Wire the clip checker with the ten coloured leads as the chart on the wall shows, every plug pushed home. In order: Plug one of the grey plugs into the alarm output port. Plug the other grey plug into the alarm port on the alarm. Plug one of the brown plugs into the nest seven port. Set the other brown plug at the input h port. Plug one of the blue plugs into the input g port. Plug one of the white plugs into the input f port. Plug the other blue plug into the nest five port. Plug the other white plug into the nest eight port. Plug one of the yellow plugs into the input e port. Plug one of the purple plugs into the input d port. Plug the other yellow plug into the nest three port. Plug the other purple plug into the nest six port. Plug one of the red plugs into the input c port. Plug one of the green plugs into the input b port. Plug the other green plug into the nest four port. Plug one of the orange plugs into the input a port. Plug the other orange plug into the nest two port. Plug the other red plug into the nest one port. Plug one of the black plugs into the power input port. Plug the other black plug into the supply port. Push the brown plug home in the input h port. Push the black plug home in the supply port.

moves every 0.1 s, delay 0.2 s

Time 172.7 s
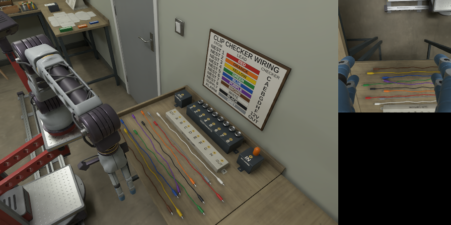C543 R455658335500600500446500584126t518426647i518574647m482574647r482426647e390584402

hold
R505501508501501500500t500504500i500496500m500496500r500504500
R513502519503503499500t500507500i500493500m500493500r500507500
R521502532504504498500t500510500i500490500m500490500r500510500
R525502540505505498500t500510500i500490500m500490500r500510500
R527502546506506498500t500509500i500490500m500490500r500510500
R526503547507507498500t500507500i500489500m500489500r500511500
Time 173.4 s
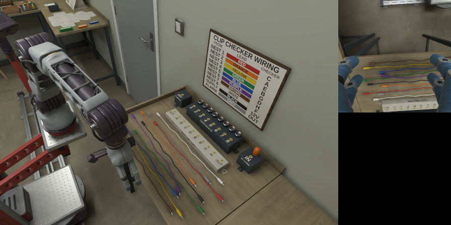C543 R463659346502600505450497587111t518437647i518563647m482563647r482437647e392583406

R524502549507507498500t500505500i500489500m500489500r500511500
R522502550507507499500t500505500i500489500m500489500r500511500
R521501551508506500500t500506500i500489500m500489500r500511500
R519501551508506500500t500507500i500489500m500489500r500511500
R518501551508507500500t500508500i500489500m500489500r500511500
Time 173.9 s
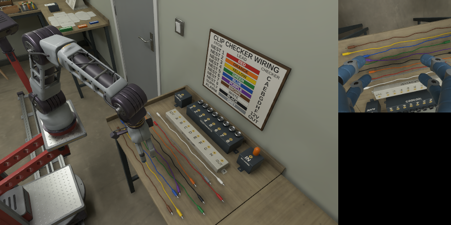C543 R475660372505599516461487591085t518447647i518547647m482547647r482453647e395582415

R516500552508507501500t500509500i500489500m500489500r500511500
R514501552508507502500t500509500i500488500m500488500r500512500
R511500553508506502500t500509500i500488500m500488500r500512500
R509500553508507502500t500509500i500488500m500488500r500512500
R508499554508507503500t500510500i500494500m500494500r500506500
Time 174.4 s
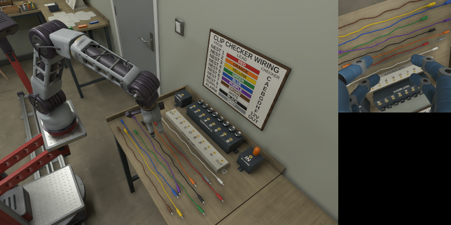C543 R483660399505596528473474593055t518460647i518531647m482531647r482469647e397580423

R507499554508507504500t500510500i500494500m500494500r500506500
R505499554508506504500t500511500
R502498554508506505500t500502499i500498499m500498499r500502499
R500498554508507505500t500509497i500485495m500485495r500515495
R499498554508507506500t500503500i500499500m500499500r500501500
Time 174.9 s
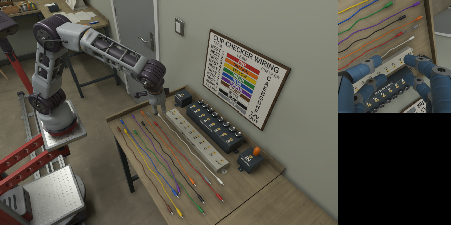C543 R486659428503592540486461591032t518474647i518522647m482522647r482478647e397578432

R497497554508507506500t500504501
R495498554508506507500t500501501i500501501m500501501r500499501
R493497554507506508500i500503501m500503501r500497501
R491497553507506509500i500502500m500502500r500498500
R489496553507506509500
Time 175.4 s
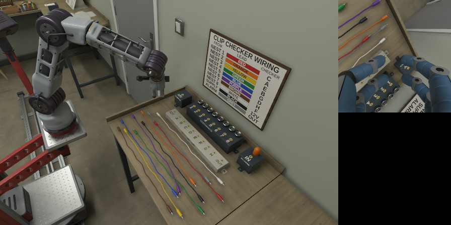C543 R484658456498586551503449586024t518478647i518518646m482518646r482482646e396576440

R487496552507507509500
R485496553506507509500
R482496552506506510500
R481496551506505511500
R479495549506506512500
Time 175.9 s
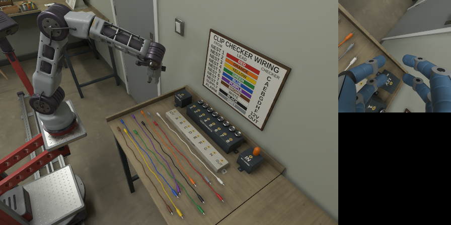C543 R477656484491579561522442578027t518479646i518521646m482521646r482479646e394574448

R478494549505506512500
R476495548505505513500
R474495547505505513500
R472494546504505514500
R470493545504505514500
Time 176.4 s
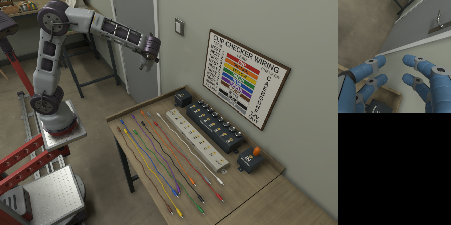C543 R465653510481570569542443570027t518479646i518521646m482521646r482479646e390573455

R469494544503505515500
R467494543503505516500
R465494542502505516500
R464493540501504516500
R462493538501504517500
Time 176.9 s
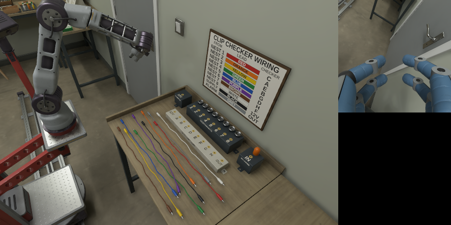C543 R448650533470560574563454563027t518479646i518521646m482521646r482479646e385571461

R461494536501504517500
R459493534500504517500
R458493533499504518500
R458493531498503518500
R459493528498503518500
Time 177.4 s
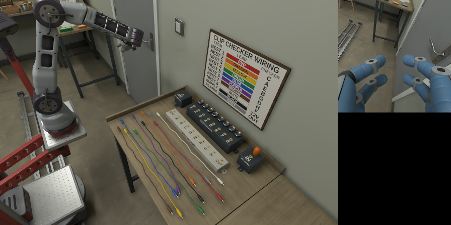C543 R427646551459550576578476557027t518479646i518521646m482521646r482479646e378570466

R462494524498502516500
R468495519498502514500
R478497512498501509500
hold
R498500501500500501500
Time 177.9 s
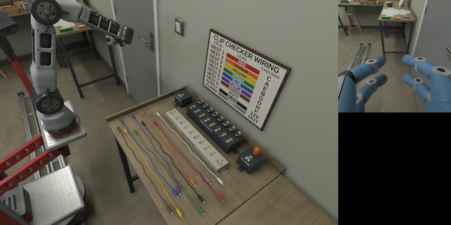C543 R409643563451541576584499555027t518479646i518521646m482521646r482479646e373569468

hold
hold
B500498500
B500492500
B500482500
B500473500
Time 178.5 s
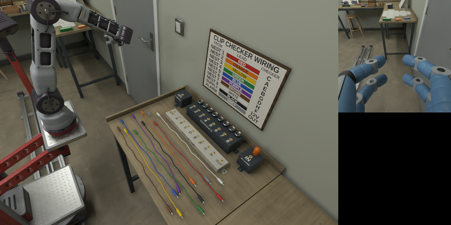C543 R408643563450541576584500555027t518479646i518521646m482521646r482479646e374569467

B500464500
B500456501
B500449501
B500443501
B500438500
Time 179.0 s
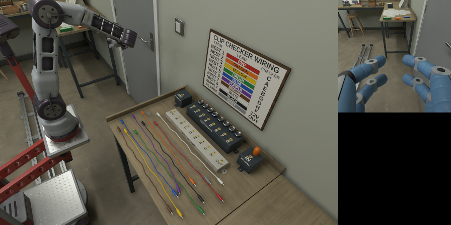C543 R418643549450541576584500555027t518479646i518521646m482521646r482479646e384569451

B500433500
B499430501
B499428501
B500427501
B500426500
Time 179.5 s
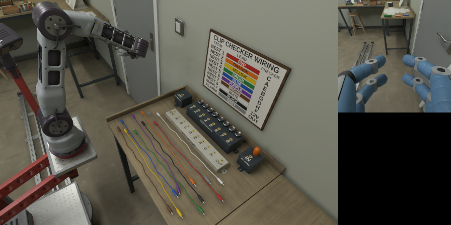C543 R435643520450541576584500555027t518479646i518521646m482521646r482479646e403569423

B500427501
B500430501
B499434501
B499438500
B500443500
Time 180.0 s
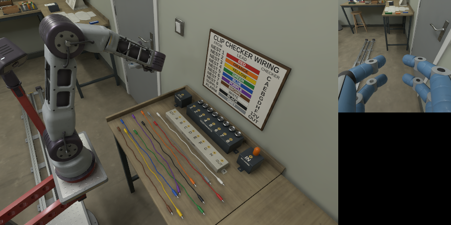C543 R456643490450541576583500555027t518479646i518521646m482521646r482479646e423569392

B500449500
B499457501
B500465501
B500473500
B500482500
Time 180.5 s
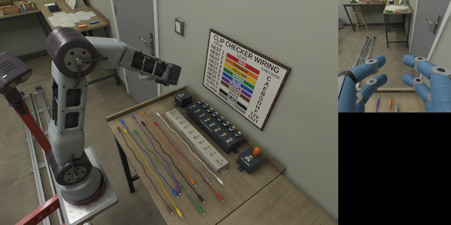C543 R470643467450541576583500555027t518479646i518521646m482521646r482479646e437569371

B500491500
hold
hold
hold
hold
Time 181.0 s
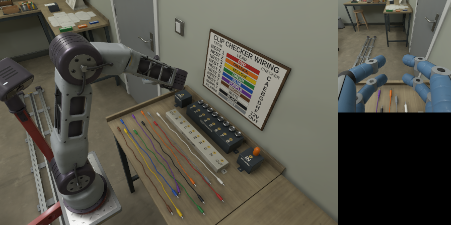C543 R474643462450541576583500555027t518479646i518521646m482521646r482479646e439569367

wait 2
R500503500e501503500
R501509500e501508501
R501515501e501513501
R501519501e501517501
R500522500e502520501
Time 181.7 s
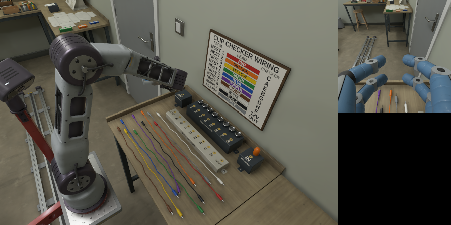C543 R474645462450541576583500555027t518479646i518521646m482521646r482479646e440571367

R500527500e503521502
R500525500e502521501
R500524500e501521501
R500521499e500521500
R500522500e500521500
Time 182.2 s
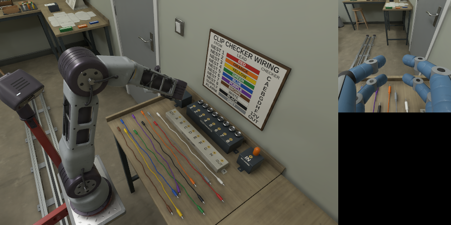C543 R474658462450541576583500555027t518479646i518521646m482521646r482479646e441582368

R500522500e500521500
R499523500e501521501
R499521500e500520500
R500520500e500520500
R500521500e500521500
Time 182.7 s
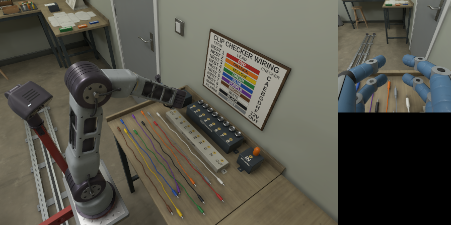C543 R474669462450541576583500555027t518479646i518521646m482521646r482479646e441593368

R500523499e500521500
R499521499e500521500
R500520500e499521500
R500520500e499522500
R500522500e500522500
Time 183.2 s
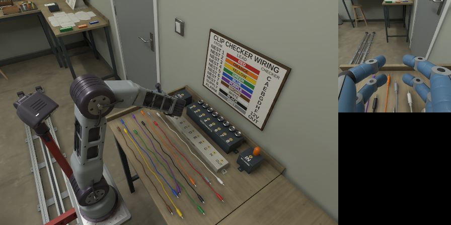C543 R474680462450541576583500555027t518479646i518521646m482521646r482479646e441604368

R499522500e500521500
R500521500e500521500
R500520500e499521499
R500520500e499522499
R500518500e498522498
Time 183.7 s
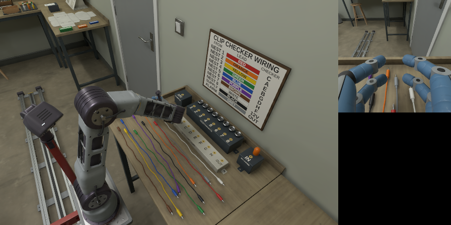C543 R474691462450541576583500555027t518479646i518521646m482521646r482479646e441615368

R500514500e497520498
R500508500e498513498
hold
hold
hold
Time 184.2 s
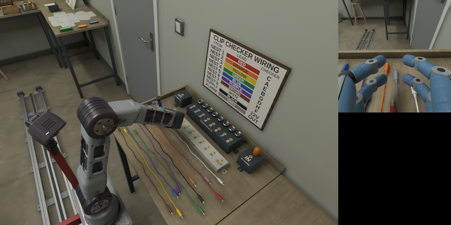C543 R474698462450541576583500555027t518479646i518521646m482521646r482479646e440623367

hold
R500501500
R500504501t500502500i500498500m500498500r500502500
R499513504t500504500i500495500m500495500r500505500
R498522508500499500500t500504500
R496528510500498500500t500504500i500495500m500495500r500505500
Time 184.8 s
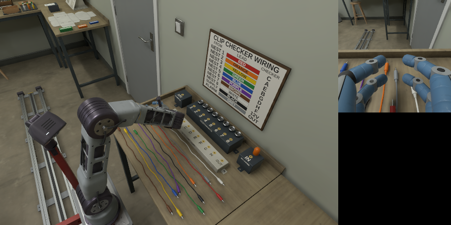C543 R473700463450541576583500555023t518480646i518520647m482520647r482480646e441623368

R495528511t500504500i500495500m500495500r500505500
R495524509t500501500i500499500m500499500r500501500
R495518507t500509497i500487495m500487495r500513495
R496513506t500501500i500499500m500499500r500501500
R497509504t500504499i500494498m500494498r500506498
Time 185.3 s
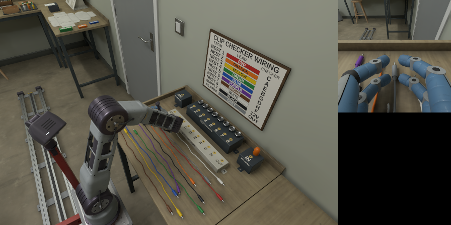C543 R471713467448541575582500557011t518486646i518513646m482513646r482487646e447626375

R499505502t500510496i500486494m500486494r500514494
Rt500499501i500503501m500503501r500497501
R500502500m500505502r500495502
Rm500506503r500494503
Ri500504502m500506503r500494503
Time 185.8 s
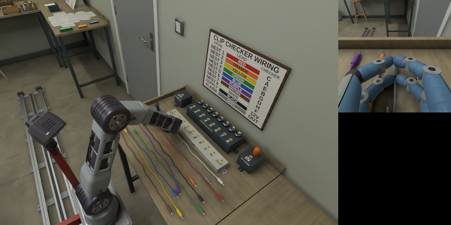C543 R470715469448541575582500557004t518489646i518509645m482510645r482490645e448627376

Rt500497501i500504501m500508503r500491503
Rt500497500m500509502r500490502
Rm500509502r500490502
Rm500508502r500491502
Rm500507501r500492502
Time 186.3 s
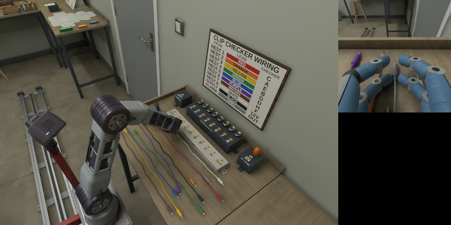C543 R470715468448541575582500557014t518485647i518515647m482514647r482486646e448627376

hold
hold
Rm500504501r500494502
Rm500503501
Rm500502501
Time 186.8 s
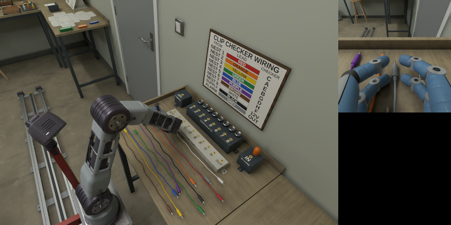C543 R470715469448541575582500557015t518485646i518515647m482518647r482484646e448627376

Rm500488498r500511498
hold
Rm500489498
Rm500494498
Rm500496499
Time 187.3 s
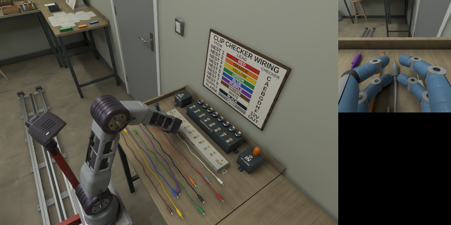C543 R470715468448541575582500557015t518485646i518515647m482509646r482489646e448627376

Rm500494498
Rm500493498
Rm500493498r500506499
Rm500493498
Rm500493498r500506499
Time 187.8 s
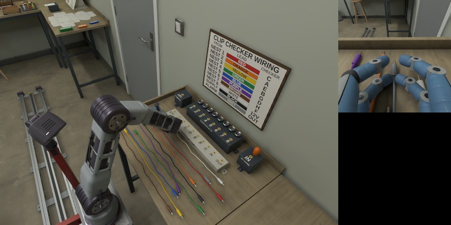C543 R470715468448541575582500557015t518485646i518515647m482507646r482489646e448627376

Rm500492498r499505498
Rr499505498
Rm500493498r499505499
Rr499505499
Rr499505499
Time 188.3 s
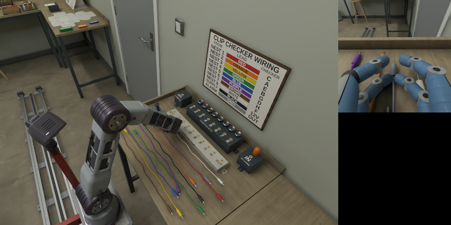C543 R470715468448541575582500557015t518485646i518515647m482506647r482488647e448627376

R499502501r499505498
Rr499505498
Rr499504499
Rr498504499
Rr498504499
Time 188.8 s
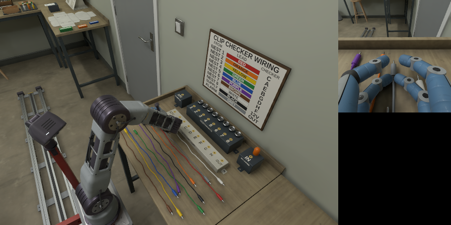C543 R470715469448541575582500557015t518485646i518515647m482506647r482488647e448627376

Rr498504499
Rm500493495r500514495
Rm500495496
Rm500496496
Rm500494496
R501501500m500491494
Rm500487493
Rm500485493
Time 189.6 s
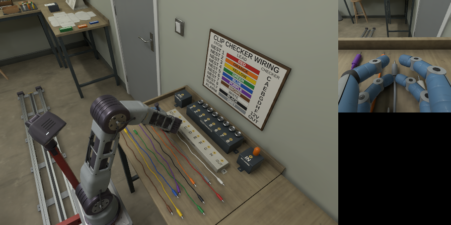C543 R470715469448541575582500557015t518485646i518515647m482509646r482491646e448627376

hold
Rm500486494
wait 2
R501492499m500486494
R502482498
R507469493496500497500
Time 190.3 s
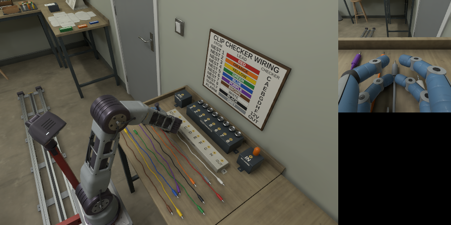C543 R470714469448541575582500557015t518485646i518515647m482507645r482490646e447627376

R513462489490501494500
R519461482487502491500
R524467478485502490500
R528473474484502489500
R530478472483502489500
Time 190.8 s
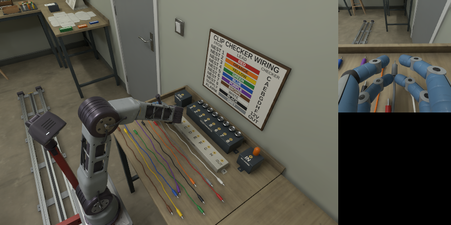C543 R477699463454555569583500555015t518485646i518515647m482507645r482490647e438622366

R531482470483502489500
R533486469483502490500
R534489468483502490500
R534492468483502490500
R535494467483502490500
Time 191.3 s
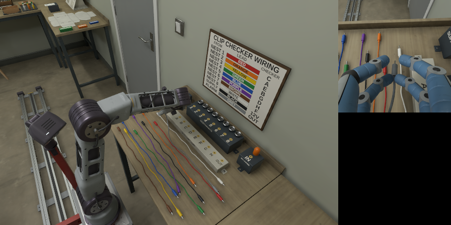C543 R493689447469581551585500552015t518485646i518515647m482507645r482490647e436621363

R535496466483502490500
R536498465482502490500
R537499465482502490500
R537501465482501491500
R537503464482501491500
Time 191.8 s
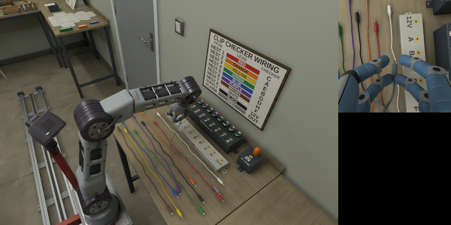C543 R512686428487596525588500548015t518485646i518515647m482507645r482490647e440622364

R538505464482502491500
R539506465482502491500
R539507465482502491500
R539509465483501491500
R539510467483501491500
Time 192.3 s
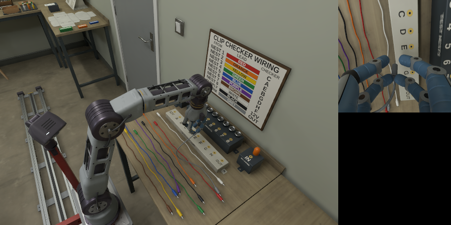C543 R532688409502600494589500545015t518485646i518515647m482507645r482490647e449625368

R539512470483501492500
R537513474485501493500
R533514479489501495500
R527512486493501497500
R520511492497500499500
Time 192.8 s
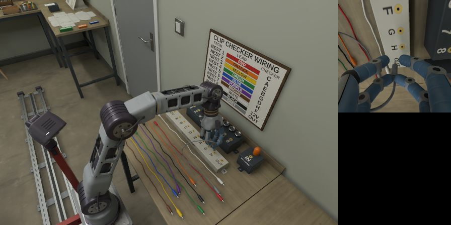C543 R552692392515593468590500543015t518485646i518515647m482507645r482490647e459630371

R511506497
R504502499
hold
R500501500
hold
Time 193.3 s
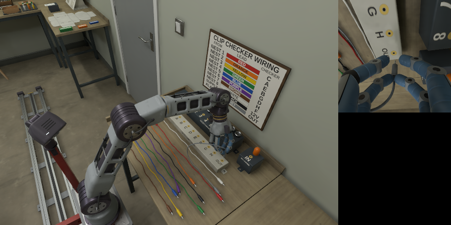C543 R559695389517592464591500542015t518485646i518515647m482507645r482490647e463632372

hold
hold
R500500501
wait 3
R499505500500500502500
R498509500499500505500
R499511500499500505500
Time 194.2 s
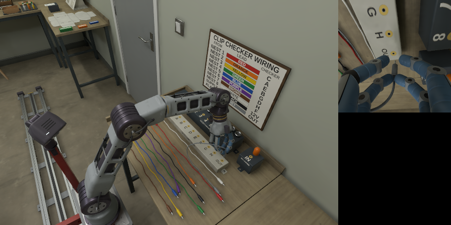C543 R559696389517592464591500542015t518485646i518515647m482507645r482490647e464632372

R500509500
R500507500
R500507500
R500508500
R500508500
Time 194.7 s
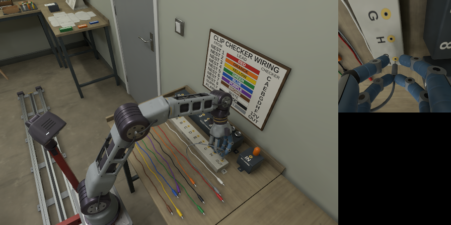C543 R559700389512592463590505542015t518485646i518515647m482507645r482490647e466634373

R500506500
hold
hold
R500501500
R500501500
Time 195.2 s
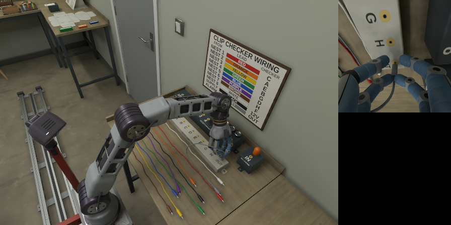C543 R559703389512592463590505542015t518485646i518515647m482507645r482490647e466634373

R500504500
R500507500
R500510500
R500512500m500496499
R500513500m500495498
R500513500m500493498
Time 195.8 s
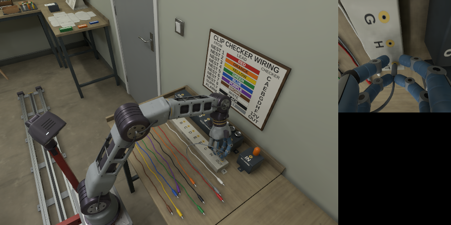C543 R559704389513592463590505542015t518485646i518515647m482506645r482489647e466634374

Rm500491497
Rm500489498
R500506499m500490499
R500503499
R500502499
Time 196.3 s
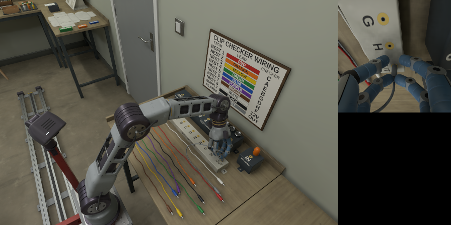C543 R559705390513592462590505542015t518485646i518515647m482507645r482490646e466634374

R500501499m500497498
Rm500496496r500513495
Rm500497497
Rm500494495r500513495
Rm500490495
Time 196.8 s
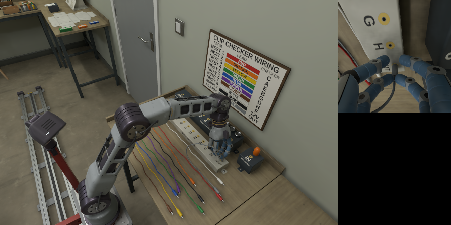C543 R559705389512592463590505542015t518485646i518515647m482508645r482491646e466634373

Ri500501500m500508502r500493500
Rt500496500i500504500m500513502r500487500
Rt500494501i500506500m500518503r500483500
Rt500495500m500511501r500487500
Rm500503500r500496500
Rr500502500
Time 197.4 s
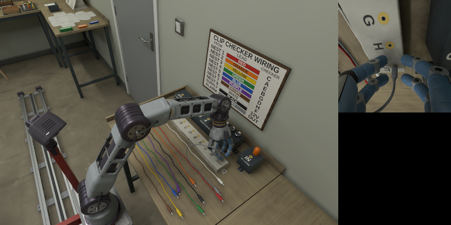C543 R559705389512592463590505542024t518480647i518520647m482523647r482477646e466634373

R499498501m500498500
R498489504
R497478507
R495464508
R492455507
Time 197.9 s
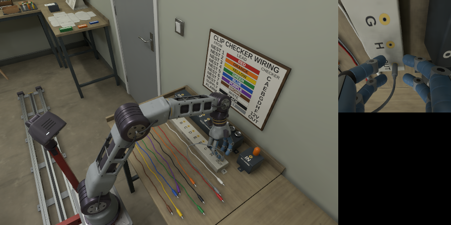C543 R558701391512592463590505542026t518479646i518521647m482522647r482479646e466634374

R489450499
R486453489
R483466473501499501500
R480483464502496502500
R483495468505487503500
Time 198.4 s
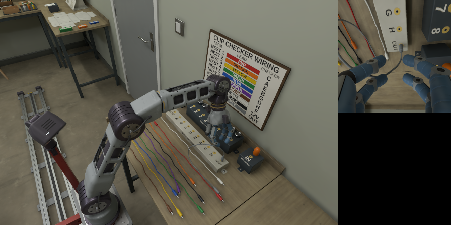C543 R552678387512592464590505543026t518479646i518521647m482522647r482479646e459630370

R488501479508477505500
R492503485510473508500
R494503487510472509500
R495503488509472510500
R495504488508472510500
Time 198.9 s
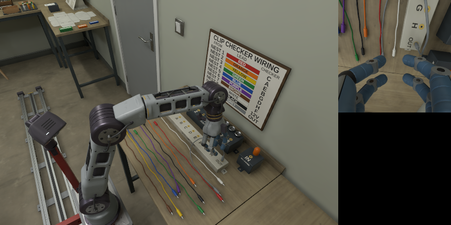C543 R546678376512598482568506573026t518479646i518521647m482521647r482479646e448624360

R496505488507472511500
R497504489506471512500
R498505490505471513500
R498506490503472513500
R499506490501472514500
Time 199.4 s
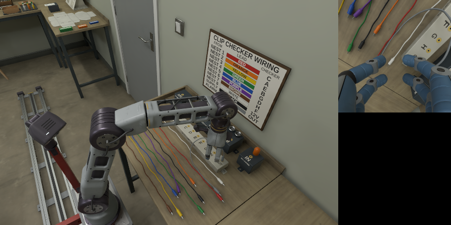C543 R543681371497600496522504597026t518479646i518521647m482521647r482479646e453625357

R500506491500472514500
R500506491499472514500
R500506492498472513500
R501507493496472513500
R502507494495472512500
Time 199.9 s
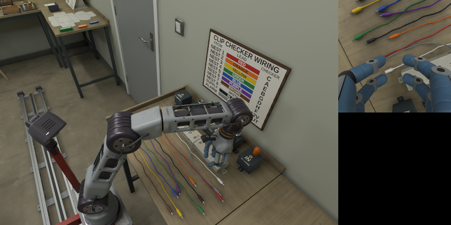C543 R542683366476596489471503596026t518479646i518521647m482521647r482479646e465630358

R502508495493471512500
R501508496492471511500
R501509497491472510500
R501508497490472509500
R501509498489472508500
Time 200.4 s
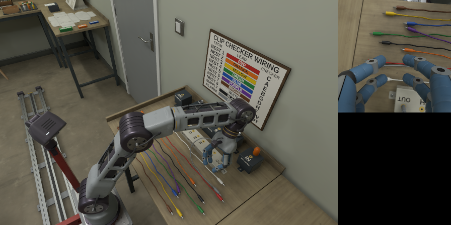C543 R543687362468588463428503569026t518479646i518521647m482521647r482479646e471635363

R501509498489472507500
R501509498488472506500
R500509499487472505500
R499510500487472503500
R499510500487472502500
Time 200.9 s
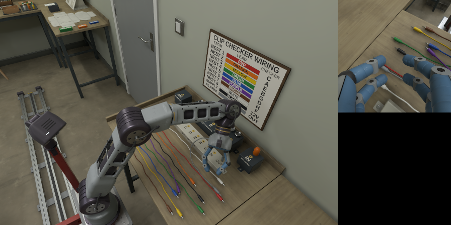C543 R544691360484573434403501525026t518479646i518521647m482521647r482479646e466633369

R499511499487472500500
R499512499487472499500
R498512499487472498500
R498513500487472496500
R498514499488472495500
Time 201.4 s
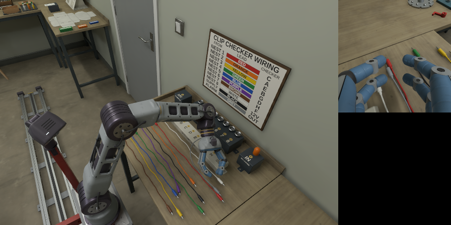C543 R545697360521555419403500475026t518479646i518521647m482521647r482479646e453627370

R498515499489474494500
R499510500493483496500
R499504500
R500500500500499500500
hold
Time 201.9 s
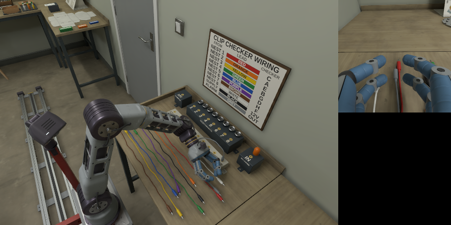C543 R545702360553540425418500443026t518479646i518521647m482521647r482479646e444624367

R501501499t500501500i500498500m500498500r500501500
R502508496500501500500t500504500i500495500m500495500r500504500
R503516493499502500500i500495500m500495500
R504521491499502500500t500504500i500495500m500494500r500504500
R505520491t500504500i500495500m500495500r500504500
R505517492500501500500t500504500r500504500
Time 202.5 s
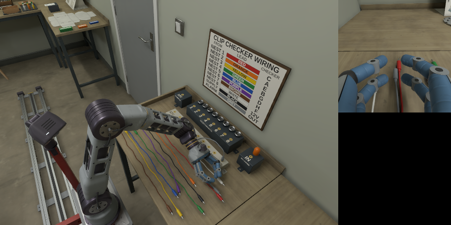C543 R546706358551540424417500444019t518482646i518517647m482517647r482482646e448625368

R505515494t500503499i500494498m500494498r500506499
R504511495t500511495i500483492m500482492r500517493
R502507497t500501500i500501500m500501500r500501500
R501504499t500504499i500495498m500495498r500505498
Rt500496503i500508504m500507503r500495503
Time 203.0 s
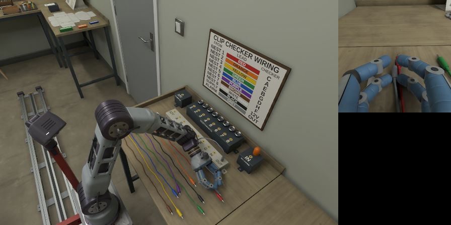C543 R548713354550540423417500445000t518491644i518505643m482507644r482491644e453627369

Ri500505502m500507503r500495503
Rm500508503r500494503
Rm500508503r500497501
Rt500498500i500503501m500510504r500499500
Rt500495499i500506500m500515503r500496499
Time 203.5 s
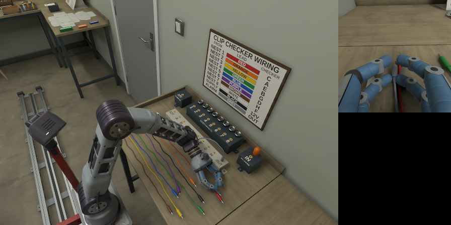C543 R548714354550540423417500445009t518488647i518512646m482509645r482486647e453627369

Rt500492500i500509500m500521503r500493499
Rt500489500i500511500m500526502r500490499
Rt500491500i500509500m500527502r500491500
R499502499m500523501r500493500
Rt500498500m500519501
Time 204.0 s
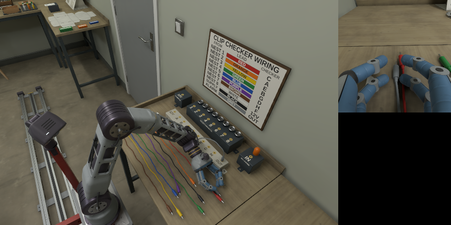C543 R548714354551540423417500445028t518478647i518522647m482521646r482479646e453627369

Rm500514501r500498500
Rm500510501
Rm500507501
Rm500505501
Rm500504502
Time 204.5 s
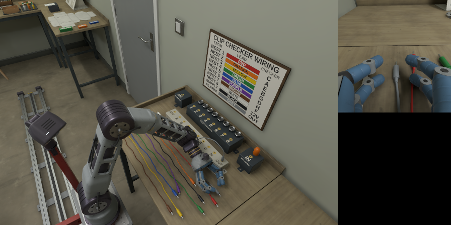C543 R548714354550540423417499445036t518474647i518526647m482534646r482474646e453627369

Rm500502502r500501500
Rm500501502
Rm500500502
Rm500499501
Rm500498501
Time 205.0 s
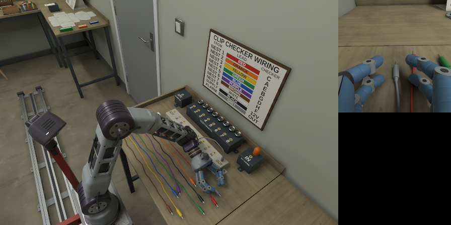C543 R548714354550540423417499445036t518474647i518526647m482532647r482474646e453627369

Rm500497500
Rm500496500
Rm500495500r500499500
R501501499t500502500i500498500r500502500
R501498500t500506500i500494500m500492499r500505500
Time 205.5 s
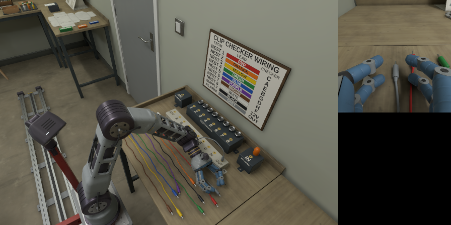C543 R548714354550540423416499445036t518474647i518526647m482531647r482475646e453627369

R501495500t500509500i500491500m500489499r500509500
Rt500511500i500489500m500487499r500511500
R500497500500500499500t500505500i500495500m500488500r500504500
Rt500504500i500495500m500495500r500505500
Rm500495500
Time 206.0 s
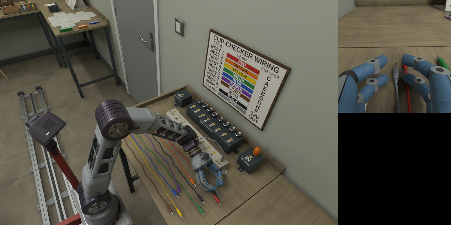C543 R548712354550540423416499445016t518485647i518517647m482520647r482484646e452627369

R500502501t500505499i500493498m500495498r500507498
R500504501t500501500i500499500m500499500r500500501
R500505500m500499500r500500501
R500505499r500499501
R500505500
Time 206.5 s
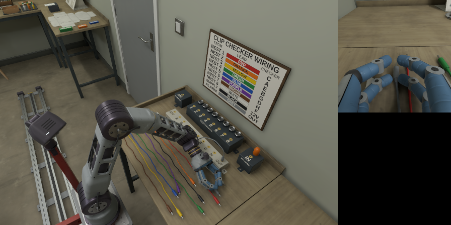C543 R548713354550540423416500445007t518488646i518512646m482513646r482488646e453627369

R499504500
hold
hold
R500503500m500497500r500503500
Rm500487496r500514495
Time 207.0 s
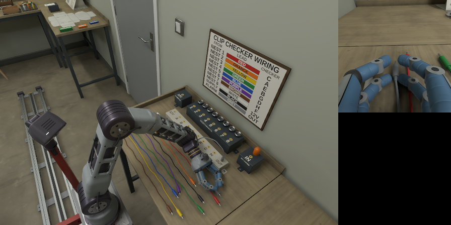C543 R548714354551539423416500445010t518487647i518513647m482513647r482487647e453627370

Rr500513496
Rm500490497
Rr500510497
Rr500509497
hold
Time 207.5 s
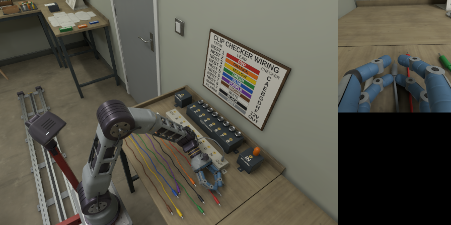C543 R548714354551539423417500445010t518487647i518513647m482508646r482490646e453627370

Rr499508497
Rr499508497
Rr499508497
Rr499507497
Rr499507497
R499502500r499507497
R499498500r499507498
R500493500r499507498
R500488499r498507498
R500488500m500493497r498508497
R500493500r498508497
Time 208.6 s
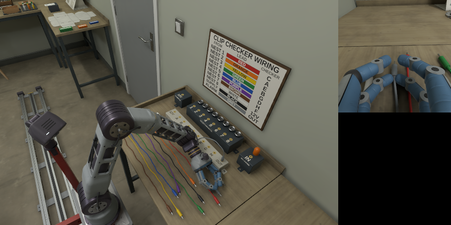C543 R548712354550540423416500445010t518487647i518513647m482508646r482490647e452626369

Rr498508497
Rr498509497
Rr498509497
hold
R500498500
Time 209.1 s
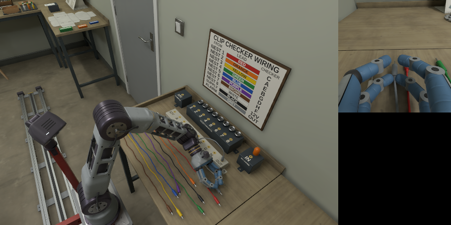C543 R548710354550540423416500445010t518487647i518513647m482508646r482490647e451626368

R500490500
R501480501501501500500
R503469502504505500500
R506462502508511501500
R508460503510515501500
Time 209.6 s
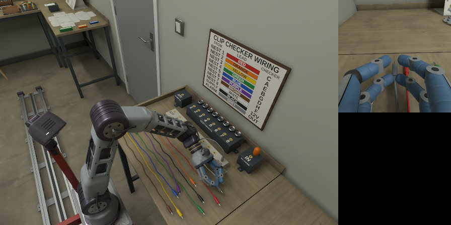C543 R548703355548541423415501447010t518487647i518513647m482508646r482490647e448625367

R510464504512516501500
R512469505513516501500
R513472505514516501500
R514476506514515502500
R514478506514514502500
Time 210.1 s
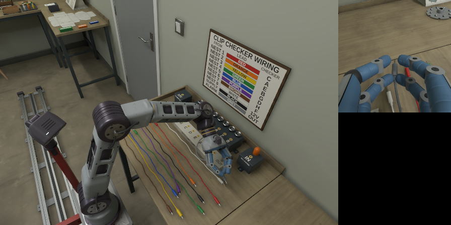C543 R553685357526559424404508474010t518487647i518513647m482508646r482491647e453627367

R515481507515513501500
R515483506516513501500
R516485507517512501500
R516487507517512501500
R516488507518511500500
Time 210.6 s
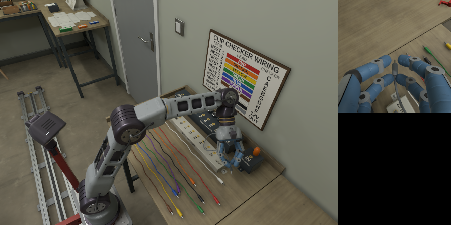C543 R560676361507579439400509500010t518487647i518513647m482508646r482491647e467633368

R516491507518510500500
R517492507519508500500
R518495508519508500500
R517496508520507499500
R518499509520506498500
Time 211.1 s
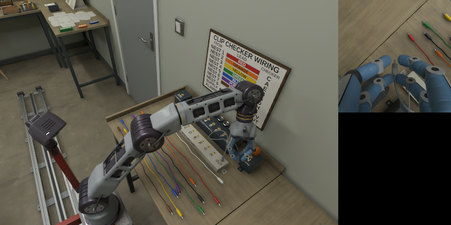C543 R568671365499595468402505520010t518487647i518513647m482508646r482491647e482643366

R518499509520505498500
R519503510520504498500
R518505510521503496500
R518507510521502495500
R519509510521501495500
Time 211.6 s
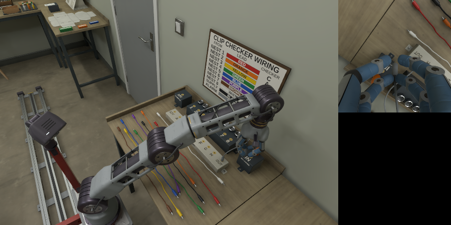C543 R578672372501600503404500529010t518487647i518513647m482508646r482491647e493652360

R520514510520501495500
R519519510519500494500
R517523510517499493500
R514524508511499495500
R509520506504500498500
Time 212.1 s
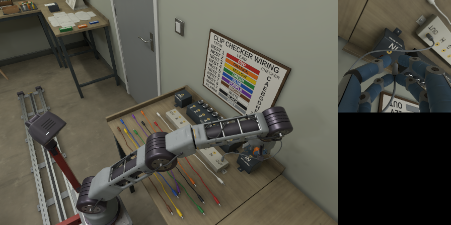C543 R588680378510593536404499529010t518487647i518513647m482508646r482491647e491649353

R504513503
R501505501
hold
R500501500
hold
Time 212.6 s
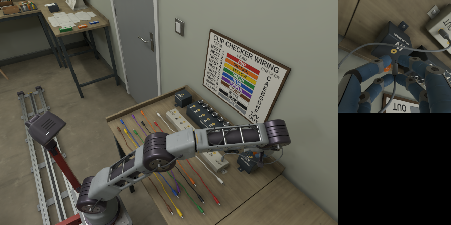C543 R590686380512591540404500529010t518487647i518513647m482508646r482491647e490649352

hold
hold
hold
R501505499498500498500
R501510497497500496500
R500512498497500496500
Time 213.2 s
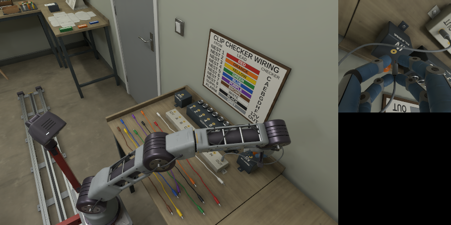C543 R590687379513591539404501529010t518487647i518513647m482508646r482491647e490648352

R499510498
R500509500
R500508500
R500508500
R500507500
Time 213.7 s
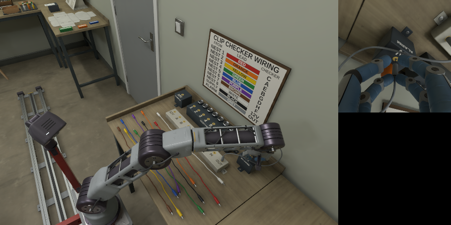C543 R590692379516592536404505529010t518487647i518513647m482508646r482491647e487645353

R500505500
hold
Rr500509497
Rr500510496
Rr500511496
R500505500r500512496
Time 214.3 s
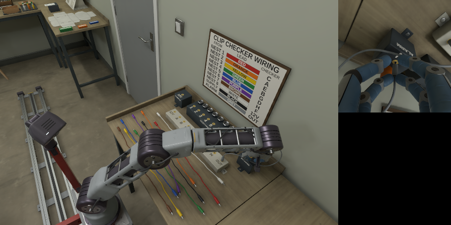C543 R590693378516592537404505529010t518487647i518513647m482508646r482491647e486645353

R500509500
R501511500
R501511500
R501513500
R500514500
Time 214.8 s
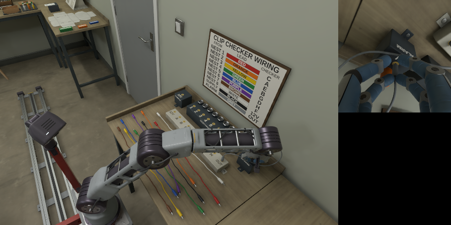C543 R590695379517591537404506529010t518487647i518513647m482509646r482492647e486644352

hold
hold
R500506500
R500502500
R500501500
R500500500
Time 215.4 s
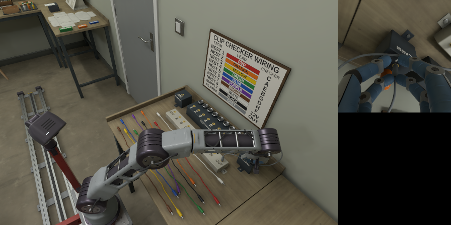C543 R590696378517591537404506529010t518487647i518513647m482509646r482491647e486644352

hold
hold
Rm500504500r500495499
Rt500496500i500504500m500509501r500490499
Rt500493500i500507500m500514500r500485498
Rt500492500i500508500m500513500r500487499
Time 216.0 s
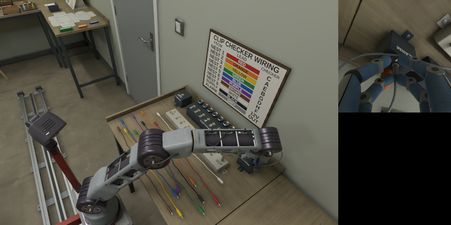C543 R590696378516592537404505529010t518487647i518513647m482510646r482490647e486645353

Rm500506500r500494500
Rm500501500r500499501
R500498500
R497489497
R492479494
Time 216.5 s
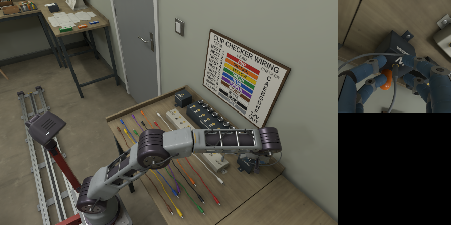C543 R590696378516592536404505529026t518479647i518520646m482522646r482478646e486645353

R482469494499502500500
R473465497498504501500
R462465503495510502500
R457471508492515504500
R452476514490518505500
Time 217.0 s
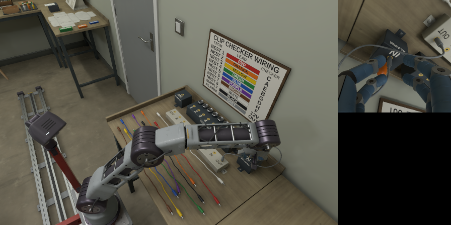C543 R582683376517593534406505533027t518479647i518521646m482521646r482478647e475636353

R450482516490519507500
R449485518491520507500
R450488519491519507500
R449491521491519508500
R449494522492519509500
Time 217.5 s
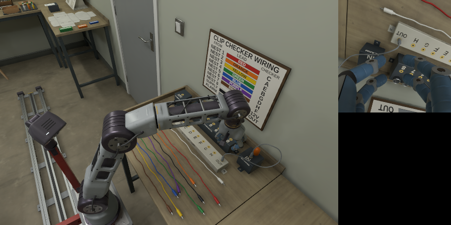C543 R557672383516598513421505561027t518479647i518521646m482521646r482478647e453626358

R450496522493519510500
R451498522494519510500
R451499523495519510500
R450500523495519511500
R450502523496519512500
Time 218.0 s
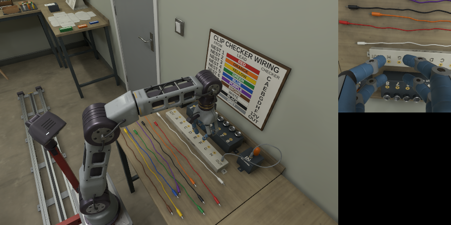C543 R530670394503600497446504584027t518479647i518521646m482521646r482478647e441622361

R451504524496520512500
R451504524497520512500
R451506524498519512500
R451506523500519512500
R452507523500520513500
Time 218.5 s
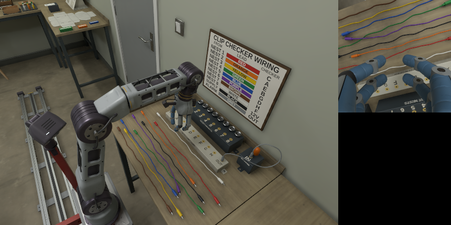C543 R504671406482598492477504597027t518479647i518521646m482521646r482478647e435621362

R452509522501521513500
R452510522502521513500
R452511522503521513500
R452512522504521513500
R452513521505522513500
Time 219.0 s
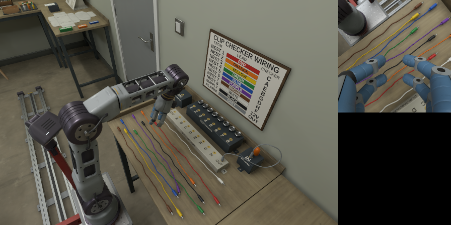C543 R478676418461592503513502599027t518479647i518521646m482521646r482478647e427619358

R452515521505522512500
R452517521506523512500
R452519520508523512500
R454522518510524512500
R455524517511525511500
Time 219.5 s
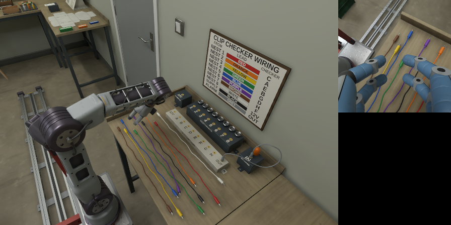C543 R452683429449581527549502587027t518479647i518521646m482521646r482478647e414618348

R460526515511524510500
R467527512510522509500
R479526509508518506500
R488522505506512503500
R495514503504506502500
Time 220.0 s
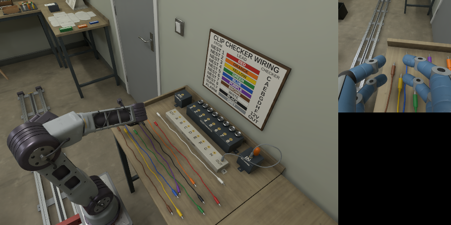C543 R432696437453565560579501561027t518479647i518521646m482521646r482478647e402621334

hold
R500501500500501500500
hold
hold
R497507506t500502500i500499500m500499500r500502500
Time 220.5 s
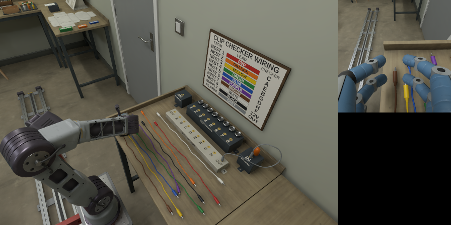C543 R430701438457562566584500555027t518479647i518521646m482521646r482478647e401621332

R494515512t500505500i500495500m500496500r500505500
R493521513
R493522511t500503499i500496499m500496499r500505499
R495521508t500511496i500484494m500484494r500516494
R496518505t500501500i500499500m500499500r500501500
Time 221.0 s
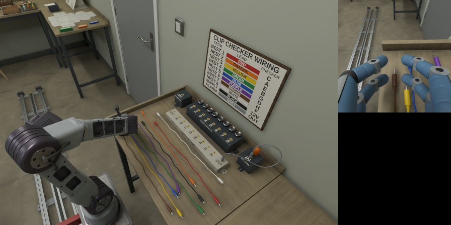C543 R428707442457562566584500555018t518483647i518517647m482518646r482483647e407620337

R498514503t500505499i500493498m500493498r500507498
R498510502t500494502i500507503m500507503r500492503
R499506501
Ri500506502
R500501500m500504502r500495502
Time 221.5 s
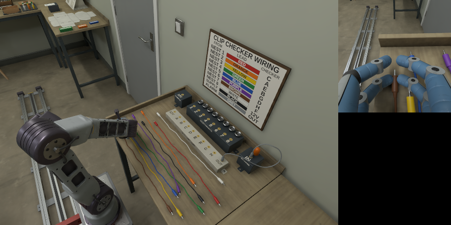C543 R426715444457562566584500555010t518486646i518512645m482513645r482487645e410619341

Rr500494502
Rt500501500i500499500m500502501r500498501
Rt500504500i500495500m500498501r500502501
Rm500497501r500503501
Rt500504500
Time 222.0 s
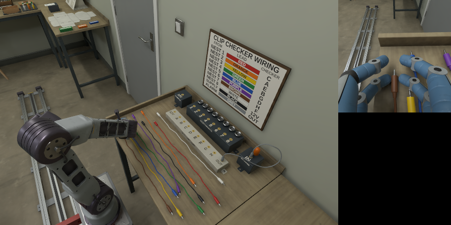C543 R426715445457562566584500555016t518484646i518516646m482514646r482486646e410619341

Rt500503499i500495498m500495498r500505498
Rt500511495i500483492m500483492r500517492
Rt500518491i500474486m500472485r500528485
Rt500517491i500476486m500471484r500528484
Rt500512494i500483491m500476488r500524488
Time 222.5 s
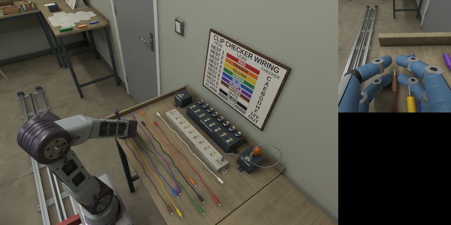C543 R426715445457562566584500555000t518492644i518505643m482511645r482489645e410619341

Rt500505498i500493497m500485494r500515494
Rt500497501i500503502m500495499r500505499
R499501501t500495501i500506502m500497499r500502499
R498501502m500497499r500503499
R496501506t500501499i500500499m500493497r500507497
R494501509t500510496i500487493m500482492r500518492
R493501511t500519490i500474484m500470483r500530483
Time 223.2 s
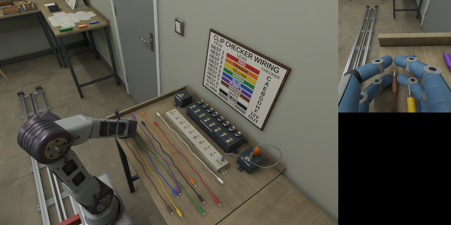C543 R426715445457562566584500555004t518488645i518509645m482512646r482488646e411619341

R494501510t500522487i500469479m500463476r500537476
R495501507t500515492i500478487m500470483r500530483
R497501504t500508496i500488494m500479490r500521490
Rt500501499i500498499m500488495r500512495
Rt500494502i500508503m500498500r500502500
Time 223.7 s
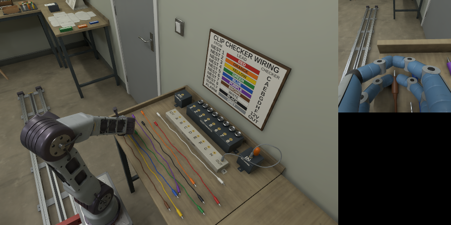C543 R423715449457562566584500555000t518493643i518503642m482510645r482490645e412619343

hold
Rt500496501m500497499
Rt500508496i500489494m500483492r500517492
Rt500520489i500473484m500469482r500531482
Rt500526485i500465476m500461473r500539473
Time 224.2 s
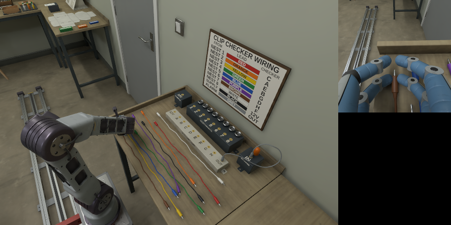C543 R423715449457562566584500555007t518487645i518510645m482512646r482489646e412619343

Rt500519488i500474481m500465477r500535477
Rt500507496i500489494m500479489r500520489
R502502497501499501500t500493502i500509503m500499499r500501499
R506502492503497503500t500487504i500517506m500506502r500494502
R509502488506493505500m500506501r500494501
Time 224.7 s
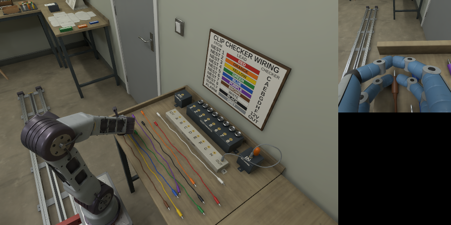C543 R423715449456561566584500555000t518492643i518504642m482511645r482489645e412619343

R510502488509490507500t500493502i500511503m500506501r500494501
R509502490510489508500t500499500i500503501m500505501r500495501
R509502491510488508500t500501500m500504501
R507503492508490506500t500502500i500499500
R504504496
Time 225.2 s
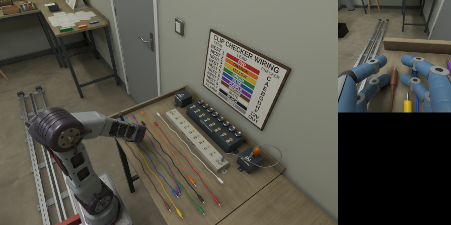C543 R427714444440545566574500568022t518481646i518519647m482517647r482483647e420619354

R501505499501499501500i500498500
Rm500500501r500499501
Rt500501500m500499500r500500501
hold
Rt500501500m500499500
R500502499t500502500i500497500m500496500r500503500
R500496499500499499500t500502499i500495498m500494498r500505498
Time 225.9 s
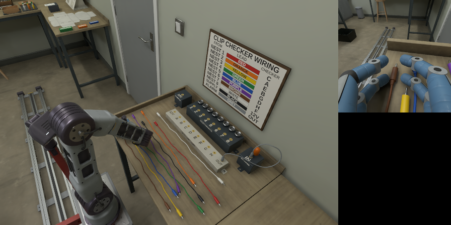C543 R427714443435540565571500571017t518483646i518517647m482518647r482482647e424619358

R500493499t500512496i500481492m500480492r500519492
R502493498t500521490i500469483m500468483r500531483
R502497496t500523488i500468481m500469481r500531481
R502501495t500495503i500510505m500507504r500493504
R501503497t500493503i500512505m500509504
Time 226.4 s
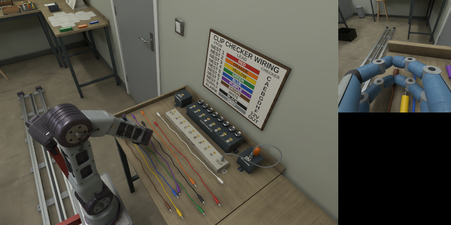C543 R428712442435541564570499571000t518493643i518503641m482505643r482495642e422619355

R501506498
R500506500
R500505500
hold
hold
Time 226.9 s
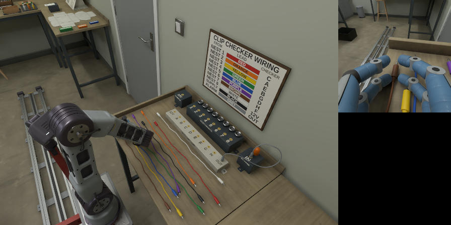C543 R428714441435541564570499571012t518486646i518514646m482513646r482487647e423619357

Rt500501500i500499500
Rm500489497r500511497
Rm500488497r500513496
R500501500m500488497
Rm500488496
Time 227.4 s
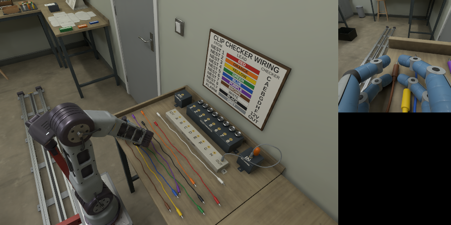C543 R428714441435541564570499571011t518487646i518513646m482509646r482491646e423619357

Rm500486495r500509496
Rm500485493
Rm500484492
hold
Rm500484492
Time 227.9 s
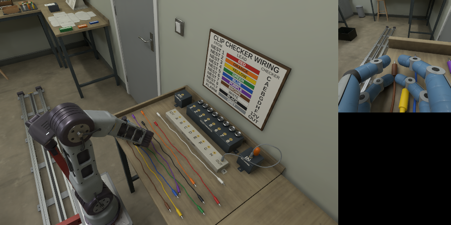C543 R428714441435541564570499571011t518487646i518513646m482507646r482490646e423619357

hold
hold
hold
R504493502
R510485505499500500500
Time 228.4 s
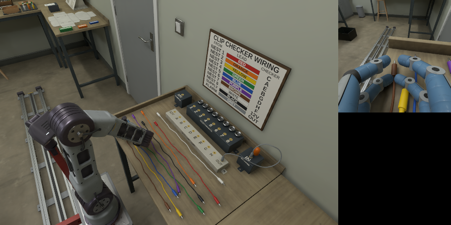C543 R428714441435541564570499571011t518487646i518513646m482507645r482490646e423619357

R518474509498500498500
R524468511496501496500
R531464511493502493500
R536464510491502491500
R540465509490502490500
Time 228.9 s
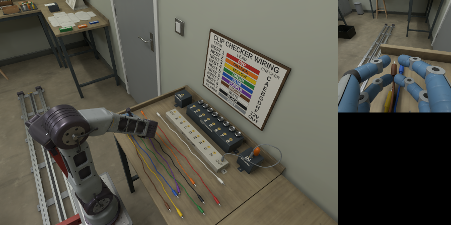C543 R439702445438548562571500571011t518487646i518513646m482506645r482489647e420619353

R542468508489502490500
R544471506488503489500
R545473504488503489500
R547475502488502488500
R548478500487502488500
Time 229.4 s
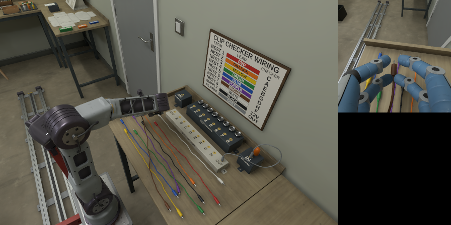C543 R461686448452570552574500568011t518487646i518513646m482506645r482489647e422619355

R549481499487503488500
R549483498487503488500
R550486496487503489500
R550488494486502489500
R550490493486502489500
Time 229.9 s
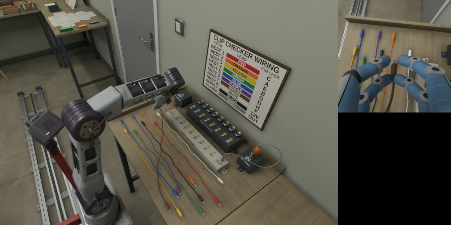C543 R487676447470589535577500564011t518487646i518513646m482506645r482489647e433621364

R550492492486502488500
R551494491486503488500
R551496490486503489500
R550498488486502489500
R550501487486502489500
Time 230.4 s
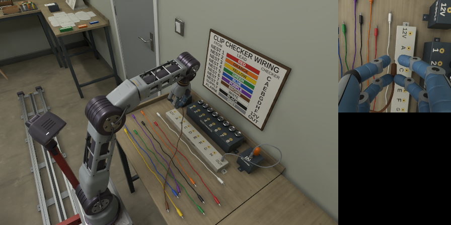C543 R514672442490599513580500561011t518487646i518513646m482506645r482489647e448627375

R550503487486502490500
R550506486486502490500
R549508484486502490500
R548510483486502490500
R547514483486502490500
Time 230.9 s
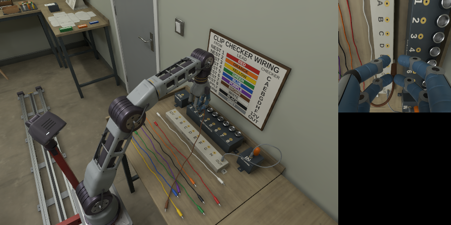C543 R541673433508599489582500557011t518487646i518513646m482506645r482489647e463636386

R544517483487501491500
R538519484489501493500
R531520485492501495500
R522519488
R514516492
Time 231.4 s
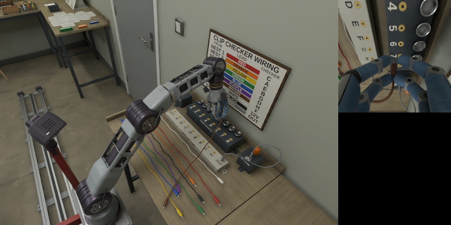C543 R562682424520593469584500554011t518487646i518513646m482505645r482489647e474646391

R507510496
hold
hold
hold
R500500500
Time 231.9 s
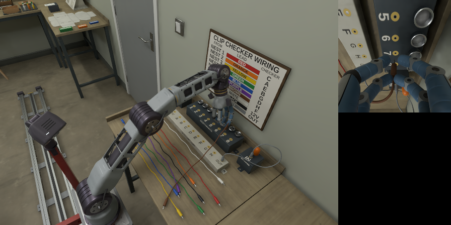C543 R566686422521592468584500555011t518487646i518513646m482505645r482489647e476647391

R501501501499500499500
R502506502495500499500
R502512504492500500500
R502514504493500500500
R501512502496500500500
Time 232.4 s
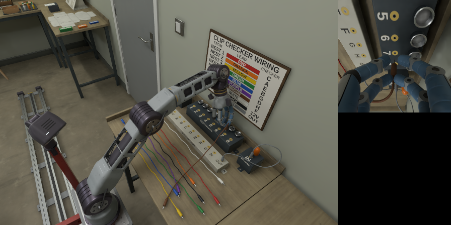C543 R567688422521590462584503555011t518487646i518513646m482505645r482489647e477649393

R501509500
R501509500
R500508500
R500507500
R500505500
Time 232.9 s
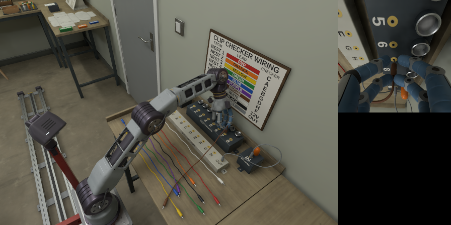C543 R567693423522589459584505554011t518487646i518513646m482505645r482489647e477650394

hold
hold
hold
R500506500
R500509500
R500510500
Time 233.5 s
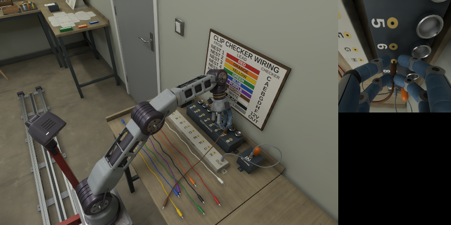C543 R567694423522589459584505554011t518487646i518513646m482505645r482488647e477650394

R500512500
R500513500m500499500
R501513500
R501511500
R501510499m500497500
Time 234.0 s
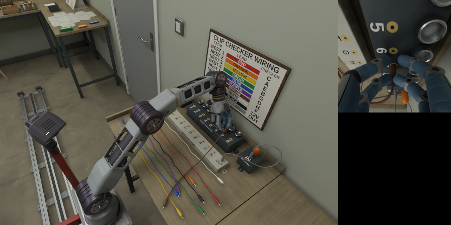C543 R567696423522588459584504554011t518487646i518513646m482506644r482488646e476649394

R501506499m500496500
R501503500m500494500
R502501500
R502500499
R501501499m500498499
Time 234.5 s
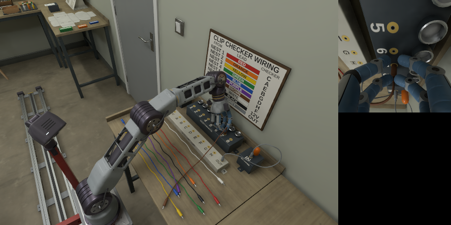C543 R567696423522588459584504554011t518487646i518513646m482506645r482489646e477649394

Rm500498497
hold
Rm500495496
Rm500493496
Rm500490496
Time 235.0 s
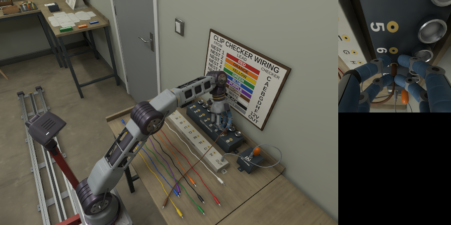C543 R567696423522589459584505554011t518487646i518513646m482507644r482490646e477649394

Rt500498501i500502501m500509503r500495501
Rt500495500i500505500m500515503r500490500
Rt500492500i500508500m500520503r500486500
Rt500494500m500512501r500487500
Rm500503500r500495500
Ri500506501r500501500
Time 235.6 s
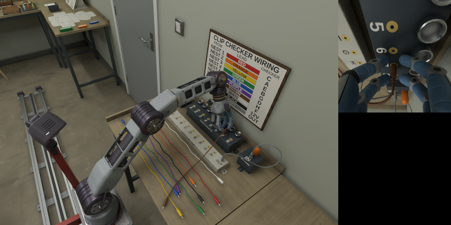C543 R567696423521589459584505554020t518481646i518517646m482522647r482480646e477649394

R500498501
R497491504i500506502
R494481507i500506501m500499500
R487469505i500501500
R480462501i500499500
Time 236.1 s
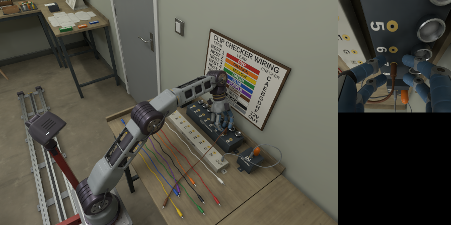C543 R566694424521589459584505554028t518479647i518522647m482522647r482479646e477650395

R473461490i500497500
R469467480
R465474470501498501500
R464483465503494503500
R465488461507487506500
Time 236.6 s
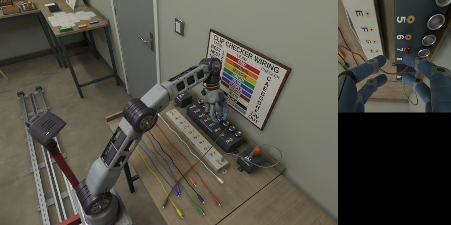C543 R554676419522589460584504555027t518479647i518521647m482521647r482479646e464637387

R467492461511481509500
R469495462512478511500
R471499464511477512500
R474501466510477514500
R475502466509477515500
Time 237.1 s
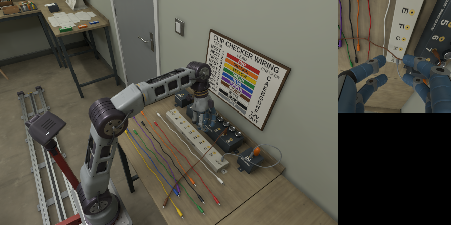C543 R536672400518596480564504577026t518479647i518521647m482521647r482479646e442623364

R477504467508477515500
R478505468506477515500
R481506470505477516500
R481507471504477517500
R482509472502478517500
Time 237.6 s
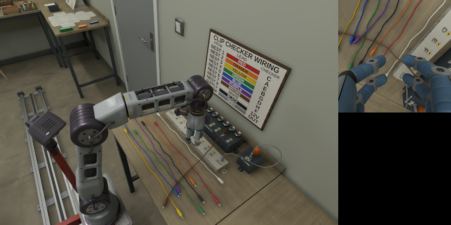C543 R523674384497600497526503596026t518479647i518521647m482521647r482479646e436621356

R483510473500477517500
R484510474499477517500
R484511475498477517500
R485512476496477516500
R486513478495477516500
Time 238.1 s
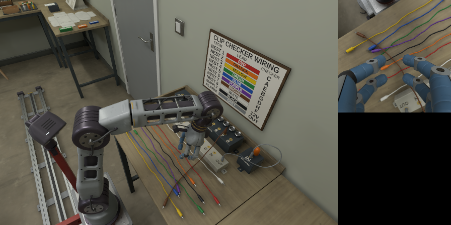C543 R513678370469595493485502599026t518479647i518521647m482521647r482479646e441621355

R487513480494477516500
R487515481492477515500
R487516482491477514500
R487517483490477513500
R489518485489478513500
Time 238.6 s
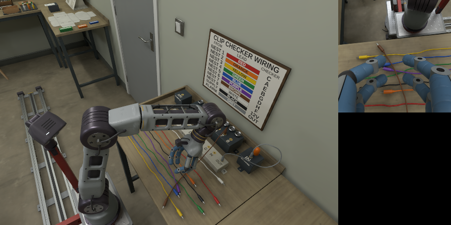C543 R506685358452581467446502584026t518479647i518521647m482521647r482479646e445623357

R489519487488477512500
R490521489487477511500
R490522491487477509500
R493524493487479508500
R495522495488481506500
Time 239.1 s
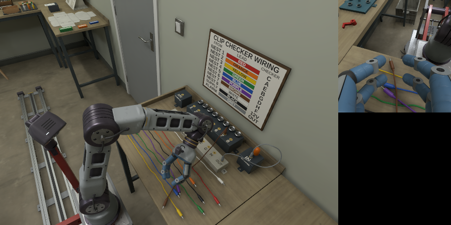C543 R500695350457560433416501555026t518479647i518521647m482521647r482479646e444623361

R497514498492488504500
R498505499
hold
hold
R496505492500501500500t500502500i500497500m500498500r500501501
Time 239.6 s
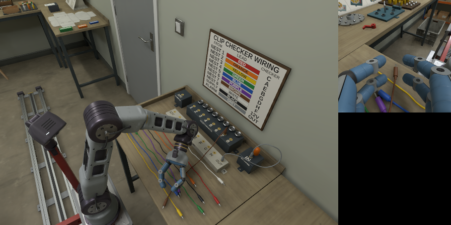C543 R498701347469547417406500535026t518479647i518521647m482521647r482479646e445623364

R492511483499502500500t500505500i500496500m500495500r500504501
R491516478498503501500t500504500
R492519479498503501500t500507497i500489496m500489496r500510496
R494520484t500501500i500499500m500499500r500502500
R495518488499501500500
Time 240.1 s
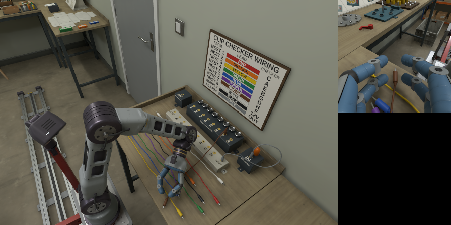C543 R495706341466545417407500538019t518483647i518517647m482517647r482482647e446624362

R497514492
R498511494r500499500
hold
hold
hold
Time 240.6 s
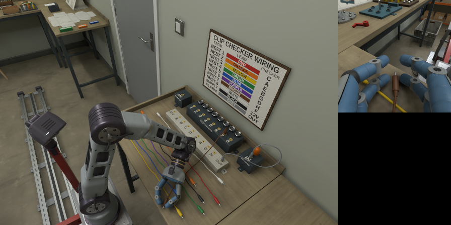C543 R493714335465544417408500539017t518484647i518516647m482516647r482484647e449624362

R500501500
Rt500502500i500498500m500498500r500501500
Rt500505500i500494500m500495500r500505500
Rt500505500
Rt500504500m500495500r500505500
Rt500504499i500495498m500493498r500504499
Rt500508497i500488495m500486495r500511496
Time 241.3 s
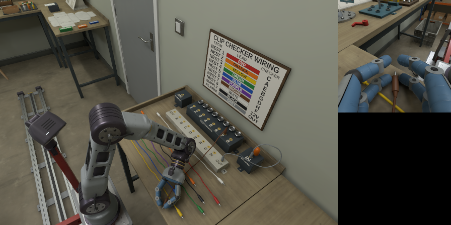C543 R493714335465544417408500539007t518489647i518511647m482514647r482488647e449624362

R500500500t500499500i500501500m500496499r500502500
R500498500t500498501i500503501
R499496500t500497501m500497499
R496496500i500502501m500496499
R494498501r500503499
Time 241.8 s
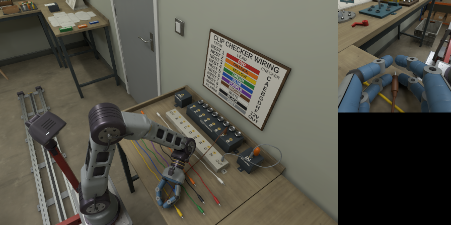C543 R493713335465544417408500539004t518490647i518510646m482513647r482488647e448624362

R494500501m500495499
R495501500r500504499
R496503500
R497504500m500495498
Rr500505498
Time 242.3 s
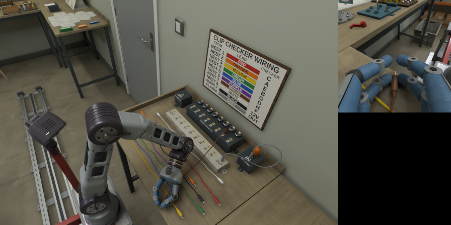C543 R490713336465544417408501539005t518489646i518511647m482512647r482487648e446623362

R499501500m500495498
Rm500495498r500506498
hold
Rr500507498
Rt500498500i500502500m500497498r500505497
Rt500495500i500505500m500501498r500501497
Rt500495500i500505500m500501498
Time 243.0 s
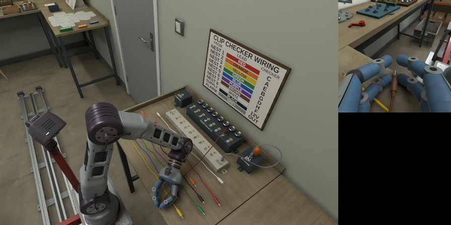C543 R490714336465544417408501539005t518489646i518511647m482511647r482487647e446624362

Rm500501498r500500498
Rm500501499r500499499
Rm500502500r500499500
R501500502r500499501
R504500507500502500500m500502501r500498501
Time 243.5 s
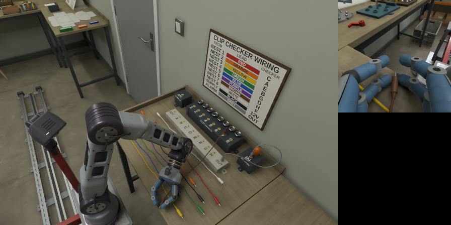C543 R490714336465544417408500539015t518484647i518516647m482514645r482487645e446624362

R507500512500504500500r500498501
R509500514499505501500m500501501
R508500513499505501500r500499501
R505502508
R501503503
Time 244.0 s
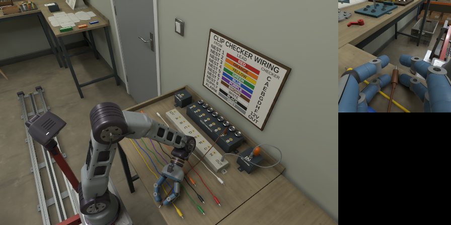C543 R493714341460543419410500544016t518484647i518516647m482516646r482484646e452626365

hold
hold
hold
R500500500m500500501
R500498500
R501496501
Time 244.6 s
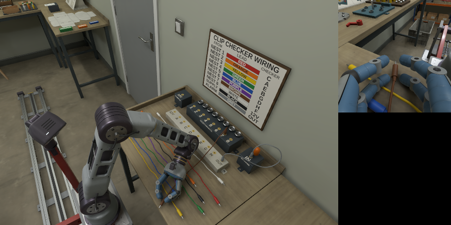C543 R493714342459542419411500546016t518484647i518516647m482516646r482484646e453626365

R502497502500500500500
R501501502
R500504500
R500504500
hold
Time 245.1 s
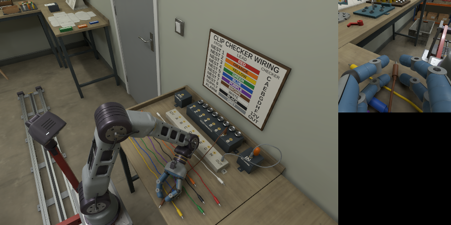C543 R494714343459543419411500546016t518484647i518516647m482516647r482484647e453626365

R500501500m500500499
hold
Rr500510499
Rm500488498r500512498
Rm500489498
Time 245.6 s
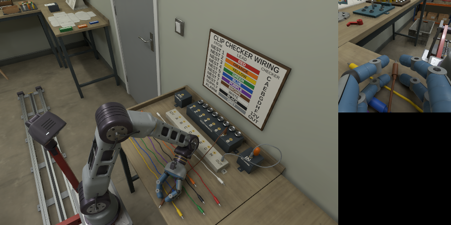C543 R494714342459543419411500545016t518484647i518516647m482516646r482485647e453626365

Rm500489498
Rm500490497
Rm500487495
Rm500486494
Rm500484492
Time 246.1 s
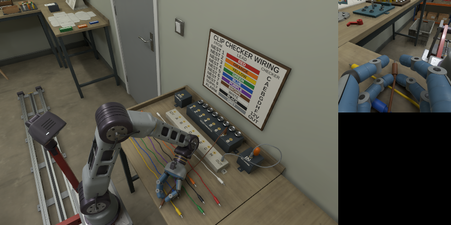C543 R494714342459543419411500546016t518484647i518516647m482509646r482491646e453626365

hold
Rm500484492
hold
hold
R501491500
R502481501501500499500
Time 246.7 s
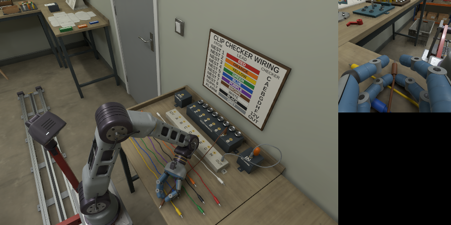C543 R494714343459543419411500546016t518484646i518516647m482507646r482490647e453626365

R505467504505500497500
R509460507510500495500
R514457511514500493500
R519461514516500492500
R521467517517500492500
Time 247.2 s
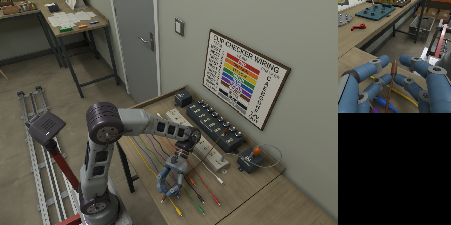C543 R496700345461553424411500546016t518484646i518516647m482505645r482488647e442622361

R522473518517500491500
R524478519517500491500
R525481519517500491500
R525485520517500491500
R525488520517500491500
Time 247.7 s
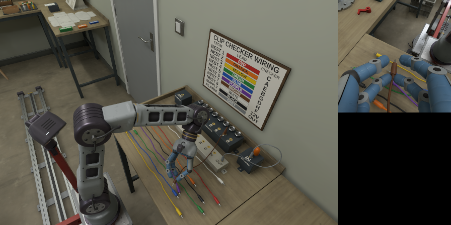C543 R508686355471578444411500546016t518484646i518516647m482505645r482487647e439621358

R526490521518500491500
R526492521518499491500
R526495521518500491500
R526498522517500491500
R526500522518500490500
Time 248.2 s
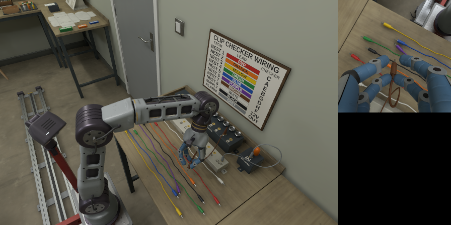C543 R522681366485595472411500545016t518484646i518516647m482505645r482487647e441622357

R526502522518500490500
R526504521518500491500
R526507521518500491500
R526511521518500490500
R526515522517500490500
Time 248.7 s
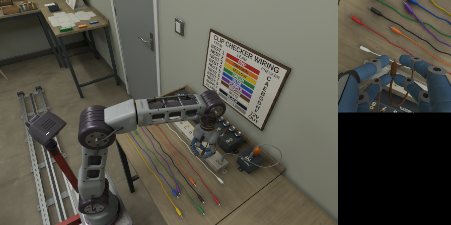C543 R536682378501600502411500546016t518484646i518516647m482505645r482487648e444622356

R525519520516500492500
R523521518514500493500
R518522513509500495500
R512519510
R506512505
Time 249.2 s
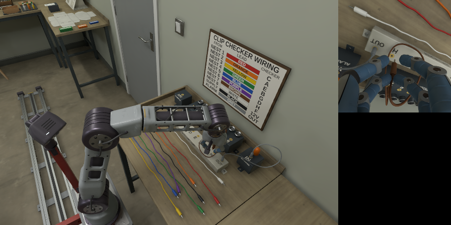C543 R549690389515595529411500545016t518484646i518516647m482505645r482487648e448623355

hold
hold
hold
R499501500
R497505501501500496500
R496509501502500493500
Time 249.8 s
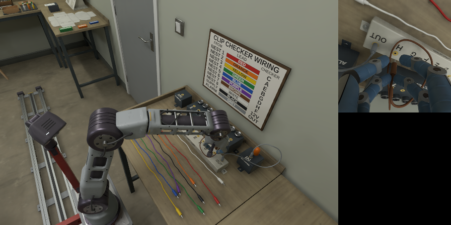C543 R552694391516594530411501545016t518484646i518516647m482505645r482487648e449624356

R496511500501500493500
R497512499500500496500
R498509500500500498500
R500508500
R500508500
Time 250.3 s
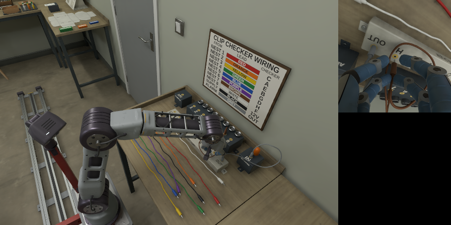C543 R550699391524592532411507545016t518484646i518516647m482505645r482487648e444622355

R500508500
R500505500
hold
hold
R500506500
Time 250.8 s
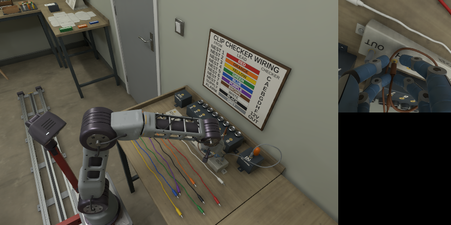C543 R550702391524592532411508545016t518484646i518516647m482504645r482487648e445622355

R500511500
R500513500
R500512500
R500514500m500502501
R500515500m500503502
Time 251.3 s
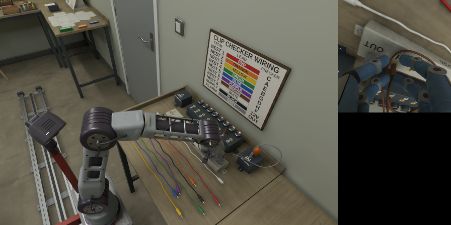C543 R550704392525591533411508545016t518484646i518516647m482503643r482485648e445622355

Rm500504504
Rm500502503
R499509500m500499503
R499505500m500497502
R500503500
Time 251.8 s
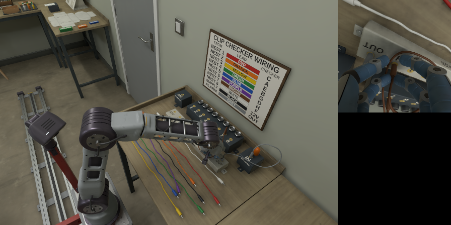C543 R550705392526591533411509545016t518484646i518516647m482505644r482487647e445623355

R500502500m500498499
Rm500498498
Rm500497497
Rm500496496
Rm500494496
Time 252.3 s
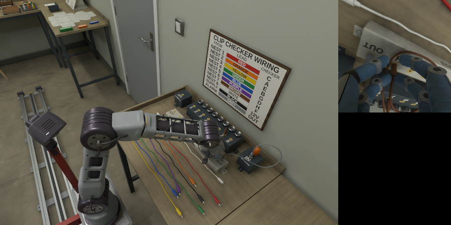C543 R550705392525591532411508545016t518484646i518516647m482506645r482488647e445623355

Rm500510502r500496499
Rt500496500i500504500m500516503r500491499
Rt500495500i500506500m500520503r500488499
Rt500495500i500505500m500511502r500489500
Rm500503500r500496500
Rm500498500r500500501
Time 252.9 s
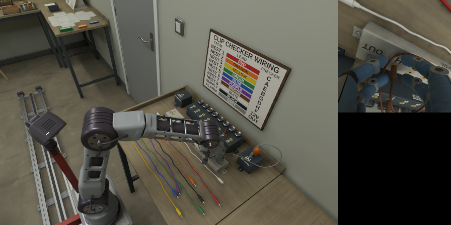C543 R550705391524592532411508545025t518480647i518520647m482523647r482478646e445623355

R499498499r500502500
R496489497r500502500
R491479495500501500500
R482469496499503501500r500501500
R473465499497505502500
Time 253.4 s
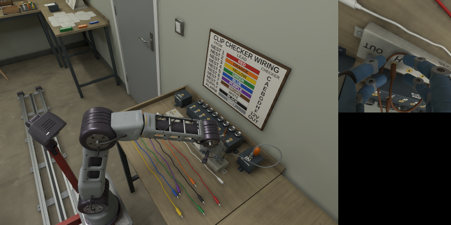C543 R548701390524592532411508546027t518479647i518521647m482522647r482478646e443622355

R464465506492511505500
R458471513489518509500
R454478520487522511500
R453483523487523513500
R453488525488523514500
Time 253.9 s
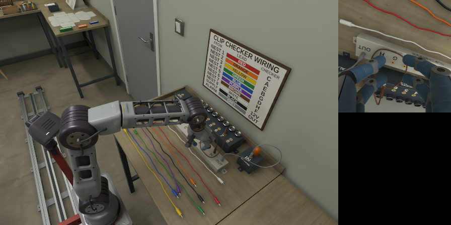C543 R530685394520597513424507564027t518479647i518521647m482522647r482479646e428619354

R454492526489523515500
R454495528491523516500
R455497529492523517500
R456499529493523517500
R457502528494523518500
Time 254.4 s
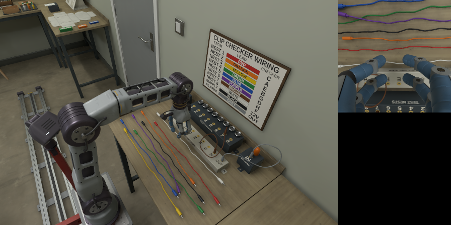C543 R505681407496600492454505589027t518479647i518521647m482522647r482479646e430620359

R457503528496523518500
R457504528497523519500
R458505527499523519500
R459507526500523519500
R459507525502523519500
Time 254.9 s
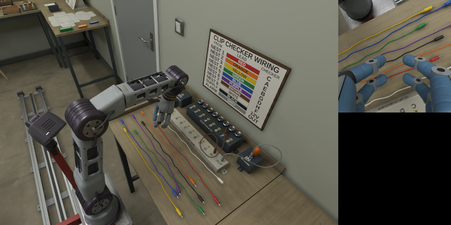C543 R482682421463593493492504600027t518479647i518521647m482522647r482479646e433621364

R460508525504523519500
R461509523505523518500
R462511522506524518500
R462512521507524517500
R464513520509524516500
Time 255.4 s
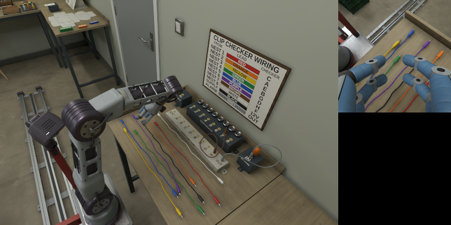C543 R461686433439577519532502595027t518479647i518521647m482522647r482479646e429620361

R464515518510523515500
R466517516511523515500
R469520515512524514500
R473523513513523512500
R480525509510519509500
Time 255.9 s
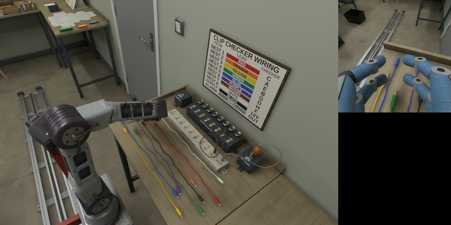C543 R443693444436553556566501575027t518479647i518521647m482522647r482479646e419618352

R487524506507513506500
R494515503504507503500
hold
hold
R500501500
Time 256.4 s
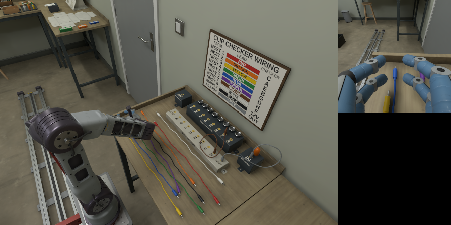C543 R437701447445540573580500560027t518479647i518521647m482522647r482479646e417618350

hold
R498505502t500503500i500496500m500496500r500503500
R496513505499502499500t500505500i500495500m500495500r500505500
R494520508i500495500m500495500
R493522509500502499500t500505500i500495500m500495500r500505500
R493521509500502500500t500502500i500498500m500498500r500502500
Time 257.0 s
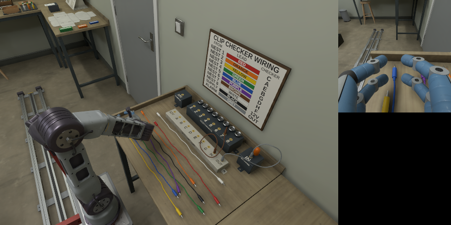C543 R435706449446541574581500559019t518483647i518517647m482518647r482482646e418618352

R493518507t500508497i500488496m500488496r500511496
R496514505t500501500i500498500m500498500r500501500
R497510504t500503499i500495498m500496498r500504499
R498506503t500509497i500487494m500487494r500513495
Rt500500501i500499500m500499500r500501500
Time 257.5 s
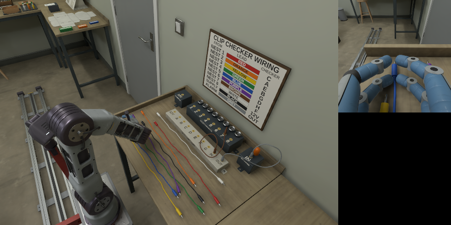C543 R433714452448541575582500558007t518488646i518510646m482511646r482488645e423619358

Rt500497502i500505503m500504503r500497502
Rm500506503
Rm500506503r500496503
Rm500506502r500496502
Ri500501500m500506502r500495502
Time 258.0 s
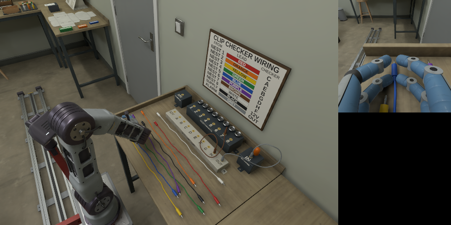C543 R432715452448541575582500557009t518487647i518512647m482510646r482489646e423619358

Rm500506502
Rm500506502
Rr500494502
Rm500506502
Rm500488496r500511497
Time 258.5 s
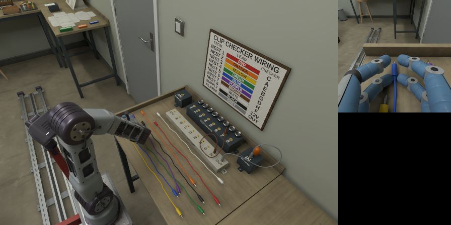C543 R432715452448541575582500557010t518487647i518512647m482512646r482489646e423619358

Rm500487496r500513496
hold
Rm500492498r499509497
Rr499509497
Rm500493498r499508497
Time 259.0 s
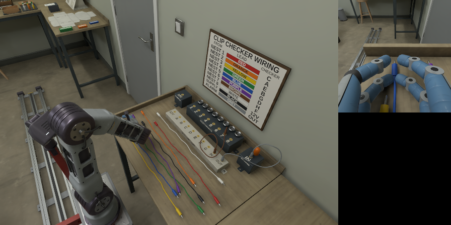C543 R432715452447541575582500558010t518487647i518513647m482508646r482490646e423619358

Rr498508497
Rr498508498
Rr498507498
Rm499494498r498507498
Rr498506498
Rm499494498r497506498
Rm499494498r497505498
R500500501m499495498r497505498
R500495501m499495498r497504499
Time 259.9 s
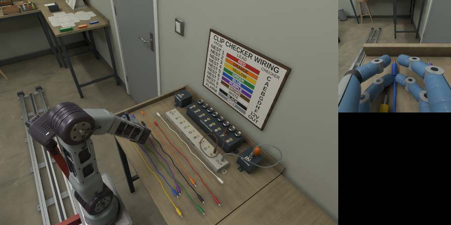C543 R432715452448541575582500558010t518487647i518513647m482508647r482490647e423619358

R499490500m499494498r496505499
R499487499m499493498r496505498
R500490500r496506498
Rr496506498
R500499500m500493498r495507498
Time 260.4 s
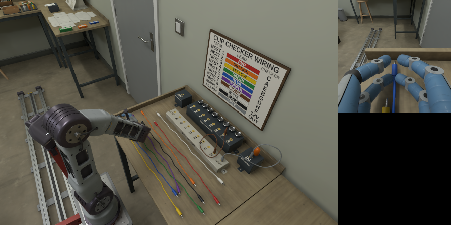C543 R432710453448541575582500557010t518487647i518513647m482508647r482490647e421619355

Rr495507498
hold
R501495500
R502486499
R506475498497500498500
R512466496492501495500
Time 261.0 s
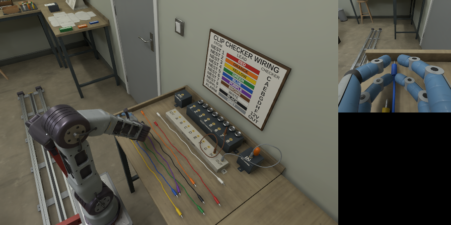C543 R432709452448541575582500558010t518487647i518513647m482507647r482489648e419619353

R521463493488502492500
R529466489486502490500
R535472487484502489500
R538478486484502489500
R540484486483502489500
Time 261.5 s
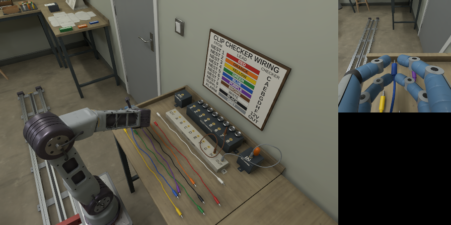C543 R443693449455559567583500556010t518487647i518513647m482507647r482489648e410619344

R542488485483502489500
R543490484483503490500
R544493483483503490500
R546496483483502490500
R546497483483501490500
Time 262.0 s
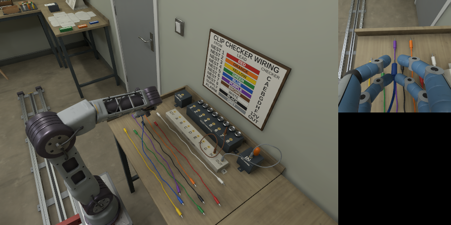C543 R465686440471583547586500552010t518487647i518513647m482507647r482489648e414618348

R547499482483502490500
R548501482482502490500
R548503482482502490500
R549504482482502490500
R549505481482502491500
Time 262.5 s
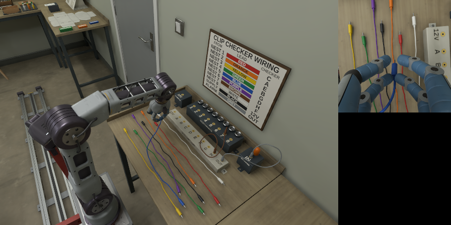C543 R490685430489597520587500548010t518487647i518513647m482507647r482489648e425619357

R550507481482502491500
R549508481482501491500
R549510482482501491500
R549512483483502491500
R549513483483502492500
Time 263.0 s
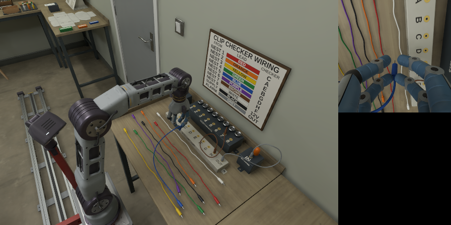C543 R516687419505599490589500545010t518487647i518513647m482507647r482489648e439623368

R546513484484501493500
R541514487487501494500
R533513491491500496500
R526512495
R517508497
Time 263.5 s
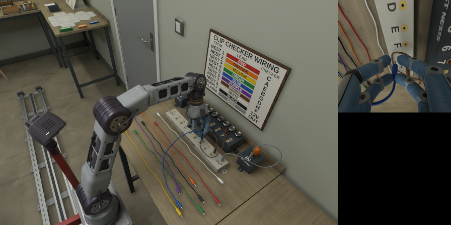C543 R539692410517592465591500542010t518487647i518513647m482507647r482489648e454629377

R508504498
hold
hold
hold
R501504502502500503500
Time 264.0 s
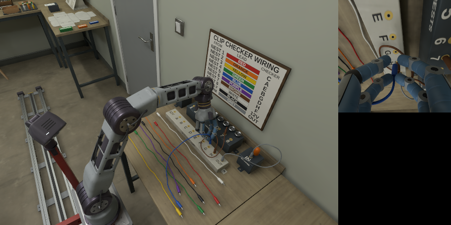C543 R545695408517591463591500542010t518487647i518513647m482507647r482489648e457631378

R503508503504500506500
R503511503504500507500
R502510501503500505500
R501510500
R500509500
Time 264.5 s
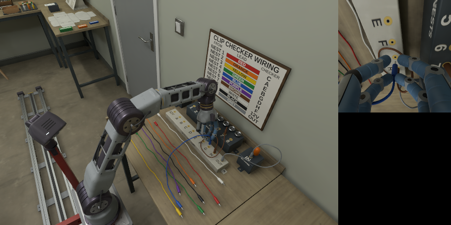C543 R546699410510594467590505542010t518487647i518513647m482507647r482489648e461633379

R499508500
R500508500
hold
R500504500
hold
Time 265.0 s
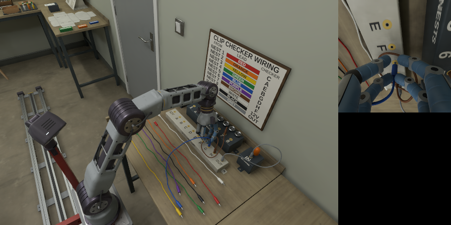C543 R546702410510594467590505543010t518487647i518513647m482507647r482489648e461633379

hold
R500505500
R500508500
R500511500
R500513500
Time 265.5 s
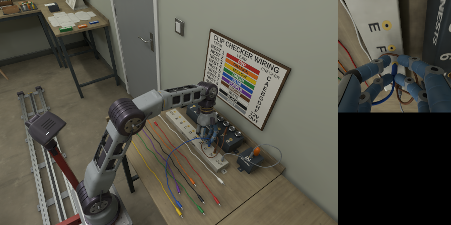C543 R546703409510594467590505543010t518487647i518513647m482507647r482489648e461633379

R500514500
R500512500
hold
hold
R500507499
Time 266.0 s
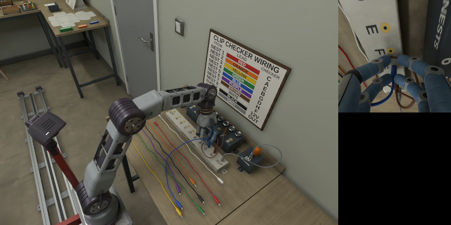C543 R546705410511594467590505543010t518487647i518513647m482506646r482488647e461633380

R499504499
R499502499
R500501499
hold
hold
Rt500501500m500506500r500499499
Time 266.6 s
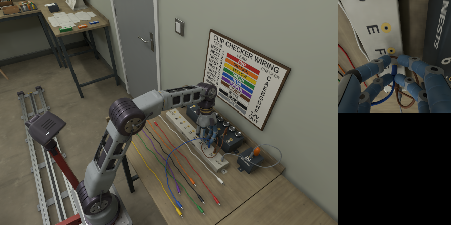C543 R546704410510594467590505543010t518487647i518513647m482507647r482489648e461633379

Rt500497500i500503500m500511500r500495499
Rt500494500i500507500m500517500r500490498
Rt500492500i500508500m500516500r500487499
Rm500508500r500491499
Rm500501500r500497500
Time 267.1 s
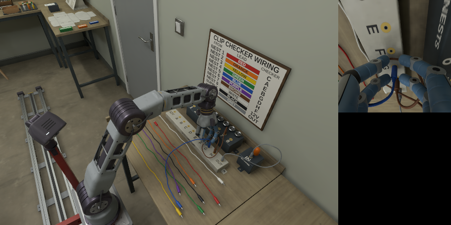C543 R546705409510594467590506542020t518482647i518518647m482520646r482481646e461633379

R500498501
R498490504r500502501
R496480508
R491469515501500500500
R486463521502500501500
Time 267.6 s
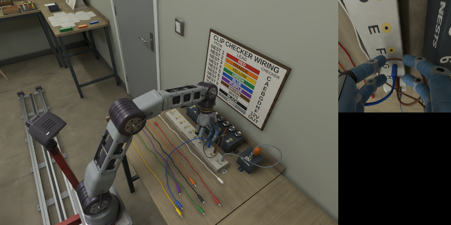C543 R545701411510594468590505543026t518479647i518521647m482521646r482478647e461633380

R479463526506499503500
R474469530509498505500
R468475532512498506500
R464482534513497506500
R462488534515497506500
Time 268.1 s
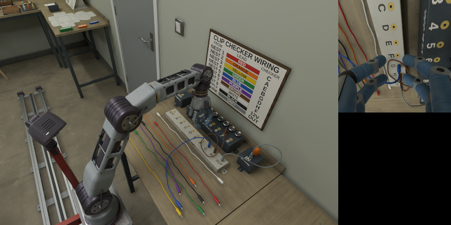C543 R534684425505598479589505545026t518479647i518521647m482521646r482479647e456631381

R461495535515497507500
R460499534515498508500
R460502534515497508500
R460505533515497508500
R460508534515497508500
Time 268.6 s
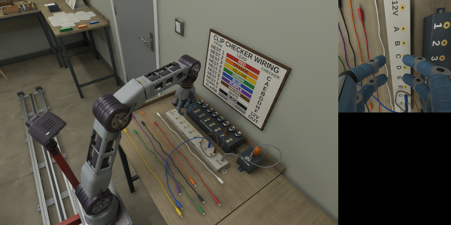C543 R513681444494600504586503551026t518479647i518521647m482521646r482479647e447627378

R461511534516498508500
R462513534516497509500
R463517532516497509500
R465522531516497509500
R470525526515498509500
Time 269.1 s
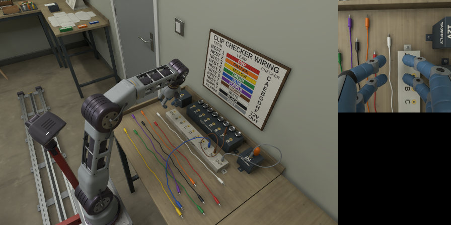C543 R493687462479593530583501556026t518479647i518521647m482521646r482479647e440625375

R477528521513498508500
R485528513509498506500
R492525507506499504500
R498516502
hold
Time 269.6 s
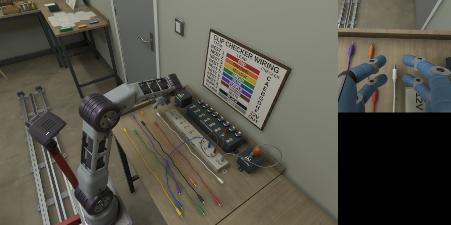C543 R481700472467583545581500559026t518479647i518521647m482521646r482479647e440625376

R500501500
hold
R499501501t500502500i500498500m500499500r500502500
R498508504500501500500t500504500i500496500m500495500r500505500
R496516507500502500500t500508497i500489496m500490497r500511496
R496521506500503500500t500502500i500498500m500499500r500501500
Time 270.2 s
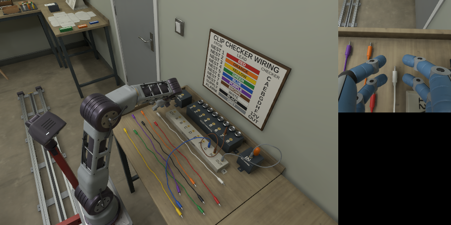C543 R481701472467582546581500559024t518480647i518520647m482521646r482480647e440625377

R497522504500503500500i500500501m500499500r500500501
R499521501t500507498i500491497m500491497r500510497
R500518500t500500501i500501500m500500501r500499500
R500513500t500499500
R500509500i500506502r500494502
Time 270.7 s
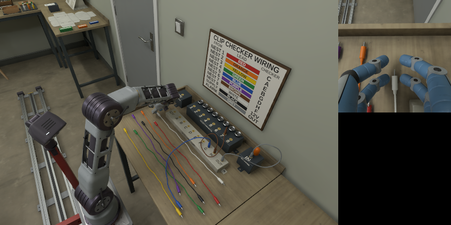C543 R480712474468582548583500555009t518487645i518512645m482512645r482488645e442626379

R500505500
hold
hold
Rt500503500i500497500m500497500r500502500
Rt500504500i500496500m500496500r500504500
Ri500495500
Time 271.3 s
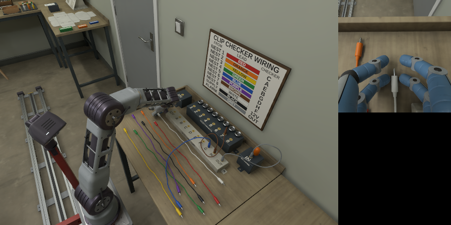C543 R480715474468582548583500555016t518484646i518516646m482515646r482484646e442626380

Rt500503500m500496500r500504500
Rt500506497i500490496m500490496r500509496
Rt500515493i500478489m500477489r500522489
Rt500521489i500470482m500468481r500530482
Rt500516491i500478486m500471483r500528484
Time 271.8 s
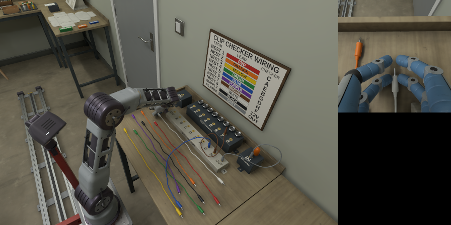C543 R480715474469582548583500555000t518493644i518505644m482511646r482489645e442626380

Rt500509496i500487493m500480490r500519491
Rt500501499i500497498m500489496r500510496
R499501500t500495502i500506502m500498500r500501500
R498501502t500495501
R495501507m500497499
R492501513t500505497i500492496m500487494r500512495
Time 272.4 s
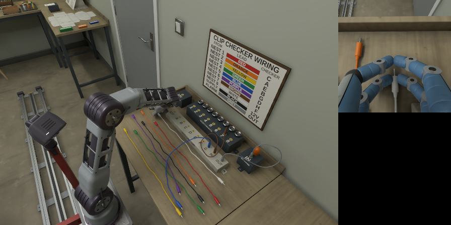C543 R480715475469582548583500555002t518490645i518508644m482511646r482488646e442626380

R488501518t500515493i500480489m500476487r500524488
R485501521t500523487i500469480m500465477r500535478
R484500522t500518490i500475484m500467480r500533480
R485501521t500511494i500484491m500476487r500524487
R488501518t500504498i500494497m500486494r500514494
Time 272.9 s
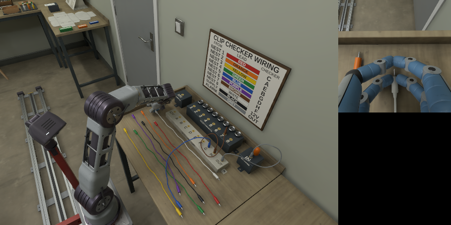C543 R474715483469582547583500555000t518494643i518504642m482508644r482491644e441627384

R492502513501500501500t500497501i500503502m500496499r500504499
R495502508t500494502i500508503m500500501r500500501
R497502504
Rt500499500i500501500m500495498r500505498
hold
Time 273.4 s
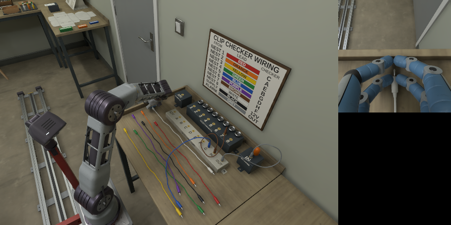C543 R470714489468582548583500555002t518490644i518508644m482509646r482489646e441628386

Rt500501501i500498500m500495498
R499503501t500500501m500496499r500504499
Rt500497502i500503502m500501500r500499500
R501503499502500502500t500493502i500508502m500505501r500495501
R504503495507500506500t500492502i500509502m500506501r500494501
R506503491512500508500t500492502i500510502m500507501r500494501
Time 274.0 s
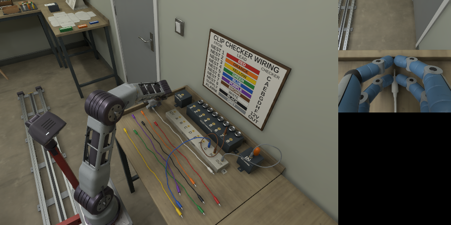C543 R470714488468581548583500556001t518491644i518507644m482510645r482490645e441628386

R507500490514500509500t500497502i500505502m500504501r500497501
R507500490514499509500t500500501i500501501m500504501r500498501
R508500490514499509500
R507501490514500509500m500501500
R507501489514500510500m500499500
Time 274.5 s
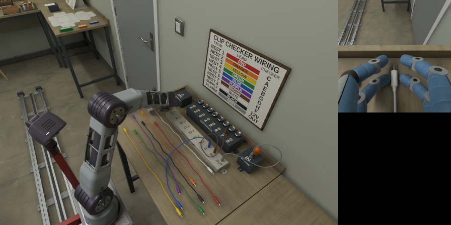C543 R473714485457564563583500556018t518483647i518517647m482517647r482484647e446628383

R506501491511500508500r500501500
R504502495
R501503499
hold
hold
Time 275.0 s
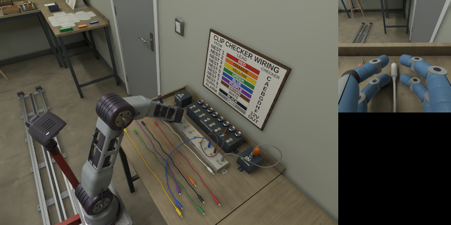C543 R475714481450547573583500556017t518484647i518516647m482516647r482484647e451630383

Rm500488498r500512498
hold
hold
Rr500507498
hold
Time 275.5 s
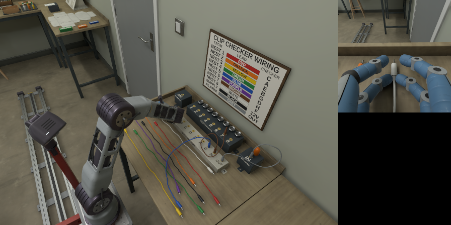C543 R475715481450546573583500556017t518484647i518516647m482508646r482489647e451630383

Rr500506498
hold
hold
Rr500505498
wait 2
R500493500
R501483499499500499500
R505469495496500496500
R509463491491501493500r499507498
R513461487487502491500m500496498r499507498
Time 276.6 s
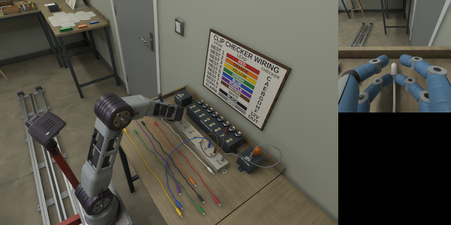C543 R476708480451549572583500556017t518484647i518516647m482508646r482489647e448628380

R516467484484502490500r499508498
R518473481484502490500r499508498
R520478479484502490500m500495498r499508498
R521482478484502490500
R522486477483502490500
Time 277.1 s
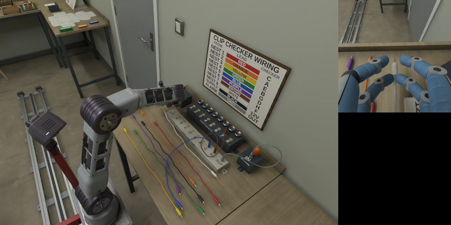C543 R485693471464573558585500553017t518484647i518516647m482509646r482491647e440624373

R522489476483502490500
R523491475483502490500
R523493475483502490500
R523495475483502490500
R524497474483501490500
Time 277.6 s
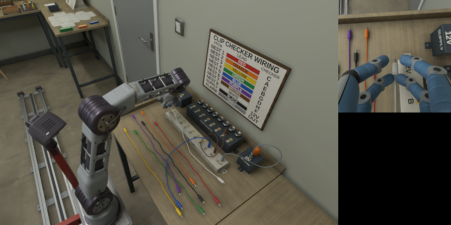C543 R497687457480592534587500550017t518484647i518516647m482509646r482492647e440624372

R524499473483501490500
R525501473483502491500
R525502473482502491500
R526504473482502491500
R526505473482501491500
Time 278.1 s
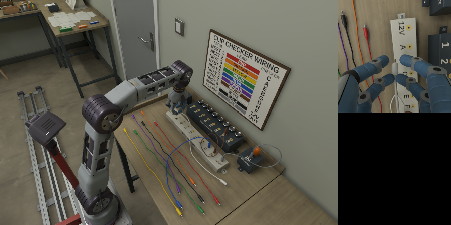C543 R511687442497600505588500547017t518484647i518516647m482509646r482492647e443625375

R526507473482501491500
R527508473483502491500
R529509474483502491500
R530511474482502492500
R529513477484501493500
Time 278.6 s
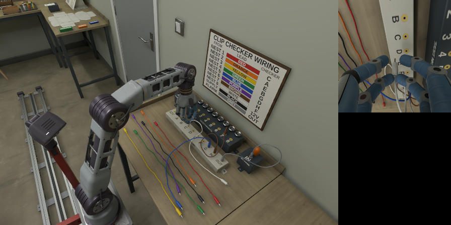C543 R525689427513596475590500544017t518484647i518516647m482509646r482492647e448628379

R528514481487501494500
R525512487492500496500
R520510493
R511506497
R504503499
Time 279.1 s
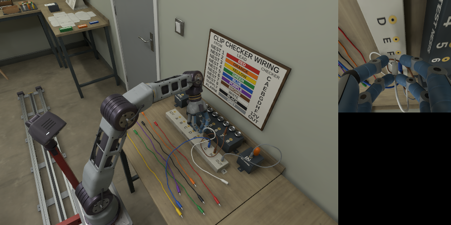C543 R539695418520588458590500543017t518484647i518516647m482509646r482492647e455632384

R500500500
hold
hold
hold
R497504504496500499500
R495508507493500498500
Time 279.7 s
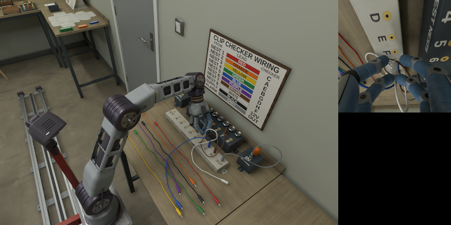C543 R540696418520588458590500543017t518484647i518516647m482509646r482492647e456632384

R495513506494500498500
R498512501497500499500
R503508496
R506503494
R505500495
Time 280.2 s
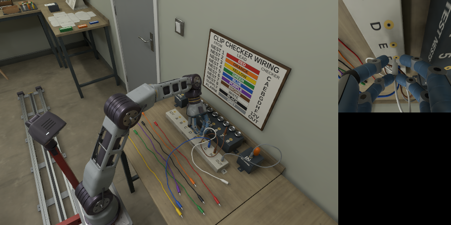C543 R539700419522584451590501543017t518484647i518516647m482509646r482492647e456634387

R502500498
hold
hold
R499500500
R499500500499500499500
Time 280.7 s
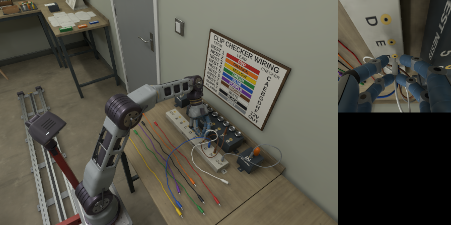C543 R540700418522585451590501543017t518484647i518516647m482509646r482492647e457634386

R499502500
R500505500
R500508500
R500509500
hold
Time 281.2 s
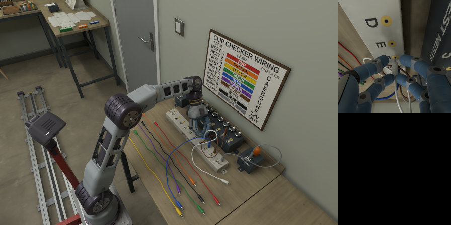C543 R540702418523584451590501543017t518484647i518516647m482509646r482492647e456634387

hold
hold
R500506500r500509497
R500510500
R501512500r500510497
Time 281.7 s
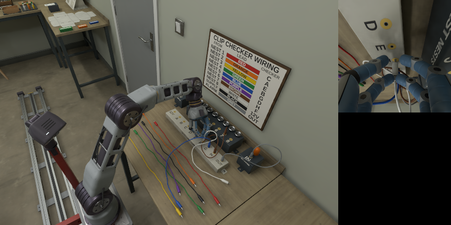C543 R540703418523584450590501543017t518484647i518516647m482509646r482492647e456634387

R501512500
R500513500
R500512499
hold
R501510499
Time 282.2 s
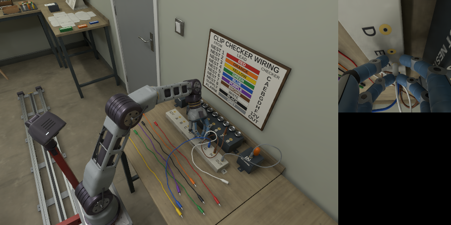C543 R540706418524583450590500543017t518484647i518516647m482510646r482493647e457634387

R501507499
R501503499
R501501499
R501501499
R501501499
hold
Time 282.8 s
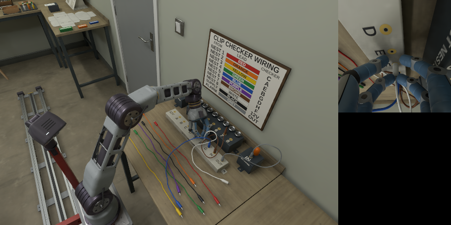C543 R540705418523584450590501543017t518484647i518516647m482510646r482493647e457634387

hold
Rm500507500r500489499
Rt500496500i500504500m500512500r500483499
Rt500495500i500505500m500515500r500480498
Rm500509501r500489500
Rm500503500r500498500
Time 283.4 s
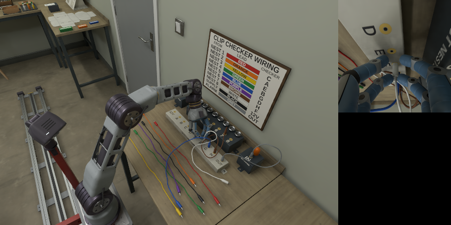C543 R540706418523584450590501543020t518482647i518517647m482517646r482483646e457634387

Rm500499500
R499495502m500498500r500503501
R496486507
R491474509501499501500
R487464507502495501500r500501500
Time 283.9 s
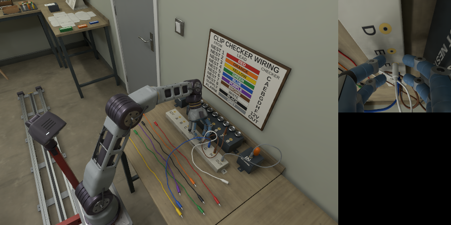C543 R540704418523584450590501543026t518479647i518521647m482522647r482478647e456634387

R484461499505488503500
R483464491508480505500
R483470484510475507500
R484475480510473509500
R485480476509473510500
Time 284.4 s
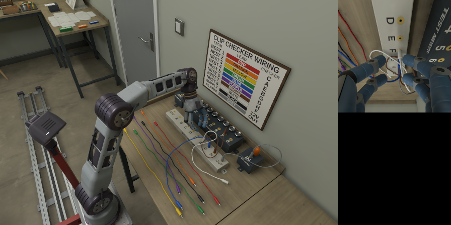C543 R532687419527589463579501561026t518479647i518521647m482521647r482479647e444626376

R486483474508473510500
R487486473507473511500
R488488472506473512500
R488490471505472513500
R489492471504472513500
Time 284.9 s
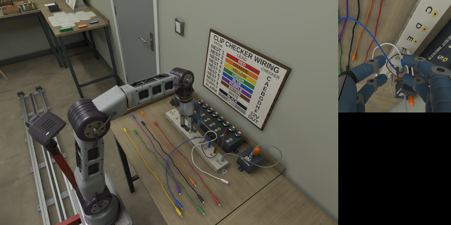C543 R525678407521597489542501591026t518479647i518521647m482521647r482479647e432620360

R490494471502472513500
R491495470500473513500
R491497470499473513500
R492499471498472514500
R492499472496472513500
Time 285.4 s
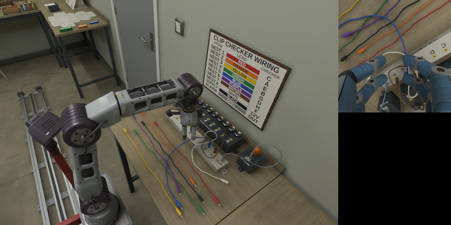C543 R519675392501600499494501600026t518479647i518521647m482521647r482479647e432620356

R493501472495473513500
R493502473494473512500
R494504474493472511500
R493505475491472510500
R493506475490473510500
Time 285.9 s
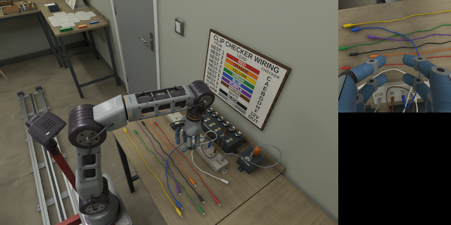C543 R514675377481597488447500585026t518479647i518521647m482521647r482479647e436621356

R493507476490473509500
R493508477489473508500
R493509478488473507500
R493510479487472506500
R492511480487472504500
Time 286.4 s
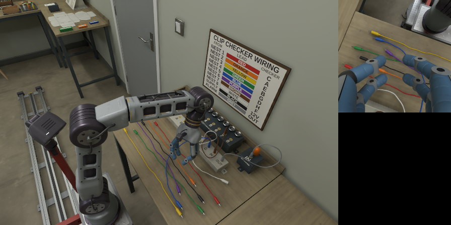C543 R510678364478589460413501549026t518479647i518521647m482521647r482479647e435620357

R491512481487473503500
R491514482487473502500
R492516483487473501500
R491517484487473499500
R491518485487473497500
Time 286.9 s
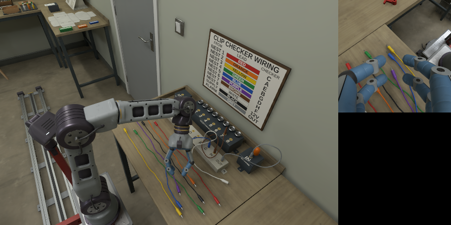C543 R507684353499576435400500502026t518479647i518521647m482521647r482479647e423619353

R491520486487472496500
R492522487488472496500
R494524489490476496500
R496524491493482496500
R498519495496489497500
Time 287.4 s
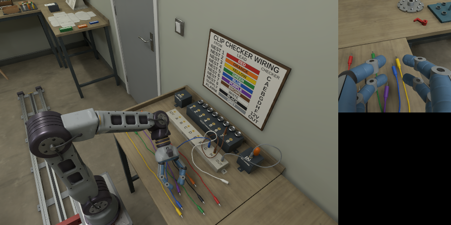C543 R504694345537558428411500454026t518479647i518521647m482521647r482479647e407619344

R499509498498495498500
hold
hold
hold
hold
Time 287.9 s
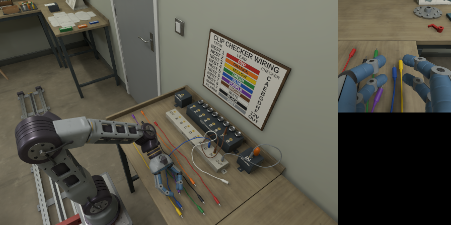C543 R503700343549553430418500443026t518479647i518521647m482521647r482479647e405619342

R503509497500503500500t500505500i500496500m500496500r500504500
R505518495500506500500t500506500i500494500m500495500r500506500
R506524494500507501500t500506500m500495500
R505523493500506500500t500504500i500495500m500495500r500505500
R505520494t500505498i500494498m500494498r500506498
R504517495t500511495i500485494m500485494r500515494
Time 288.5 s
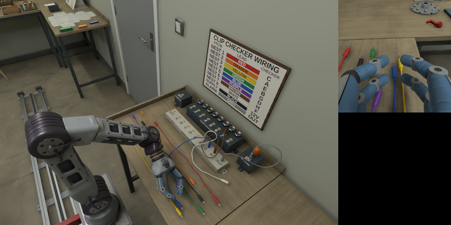C543 R505707341543553427414500449015t518485647i518516647m482517647r482484647e414618348

R503512496t500501500i500499500m500499500r500501500
R501509497m500502502
R501505499
hold
Rt500499500m500503501r500497501
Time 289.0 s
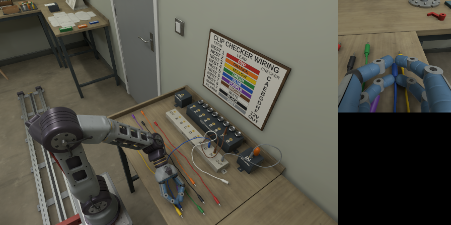C543 R506714339542553426413500451007t518489646i518511646m482511646r482490646e418618351

Rr500496501
Rm500491498r500508498
Rm500489497r500511497
hold
Rm500488497r500512497
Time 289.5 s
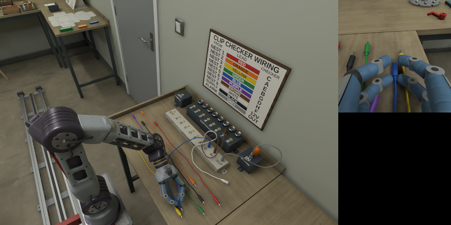C543 R507714339542553426413500451010t518487646i518513647m482510646r482491645e418618351

Rm500487496r500513496
Rm500486494r500514494
Rm500484492r500515492
hold
Rr500515492
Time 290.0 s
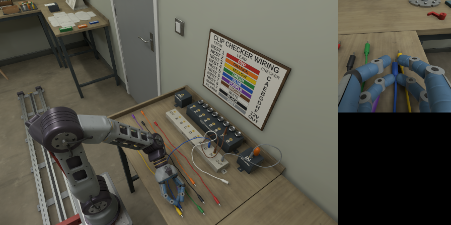C543 R506714339542553426413500451010t518487646i518513647m482509647r482493646e418618351

Rr500516492
hold
hold
R501493500
R501482502501500501500
R504469506504503502500m500494497r500504498
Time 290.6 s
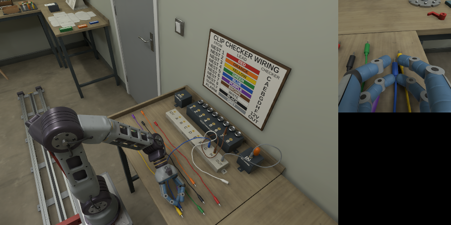C543 R507714339542553426413500451010t518487646i518513647m482509646r482493646e418618351

R507461511509505504500m500490495r500506496
R511458518513507506500m500486493r500507495
R514459523515508507500m500484492r500510494
R516465527516509508500r500514493
R517468528516509507500m500484492r500515493
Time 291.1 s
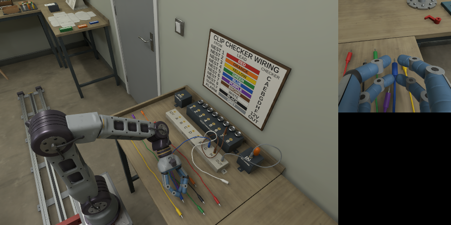C543 R510697345532565432410500457010t518487646i518513647m482508645r482491645e413618348

R518473530516509506500
R519476532517509505500
R519479533517509505500
R519481533517509505500
R520485534517509504500
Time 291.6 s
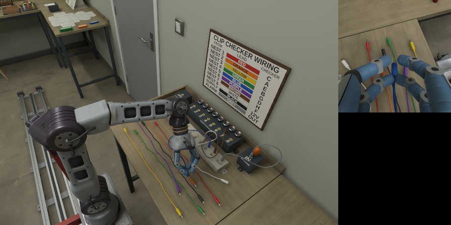C543 R518683361514586451404500473010t518487646i518513647m482507645r482491645e425619354

R520487535517509503500
R520488535518509503500
R520490536518509502500
R520492536518509501500
R520494537518509501500
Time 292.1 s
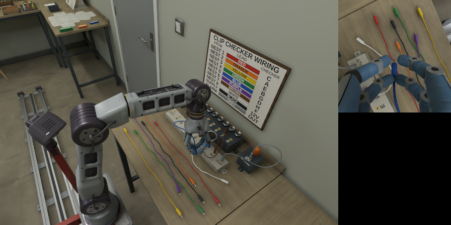C543 R528675380502597478401500489010t518487646i518513647m482507645r482491645e441622359

R521496537518509501500
R521499538518509500500
R521501538518510499500
R520502538518510498500
R521505537518509498500
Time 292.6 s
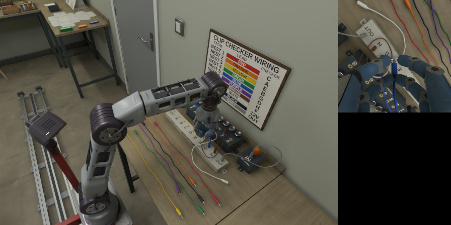C543 R539673400500600509400500505010t518487646i518513647m482507645r482491645e452625363

R520507537519509497500
R521513537518509496500
R520515535518510496500
R518519531516509496500
R516521525513507496500
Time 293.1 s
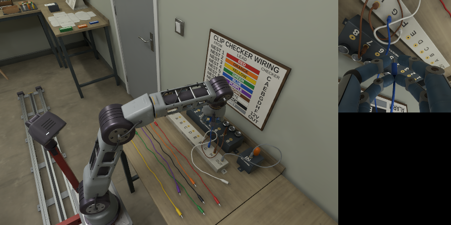C543 R550677421508592538402500521010t518487646i518513647m482507645r482491645e456627365

R511522518507504497500
R508520511
R503512505
R501505501
hold
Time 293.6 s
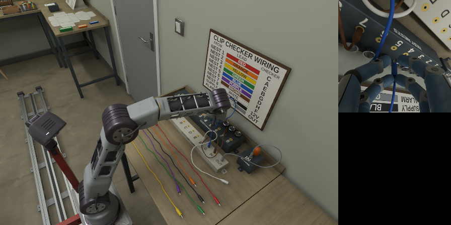C543 R556687431515585551404500529010t518487646i518513647m482507645r482491645e458629366

hold
R499505499499500501500
R499510499498500502500
R499512499497500502500
R499510499
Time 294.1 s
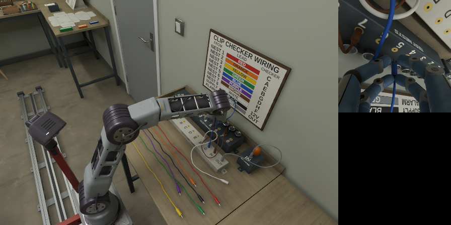C543 R556688431515585550404499529010t518487646i518513647m482507645r482491645e459629366

R500508500
R500508500
R500508500
R500508500
hold
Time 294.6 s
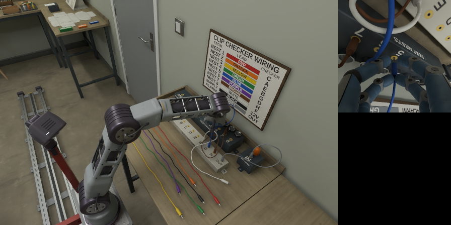C543 R556693431514587548404499529010t518487646i518513647m482507645r482491645e459629367

R500503500
hold
hold
R500506500
R500509500
R500511500m500496499r500506499
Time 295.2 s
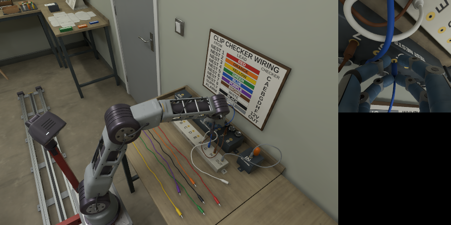C543 R556694431514586549404499529010t518487646i518513647m482507645r482491645e459629367

R500511500m500494498r500510498
R500513500m500491497r500511498
R500514500m500488496
Rm500487495r500512496
Rm500486495r500513495
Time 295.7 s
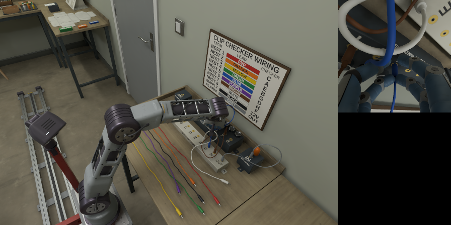C543 R556697430515586549404500529010t518487646i518513647m482508646r482492646e459629367

R500506501
R500503501
R500501501
R500500501
Rm500494496r500506496
Rm500492495r500508495
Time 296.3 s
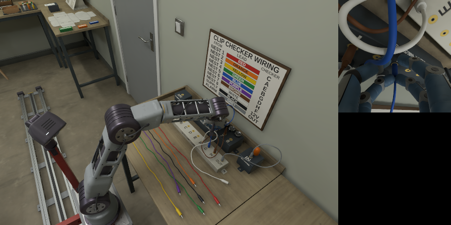C543 R556696430514586549404499529010t518487646i518513647m482508646r482492646e460629367

Rm500490495r500510495
Rm500487493r500513493
Rt500499500i500501500m500506501r500494501
Rt500495500i500505500m500512501r500488501
Rt500492500i500508500m500517501r500483501
Rm500512501r500488501
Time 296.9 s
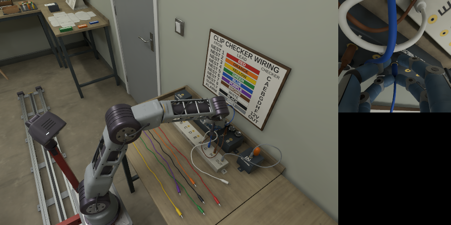C543 R556697431514587548404499529011t518487646i518513647m482510645r482490645e460629367

Ri500505500m500505500r500495500
Rm500499500r500501500
R500499499
R498491495
R497481489500501500500
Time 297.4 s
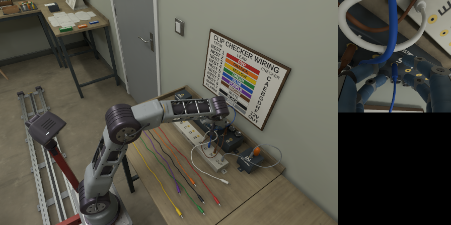C543 R556697431514587548404499529026t518479646i518521647m482522646r482478646e460629367

R496471481
R496465475497501501500
R496462470491499499500
R497465468485497497500
R498471468482495495500
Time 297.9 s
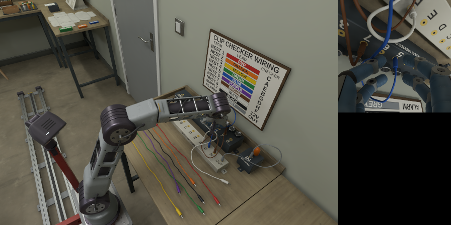C543 R554684422514588545405499531026t518479646i518521647m482521646r482479646e455627363

R500479470481494495500
R501486473480494495500
R501491474480493495500
R502495475481492494500
R502497475481492494500
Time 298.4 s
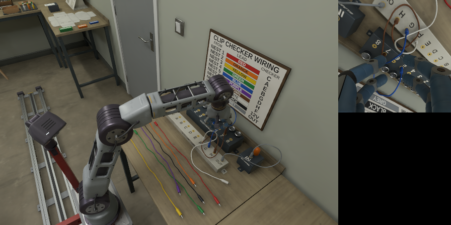C543 R554672405519597517403516519026t518479646i518521647m482521646r482479646e454626364

R502500476481492495500
R501503477482491495500
R501506477482490495500
R501507477482490495500
R502510478482490496500
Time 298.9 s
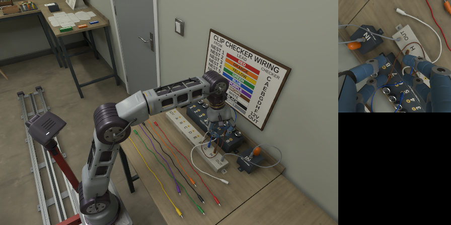C543 R555672392528595490404528497026t518479646i518521647m482521646r482479646e450625364

R502510479483490495500
R501513479483489496500
R501514478483489496500
R501517479483489496500
R501518480483489496500
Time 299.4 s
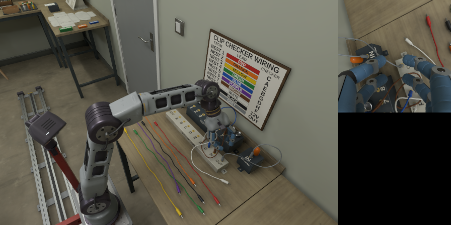C543 R556677380539586468409530470026t518479646i518521647m482521646r482479646e444623362

R500519481483488497500
R501521482484488497500
R501523484484487498500
R501523486484487499500
R501523488484487500500
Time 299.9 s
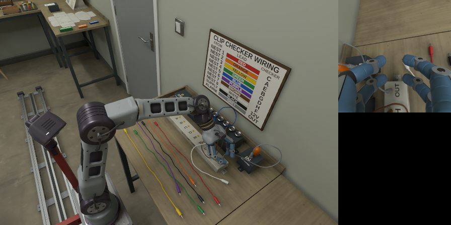C543 R557687369552572454420522444026t518479646i518521647m482521646r482479646e440622360

R501523491485487501500
R502523493487489502500
R502522496490491502500
R501514498494495502500
R500505499
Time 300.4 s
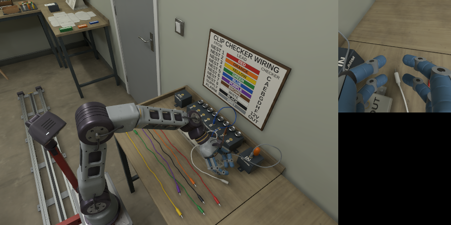C543 R558698364562560449435503424026t518479646i518521647m482521646r482479646e441622361

R500501500500500500500
hold
hold
R504507497500501500500t500501500i500498500m500499500r500501500
R508515494500503500500i500499500
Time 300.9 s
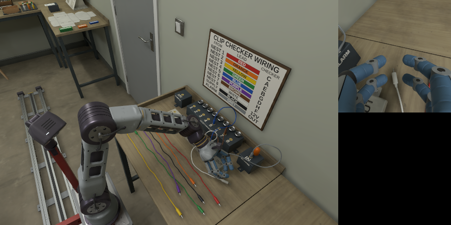C543 R558701364563559449437500422026t518479646i518521647m482521646r482479646e441622361

R509521494500503500500t500508498i500489497m500489497r500511497
R508520495500503500500t500501500i500499500m500499500r500500501
R506519496i500499500m500500501r500500501
R505516496t500509497i500487495m500487495r500513495
R503513497t500500501i500501501m500500501r500500501
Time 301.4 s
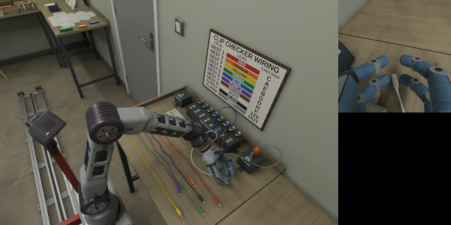C543 R562709361561559447434500425017t518483646i518516646m482516645r482484646e449625364

R502509499t500505499i500493498m500493498r500508498
R501505500t500495502i500507503m500507503r500493503
hold
Ri500506502m500506502r500494502
Rr500495501
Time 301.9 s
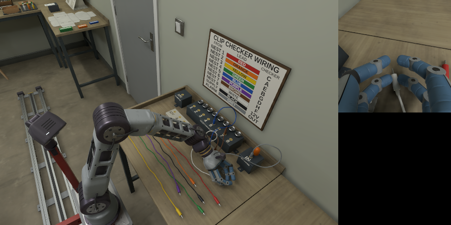C543 R563714360561559447434500425012t518485646i518513645m482513645r482487646e451626364

Rt500502500i500499500m500499500r500501500
Rt500505500i500495500m500495500r500505500
hold
Rt500504500i500495500m500495500r500505500
Rt500507497i500490496m500490496r500511496
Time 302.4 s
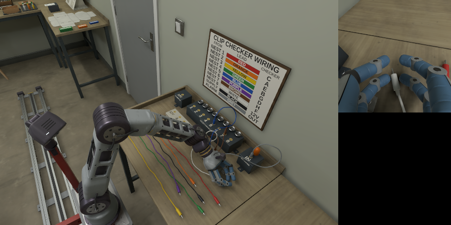C543 R563714360561559447434500425011t518487647i518514647m482514647r482486647e451625364

Rt500514493i500479490m500479490r500522489
Rt500517491i500476486m500474485r500527485
R502500499t500511494i500484491m500478488r500523488
R505500497t500504498i500494497m500487494r500513494
R510501494t500497501i500504501m500499500r500502499
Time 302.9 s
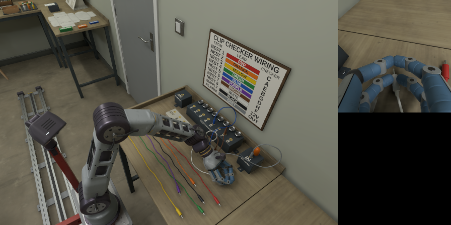C543 R563713360561559447434500425000t518494644i518504643m482509644r482492645e451626364

R515502491t500496502i500505502r500501500
R521502488t500497501
R524502486t500501499i500498499m500495498r500505498
R524502486t500509496i500487494m500485494r500515493
R521502487t500516492i500478488m500476488r500524487
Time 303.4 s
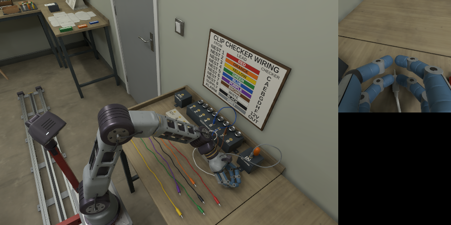C543 R571713356560559447434500425002t518490645i518508645m482509645r482491645e457627364

R516502490t500516492i500478487m500474486r500526485
R511502493t500509495i500487493m500482491r500518490
Rt500501499i500497498m500491496r500509496
Rt500495501i500506502m500500501r500501500
hold
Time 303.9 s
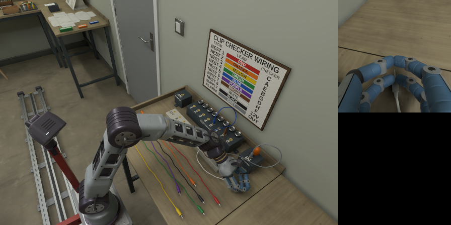C543 R578713352560559447434500425000t518493644i518504643m482508644r482492645e461629363

Rm500499500r500501500
Rt500506498i500491497m500488495r500512495
Rt500516492i500477487m500475486r500525486
Rt500523487i500469479m500467478r500533478
Rt500516491i500478485m500472483r500528483
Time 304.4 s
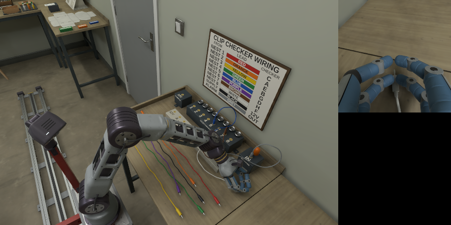C543 R578713352561559447434500425000t518493643i518504643m482508645r482492645e461629363

Rt500503498i500494497m500487494r500513494
Rt500491503i500511504m500503501r500496501
Rt500487503i500515505m500508502r500492502
Rt500489503m500509502r500491502
Rt500495501i500508502m500509502r500491502
R496500503498499497500m500504501r500497501
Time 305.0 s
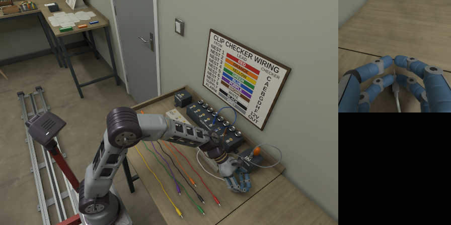C543 R578714352560559447434500425013t518484646i518514646m482512646r482488646e461630363

R489500508495497494500t500501500i500500499m500500501
R485500512494496492500i500499500m500498500r500502500
R485500511494496493500t500501500
R490501507496497495500t500501500r500501499
R496503503i500499500
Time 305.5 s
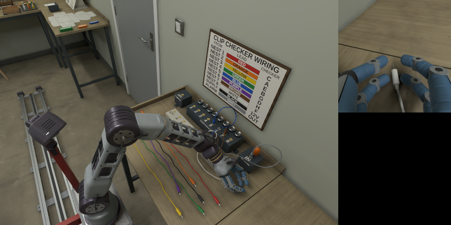C543 R574714355567551446437501422019t518482646i518518647m482517647r482483647e458628364

hold
R500502500t500501501i500499500
hold
Rt500501500i500499500
hold
R500500500
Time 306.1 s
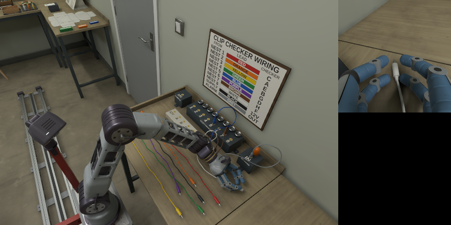C543 R572714356570547446439500421016t518484647i518516647m482516647r482484646e457628365

R500499500
R499498499
R498499497
R499501497
R500502498
hold
R500501500
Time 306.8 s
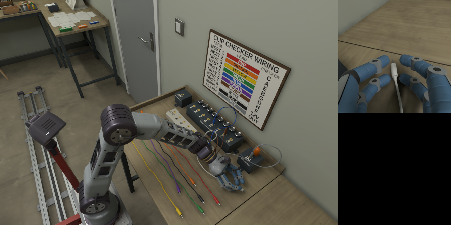C543 R572714356570547446439500421016t518484646i518516647m482516647r482484646e457628364

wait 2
Rm500499500r500511498
Rm500488497
Rr500510498
hold
Rr500506498
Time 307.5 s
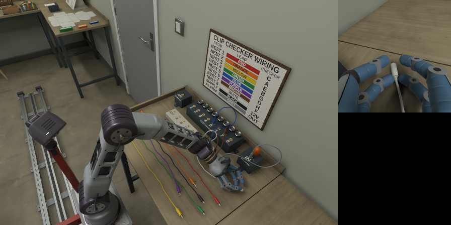C543 R572714355570547446439500421016t518484646i518516647m482510646r482492645e457628364

Rm500493498r500509497
Rr500512496
Rr500513495
Rr500514494
Rr500515492
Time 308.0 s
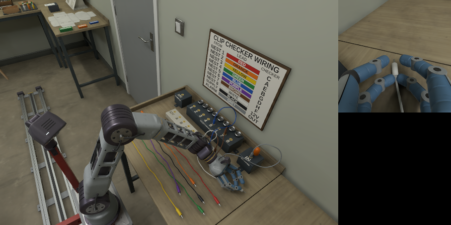C543 R572714356570547446439500421016t518484646i518516647m482511647r482494646e457628365

hold
hold
R500492500
R500481500500501500500
R499467503503506499500
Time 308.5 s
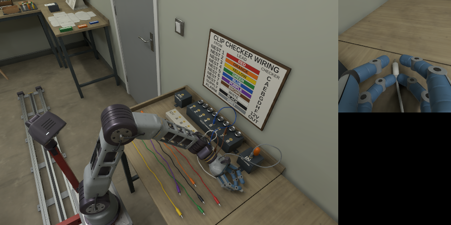C543 R572713356570547446439500421016t518484646i518516647m482512647r482495645e457628364

R499460506507511499500r500498501
R499458509511515500500r500496501
R499461511513517500500r500494502
R498466513514517500500r500498500
R498470515514517500500r500502499
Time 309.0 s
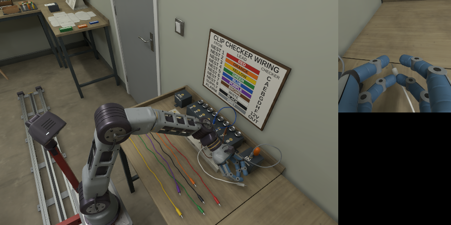C543 R571695359559555440424511435016t518484646i518516647m482507646r482493645e452626364

R499473516515516501500m500497499
R499477516516516502500r500504499
R499479516516515502500
R500481516516514502500
R500483517517514502500
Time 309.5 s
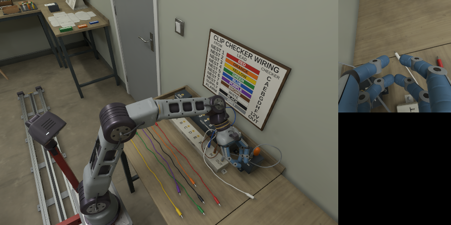C543 R570681367540572443409523465016t518484646i518516647m482506645r482492645e457628367

R500485517518513503500
R500487518518512503500
R500488517518512503500
R500491518519511503500
R501493519520510503500
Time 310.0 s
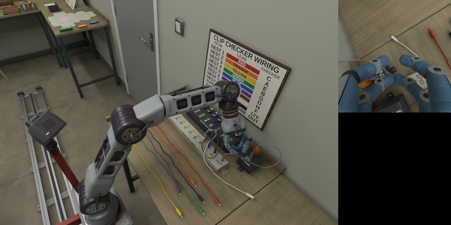C543 R569674376525589461403525494016t518484646i518516647m482506645r482493645e466632368

R501495519521509503500
R501497519521507503500
R501499519521506503500
R502501519521506503500
R503504519522505502500
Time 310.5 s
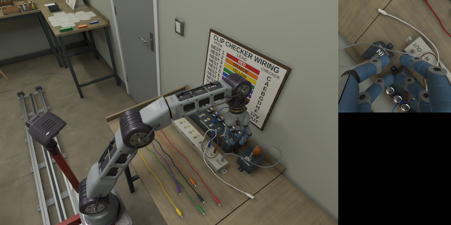C543 R569672387517598492403518517016t518484646i518516647m482506645r482493645e471635366

R503506519522504502500
R504510519522503502500
R505514519522502501500
R505518518522501500500
R505522516519500500500
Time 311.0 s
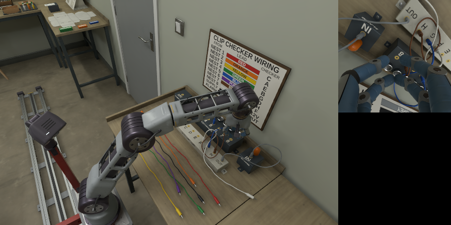C543 R571676398514595529404505528016t518484646i518516647m482506645r482493645e472635362

R505524512512500500500
R505522508
R503513504
hold
hold
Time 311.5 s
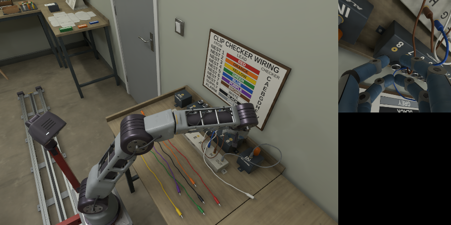C543 R573686405514588546404500529016t518484646i518516647m482506645r482493645e472635360

hold
Rm500510501r500492501
Rt500497500i500503500m500513501r500488501
Rt500494500i500505500m500514501r500487501
Rt500495500
hold
Rm500502500
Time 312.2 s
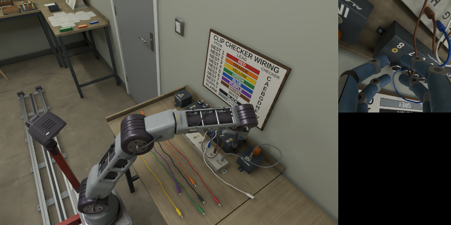C543 R573686405514588546404500529023t518480646i518519647m482518646r482482646e472635360

R499499499
R498491495
R497480489
R496470481498500500500
R496465476494500499500
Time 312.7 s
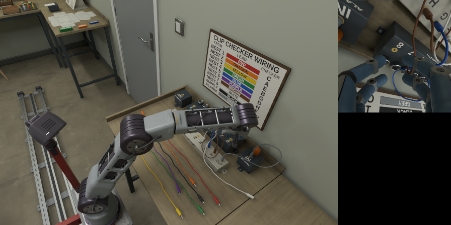C543 R573682402514588546404500529026t518479646i518521647m482521646r482479647e471634359

R496466474487500498500
R497472475480500498500
R498480477477500497500
R500487479476499497500
R500492481476497497500
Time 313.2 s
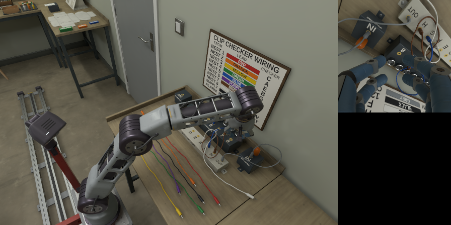C543 R571667389517596523405511528026t518479646i518521647m482521646r482479647e471634360

R501498482476496496500
R500500483477495495500
R501503484477494495500
R501506484477493496500
R501508484478492496500
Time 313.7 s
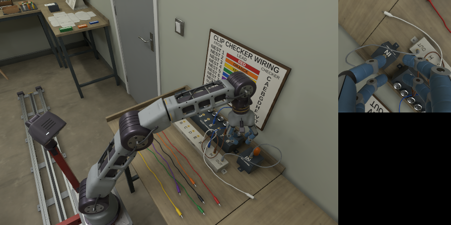C543 R571665378524596484404526513026t518479646i518521647m482521646r482479647e469634365

R501510484478491496500
R501511485479490495500
R502514485479488496500
R501514484480488496500
R501517484481487496500
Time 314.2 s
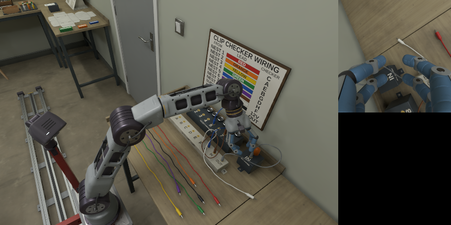C543 R572670369536582455407533485026t518479646i518521647m482521646r482479647e461630366

R500517484481486497500
R500519485482485497500
R501520485482485498500
R501521484483484498500
R501524485484484499500
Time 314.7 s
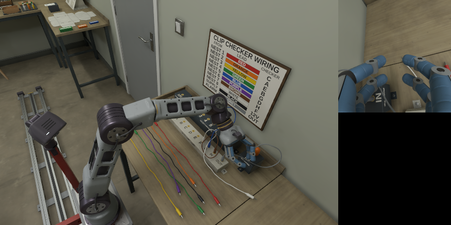C543 R573679361554562443417527452026t518479646i518521647m482521646r482479647e453626364

R500524485484483499500
R501526486484482500500
R502528486485482500500
R503530487486483501500
R503529491490486501500
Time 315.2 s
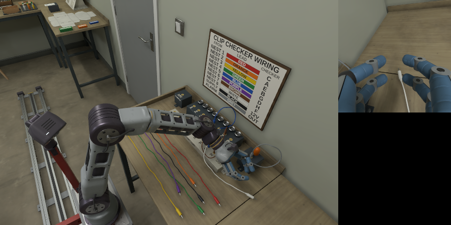C543 R575692353572545447437510423026t518479646i518521647m482521646r482479647e448624360

R503524494494490501500
R502515497497495500500
hold
hold
hold
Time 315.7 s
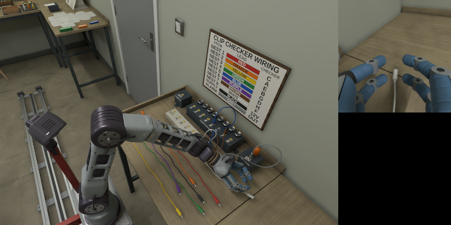C543 R576702351579541453449500414026t518479646i518521647m482521646r482479647e450625359

hold
hold
hold
R500499500
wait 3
R503509499499503500500t500503500i500496500m500497500r500503500
R505518498499506500500t500504500i500495500m500495500r500505500
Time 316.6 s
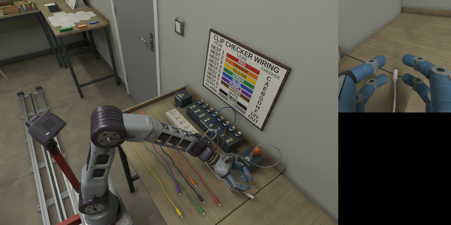C543 R576701351579541453449500414026t518479646i518521647m482521646r482479647e450624359

R508524497499506500500t500504500i500495500
R508521496500505500500t500504500i500495500m500495500r500505500
R508520495t500504500i500496500m500496500r500504500
R507515496t500507498i500489496m500490496r500510496
R505511497t500501500i500499500m500499500r500501500
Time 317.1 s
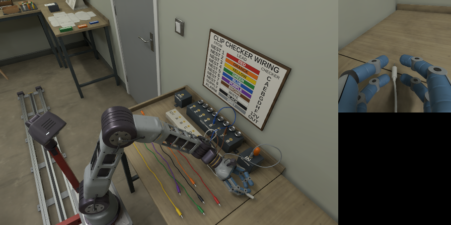C543 R579710349574540447442500419015t518484646i518515647m482516646r482484647e460629362

R504508498t500502499i500495498m500496499r500504499
Rt500509496i500487494m500487495r500513495
Rt500501500i500499500m500499500r500501500
R500501500t500497502i500506503m500504502r500497502
Rm500505502r500495502
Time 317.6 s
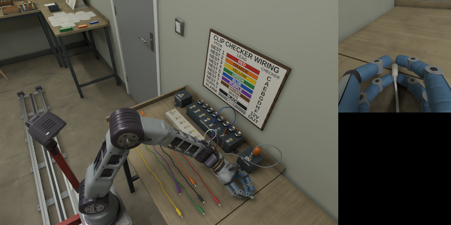C543 R581714348574540447442500419000t518492644i518505643m482509645r482491645e463630363

Rm500505502r500495502
Ri500502500
R501502500r500495502
Rm500504502
hold
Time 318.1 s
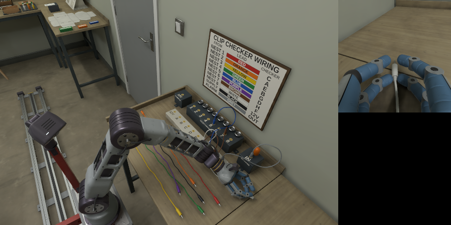C543 R581714348574540447442500419010t518487647i518513647m482512646r482488646e463630363

Rr500495501
Rr500495501
hold
hold
hold
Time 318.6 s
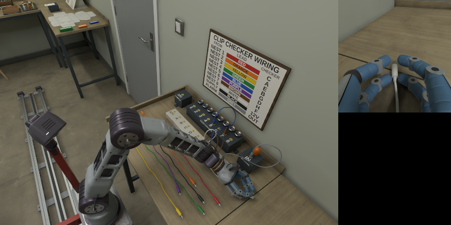C543 R581714348574540447442500419010t518487647i518513646m482513647r482486647e463630363

hold
Rr500498501
hold
hold
R500503499m500503501
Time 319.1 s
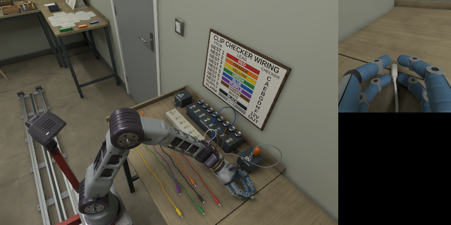C543 R581714348574540447442500419010t518487647i518513646m482513647r482486647e463630363

Rr500499501
hold
hold
Rm500495500r500504500
Rm500486495r500514496
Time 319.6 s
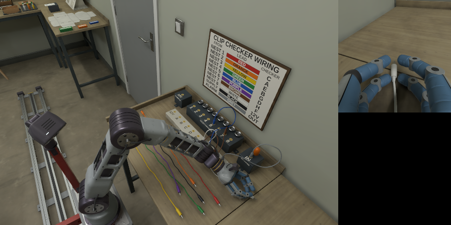C543 R581714348575540447442500419010t518487647i518513646m482513647r482486647e463630363

hold
Rm500491497r500511496
Rm500495498r499508497
Rr498507498
Rm500495498r498506498
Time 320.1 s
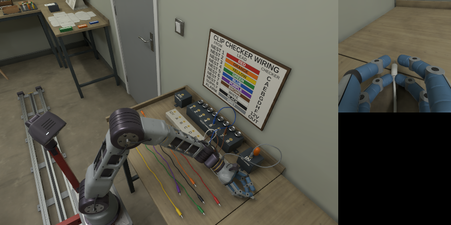C543 R581714348575540447442500419010t518487647i518513646m482507646r482489647e463630363

Rm500496498r498505498
Rm501496499r498504499
Rm501496499r497504499
Rm501496499r497503499
Rm501496499r497502500
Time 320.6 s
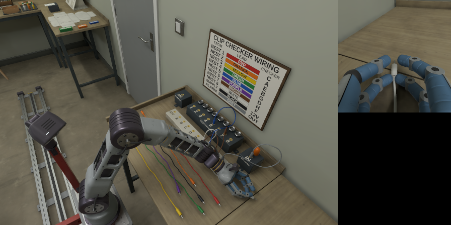C543 R581714348575540447442500419010t518487647i518513646m482507646r482489647e463630362

R501502500m501495499r497501500
R501498500m501495499r497500500
R501493500m501495498r496500500
R500489500m501494498r495502500
R500488500m502495498r495504499
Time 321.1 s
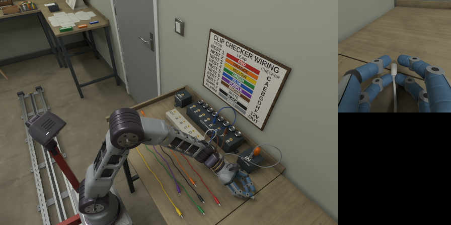C543 R581714348574540447442500419010t518487647i518513646m482506647r482487648e463630362

R500493500m502496499r494504499
R500497500m502496499r494504499
Rm502496499r494504499
Rm503495499r493504499
R500499500
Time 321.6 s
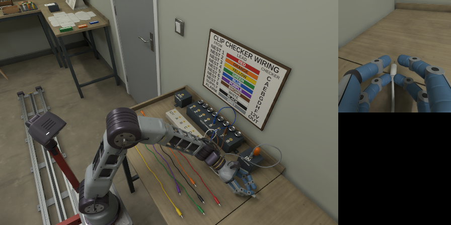C543 R581710348574540447442500419010t518487647i518513646m482505646r482486648e461629362

R500491501
R499481502500502500500
R498469504504506499500
R498461507508511498500
R497460511511516497500
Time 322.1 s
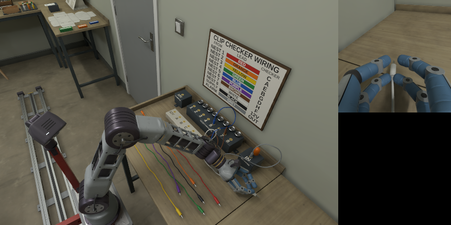C543 R581705348573540445440500420010t518487647i518513646m482504647r482486648e458628362

R496464514513518498500
R495469516514518499500
R495472517515517499500
R495476519515516499500
R495478519516516500500
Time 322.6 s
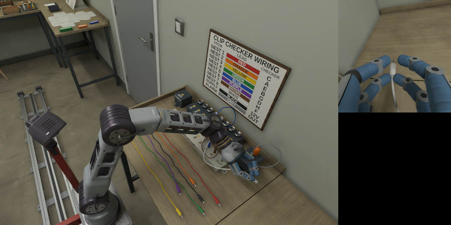C543 R579686354558551437421518442010t518487647i518513646m482504647r482486648e457628365

R495482520516516501500
R495483521517515501500
R496486521518514502500
R496487520518513502500
R497490521518513502500
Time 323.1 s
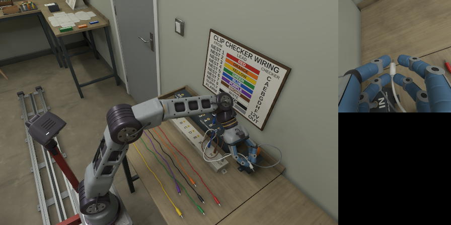C543 R575677365540570441409530473010t518487647i518513646m482504647r482486648e463631368

R496490521519512502500
R497493522520510503500
R497494521521509504500
R497497522521508504500
R497498522521508503500
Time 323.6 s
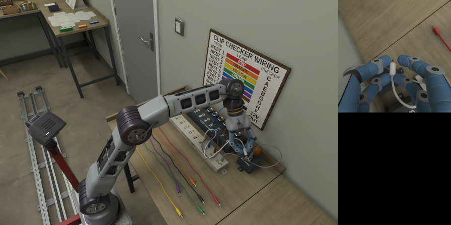C543 R573672377526588461405530503010t518487647i518513646m482504647r482486648e470635370

R498500522522506503500
R499502522522505504500
R499504522522504504500
R500508523523503503500
R500510522523502503500
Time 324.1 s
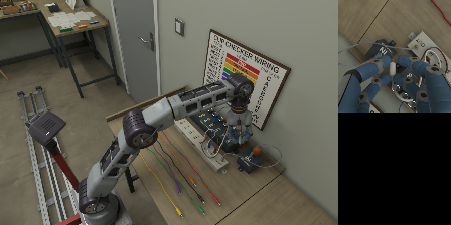C543 R572672389517598494405518524010t518487647i518513646m482504647r482486648e474637367

R501513521523500503500
R503519520522499502500
R504523517520499501500
R504524513512499501500
R503521508
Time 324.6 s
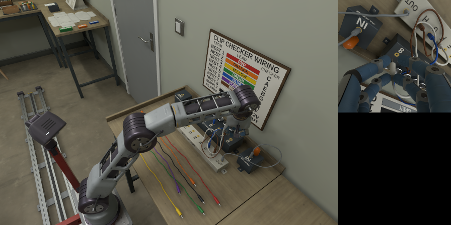C543 R572679402513594532405503530010t518487647i518513646m482504647r482486648e473636362

R502514505501500500500
hold
hold
hold
Rt500494500m500495498r500506498
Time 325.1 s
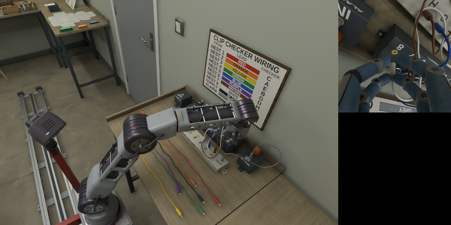C543 R573687405512591539404500530010t518487647i518513646m482504647r482486648e473636362

Rm500493497r500508498
Rm500491496r500509497
Rm500490496r500510497
Rr500511497
hold
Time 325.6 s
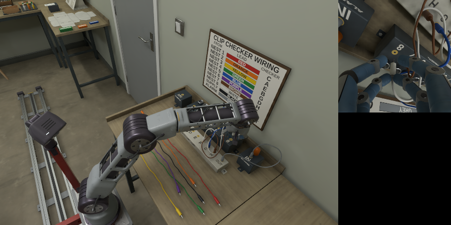C543 R573687405512591539404500530016t518481647i518513646m482504647r482486648e473636362

hold
hold
hold
R498504499501500497500
R495509498503500494500
R495510498503500494500
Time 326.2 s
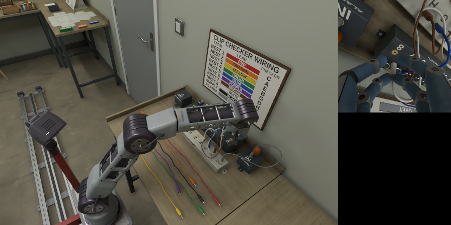C543 R573687405512591539404500530016t518481647i518513646m482504647r482487649e472635362

R498510499
R499509500500500499500
R500508500
R500507500
R500508500
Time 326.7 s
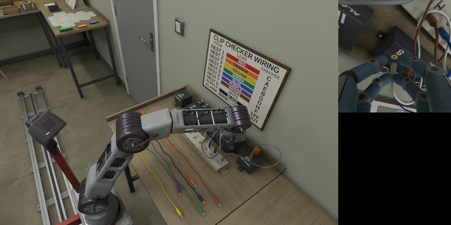C543 R572692404518589542405506529016t518481647i518513646m482504647r482487649e468632360

R500506500
hold
hold
hold
hold
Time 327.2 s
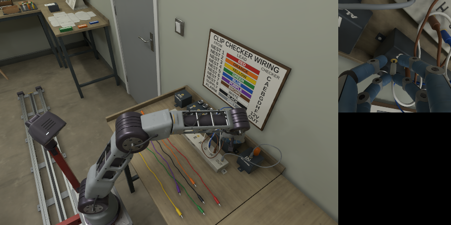C543 R572694404519589542405506530016t518481647i518513646m482504647r482487649e468632360

R500506500
R500510500
R500512500
R500512500
R500514500
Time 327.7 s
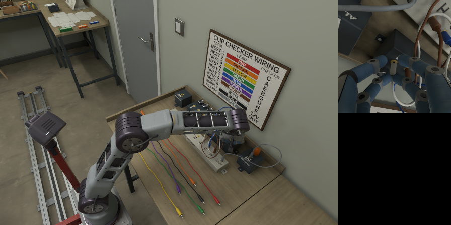C543 R572695404519589542405506530016t518481647i518513646m482503647r482487649e468632360

R501515500m500492497
Rm500491497
hold
R501507501
R501504501
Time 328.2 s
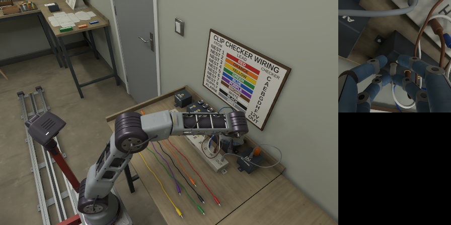C543 R572696404519588543405507529016t518481647i518513646m482503646r482486649e468632360

R501502501
R501501501
hold
hold
Rt500504500i500502500m500508499r500498497
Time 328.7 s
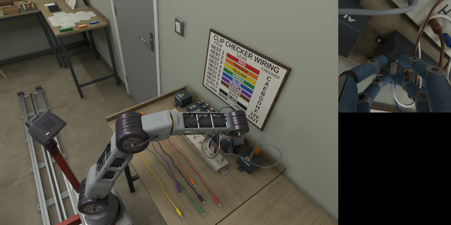C543 R572696404518589542405506529016t518481647i518513646m482504647r482487649e468633360

Rt500501500i500506500m500519499r500494497
Rt500497500i500508500m500524498r500490496
R500500500t500496500m500519499r500491499
Rm500506500r500496500
Rm500498501r500499501
R499498499r500501501
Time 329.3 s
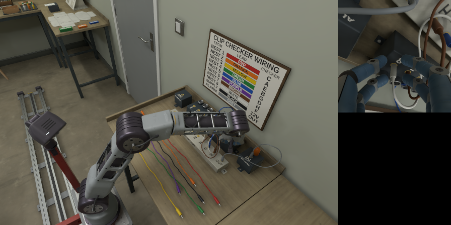C543 R572696404518589542405506529025t518479647i518520646m482525645r482478645e468633360

R497491496
R493481492
R485471490499501500500
R476465490498503501500
R466465495494510503500
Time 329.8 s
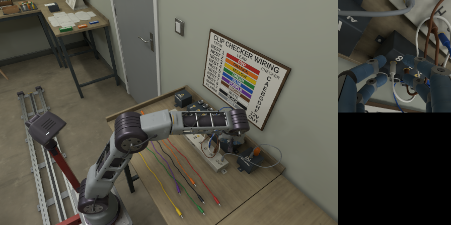C543 R570691402518589542405506530026t518479647i518521646m482521646r482479647e465631359

R460469500489516505500
R454474505487520507500
R452479508486521508500
R450484511487522510500
R450488513487522511500
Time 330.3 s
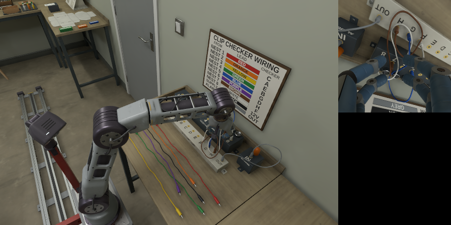C543 R551676401520595523414505551026t518479647i518521646m482521646r482479647e447623360

R450492514488523512500
R450495516489523513500
R450498516490523515500
R450500517491522516500
R451503517493522516500
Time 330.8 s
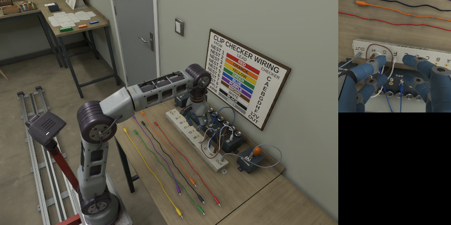C543 R525670407505600498440505580026t518479647i518521646m482521646r482479647e440622364

R451505517494523516500
R452506516495523517500
R453508515496523518500
R454510515498523518500
R454511514499523518500
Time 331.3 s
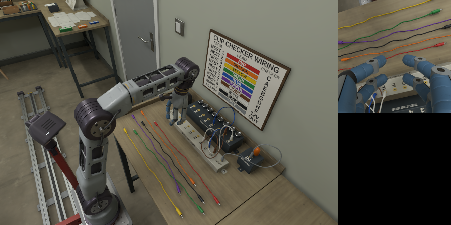C543 R499672415475596490475503597026t518479647i518521646m482521646r482479647e438622366

R455512514501523518500
R456514513502523518500
R457516512504523517500
R458518511505523517500
R459519510506523517500
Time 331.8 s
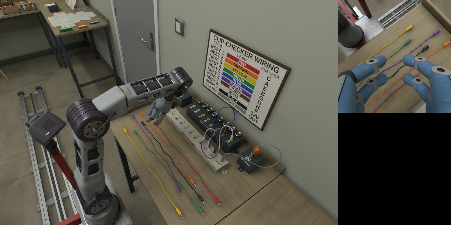C543 R475678422446584506515502599026t518479647i518521646m482521646r482479647e431620361

R460521509507523516500
R462523507508524515500
R465525506509524514500
R469528506511523513500
R473529505511521512500
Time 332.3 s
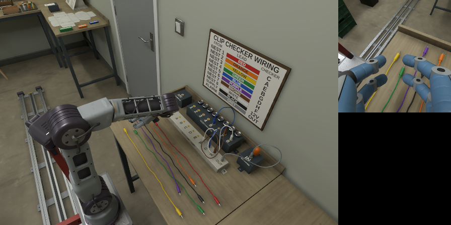C543 R453688427435565540553501585026t518479647i518521646m482521646r482479647e418618351

R480527503508516509500
R488523502505511505500
R495514501
R498505500501502500500
R500501500
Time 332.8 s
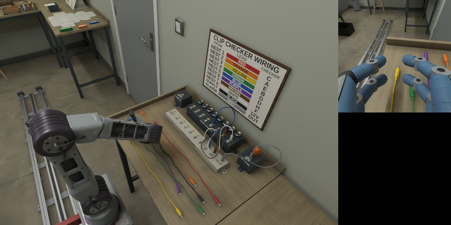C543 R443701430441547566575500566026t518479647i518521646m482521646r482479647e413619348

hold
R500501501t500502500i500499500m500499500r500502500
R497507505498502499500t500505500i500495500m500496500r500505500
R495515509497504498500t500505500
R494520511496505497500t500505500i500495500m500496500r500505500
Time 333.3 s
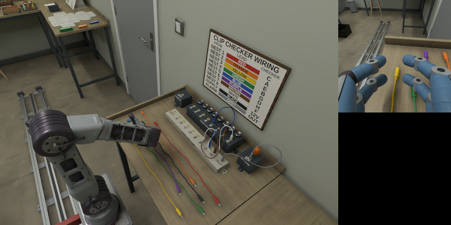C543 R443702430442548566575500566025t518480647i518521646m482521646r482480647e413619347

R494522509497505497500t500504500i500495500m500496500r500505500
R495520507498503498500m500496500
R496517505t500503499i500496499m500496499r500504499
R497512504t500509497i500489496m500489496r500512496
R498509502t500499500i500500501m500499500r500500501
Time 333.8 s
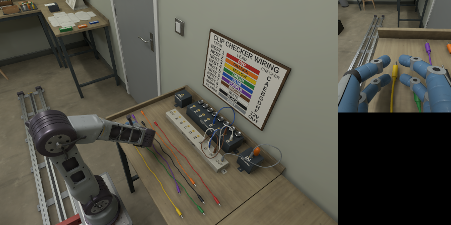C543 R440712435449553567580500561011t518487647i518513647m482515646r482487647e415618349

R499505501t500498501i500502501r500498501
Rm500504503r500494502
Rr500494502
Rm500504502r500493502
Rm500504502r500493502
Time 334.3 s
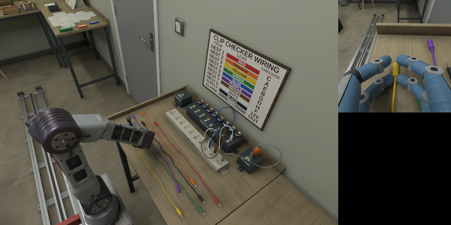C543 R439715436449553567580500560009t518487647i518512646m482511645r482491645e416618350

Rm500505502
Rm500491498r500509498
Rm500489497r500510498
Rr500510499
Rm500488497r500511498
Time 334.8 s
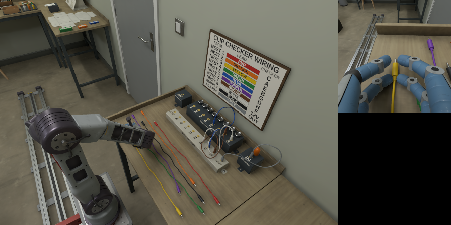C543 R439715436449553568580500560010t518487647i518513647m482510646r482490646e416618350

Rm500487495r500512496
Rm500485494r500515494
Rm500484492r500516492
hold
hold
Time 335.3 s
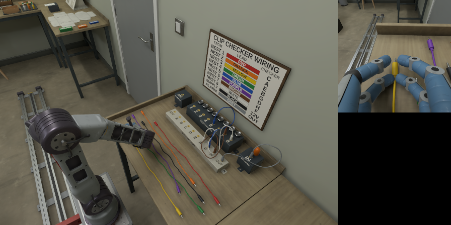C543 R439714436449553567580500560010t518487647i518513647m482509647r482492647e416618350

hold
R499497501r500516492
R499492501
R499489500
R499489500
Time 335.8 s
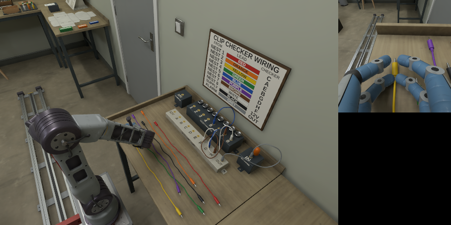C543 R439714436449553567580500560010t518487647i518513647m482508646r482492646e415618349

R500492500
hold
hold
hold
R501491500
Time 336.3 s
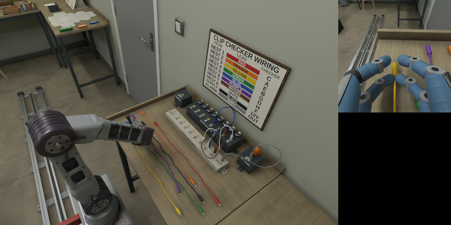C543 R439710436449553567580500560010t518487647i518513647m482508646r482493646e413619347

R503481500499500499500
R507470499495501496500
R513464500491502493500
R520464500488502491500
R526470500485502490500
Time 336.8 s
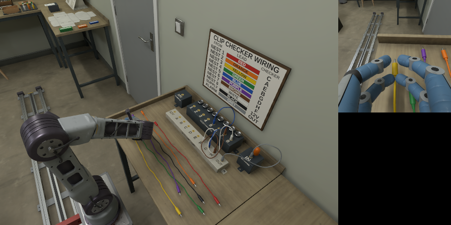C543 R442699436453560564580500559010t518487647i518513647m482508646r482493646e407619342

R529477499484503489500
R531482499484503489500
R533486499485503489500
R535490499484502489500
R535492499484502489500
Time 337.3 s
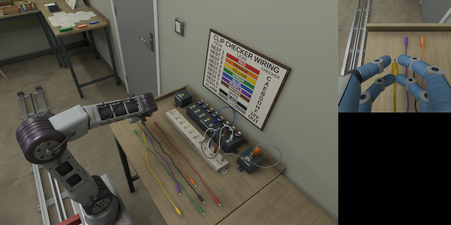C543 R458688435469583547583500556010t518487647i518513647m482508646r482493646e409619343

R536495499484503490500
R536496498484503490500
R537498499484503490500
R538499499484503490500
R539501498483502490500
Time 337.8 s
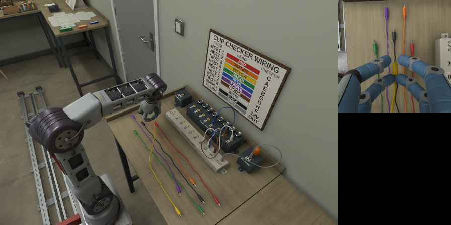C543 R477685433487597522586500552010t518487647i518513647m482508646r482493646e419619353

R539503498483502490500
R539504498483502490500
R540505497483503490500
R541506497483503490500
R541508497483503490500
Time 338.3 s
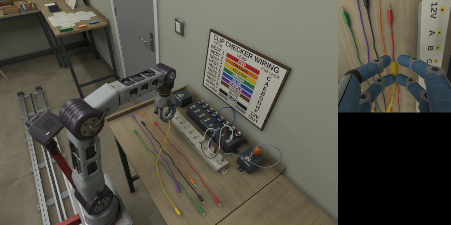C543 R498687431504600492588500548010t518487647i518513647m482508646r482493646e432621367

R541509497483502491500
R542510497483502491500
R543512497483502491500
R541513497485502492500
R536513496488502494500
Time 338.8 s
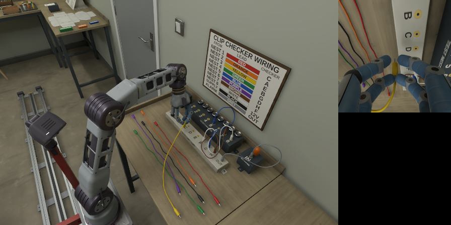C543 R521691428518591463590500544010t518487647i518513647m482508646r482493646e445628382

R529511497493501496500
R522509498
R512505498
R504502499
hold
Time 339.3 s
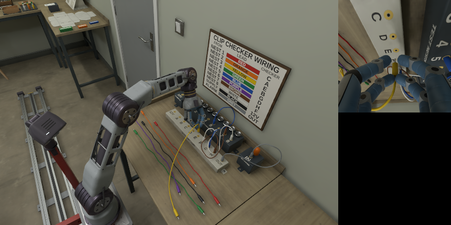C543 R534696427522585452591500542010t518487647i518513647m482508646r482493646e454634389

hold
hold
R500505500501500501500
R500509500502500502500
R500511500
R500509500501500502500
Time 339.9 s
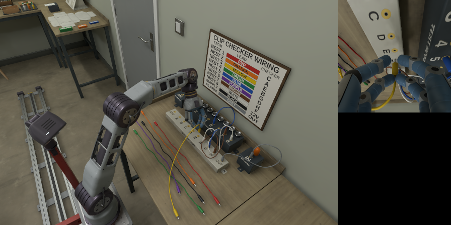C543 R534697427522586453591500542010t518487647i518513647m482508646r482493646e455634389

R500509500
R500508500
R500508500
R500508500
hold
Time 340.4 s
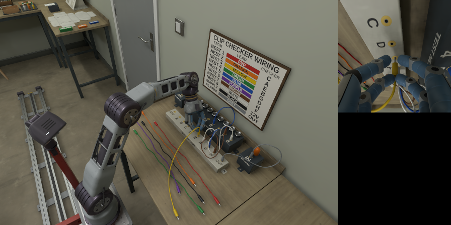C543 R534702427520587454591501542010t518487647i518513647m482508646r482493646e455634390

hold
R500502500
hold
hold
R500504500
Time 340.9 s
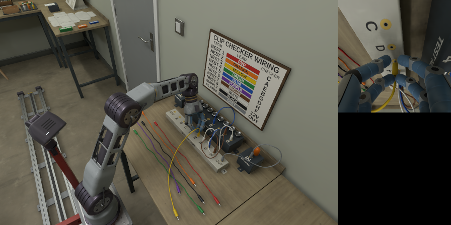C543 R534703427520587454591501542010t518487647i518513647m482508646r482493646e455634390

R500508500
R500510500
R500512500m500492496r500506497
R500513500m500489495r500508495
R500512499m500486493r500510494
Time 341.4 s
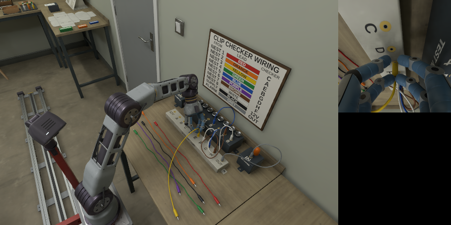C543 R534705427521586454591501542010t518487647i518513647m482508646r482492646e456635390

Rm500485493r500514493
R500509499m500486495r500513495
R500506499m500488496r500512497
R500502499
R500501499
R500500499m500494499r500505499
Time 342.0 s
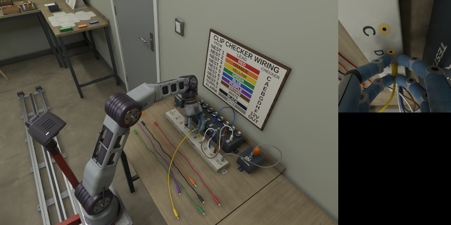C543 R534706427521586454591501542010t518487647i518513647m482508645r482492645e456635390

Rm500491498r500508498
Rm500488497r500511496
Rm500487495r500514494
Rm500485493r500516492
Rm500505500r500495501
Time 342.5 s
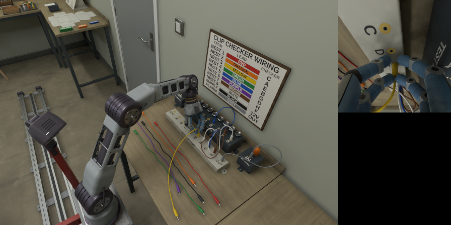C543 R534705427520586454591501542010t518487647i518513647m482508646r482492646e456635390

Rt500496500i500504500m500510500r500489501
Rt500493500i500507500m500515500r500484500
Rt500492500i500508500m500515500r500485500
Rm500507500r500494500
Rm500501500r500499500
R500498501m500498501r500502500
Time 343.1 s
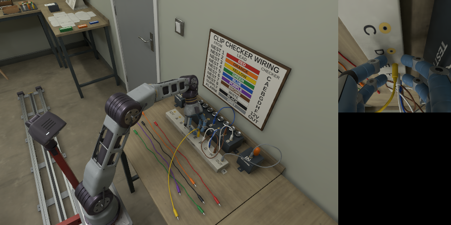C543 R534706427520587454591501542025t518479647i518520647m482523646r482477646e456635390

R497490505
R493481511
R486470517502500500500
R479465520504499502500
R471465520510499505500
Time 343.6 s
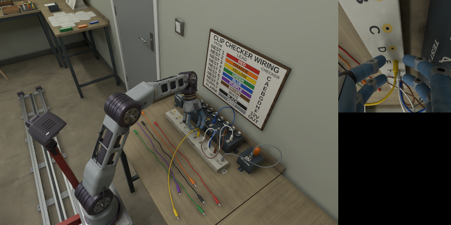C543 R531699431520587455591501542027t518479647i518521647m482522647r482478646e454634391

R467470519515499507500
R464475515517499509500
R464483513518498509500
R465489510518498509500
R465491508519499510500
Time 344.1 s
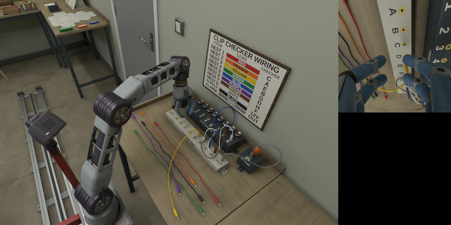C543 R514685441510597478589501545027t518479647i518521647m482521647r482478646e446628384

R465494508518499510500
R465496507518499510500
R465499507518498510500
R466501506519498510500
R466503506518499510500
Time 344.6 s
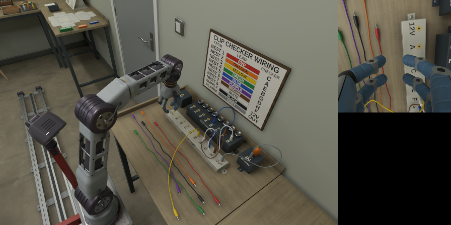C543 R496682446494599510588501547027t518479647i518521647m482521647r482478646e435622371

R467504505518499510500
R467505505518498510500
R468506505518498510500
R468508506518499511500
R469509506518499511500
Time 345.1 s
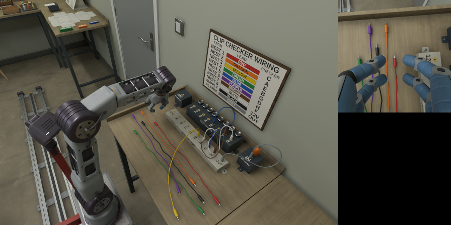C543 R478684450477589540586500550027t518479647i518521647m482521647r482478646e425619359

R469511506517498511500
R470513506517498510500
R472516506517498510500
R473517506518498511500
R475521506517498511500
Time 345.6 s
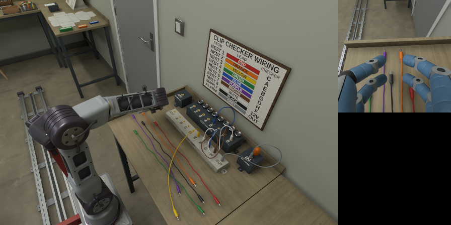C543 R461689454461567563585500553027t518479647i518521647m482521647r482478646e420619353

R477524506516499511500
R484525506513499509500
R490523505509499506500
R495515502505500503500
hold
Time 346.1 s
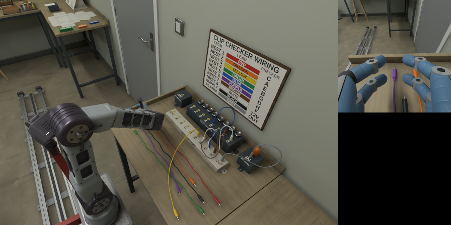C543 R451700457450542576584500555027t518479647i518521647m482521647r482478646e425619358

R500500500500500500500
hold
R500501501t500502500i500498500m500497500r500501500
R498508503t500505500i500495500m500494500r500504500
R497517507500501499500t500505500
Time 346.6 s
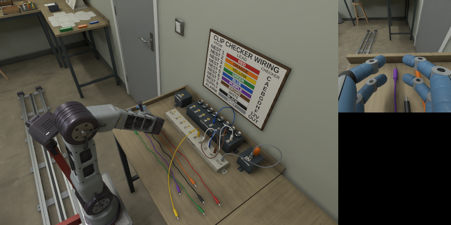C543 R451702457450541576584500555026t518479647i518521647m482521647r482479646e426619359

R495522509500502499500t500505500i500495500m500494500r500504500
R495522509t500504500i500495500r500504500
R495518508t500503500r500504500
R496516506i500498500m500497499r500501500
R496511505t500505498i500493497m500492497r500506498
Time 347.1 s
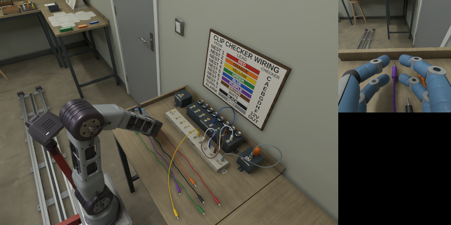C543 R448711461451541577585500553012t518486647i518514647m482514647r482484646e430620364

R497509504t500501500i500499500m500499500r500502500
Ri500501500
Rt500498501m500504501
Ri500502501m500504501r500499501
Rm500504501
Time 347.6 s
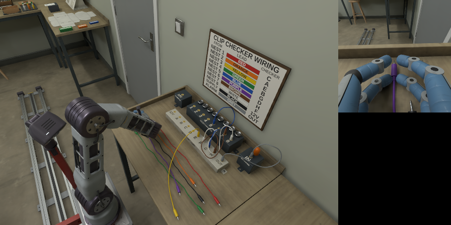C543 R447715463452541577585500553009t518488647i518512646m482510646r482488646e432621367

Rr500499501
Rm500503501r500498502
Rm500503501
Rm500490498r500510498
Rm500487497r500513496
hold
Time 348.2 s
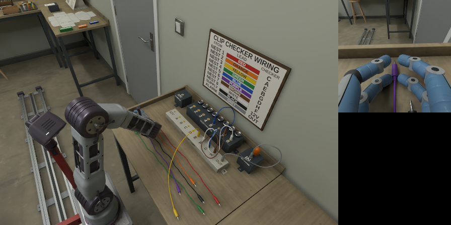C543 R447715463452541577585500553010t518487647i518513647m482513646r482488646e432621367

Rm500492497r500510497
hold
hold
Rr499509497
Rr499509497
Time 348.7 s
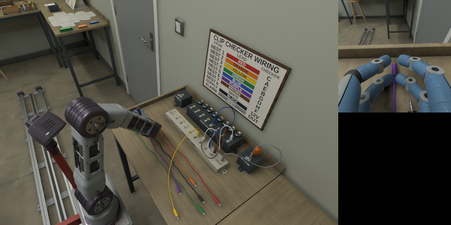C543 R447715463452541577585500553010t518487647i518513647m482509646r482491647e432621367

Rr499508497
Rr499508497
Rr499508497
Rr499508497
Rr499508497
R500500500r499508497
R501492500r499507497
R503481500499500499500r498507497
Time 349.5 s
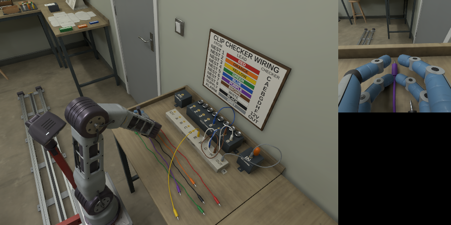C543 R447714463452541577585500553010t518487647i518513647m482509647r482491647e432621367

R507468499495501497500r498508497
R511462497490501494500r498508497
R516462495486501492500r498509497
R521467494484501491500m501492497r498509498
R525473494484502490500m501492497r498509498
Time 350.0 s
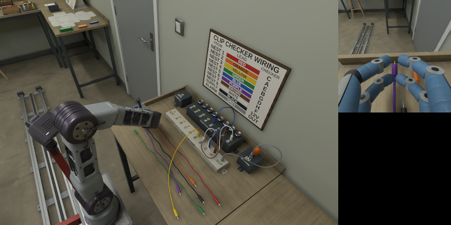C543 R452700462456554572585500552010t518487647i518513647m482509647r482491647e423619357

R527478493484502490500
R528483492483502490500
R529485491483501490500
R530488491483501490500
R531491491483501490500
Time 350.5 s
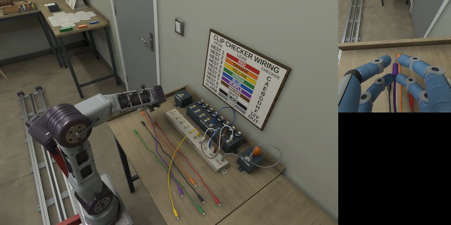C543 R466689457469579553587500550010t518487647i518513647m482509647r482492648e422619356

R531493491483502491500
R531495491483502491500
R531497491483501491500
R531499490483501490500
R532500490483501490500
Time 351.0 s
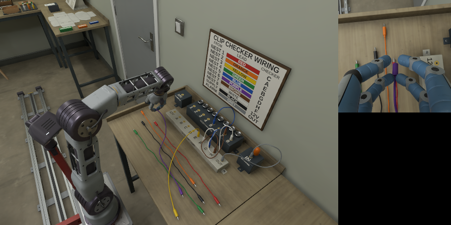C543 R483686451485595528588500548010t518487647i518513647m482509647r482492648e429620364

R533501490483501491500
R534503490483501491500
R534504489483502491500
R534505489482502491500
R535508489482501491500
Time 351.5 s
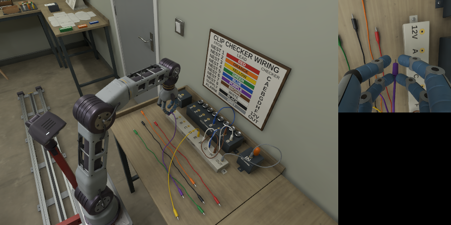C543 R501687445501600498589500545010t518487647i518513647m482509647r482492648e438624375

R536509489482501491500
R537511489483501491500
R536512491485501493500
R533512492488501494500
R527512494
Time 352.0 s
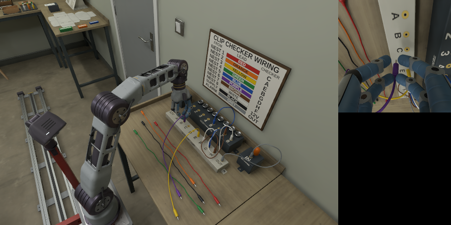C543 R520691438515594469590500543010t518487647i518513647m482509647r482491648e448631387

R520509496497500498500
R511505498
hold
R500500500
hold
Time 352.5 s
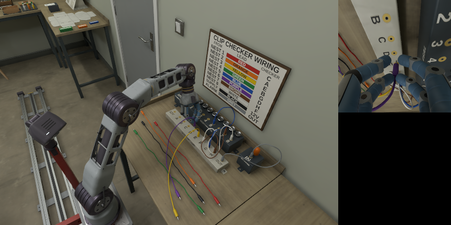C543 R529695436518591463590500543010t518487647i518513647m482509647r482491648e453634391

hold
hold
R500505499500500504500
R500510499499500507500
R501512499499500507500
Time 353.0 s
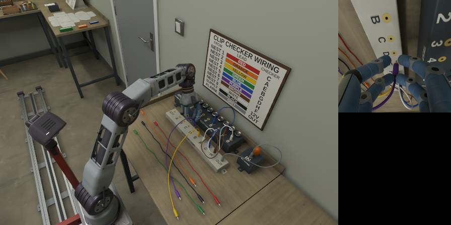C543 R529695436516591463590501543010t518487647i518513647m482509647r482491648e454634391

R500510499500500504500
R500509499500500502500
R500509500
R500508500
R500508500
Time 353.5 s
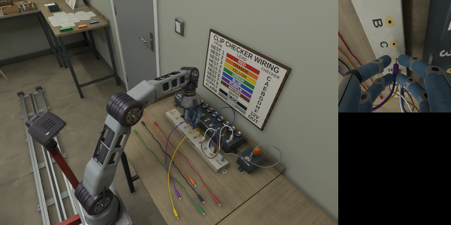C543 R529701436510592462590508543010t518487647i518513647m482509647r482491648e457636392

hold
hold
hold
hold
R500505500
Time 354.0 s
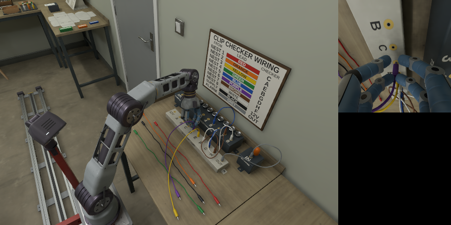C543 R529703436510592462590508543010t518487647i518513647m482509647r482491648e457636392

R500508500
R500510500
R500512500
R500513500
R500513500
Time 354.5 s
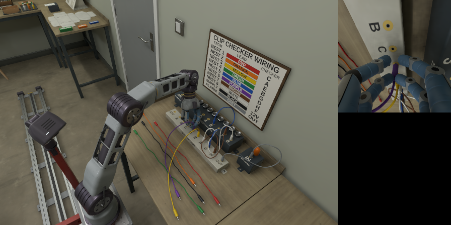C543 R529704436511592461590508543010t518487647i518513647m482508646r482490648e457636393

hold
R500510499
R500507499
R500503499
R500502499
R500501499
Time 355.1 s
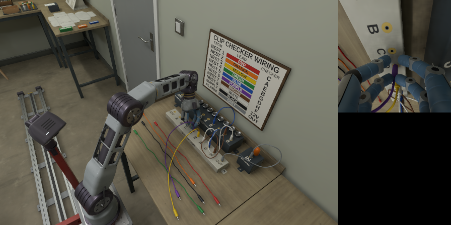C543 R529705436511591461590508543010t518487647i518513647m482508645r482490648e457637393

R500501499
hold
hold
Rt500498500i500501500m500507501r500494498
Rt500495500i500504500m500512501r500490498
Rt500492500i500508500m500518500r500485497
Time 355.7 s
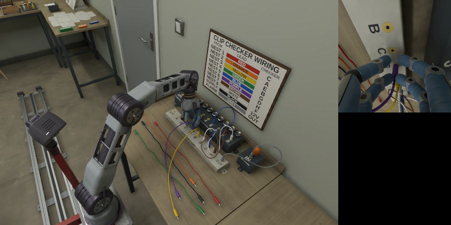C543 R529705436510592462590508543010t518487647i518513647m482508646r482491648e457637393

Rm500514500r500489499
Rm500505500r500495501
Rm500499500r500500501
R499494501
R498485504m500498500
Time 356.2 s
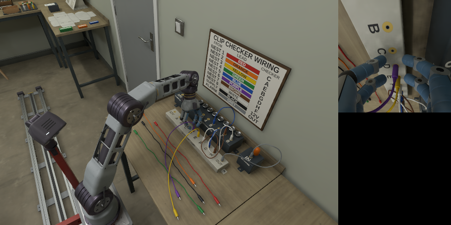C543 R529705436510592462590508543026t518479647i518521647m482524647r482477646e457636393

R496473505501498501500
R493463501502496501500
R490458492505490502500
R487462483508481505500
R487468475510475507500
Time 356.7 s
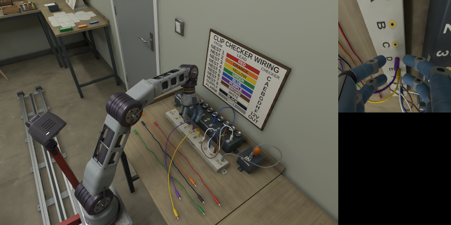C543 R526693437511593464588508547026t518479647i518521647m482522646r482479646e453634389

R487475470511474508500
R488479467510474510500
R489483465509473511500
R490487465508473512500
R490489463507474512500
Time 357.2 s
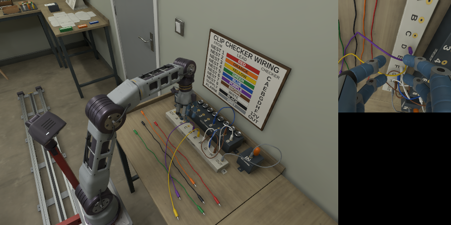C543 R520679423508599486558507581026t518479647i518521647m482522646r482479646e442624371

R491492463505474513500
R491493462504473513500
R492496463503473513500
R492497462501473514500
R493500463499473514500
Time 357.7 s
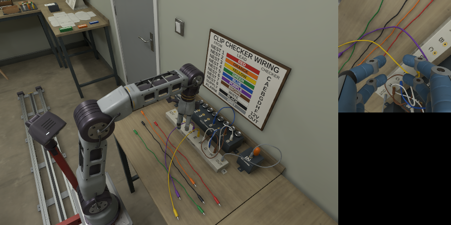C543 R514674404490599496513505599026t518479647i518521647m482522646r482479646e438621361

R494502464498473514500
R494503464497473514500
R494504465496473513500
R494505466494474512500
R494507467493474512500
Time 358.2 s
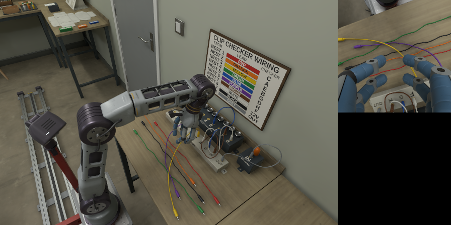C543 R510674385470594485464503593026t518479647i518521647m482522646r482479646e441622360

R494508467492473512500
R494509468491473511500
R494510470489473510500
R494512471488473508500
R493513472488473507500
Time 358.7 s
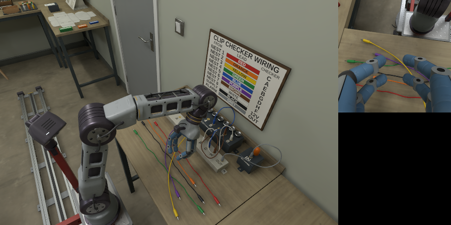C543 R507678367464583458425502566026t518479647i518521647m482522646r482479646e440622360

R493514473488473506500
R493515474487473505500
R493517475487473504500
R493519476486473503500
R492520477486473501500
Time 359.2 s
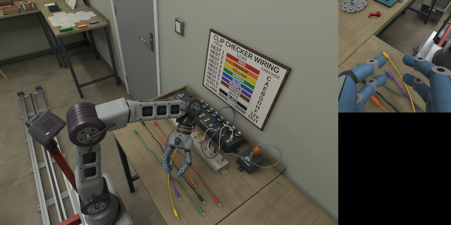C543 R504684352483567428403501524026t518479647i518521647m482522646r482479646e430620357

R492522479486474500500
R493525481487474498500
R495526485489477498500
R496524489492482498500
R498519493495489499500
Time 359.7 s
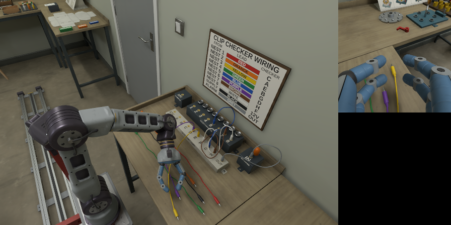C543 R501695340521547414403500476026t518479647i518521647m482522646r482479646e418618351

hold
hold
hold
R502509496500499499500t500504500i500496500m500497500r500503500
R504517491t500505500i500494500m500495500r500504500
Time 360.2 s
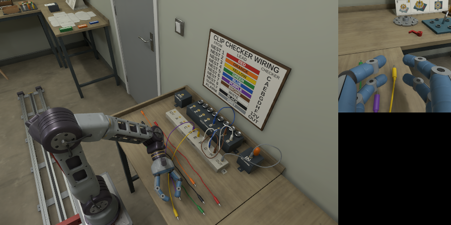C543 R501701338533541415407500464026t518479647i518521647m482522646r482479646e417618350

R504521489500499499500t500505500r500504500
R504520489500498500500t500505500i500494500m500495500r500504500
R504518491m500495500r500504500
R504515492500500500500t500501500i500499500m500499500r500502500
R503512495t500506498i500491497m500492498r500508498
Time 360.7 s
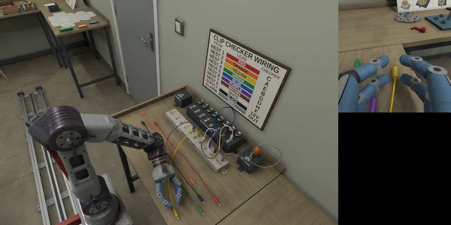C543 R503710334535541416408500461013t518486647i518515647m482516647r482483646e422619353

R502509496t500501500i500499500m500499500r500502500
hold
R500501499
hold
Rt500499500i500501500r500498501
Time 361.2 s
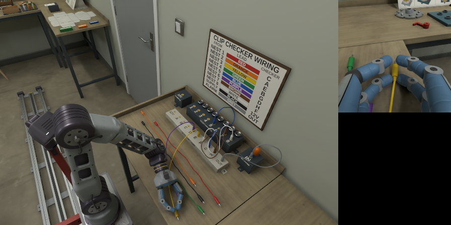C543 R504714331535540416408500462007t518488646i518511647m482511646r482488646e426619355

Rm500492498r500509498
Rm500489498r500511498
hold
Rm500489497
Rm500486495
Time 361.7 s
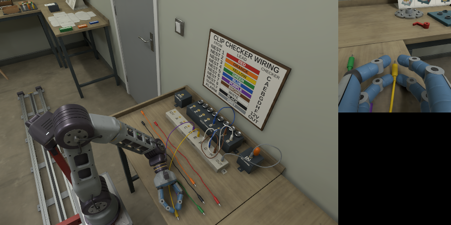C543 R504714331535541416408501462010t518487647i518513647m482509646r482490646e425619355

Rm500484493
Rm500484492
hold
hold
hold
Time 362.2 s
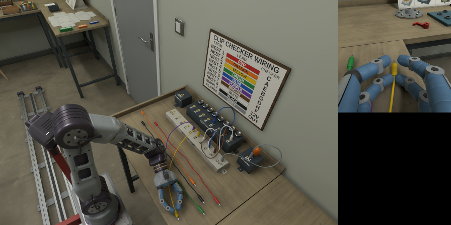C543 R504714331535541416408501462010t518487647i518513647m482507646r482490647e425619355

R501492501
R502482502
R503469508504502501500m500497498
R505462515509504503500m500496496
R508457523513506505500
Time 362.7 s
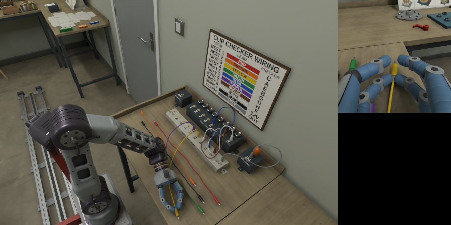C543 R504710332535541416408500462010t518487647i518513647m482506646r482489647e420619352

R511459529516507506500m500493495
R513463535517508506500m500488494
R514467538517508505500m500486494
R515472540517507505500
R515475541518507504500
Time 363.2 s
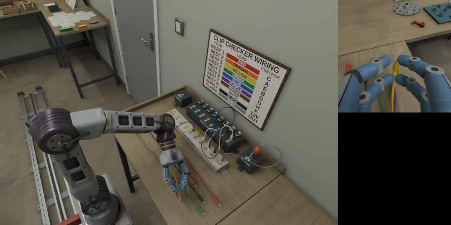C543 R509690347521564426404500473010t518487647i518513647m482508645r482491647e418618351

R515479543518508503500
R515481544517508503500
R516484545517508503500
R517486545518508502500
R517488546518508501500
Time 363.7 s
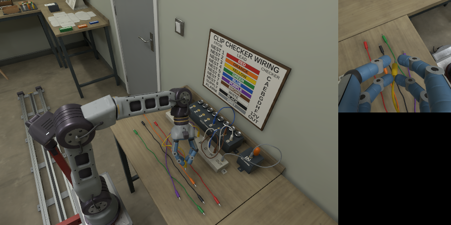C543 R516678369507585448401500487010t518487647i518513647m482507645r482490647e430620357

R517490547518508501500
R517492547518508501500
R517494547518508500500
R517496548518508499500
R517499549519508499500
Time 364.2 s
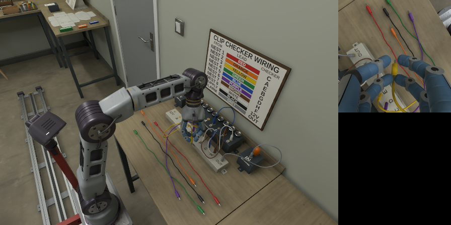C543 R524673394500597477400500501010t518487647i518513647m482507645r482490647e443623365

R518501548519508499500
R518503548518508498500
R518506548518508497500
R517509548519508497500
R518513546519509497500
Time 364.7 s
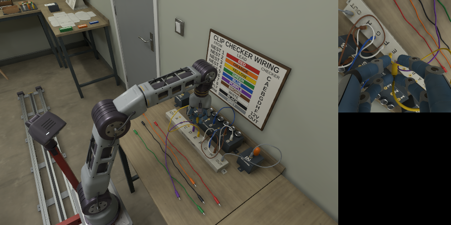C543 R533672420502600508401501514010t518487647i518513647m482507645r482490647e452627370

R517516543518508496500
R516519537515507496500
R514521530511506496500
R510522520507504498500
R506520512
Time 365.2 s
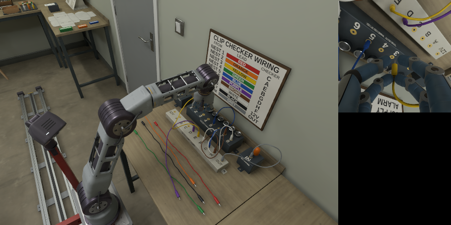C543 R542679443510593536404500527010t518487647i518513647m482507645r482490647e455629373

R504513505
hold
hold
hold
hold
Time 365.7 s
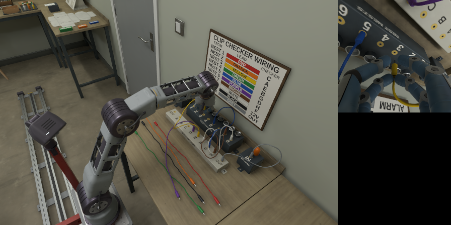C543 R545686448512591539404500529010t518487647i518513647m482507645r482490647e456629374

R500507501500500498500
R499513502500500497500
R499514502
R499511500499500499500
R500510500
R500508500
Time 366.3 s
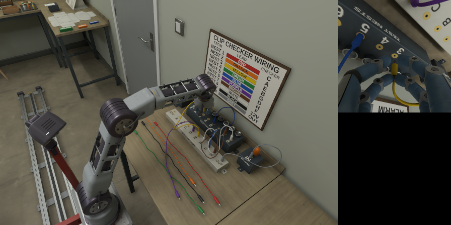C543 R545690448515591539404503529010t518487647i518513647m482507645r482490647e455629374

R501508500
R500508500
R500506500
R500504500500500500500m500497499
Rm500495499
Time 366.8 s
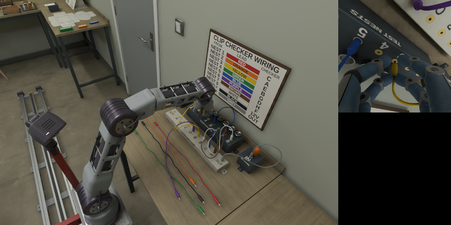C543 R544694448515591539404503529010t518487647i518513647m482507645r482490647e455629374

Rm500493499
Rm500489497
Rm500488496
Rm500486494
R500503500
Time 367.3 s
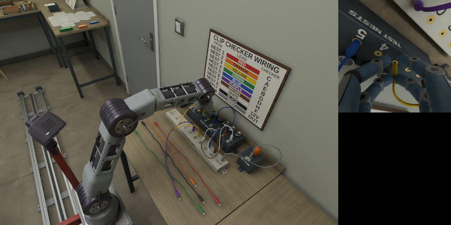C543 R545694448515591539404503529010t518487647i518513647m482507646r482490647e455629374

R500507500
R500510500
R500512500
R501513500m500498498
R501514500m500498497
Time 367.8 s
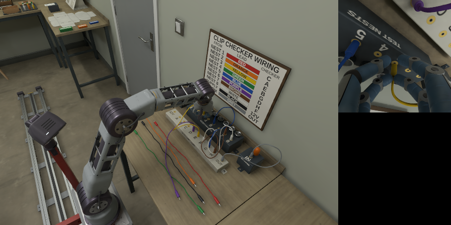C543 R544695448516590540404504529010t518487647i518513647m482505645r482488648e455629374

R501512500
Rm500494497
R500507500m500490498
R500503500m500491500
R500501501
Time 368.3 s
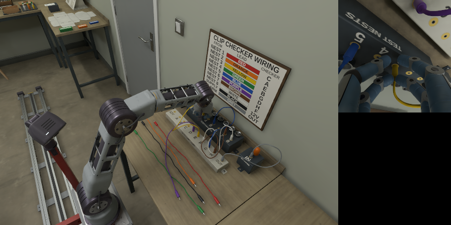C543 R545697448516590540404504529010t518487647i518513647m482508644r482491646e455629374

R500500501
Rm500495498
Rm500493496
Rm500491495
Rm500489494
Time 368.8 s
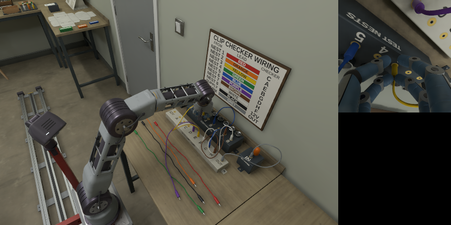C543 R544696448515591539404503529010t518487647i518513647m482507645r482490647e455629374

Rt500501500m500497498r500501499
Rt500497500i500503500m500510502r500493500
Rt500494500i500507500m500516502r500488499
Rt500492500i500508500m500519502r500485499
Rm500510501r500491500
Rm500502500r500497500
Rr500501501
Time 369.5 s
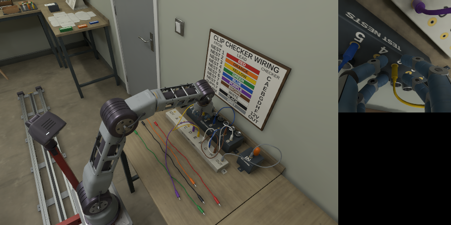C543 R545696448515591539404503529024t518480647i518520647m482524647r482477646e455629375

R499493497r500502500
R497484492m500498500
R493473484
R490466477499499500500
R487462471494497502500
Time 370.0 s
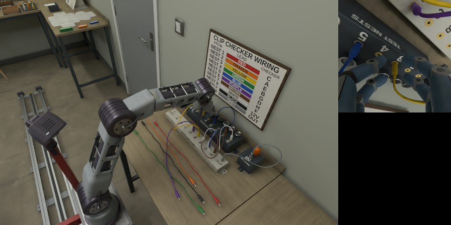C543 R543691445515591539404503529026t518479647i518521647m482521647r482478646e453628372

R486464467488495504500
R485470464484494504500
R484476463483493504500
R484483464482492504500
R484488465481492504500
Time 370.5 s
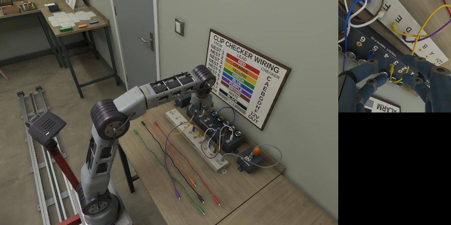C543 R536674427508597521402504520026t518479647i518521647m482521647r482478646e449625368

R484493466481492503500
R484496467481492503500
R483499467481492503500
R483501467481493502500
R483504467481493501500
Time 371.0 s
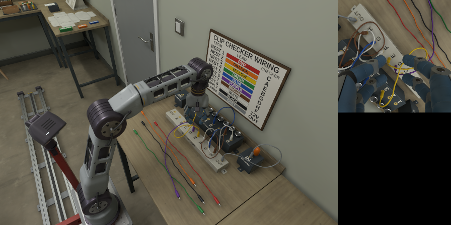C543 R527670409502599490400503505026t518479647i518521647m482521647r482478646e446624368

R484507468481492500500
R484508469482492500500
R483510469482493500500
R483512469481493499500
R483514469481492498500
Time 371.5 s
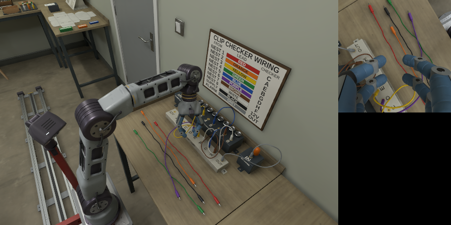C543 R519673391505591460400502491026t518479647i518521647m482521647r482478646e437622364

R483516470482492498500
R483517470482493497500
R484519471482493497500
R484521472483492496500
R484523472483492496500
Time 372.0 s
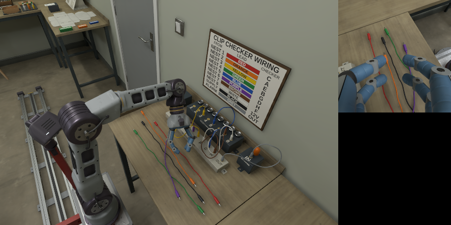C543 R510681375516573434403501478026t518479647i518521647m482521647r482478646e427619359

R485525473483493495500
R487529476483493495500
R488530478483493495500
R492529483487494495500
R496526488491496497500
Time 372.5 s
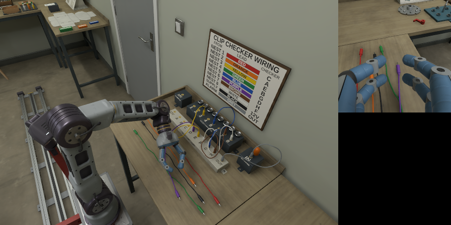C543 R503694361532548418407500464026t518479647i518521647m482521647r482478646e423619356

R498518494
R499508498499500500500
hold
hold
R503508496500500500500t500502500i500497500m500497500r500502500
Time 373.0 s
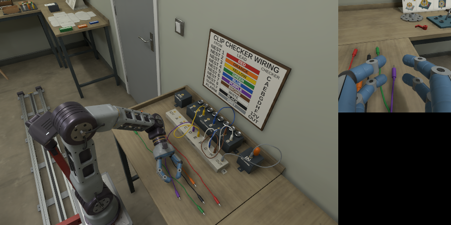C543 R502701358536541416408500461026t518479647i518521647m482521647r482478646e425619358

R505517491t500505500i500495500m500494500r500505500
R506522489i500495500
R506521489500500499500t500505500i500495500m500494500r500505500
R505519491t500504500i500496500r500505500
R504515493t500503499i500495498m500495498r500504499
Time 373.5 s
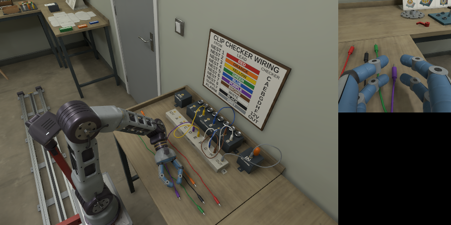C543 R505709354536540416408500461016t518484647i518516647m482515647r482483646e429620361

R503511495t500510496i500485494m500484494r500514495
R502508496t500501500i500499500m500501500r500501500
R501505497m500504501
Rm500507502r500496502
Rt500498501m500505502r500497502
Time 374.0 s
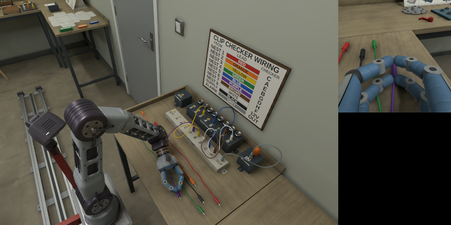C543 R506714351536540416408501461004t518489646i518510645m482510645r482489645e433621363

R500501500m500505502
Rm500506502r500497502
Rm500506502r500496502
hold
Rm500490498r500509497
Rm500488497r500513496
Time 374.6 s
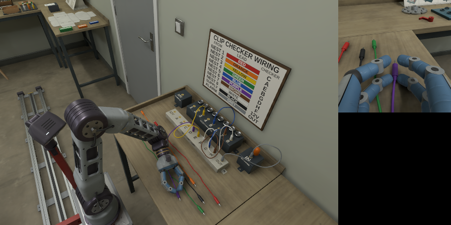C543 R506714351536540416408501461009t518487647i518512646m482512646r482488646e433621363

hold
Rm500491497
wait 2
Rm499491497
Rm499492497
Rm499492497
Rm499492497
Rm499492498
Rm499492498
Rm499493498
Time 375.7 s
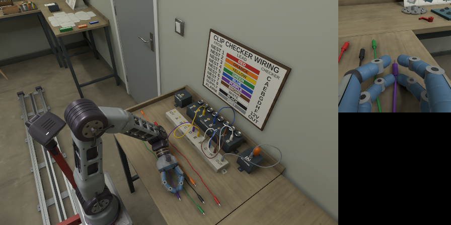C543 R506714351536540416408500461009t518487647i518512646m482510646r482493646e433621363

Rm499493498
R500499500m499493498
R501491500m499493498
R502480502501501500500m498493497
R505467505505505502500m498492497
R508460509510509504500m498492497
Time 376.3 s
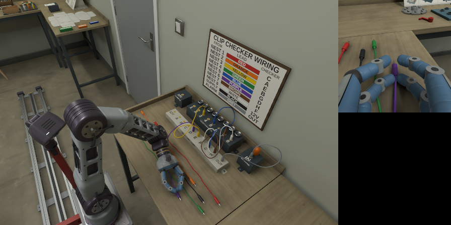C543 R506712351536540416408500461009t518487647i518512646m482511647r482493646e430620361

R512457513514512505500m498492497
R516460517516514505500m498492497r501508496
R518464520517515504500m498492497r501508496
R519469522517516503500
R519473523517516502500
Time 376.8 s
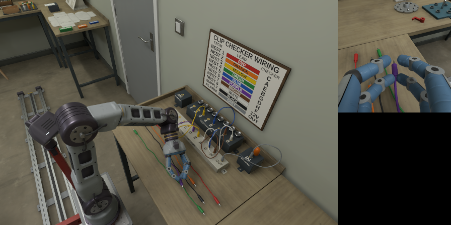C543 R511692358517560422402500479009t518487647i518512646m482510647r482493646e429620358

R520476523517515501500
R520479524517515500500
R520482525517515499500
R521484526518516498500
R521485526518516497500
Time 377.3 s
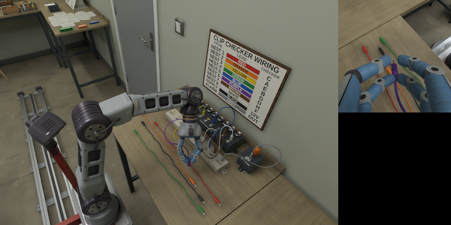C543 R521680370496582443400500507009t518487647i518512646m482510647r482493646e441622363

R521488526517516496500
R520490527517515495500
R520492528517515494500
R520493529516515493500
R521496529516516492500
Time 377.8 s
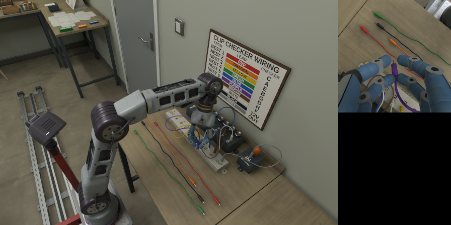C543 R531674385490596473406500535009t518487647i518512646m482510647r482493646e452626365

R521498530516516491500
R521500530516515490500
R521501531515515490500
R521504530514515489500
R521507531513516488500
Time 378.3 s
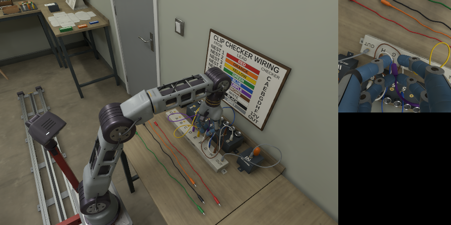C543 R543672401502600502419500559009t518487647i518512646m482510647r482493646e456627366

R520511531513516487500
R520515530512515486500
R518519527510514487500
R516522523508511489500
R513522516505506493500
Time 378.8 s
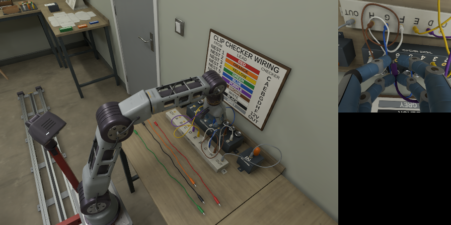C543 R554677418526595520439500579009t518487647i518512646m482510647r482493646e452626367

R508519509
R504512504
hold
hold
hold
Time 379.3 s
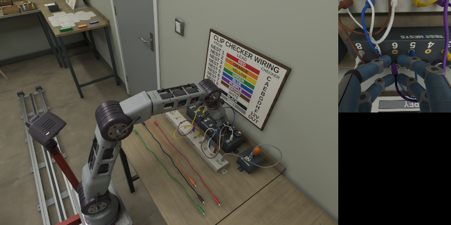C543 R559686424535591523445500584009t518487647i518512646m482510647r482493646e453627368

R500505500503500503500
R500509499506500506500
R501512499506500505500
R500511499504500503500
R500510500
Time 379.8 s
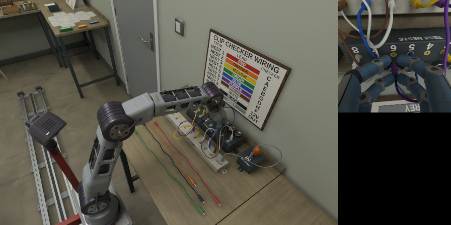C543 R559689424530591528445492583009t518487647i518512646m482510647r482493646e454627367

R500509500500500501500
R500508500
R500508500
R500505500
R500504500
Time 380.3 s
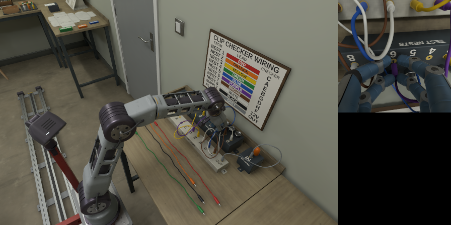C543 R559693424528591529445490583009t518487647i518512646m482510647r482493646e455627367

hold
hold
R500506500
R500510500
R500512500
R499512500r500507497
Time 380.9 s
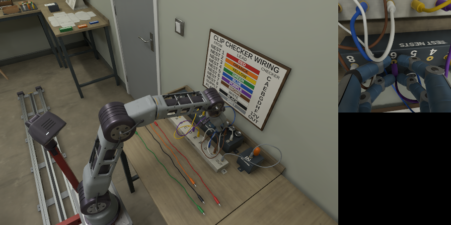C543 R559694424529591530445490583009t518487647i518512646m482511647r482493645e455627367

R500514501
R500514501
R500511501
hold
R500506501
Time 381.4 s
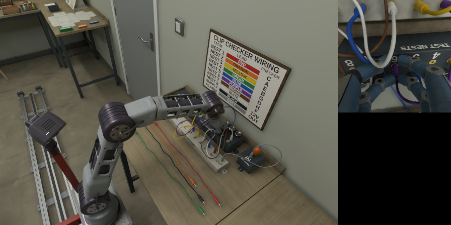C543 R559696424530591530445490583009t518487647i518512646m482512647r482494644e455627367

R500503501
R500501501
R500500501
Rr500508497
hold
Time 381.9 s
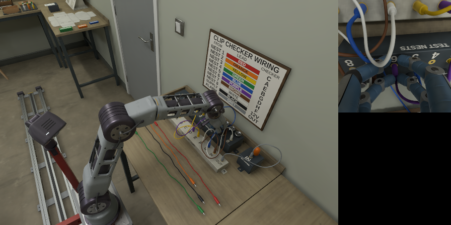C543 R559696424529591530445490583009t518487647i518512646m482511647r482493645e455628367

hold
Rt500497500i500503500m500505499r500490502
Rt500494500i500506500m500510499r500485502
Rt500492500i500508500m500514499r500480502
Rm500510500r500482501
Ri500504500m500507500r500487500
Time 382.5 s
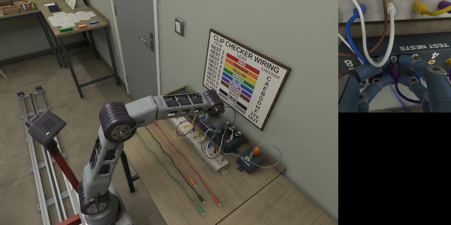C543 R559696424528591529445490583019t518482647i518517646m482518646r482482646e456628368

hold
R498495498
R495486495m500502501r500494501
R489473493500501501500t500503499i500496499m500498500r500502500
R482463493499503502500t500508498i500489497m500490498r500513498
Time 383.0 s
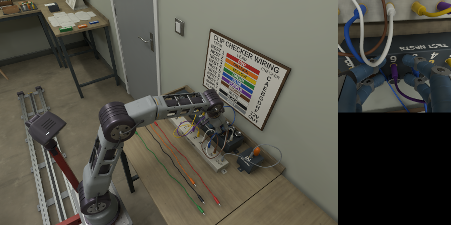C543 R558694423528591529445490583026t518479647i518521646m482524646r482471646e454627367

R475460496497506506500t500499500i500501500m500499500r500501500
R471463500494511510500t500497501m500500501r500501501
R469471505492515514500t500498501i500503502m500502501r500498501
R469477508492516516500t500498501i500503501m500501501r500503501
R470485510493517517500t500499500r500503500
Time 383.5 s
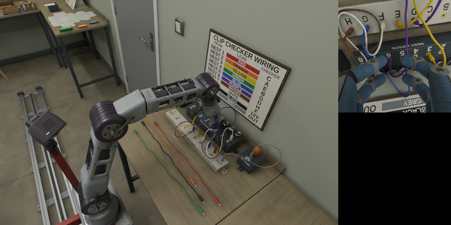C543 R545676422520596519460490591024t518480647i518520646m482521646r482476647e449625367

R471489510494517517500
R472493511495516518500
R473497512496516518500
R473500512497516518500
R473502512498516519500
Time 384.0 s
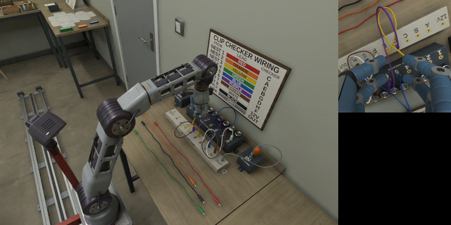C543 R530670426495600507491492599026t518479647i518521647m482522647r482478647e454629374

R474505511500517519500
R474507511501517518500
R475508510502516518500
R476510510503516518500
R476512508504516518500
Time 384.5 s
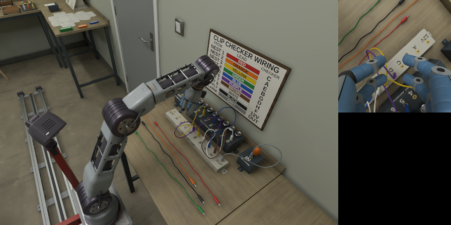C543 R515672433467593513522494597026t518479647i518521647m482522647r482478647e457630375

R475513508505517517500
R476515508506517516500
R477516507507516516500
R477519506508516516500
R477521506509516515500
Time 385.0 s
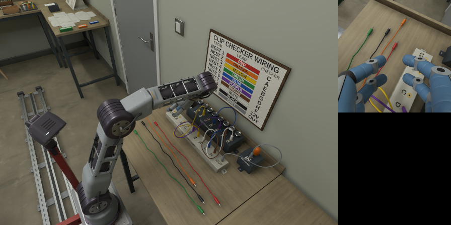C543 R502679437448578534551497586026t518479647i518521647m482522647r482478647e452627370

R478522505510517514500
R479525504511517513500
R480527504512516512500
R481530503512516512500
R484530503511514510500
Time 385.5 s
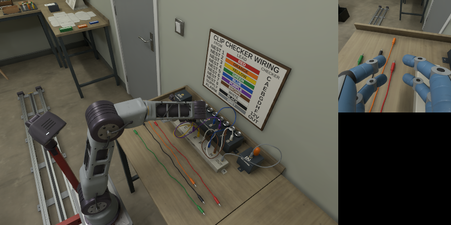C543 R490691441445555562574499567026t518479647i518521647m482521647r482478647e445623364

R489528502508510507500
R494520502505506503500
R498510501
hold
hold
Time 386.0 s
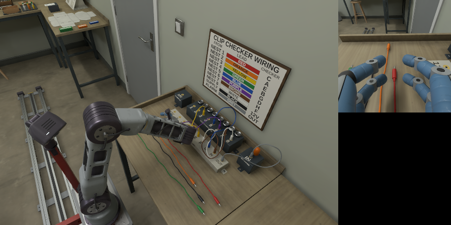C543 R485702443451541577584499554026t518479647i518521647m482521647r482478647e445623363

hold
R497508504499500501500t500504500i500496500m500496500r500504500
R495517507t500505500i500495500m500494500r500505500
R493522509t500505500i500495500r500505500
R494520509t500505500i500495500m500494500r500506500
R494518508t500504499i500494498m500494498r500506498
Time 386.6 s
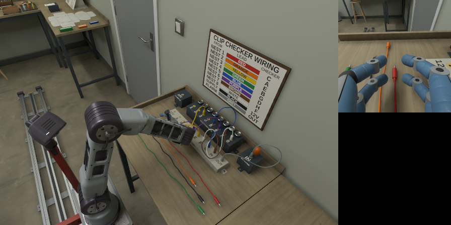C543 R484706445450541577584500554019t518483647i518518647m482518647r482482647e447624365

R495515506t500513495i500481492m500481492r500519492
R496511504t500501500i500499500m500498500r500501500
R498508503t500506498i500491497m500491497r500509497
R499505502t500495503i500507504m500508504r500493504
Rm500508503r500493503
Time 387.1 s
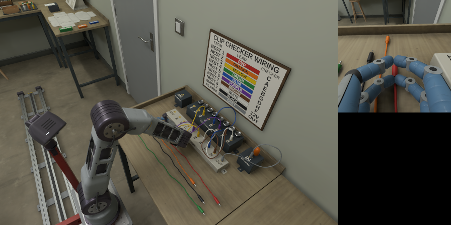C543 R481714448450541577584500554000t518491645i518507644m482507644r482493644e450626368

Rt500496502m500509503r500492503
Rm500507502r500494502
Rm500507502r500494502
Ri500501500
Rm500490498r500510498
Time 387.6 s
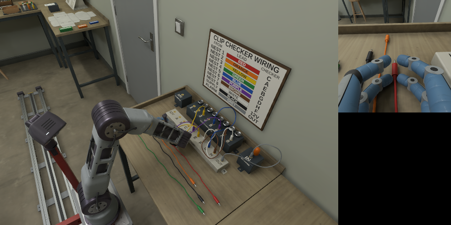C543 R481715448450541577584500554009t518487647i518512647m482512646r482488646e450626368

Rm500487497r500513497
Rm500487496r500513496
Rm499493498r499506498
Rm498494498r499506498
Rm498495498r498505498
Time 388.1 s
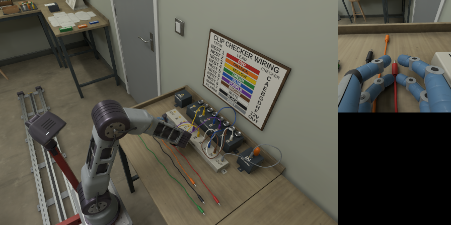C543 R481715448450541577584500554010t518487647i518513647m482510647r482491647e450626368

Rm498495498r498505498
Rm498496499r498504499
Rm497496499r498504499
Rm497497499r497504499
Rm497497499r497503499
Rm497498499r497503499
Rm496498500r497502500
Rm496499500r497502500
R500497501m496499500r497501500
R500492501m496500500r497500500
R499488501m496497499r497503499
R500488500m496497499r497504499
R500492500m496496499r497504499
Rm496496500r497504500
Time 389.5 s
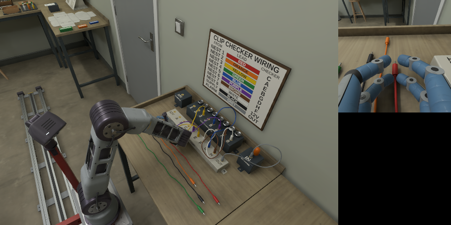C543 R481711448450541577584501554010t518487647i518513647m482510647r482491647e448625367

Rm496496500r497504500
hold
hold
R500490500
R501479500499499499500
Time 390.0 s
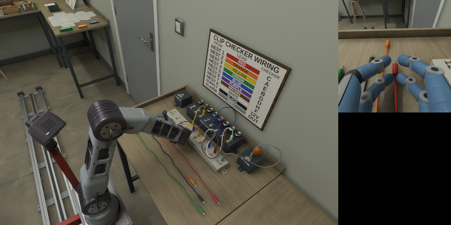C543 R481710448450541577584500554010t518487647i518513647m482510648r482492648e447624366

R503467500494500496500
R506462501489501493500
R508462501486502491500
R511469501484502490500
R512476502483502489500
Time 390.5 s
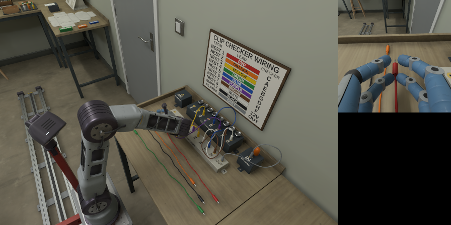C543 R483696448454552572584500554010t518487647i518513647m482510648r482492648e437621362

R512481502483501489500
R513486501483501490500
R513489501483502490500
R514492501483502490500
R513494501482502490500
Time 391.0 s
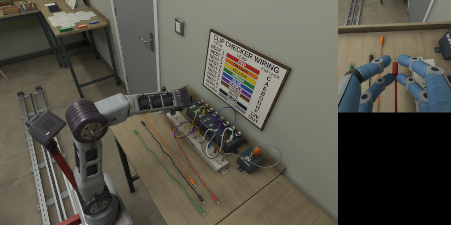C543 R490686448468579553586500551010t518487647i518513647m482510648r482492648e434621362

R514497501482502490500
R514498501483502490500
R515501501483501490500
R515501500482501490500
R515503500482502490500
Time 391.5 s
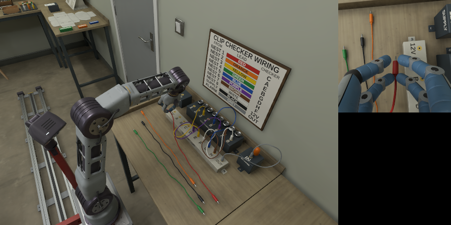C543 R498685448485595527588500548010t518487647i518513647m482510648r482492648e437622369

R516504500482502490500
R517506500482502490500
R517508500482502491500
R518509499482502491500
R520511499482501491500
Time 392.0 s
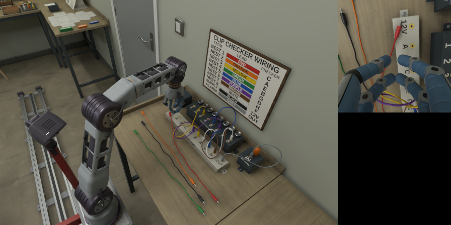C543 R507687447503600495589500545010t518487647i518513647m482508648r482494648e443627381

R523513499482501491500
R525514499484501492500
R524514498489501495500
R520511498
R512506498
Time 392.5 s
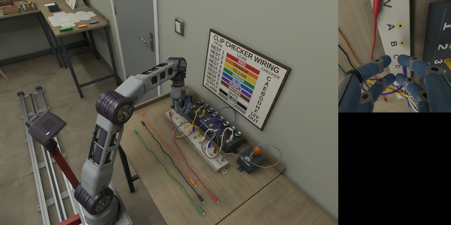C543 R519692445516593466590500543010t518487647i518513647m482508648r482494648e450634394

hold
R501500500
hold
R500500500t500501500i500498500m500503499r500495499
Rt500498500i500502500m500507499r500492499
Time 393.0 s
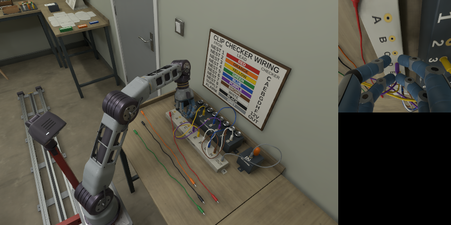C543 R523695445517592464590500543010t518487647i518513647m482508648r482494648e452636395

Rt500494500i500505500m500510499r500489499
Rt500491500i500509500m500511500r500488500
Rm500508500
hold
hold
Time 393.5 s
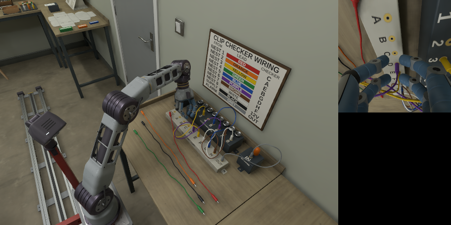C543 R523695445517592464590500543021t518481647i518518647m482518647r482482647e452635395

hold
R500499500501500500500
R499495500507501503500
R498490500513503506500
R496488501516503507500
R494490502517503507500
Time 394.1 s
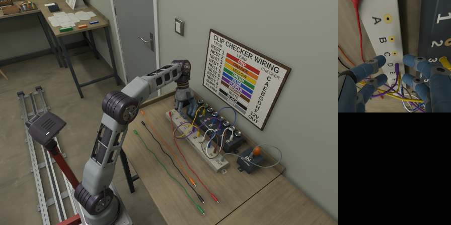C543 R523693445514594469591500542027t518479647i518521647m482521647r482479647e452634392

R493491502517503507500
R493493502517503507500
R492495502518503507500
R491495501518503507500
R491496502518503507500
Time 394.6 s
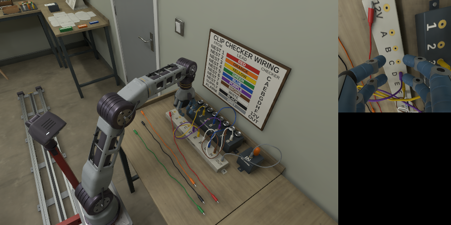C543 R519689447501600498593500537027t518479647i518521647m482521647r482479647e450629382

R491497502517503507500
R491498502517503506500
R490499502518503506500
R490499501518504506500
R491500501518504505500
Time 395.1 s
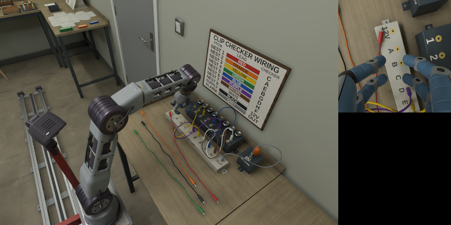C543 R514687449490595529595500532027t518479647i518521647m482521647r482479647e445625372

R491501502518503505500
R490502501518503505500
R490503501518503505500
R490503501518503504500
R491505501518503504500
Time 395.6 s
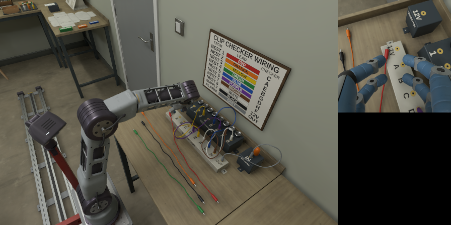C543 R508688450485580558597500526027t518479647i518521647m482521647r482479647e438622364

R491505500518503504500
R492507500518503504500
R492508500518503504500
R494511499517503504500
R496512499515503503500
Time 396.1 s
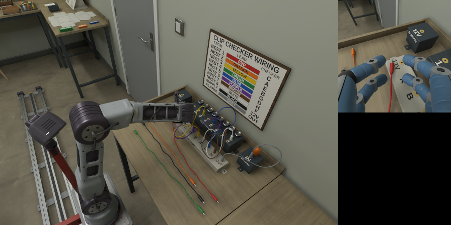C543 R504690452484556581598499520027t518479647i518521647m482521647r482479647e436621360

R498509499509502502500
hold
hold
hold
R499508504t500504500i500496500m500496500r500504500
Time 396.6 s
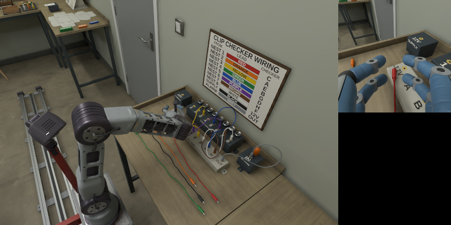C543 R502693451485540590599500517027t518479647i518521647m482521647r482479647e437621360

R498517508501500500500t500506500i500494500m500495500r500506500
R498522510t500506500m500495500
R498521510t500505500i500494500m500494500r500506500
R498518509t500508497i500489496m500489496r500512496
R498515508t500502500i500498500m500499500r500502500
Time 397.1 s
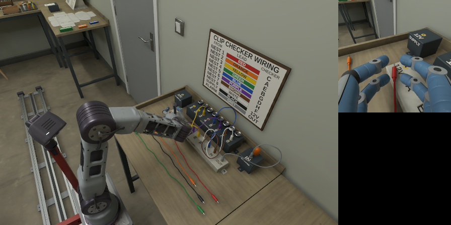C543 R501701455485540591599500517015t518485647i518515647m482516647r482485647e441622363

R498511506m500500501
R499508504
R500504502m500501500
hold
hold
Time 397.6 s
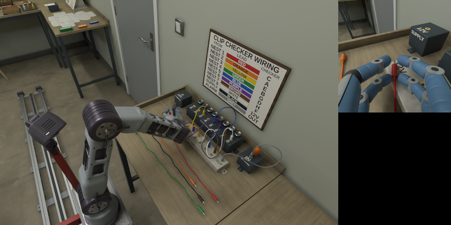C543 R501706458485540590599500517010t518487647i518513647m482513647r482487647e444623365

R500501500
R500501501
hold
Rm500500501
hold
hold
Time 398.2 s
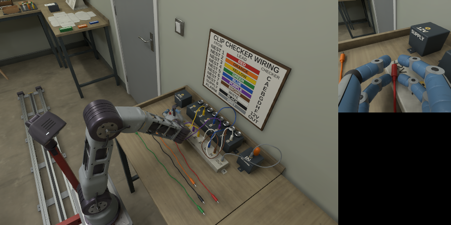C543 R501706458485540590599500517010t518487647i518513647m482513646r482487647e445624366

R499502501
R499503501
hold
hold
Rm500490497r500509497
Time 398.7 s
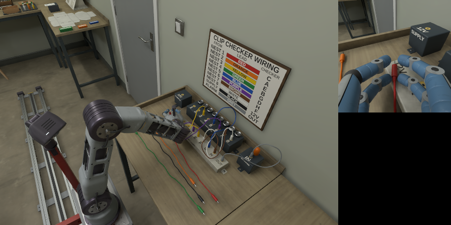C543 R500706458485540591599499517010t518487647i518513647m482512647r482487647e444623366

Rm500487496
hold
Rr500512496
Rr500514495
Rr500515494
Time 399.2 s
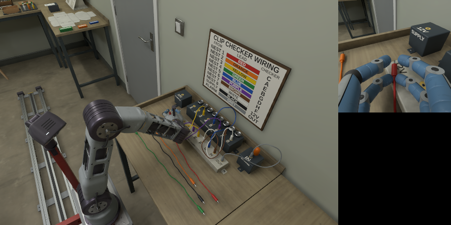C543 R500706458485540591599499517010t518487647i518513647m482508646r482490646e444624366

Rr500516493
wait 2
R500502501
R500498501
R500493501
R501488501r500507497
R500488500m500489496r500509495
R500493500r500512494
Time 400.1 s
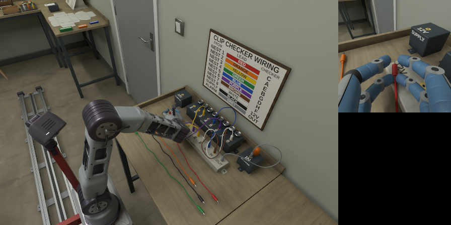C543 R500704458485540590599500517010t518487647i518513647m482509646r482492646e443623365

R500497500m500488496r500515493
Rr500516492
hold
hold
R501492500497500499500
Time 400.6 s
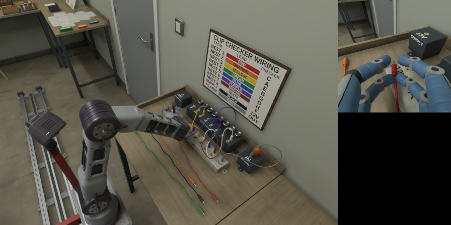C543 R500702458485540590599500517010t518487647i518513647m482509647r482492646e442623364

R502484499493499499500
R503479498488498498500
R506482498483497497500
R507484497481496496500
R508487496480497496500
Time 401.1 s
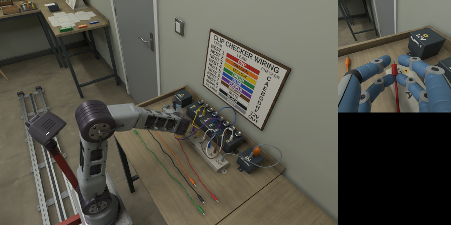C543 R501696458484551585598500519010t518487647i518513647m482509647r482492646e438621363

R508489496481497496500
R508490496481497495500
R509493495480497495500
R508493495480496495500
R509495495481496495500
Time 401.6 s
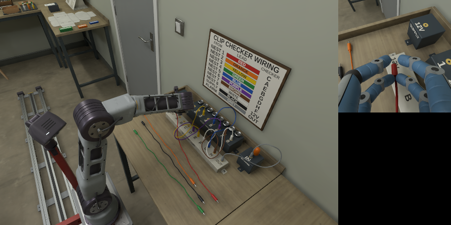C543 R506691455485578561597499525010t518487647i518513647m482509647r482492645e439622366

R509496495481497494500
R509497495481497494500
R509499495481497494500
R509500495481496494500
R509500494481496494500
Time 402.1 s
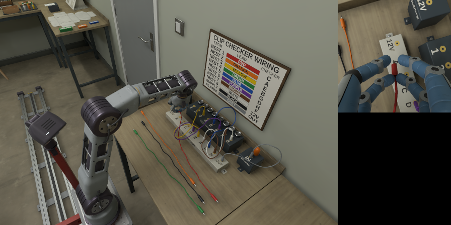C543 R511689451491595531595500531010t518487647i518513647m482509647r482492645e444625373

R510501495481497493500
R510502495481497493500
R510504495481496493500
R510506495481496493500
R510507495481497492500
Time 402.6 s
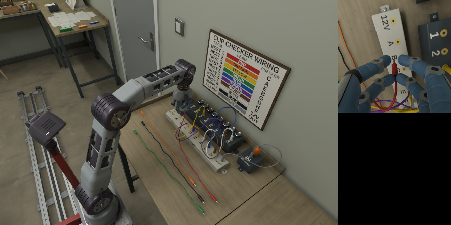C543 R516689447501600497593500536010t518487647i518513647m482509647r482492645e449629384

R510509496482497492500
R510511498486497493500
R510513500490498495500
R506509501
hold
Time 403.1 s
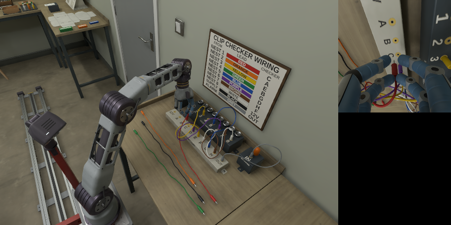C543 R522693445515594469591500542010t518487647i518513647m482509647r482493645e452634393

R500500499
hold
hold
hold
R501505500499500498500
R501510500498500496500
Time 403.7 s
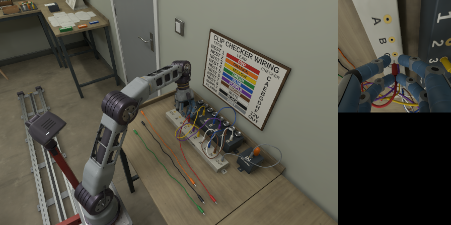C543 R523695445516593467591500542010t518487647i518513647m482509647r482493645e452635393

R500512500498500496500
R500510500
R500509500
R500508500
R500508500
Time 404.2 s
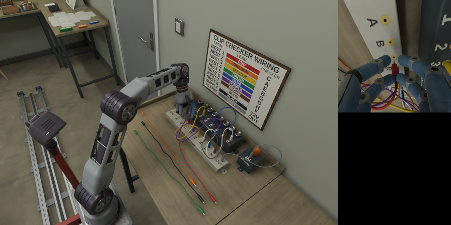C543 R523700444520591465591496542010t518487647i518513647m482509647r482493645e451635394

R500508500
R500506500
hold
Rr500504499
Rr500507498
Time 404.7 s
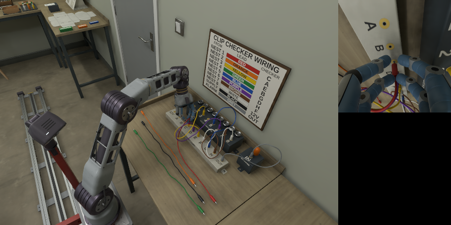C543 R523703444520591465591496542010t518487647i518513647m482509647r482493645e451635394

Rr500509496
R500504500r500514494
R500507500m500488495r500515493
R500510500r500516492
R500512500
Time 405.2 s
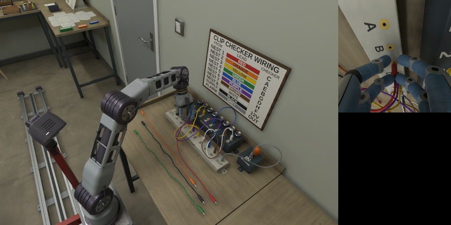C543 R523703444520591465591496542010t518487647i518513647m482508647r482492646e451635394

R500513500
R501513499
R501511499r500504499
R501510499r500506499
R501507499r500509499
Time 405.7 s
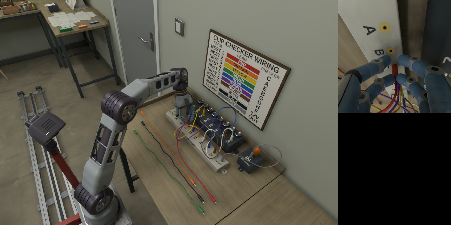C543 R523705444521591464591496542010t518487647i518513647m482510647r482493644e451635394

R501503499r500508500
R501502499r500508500
R501501499r500510499
hold
hold
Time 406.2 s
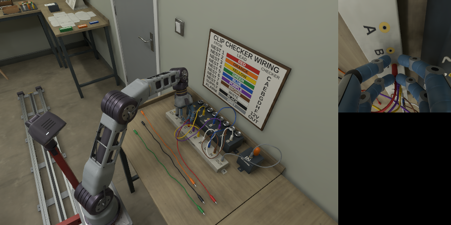C543 R523705445520591464591496542010t518487647i518513647m482509647r482492646e451635394

hold
Rt500499500m500505499r500492499
Rt500496500i500504500m500510499r500487499
Rt500492500i500508500m500515498r500482498
Rr500485499
Rm500505500r500494500
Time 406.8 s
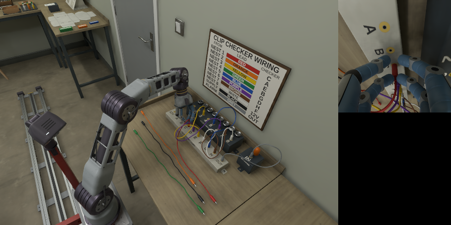C543 R523705444520591465591496542014t518485647i518515647m482514647r482486646e452635394

Rr500500501
R499494502m500498501r500503501
R496485505
R491474508
R485466509502499501500
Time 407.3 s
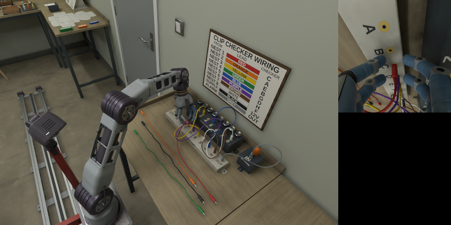C543 R523704445520591465591496542026t518479647i518521647m482522646r482478646e451635394

R479463507507499503500
R475465502512498506500
R472472497515498508500
R472480493516497509500
R473486490517497510500
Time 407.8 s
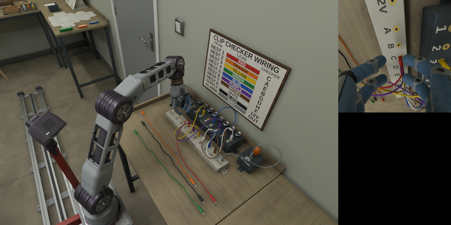C543 R513687448516596476590496544026t518479647i518521647m482521647r482479646e444629387

R474490488517497510500
R474493488517498509500
R474496487516498509500
R474499486516498510500
R474501486516497510500
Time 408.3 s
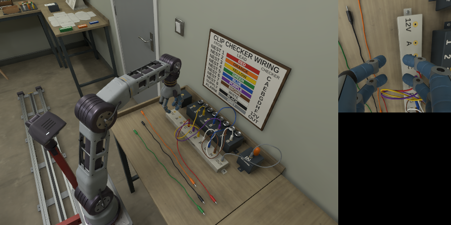C543 R499681444500600506588497547026t518479647i518521647m482521647r482479646e433622369

R475502486516497510500
R475503485516497510500
R476506485516497511500
R476507486516497510500
R477508486516497510500
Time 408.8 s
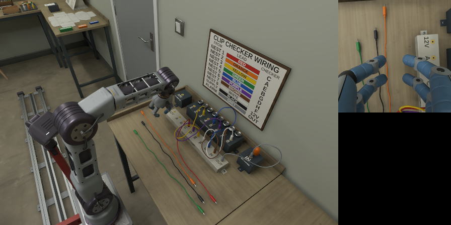C543 R485682437482593534586498551026t518479647i518521647m482521647r482479646e422619355

R476508486516498511500
R477511487515498511500
R478513488515497511500
R478515488515497511500
R479517489515497511500
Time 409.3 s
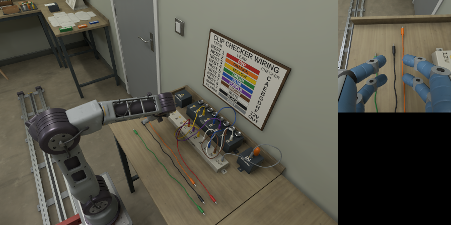C543 R472686431465575556584499554026t518479647i518521647m482521647r482479646e414618349

R481519491515497511500
R483523493515497511500
R486525495513498510500
R489524498509498507500
R494519500505499504500
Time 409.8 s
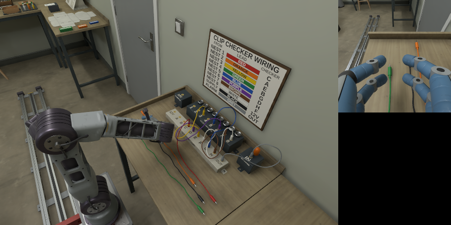C543 R461696427449548571582500558026t518479647i518521647m482521647r482479646e418618351

hold
hold
R500500500
hold
hold
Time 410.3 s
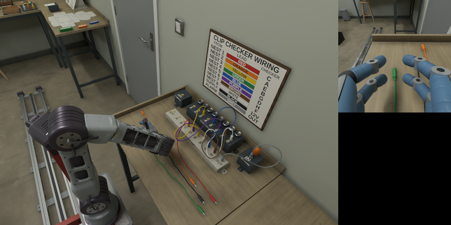C543 R459701426446541574581500559026t518479647i518521647m482521647r482479646e423619352

R497508504500499500500t500503500i500498500m500498500r500501500
R495517508t500506500i500494500m500495500r500504500
R493522510500499500500m500495500
R493521509t500505500i500494500m500495500r500504500
R494519509500499500500m500495500r500504500
R495516507r500504500
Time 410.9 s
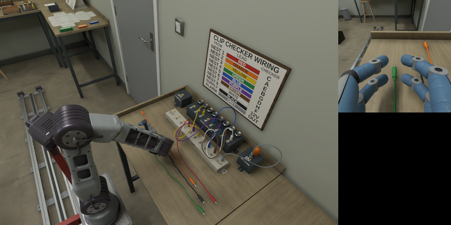C543 R457708430445541573580500560016t518485647i518516647m482517647r482482646e428619355

R496512505t500503499i500496499m500497499
R497508503t500501500i500499500m500499500r500503500
R498505501
Rt500499500r500501500
hold
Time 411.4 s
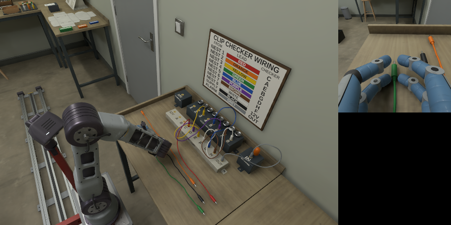C543 R454715432445541573580500561009t518488647i518512647m482513646r482487646e432620358

hold
Rm500487496r500512497
hold
Rm500489497
Rm500495499r499506499
Rr499505499
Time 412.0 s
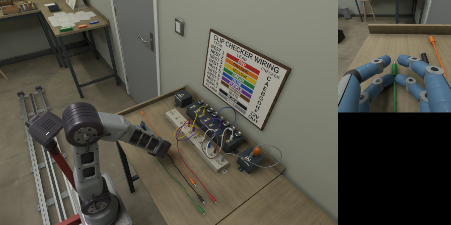C543 R454715432445541573580500561010t518487646i518513647m482508646r482490646e431620358

R500502501r498505499
Rr498504499
Rr498504499
Rm500496498r498503499
Rm500496499r497502500
Rr497501500
Rm500497499r497501500
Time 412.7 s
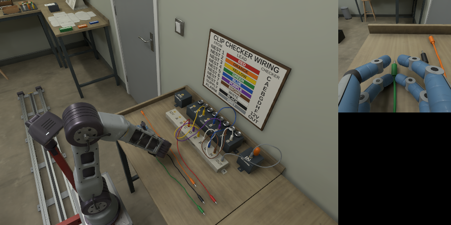C543 R454714432445541573580500561010t518487646i518513647m482508646r482489647e432620358

Rr497500500
R499501501m500498499r497500501
Rr496499501
Rr496499501
R500501500m500497500r496498501
Rr496498501
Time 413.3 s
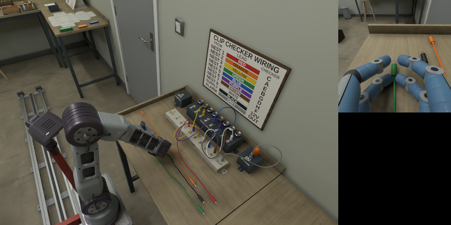C543 R454714432445541573580500560010t518487646i518513647m482508646r482489647e431620358

Rm500496500r496497501
R499501500m500490495r500513495
Rm500491495r500516494
Rm500492495
Rr500514494
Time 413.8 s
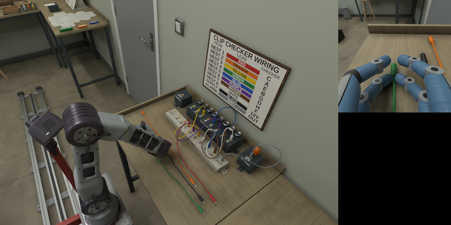C543 R454714432445541573580500560010t518487646i518513647m482507647r482489647e431620358

Rm500490494
Rm500487494
Rm500485493
Rm500484492
hold
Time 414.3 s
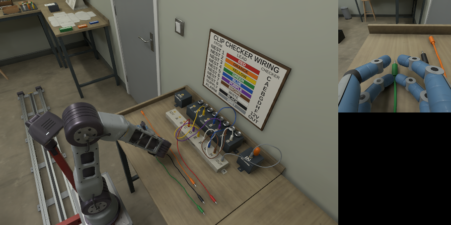C543 R454714432445541573580500561010t518487646i518513647m482508646r482491646e431620358

hold
R501492500
R502481500499500499500
R504469502496501496500
R507463505492502493500
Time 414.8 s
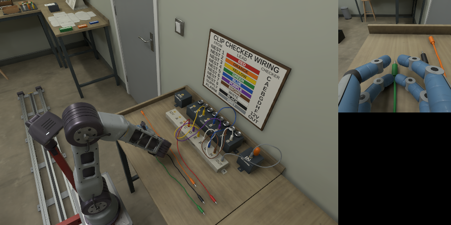C543 R454712433445541573580500560010t518487646i518513647m482508646r482491646e429619356

R511462507488502491500
R515466508486502490500
R518473510485502490500
R519478510485503490500
R520482511485503489500
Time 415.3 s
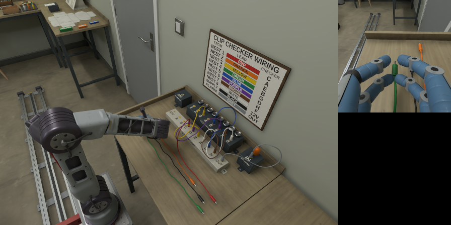C543 R460696435454561565581500558010t518487646i518513647m482508646r482491647e416618350

R520485511484503489500
R521489511484502490500
R522491511485502490500
R523493512485503490500
R522494512484503490500
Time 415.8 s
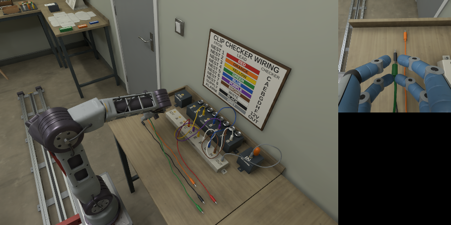C543 R471688440470584545584501555010t518487646i518513647m482508646r482491647e420619353

R523496512484502490500
R523498512484502490500
R524500512484503490500
R524501512484503490500
R525502512484503490500
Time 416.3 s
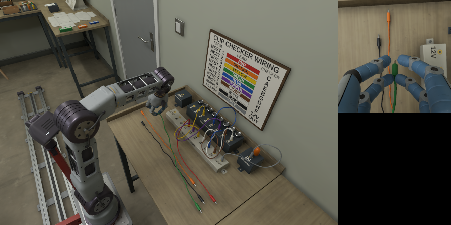C543 R484686446488597520586500551010t518487646i518513647m482507645r482491647e429620365

R525504511483502491500
R525506511483502491500
R526507511483503491500
R527508510483503491500
R529510509484502491500
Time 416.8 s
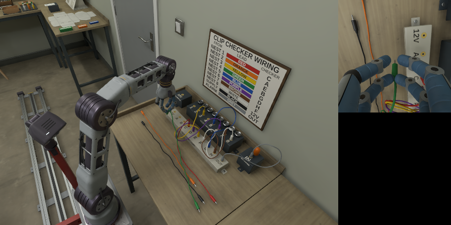C543 R498688451504600491588500547010t518487646i518513647m482507645r482491647e440626382

R530512508485502492500
R530513506486502493500
R527513503491501496500
R520510501
R512505500
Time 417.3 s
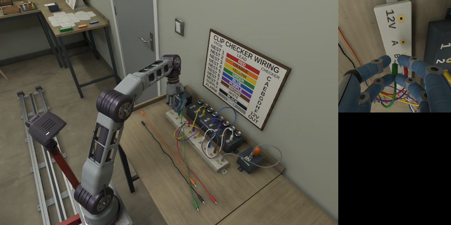C543 R513693454516592465590500543010t518487646i518513647m482507645r482491647e450637399

hold
hold
hold
R500506500497500500500
R500511499495500500500
R501514500495500501500
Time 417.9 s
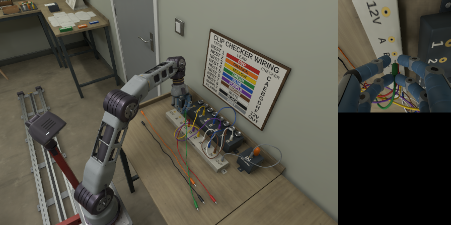C543 R517695454517592464590500543010t518487646i518513647m482507645r482491647e452638400

R500510499497500500500
R500510500
R500507500
R500508500
R500508500
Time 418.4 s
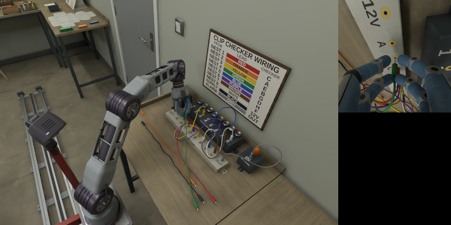C543 R517701453517589458590503543010t518487646i518513647m482507645r482491647e453640403

R500505500
hold
R500503500
hold
hold
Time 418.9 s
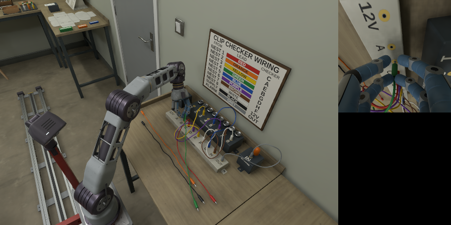C543 R518703453517589458590503543010t518487646i518513647m482507645r482490647e453640403

R500504500
R500507500
R500510500
R500512500500500501500m500496499
R500513500m500495499
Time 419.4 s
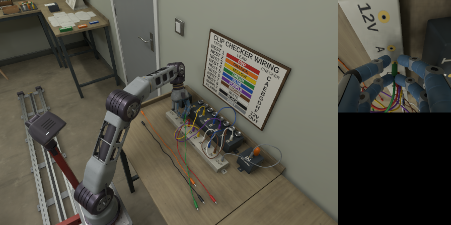C543 R518704454517589458590503543010t518487646i518513647m482507645r482490646e453640403

R500512499m500492498
Rm500489498
Rm500490498
R501507499m500490499
R500503499
R500502499
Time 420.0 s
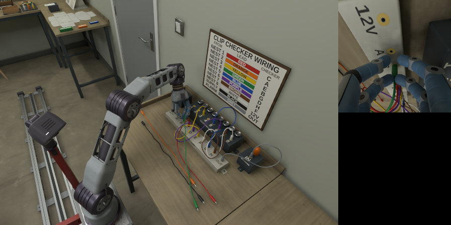C543 R517705454517589458590503543010t518487646i518513647m482508645r482491646e453641403

R500501499
Rm500495496
hold
Rm500494496
Rm500490494
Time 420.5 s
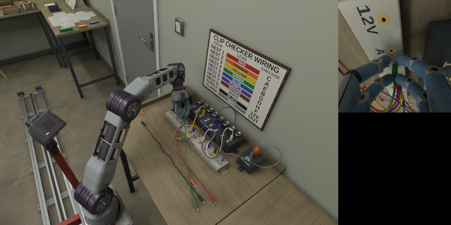C543 R517705454517589458590503543010t518487646i518513647m482508646r482491646e453640403

Rt500499500i500501500m500506502r500494501
Rt500496500i500505500m500511502r500489501
Rt500492500i500508500m500516502r500484500
hold
Ri500505500m500505500r500495500
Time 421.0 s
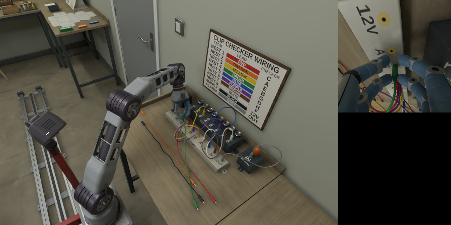C543 R517706454516589458590504543017t518483646i518516647m482517647r482483647e453640403

Rm500499500
R500498501m500498500
R498489503r500501500
R496479505r500501500
R495467502502496501500
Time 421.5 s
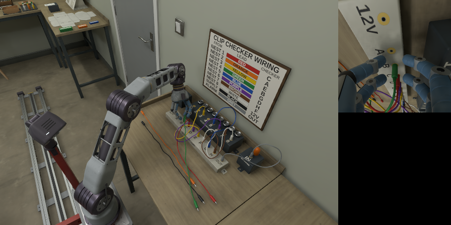C543 R517704454516589458590504543026t518479646i518521647m482522647r482478647e453640403

R494461496504492502500
R493460486507484504500
R494467478509477506500
R495472471510473508500
R497478468510472509500
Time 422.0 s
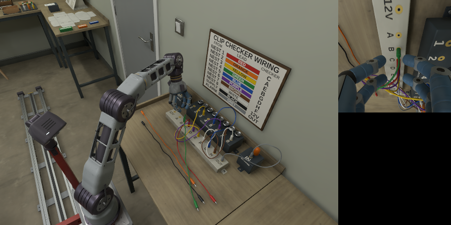C543 R514686450519594471579503561026t518479646i518521647m482522647r482479646e447632393

R498482465509473510500
R499485464508473511500
R499488463506472512500
R500489462505472512500
R501492461504473513500
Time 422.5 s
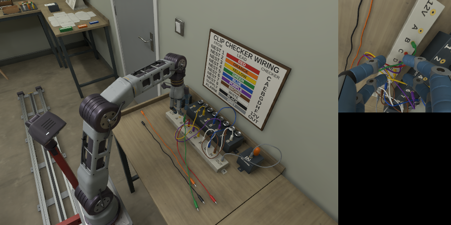C543 R513677433510599493540503592026t518479646i518521647m482522647r482479646e439623372

R503494461502473513500
R503496461501472513500
R503497462500472513500
R504499462498472513500
R504500462497472513500
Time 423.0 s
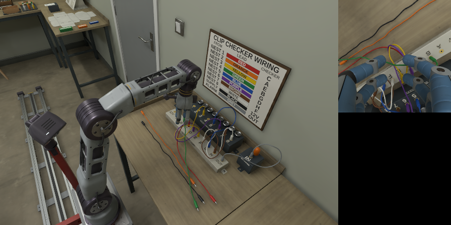C543 R513674413489599497491502600026t518479646i518521647m482522647r482479646e441622365

R504501462495473513500
R505503463494473513500
R505505465493472512500
R505505465492472511500
R504506467490472510500
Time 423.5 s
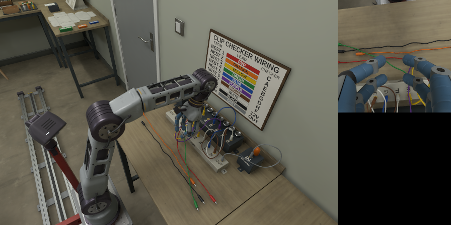C543 R515675393472594479444501583026t518479646i518521647m482521647r482479646e448624365

R504508467489472509500
R504509468489472508500
R504510469488473507500
R503511471487473506500
R503512471487472504500
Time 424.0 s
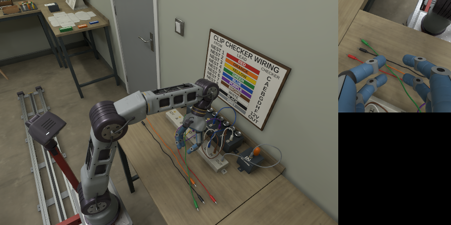C543 R517678375474583450412501547026t518479646i518521647m482521647r482479646e448625365

R502513472487472503500
R501514473486472502500
R501516475486472500500
R501517475487472499500
R500518476487472498500
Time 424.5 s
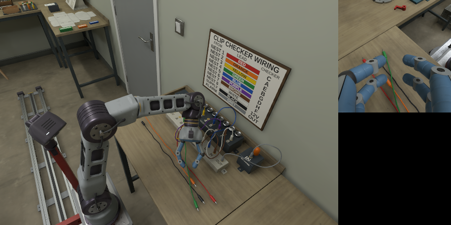C543 R519685360501566425400501499026t518479646i518521647m482521647r482479646e438621362

R499520478487472497500
R499522479487472495500
R500524481488473494500
R500525486491478494500
R500523491494485496500
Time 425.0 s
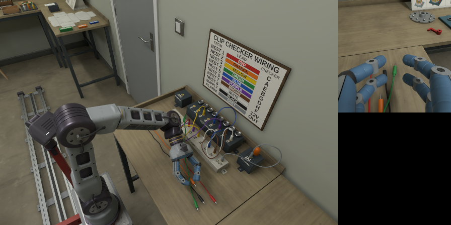C543 R520695348543546422412500452026t518479646i518521647m482521647r482479646e423619354

R500515495497492498500
hold
R500500500
hold
R501501499t500501500i500498500m500498500r500501500
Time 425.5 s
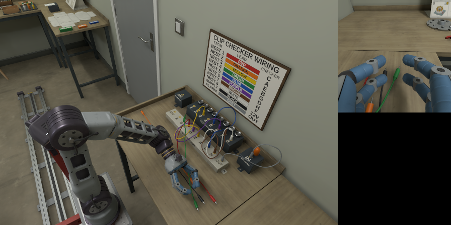C543 R520701346555540427420500440026t518479646i518521647m482521647r482479646e422619353

R503508496502501501500t500505500i500494500m500494500r500505500
R507515492504503503500
R508520490505503504500t500505500i500494500m500494500r500505500
R508521490504503503500t500504500r500505500
R506518492t500507498i500489496m500489496r500510497
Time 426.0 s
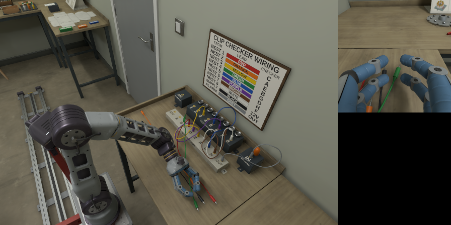C543 R523707343552545427419500442016t518484646i518516647m482516647r482483647e425619355

R505516494t500501500i500499500m500499500r500501500
R503512496501500500500r500500501
R503509497t500498501
R502505498r500499501
R500502499
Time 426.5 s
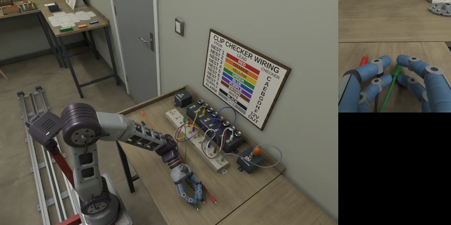C543 R525714340550548428418501443010t518487646i518513647m482513647r482487647e431620357

Rr500499500
hold
Rm500490497r500509497
Rm500488497r500513496
Rr500512497
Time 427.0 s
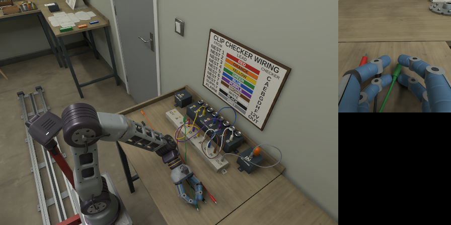C543 R525714340550548428418501443011t518486646i518513647m482512646r482488646e431620357

Rm499493498r500507498
R501502500m499494498r500506498
Rm499494498
Rm499495499
Rm498495499
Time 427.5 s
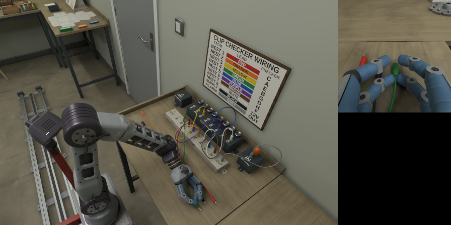C543 R525714340550548428418500443011t518486646i518513647m482510646r482492646e431620357

Rm498496499
Rm498497499r500505498
Rm498498500
Rm498498500
Rm497499500
R500501499m497500501r500506498
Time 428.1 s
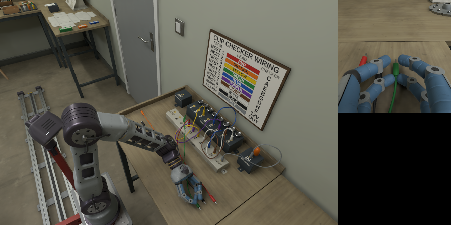C543 R525714340550548428418500443011t518486646i518513647m482511646r482492646e431620357

R500497499m497500501r500507498
R500492499m497501501r500507498
R500489500m496498500r500507498
R500489500m496496499
R500493500m495495499r500504499
Rm495495499
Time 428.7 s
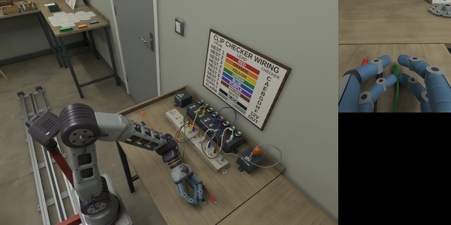C543 R525711340550548428418500443011t518486646i518513647m482514648r482496645e428619355

R500499500m495496499r500505499
Rm494496499
R500498500
R500491501
R501481503501501501500
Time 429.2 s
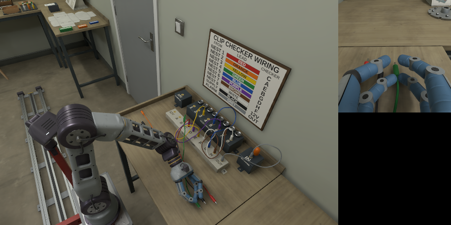C543 R525710340550548428418500443011t518486646i518513647m482513649r482497646e428619355

R502469508504505503500
R504461514508511505500
R506459521512515507500
R508463526515517507500
R508468529516517507500
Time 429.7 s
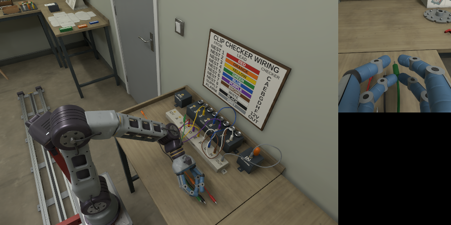C543 R526696344540556427412501452011t518486646i518513647m482514649r482497646e425619354

R508473532516517506500
R509476534517518505500
R509479535517518504500
R509482535517518503500
R508485536517518501500
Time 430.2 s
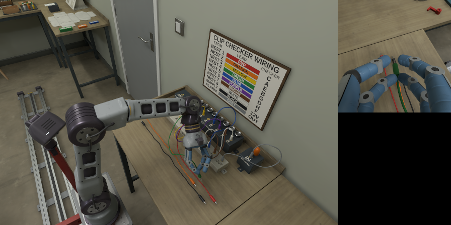C543 R529681361512579439402501481011t518486646i518513647m482514649r482497646e438621360

R508487537517518500500
R508488537517518499500
R509491538517518498500
R508493539517518497500
R508495540517518496500
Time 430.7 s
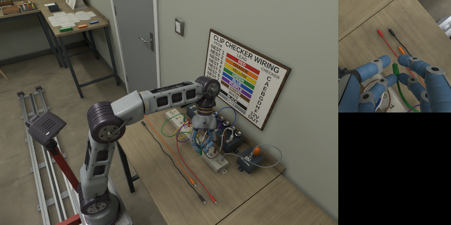C543 R533674380496593465401501513011t518486646i518513647m482514649r482497646e450625365

R508496540517518495500
R508498541517518494500
R508500542516518493500
R508502542515518492500
R508504542515518490500
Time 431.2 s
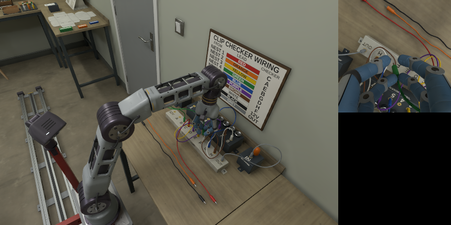C543 R537672402498600495410500544011t518486646i518513647m482514649r482497646e454627367

R508506542515518489500
R509508543514518489500
R510512542513518488500
R509515540512518487500
R509519536511516487500
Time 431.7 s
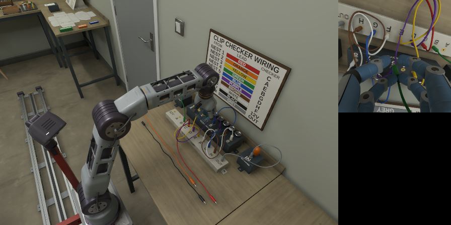C543 R542675425517597517428500570011t518486646i518513647m482514649r482497646e449625369

R509523531508513489500
R508523521505508493500
R506520512
R503512505
hold
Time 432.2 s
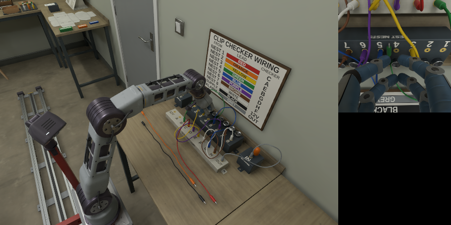C543 R547685441538589525446500584011t518486646i518513647m482512648r482499646e447625371

hold
hold
hold
hold
hold
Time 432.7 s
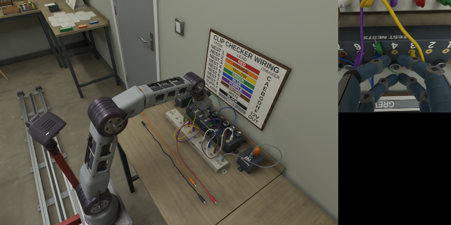C543 R548687442538589525445500584011t518486646i518513647m482512648r482499646e447625372

hold
hold
R496503496497498503500m500501498r500488501
R492505492494497507500t500497500i500503500m500504498r500485501
R492506491492496510500
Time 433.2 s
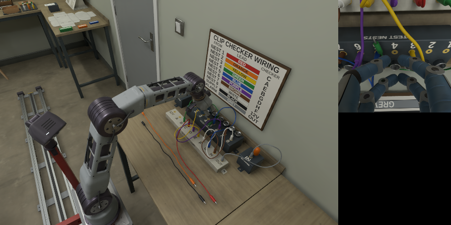C543 R548687441538589525445500584011t518486646i518513647m482512648r482499646e447625372

R494506493492496512500m500504500
R496506495491495512500
R498507496491495512500i500501500
R499510496492495511500m500501500
R500513496493496510500
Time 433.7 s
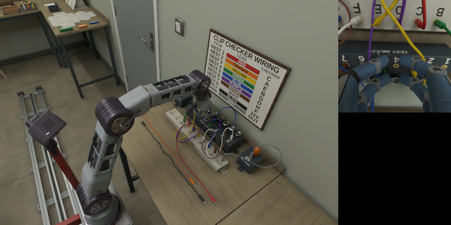C543 R544690437519597513439501579017t518484646i518516647m482516647r482484647e455629377

R501514497495498506500
R502515498
R503510495
R506504493
R508499491
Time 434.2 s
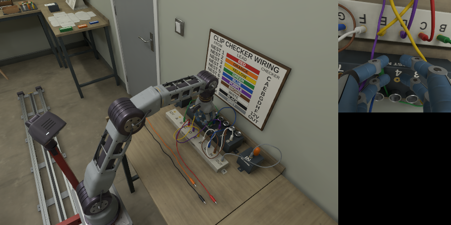C543 R544697435507600505436500576017t518484646i518517647m482517647r482484647e461633380

R508500491
R507500491
R507500493
R504499496r500499500
R502500498
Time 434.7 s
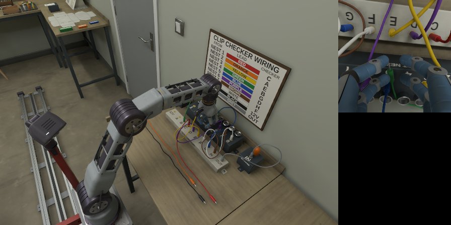C543 R547697431507600506436500577017t518484646i518517647m482517647r482484647e462633378

hold
hold
hold
R500505501
R500509501
R500510502
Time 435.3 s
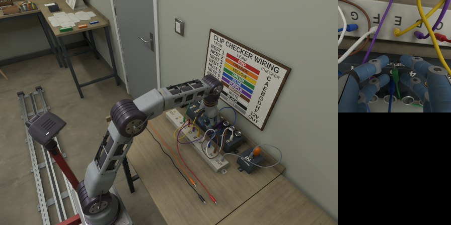C543 R548697430507600505436500577017t518484646i518517647m482517647r482483647e463633378

R500508501
hold
hold
Rm500491500r500509500
Rm500489498r500511498
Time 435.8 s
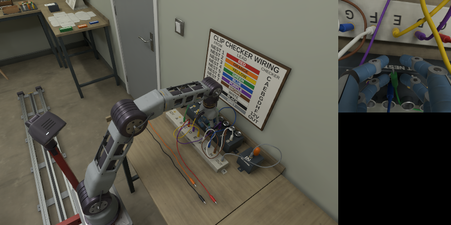C543 R548700431507600506436500576017t518484646i518517647m482517646r482483646e463634378

hold
Rm500497500r500502500
Rm500498500
Rm500499500r500501500
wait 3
R499496500
R498490499
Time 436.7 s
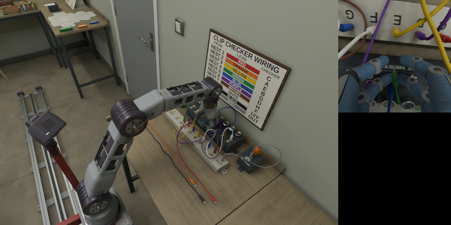C543 R548700431507600506436500576017t518484646i518517647m482512647r482488647e463634378

R498485499m500497499r500502499
R498485498m500495499r500505499
R499490499m500493499r500507499
Rm500492499
Rm500492498r500507498
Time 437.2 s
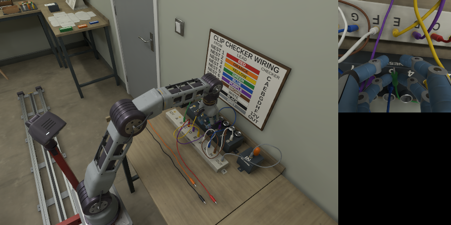C543 R547694430507600506436500576017t518484646i518517647m482511647r482488647e462633378

hold
hold
R500490500
R500478500
R499466498
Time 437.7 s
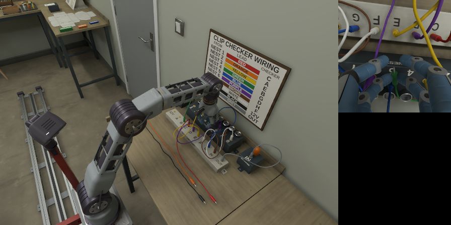C543 R547693430507600505436500576017t518484646i518517647m482511648r482488648e462633378

R498461497
R496458494
R494459492
R492460488
R490462484
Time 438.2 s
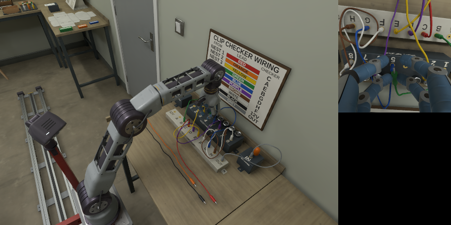C543 R546673428507600506436500577017t518484646i518517647m482511648r482488648e462633378

R487466479500499501500
R484470474499498501500
R482476470499495501500
R481482467498492502500
R481490464498490503500
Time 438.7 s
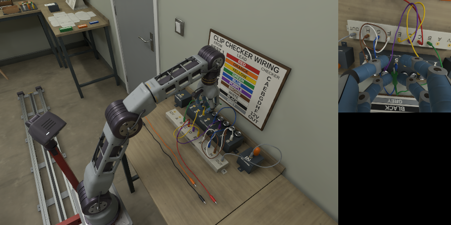C543 R538657416506600505433500574017t518484646i518517647m482511648r482488648e457629372

R481496463497490503500
R480501462497490502500
R481506463497489502500
R481510463497489502500
R482514464496489503500
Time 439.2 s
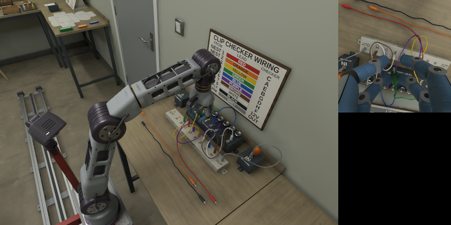C543 R528655397502600502421500561017t518484646i518517647m482511648r482488648e445623362

R482516465496490502500
R483519467497490502500
R483521468497490502500
R484524469496490502500
R485526470496490501500
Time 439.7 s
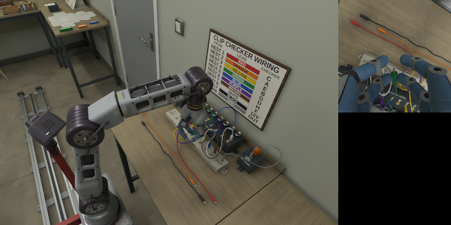C543 R519664379498600496411500545017t518484646i518517647m482511648r482488648e432620355

R485528472497490501500
R486530473497491501500
R487532475497491501500
R488534477497491501500
R489534478497491500500
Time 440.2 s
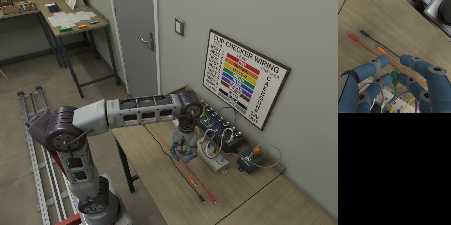C543 R511679365497599491404499529017t518484646i518517647m482511648r482488648e421619351

R490536480497492500500
R490537482497492500500
R492539485497492501500
R493539487497493500500
R496539490498495500500
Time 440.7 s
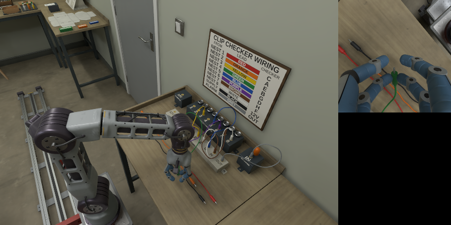C543 R506698354497599485401499514017t518484646i518517647m482511648r482488648e416618350

R496535493498497500500
R498528496499498500500
R499520499
R500511500
R500504500
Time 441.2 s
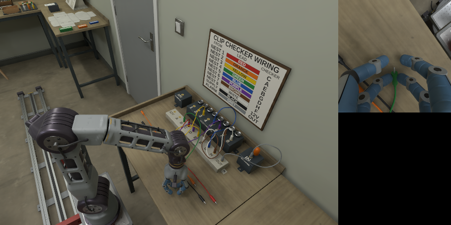C543 R505715351498598483400499508017t518484646i518517647m482511648r482488648e419618350

hold
hold
hold
Rm500497499r500503499
Rm500499500r500501500
Rt500499500i500501500m500501500r500499500
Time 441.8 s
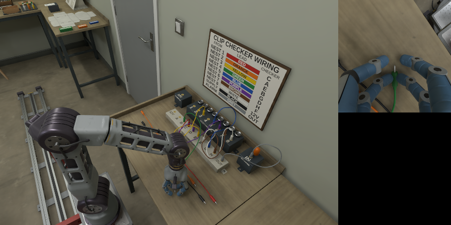C543 R504716351498599483400500508017t518484646i518517647m482510648r482489648e419618350

Rr500499500
Rt500498500i500502500m500501500r500499500
Rt500498500i500502500m500501500r500498500
Rt500495500i500505500m500506500r500494500
Rt500495500i500505500m500510499r500491499
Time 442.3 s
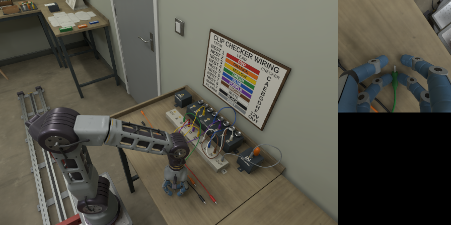C543 R504716351498599483400500508021t518482646i518518647m482512648r482488648e419618350

Rt500497500i500503500m500510499r500492499
Ri500501500m500506499
Rt500502500i500499500
hold
Rt500501500
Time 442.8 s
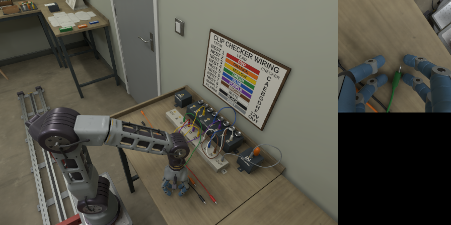C543 R505716351498598483400500508029t518478647i518522647m482522647r482479647e419618350

hold
R500496501499500500500
R500488503497500500500
R500482506492500501500
R500482509487500501500m500499500
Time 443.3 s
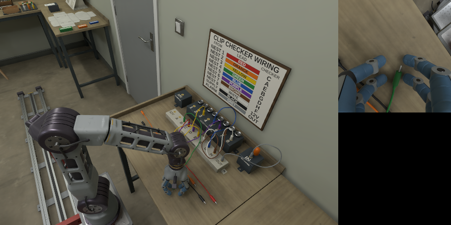C543 R505714352498598481400500508027t518479647i518521647m482522647r482478647e418618350

R501484512483500502500
R501487513481500502500
R501489513481500502500
R500491513481500501500
R500493513481501501500
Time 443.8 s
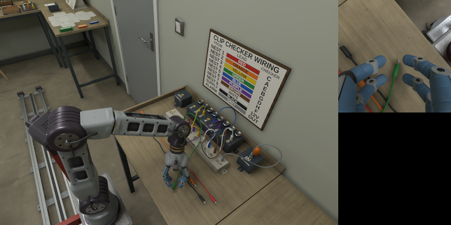C543 R505705356496589454400500508027t518479647i518521647m482521647r482478647e424619353

R501495513482501502500
R501496513482500502500
R501497513481500502500
R501498513481500502500
R501499512481500502500
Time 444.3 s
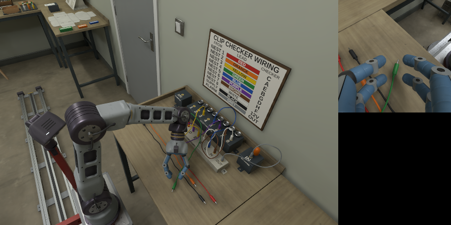C543 R505702362494569427400500509027t518479647i518521647m482521647r482478647e435621362

R500500510481500501500
R501503509481500501500
R501504507485500501500
hold
hold
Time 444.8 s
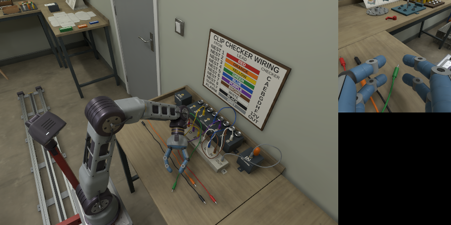C543 R506701367493542410400501508027t518479647i518521647m482521647r482478647e447626374

hold
hold
hold
R499500499
hold
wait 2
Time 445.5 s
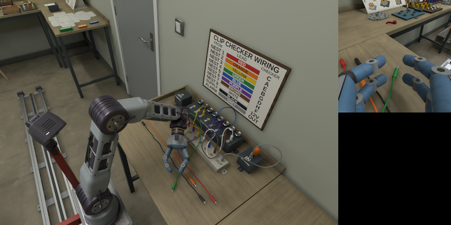C543 R505701367493541409400501508027t518479647i518521647m482521647r482478647e447626374

R503507496500508501500t500503500i500496500m500496500r500504500
R505514492500515501500t500505500i500494500m500495500r500505500
R506519490500519501500m500495500r500505500
R503517490500519500500t500505500i500494500m500495500r500506500
R501518489500513500500t500503499i500495498m500495498r500505498
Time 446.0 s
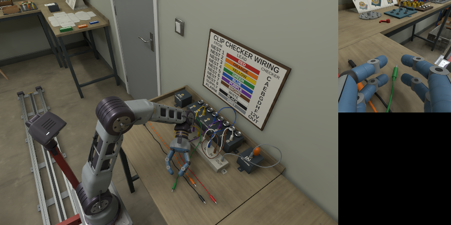C543 R506706364477541412403500525018t518483647i518517647m482517647r482482647e455629376

R499518490500506500500t500512495i500482492m500482492r500518492
R497516492t500502500i500499500m500499500r500502500
R498511494t500506498i500490497m500491497r500509497
R499506497t500495503i500508504m500507504r500493504
R500502499t500497501
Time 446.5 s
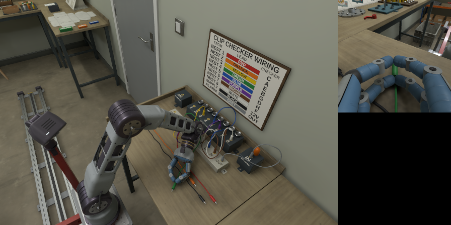C543 R505714360466540415407500537001t518490645i518507644m482508644r482492644e461632376

Rt500496502m500507503r500493503
Ri500503501m500507503r500493503
Rm500506502
Rm500506502r500493502
Rm500506502r500493502
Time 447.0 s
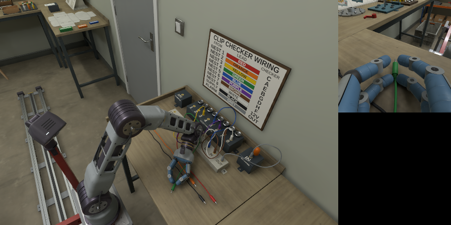C543 R505714360466541415407500537010t518487647i518513647m482512646r482489646e461632376

R500500500m500506502
R500499499r500494502
R499499498r500495502
R498500497m500501500
R498501497m500497499r500499501
R499502499m500496499r500501500
R500503500
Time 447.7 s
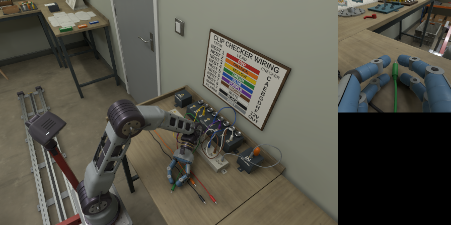C543 R505714359466541415407500537010t518487647i518513647m482517648r482483648e460632375

Rr500502500
hold
Rr500503500
Rm500491497r500498499
Rr500515495
hold
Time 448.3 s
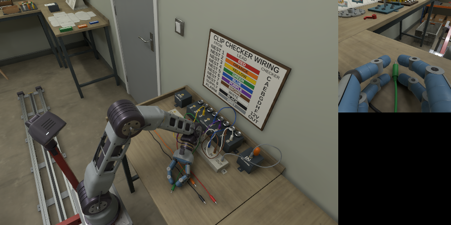C543 R505714359466540415407500537010t518487647i518513647m482512647r482484648e461632375

hold
Rm500497499
R499502500m500494498
Rm500492497
Rm500490497
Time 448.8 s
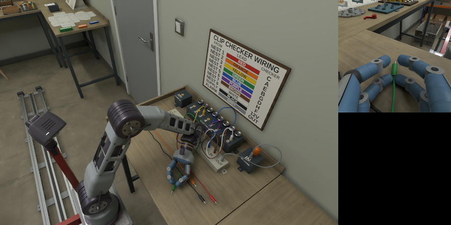C543 R505714359466540415407500537010t518487647i518513647m482507645r482488647e461632375

Rm500488496
Rm500487495
Rm500487494
Rm500487493
Rm500488494
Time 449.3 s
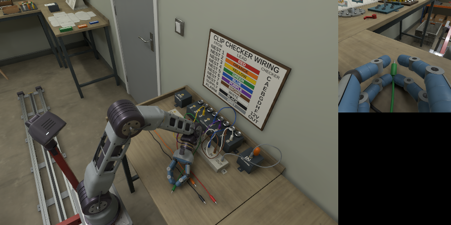C543 R505714359466541415407500537010t518487647i518513647m482505645r482488647e461632375

Rm500490494
Rm500491494
R499497500m500492495
R499492500m500491494
R500488500m500490494r500511496
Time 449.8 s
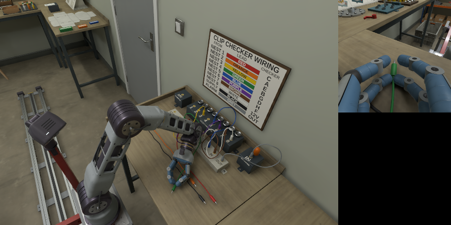C543 R505714359466541415407500537010t518487647i518513647m482506645r482488647e460631375

R501489500m500489494r500512496
R500493500m500487493r500513495
Rm500486493
Rr500513495
hold
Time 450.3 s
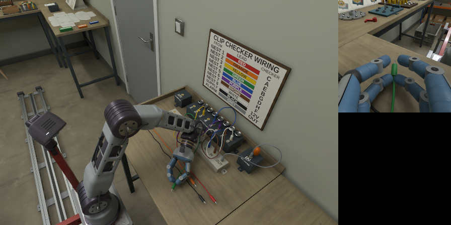C543 R505710359466541415407500537010t518487647i518513647m482506645r482489647e458630374

R500498500
R500490500503501499500
R501481501507503497500
R502471503511505495500
R504467506514506493500
R504467509516507492500
R505470511517507492500
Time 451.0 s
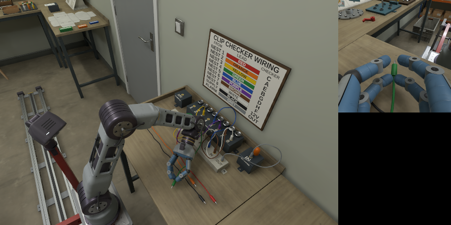C543 R505701360464552422409500541010t518487647i518513647m482506645r482489647e452626368

R506474513517507492500
R507476515516507491500
R508479517515507490500
R508481518515507490500
R508483520515507490500
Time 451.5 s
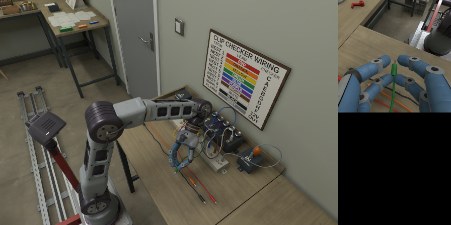C543 R509688367466577446415500552010t518487647i518513647m482506645r482489647e444623363

R509484521515507489500
R509486522515507489500
R510488523515507489500
R511489524515507488500
R511489525514508487500
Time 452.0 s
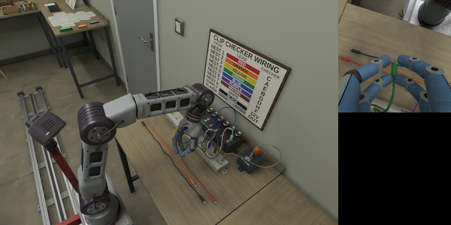C543 R513680379477593472422500563010t518487647i518513647m482506645r482489647e440622360

R511491527514508487500
R512492528514507487500
R513494529513507487500
R514495530513507486500
R514496532513507486500
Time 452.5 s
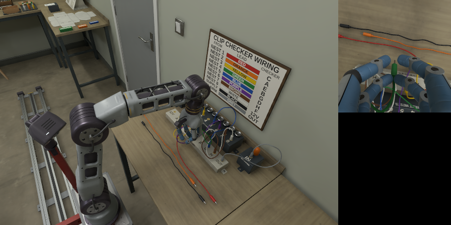C543 R520675393498600498431500572010t518487647i518513647m482506645r482489647e435620358

R515497534512507485500
R518501537511507485500
R519501539511507485500
R522503543510506487500
R524506545507504490500
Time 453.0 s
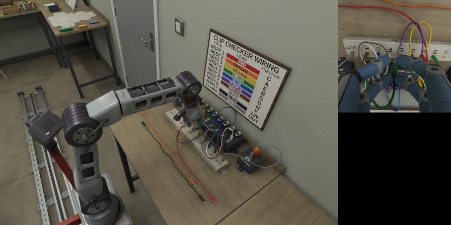C543 R529674412524596517441500581010t518487647i518513647m482506645r482489647e431620358

R526510546504502494500
R526514544
R524518538
R519521530
R513521519
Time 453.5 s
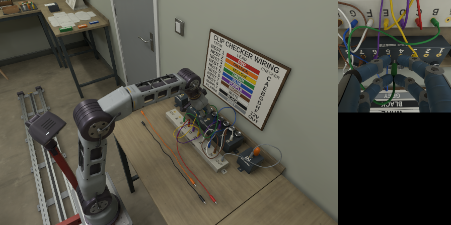C543 R542678434536591523445500584010t518487647i518513647m482506645r482489647e443624368

R508519511
R504512504
hold
hold
hold
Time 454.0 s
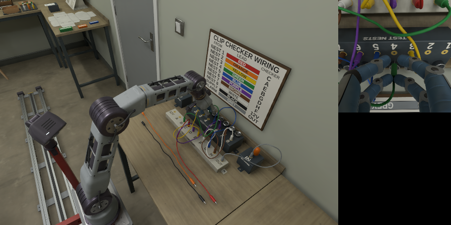C543 R547687442536590523445500584010t518487647i518513647m482506645r482489647e448626373

R500505500499500498500
R500510501498500497500
R499511502498500497500
R500510501498500498500
R500508500
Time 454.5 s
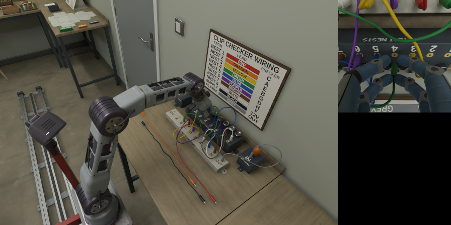C543 R547690442539590522445504584010t518487647i518513647m482506645r482489647e447626373

R500508500
R500508500
R500508500
R500506500
hold
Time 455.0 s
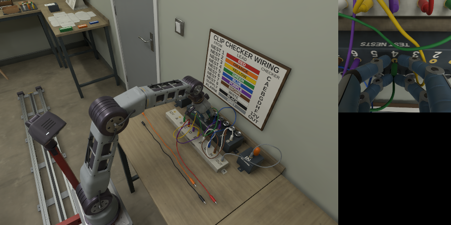C543 R547694442540589521445505583010t518487647i518513647m482506645r482489647e447626373

hold
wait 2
R500505500
R500509500
R500511500
R500512500m500498500
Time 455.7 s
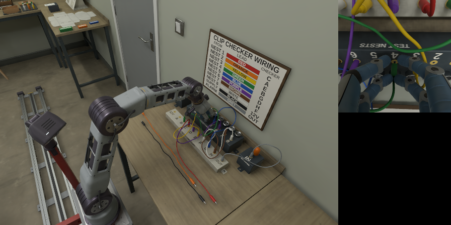C543 R547695442540589521445505583010t518487647i518513647m482506644r482489647e447626373

R500513500m500497500
R500514500m500495500
Rm500491498r500512495
Rm500489498
R501506500
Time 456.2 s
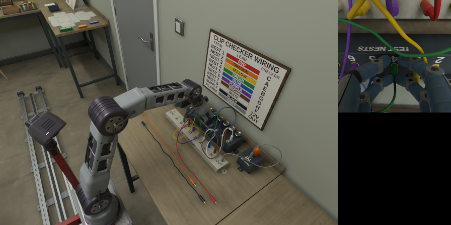C543 R547697442541589522445505583010t518487647i518513647m482507645r482490646e447626373

R501503500
R501502500
R501501500
R501501500m500497497
Rm500498497r500513494
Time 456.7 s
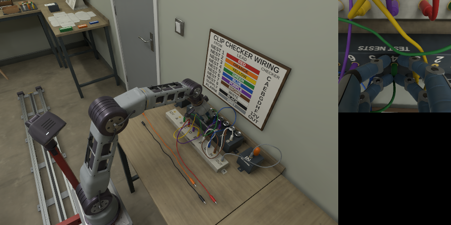C543 R547696442540589521445505583010t518487647i518513647m482506646r482490647e447626373

Rm500498497r500514494
Rm500494496
Ri500501500m500506502r500494501
Rt500496500i500506500m500510502r500489501
Rt500492500i500510500m500516502r500483501
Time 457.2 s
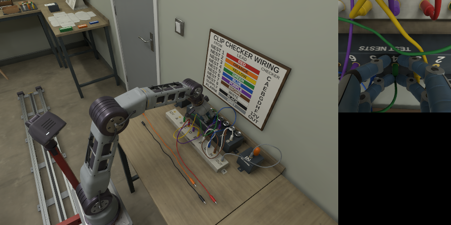C543 R548696442539589521445505583010t518487647i518513647m482509645r482491646e448626373

Ri500511500m500512501
Ri500509499m500508500r500495500
hold
R499498500r500502500
R495490498i500501500
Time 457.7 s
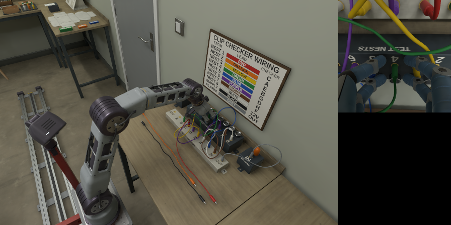C543 R548696442539590521445505583030t518479647i518525646m482522647r482478647e448626373

R489480496i500500501
R481469496499502502500i500499501
R474463498498504504500i500497501m500499500
R468462501496509508500i500496500m500498500
R465466505494514513500m500497500
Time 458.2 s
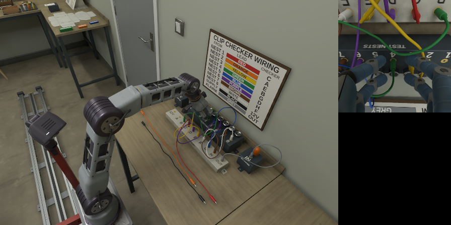C543 R540685441538591519447504585030t518479647i518525647m482524647r482479647e442624371

R465474509493517516500
R466480510493518517500
R467487512494518518500
R468491512495518519500
R469495513496517519500
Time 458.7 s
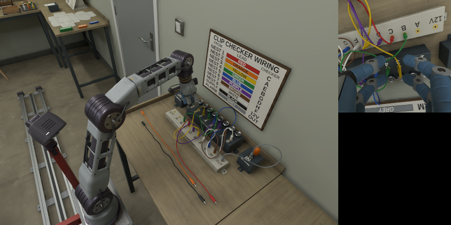C543 R522672444516599501473503596027t518479647i518522647m482521647r482479647e445627378

R470497512497518519500
R471500512499518519500
R471503512500518519500
R471506512502518519500
R472508512503518519500
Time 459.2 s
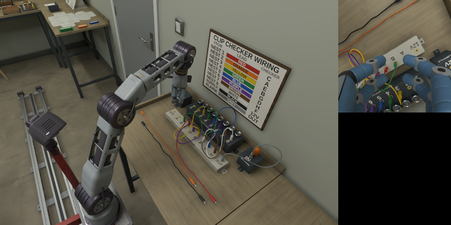C543 R505670450483599498503503600027t518479647i518522647m482521647r482479647e451631386

R473509510504518519500
R473511510505518519500
R473512509506518518500
R473514509507518517500
R474516508508518516500
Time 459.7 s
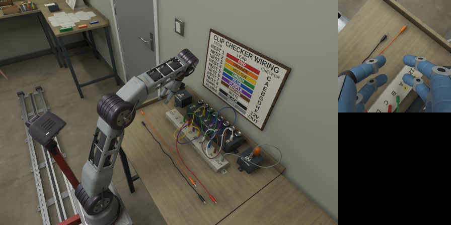C543 R490675456455588515534502594027t518479647i518522647m482521647r482479647e450629382

R474518507509518516500
R475520507510518516500
R475522506511518515500
R475524505512518514500
R476526505513518513500
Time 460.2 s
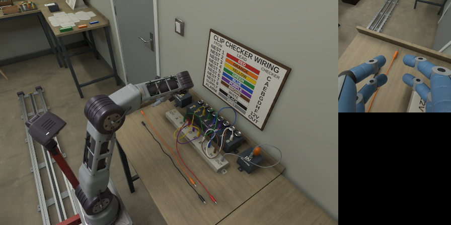C543 R476684461442568544561501579027t518479647i518522647m482521647r482479647e442624373

R478529505514518512500
R480531504513517510500
R486530502510513507500
R491525502507509505500
R496515501
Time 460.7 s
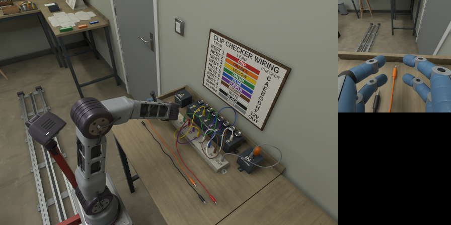C543 R465698464448544573581500558027t518479647i518522647m482521647r482479647e436622366

hold
hold
R500500500
hold
hold
R500500501
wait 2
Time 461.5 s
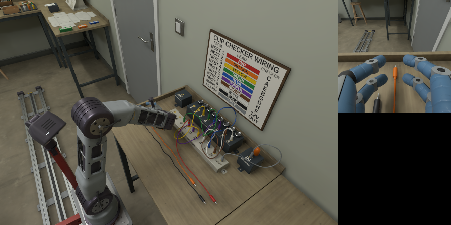C543 R464702464450541576584500555027t518479647i518522647m482521647r482479647e436622367

hold
R497508504500502500500t500504500i500497500m500497500r500504500
R494516508500503500500t500505500i500495500m500495500r500505500
R493521510500503500500t500505500r500505500
R494521510t500505500i500495500m500495500r500505500
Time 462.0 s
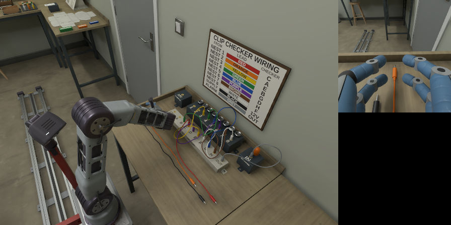C543 R463705466451541577585500553022t518482647i518520647m482519647r482482647e437622368

R494519509t500504500i500495500m500495500r500504500
R495516507t500508497i500489496m500489496r500511496
R497512505t500501500i500499500m500499500r500501500
R498508504i500500501m500500501
R499504502i500503502r500496502
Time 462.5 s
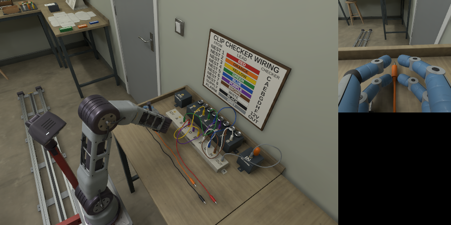C543 R460714470452541578585500552004t518490645i518510645m482510645r482491645e440624373

hold
Rm500501500
hold
Rm500491497r500509498
Rm500487496r500512497
hold
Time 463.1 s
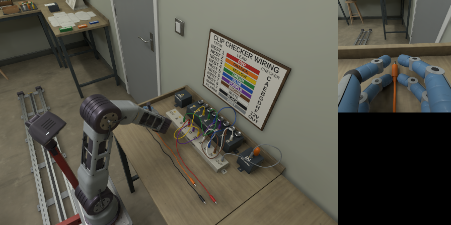C543 R460715471453540578585500552010t518487647i518513647m482512646r482488646e441624374

R500501500m500491497
hold
Rr499509496
Rr499509497
Rr499509497
Rr499508497
Rr499508497
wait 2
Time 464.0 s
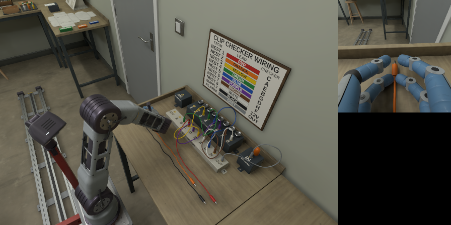C543 R460715471452541578585500552010t518487647i518513647m482509646r482491647e441624374

R500496500
R500491500
R500488500
R500489500
R500492500
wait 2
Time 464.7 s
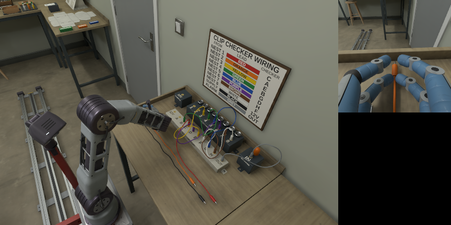C543 R460710471453541578585500552010t518487647i518513647m482509646r482491647e438623372

hold
R500492500
R501481500
R504469500495501497500
R507464500490501494500
R509464500487500492500
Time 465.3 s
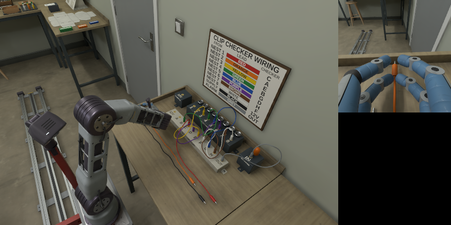C543 R460705471453541578585500552010t518487647i518513647m482509646r482491647e435622368

R512470500485500491500
R514476500484500491500
R515481499484500490500
R516486499484500490500
R516488499484500490500
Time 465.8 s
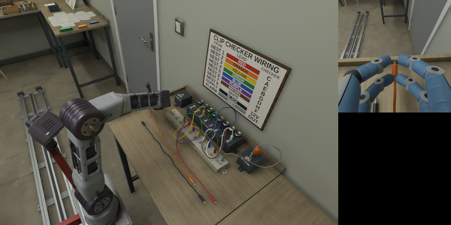C543 R467690470461566565586500551010t518487647i518513647m482508646r482491647e429620364

R516491499483500491500
R517493499483501491500
R517496499484501490500
R517498498484500490500
R517499498484500490500
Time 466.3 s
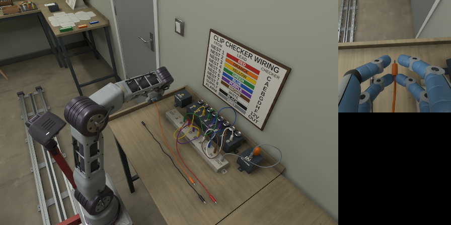C543 R476685469475587542586500551010t518487647i518513647m482508646r482491647e433622371

R519500498483500490500
R518501498484500490500
R519503498484501491500
R519504498484501490500
R520506498483500490500
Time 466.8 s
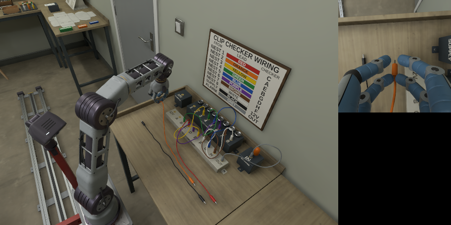C543 R486685467491598515586500551010t518487647i518513647m482508646r482491647e437625381

R519506497483500490500
R520508497483500491500
R522509497484500491500
R524511497484500490500
R525512496485500491500
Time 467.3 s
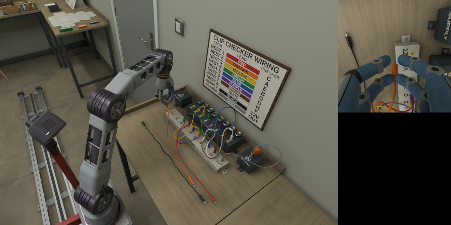C543 R497688465508599486586500550010t518487647i518513647m482508646r482491647e443632395

R526514496486500492500
R524513497491500495500
R519510498
R511506498
R504502499
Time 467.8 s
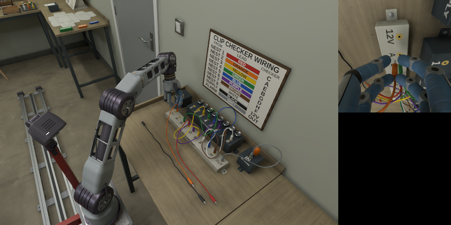C543 R509694462520592465587501550010t518487647i518513647m482508646r482491647e448639404

hold
hold
hold
hold
R501505501498500500500
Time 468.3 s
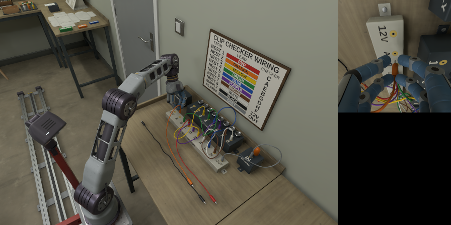C543 R511695462520592465587500550010t518487647i518513647m482508646r482491647e449639404

R501510501497500501500
R501512502
R500509500499500501500
R500508500
R500507500
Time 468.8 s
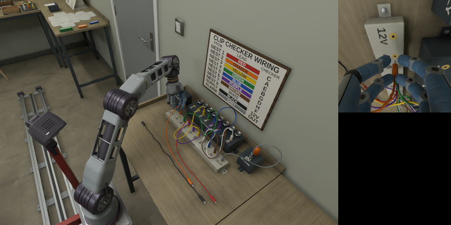C543 R512699462519591463587503550010t518487647i518513647m482508646r482491647e450641406

R500508500
R500508500
R500505500
hold
hold
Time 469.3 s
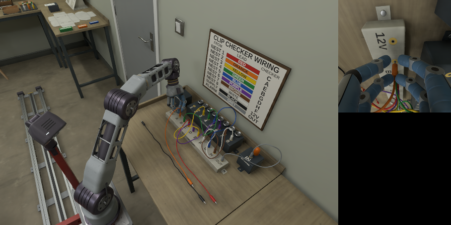C543 R512702462519591462587503550010t518487647i518513647m482508646r482491647e450641406

R500505500
R500509500
R500511500
R500511500
R500512500
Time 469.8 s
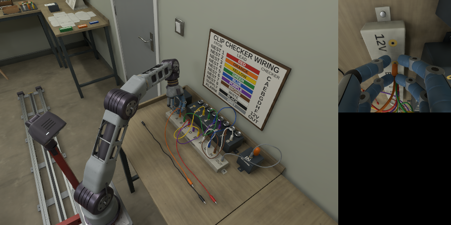C543 R511704462519591462587503550010t518487647i518513647m482508646r482490647e450641406

R501513500m500493498
hold
hold
R500506499
R500502499
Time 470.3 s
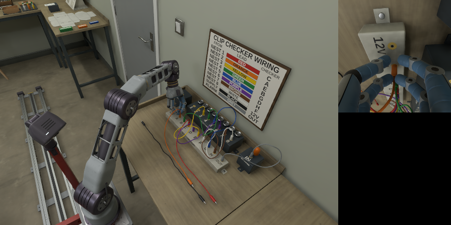C543 R512705462520590462587502550010t518487647i518513647m482507645r482490646e450641406

R500501499
R501500500
hold
hold
R500500499
hold
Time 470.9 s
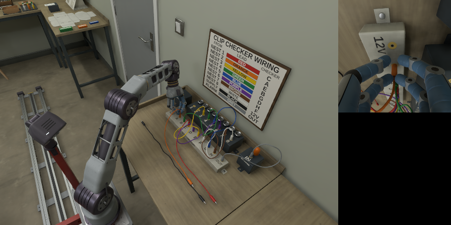C543 R512705462519591462587503550010t518487647i518513647m482508646r482490647e450641406

Rm500506501r500496500
Rt500496500i500504500m500511501r500492500
Rt500493500i500507500m500516500r500487499
Rt500492500i500508500m500513500
Rt500495500m500506500r500494500
Rm500501500r500499500
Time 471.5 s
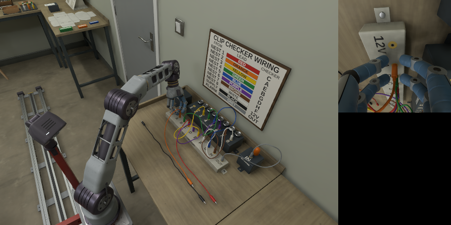C543 R512705462519591462587503550022t518481647i518518647m482521646r482480646e450641406

R500499501
R498490503m500499500r500501500
R496478505m500499500
R494464503
R494456496
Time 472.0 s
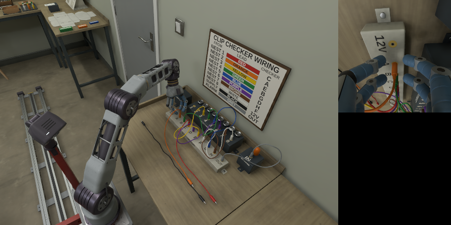C543 R511701463519591463586503550027t518479647i518521647m482522646r482479646e450641406

R495455481
R497460467500499501500
R499469458502494502500
R499478456505488503500
R499485456508481506500
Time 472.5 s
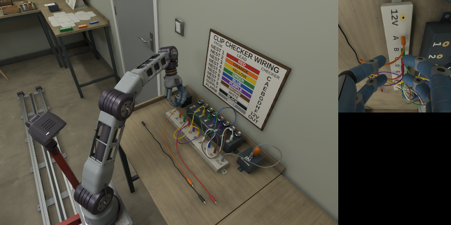C543 R509680452519592464585503553027t518479647i518521647m482521646r482479646e446634396

R498490459510476508500
R499493461510473510500
R499495463509472511500
R501497465507472512500
R501498465506472512500
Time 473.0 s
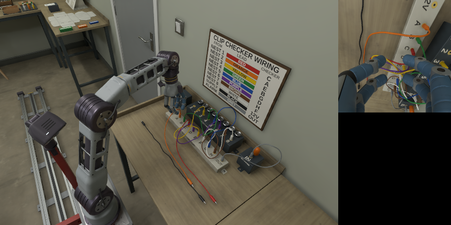C543 R508675432515598487555503583027t518479647i518521647m482521646r482479646e435622371

R502500466505472513500
R502501467504472514500
R503503469502472514500
R504504470501472514500
R505505471499472514500
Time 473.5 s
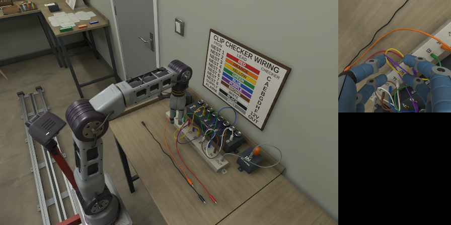C543 R508676415494600498508502600027t518479647i518521647m482521646r482479646e434621362

R505505472498472514500
R504506473496472514500
R504507474494472514500
R505508476493472513500
R505508476492472512500
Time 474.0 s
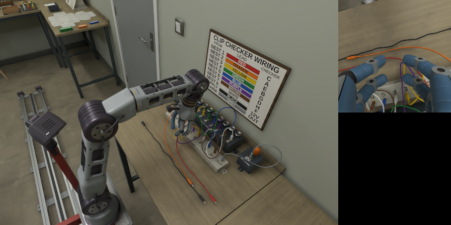C543 R510678400473595486458502591027t518479647i518521647m482521646r482479646e443623365

R505509478491472511500
R504510479490472511500
R504511481489472510500
R504512482488472508500
R503512483487472507500
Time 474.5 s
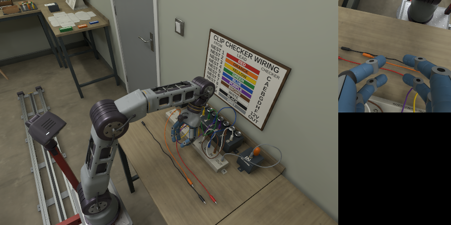C543 R512683387469584456419501559027t518479647i518521647m482521646r482479646e449626369

R503512483487472505500
R502514485486472504500
R502515486486473503500
R501516487486473501500
R501516488486472500500
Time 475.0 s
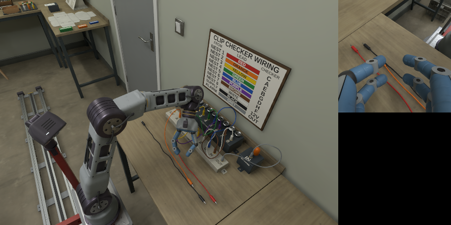C543 R514689378491568427401501513027t518479647i518521647m482521646r482479646e445625371

R500518489485472498500
R500519490486472497500
R499520492487473496500
R499520494489475496500
R499514497493484497500
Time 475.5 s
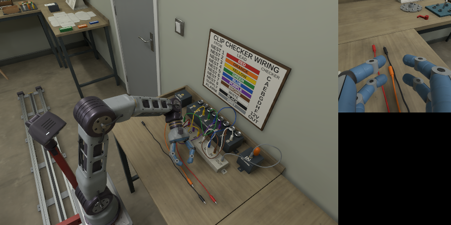C543 R516698372532547418407501464027t518479647i518521647m482521646r482479646e436622368

R499505499
hold
hold
R505504490t500504500i500496500m500497500r500503500
R511510481501500501500t500505500i500495500m500495500r500504500
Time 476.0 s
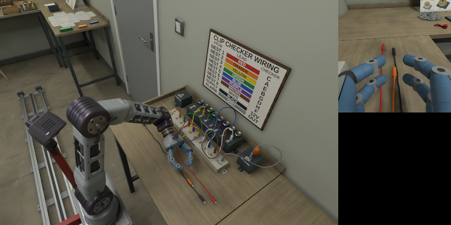C543 R516701372545541420413500451027t518479647i518521647m482521646r482479646e433621367

R514515477502499501500t500501500i500499500m500499500r500501500
R513518478503499502500t500508497i500488496m500489496r500511496
R510519482t500501500i500499500m500499500r500501500
R508519488t500504499i500495499m500495499r500504499
R505516493t500497501i500504502m500503502r500497502
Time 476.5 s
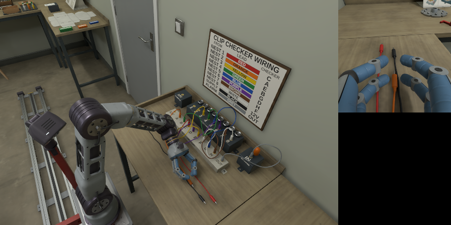C543 R522709362544544422413500451011t518486645i518513645m482514645r482486644e436622366

R503511495
R501506497t500498501
hold
R500500500
hold
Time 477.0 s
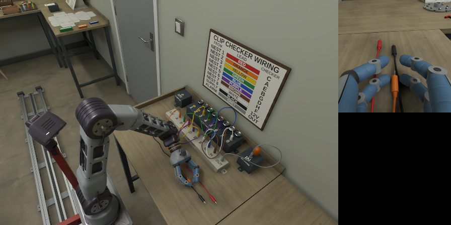C543 R523714359544544422413500451017t518483647i518516647m482516646r482484646e439622367

Rt500502500i500498500m500499500r500501500
Rt500505500i500495500m500495500r500504500
Rt500505500i500494500
Rt500504500r500504500
Rt500504499i500494498m500495499r500505499
Rt500509496i500487494m500487494r500513494
Rt501500500i500501500m500498500r500503500
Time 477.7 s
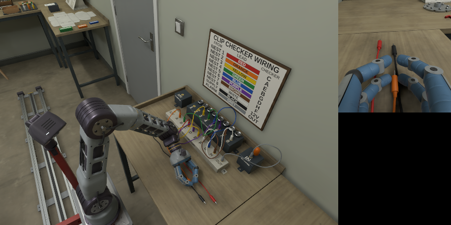C543 R523714359544544422413500451005t518489647i518510647m482513647r482487647e439622367

R501498500t500498501m500498500
R502496500i500505502
R505496501r500503500
R507497502t500499500m500497499
R507499502r500504499
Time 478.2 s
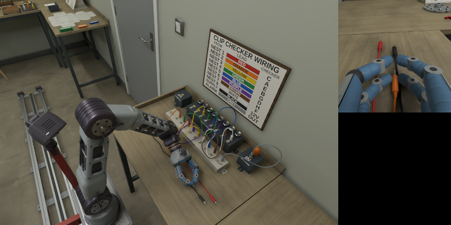C543 R524713359544544422413500451005t518490646i518510646m482512647r482488647e439622367

R506501502m500496499
R505503501
R503504501r500504498
R501503500m500496498
Rm500495498
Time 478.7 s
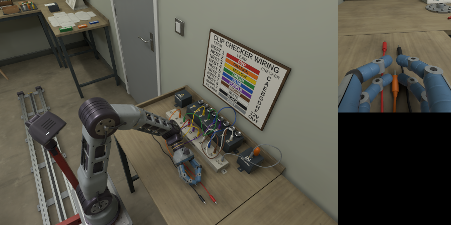C543 R527713360544544422413500451005t518489646i518511646m482512647r482488647e441623368

Rr500504498
hold
Rt500498500i500502500m500497498r500503498
Rt500495500i500505500m500501498r500499498
Ri500505500m500502498r500498498
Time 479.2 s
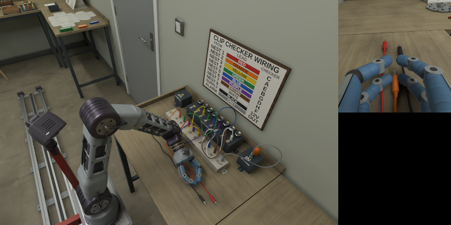C543 R527714360544544422413500451006t518489646i518511646m482512647r482488647e442623368

hold
R500500501m500502499r500498499
R496500506499499499500m500502501r500498501
R493500512498499499500
R491500514498498499500
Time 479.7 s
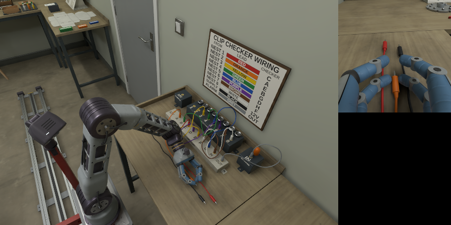C543 R526714361545544422413500450015t518484646i518516646m482514645r482486645e442623369

R492501513498498499500m500501501r500499501
R494502508
R498503503
hold
hold
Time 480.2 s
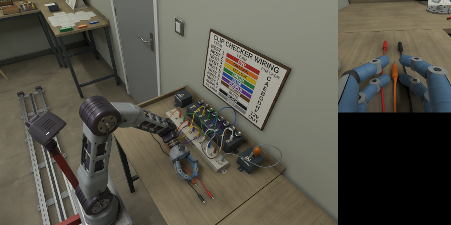C543 R523714366547540422414500448016t518484646i518516646m482516647r482484646e441624371

hold
R499502501
R498502502
hold
hold
Rr500501500
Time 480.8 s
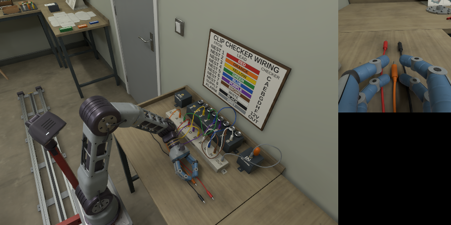C543 R523714366547540422414500448016t518484646i518516646m482515647r482484647e441624371

hold
hold
hold
Rm500502500
hold
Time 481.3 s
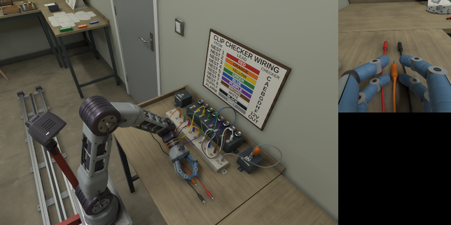C543 R523714366547540422414500448016t518484646i518516646m482515647r482484647e441624371

Rm500499500r500501500
Rm500489498r500512498
hold
hold
hold
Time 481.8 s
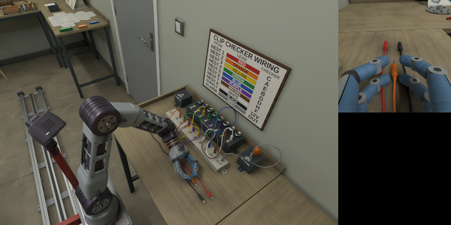C543 R523714366547540422414500448016t518484646i518516646m482514647r482489646e441624371

Rm500487496r500504498
Rm500486495r500505497
Rr500507495
Rr500508495
Rr500510494
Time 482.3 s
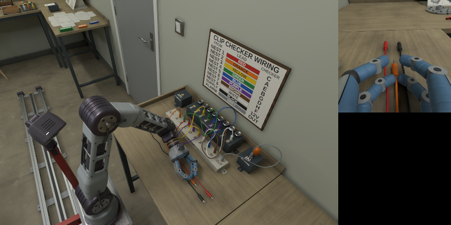C543 R522714366547540422414499448016t518484646i518516646m482511647r482494645e441624371

Rr500512494
hold
hold
hold
R501497500
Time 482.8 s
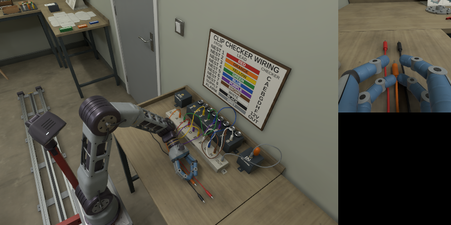C543 R522714366547540422414499448016t518484646i518516646m482511647r482495644e441624371

R501492500
R501489500
R500489500
R500493500
hold
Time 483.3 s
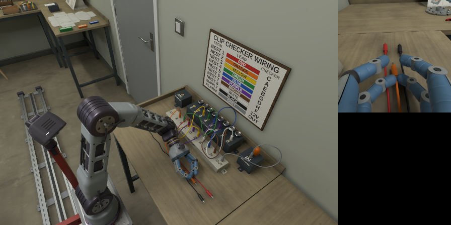C543 R523711367547541422414500448016t518484646i518516646m482511647r482495644e439623369

hold
hold
R500490501
R500479503501501500500
R501467507505505502500
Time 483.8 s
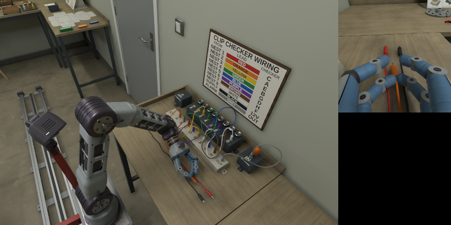C543 R523709367547541422414500448016t518484646i518516646m482511647r482495644e438622369

R503462512509510505500
R504459518513514507500
R504463523515516507500
R505468526516517506500
R505472528517517505500
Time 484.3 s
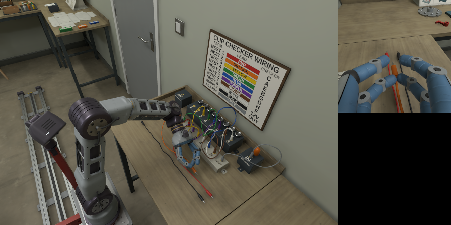C543 R523692373532555423407500462016t518484646i518516646m482511647r482495644e436622366

R505476530517517504500
R505478531517517503500
R505482532517517502500
R504484532517517500500
R504487533517517499500
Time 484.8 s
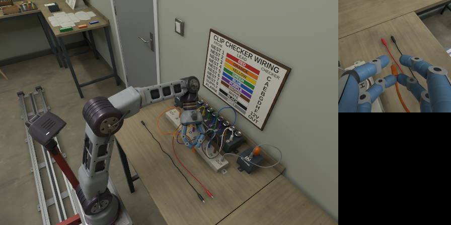C543 R525679388505578438400500492016t518484646i518516646m482511647r482495644e447625372

R505488533517517499500
R505490534517517498500
R504492535517517497500
R503493536517517495500
R504496537517517494500
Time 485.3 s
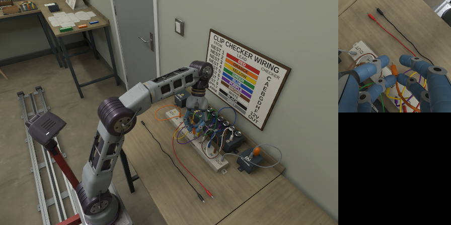C543 R527673407492593465403501522016t518484646i518516646m482511647r482495644e455629377

R504497537517517493500
R505499538516517493500
R504500538516517492500
R504504539515517490500
R504505538515517489500
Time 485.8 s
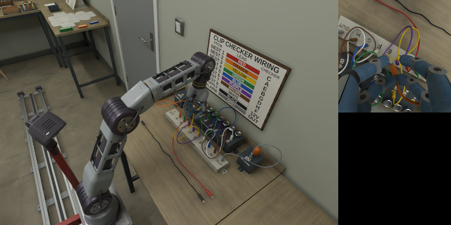C543 R529672427497600495414500551016t518484646i518516646m482511647r482495644e455630378

R506508538514517488500
R506511538513517488500
R506515537512517487500
R506519534511516487500
R506522529509513488500
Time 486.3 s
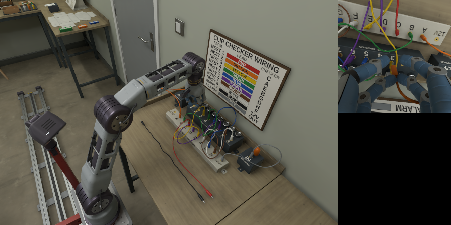C543 R533675448519597517433500575016t518484646i518516646m482511647r482495644e448627378

R506523520505508493500
R505520512
R503512505
R501505501
hold
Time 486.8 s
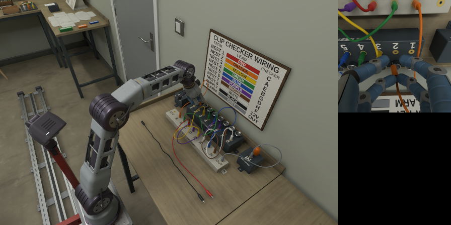C543 R536685459534592522446500584016t518484646i518516646m482511647r482495644e447628380

hold
R501502500502499504500
R502504500504499508500
R503506500505500511500
R502506499505500511500
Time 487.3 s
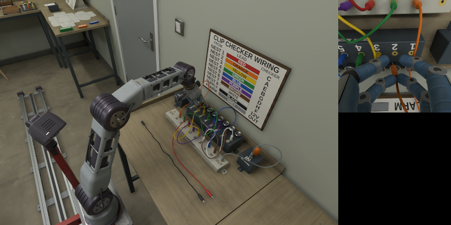C543 R536686459531592524445496584016t518484646i518516646m482511647r482495644e449628380

R501508499504500509500
R501509499503500506500
R500509500
R500508500
R500508500
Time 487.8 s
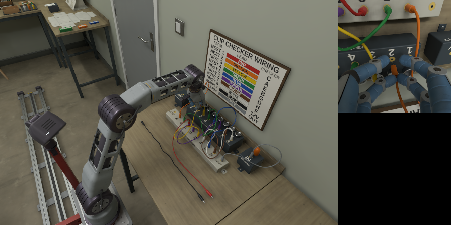C543 R537691459517594530447483583016t518484646i518516646m482511647r482495644e453630380

R501509500
Rr500500502
R500505500r500499503
Rr500500503
hold
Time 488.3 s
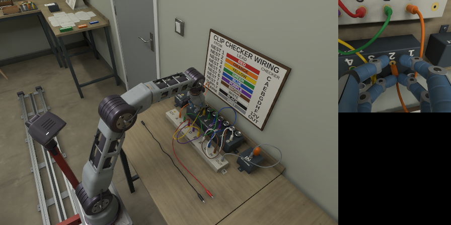C543 R537693459517594531447483583016t518484646i518516646m482510647r482496644e453630380

Rr500500501
Rr500502498
hold
hold
hold
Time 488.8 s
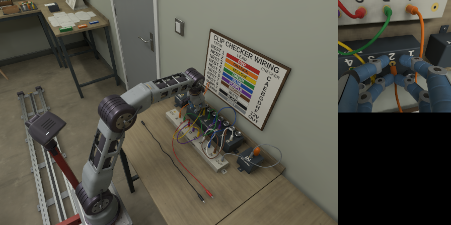C543 R536693459517594531447483583016t518484646i518516646m482505645r482492647e453630380

Rr500504498
Rt500499500m500513502r500491500
R501502500i500501500m500516503r500489500
R501500500m500517503r500488501
R500499500m500508501r500490501
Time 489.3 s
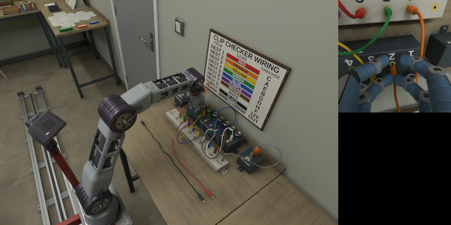C543 R536693459517594530447483583016t518484646i518516646m482508645r482490646e453630380

R501499501499500500500m500501500r500493501
R503499502496500499500m500497500
R505500503494499498500
R505500504493499497500r500499501
R504500504493499498500r500500501
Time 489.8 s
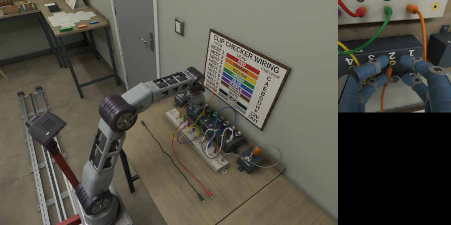C543 R537693459518595527447486584017t518483646i518517646m482518647r482480646e454631382

Rr500501500
Rr500502500
R501500500500500499500r500502500
Rr500502500
R500500500500500500500
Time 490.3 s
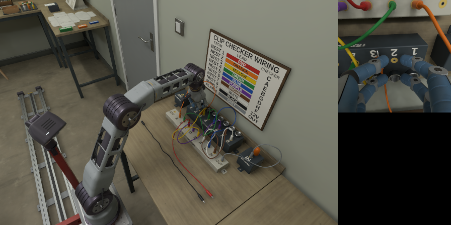C543 R539693460520596520446494584017t518483646i518517646m482517647r482481647e455633385

Rr500501500
hold
R500499500
R501493501499499500500
R503488501498498501500
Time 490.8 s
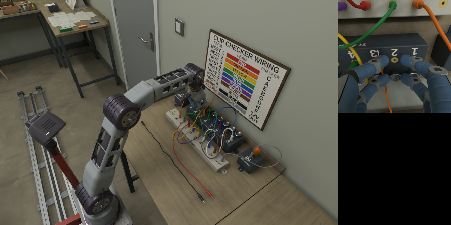C543 R539693460520596520446494584017t518483646i518517646m482517647r482484647e455633385

R505486500497498501500
R508487500497498501500
R511490501497497501500
R514494502496497501500
R515498502497497501500
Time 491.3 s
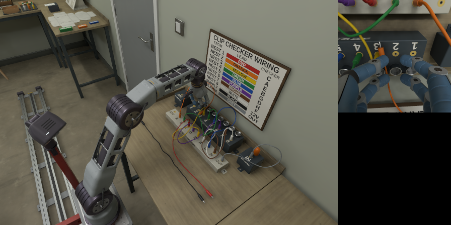C543 R541687460518597517443497582017t518483646i518517646m482517647r482483647e460636389

R515503502497497501500
R513507502
R511510503
R509512503
R508516503t500499501
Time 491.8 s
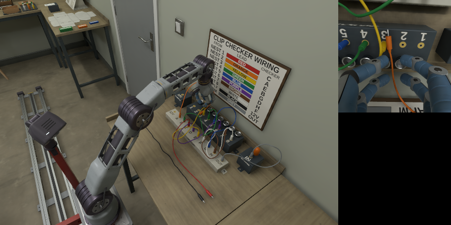C543 R548687461516598513440500580017t518484646i518517646m482517647r482483647e467643394

R506516503
R504512502
R502506501
hold
R500500500
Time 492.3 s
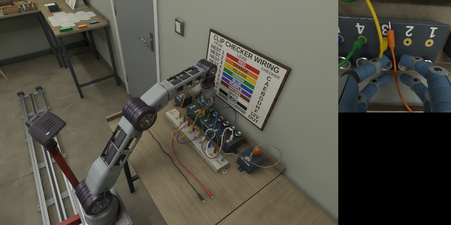C543 R552694462516598513440500580018t518483647i518517646m482517647r482483647e469644395

hold
R500500501499500501500t500501500m500499500r500501500
R502501502497499503500t500505498i500495498m500494498r500506498
R503503504496498505500t500502500i500499500m500498500r500501500
R503503504495497506500
R502502503495497506500i500501501
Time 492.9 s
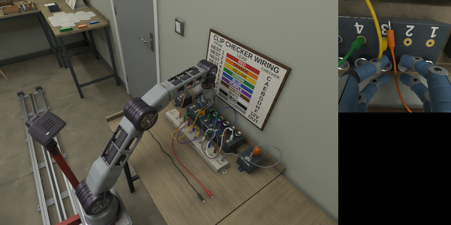C543 R552694463514599510439500579013t518486646i518515646m482514646r482486646e473649398

R502502502496497505500t500499500m500501500
R501502501497498504500
R501502500
R500501500499500501500
R500500500
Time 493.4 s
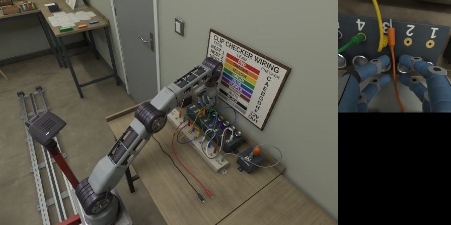C543 R553695464505600504436500576015t518485647i518515646m482515647r482485647e480659404

hold
hold
Rm500489498r500511498
hold
hold
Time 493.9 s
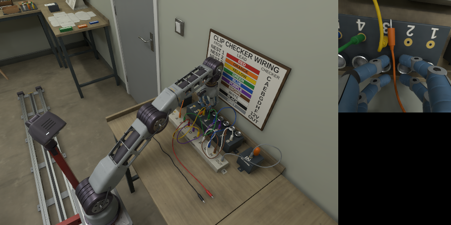C543 R553695464504600503436500576015t518485647i518515646m482514646r482486646e481660404

hold
hold
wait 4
R499493500
R497485500
R496482501
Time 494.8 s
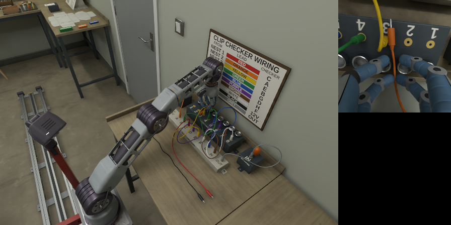C543 R553695464504600503436500576015t518485647i518515646m482509646r482491646e481660404

R497484501
R498490501
hold
hold
hold
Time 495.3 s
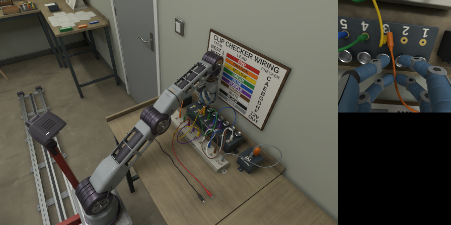C543 R551688464504600504436500577015t518485647i518515646m482509646r482491646e484667408

hold
hold
R497490499501501499500
R494479499502502497500
R490468498504503494500
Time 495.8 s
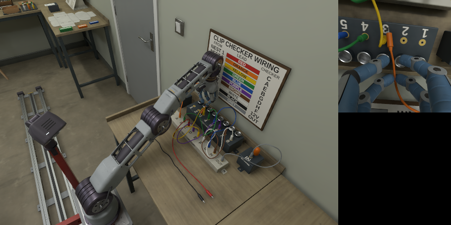C543 R551688464504600503436500577015t518485647i518515646m482509646r482491646e483666408

R488464497506504492500
R484458494507505491500
R483461492506504492500
R481462490504503495500
R480464488502501498500
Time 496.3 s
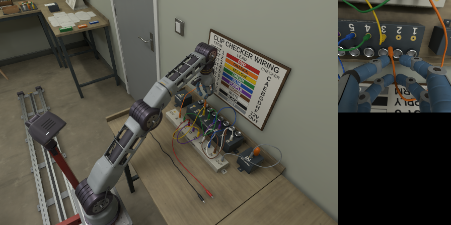C543 R546670463516598511441500581015t518485647i518515646m482509646r482491646e469646398

R479467485499497501500
R478470479497493504500
R480480473495490506500
R480487467495488506500
R480494463494488506500
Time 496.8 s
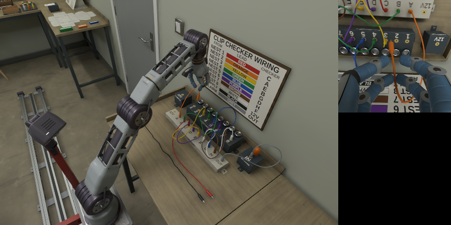C543 R535653455516598512437500578015t518485647i518515646m482509646r482491646e464640393

R481498461494489506500
R483504462494489506500
R483505462494489505500
R484509463493489505500
R484511463493489505500
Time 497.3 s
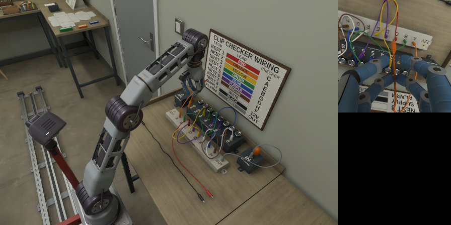C543 R525652435504600505423500563015t518485647i518515646m482509646r482491646e454630379

R485514464493489504500
R484515464494489504500
R485518465493490504500
R486519466493490503500
R486521467493490503500
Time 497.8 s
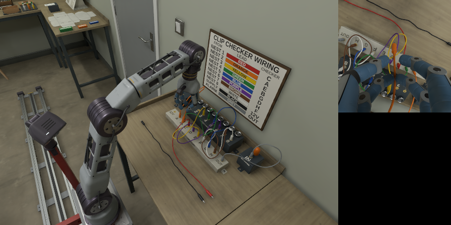C543 R516659416496600493412500547015t518485647i518515646m482509646r482491646e443624368

R486523467493490503500
R487526469493490502500
R487526470494490502500
R488528472494491502500
R488530473493491501500
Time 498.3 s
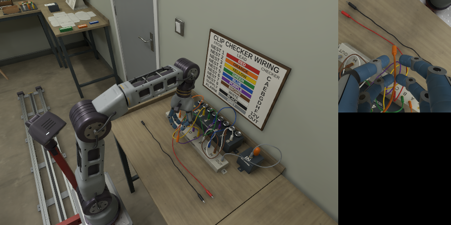C543 R509671399494598481405500530015t518485647i518515646m482509646r482491646e433620360

R489532475493491501500
R489533477494491501500
R491536480494492501500
R491537482495492500500
R492539485495493500500
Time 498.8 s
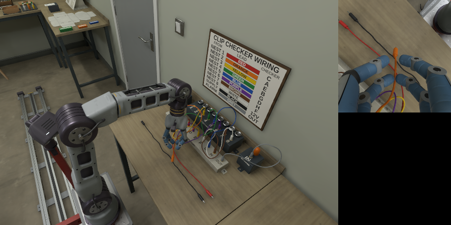C543 R503687385495595469401500514015t518485647i518515646m482509646r482491646e425619355

R493539488496494500500
R495538492
R497535495499499500500
R498527498
R499520500
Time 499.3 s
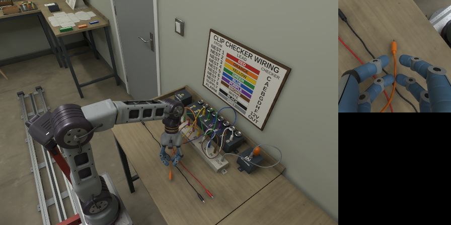C543 R500707378498593463400500505015t518485647i518515646m482509646r482491646e425619355

R500511500
hold
hold
hold
Rt500498500i500502500m500510500r500490500
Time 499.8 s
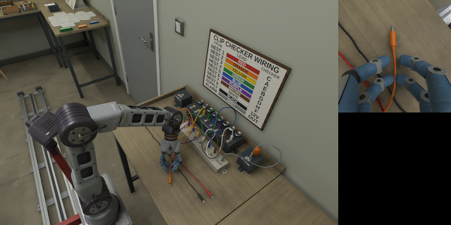C543 R500714378498593462400500505015t518485647i518515646m482509646r482491646e427619356

Rt500495500i500505500m500515500r500485500
Rt500495500i500506500m500518500r500482500
Rt500496500m500508500r500491500
Rm500501500r500499500
hold
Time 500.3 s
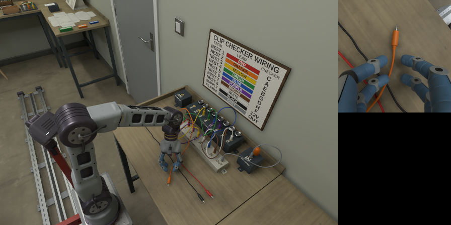C543 R500714378498593462400500505024t518480647i518520646m482523646r482477646e427619356

hold
hold
R500495500499500500500
R500486500496500500500
R499480499491500500500
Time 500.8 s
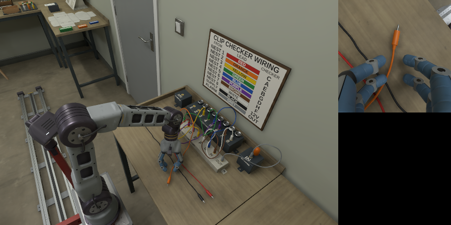C543 R500714378498593462400500505027t518479647i518521647m482522646r482478646e427619356

R499479498485500501500
R499483498481500501500
R500486498480500501500
R500490498480500501500
R499493498480501501500
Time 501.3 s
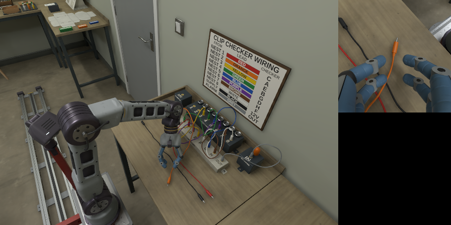C543 R499705377498582443400500504027t518479647i518521647m482522646r482478646e431620361

R499495498479501501500
R499497499479500502500
R500500500480500502500
R500502500480500501500
R500503500484500501500
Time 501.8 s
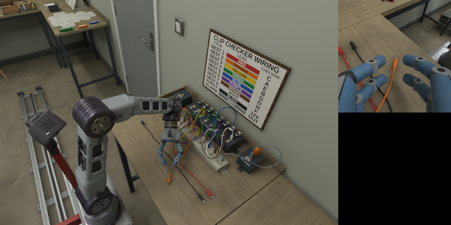C543 R499701375496556417400500505027t518479647i518521647m482522646r482478646e440623372

hold
R500501500498500500500
hold
hold
R501508494500506500500t500504500i500497500m500498501r500502501
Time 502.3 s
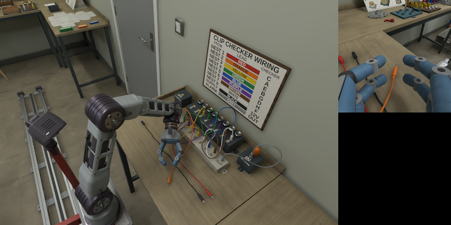C543 R499701375496541409400500505027t518479647i518521647m482522646r482478646e444626377

R503516488500511500500t500505500i500495500m500494501r500504501
R504521485499514500500t500505500m500496500r500504500
R502520486499512500500t500505500i500495500m500494500r500506500
R501520488500508500500t500502500i500498500m500498500r500503500
R500517490t500508497i500489496m500488496r500512496
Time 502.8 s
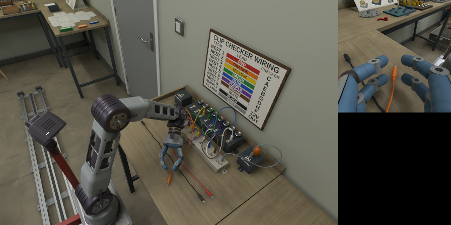C543 R500707371482540410402500520018t518484647i518517647m482518647r482482647e452629378

R499513493t500501500i500499500m500499500r500502500
R499509495t500504499i500495498m500494498r500506498
R499505498t500509496i500486494m500486494r500514494
Rt500501500i500499500m500499500r500501500
Rt500496502i500504503m500504502r500496502
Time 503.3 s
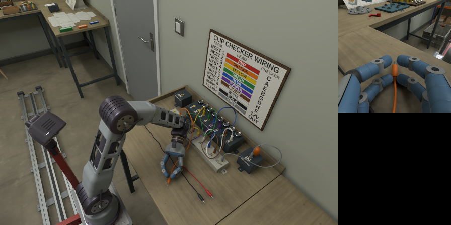C543 R499714366478540411403500524006t518489646i518511645m482511645r482489645e454630378

hold
Rm500505502r500495502
Rt500497500i500504500m500507502r500493502
Rt500497500m500509503r500491503
Ri500503500m500509503r500491503
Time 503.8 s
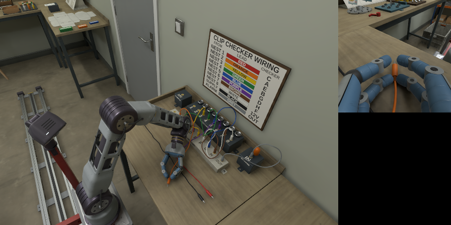C543 R499714367478540411403500524009t518487647i518512647m482510645r482490645e454630378

Rm500509502r500491502
Rm500508502r500492502
Rm500508502r500492502
hold
hold
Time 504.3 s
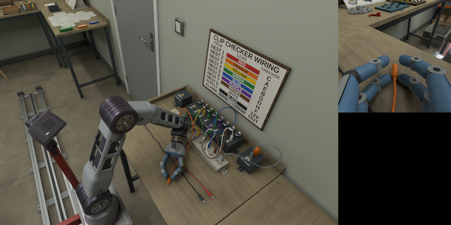C543 R499714367478540411403500524015t518485647i518515647m482515646r482485646e454630378

Rm500488498r500512498
hold
hold
Rm500497500r500503500
Rm499501501r499499501
Rm498503501r498497501
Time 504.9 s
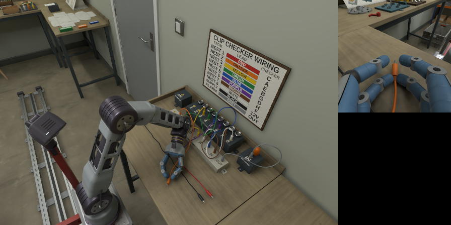C543 R499714367478540411403500524015t518485647i518515647m482510647r482490647e454630378

Rm498505501r498496501
hold
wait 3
R500501500
hold
Rm500503501r500497501
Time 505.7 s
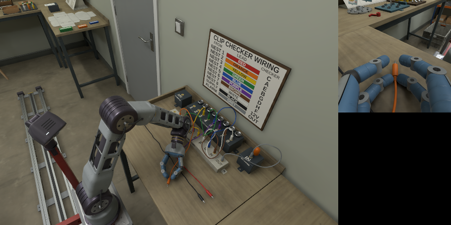C543 R499714367478540411403500524015t518485647i518515647m482511646r482490646e454630378

Rm500499500r500501500
Rm500496499r500504499
Rm500492497r500508497
Rm500486495r500513495
Rm500486494r500515493
Rm500486494r500516492
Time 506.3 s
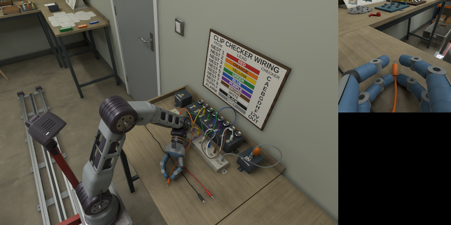C543 R499714366478540411403500524015t518485647i518515647m482509646r482491646e454630378

Rm500485493
Rm500484492
Rr500516492
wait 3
R500496500
R500491500
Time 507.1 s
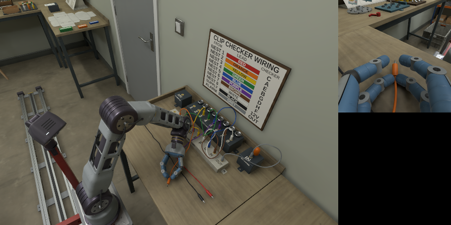C543 R499714366478540411403500524015t518485647i518515647m482509646r482492646e454630378

R500488500
R500489500
R500492500
hold
hold
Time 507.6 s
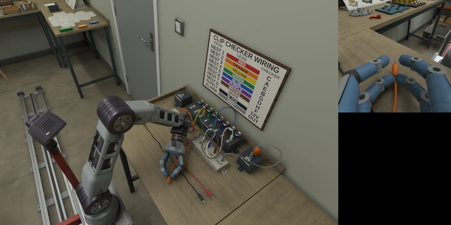C543 R499710366478541411403500524015t518485647i518515647m482509646r482492646e452628377

hold
hold
R500490500503502499500
R501479501507504498500
R502470503513506496500
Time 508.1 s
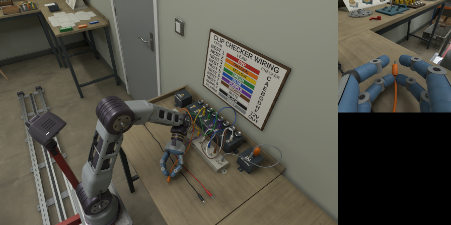C543 R499709366478541411403500524015t518485647i518515647m482509646r482492646e451628376

R503467507516507495500
R504466510517508494500
R505470514517509494500
R506474516517509494500
R506477518516509493500
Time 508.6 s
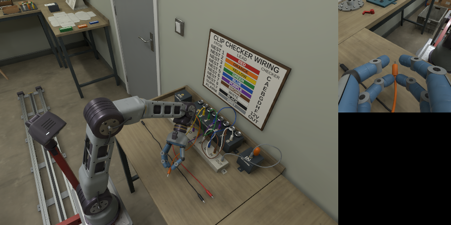C543 R501694370473563427407501536015t518485647i518515647m482509646r482492646e442623367

R506479519516509492500
R506481521516508491500
R507483522516508491500
R508485523516509491500
R508486524516509490500
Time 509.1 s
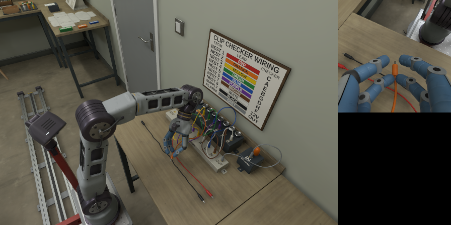C543 R504684381474585453413501550015t518485647i518515647m482509646r482492646e439622363

R508488527515509490500
R509489528515508489500
R510490529515508488500
R509490530514509488500
R510493532514509488500
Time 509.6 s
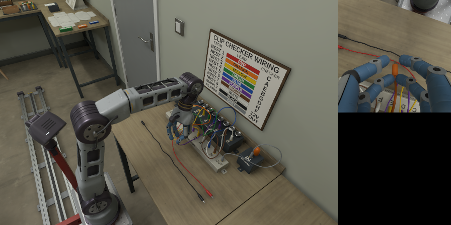C543 R509677395486597482422500563015t518485647i518515647m482509646r482492646e435621360

R511494533514509487500
R512494534514509486500
R513496537513508486500
R514498539512508486500
R515500542512509486500
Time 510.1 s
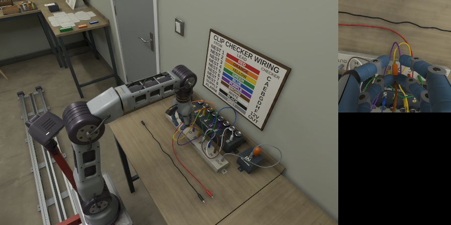C543 R515674413507600506433500575015t518485647i518515647m482509646r482492646e431620359

R517501544511509485500
R519504547509507487500
R521507549507504491500
R523511549504502495500
R523513547
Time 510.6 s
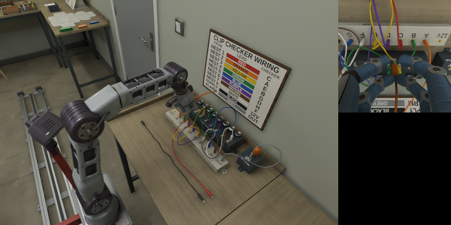C543 R524674437532593521444500583015t518485647i518515647m482509646r482492646e433621364

R521518541
R517521532
R513521520
R508519512
R503511505
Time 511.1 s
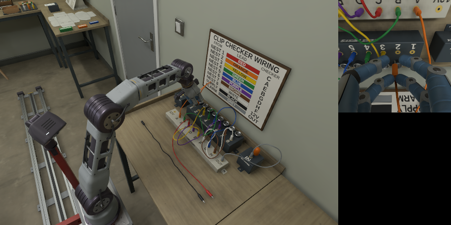C543 R535683457534591522445500584015t518485647i518515647m482509646r482492646e446627378

R501505502
hold
hold
hold
R500504500500500501500
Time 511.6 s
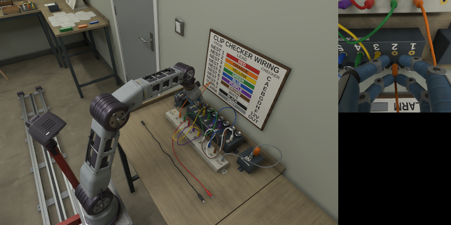C543 R536687459535591523445500584015t518485647i518515647m482509646r482492646e447627380

R500509500500500502500
R500511500
R500510499
R500508500
R500507500
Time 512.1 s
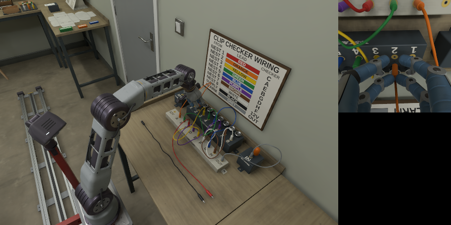C543 R536690459533592523445499584015t518485647i518515647m482509646r482492646e447628380

R500508500
R500509500
hold
R500503500499500501500
hold
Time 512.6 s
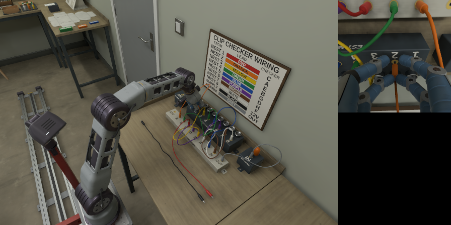C543 R536694459533591523445499584015t518485647i518515647m482508645r482492645e447628380

hold
R500506500
R500509500
R500511500
R500511500
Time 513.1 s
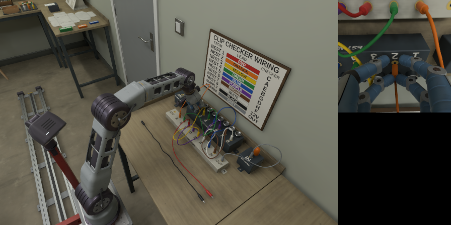C543 R536695459533592523445499584015t518485647i518515647m482508645r482492645e448628380

R500513500
R500514500m500492498r500506498
R501511500m500489498r500509498
Rm500490498r500511497
R501506500m500490498
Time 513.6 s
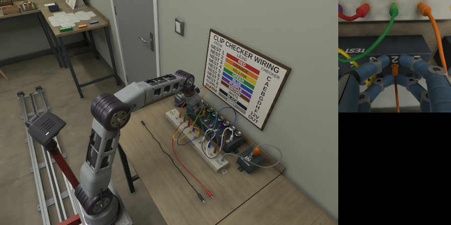C543 R536696459534591523445499584015t518485647i518515647m482509645r482492645e447628380

R501503500m500489497r500512496
R501502500m500488496r500513495
R501501500
hold
hold
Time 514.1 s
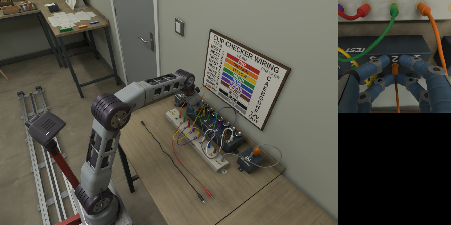C543 R536696459533592523445499584015t518485647i518515647m482509647r482493646e448628380

Rm500506500r500492500
Rt500497500i500503500m500511500r500487500
Rt500494500i500506500m500516500r500482500
R500500500m500512500r500483500
Rm500505500r500487500
Rm500499500
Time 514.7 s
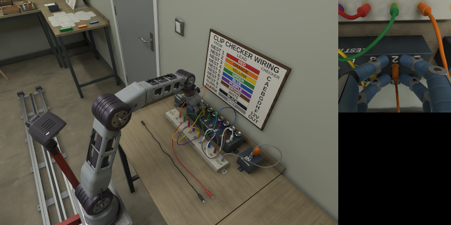C543 R536696459533592522445499584022t518481647i518518647m482520647r482480646e448628381

R500498499
R497490496r500497501
R493479492r500499501
R490468484500499501500r500500501
R490462477498497503500r500502501
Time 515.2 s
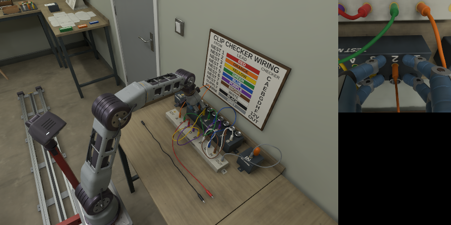C543 R535694458532592522445499584026t518479647i518521647m482522646r482473646e446627379

R492462468495491507500r500505500
R495466462491486511500r500506500
R498473459489483513500
R500480459487482513500
R502487458486481512500
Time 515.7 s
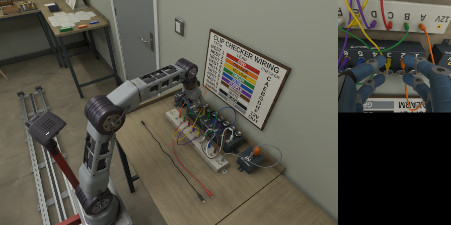C543 R531676443519596518434499575026t518479647i518521647m482521646r482477647e446626373

R503491458486481511500
R503495459485482510500
R504497460484482509500
R504501460483482509500
R504503460483482508500
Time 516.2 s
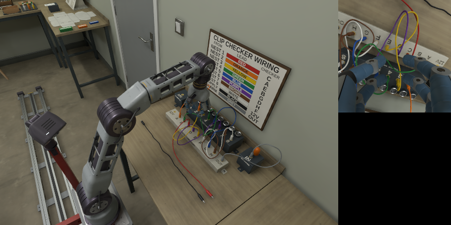C543 R531670421498600497414500550026t518479647i518521647m482521646r482479647e456629375

R504506461483482506500
R503507461482482505500
R503510462482482504500
R503511463482482503500
R502513463482481501500
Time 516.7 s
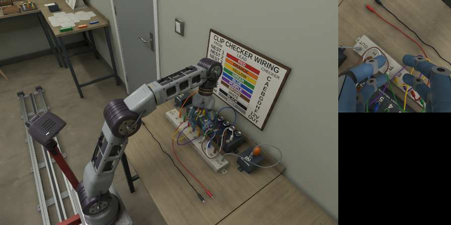C543 R533672400492594466402499521026t518479647i518521647m482521646r482479647e457630374

R502515464481481500500
R501516465482482499500
R501519466482482498500
R499520466482482496500
R499522468482481495500
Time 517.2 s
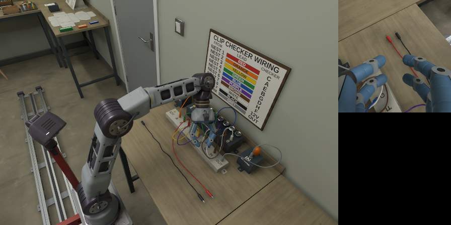C543 R534678380506579438401500489026t518479647i518521647m482521646r482479647e448625370

R499524469483481495500
R499527469484482494500
R498530472484482492500
R498531476485483492500
R499529483489487494500
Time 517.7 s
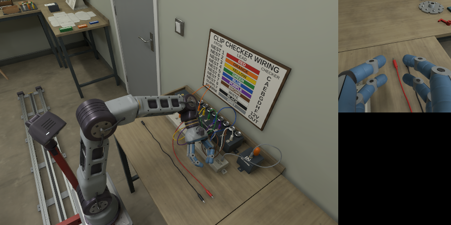C543 R535690363535555424409500458026t518479647i518521647m482521646r482479647e437621363

R500525489494491496500
R500515495497495498500
R500506498
R500501500
hold
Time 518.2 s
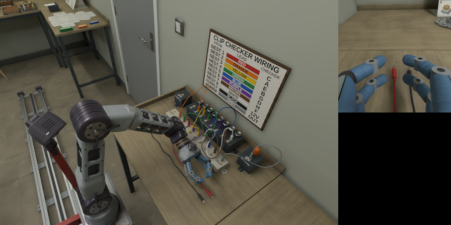C543 R535701357553541425418500442026t518479647i518521647m482521646r482479647e436621363

R500501499t500502500i500498500m500499500r500502500
R502508496500499499500t500505500i500495500m500495500r500505500
R505516492500498499500r500505500
R507521491500498500500t500505500i500495500m500495500r500505500
R507522491500498500500t500504500i500495500m500495500r500505500
R506519492t500504499i500494498m500494498r500506498
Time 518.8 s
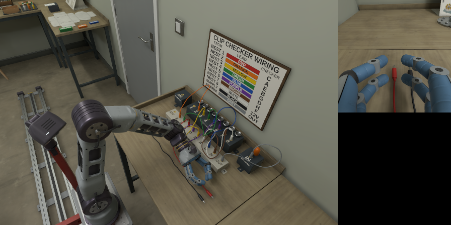C543 R536705355554540426419500441018t518483647i518517647m482517647r482483647e439622363

R505516493t500512495i500482492m500482492r500518492
R504511495t500501500i500499500m500499500r500501500
R503508497t500505498i500493497m500493497r500508497
R502505498t500495503i500507504m500507504r500493504
Rm500506503r500493503
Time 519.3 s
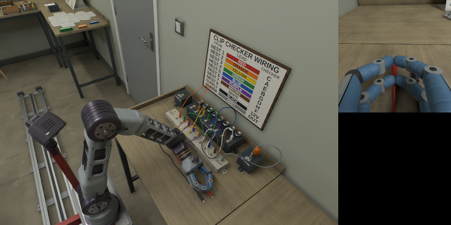C543 R539714351555540427420500440000t518491645i518507644m482507644r482493644e444623365

Rt500496502m500507504r500492504
Ri500503501m500506503r500493503
Rr500494502
R500501500
Rr500495501
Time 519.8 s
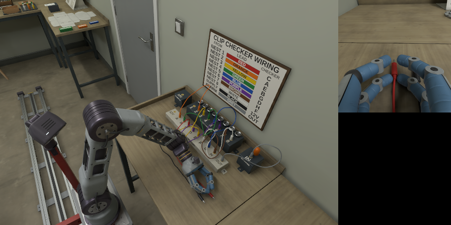C543 R539714351555540427420500440009t518487647i518512647m482512647r482488647e444623365

R500500500m500504501
R500499500
R501499499
R502499498m500501500r500501500
R502501498m500498499r500503499
Rm500497499r500504499
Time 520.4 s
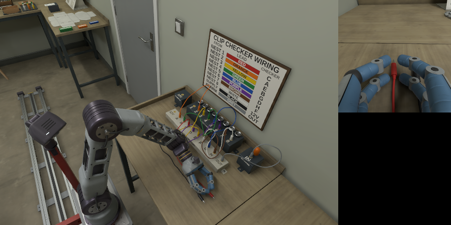C543 R539714351555540427420500440010t518487647i518513647m482516648r482483648e444623365

R500502500r500503499
hold
Rm500498499r500502499
Rm500497499
R500501500m500498500r500509498
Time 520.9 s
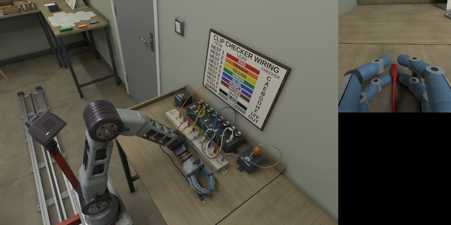C543 R540714350555540427420500440010t518487647i518513647m482515647r482486647e445623365

Rm500486496r500509498
Rr500507498
Rr500504499
Rr500507497
Rr500511495
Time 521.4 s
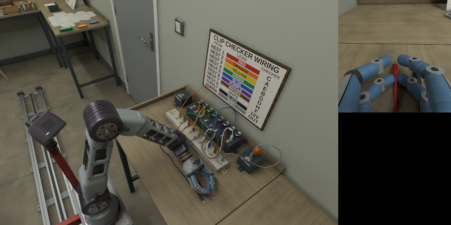C543 R540714350555540427420500440010t518487647i518513647m482510647r482492646e445623365

Rr500515493
Rr500516492
hold
Rr500516492
hold
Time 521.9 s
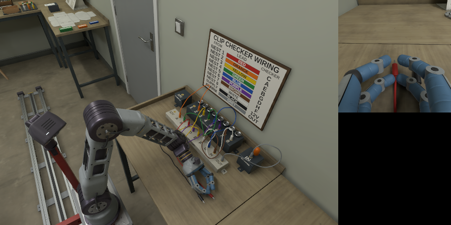C543 R540714350555540427420500440010t518487647i518513647m482510647r482493645e445623365

hold
R499496500
R499491500
R500487500
R501489500
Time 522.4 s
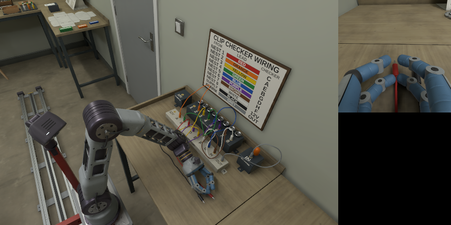C543 R539712350555540427420500440010t518487647i518513647m482511647r482494645e443623364

R500493500
hold
hold
R500500500
R500498500
R500490501
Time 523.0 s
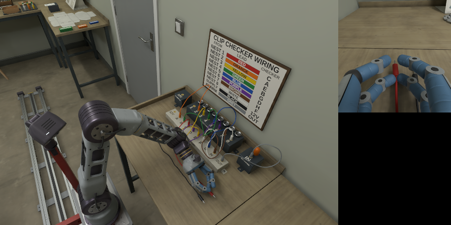C543 R540709351555540427420500440010t518487647i518513647m482511647r482494645e442622363

R500481503501501501500
R499469510505505503500
R499461517509511506500
R499459524512515507500
R499463530514517508500
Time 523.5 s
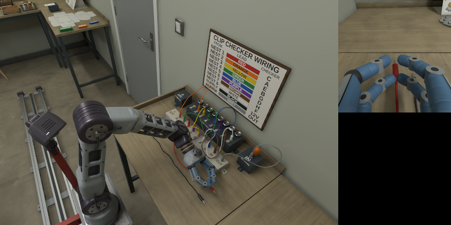C543 R539698354548547426416501446010t518487647i518513647m482511647r482494645e437621361

R497467535516518508500
R497472538517518507500
R497476540517518506500
R497479541517519505500
R496482542517519503500
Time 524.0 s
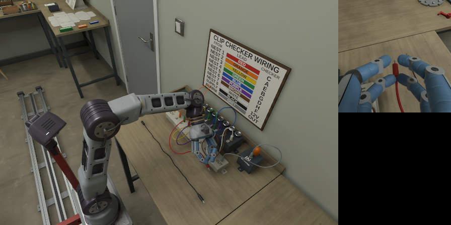C543 R537682372518572433403501475010t518487647i518513647m482511647r482494645e445624367

R496485543517519502500
R495487544518519501500
R495489544518519500500
R495490545518519499500
R495493546517519498500
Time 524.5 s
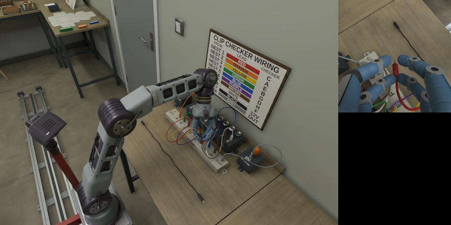C543 R534674395497590456400501508010t518487647i518513647m482511647r482495645e455629374

R495495547517519496500
R495496547517519495500
R495498548517519494500
R495501548517519493500
R495502549517519492500
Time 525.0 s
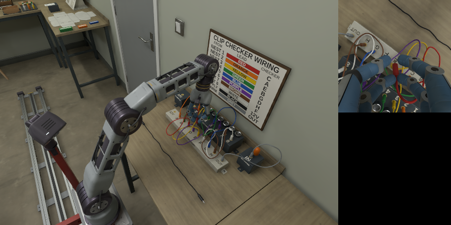C543 R531672421495599487408500539010t518487647i518513647m482511647r482494645e458631378

R495504549516519491500
R496507549515519489500
R496510548514519488500
R497513548514519488500
R498516546513519487500
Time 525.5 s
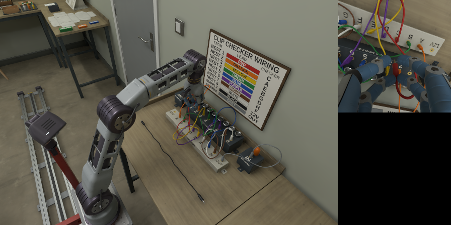C543 R529674447512598513425501566010t518487647i518513647m482511647r482495645e450628379

R500520541511517488500
R501523534508514490500
R503523523505509493500
R503520514
R502513506
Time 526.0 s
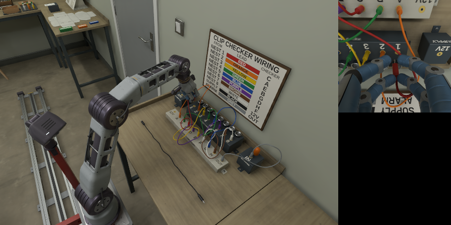C543 R529683466534591522445500583010t518487647i518513647m482511647r482495645e445628382

hold
hold
hold
R503505499504500500500
R504510498508500500500
R504513497507500500500
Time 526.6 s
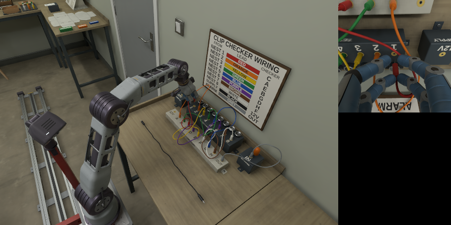C543 R530686468535591523445500584010t518487647i518513647m482511647r482495645e445628383

R501511499504500500500
R501510500502500500500
R500508500
R500508500
R500507500
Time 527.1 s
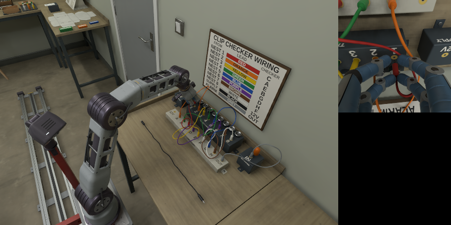C543 R531692468535588531445492583010t518487647i518513647m482511647r482495645e445627380

R500506500
hold
R500503500
hold
hold
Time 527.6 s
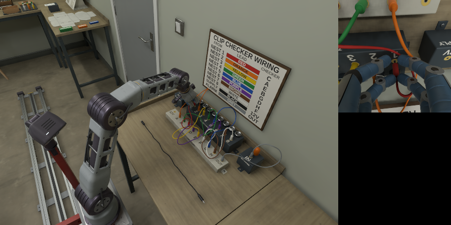C543 R531694468535588531445492583010t518487647i518513647m482512647r482495645e445627380

hold
R500506500
R500509500
R500511500
R500512500r500501500
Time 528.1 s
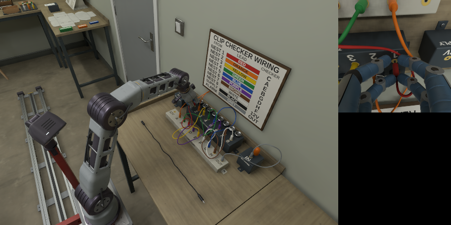C543 R531695468535588531445492583010t518487647i518513647m482512647r482495645e445627380

R500513500
R500514500
R501512500r500503500
R501510500r500505499
R501506500r500506499
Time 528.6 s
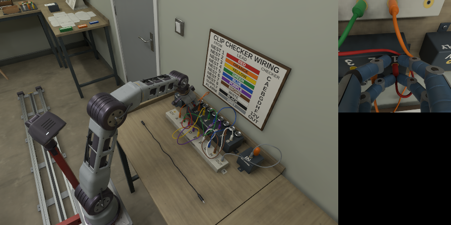C543 R531697468536588532445492583010t518487647i518513647m482511647r482494644e444627380

R501503500
R501501500
R501500500
Rr500503498
Rr500504497
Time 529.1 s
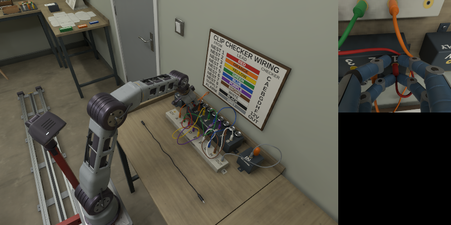C543 R531696468535588531445492583010t518487647i518513647m482511647r482494645e445627380

Rr500506496
R501501500r500508496
Ri500501500m500503500r500493502
Rt500496500i500504500m500507500r500487503
Rt500492500i500508500m500512499r500482502
Rm500513499r500487501
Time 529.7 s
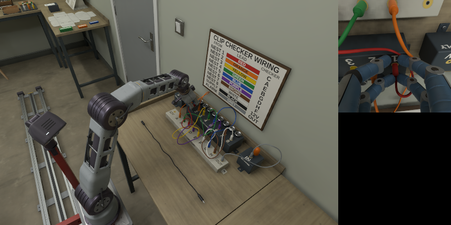C543 R531696468535588531445492583011t518487647i518514647m482513647r482489646e445627380

Rt500495500m500507500r500493500
Ri500503500m500502501r500495501
R500498499m500499501r500495501
R496490496m500498500
R491480493
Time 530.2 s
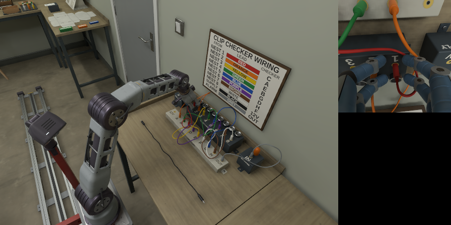C543 R531696468535588531445493583026t518479647i518521647m482522647r482480646e445627380

R484469489499501501500r500499500
R478464487498503504500r500502500
R473462487495509508500
R471467489492514513500
R472473491491516516500
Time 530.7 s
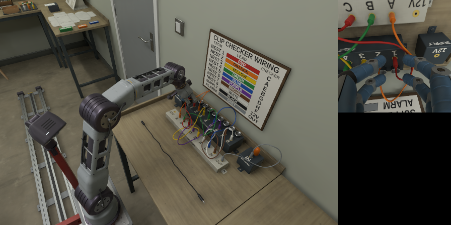C543 R522681462532591526451492587027t518479647i518521647m482521646r482477647e439624375

R473480492492516518500
R474486493493516518500
R475491494494517518500
R476495494495517518500
R477498494496517519500
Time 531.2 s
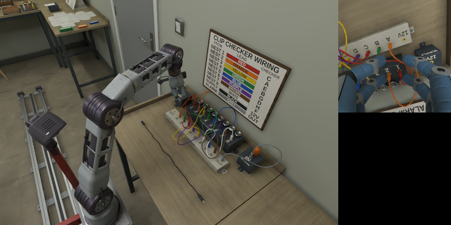C543 R508671457509599508480494598027t518479647i518521647m482521646r482478647e442627381

R478500494498517519500
R479502494499517519500
R479505493500516519500
R480507493501516519500
R480508493503517519500
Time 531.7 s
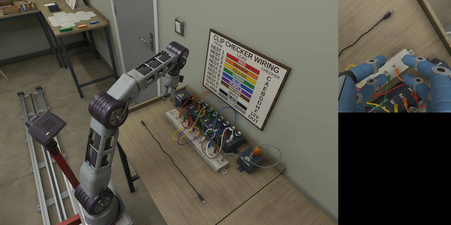C543 R495671454479597507512495599027t518479647i518521647m482521646r482478647e445628381

R480510492504517519500
R480511491505516518500
R480513491506516517500
R481515491507517517500
R481517490508517517500
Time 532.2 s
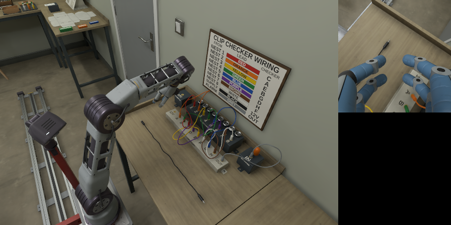C543 R484676450453585524542497591027t518479647i518521647m482521646r482478647e442624373

R481520490509516516500
R481521490510516515500
R482524490510517514500
R483525490511517514500
R483528491512516513500
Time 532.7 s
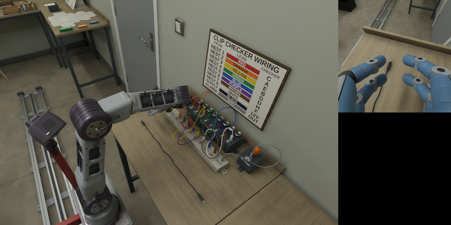C543 R474686446444564553567499574027t518479647i518521647m482521646r482478647e434621362

R485531492513515511500
R488530495510512508500
R493525498506509505500
R496515500503504503500
hold
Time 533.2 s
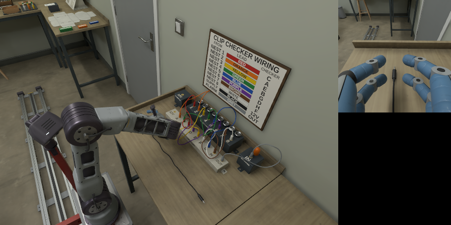C543 R467700444450542576583500556027t518479647i518521647m482521646r482478647e431620358

R500501500500500500500
hold
R499501501t500502500i500498500m500499500r500503500
R497508504t500506500i500495500m500495500r500506500
R495516508499500499500
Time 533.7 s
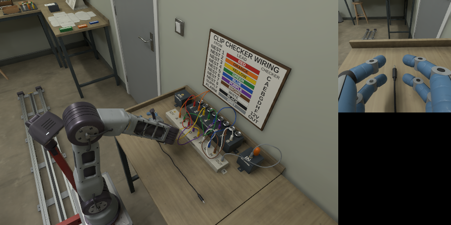C543 R467702444450540577584500555026t518479647i518521647m482521646r482479647e432620359

R494521510t500506500i500495500m500495500r500506500
R493521510499501499500i500495500m500495500
R494520508t500504498i500494498m500495498r500506497
R495516506t500511495i500485494m500485494r500515493
R497511505t500500501i500499500m500499500r500501500
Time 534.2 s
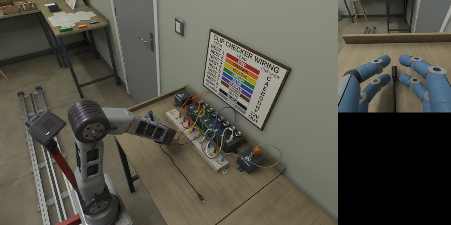C543 R464711448451542576584500554011t518487646i518514646m482514646r482486647e436621363

R498508504t500497502i500503502m500502502r500497502
R499505502r500493504
Rm500504502r500496502
Rr500496502
Rr500495502
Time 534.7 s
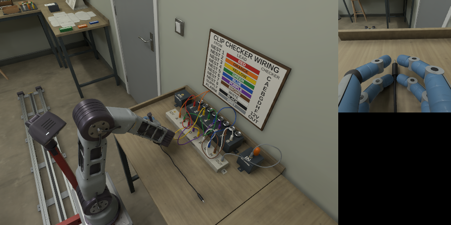C543 R463715450451542577584500554010t518487647i518513647m482511646r482490646e438622364

Rm500504502
R499502501r500494502
R499502502m500504502
Rm500505502r500494502
Rr500494502
hold
Rr500494503
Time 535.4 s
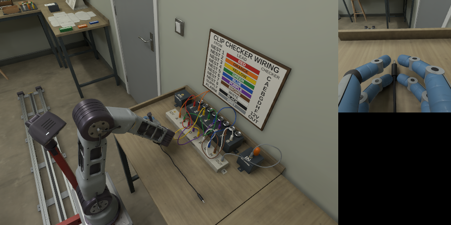C543 R463715450451542577584500554010t518487647i518513647m482512646r482488646e438622364

Rm500505502
Rm500491498r500509498
Rm500486496r500513497
Rr500512496
Rm500492497r499509497
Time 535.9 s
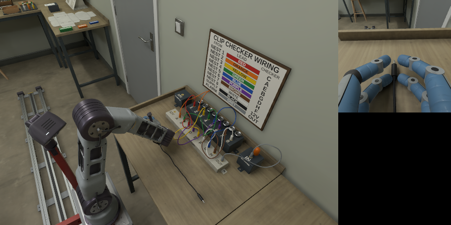C543 R463715450451542576584500554010t518487647i518513647m482511647r482489647e438622364

Rm499493497r499508497
Rm499493497r499507498
Rm499494497r498506498
Rm499494498r498506498
Rm499494498r498505499
Rm499494498r498505499
Rm499494498r498504499
Rm499495498r498503499
Rm499495498r497503499
Rm498495498r497502499
R500501501m498496499r497502500
Rm498496499r497501500
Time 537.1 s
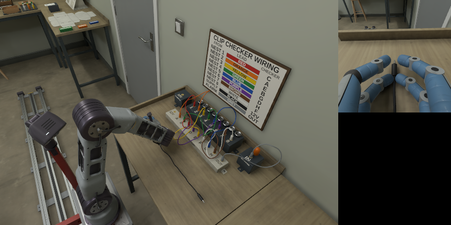C543 R462715450451542576584500554010t518487647i518513647m482508647r482490647e438622364

Rm498497499r497501500
Rm498497499r496501500
Rm498497499r496501500
Rm498497499r496500500
Rm500490495r500511496
Rm500488494r500515493
Rm500487494r500516493
R500501500m500486493r500516493
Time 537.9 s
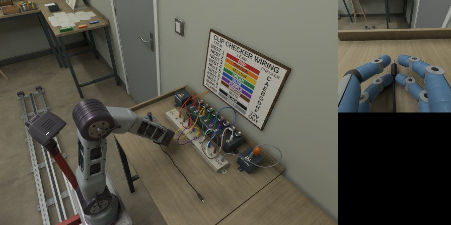C543 R463714450451542576584500554010t518487647i518513647m482508646r482490647e438622365

Rm500485492r500516492
Rm500484492
hold
hold
hold
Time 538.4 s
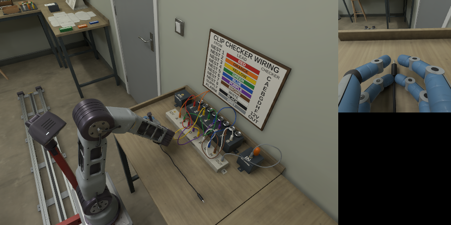C543 R462715450451542576584500554010t518487647i518513647m482507646r482491646e438622365

hold
R500496500
R500491500
R500487500
R500488500
R500492500
R500497500
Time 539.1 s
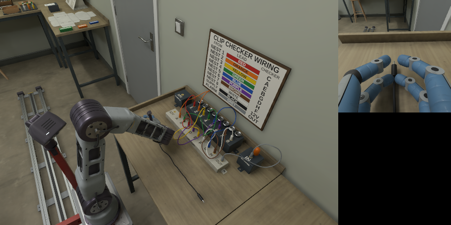C543 R462711450451542576584500554010t518487647i518513647m482507646r482491646e435621363

hold
hold
R500490500
R501479501499500499500
R503467503494500496500
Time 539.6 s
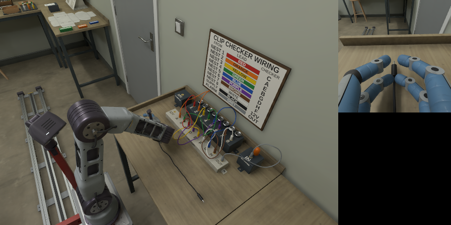C543 R462709450451542576584500554010t518487647i518513647m482507646r482491646e434621362

R506462506489499493500
R508463508486499491500
R510470510484499490500
R511476512483500489500
R512482513483500489500
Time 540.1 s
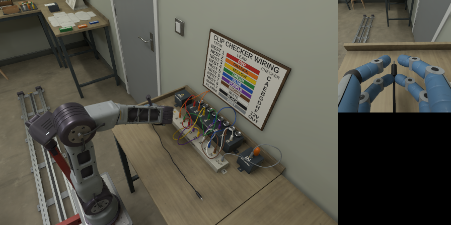C543 R466692453457562566584500555010t518487647i518513647m482507646r482491646e425619357

R513486513483500489500
R513490513483500489500
R513492513484499489500
R514495513484499489500
R514497513483499489500
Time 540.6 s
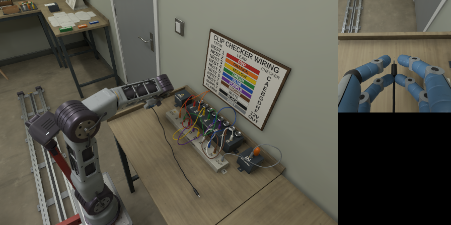C543 R473686459471586543583500555010t518487647i518513647m482507646r482491646e428620363

R514499513483500488500
R514500513484500488500
R514501513484500489500
R515504514483499489500
R515505514483499488500
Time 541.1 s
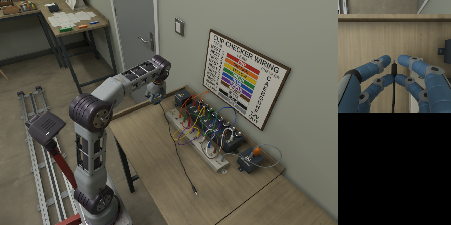C543 R481685465490598515583500556010t518487647i518513647m482507646r482491646e434624377

R516506513483499488500
R517507512484500488500
R518510511484500489500
R519511510483500489500
R522514510483499488500
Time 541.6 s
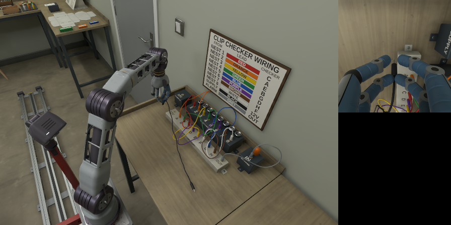C543 R491688470510598486582500557010t518487647i518513647m482507646r482491646e440632396

R525515509485499489500
R524513505491499493500
R521511502496500497500
R512505499
hold
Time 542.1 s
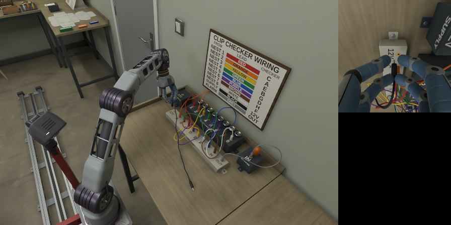C543 R503694473524591466582500558010t518487647i518513647m482507646r482491646e445642410

R500499500
hold
R500501500
R500506500499500499500
R501511501498500498500
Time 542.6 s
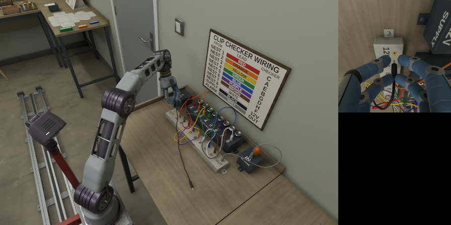C543 R504695473524591466582500558010t518487647i518513647m482507646r482491646e446643410

R501513501498500498500
R500511501
R500509500499500500500
R500508500
R500508500
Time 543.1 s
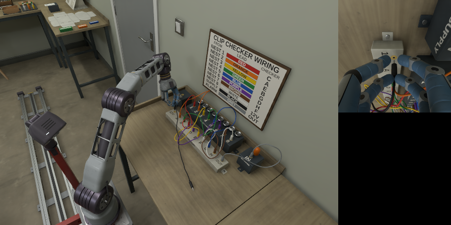C543 R504701473526590464582500558010t518487647i518513647m482507646r482491646e446643411

R500508500
hold
R500504500
hold
hold
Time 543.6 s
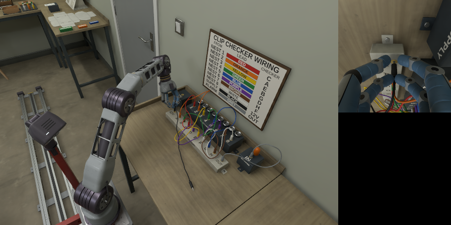C543 R504703473526589464582500558010t518487647i518513647m482507646r482491646e446644412

hold
R500504500
R500507500
R500510500
R500512500
R501513500m500496498r500509498
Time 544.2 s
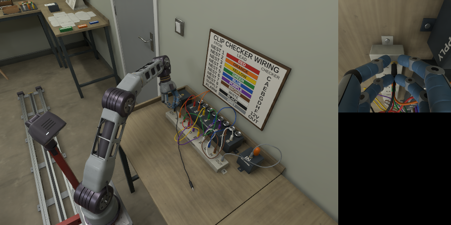C543 R504704473526589463582500558010t518487647i518513647m482507645r482491645e446644412

R501513500m500493497r500512497
Rm500491496r500511497
R501510500m500488495
R501507500m500487496r500511498
R501503500m500488496
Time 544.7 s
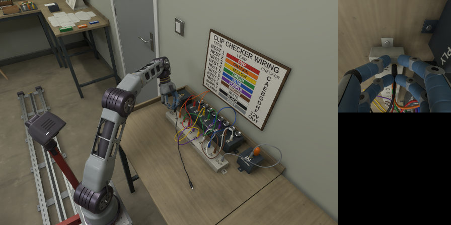C543 R504705473527589463582499558010t518487647i518513647m482508645r482491645e446644412

R501502500
R501501500
Rm500494497r500508496
Rm500491495r500510494
Rm500488494r500512494
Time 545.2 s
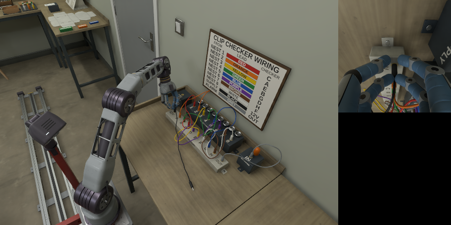C543 R504705473526589463582500558010t518487647i518513647m482508646r482491647e446644412

Rm500486493r500515493
Ri500501500m500507502r500495501
Rt500496500i500504500m500512502r500490501
Rt500493500i500508500m500517502r500485501
Rt500493500m500513501r500486501
Rm500505500r500494500
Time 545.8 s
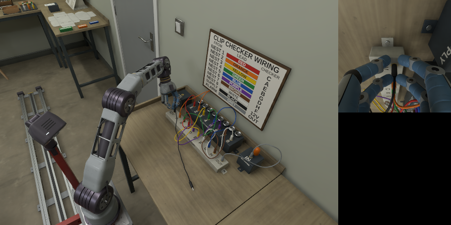C543 R504705473526589463582500558014t518485647i518515647m482514647r482486646e446644412

Rr500500499
R500498500m500498500r500503500
R498490502r500502500
R495479504
R493467501
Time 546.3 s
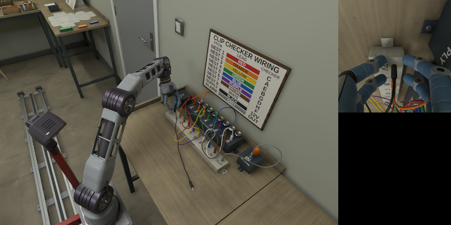C543 R504705473526589463582500558026t518479647i518521647m482522647r482478647e446644412

R494459494
R497457481
R500461468
R503469457501498501500
R504477453503494502500
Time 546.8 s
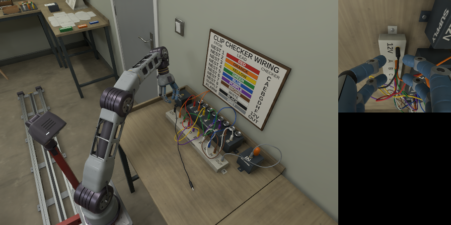C543 R502687469526590464582500558026t518479647i518521647m482521647r482479647e443639406

R504483451506486505500
R504487453509478508500
R504491454510474510500
R504494457509474512500
R505496458507474513500
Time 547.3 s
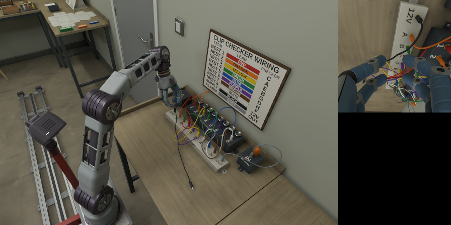C543 R504677446525595479566500575026t518479647i518521647m482521647r482479647e435624378

R506498460506474513500
R506499461505474514500
R507500462504473514500
R507502463503473515500
R507502464501474515500
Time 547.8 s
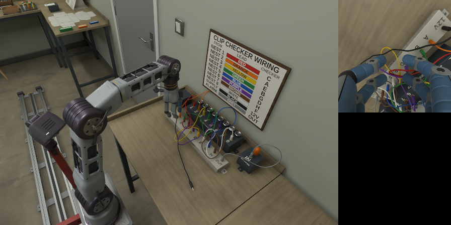C543 R506676425506600498525500597026t518479647i518521647m482521647r482479647e431620363

R508504466499474515500
R509505467498473514500
R509506469497473514500
R508506470495474514500
R508508471494474514500
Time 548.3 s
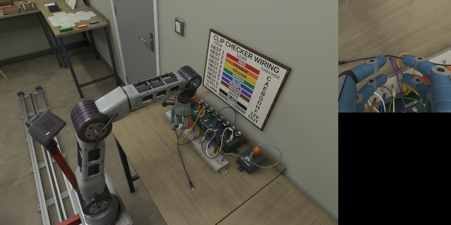C543 R509677407481598496478500597026t518479647i518521647m482521647r482479647e440622363

R508509472493473513500
R508510474491473512500
R508510475490474511500
R507510477489474511500
R507511478488474510500
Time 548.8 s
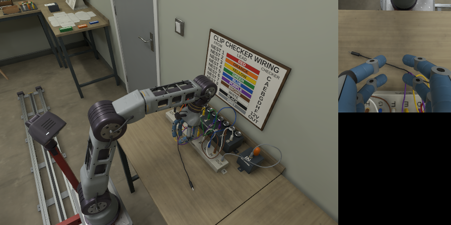C543 R512681392466590472436500577026t518479647i518521647m482521647r482479647e450626367

R506512479487473508500
R506514480486473507500
R504514482486474506500
R504515483486474504500
R503515484485473502500
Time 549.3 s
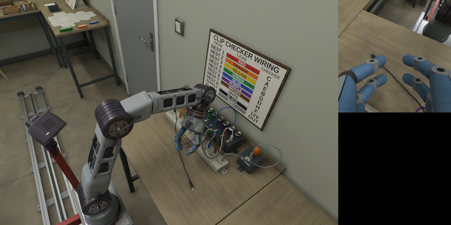C543 R516687379473574438408500539026t518479647i518521647m482521647r482479647e452627371

R503517485485473502500
R502519487485474501500
R501519488486474499500
R500521491486474497500
R500520494488477497500
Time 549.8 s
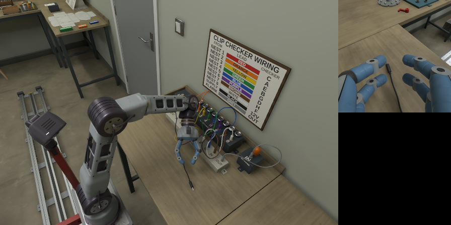C543 R518695371505554416400500493026t518479647i518521647m482521647r482479647e444625372

R500514497492485498500
hold
hold
hold
hold
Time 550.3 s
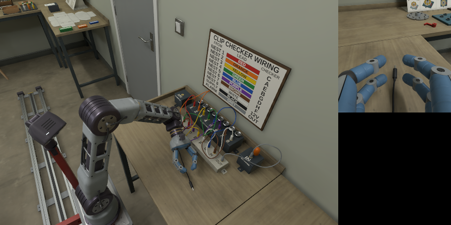C543 R519701368531541414406500466026t518479647i518521647m482521647r482479647e441624371

hold
hold
R500500499
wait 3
R502508496500502500500t500504500i500496500m500495500r500504500
R503517492500503500500t500506500i500495500m500494500r500505500
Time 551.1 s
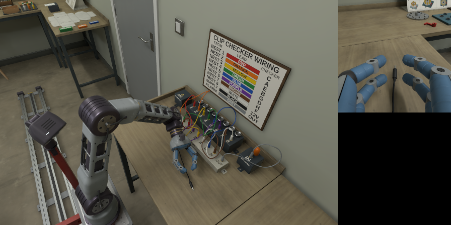C543 R519701368530541414406500467026t518479647i518521647m482521647r482479647e441623371

R504522490i500495500m500494500r500505500
R504521491500502500500t500505500i500495500m500495500r500505500
R504519491t500504499i500495499m500494498r500505499
R503516492t500511495i500485494m500484493r500515494
R502511494t500501500i500499500m500499500r500502500
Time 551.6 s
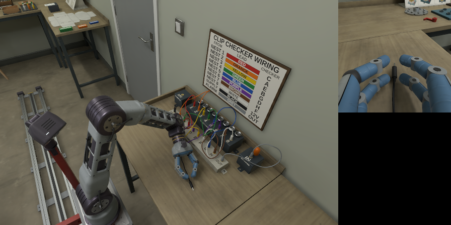C543 R521711364527541413404500471012t518487647i518514647m482514647r482485647e446626374

R502508496t500498501i500502501
Rm500508503r500494503
Rm500505502r500496502
Rm500505501
hold
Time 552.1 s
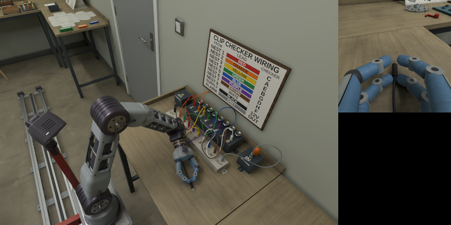C543 R522714362527541413404500471009t518488646i518513646m482511646r482489646e448626374

Rm500505501r500496501
Rm500490497r500509497
Rm500488497r500513496
hold
Rr500513495
Rr500514494
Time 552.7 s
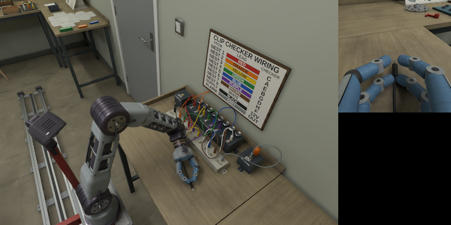C543 R522714362527541413404500471010t518487647i518513646m482509646r482492646e448626374

Rr500515493
hold
hold
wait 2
R500497500
R500492500
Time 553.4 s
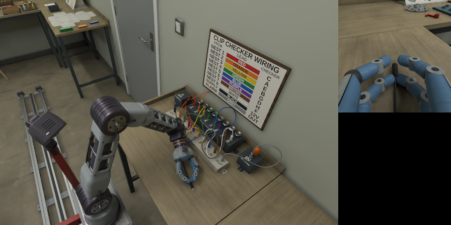C543 R522714362527541413404500471010t518487647i518513646m482510646r482493646e448626374

R500488500
R500488500
R500492500
hold
hold
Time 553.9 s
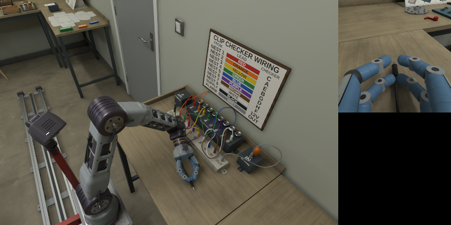C543 R522710362527541413404500471010t518487647i518513646m482510647r482493646e446625372

R499491501
R499480503
R499469510505502501500
R499462518510504502500
R498459527514505503500
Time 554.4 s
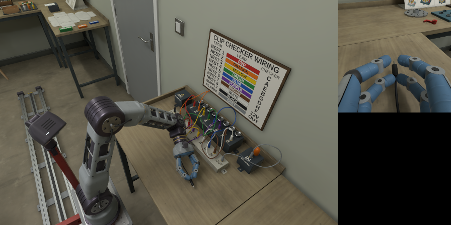C543 R521704363527541413404500471010t518487647i518513646m482510647r482493646e442624370

R497461534516506504500
R497466541517507505500
R497471544518507504500
R497475547518507503500
R497478548518507503500
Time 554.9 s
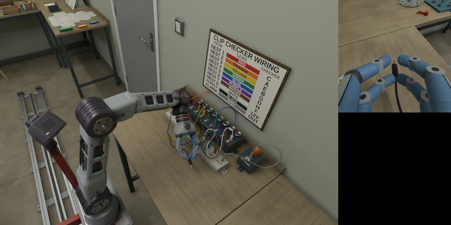C543 R520686380515565425402500481010t518487647i518513646m482510647r482493646e440623369

R497482550518507503500
R497485551518507502500
R497487552518507501500
R497489552518507501500
R497491552518507501500
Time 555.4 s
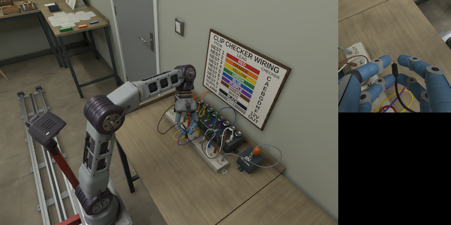C543 R518676406504586449400500493010t518487647i518513646m482510647r482494646e445626376

R497494552518507500500
R498496552518507500500
R498497553518507499500
R498500554517507499500
R498501553517507498500
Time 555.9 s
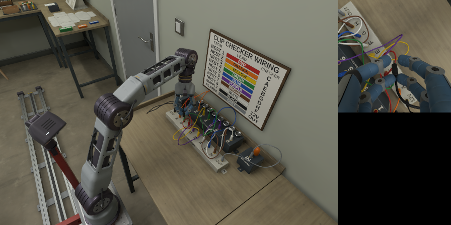C543 R516672434499597478400500505010t518487647i518513646m482511647r482494646e451630384

R499504553518507498500
R499504553518507498500
R500508553518507497500
R500511553518507497500
R500513551518507496500
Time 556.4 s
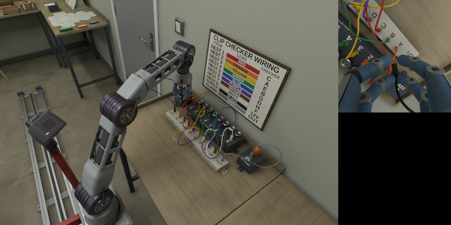C543 R515673462502600507401500517010t518487647i518513646m482511647r482494646e452633390

R502517549518507496500
R502520542516506496500
R504523534512505497500
R504523523507503498500
R504521514
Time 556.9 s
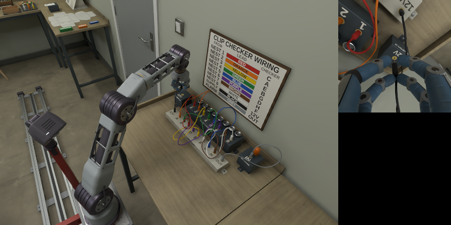C543 R516680487510593535404500527010t518487647i518513646m482511647r482494645e450634393

R502512506
hold
R500500499
hold
hold
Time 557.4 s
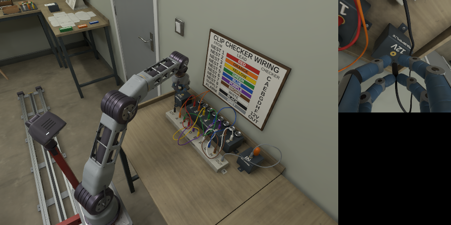C543 R517686493512592538404500529010t518487647i518513646m482511647r482494645e451635394

hold
hold
hold
R502505500503500503500
R505510501505500505500
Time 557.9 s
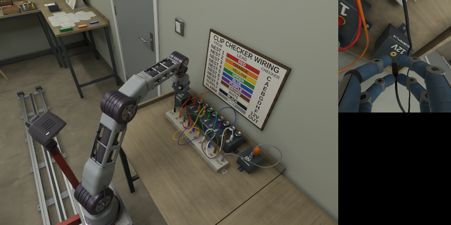C543 R517686492512592538404500529010t518487647i518513646m482511647r482494645e451635394

R505512500505500505500
R502510500503500503500
R501508500502500502500
R500508500
R500509500
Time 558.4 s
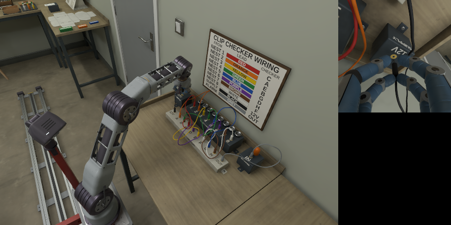C543 R519691493506590544404493529010t518487647i518513646m482511647r482494645e453635393

R500508500
hold
hold
R500503500
hold
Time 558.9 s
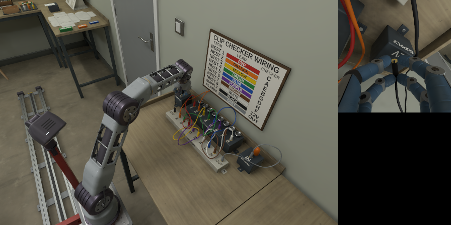C543 R519694493506589545405492529010t518487647i518513646m482511647r482494645e453635393

hold
R500506500499500500500
R500510500
R500512500
R500512500
R499514501r500502499
R499515501r500503499
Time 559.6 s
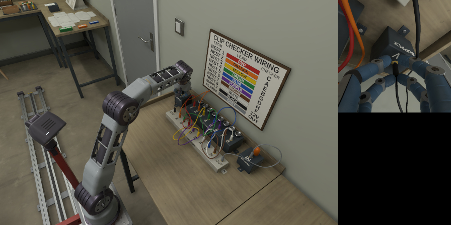C543 R519695492506589545405492529010t518487647i518513646m482512647r482495645e453635393

hold
Rr500506499
R500506501r500507499
R500503501r500509500
R500501501
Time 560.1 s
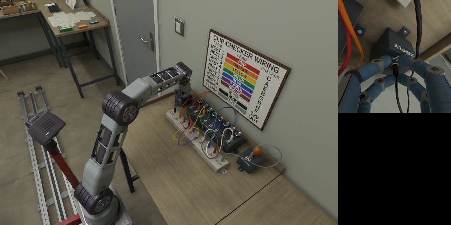C543 R519697492507589546405492529010t518487647i518513646m482511647r482494644e453635393

R500501501
Rr500501497
Rr500498498
Rr500496498
Rr500500497
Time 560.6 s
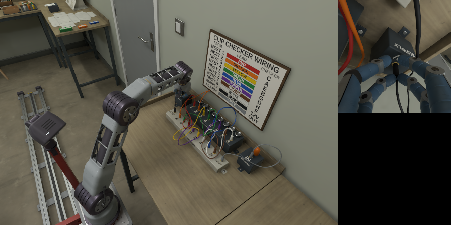C543 R518696493506589545405492529010t518487647i518513646m482511647r482493645e453635393

Rr500505497
R501501500r500510497
hold
Rt500498500i500502500m500506500r500493503
Rt500494500i500505500m500511500r500487503
Rt500492500i500508500m500515500r500481503
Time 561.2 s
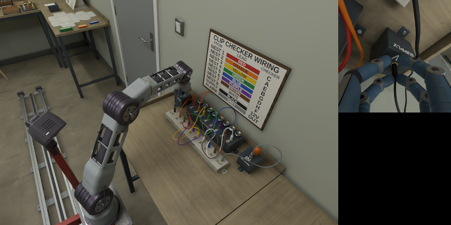C543 R518696493506589545405492529010t518487647i518513646m482510647r482493645e453635393

Rr500489501
Rm500504500r500496500
Rm500499500r500501499
R500498499
R499490494
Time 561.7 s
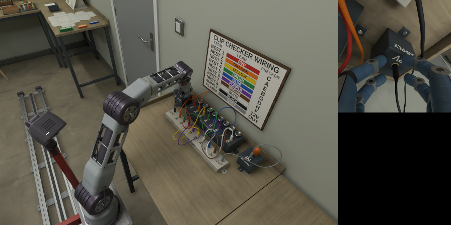C543 R519697493506589544405492529026t518479647i518521646m482523646r482477647e453635393

R499480488r500501500
R499469481
R499465475
R499461469500501500500
R500463465499503500500
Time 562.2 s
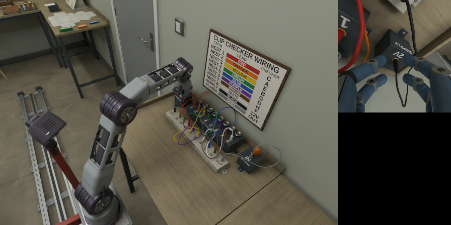C543 R518685485506589544405492529026t518479647i518521646m482521646r482479647e450632388

R500465460499505500500
R501469457499507500500
R502473455499509499500
R504477454498510499500
R505480452498511499500
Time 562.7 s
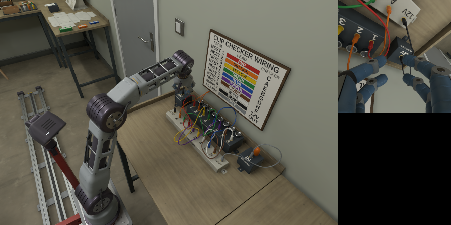C543 R519668465511590543408493538026t518479647i518521646m482521646r482479647e443625374

R506483451498511500500
R507486450499511500500
R509489450498511500500
R509491449498511499500
R510494449498511499500
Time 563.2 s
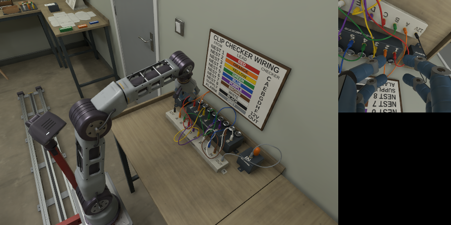C543 R522660439520590538417495556026t518479647i518521646m482521646r482479647e434621362

R510497449498512499500
R512499450498512499500
R512500449498511499500
R512503449498511499500
R513506450498512499500
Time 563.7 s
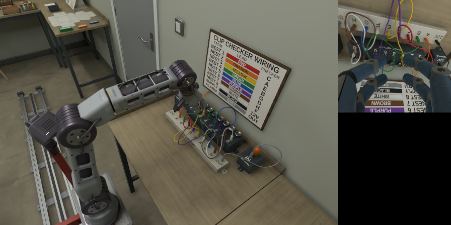C543 R528658412528591531430497571026t518479647i518521646m482521646r482479647e426619354

R513508452498511499500
R512511457498510500500
R511513464499508500500
R508515474499505500500
R505514483
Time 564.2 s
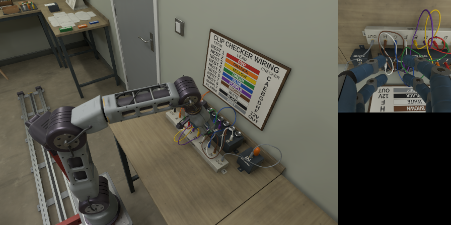C543 R534663389533591524444499583026t518479647i518521646m482521646r482479647e422619351

R503509492
R501504497
hold
hold
hold
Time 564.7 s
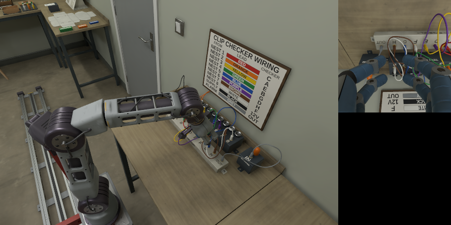C543 R536667384534591522445500584026t518479647i518521646m482521646r482479647e422619351

R501501501
R503508502t500504500i500497500m500497500r500504500
R507517504i500496500m500495500
R511527507t500501500i500499500m500499500r500502500
R514535509t500508497i500488496m500488496r500512496
R516541510t500501500i500499500m500499500r500501500
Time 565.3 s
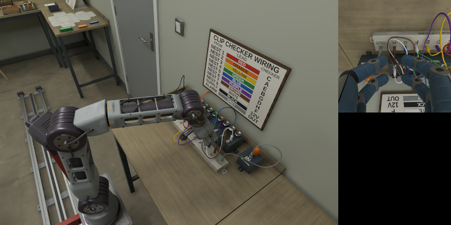C543 R538673386534591522445500584020t518482647i518518646m482518646r482482647e425619352

R517543510t500504499i500494498m500494498r500506498
R516542510t500497502i500504502m500503502r500496502
R515538510500501499500t500498501
R512532508
R510527506
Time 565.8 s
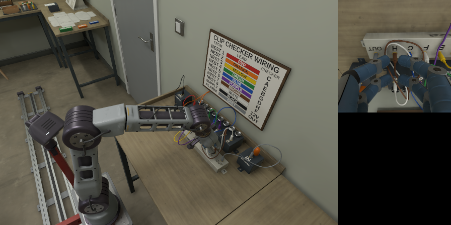C543 R546694391534591522445500584015t518484647i518515646m482515646r482485646e435620355

R507520504m500501500
R506515504
R503507502
hold
hold
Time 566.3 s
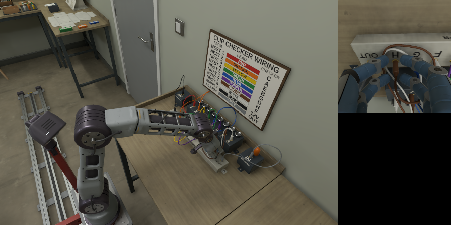C543 R550704393535591522446500584017t518483647i518517647m482516646r482484647e440621356

hold
R499501500
R497501500500499501500
R498501500
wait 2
Rm500489498r500512498
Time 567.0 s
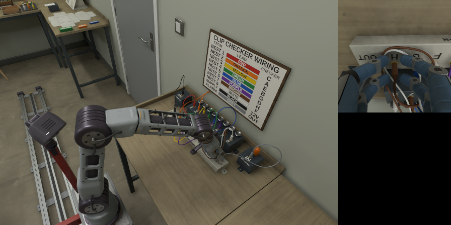C543 R549704393534591522445500584017t518483647i518517647m482516646r482484647e440621356

hold
Rm500489498
Rm500493498r500507497
Rm500488496r500511495
Rm500487495r500515493
Rm500486495r500516492
Rm500485493
Rm500484492
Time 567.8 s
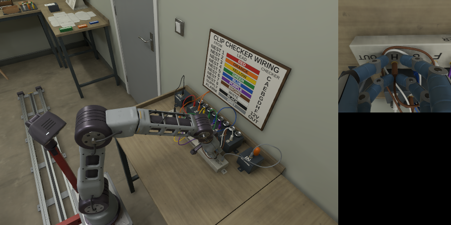C543 R549704393534591522445500584017t518483647i518517647m482508646r482491646e440621356

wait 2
R500502500
R500504501
R500507501
R500510500
R500511500m500495499r500506498
R500511500m500491498r500510497
Rm500488497r500513496
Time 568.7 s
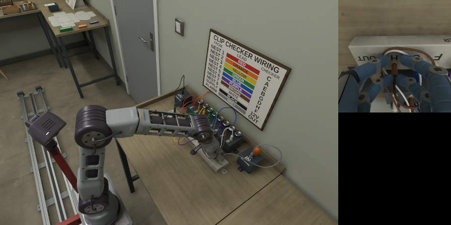C543 R550705393535591523445500584018t518483647i518517647m482508645r482491645e440621356

Rm500489497r500512496
R500507500
R500503500m500488497r500513496
R500502500
R500501500
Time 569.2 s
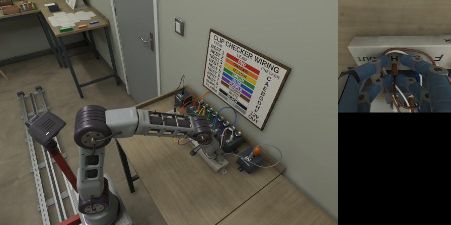C543 R549705393535591523445500584018t518483647i518517647m482508645r482491646e440621356

hold
hold
Rm500493496r500509495
Rm500492495r500512494
Rt500501500i500499500m500508500r500493500
Rt500497500i500502500m500513501r500488500
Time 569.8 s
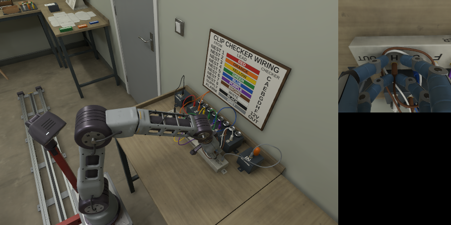C543 R549705393534591523445500584018t518483647i518517647m482508646r482491646e440621356

Rt500495500i500504500m500517501r500484501
Rm500510501r500489501
Rr500496500
Ri500502500r500501500
R499498500
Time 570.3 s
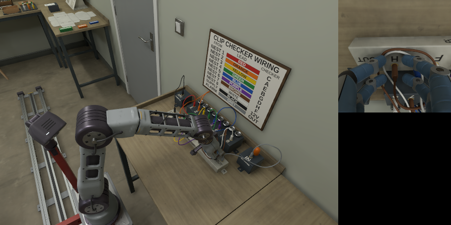C543 R549705393534591522445500584026t518479647i518520647m482521646r482477646e441622356

R496490498
R492480495
R487469491m500501500
R482461488m500499500
R478456486
R476455484
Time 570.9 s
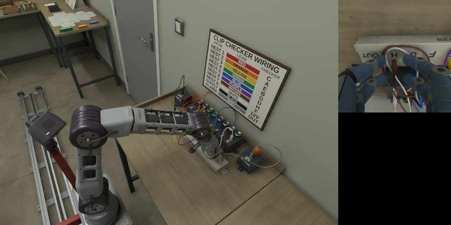C543 R545696391534591522445500584027t518479647i518521647m482523647r482479646e433620354

R474456483m500499500
R472458481
R469461480
R468463479
R468467479
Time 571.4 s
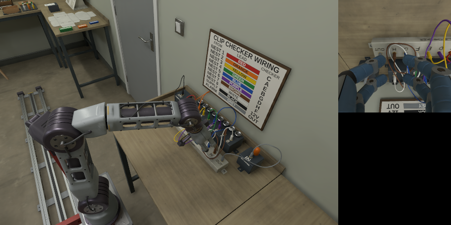C543 R532673382534591522445500584027t518479647i518521647m482521647r482479646e416618350

R469471480
R473478482
R478484486
R487492492
R495497497500500500500
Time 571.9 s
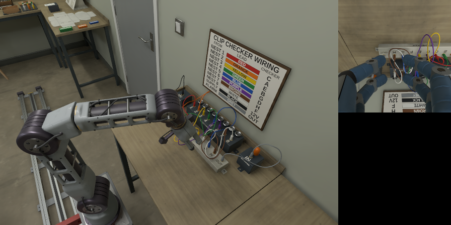C543 R517658372534591523445500584027t518479647i518521647m482521647r482479646e402619348

hold
hold
hold
hold
R498499512t500504500i500497500m500496500r500503500
R496498525t500503499i500496499m500495499r500504499
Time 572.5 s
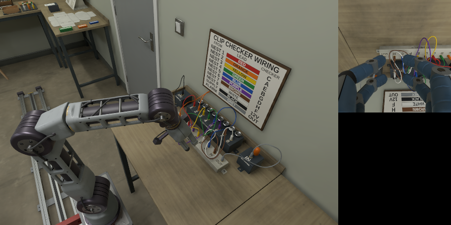C543 R514657370534591523445500584027t518479647i518521647m482521647r482479646e401620348

R494498538t500513495i500481493m500481493r500518493
R493497546t500502500i500498500m500498500r500502500
R492497552t500504499i500494498m500494498r500506498
R492497554t500511496i500485494m500485493r500515494
R493498554501498500500t500498501i500504502m500505502r500496502
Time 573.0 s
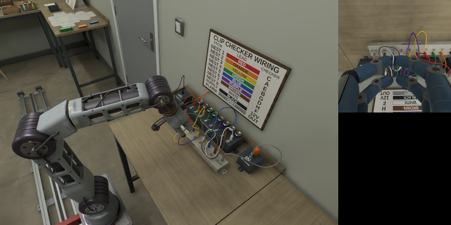C543 R511656390534591522445500584011t518486645i518512644m482512645r482487644e403619345

R494498554501496500500
R496499555500494500500
R497499556500494500500
R498501555501493501500
R499502554501492501500
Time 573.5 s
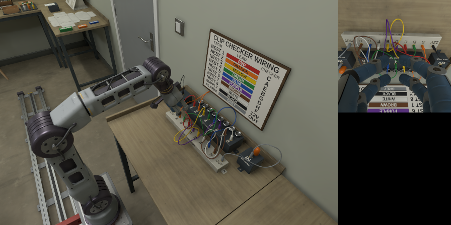C543 R509655418533591523440501580015t518484646i518516646m482516646r482484646e414618348

R500505554501490500500
R501507555501489500500
R503509554501489500500
R504512554501488500500
R505515552501487500500
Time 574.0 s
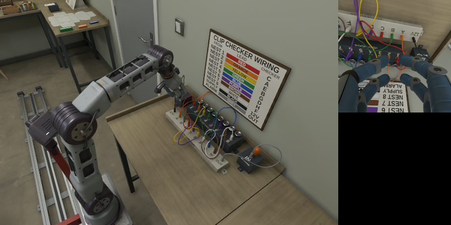C543 R509658447528592529427500569016t518484646i518516646m482517647r482484646e428620362

R507519551500485500500
R508524549501485500500
R509528547501485500500
R510532542501486500500
R510537539500487500500
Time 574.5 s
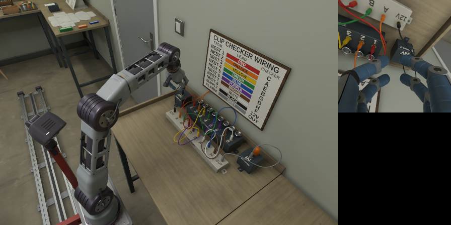C543 R512668473519592535412500548016t518484646i518516646m482517647r482484646e440626379

R509539534501492499500
R508540529
R507536522
R506532517
R504524511
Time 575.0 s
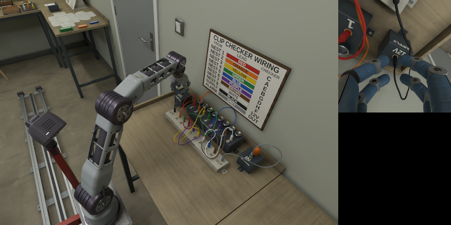C543 R517688490515592537407500537016t518484646i518516646m482517647r482484646e449633392

R503517507
R501509503
R500503501
hold
hold
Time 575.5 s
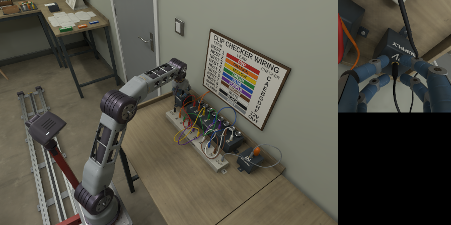C543 R518696493515591538407500537016t518484646i518516646m482517647r482484646e450635395

hold
Rm500491500r500510499
Rm500488498r500511498
Rr500511498
hold
Rm500490495r500510496
Rm500485493r500513495
Rm500484492r500514494
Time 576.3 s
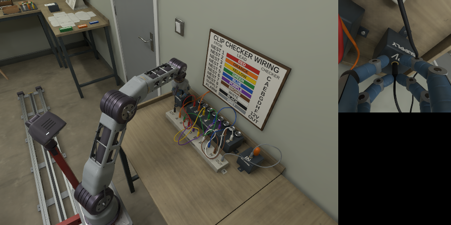C543 R518696493515591538407500537016t518484646i518516646m482509646r482492646e450635395

Rr500515493
hold
Rr500516492
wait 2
R500501500
R500502500
R500505500
R500508500
R500510500
R500511500m500493498r500505499
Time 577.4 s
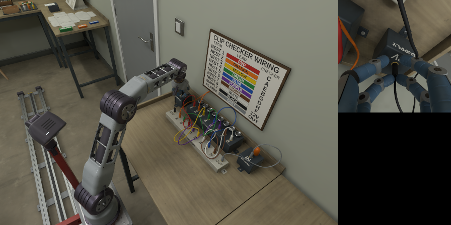C543 R518696493516591538407500537016t518484646i518516646m482509646r482492645e450635395

R500511500m500489497r500508498
R500510500m500488497r500511498
R500506500
R500503500m500487496
R500502501m500486495r500513496
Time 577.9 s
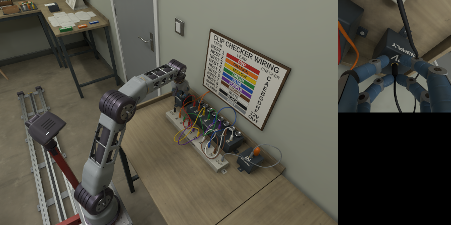C543 R518696493516591539407500537016t518484646i518516646m482509646r482492646e450634394

R500502501
hold
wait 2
Rm500507500r500491500
Rt500496500i500503500m500513499r500486499
Rt500495500i500505500m500516499r500482499
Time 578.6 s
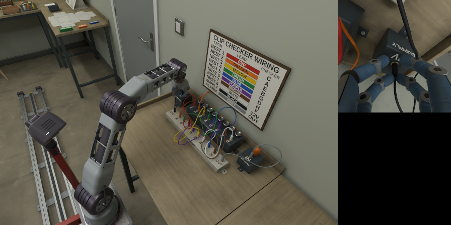C543 R518696493516591538407500537016t518484646i518516646m482509647r482492647e450635395

Rm500511500r500489500
Rm500503500r500497500
hold
R500497499
R498489495
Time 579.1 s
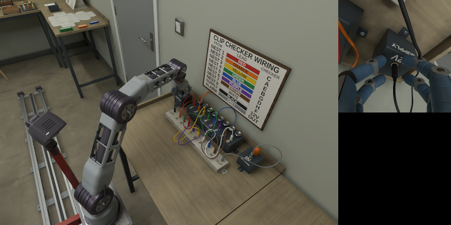C543 R518696493515591538407500537026t518479646i518521646m482523646r482477646e450635395

R496478490r500501500
R493466485
R490459481
R486454477
R483455475
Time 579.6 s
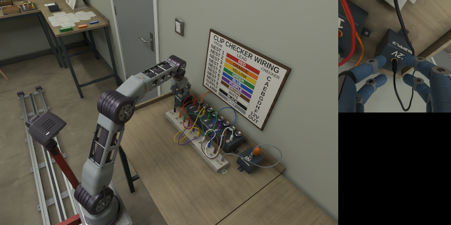C543 R516686489516591538407500537026t518479646i518521646m482522646r482478646e447631390

R480456474
R477458473
R472461471
R469466470
R468472471
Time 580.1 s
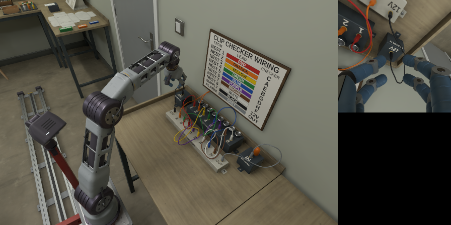C543 R505663475516591538407500538026t518479646i518521646m482522646r482478646e437624377

R468478474
R471484478
R477490482
R488495490
hold
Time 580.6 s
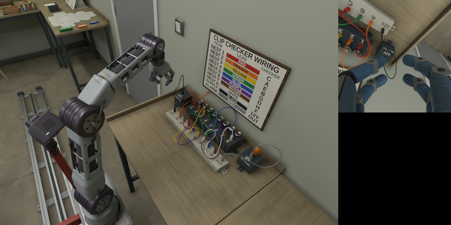C543 R490651462516591538407500538026t518479646i518521646m482522646r482479646e426620364

hold
hold
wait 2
R499500500
hold
hold
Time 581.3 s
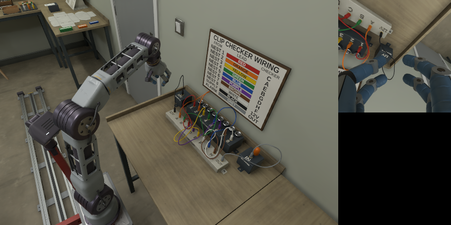C543 R488650460515591538407500538026t518479646i518521646m482522646r482479646e425620363

hold
hold
hold
hold
hold
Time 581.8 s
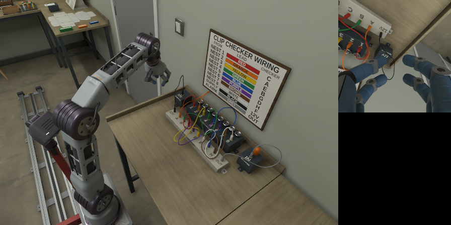C543 R487650460515591538407500538026t518479646i518521646m482522646r482479646e425620363

hold
hold
hold
hold
hold
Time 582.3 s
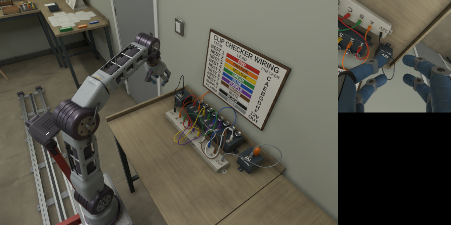C543 R487650460515591538407500537026t518479646i518521646m482522646r482479646e425620363

done
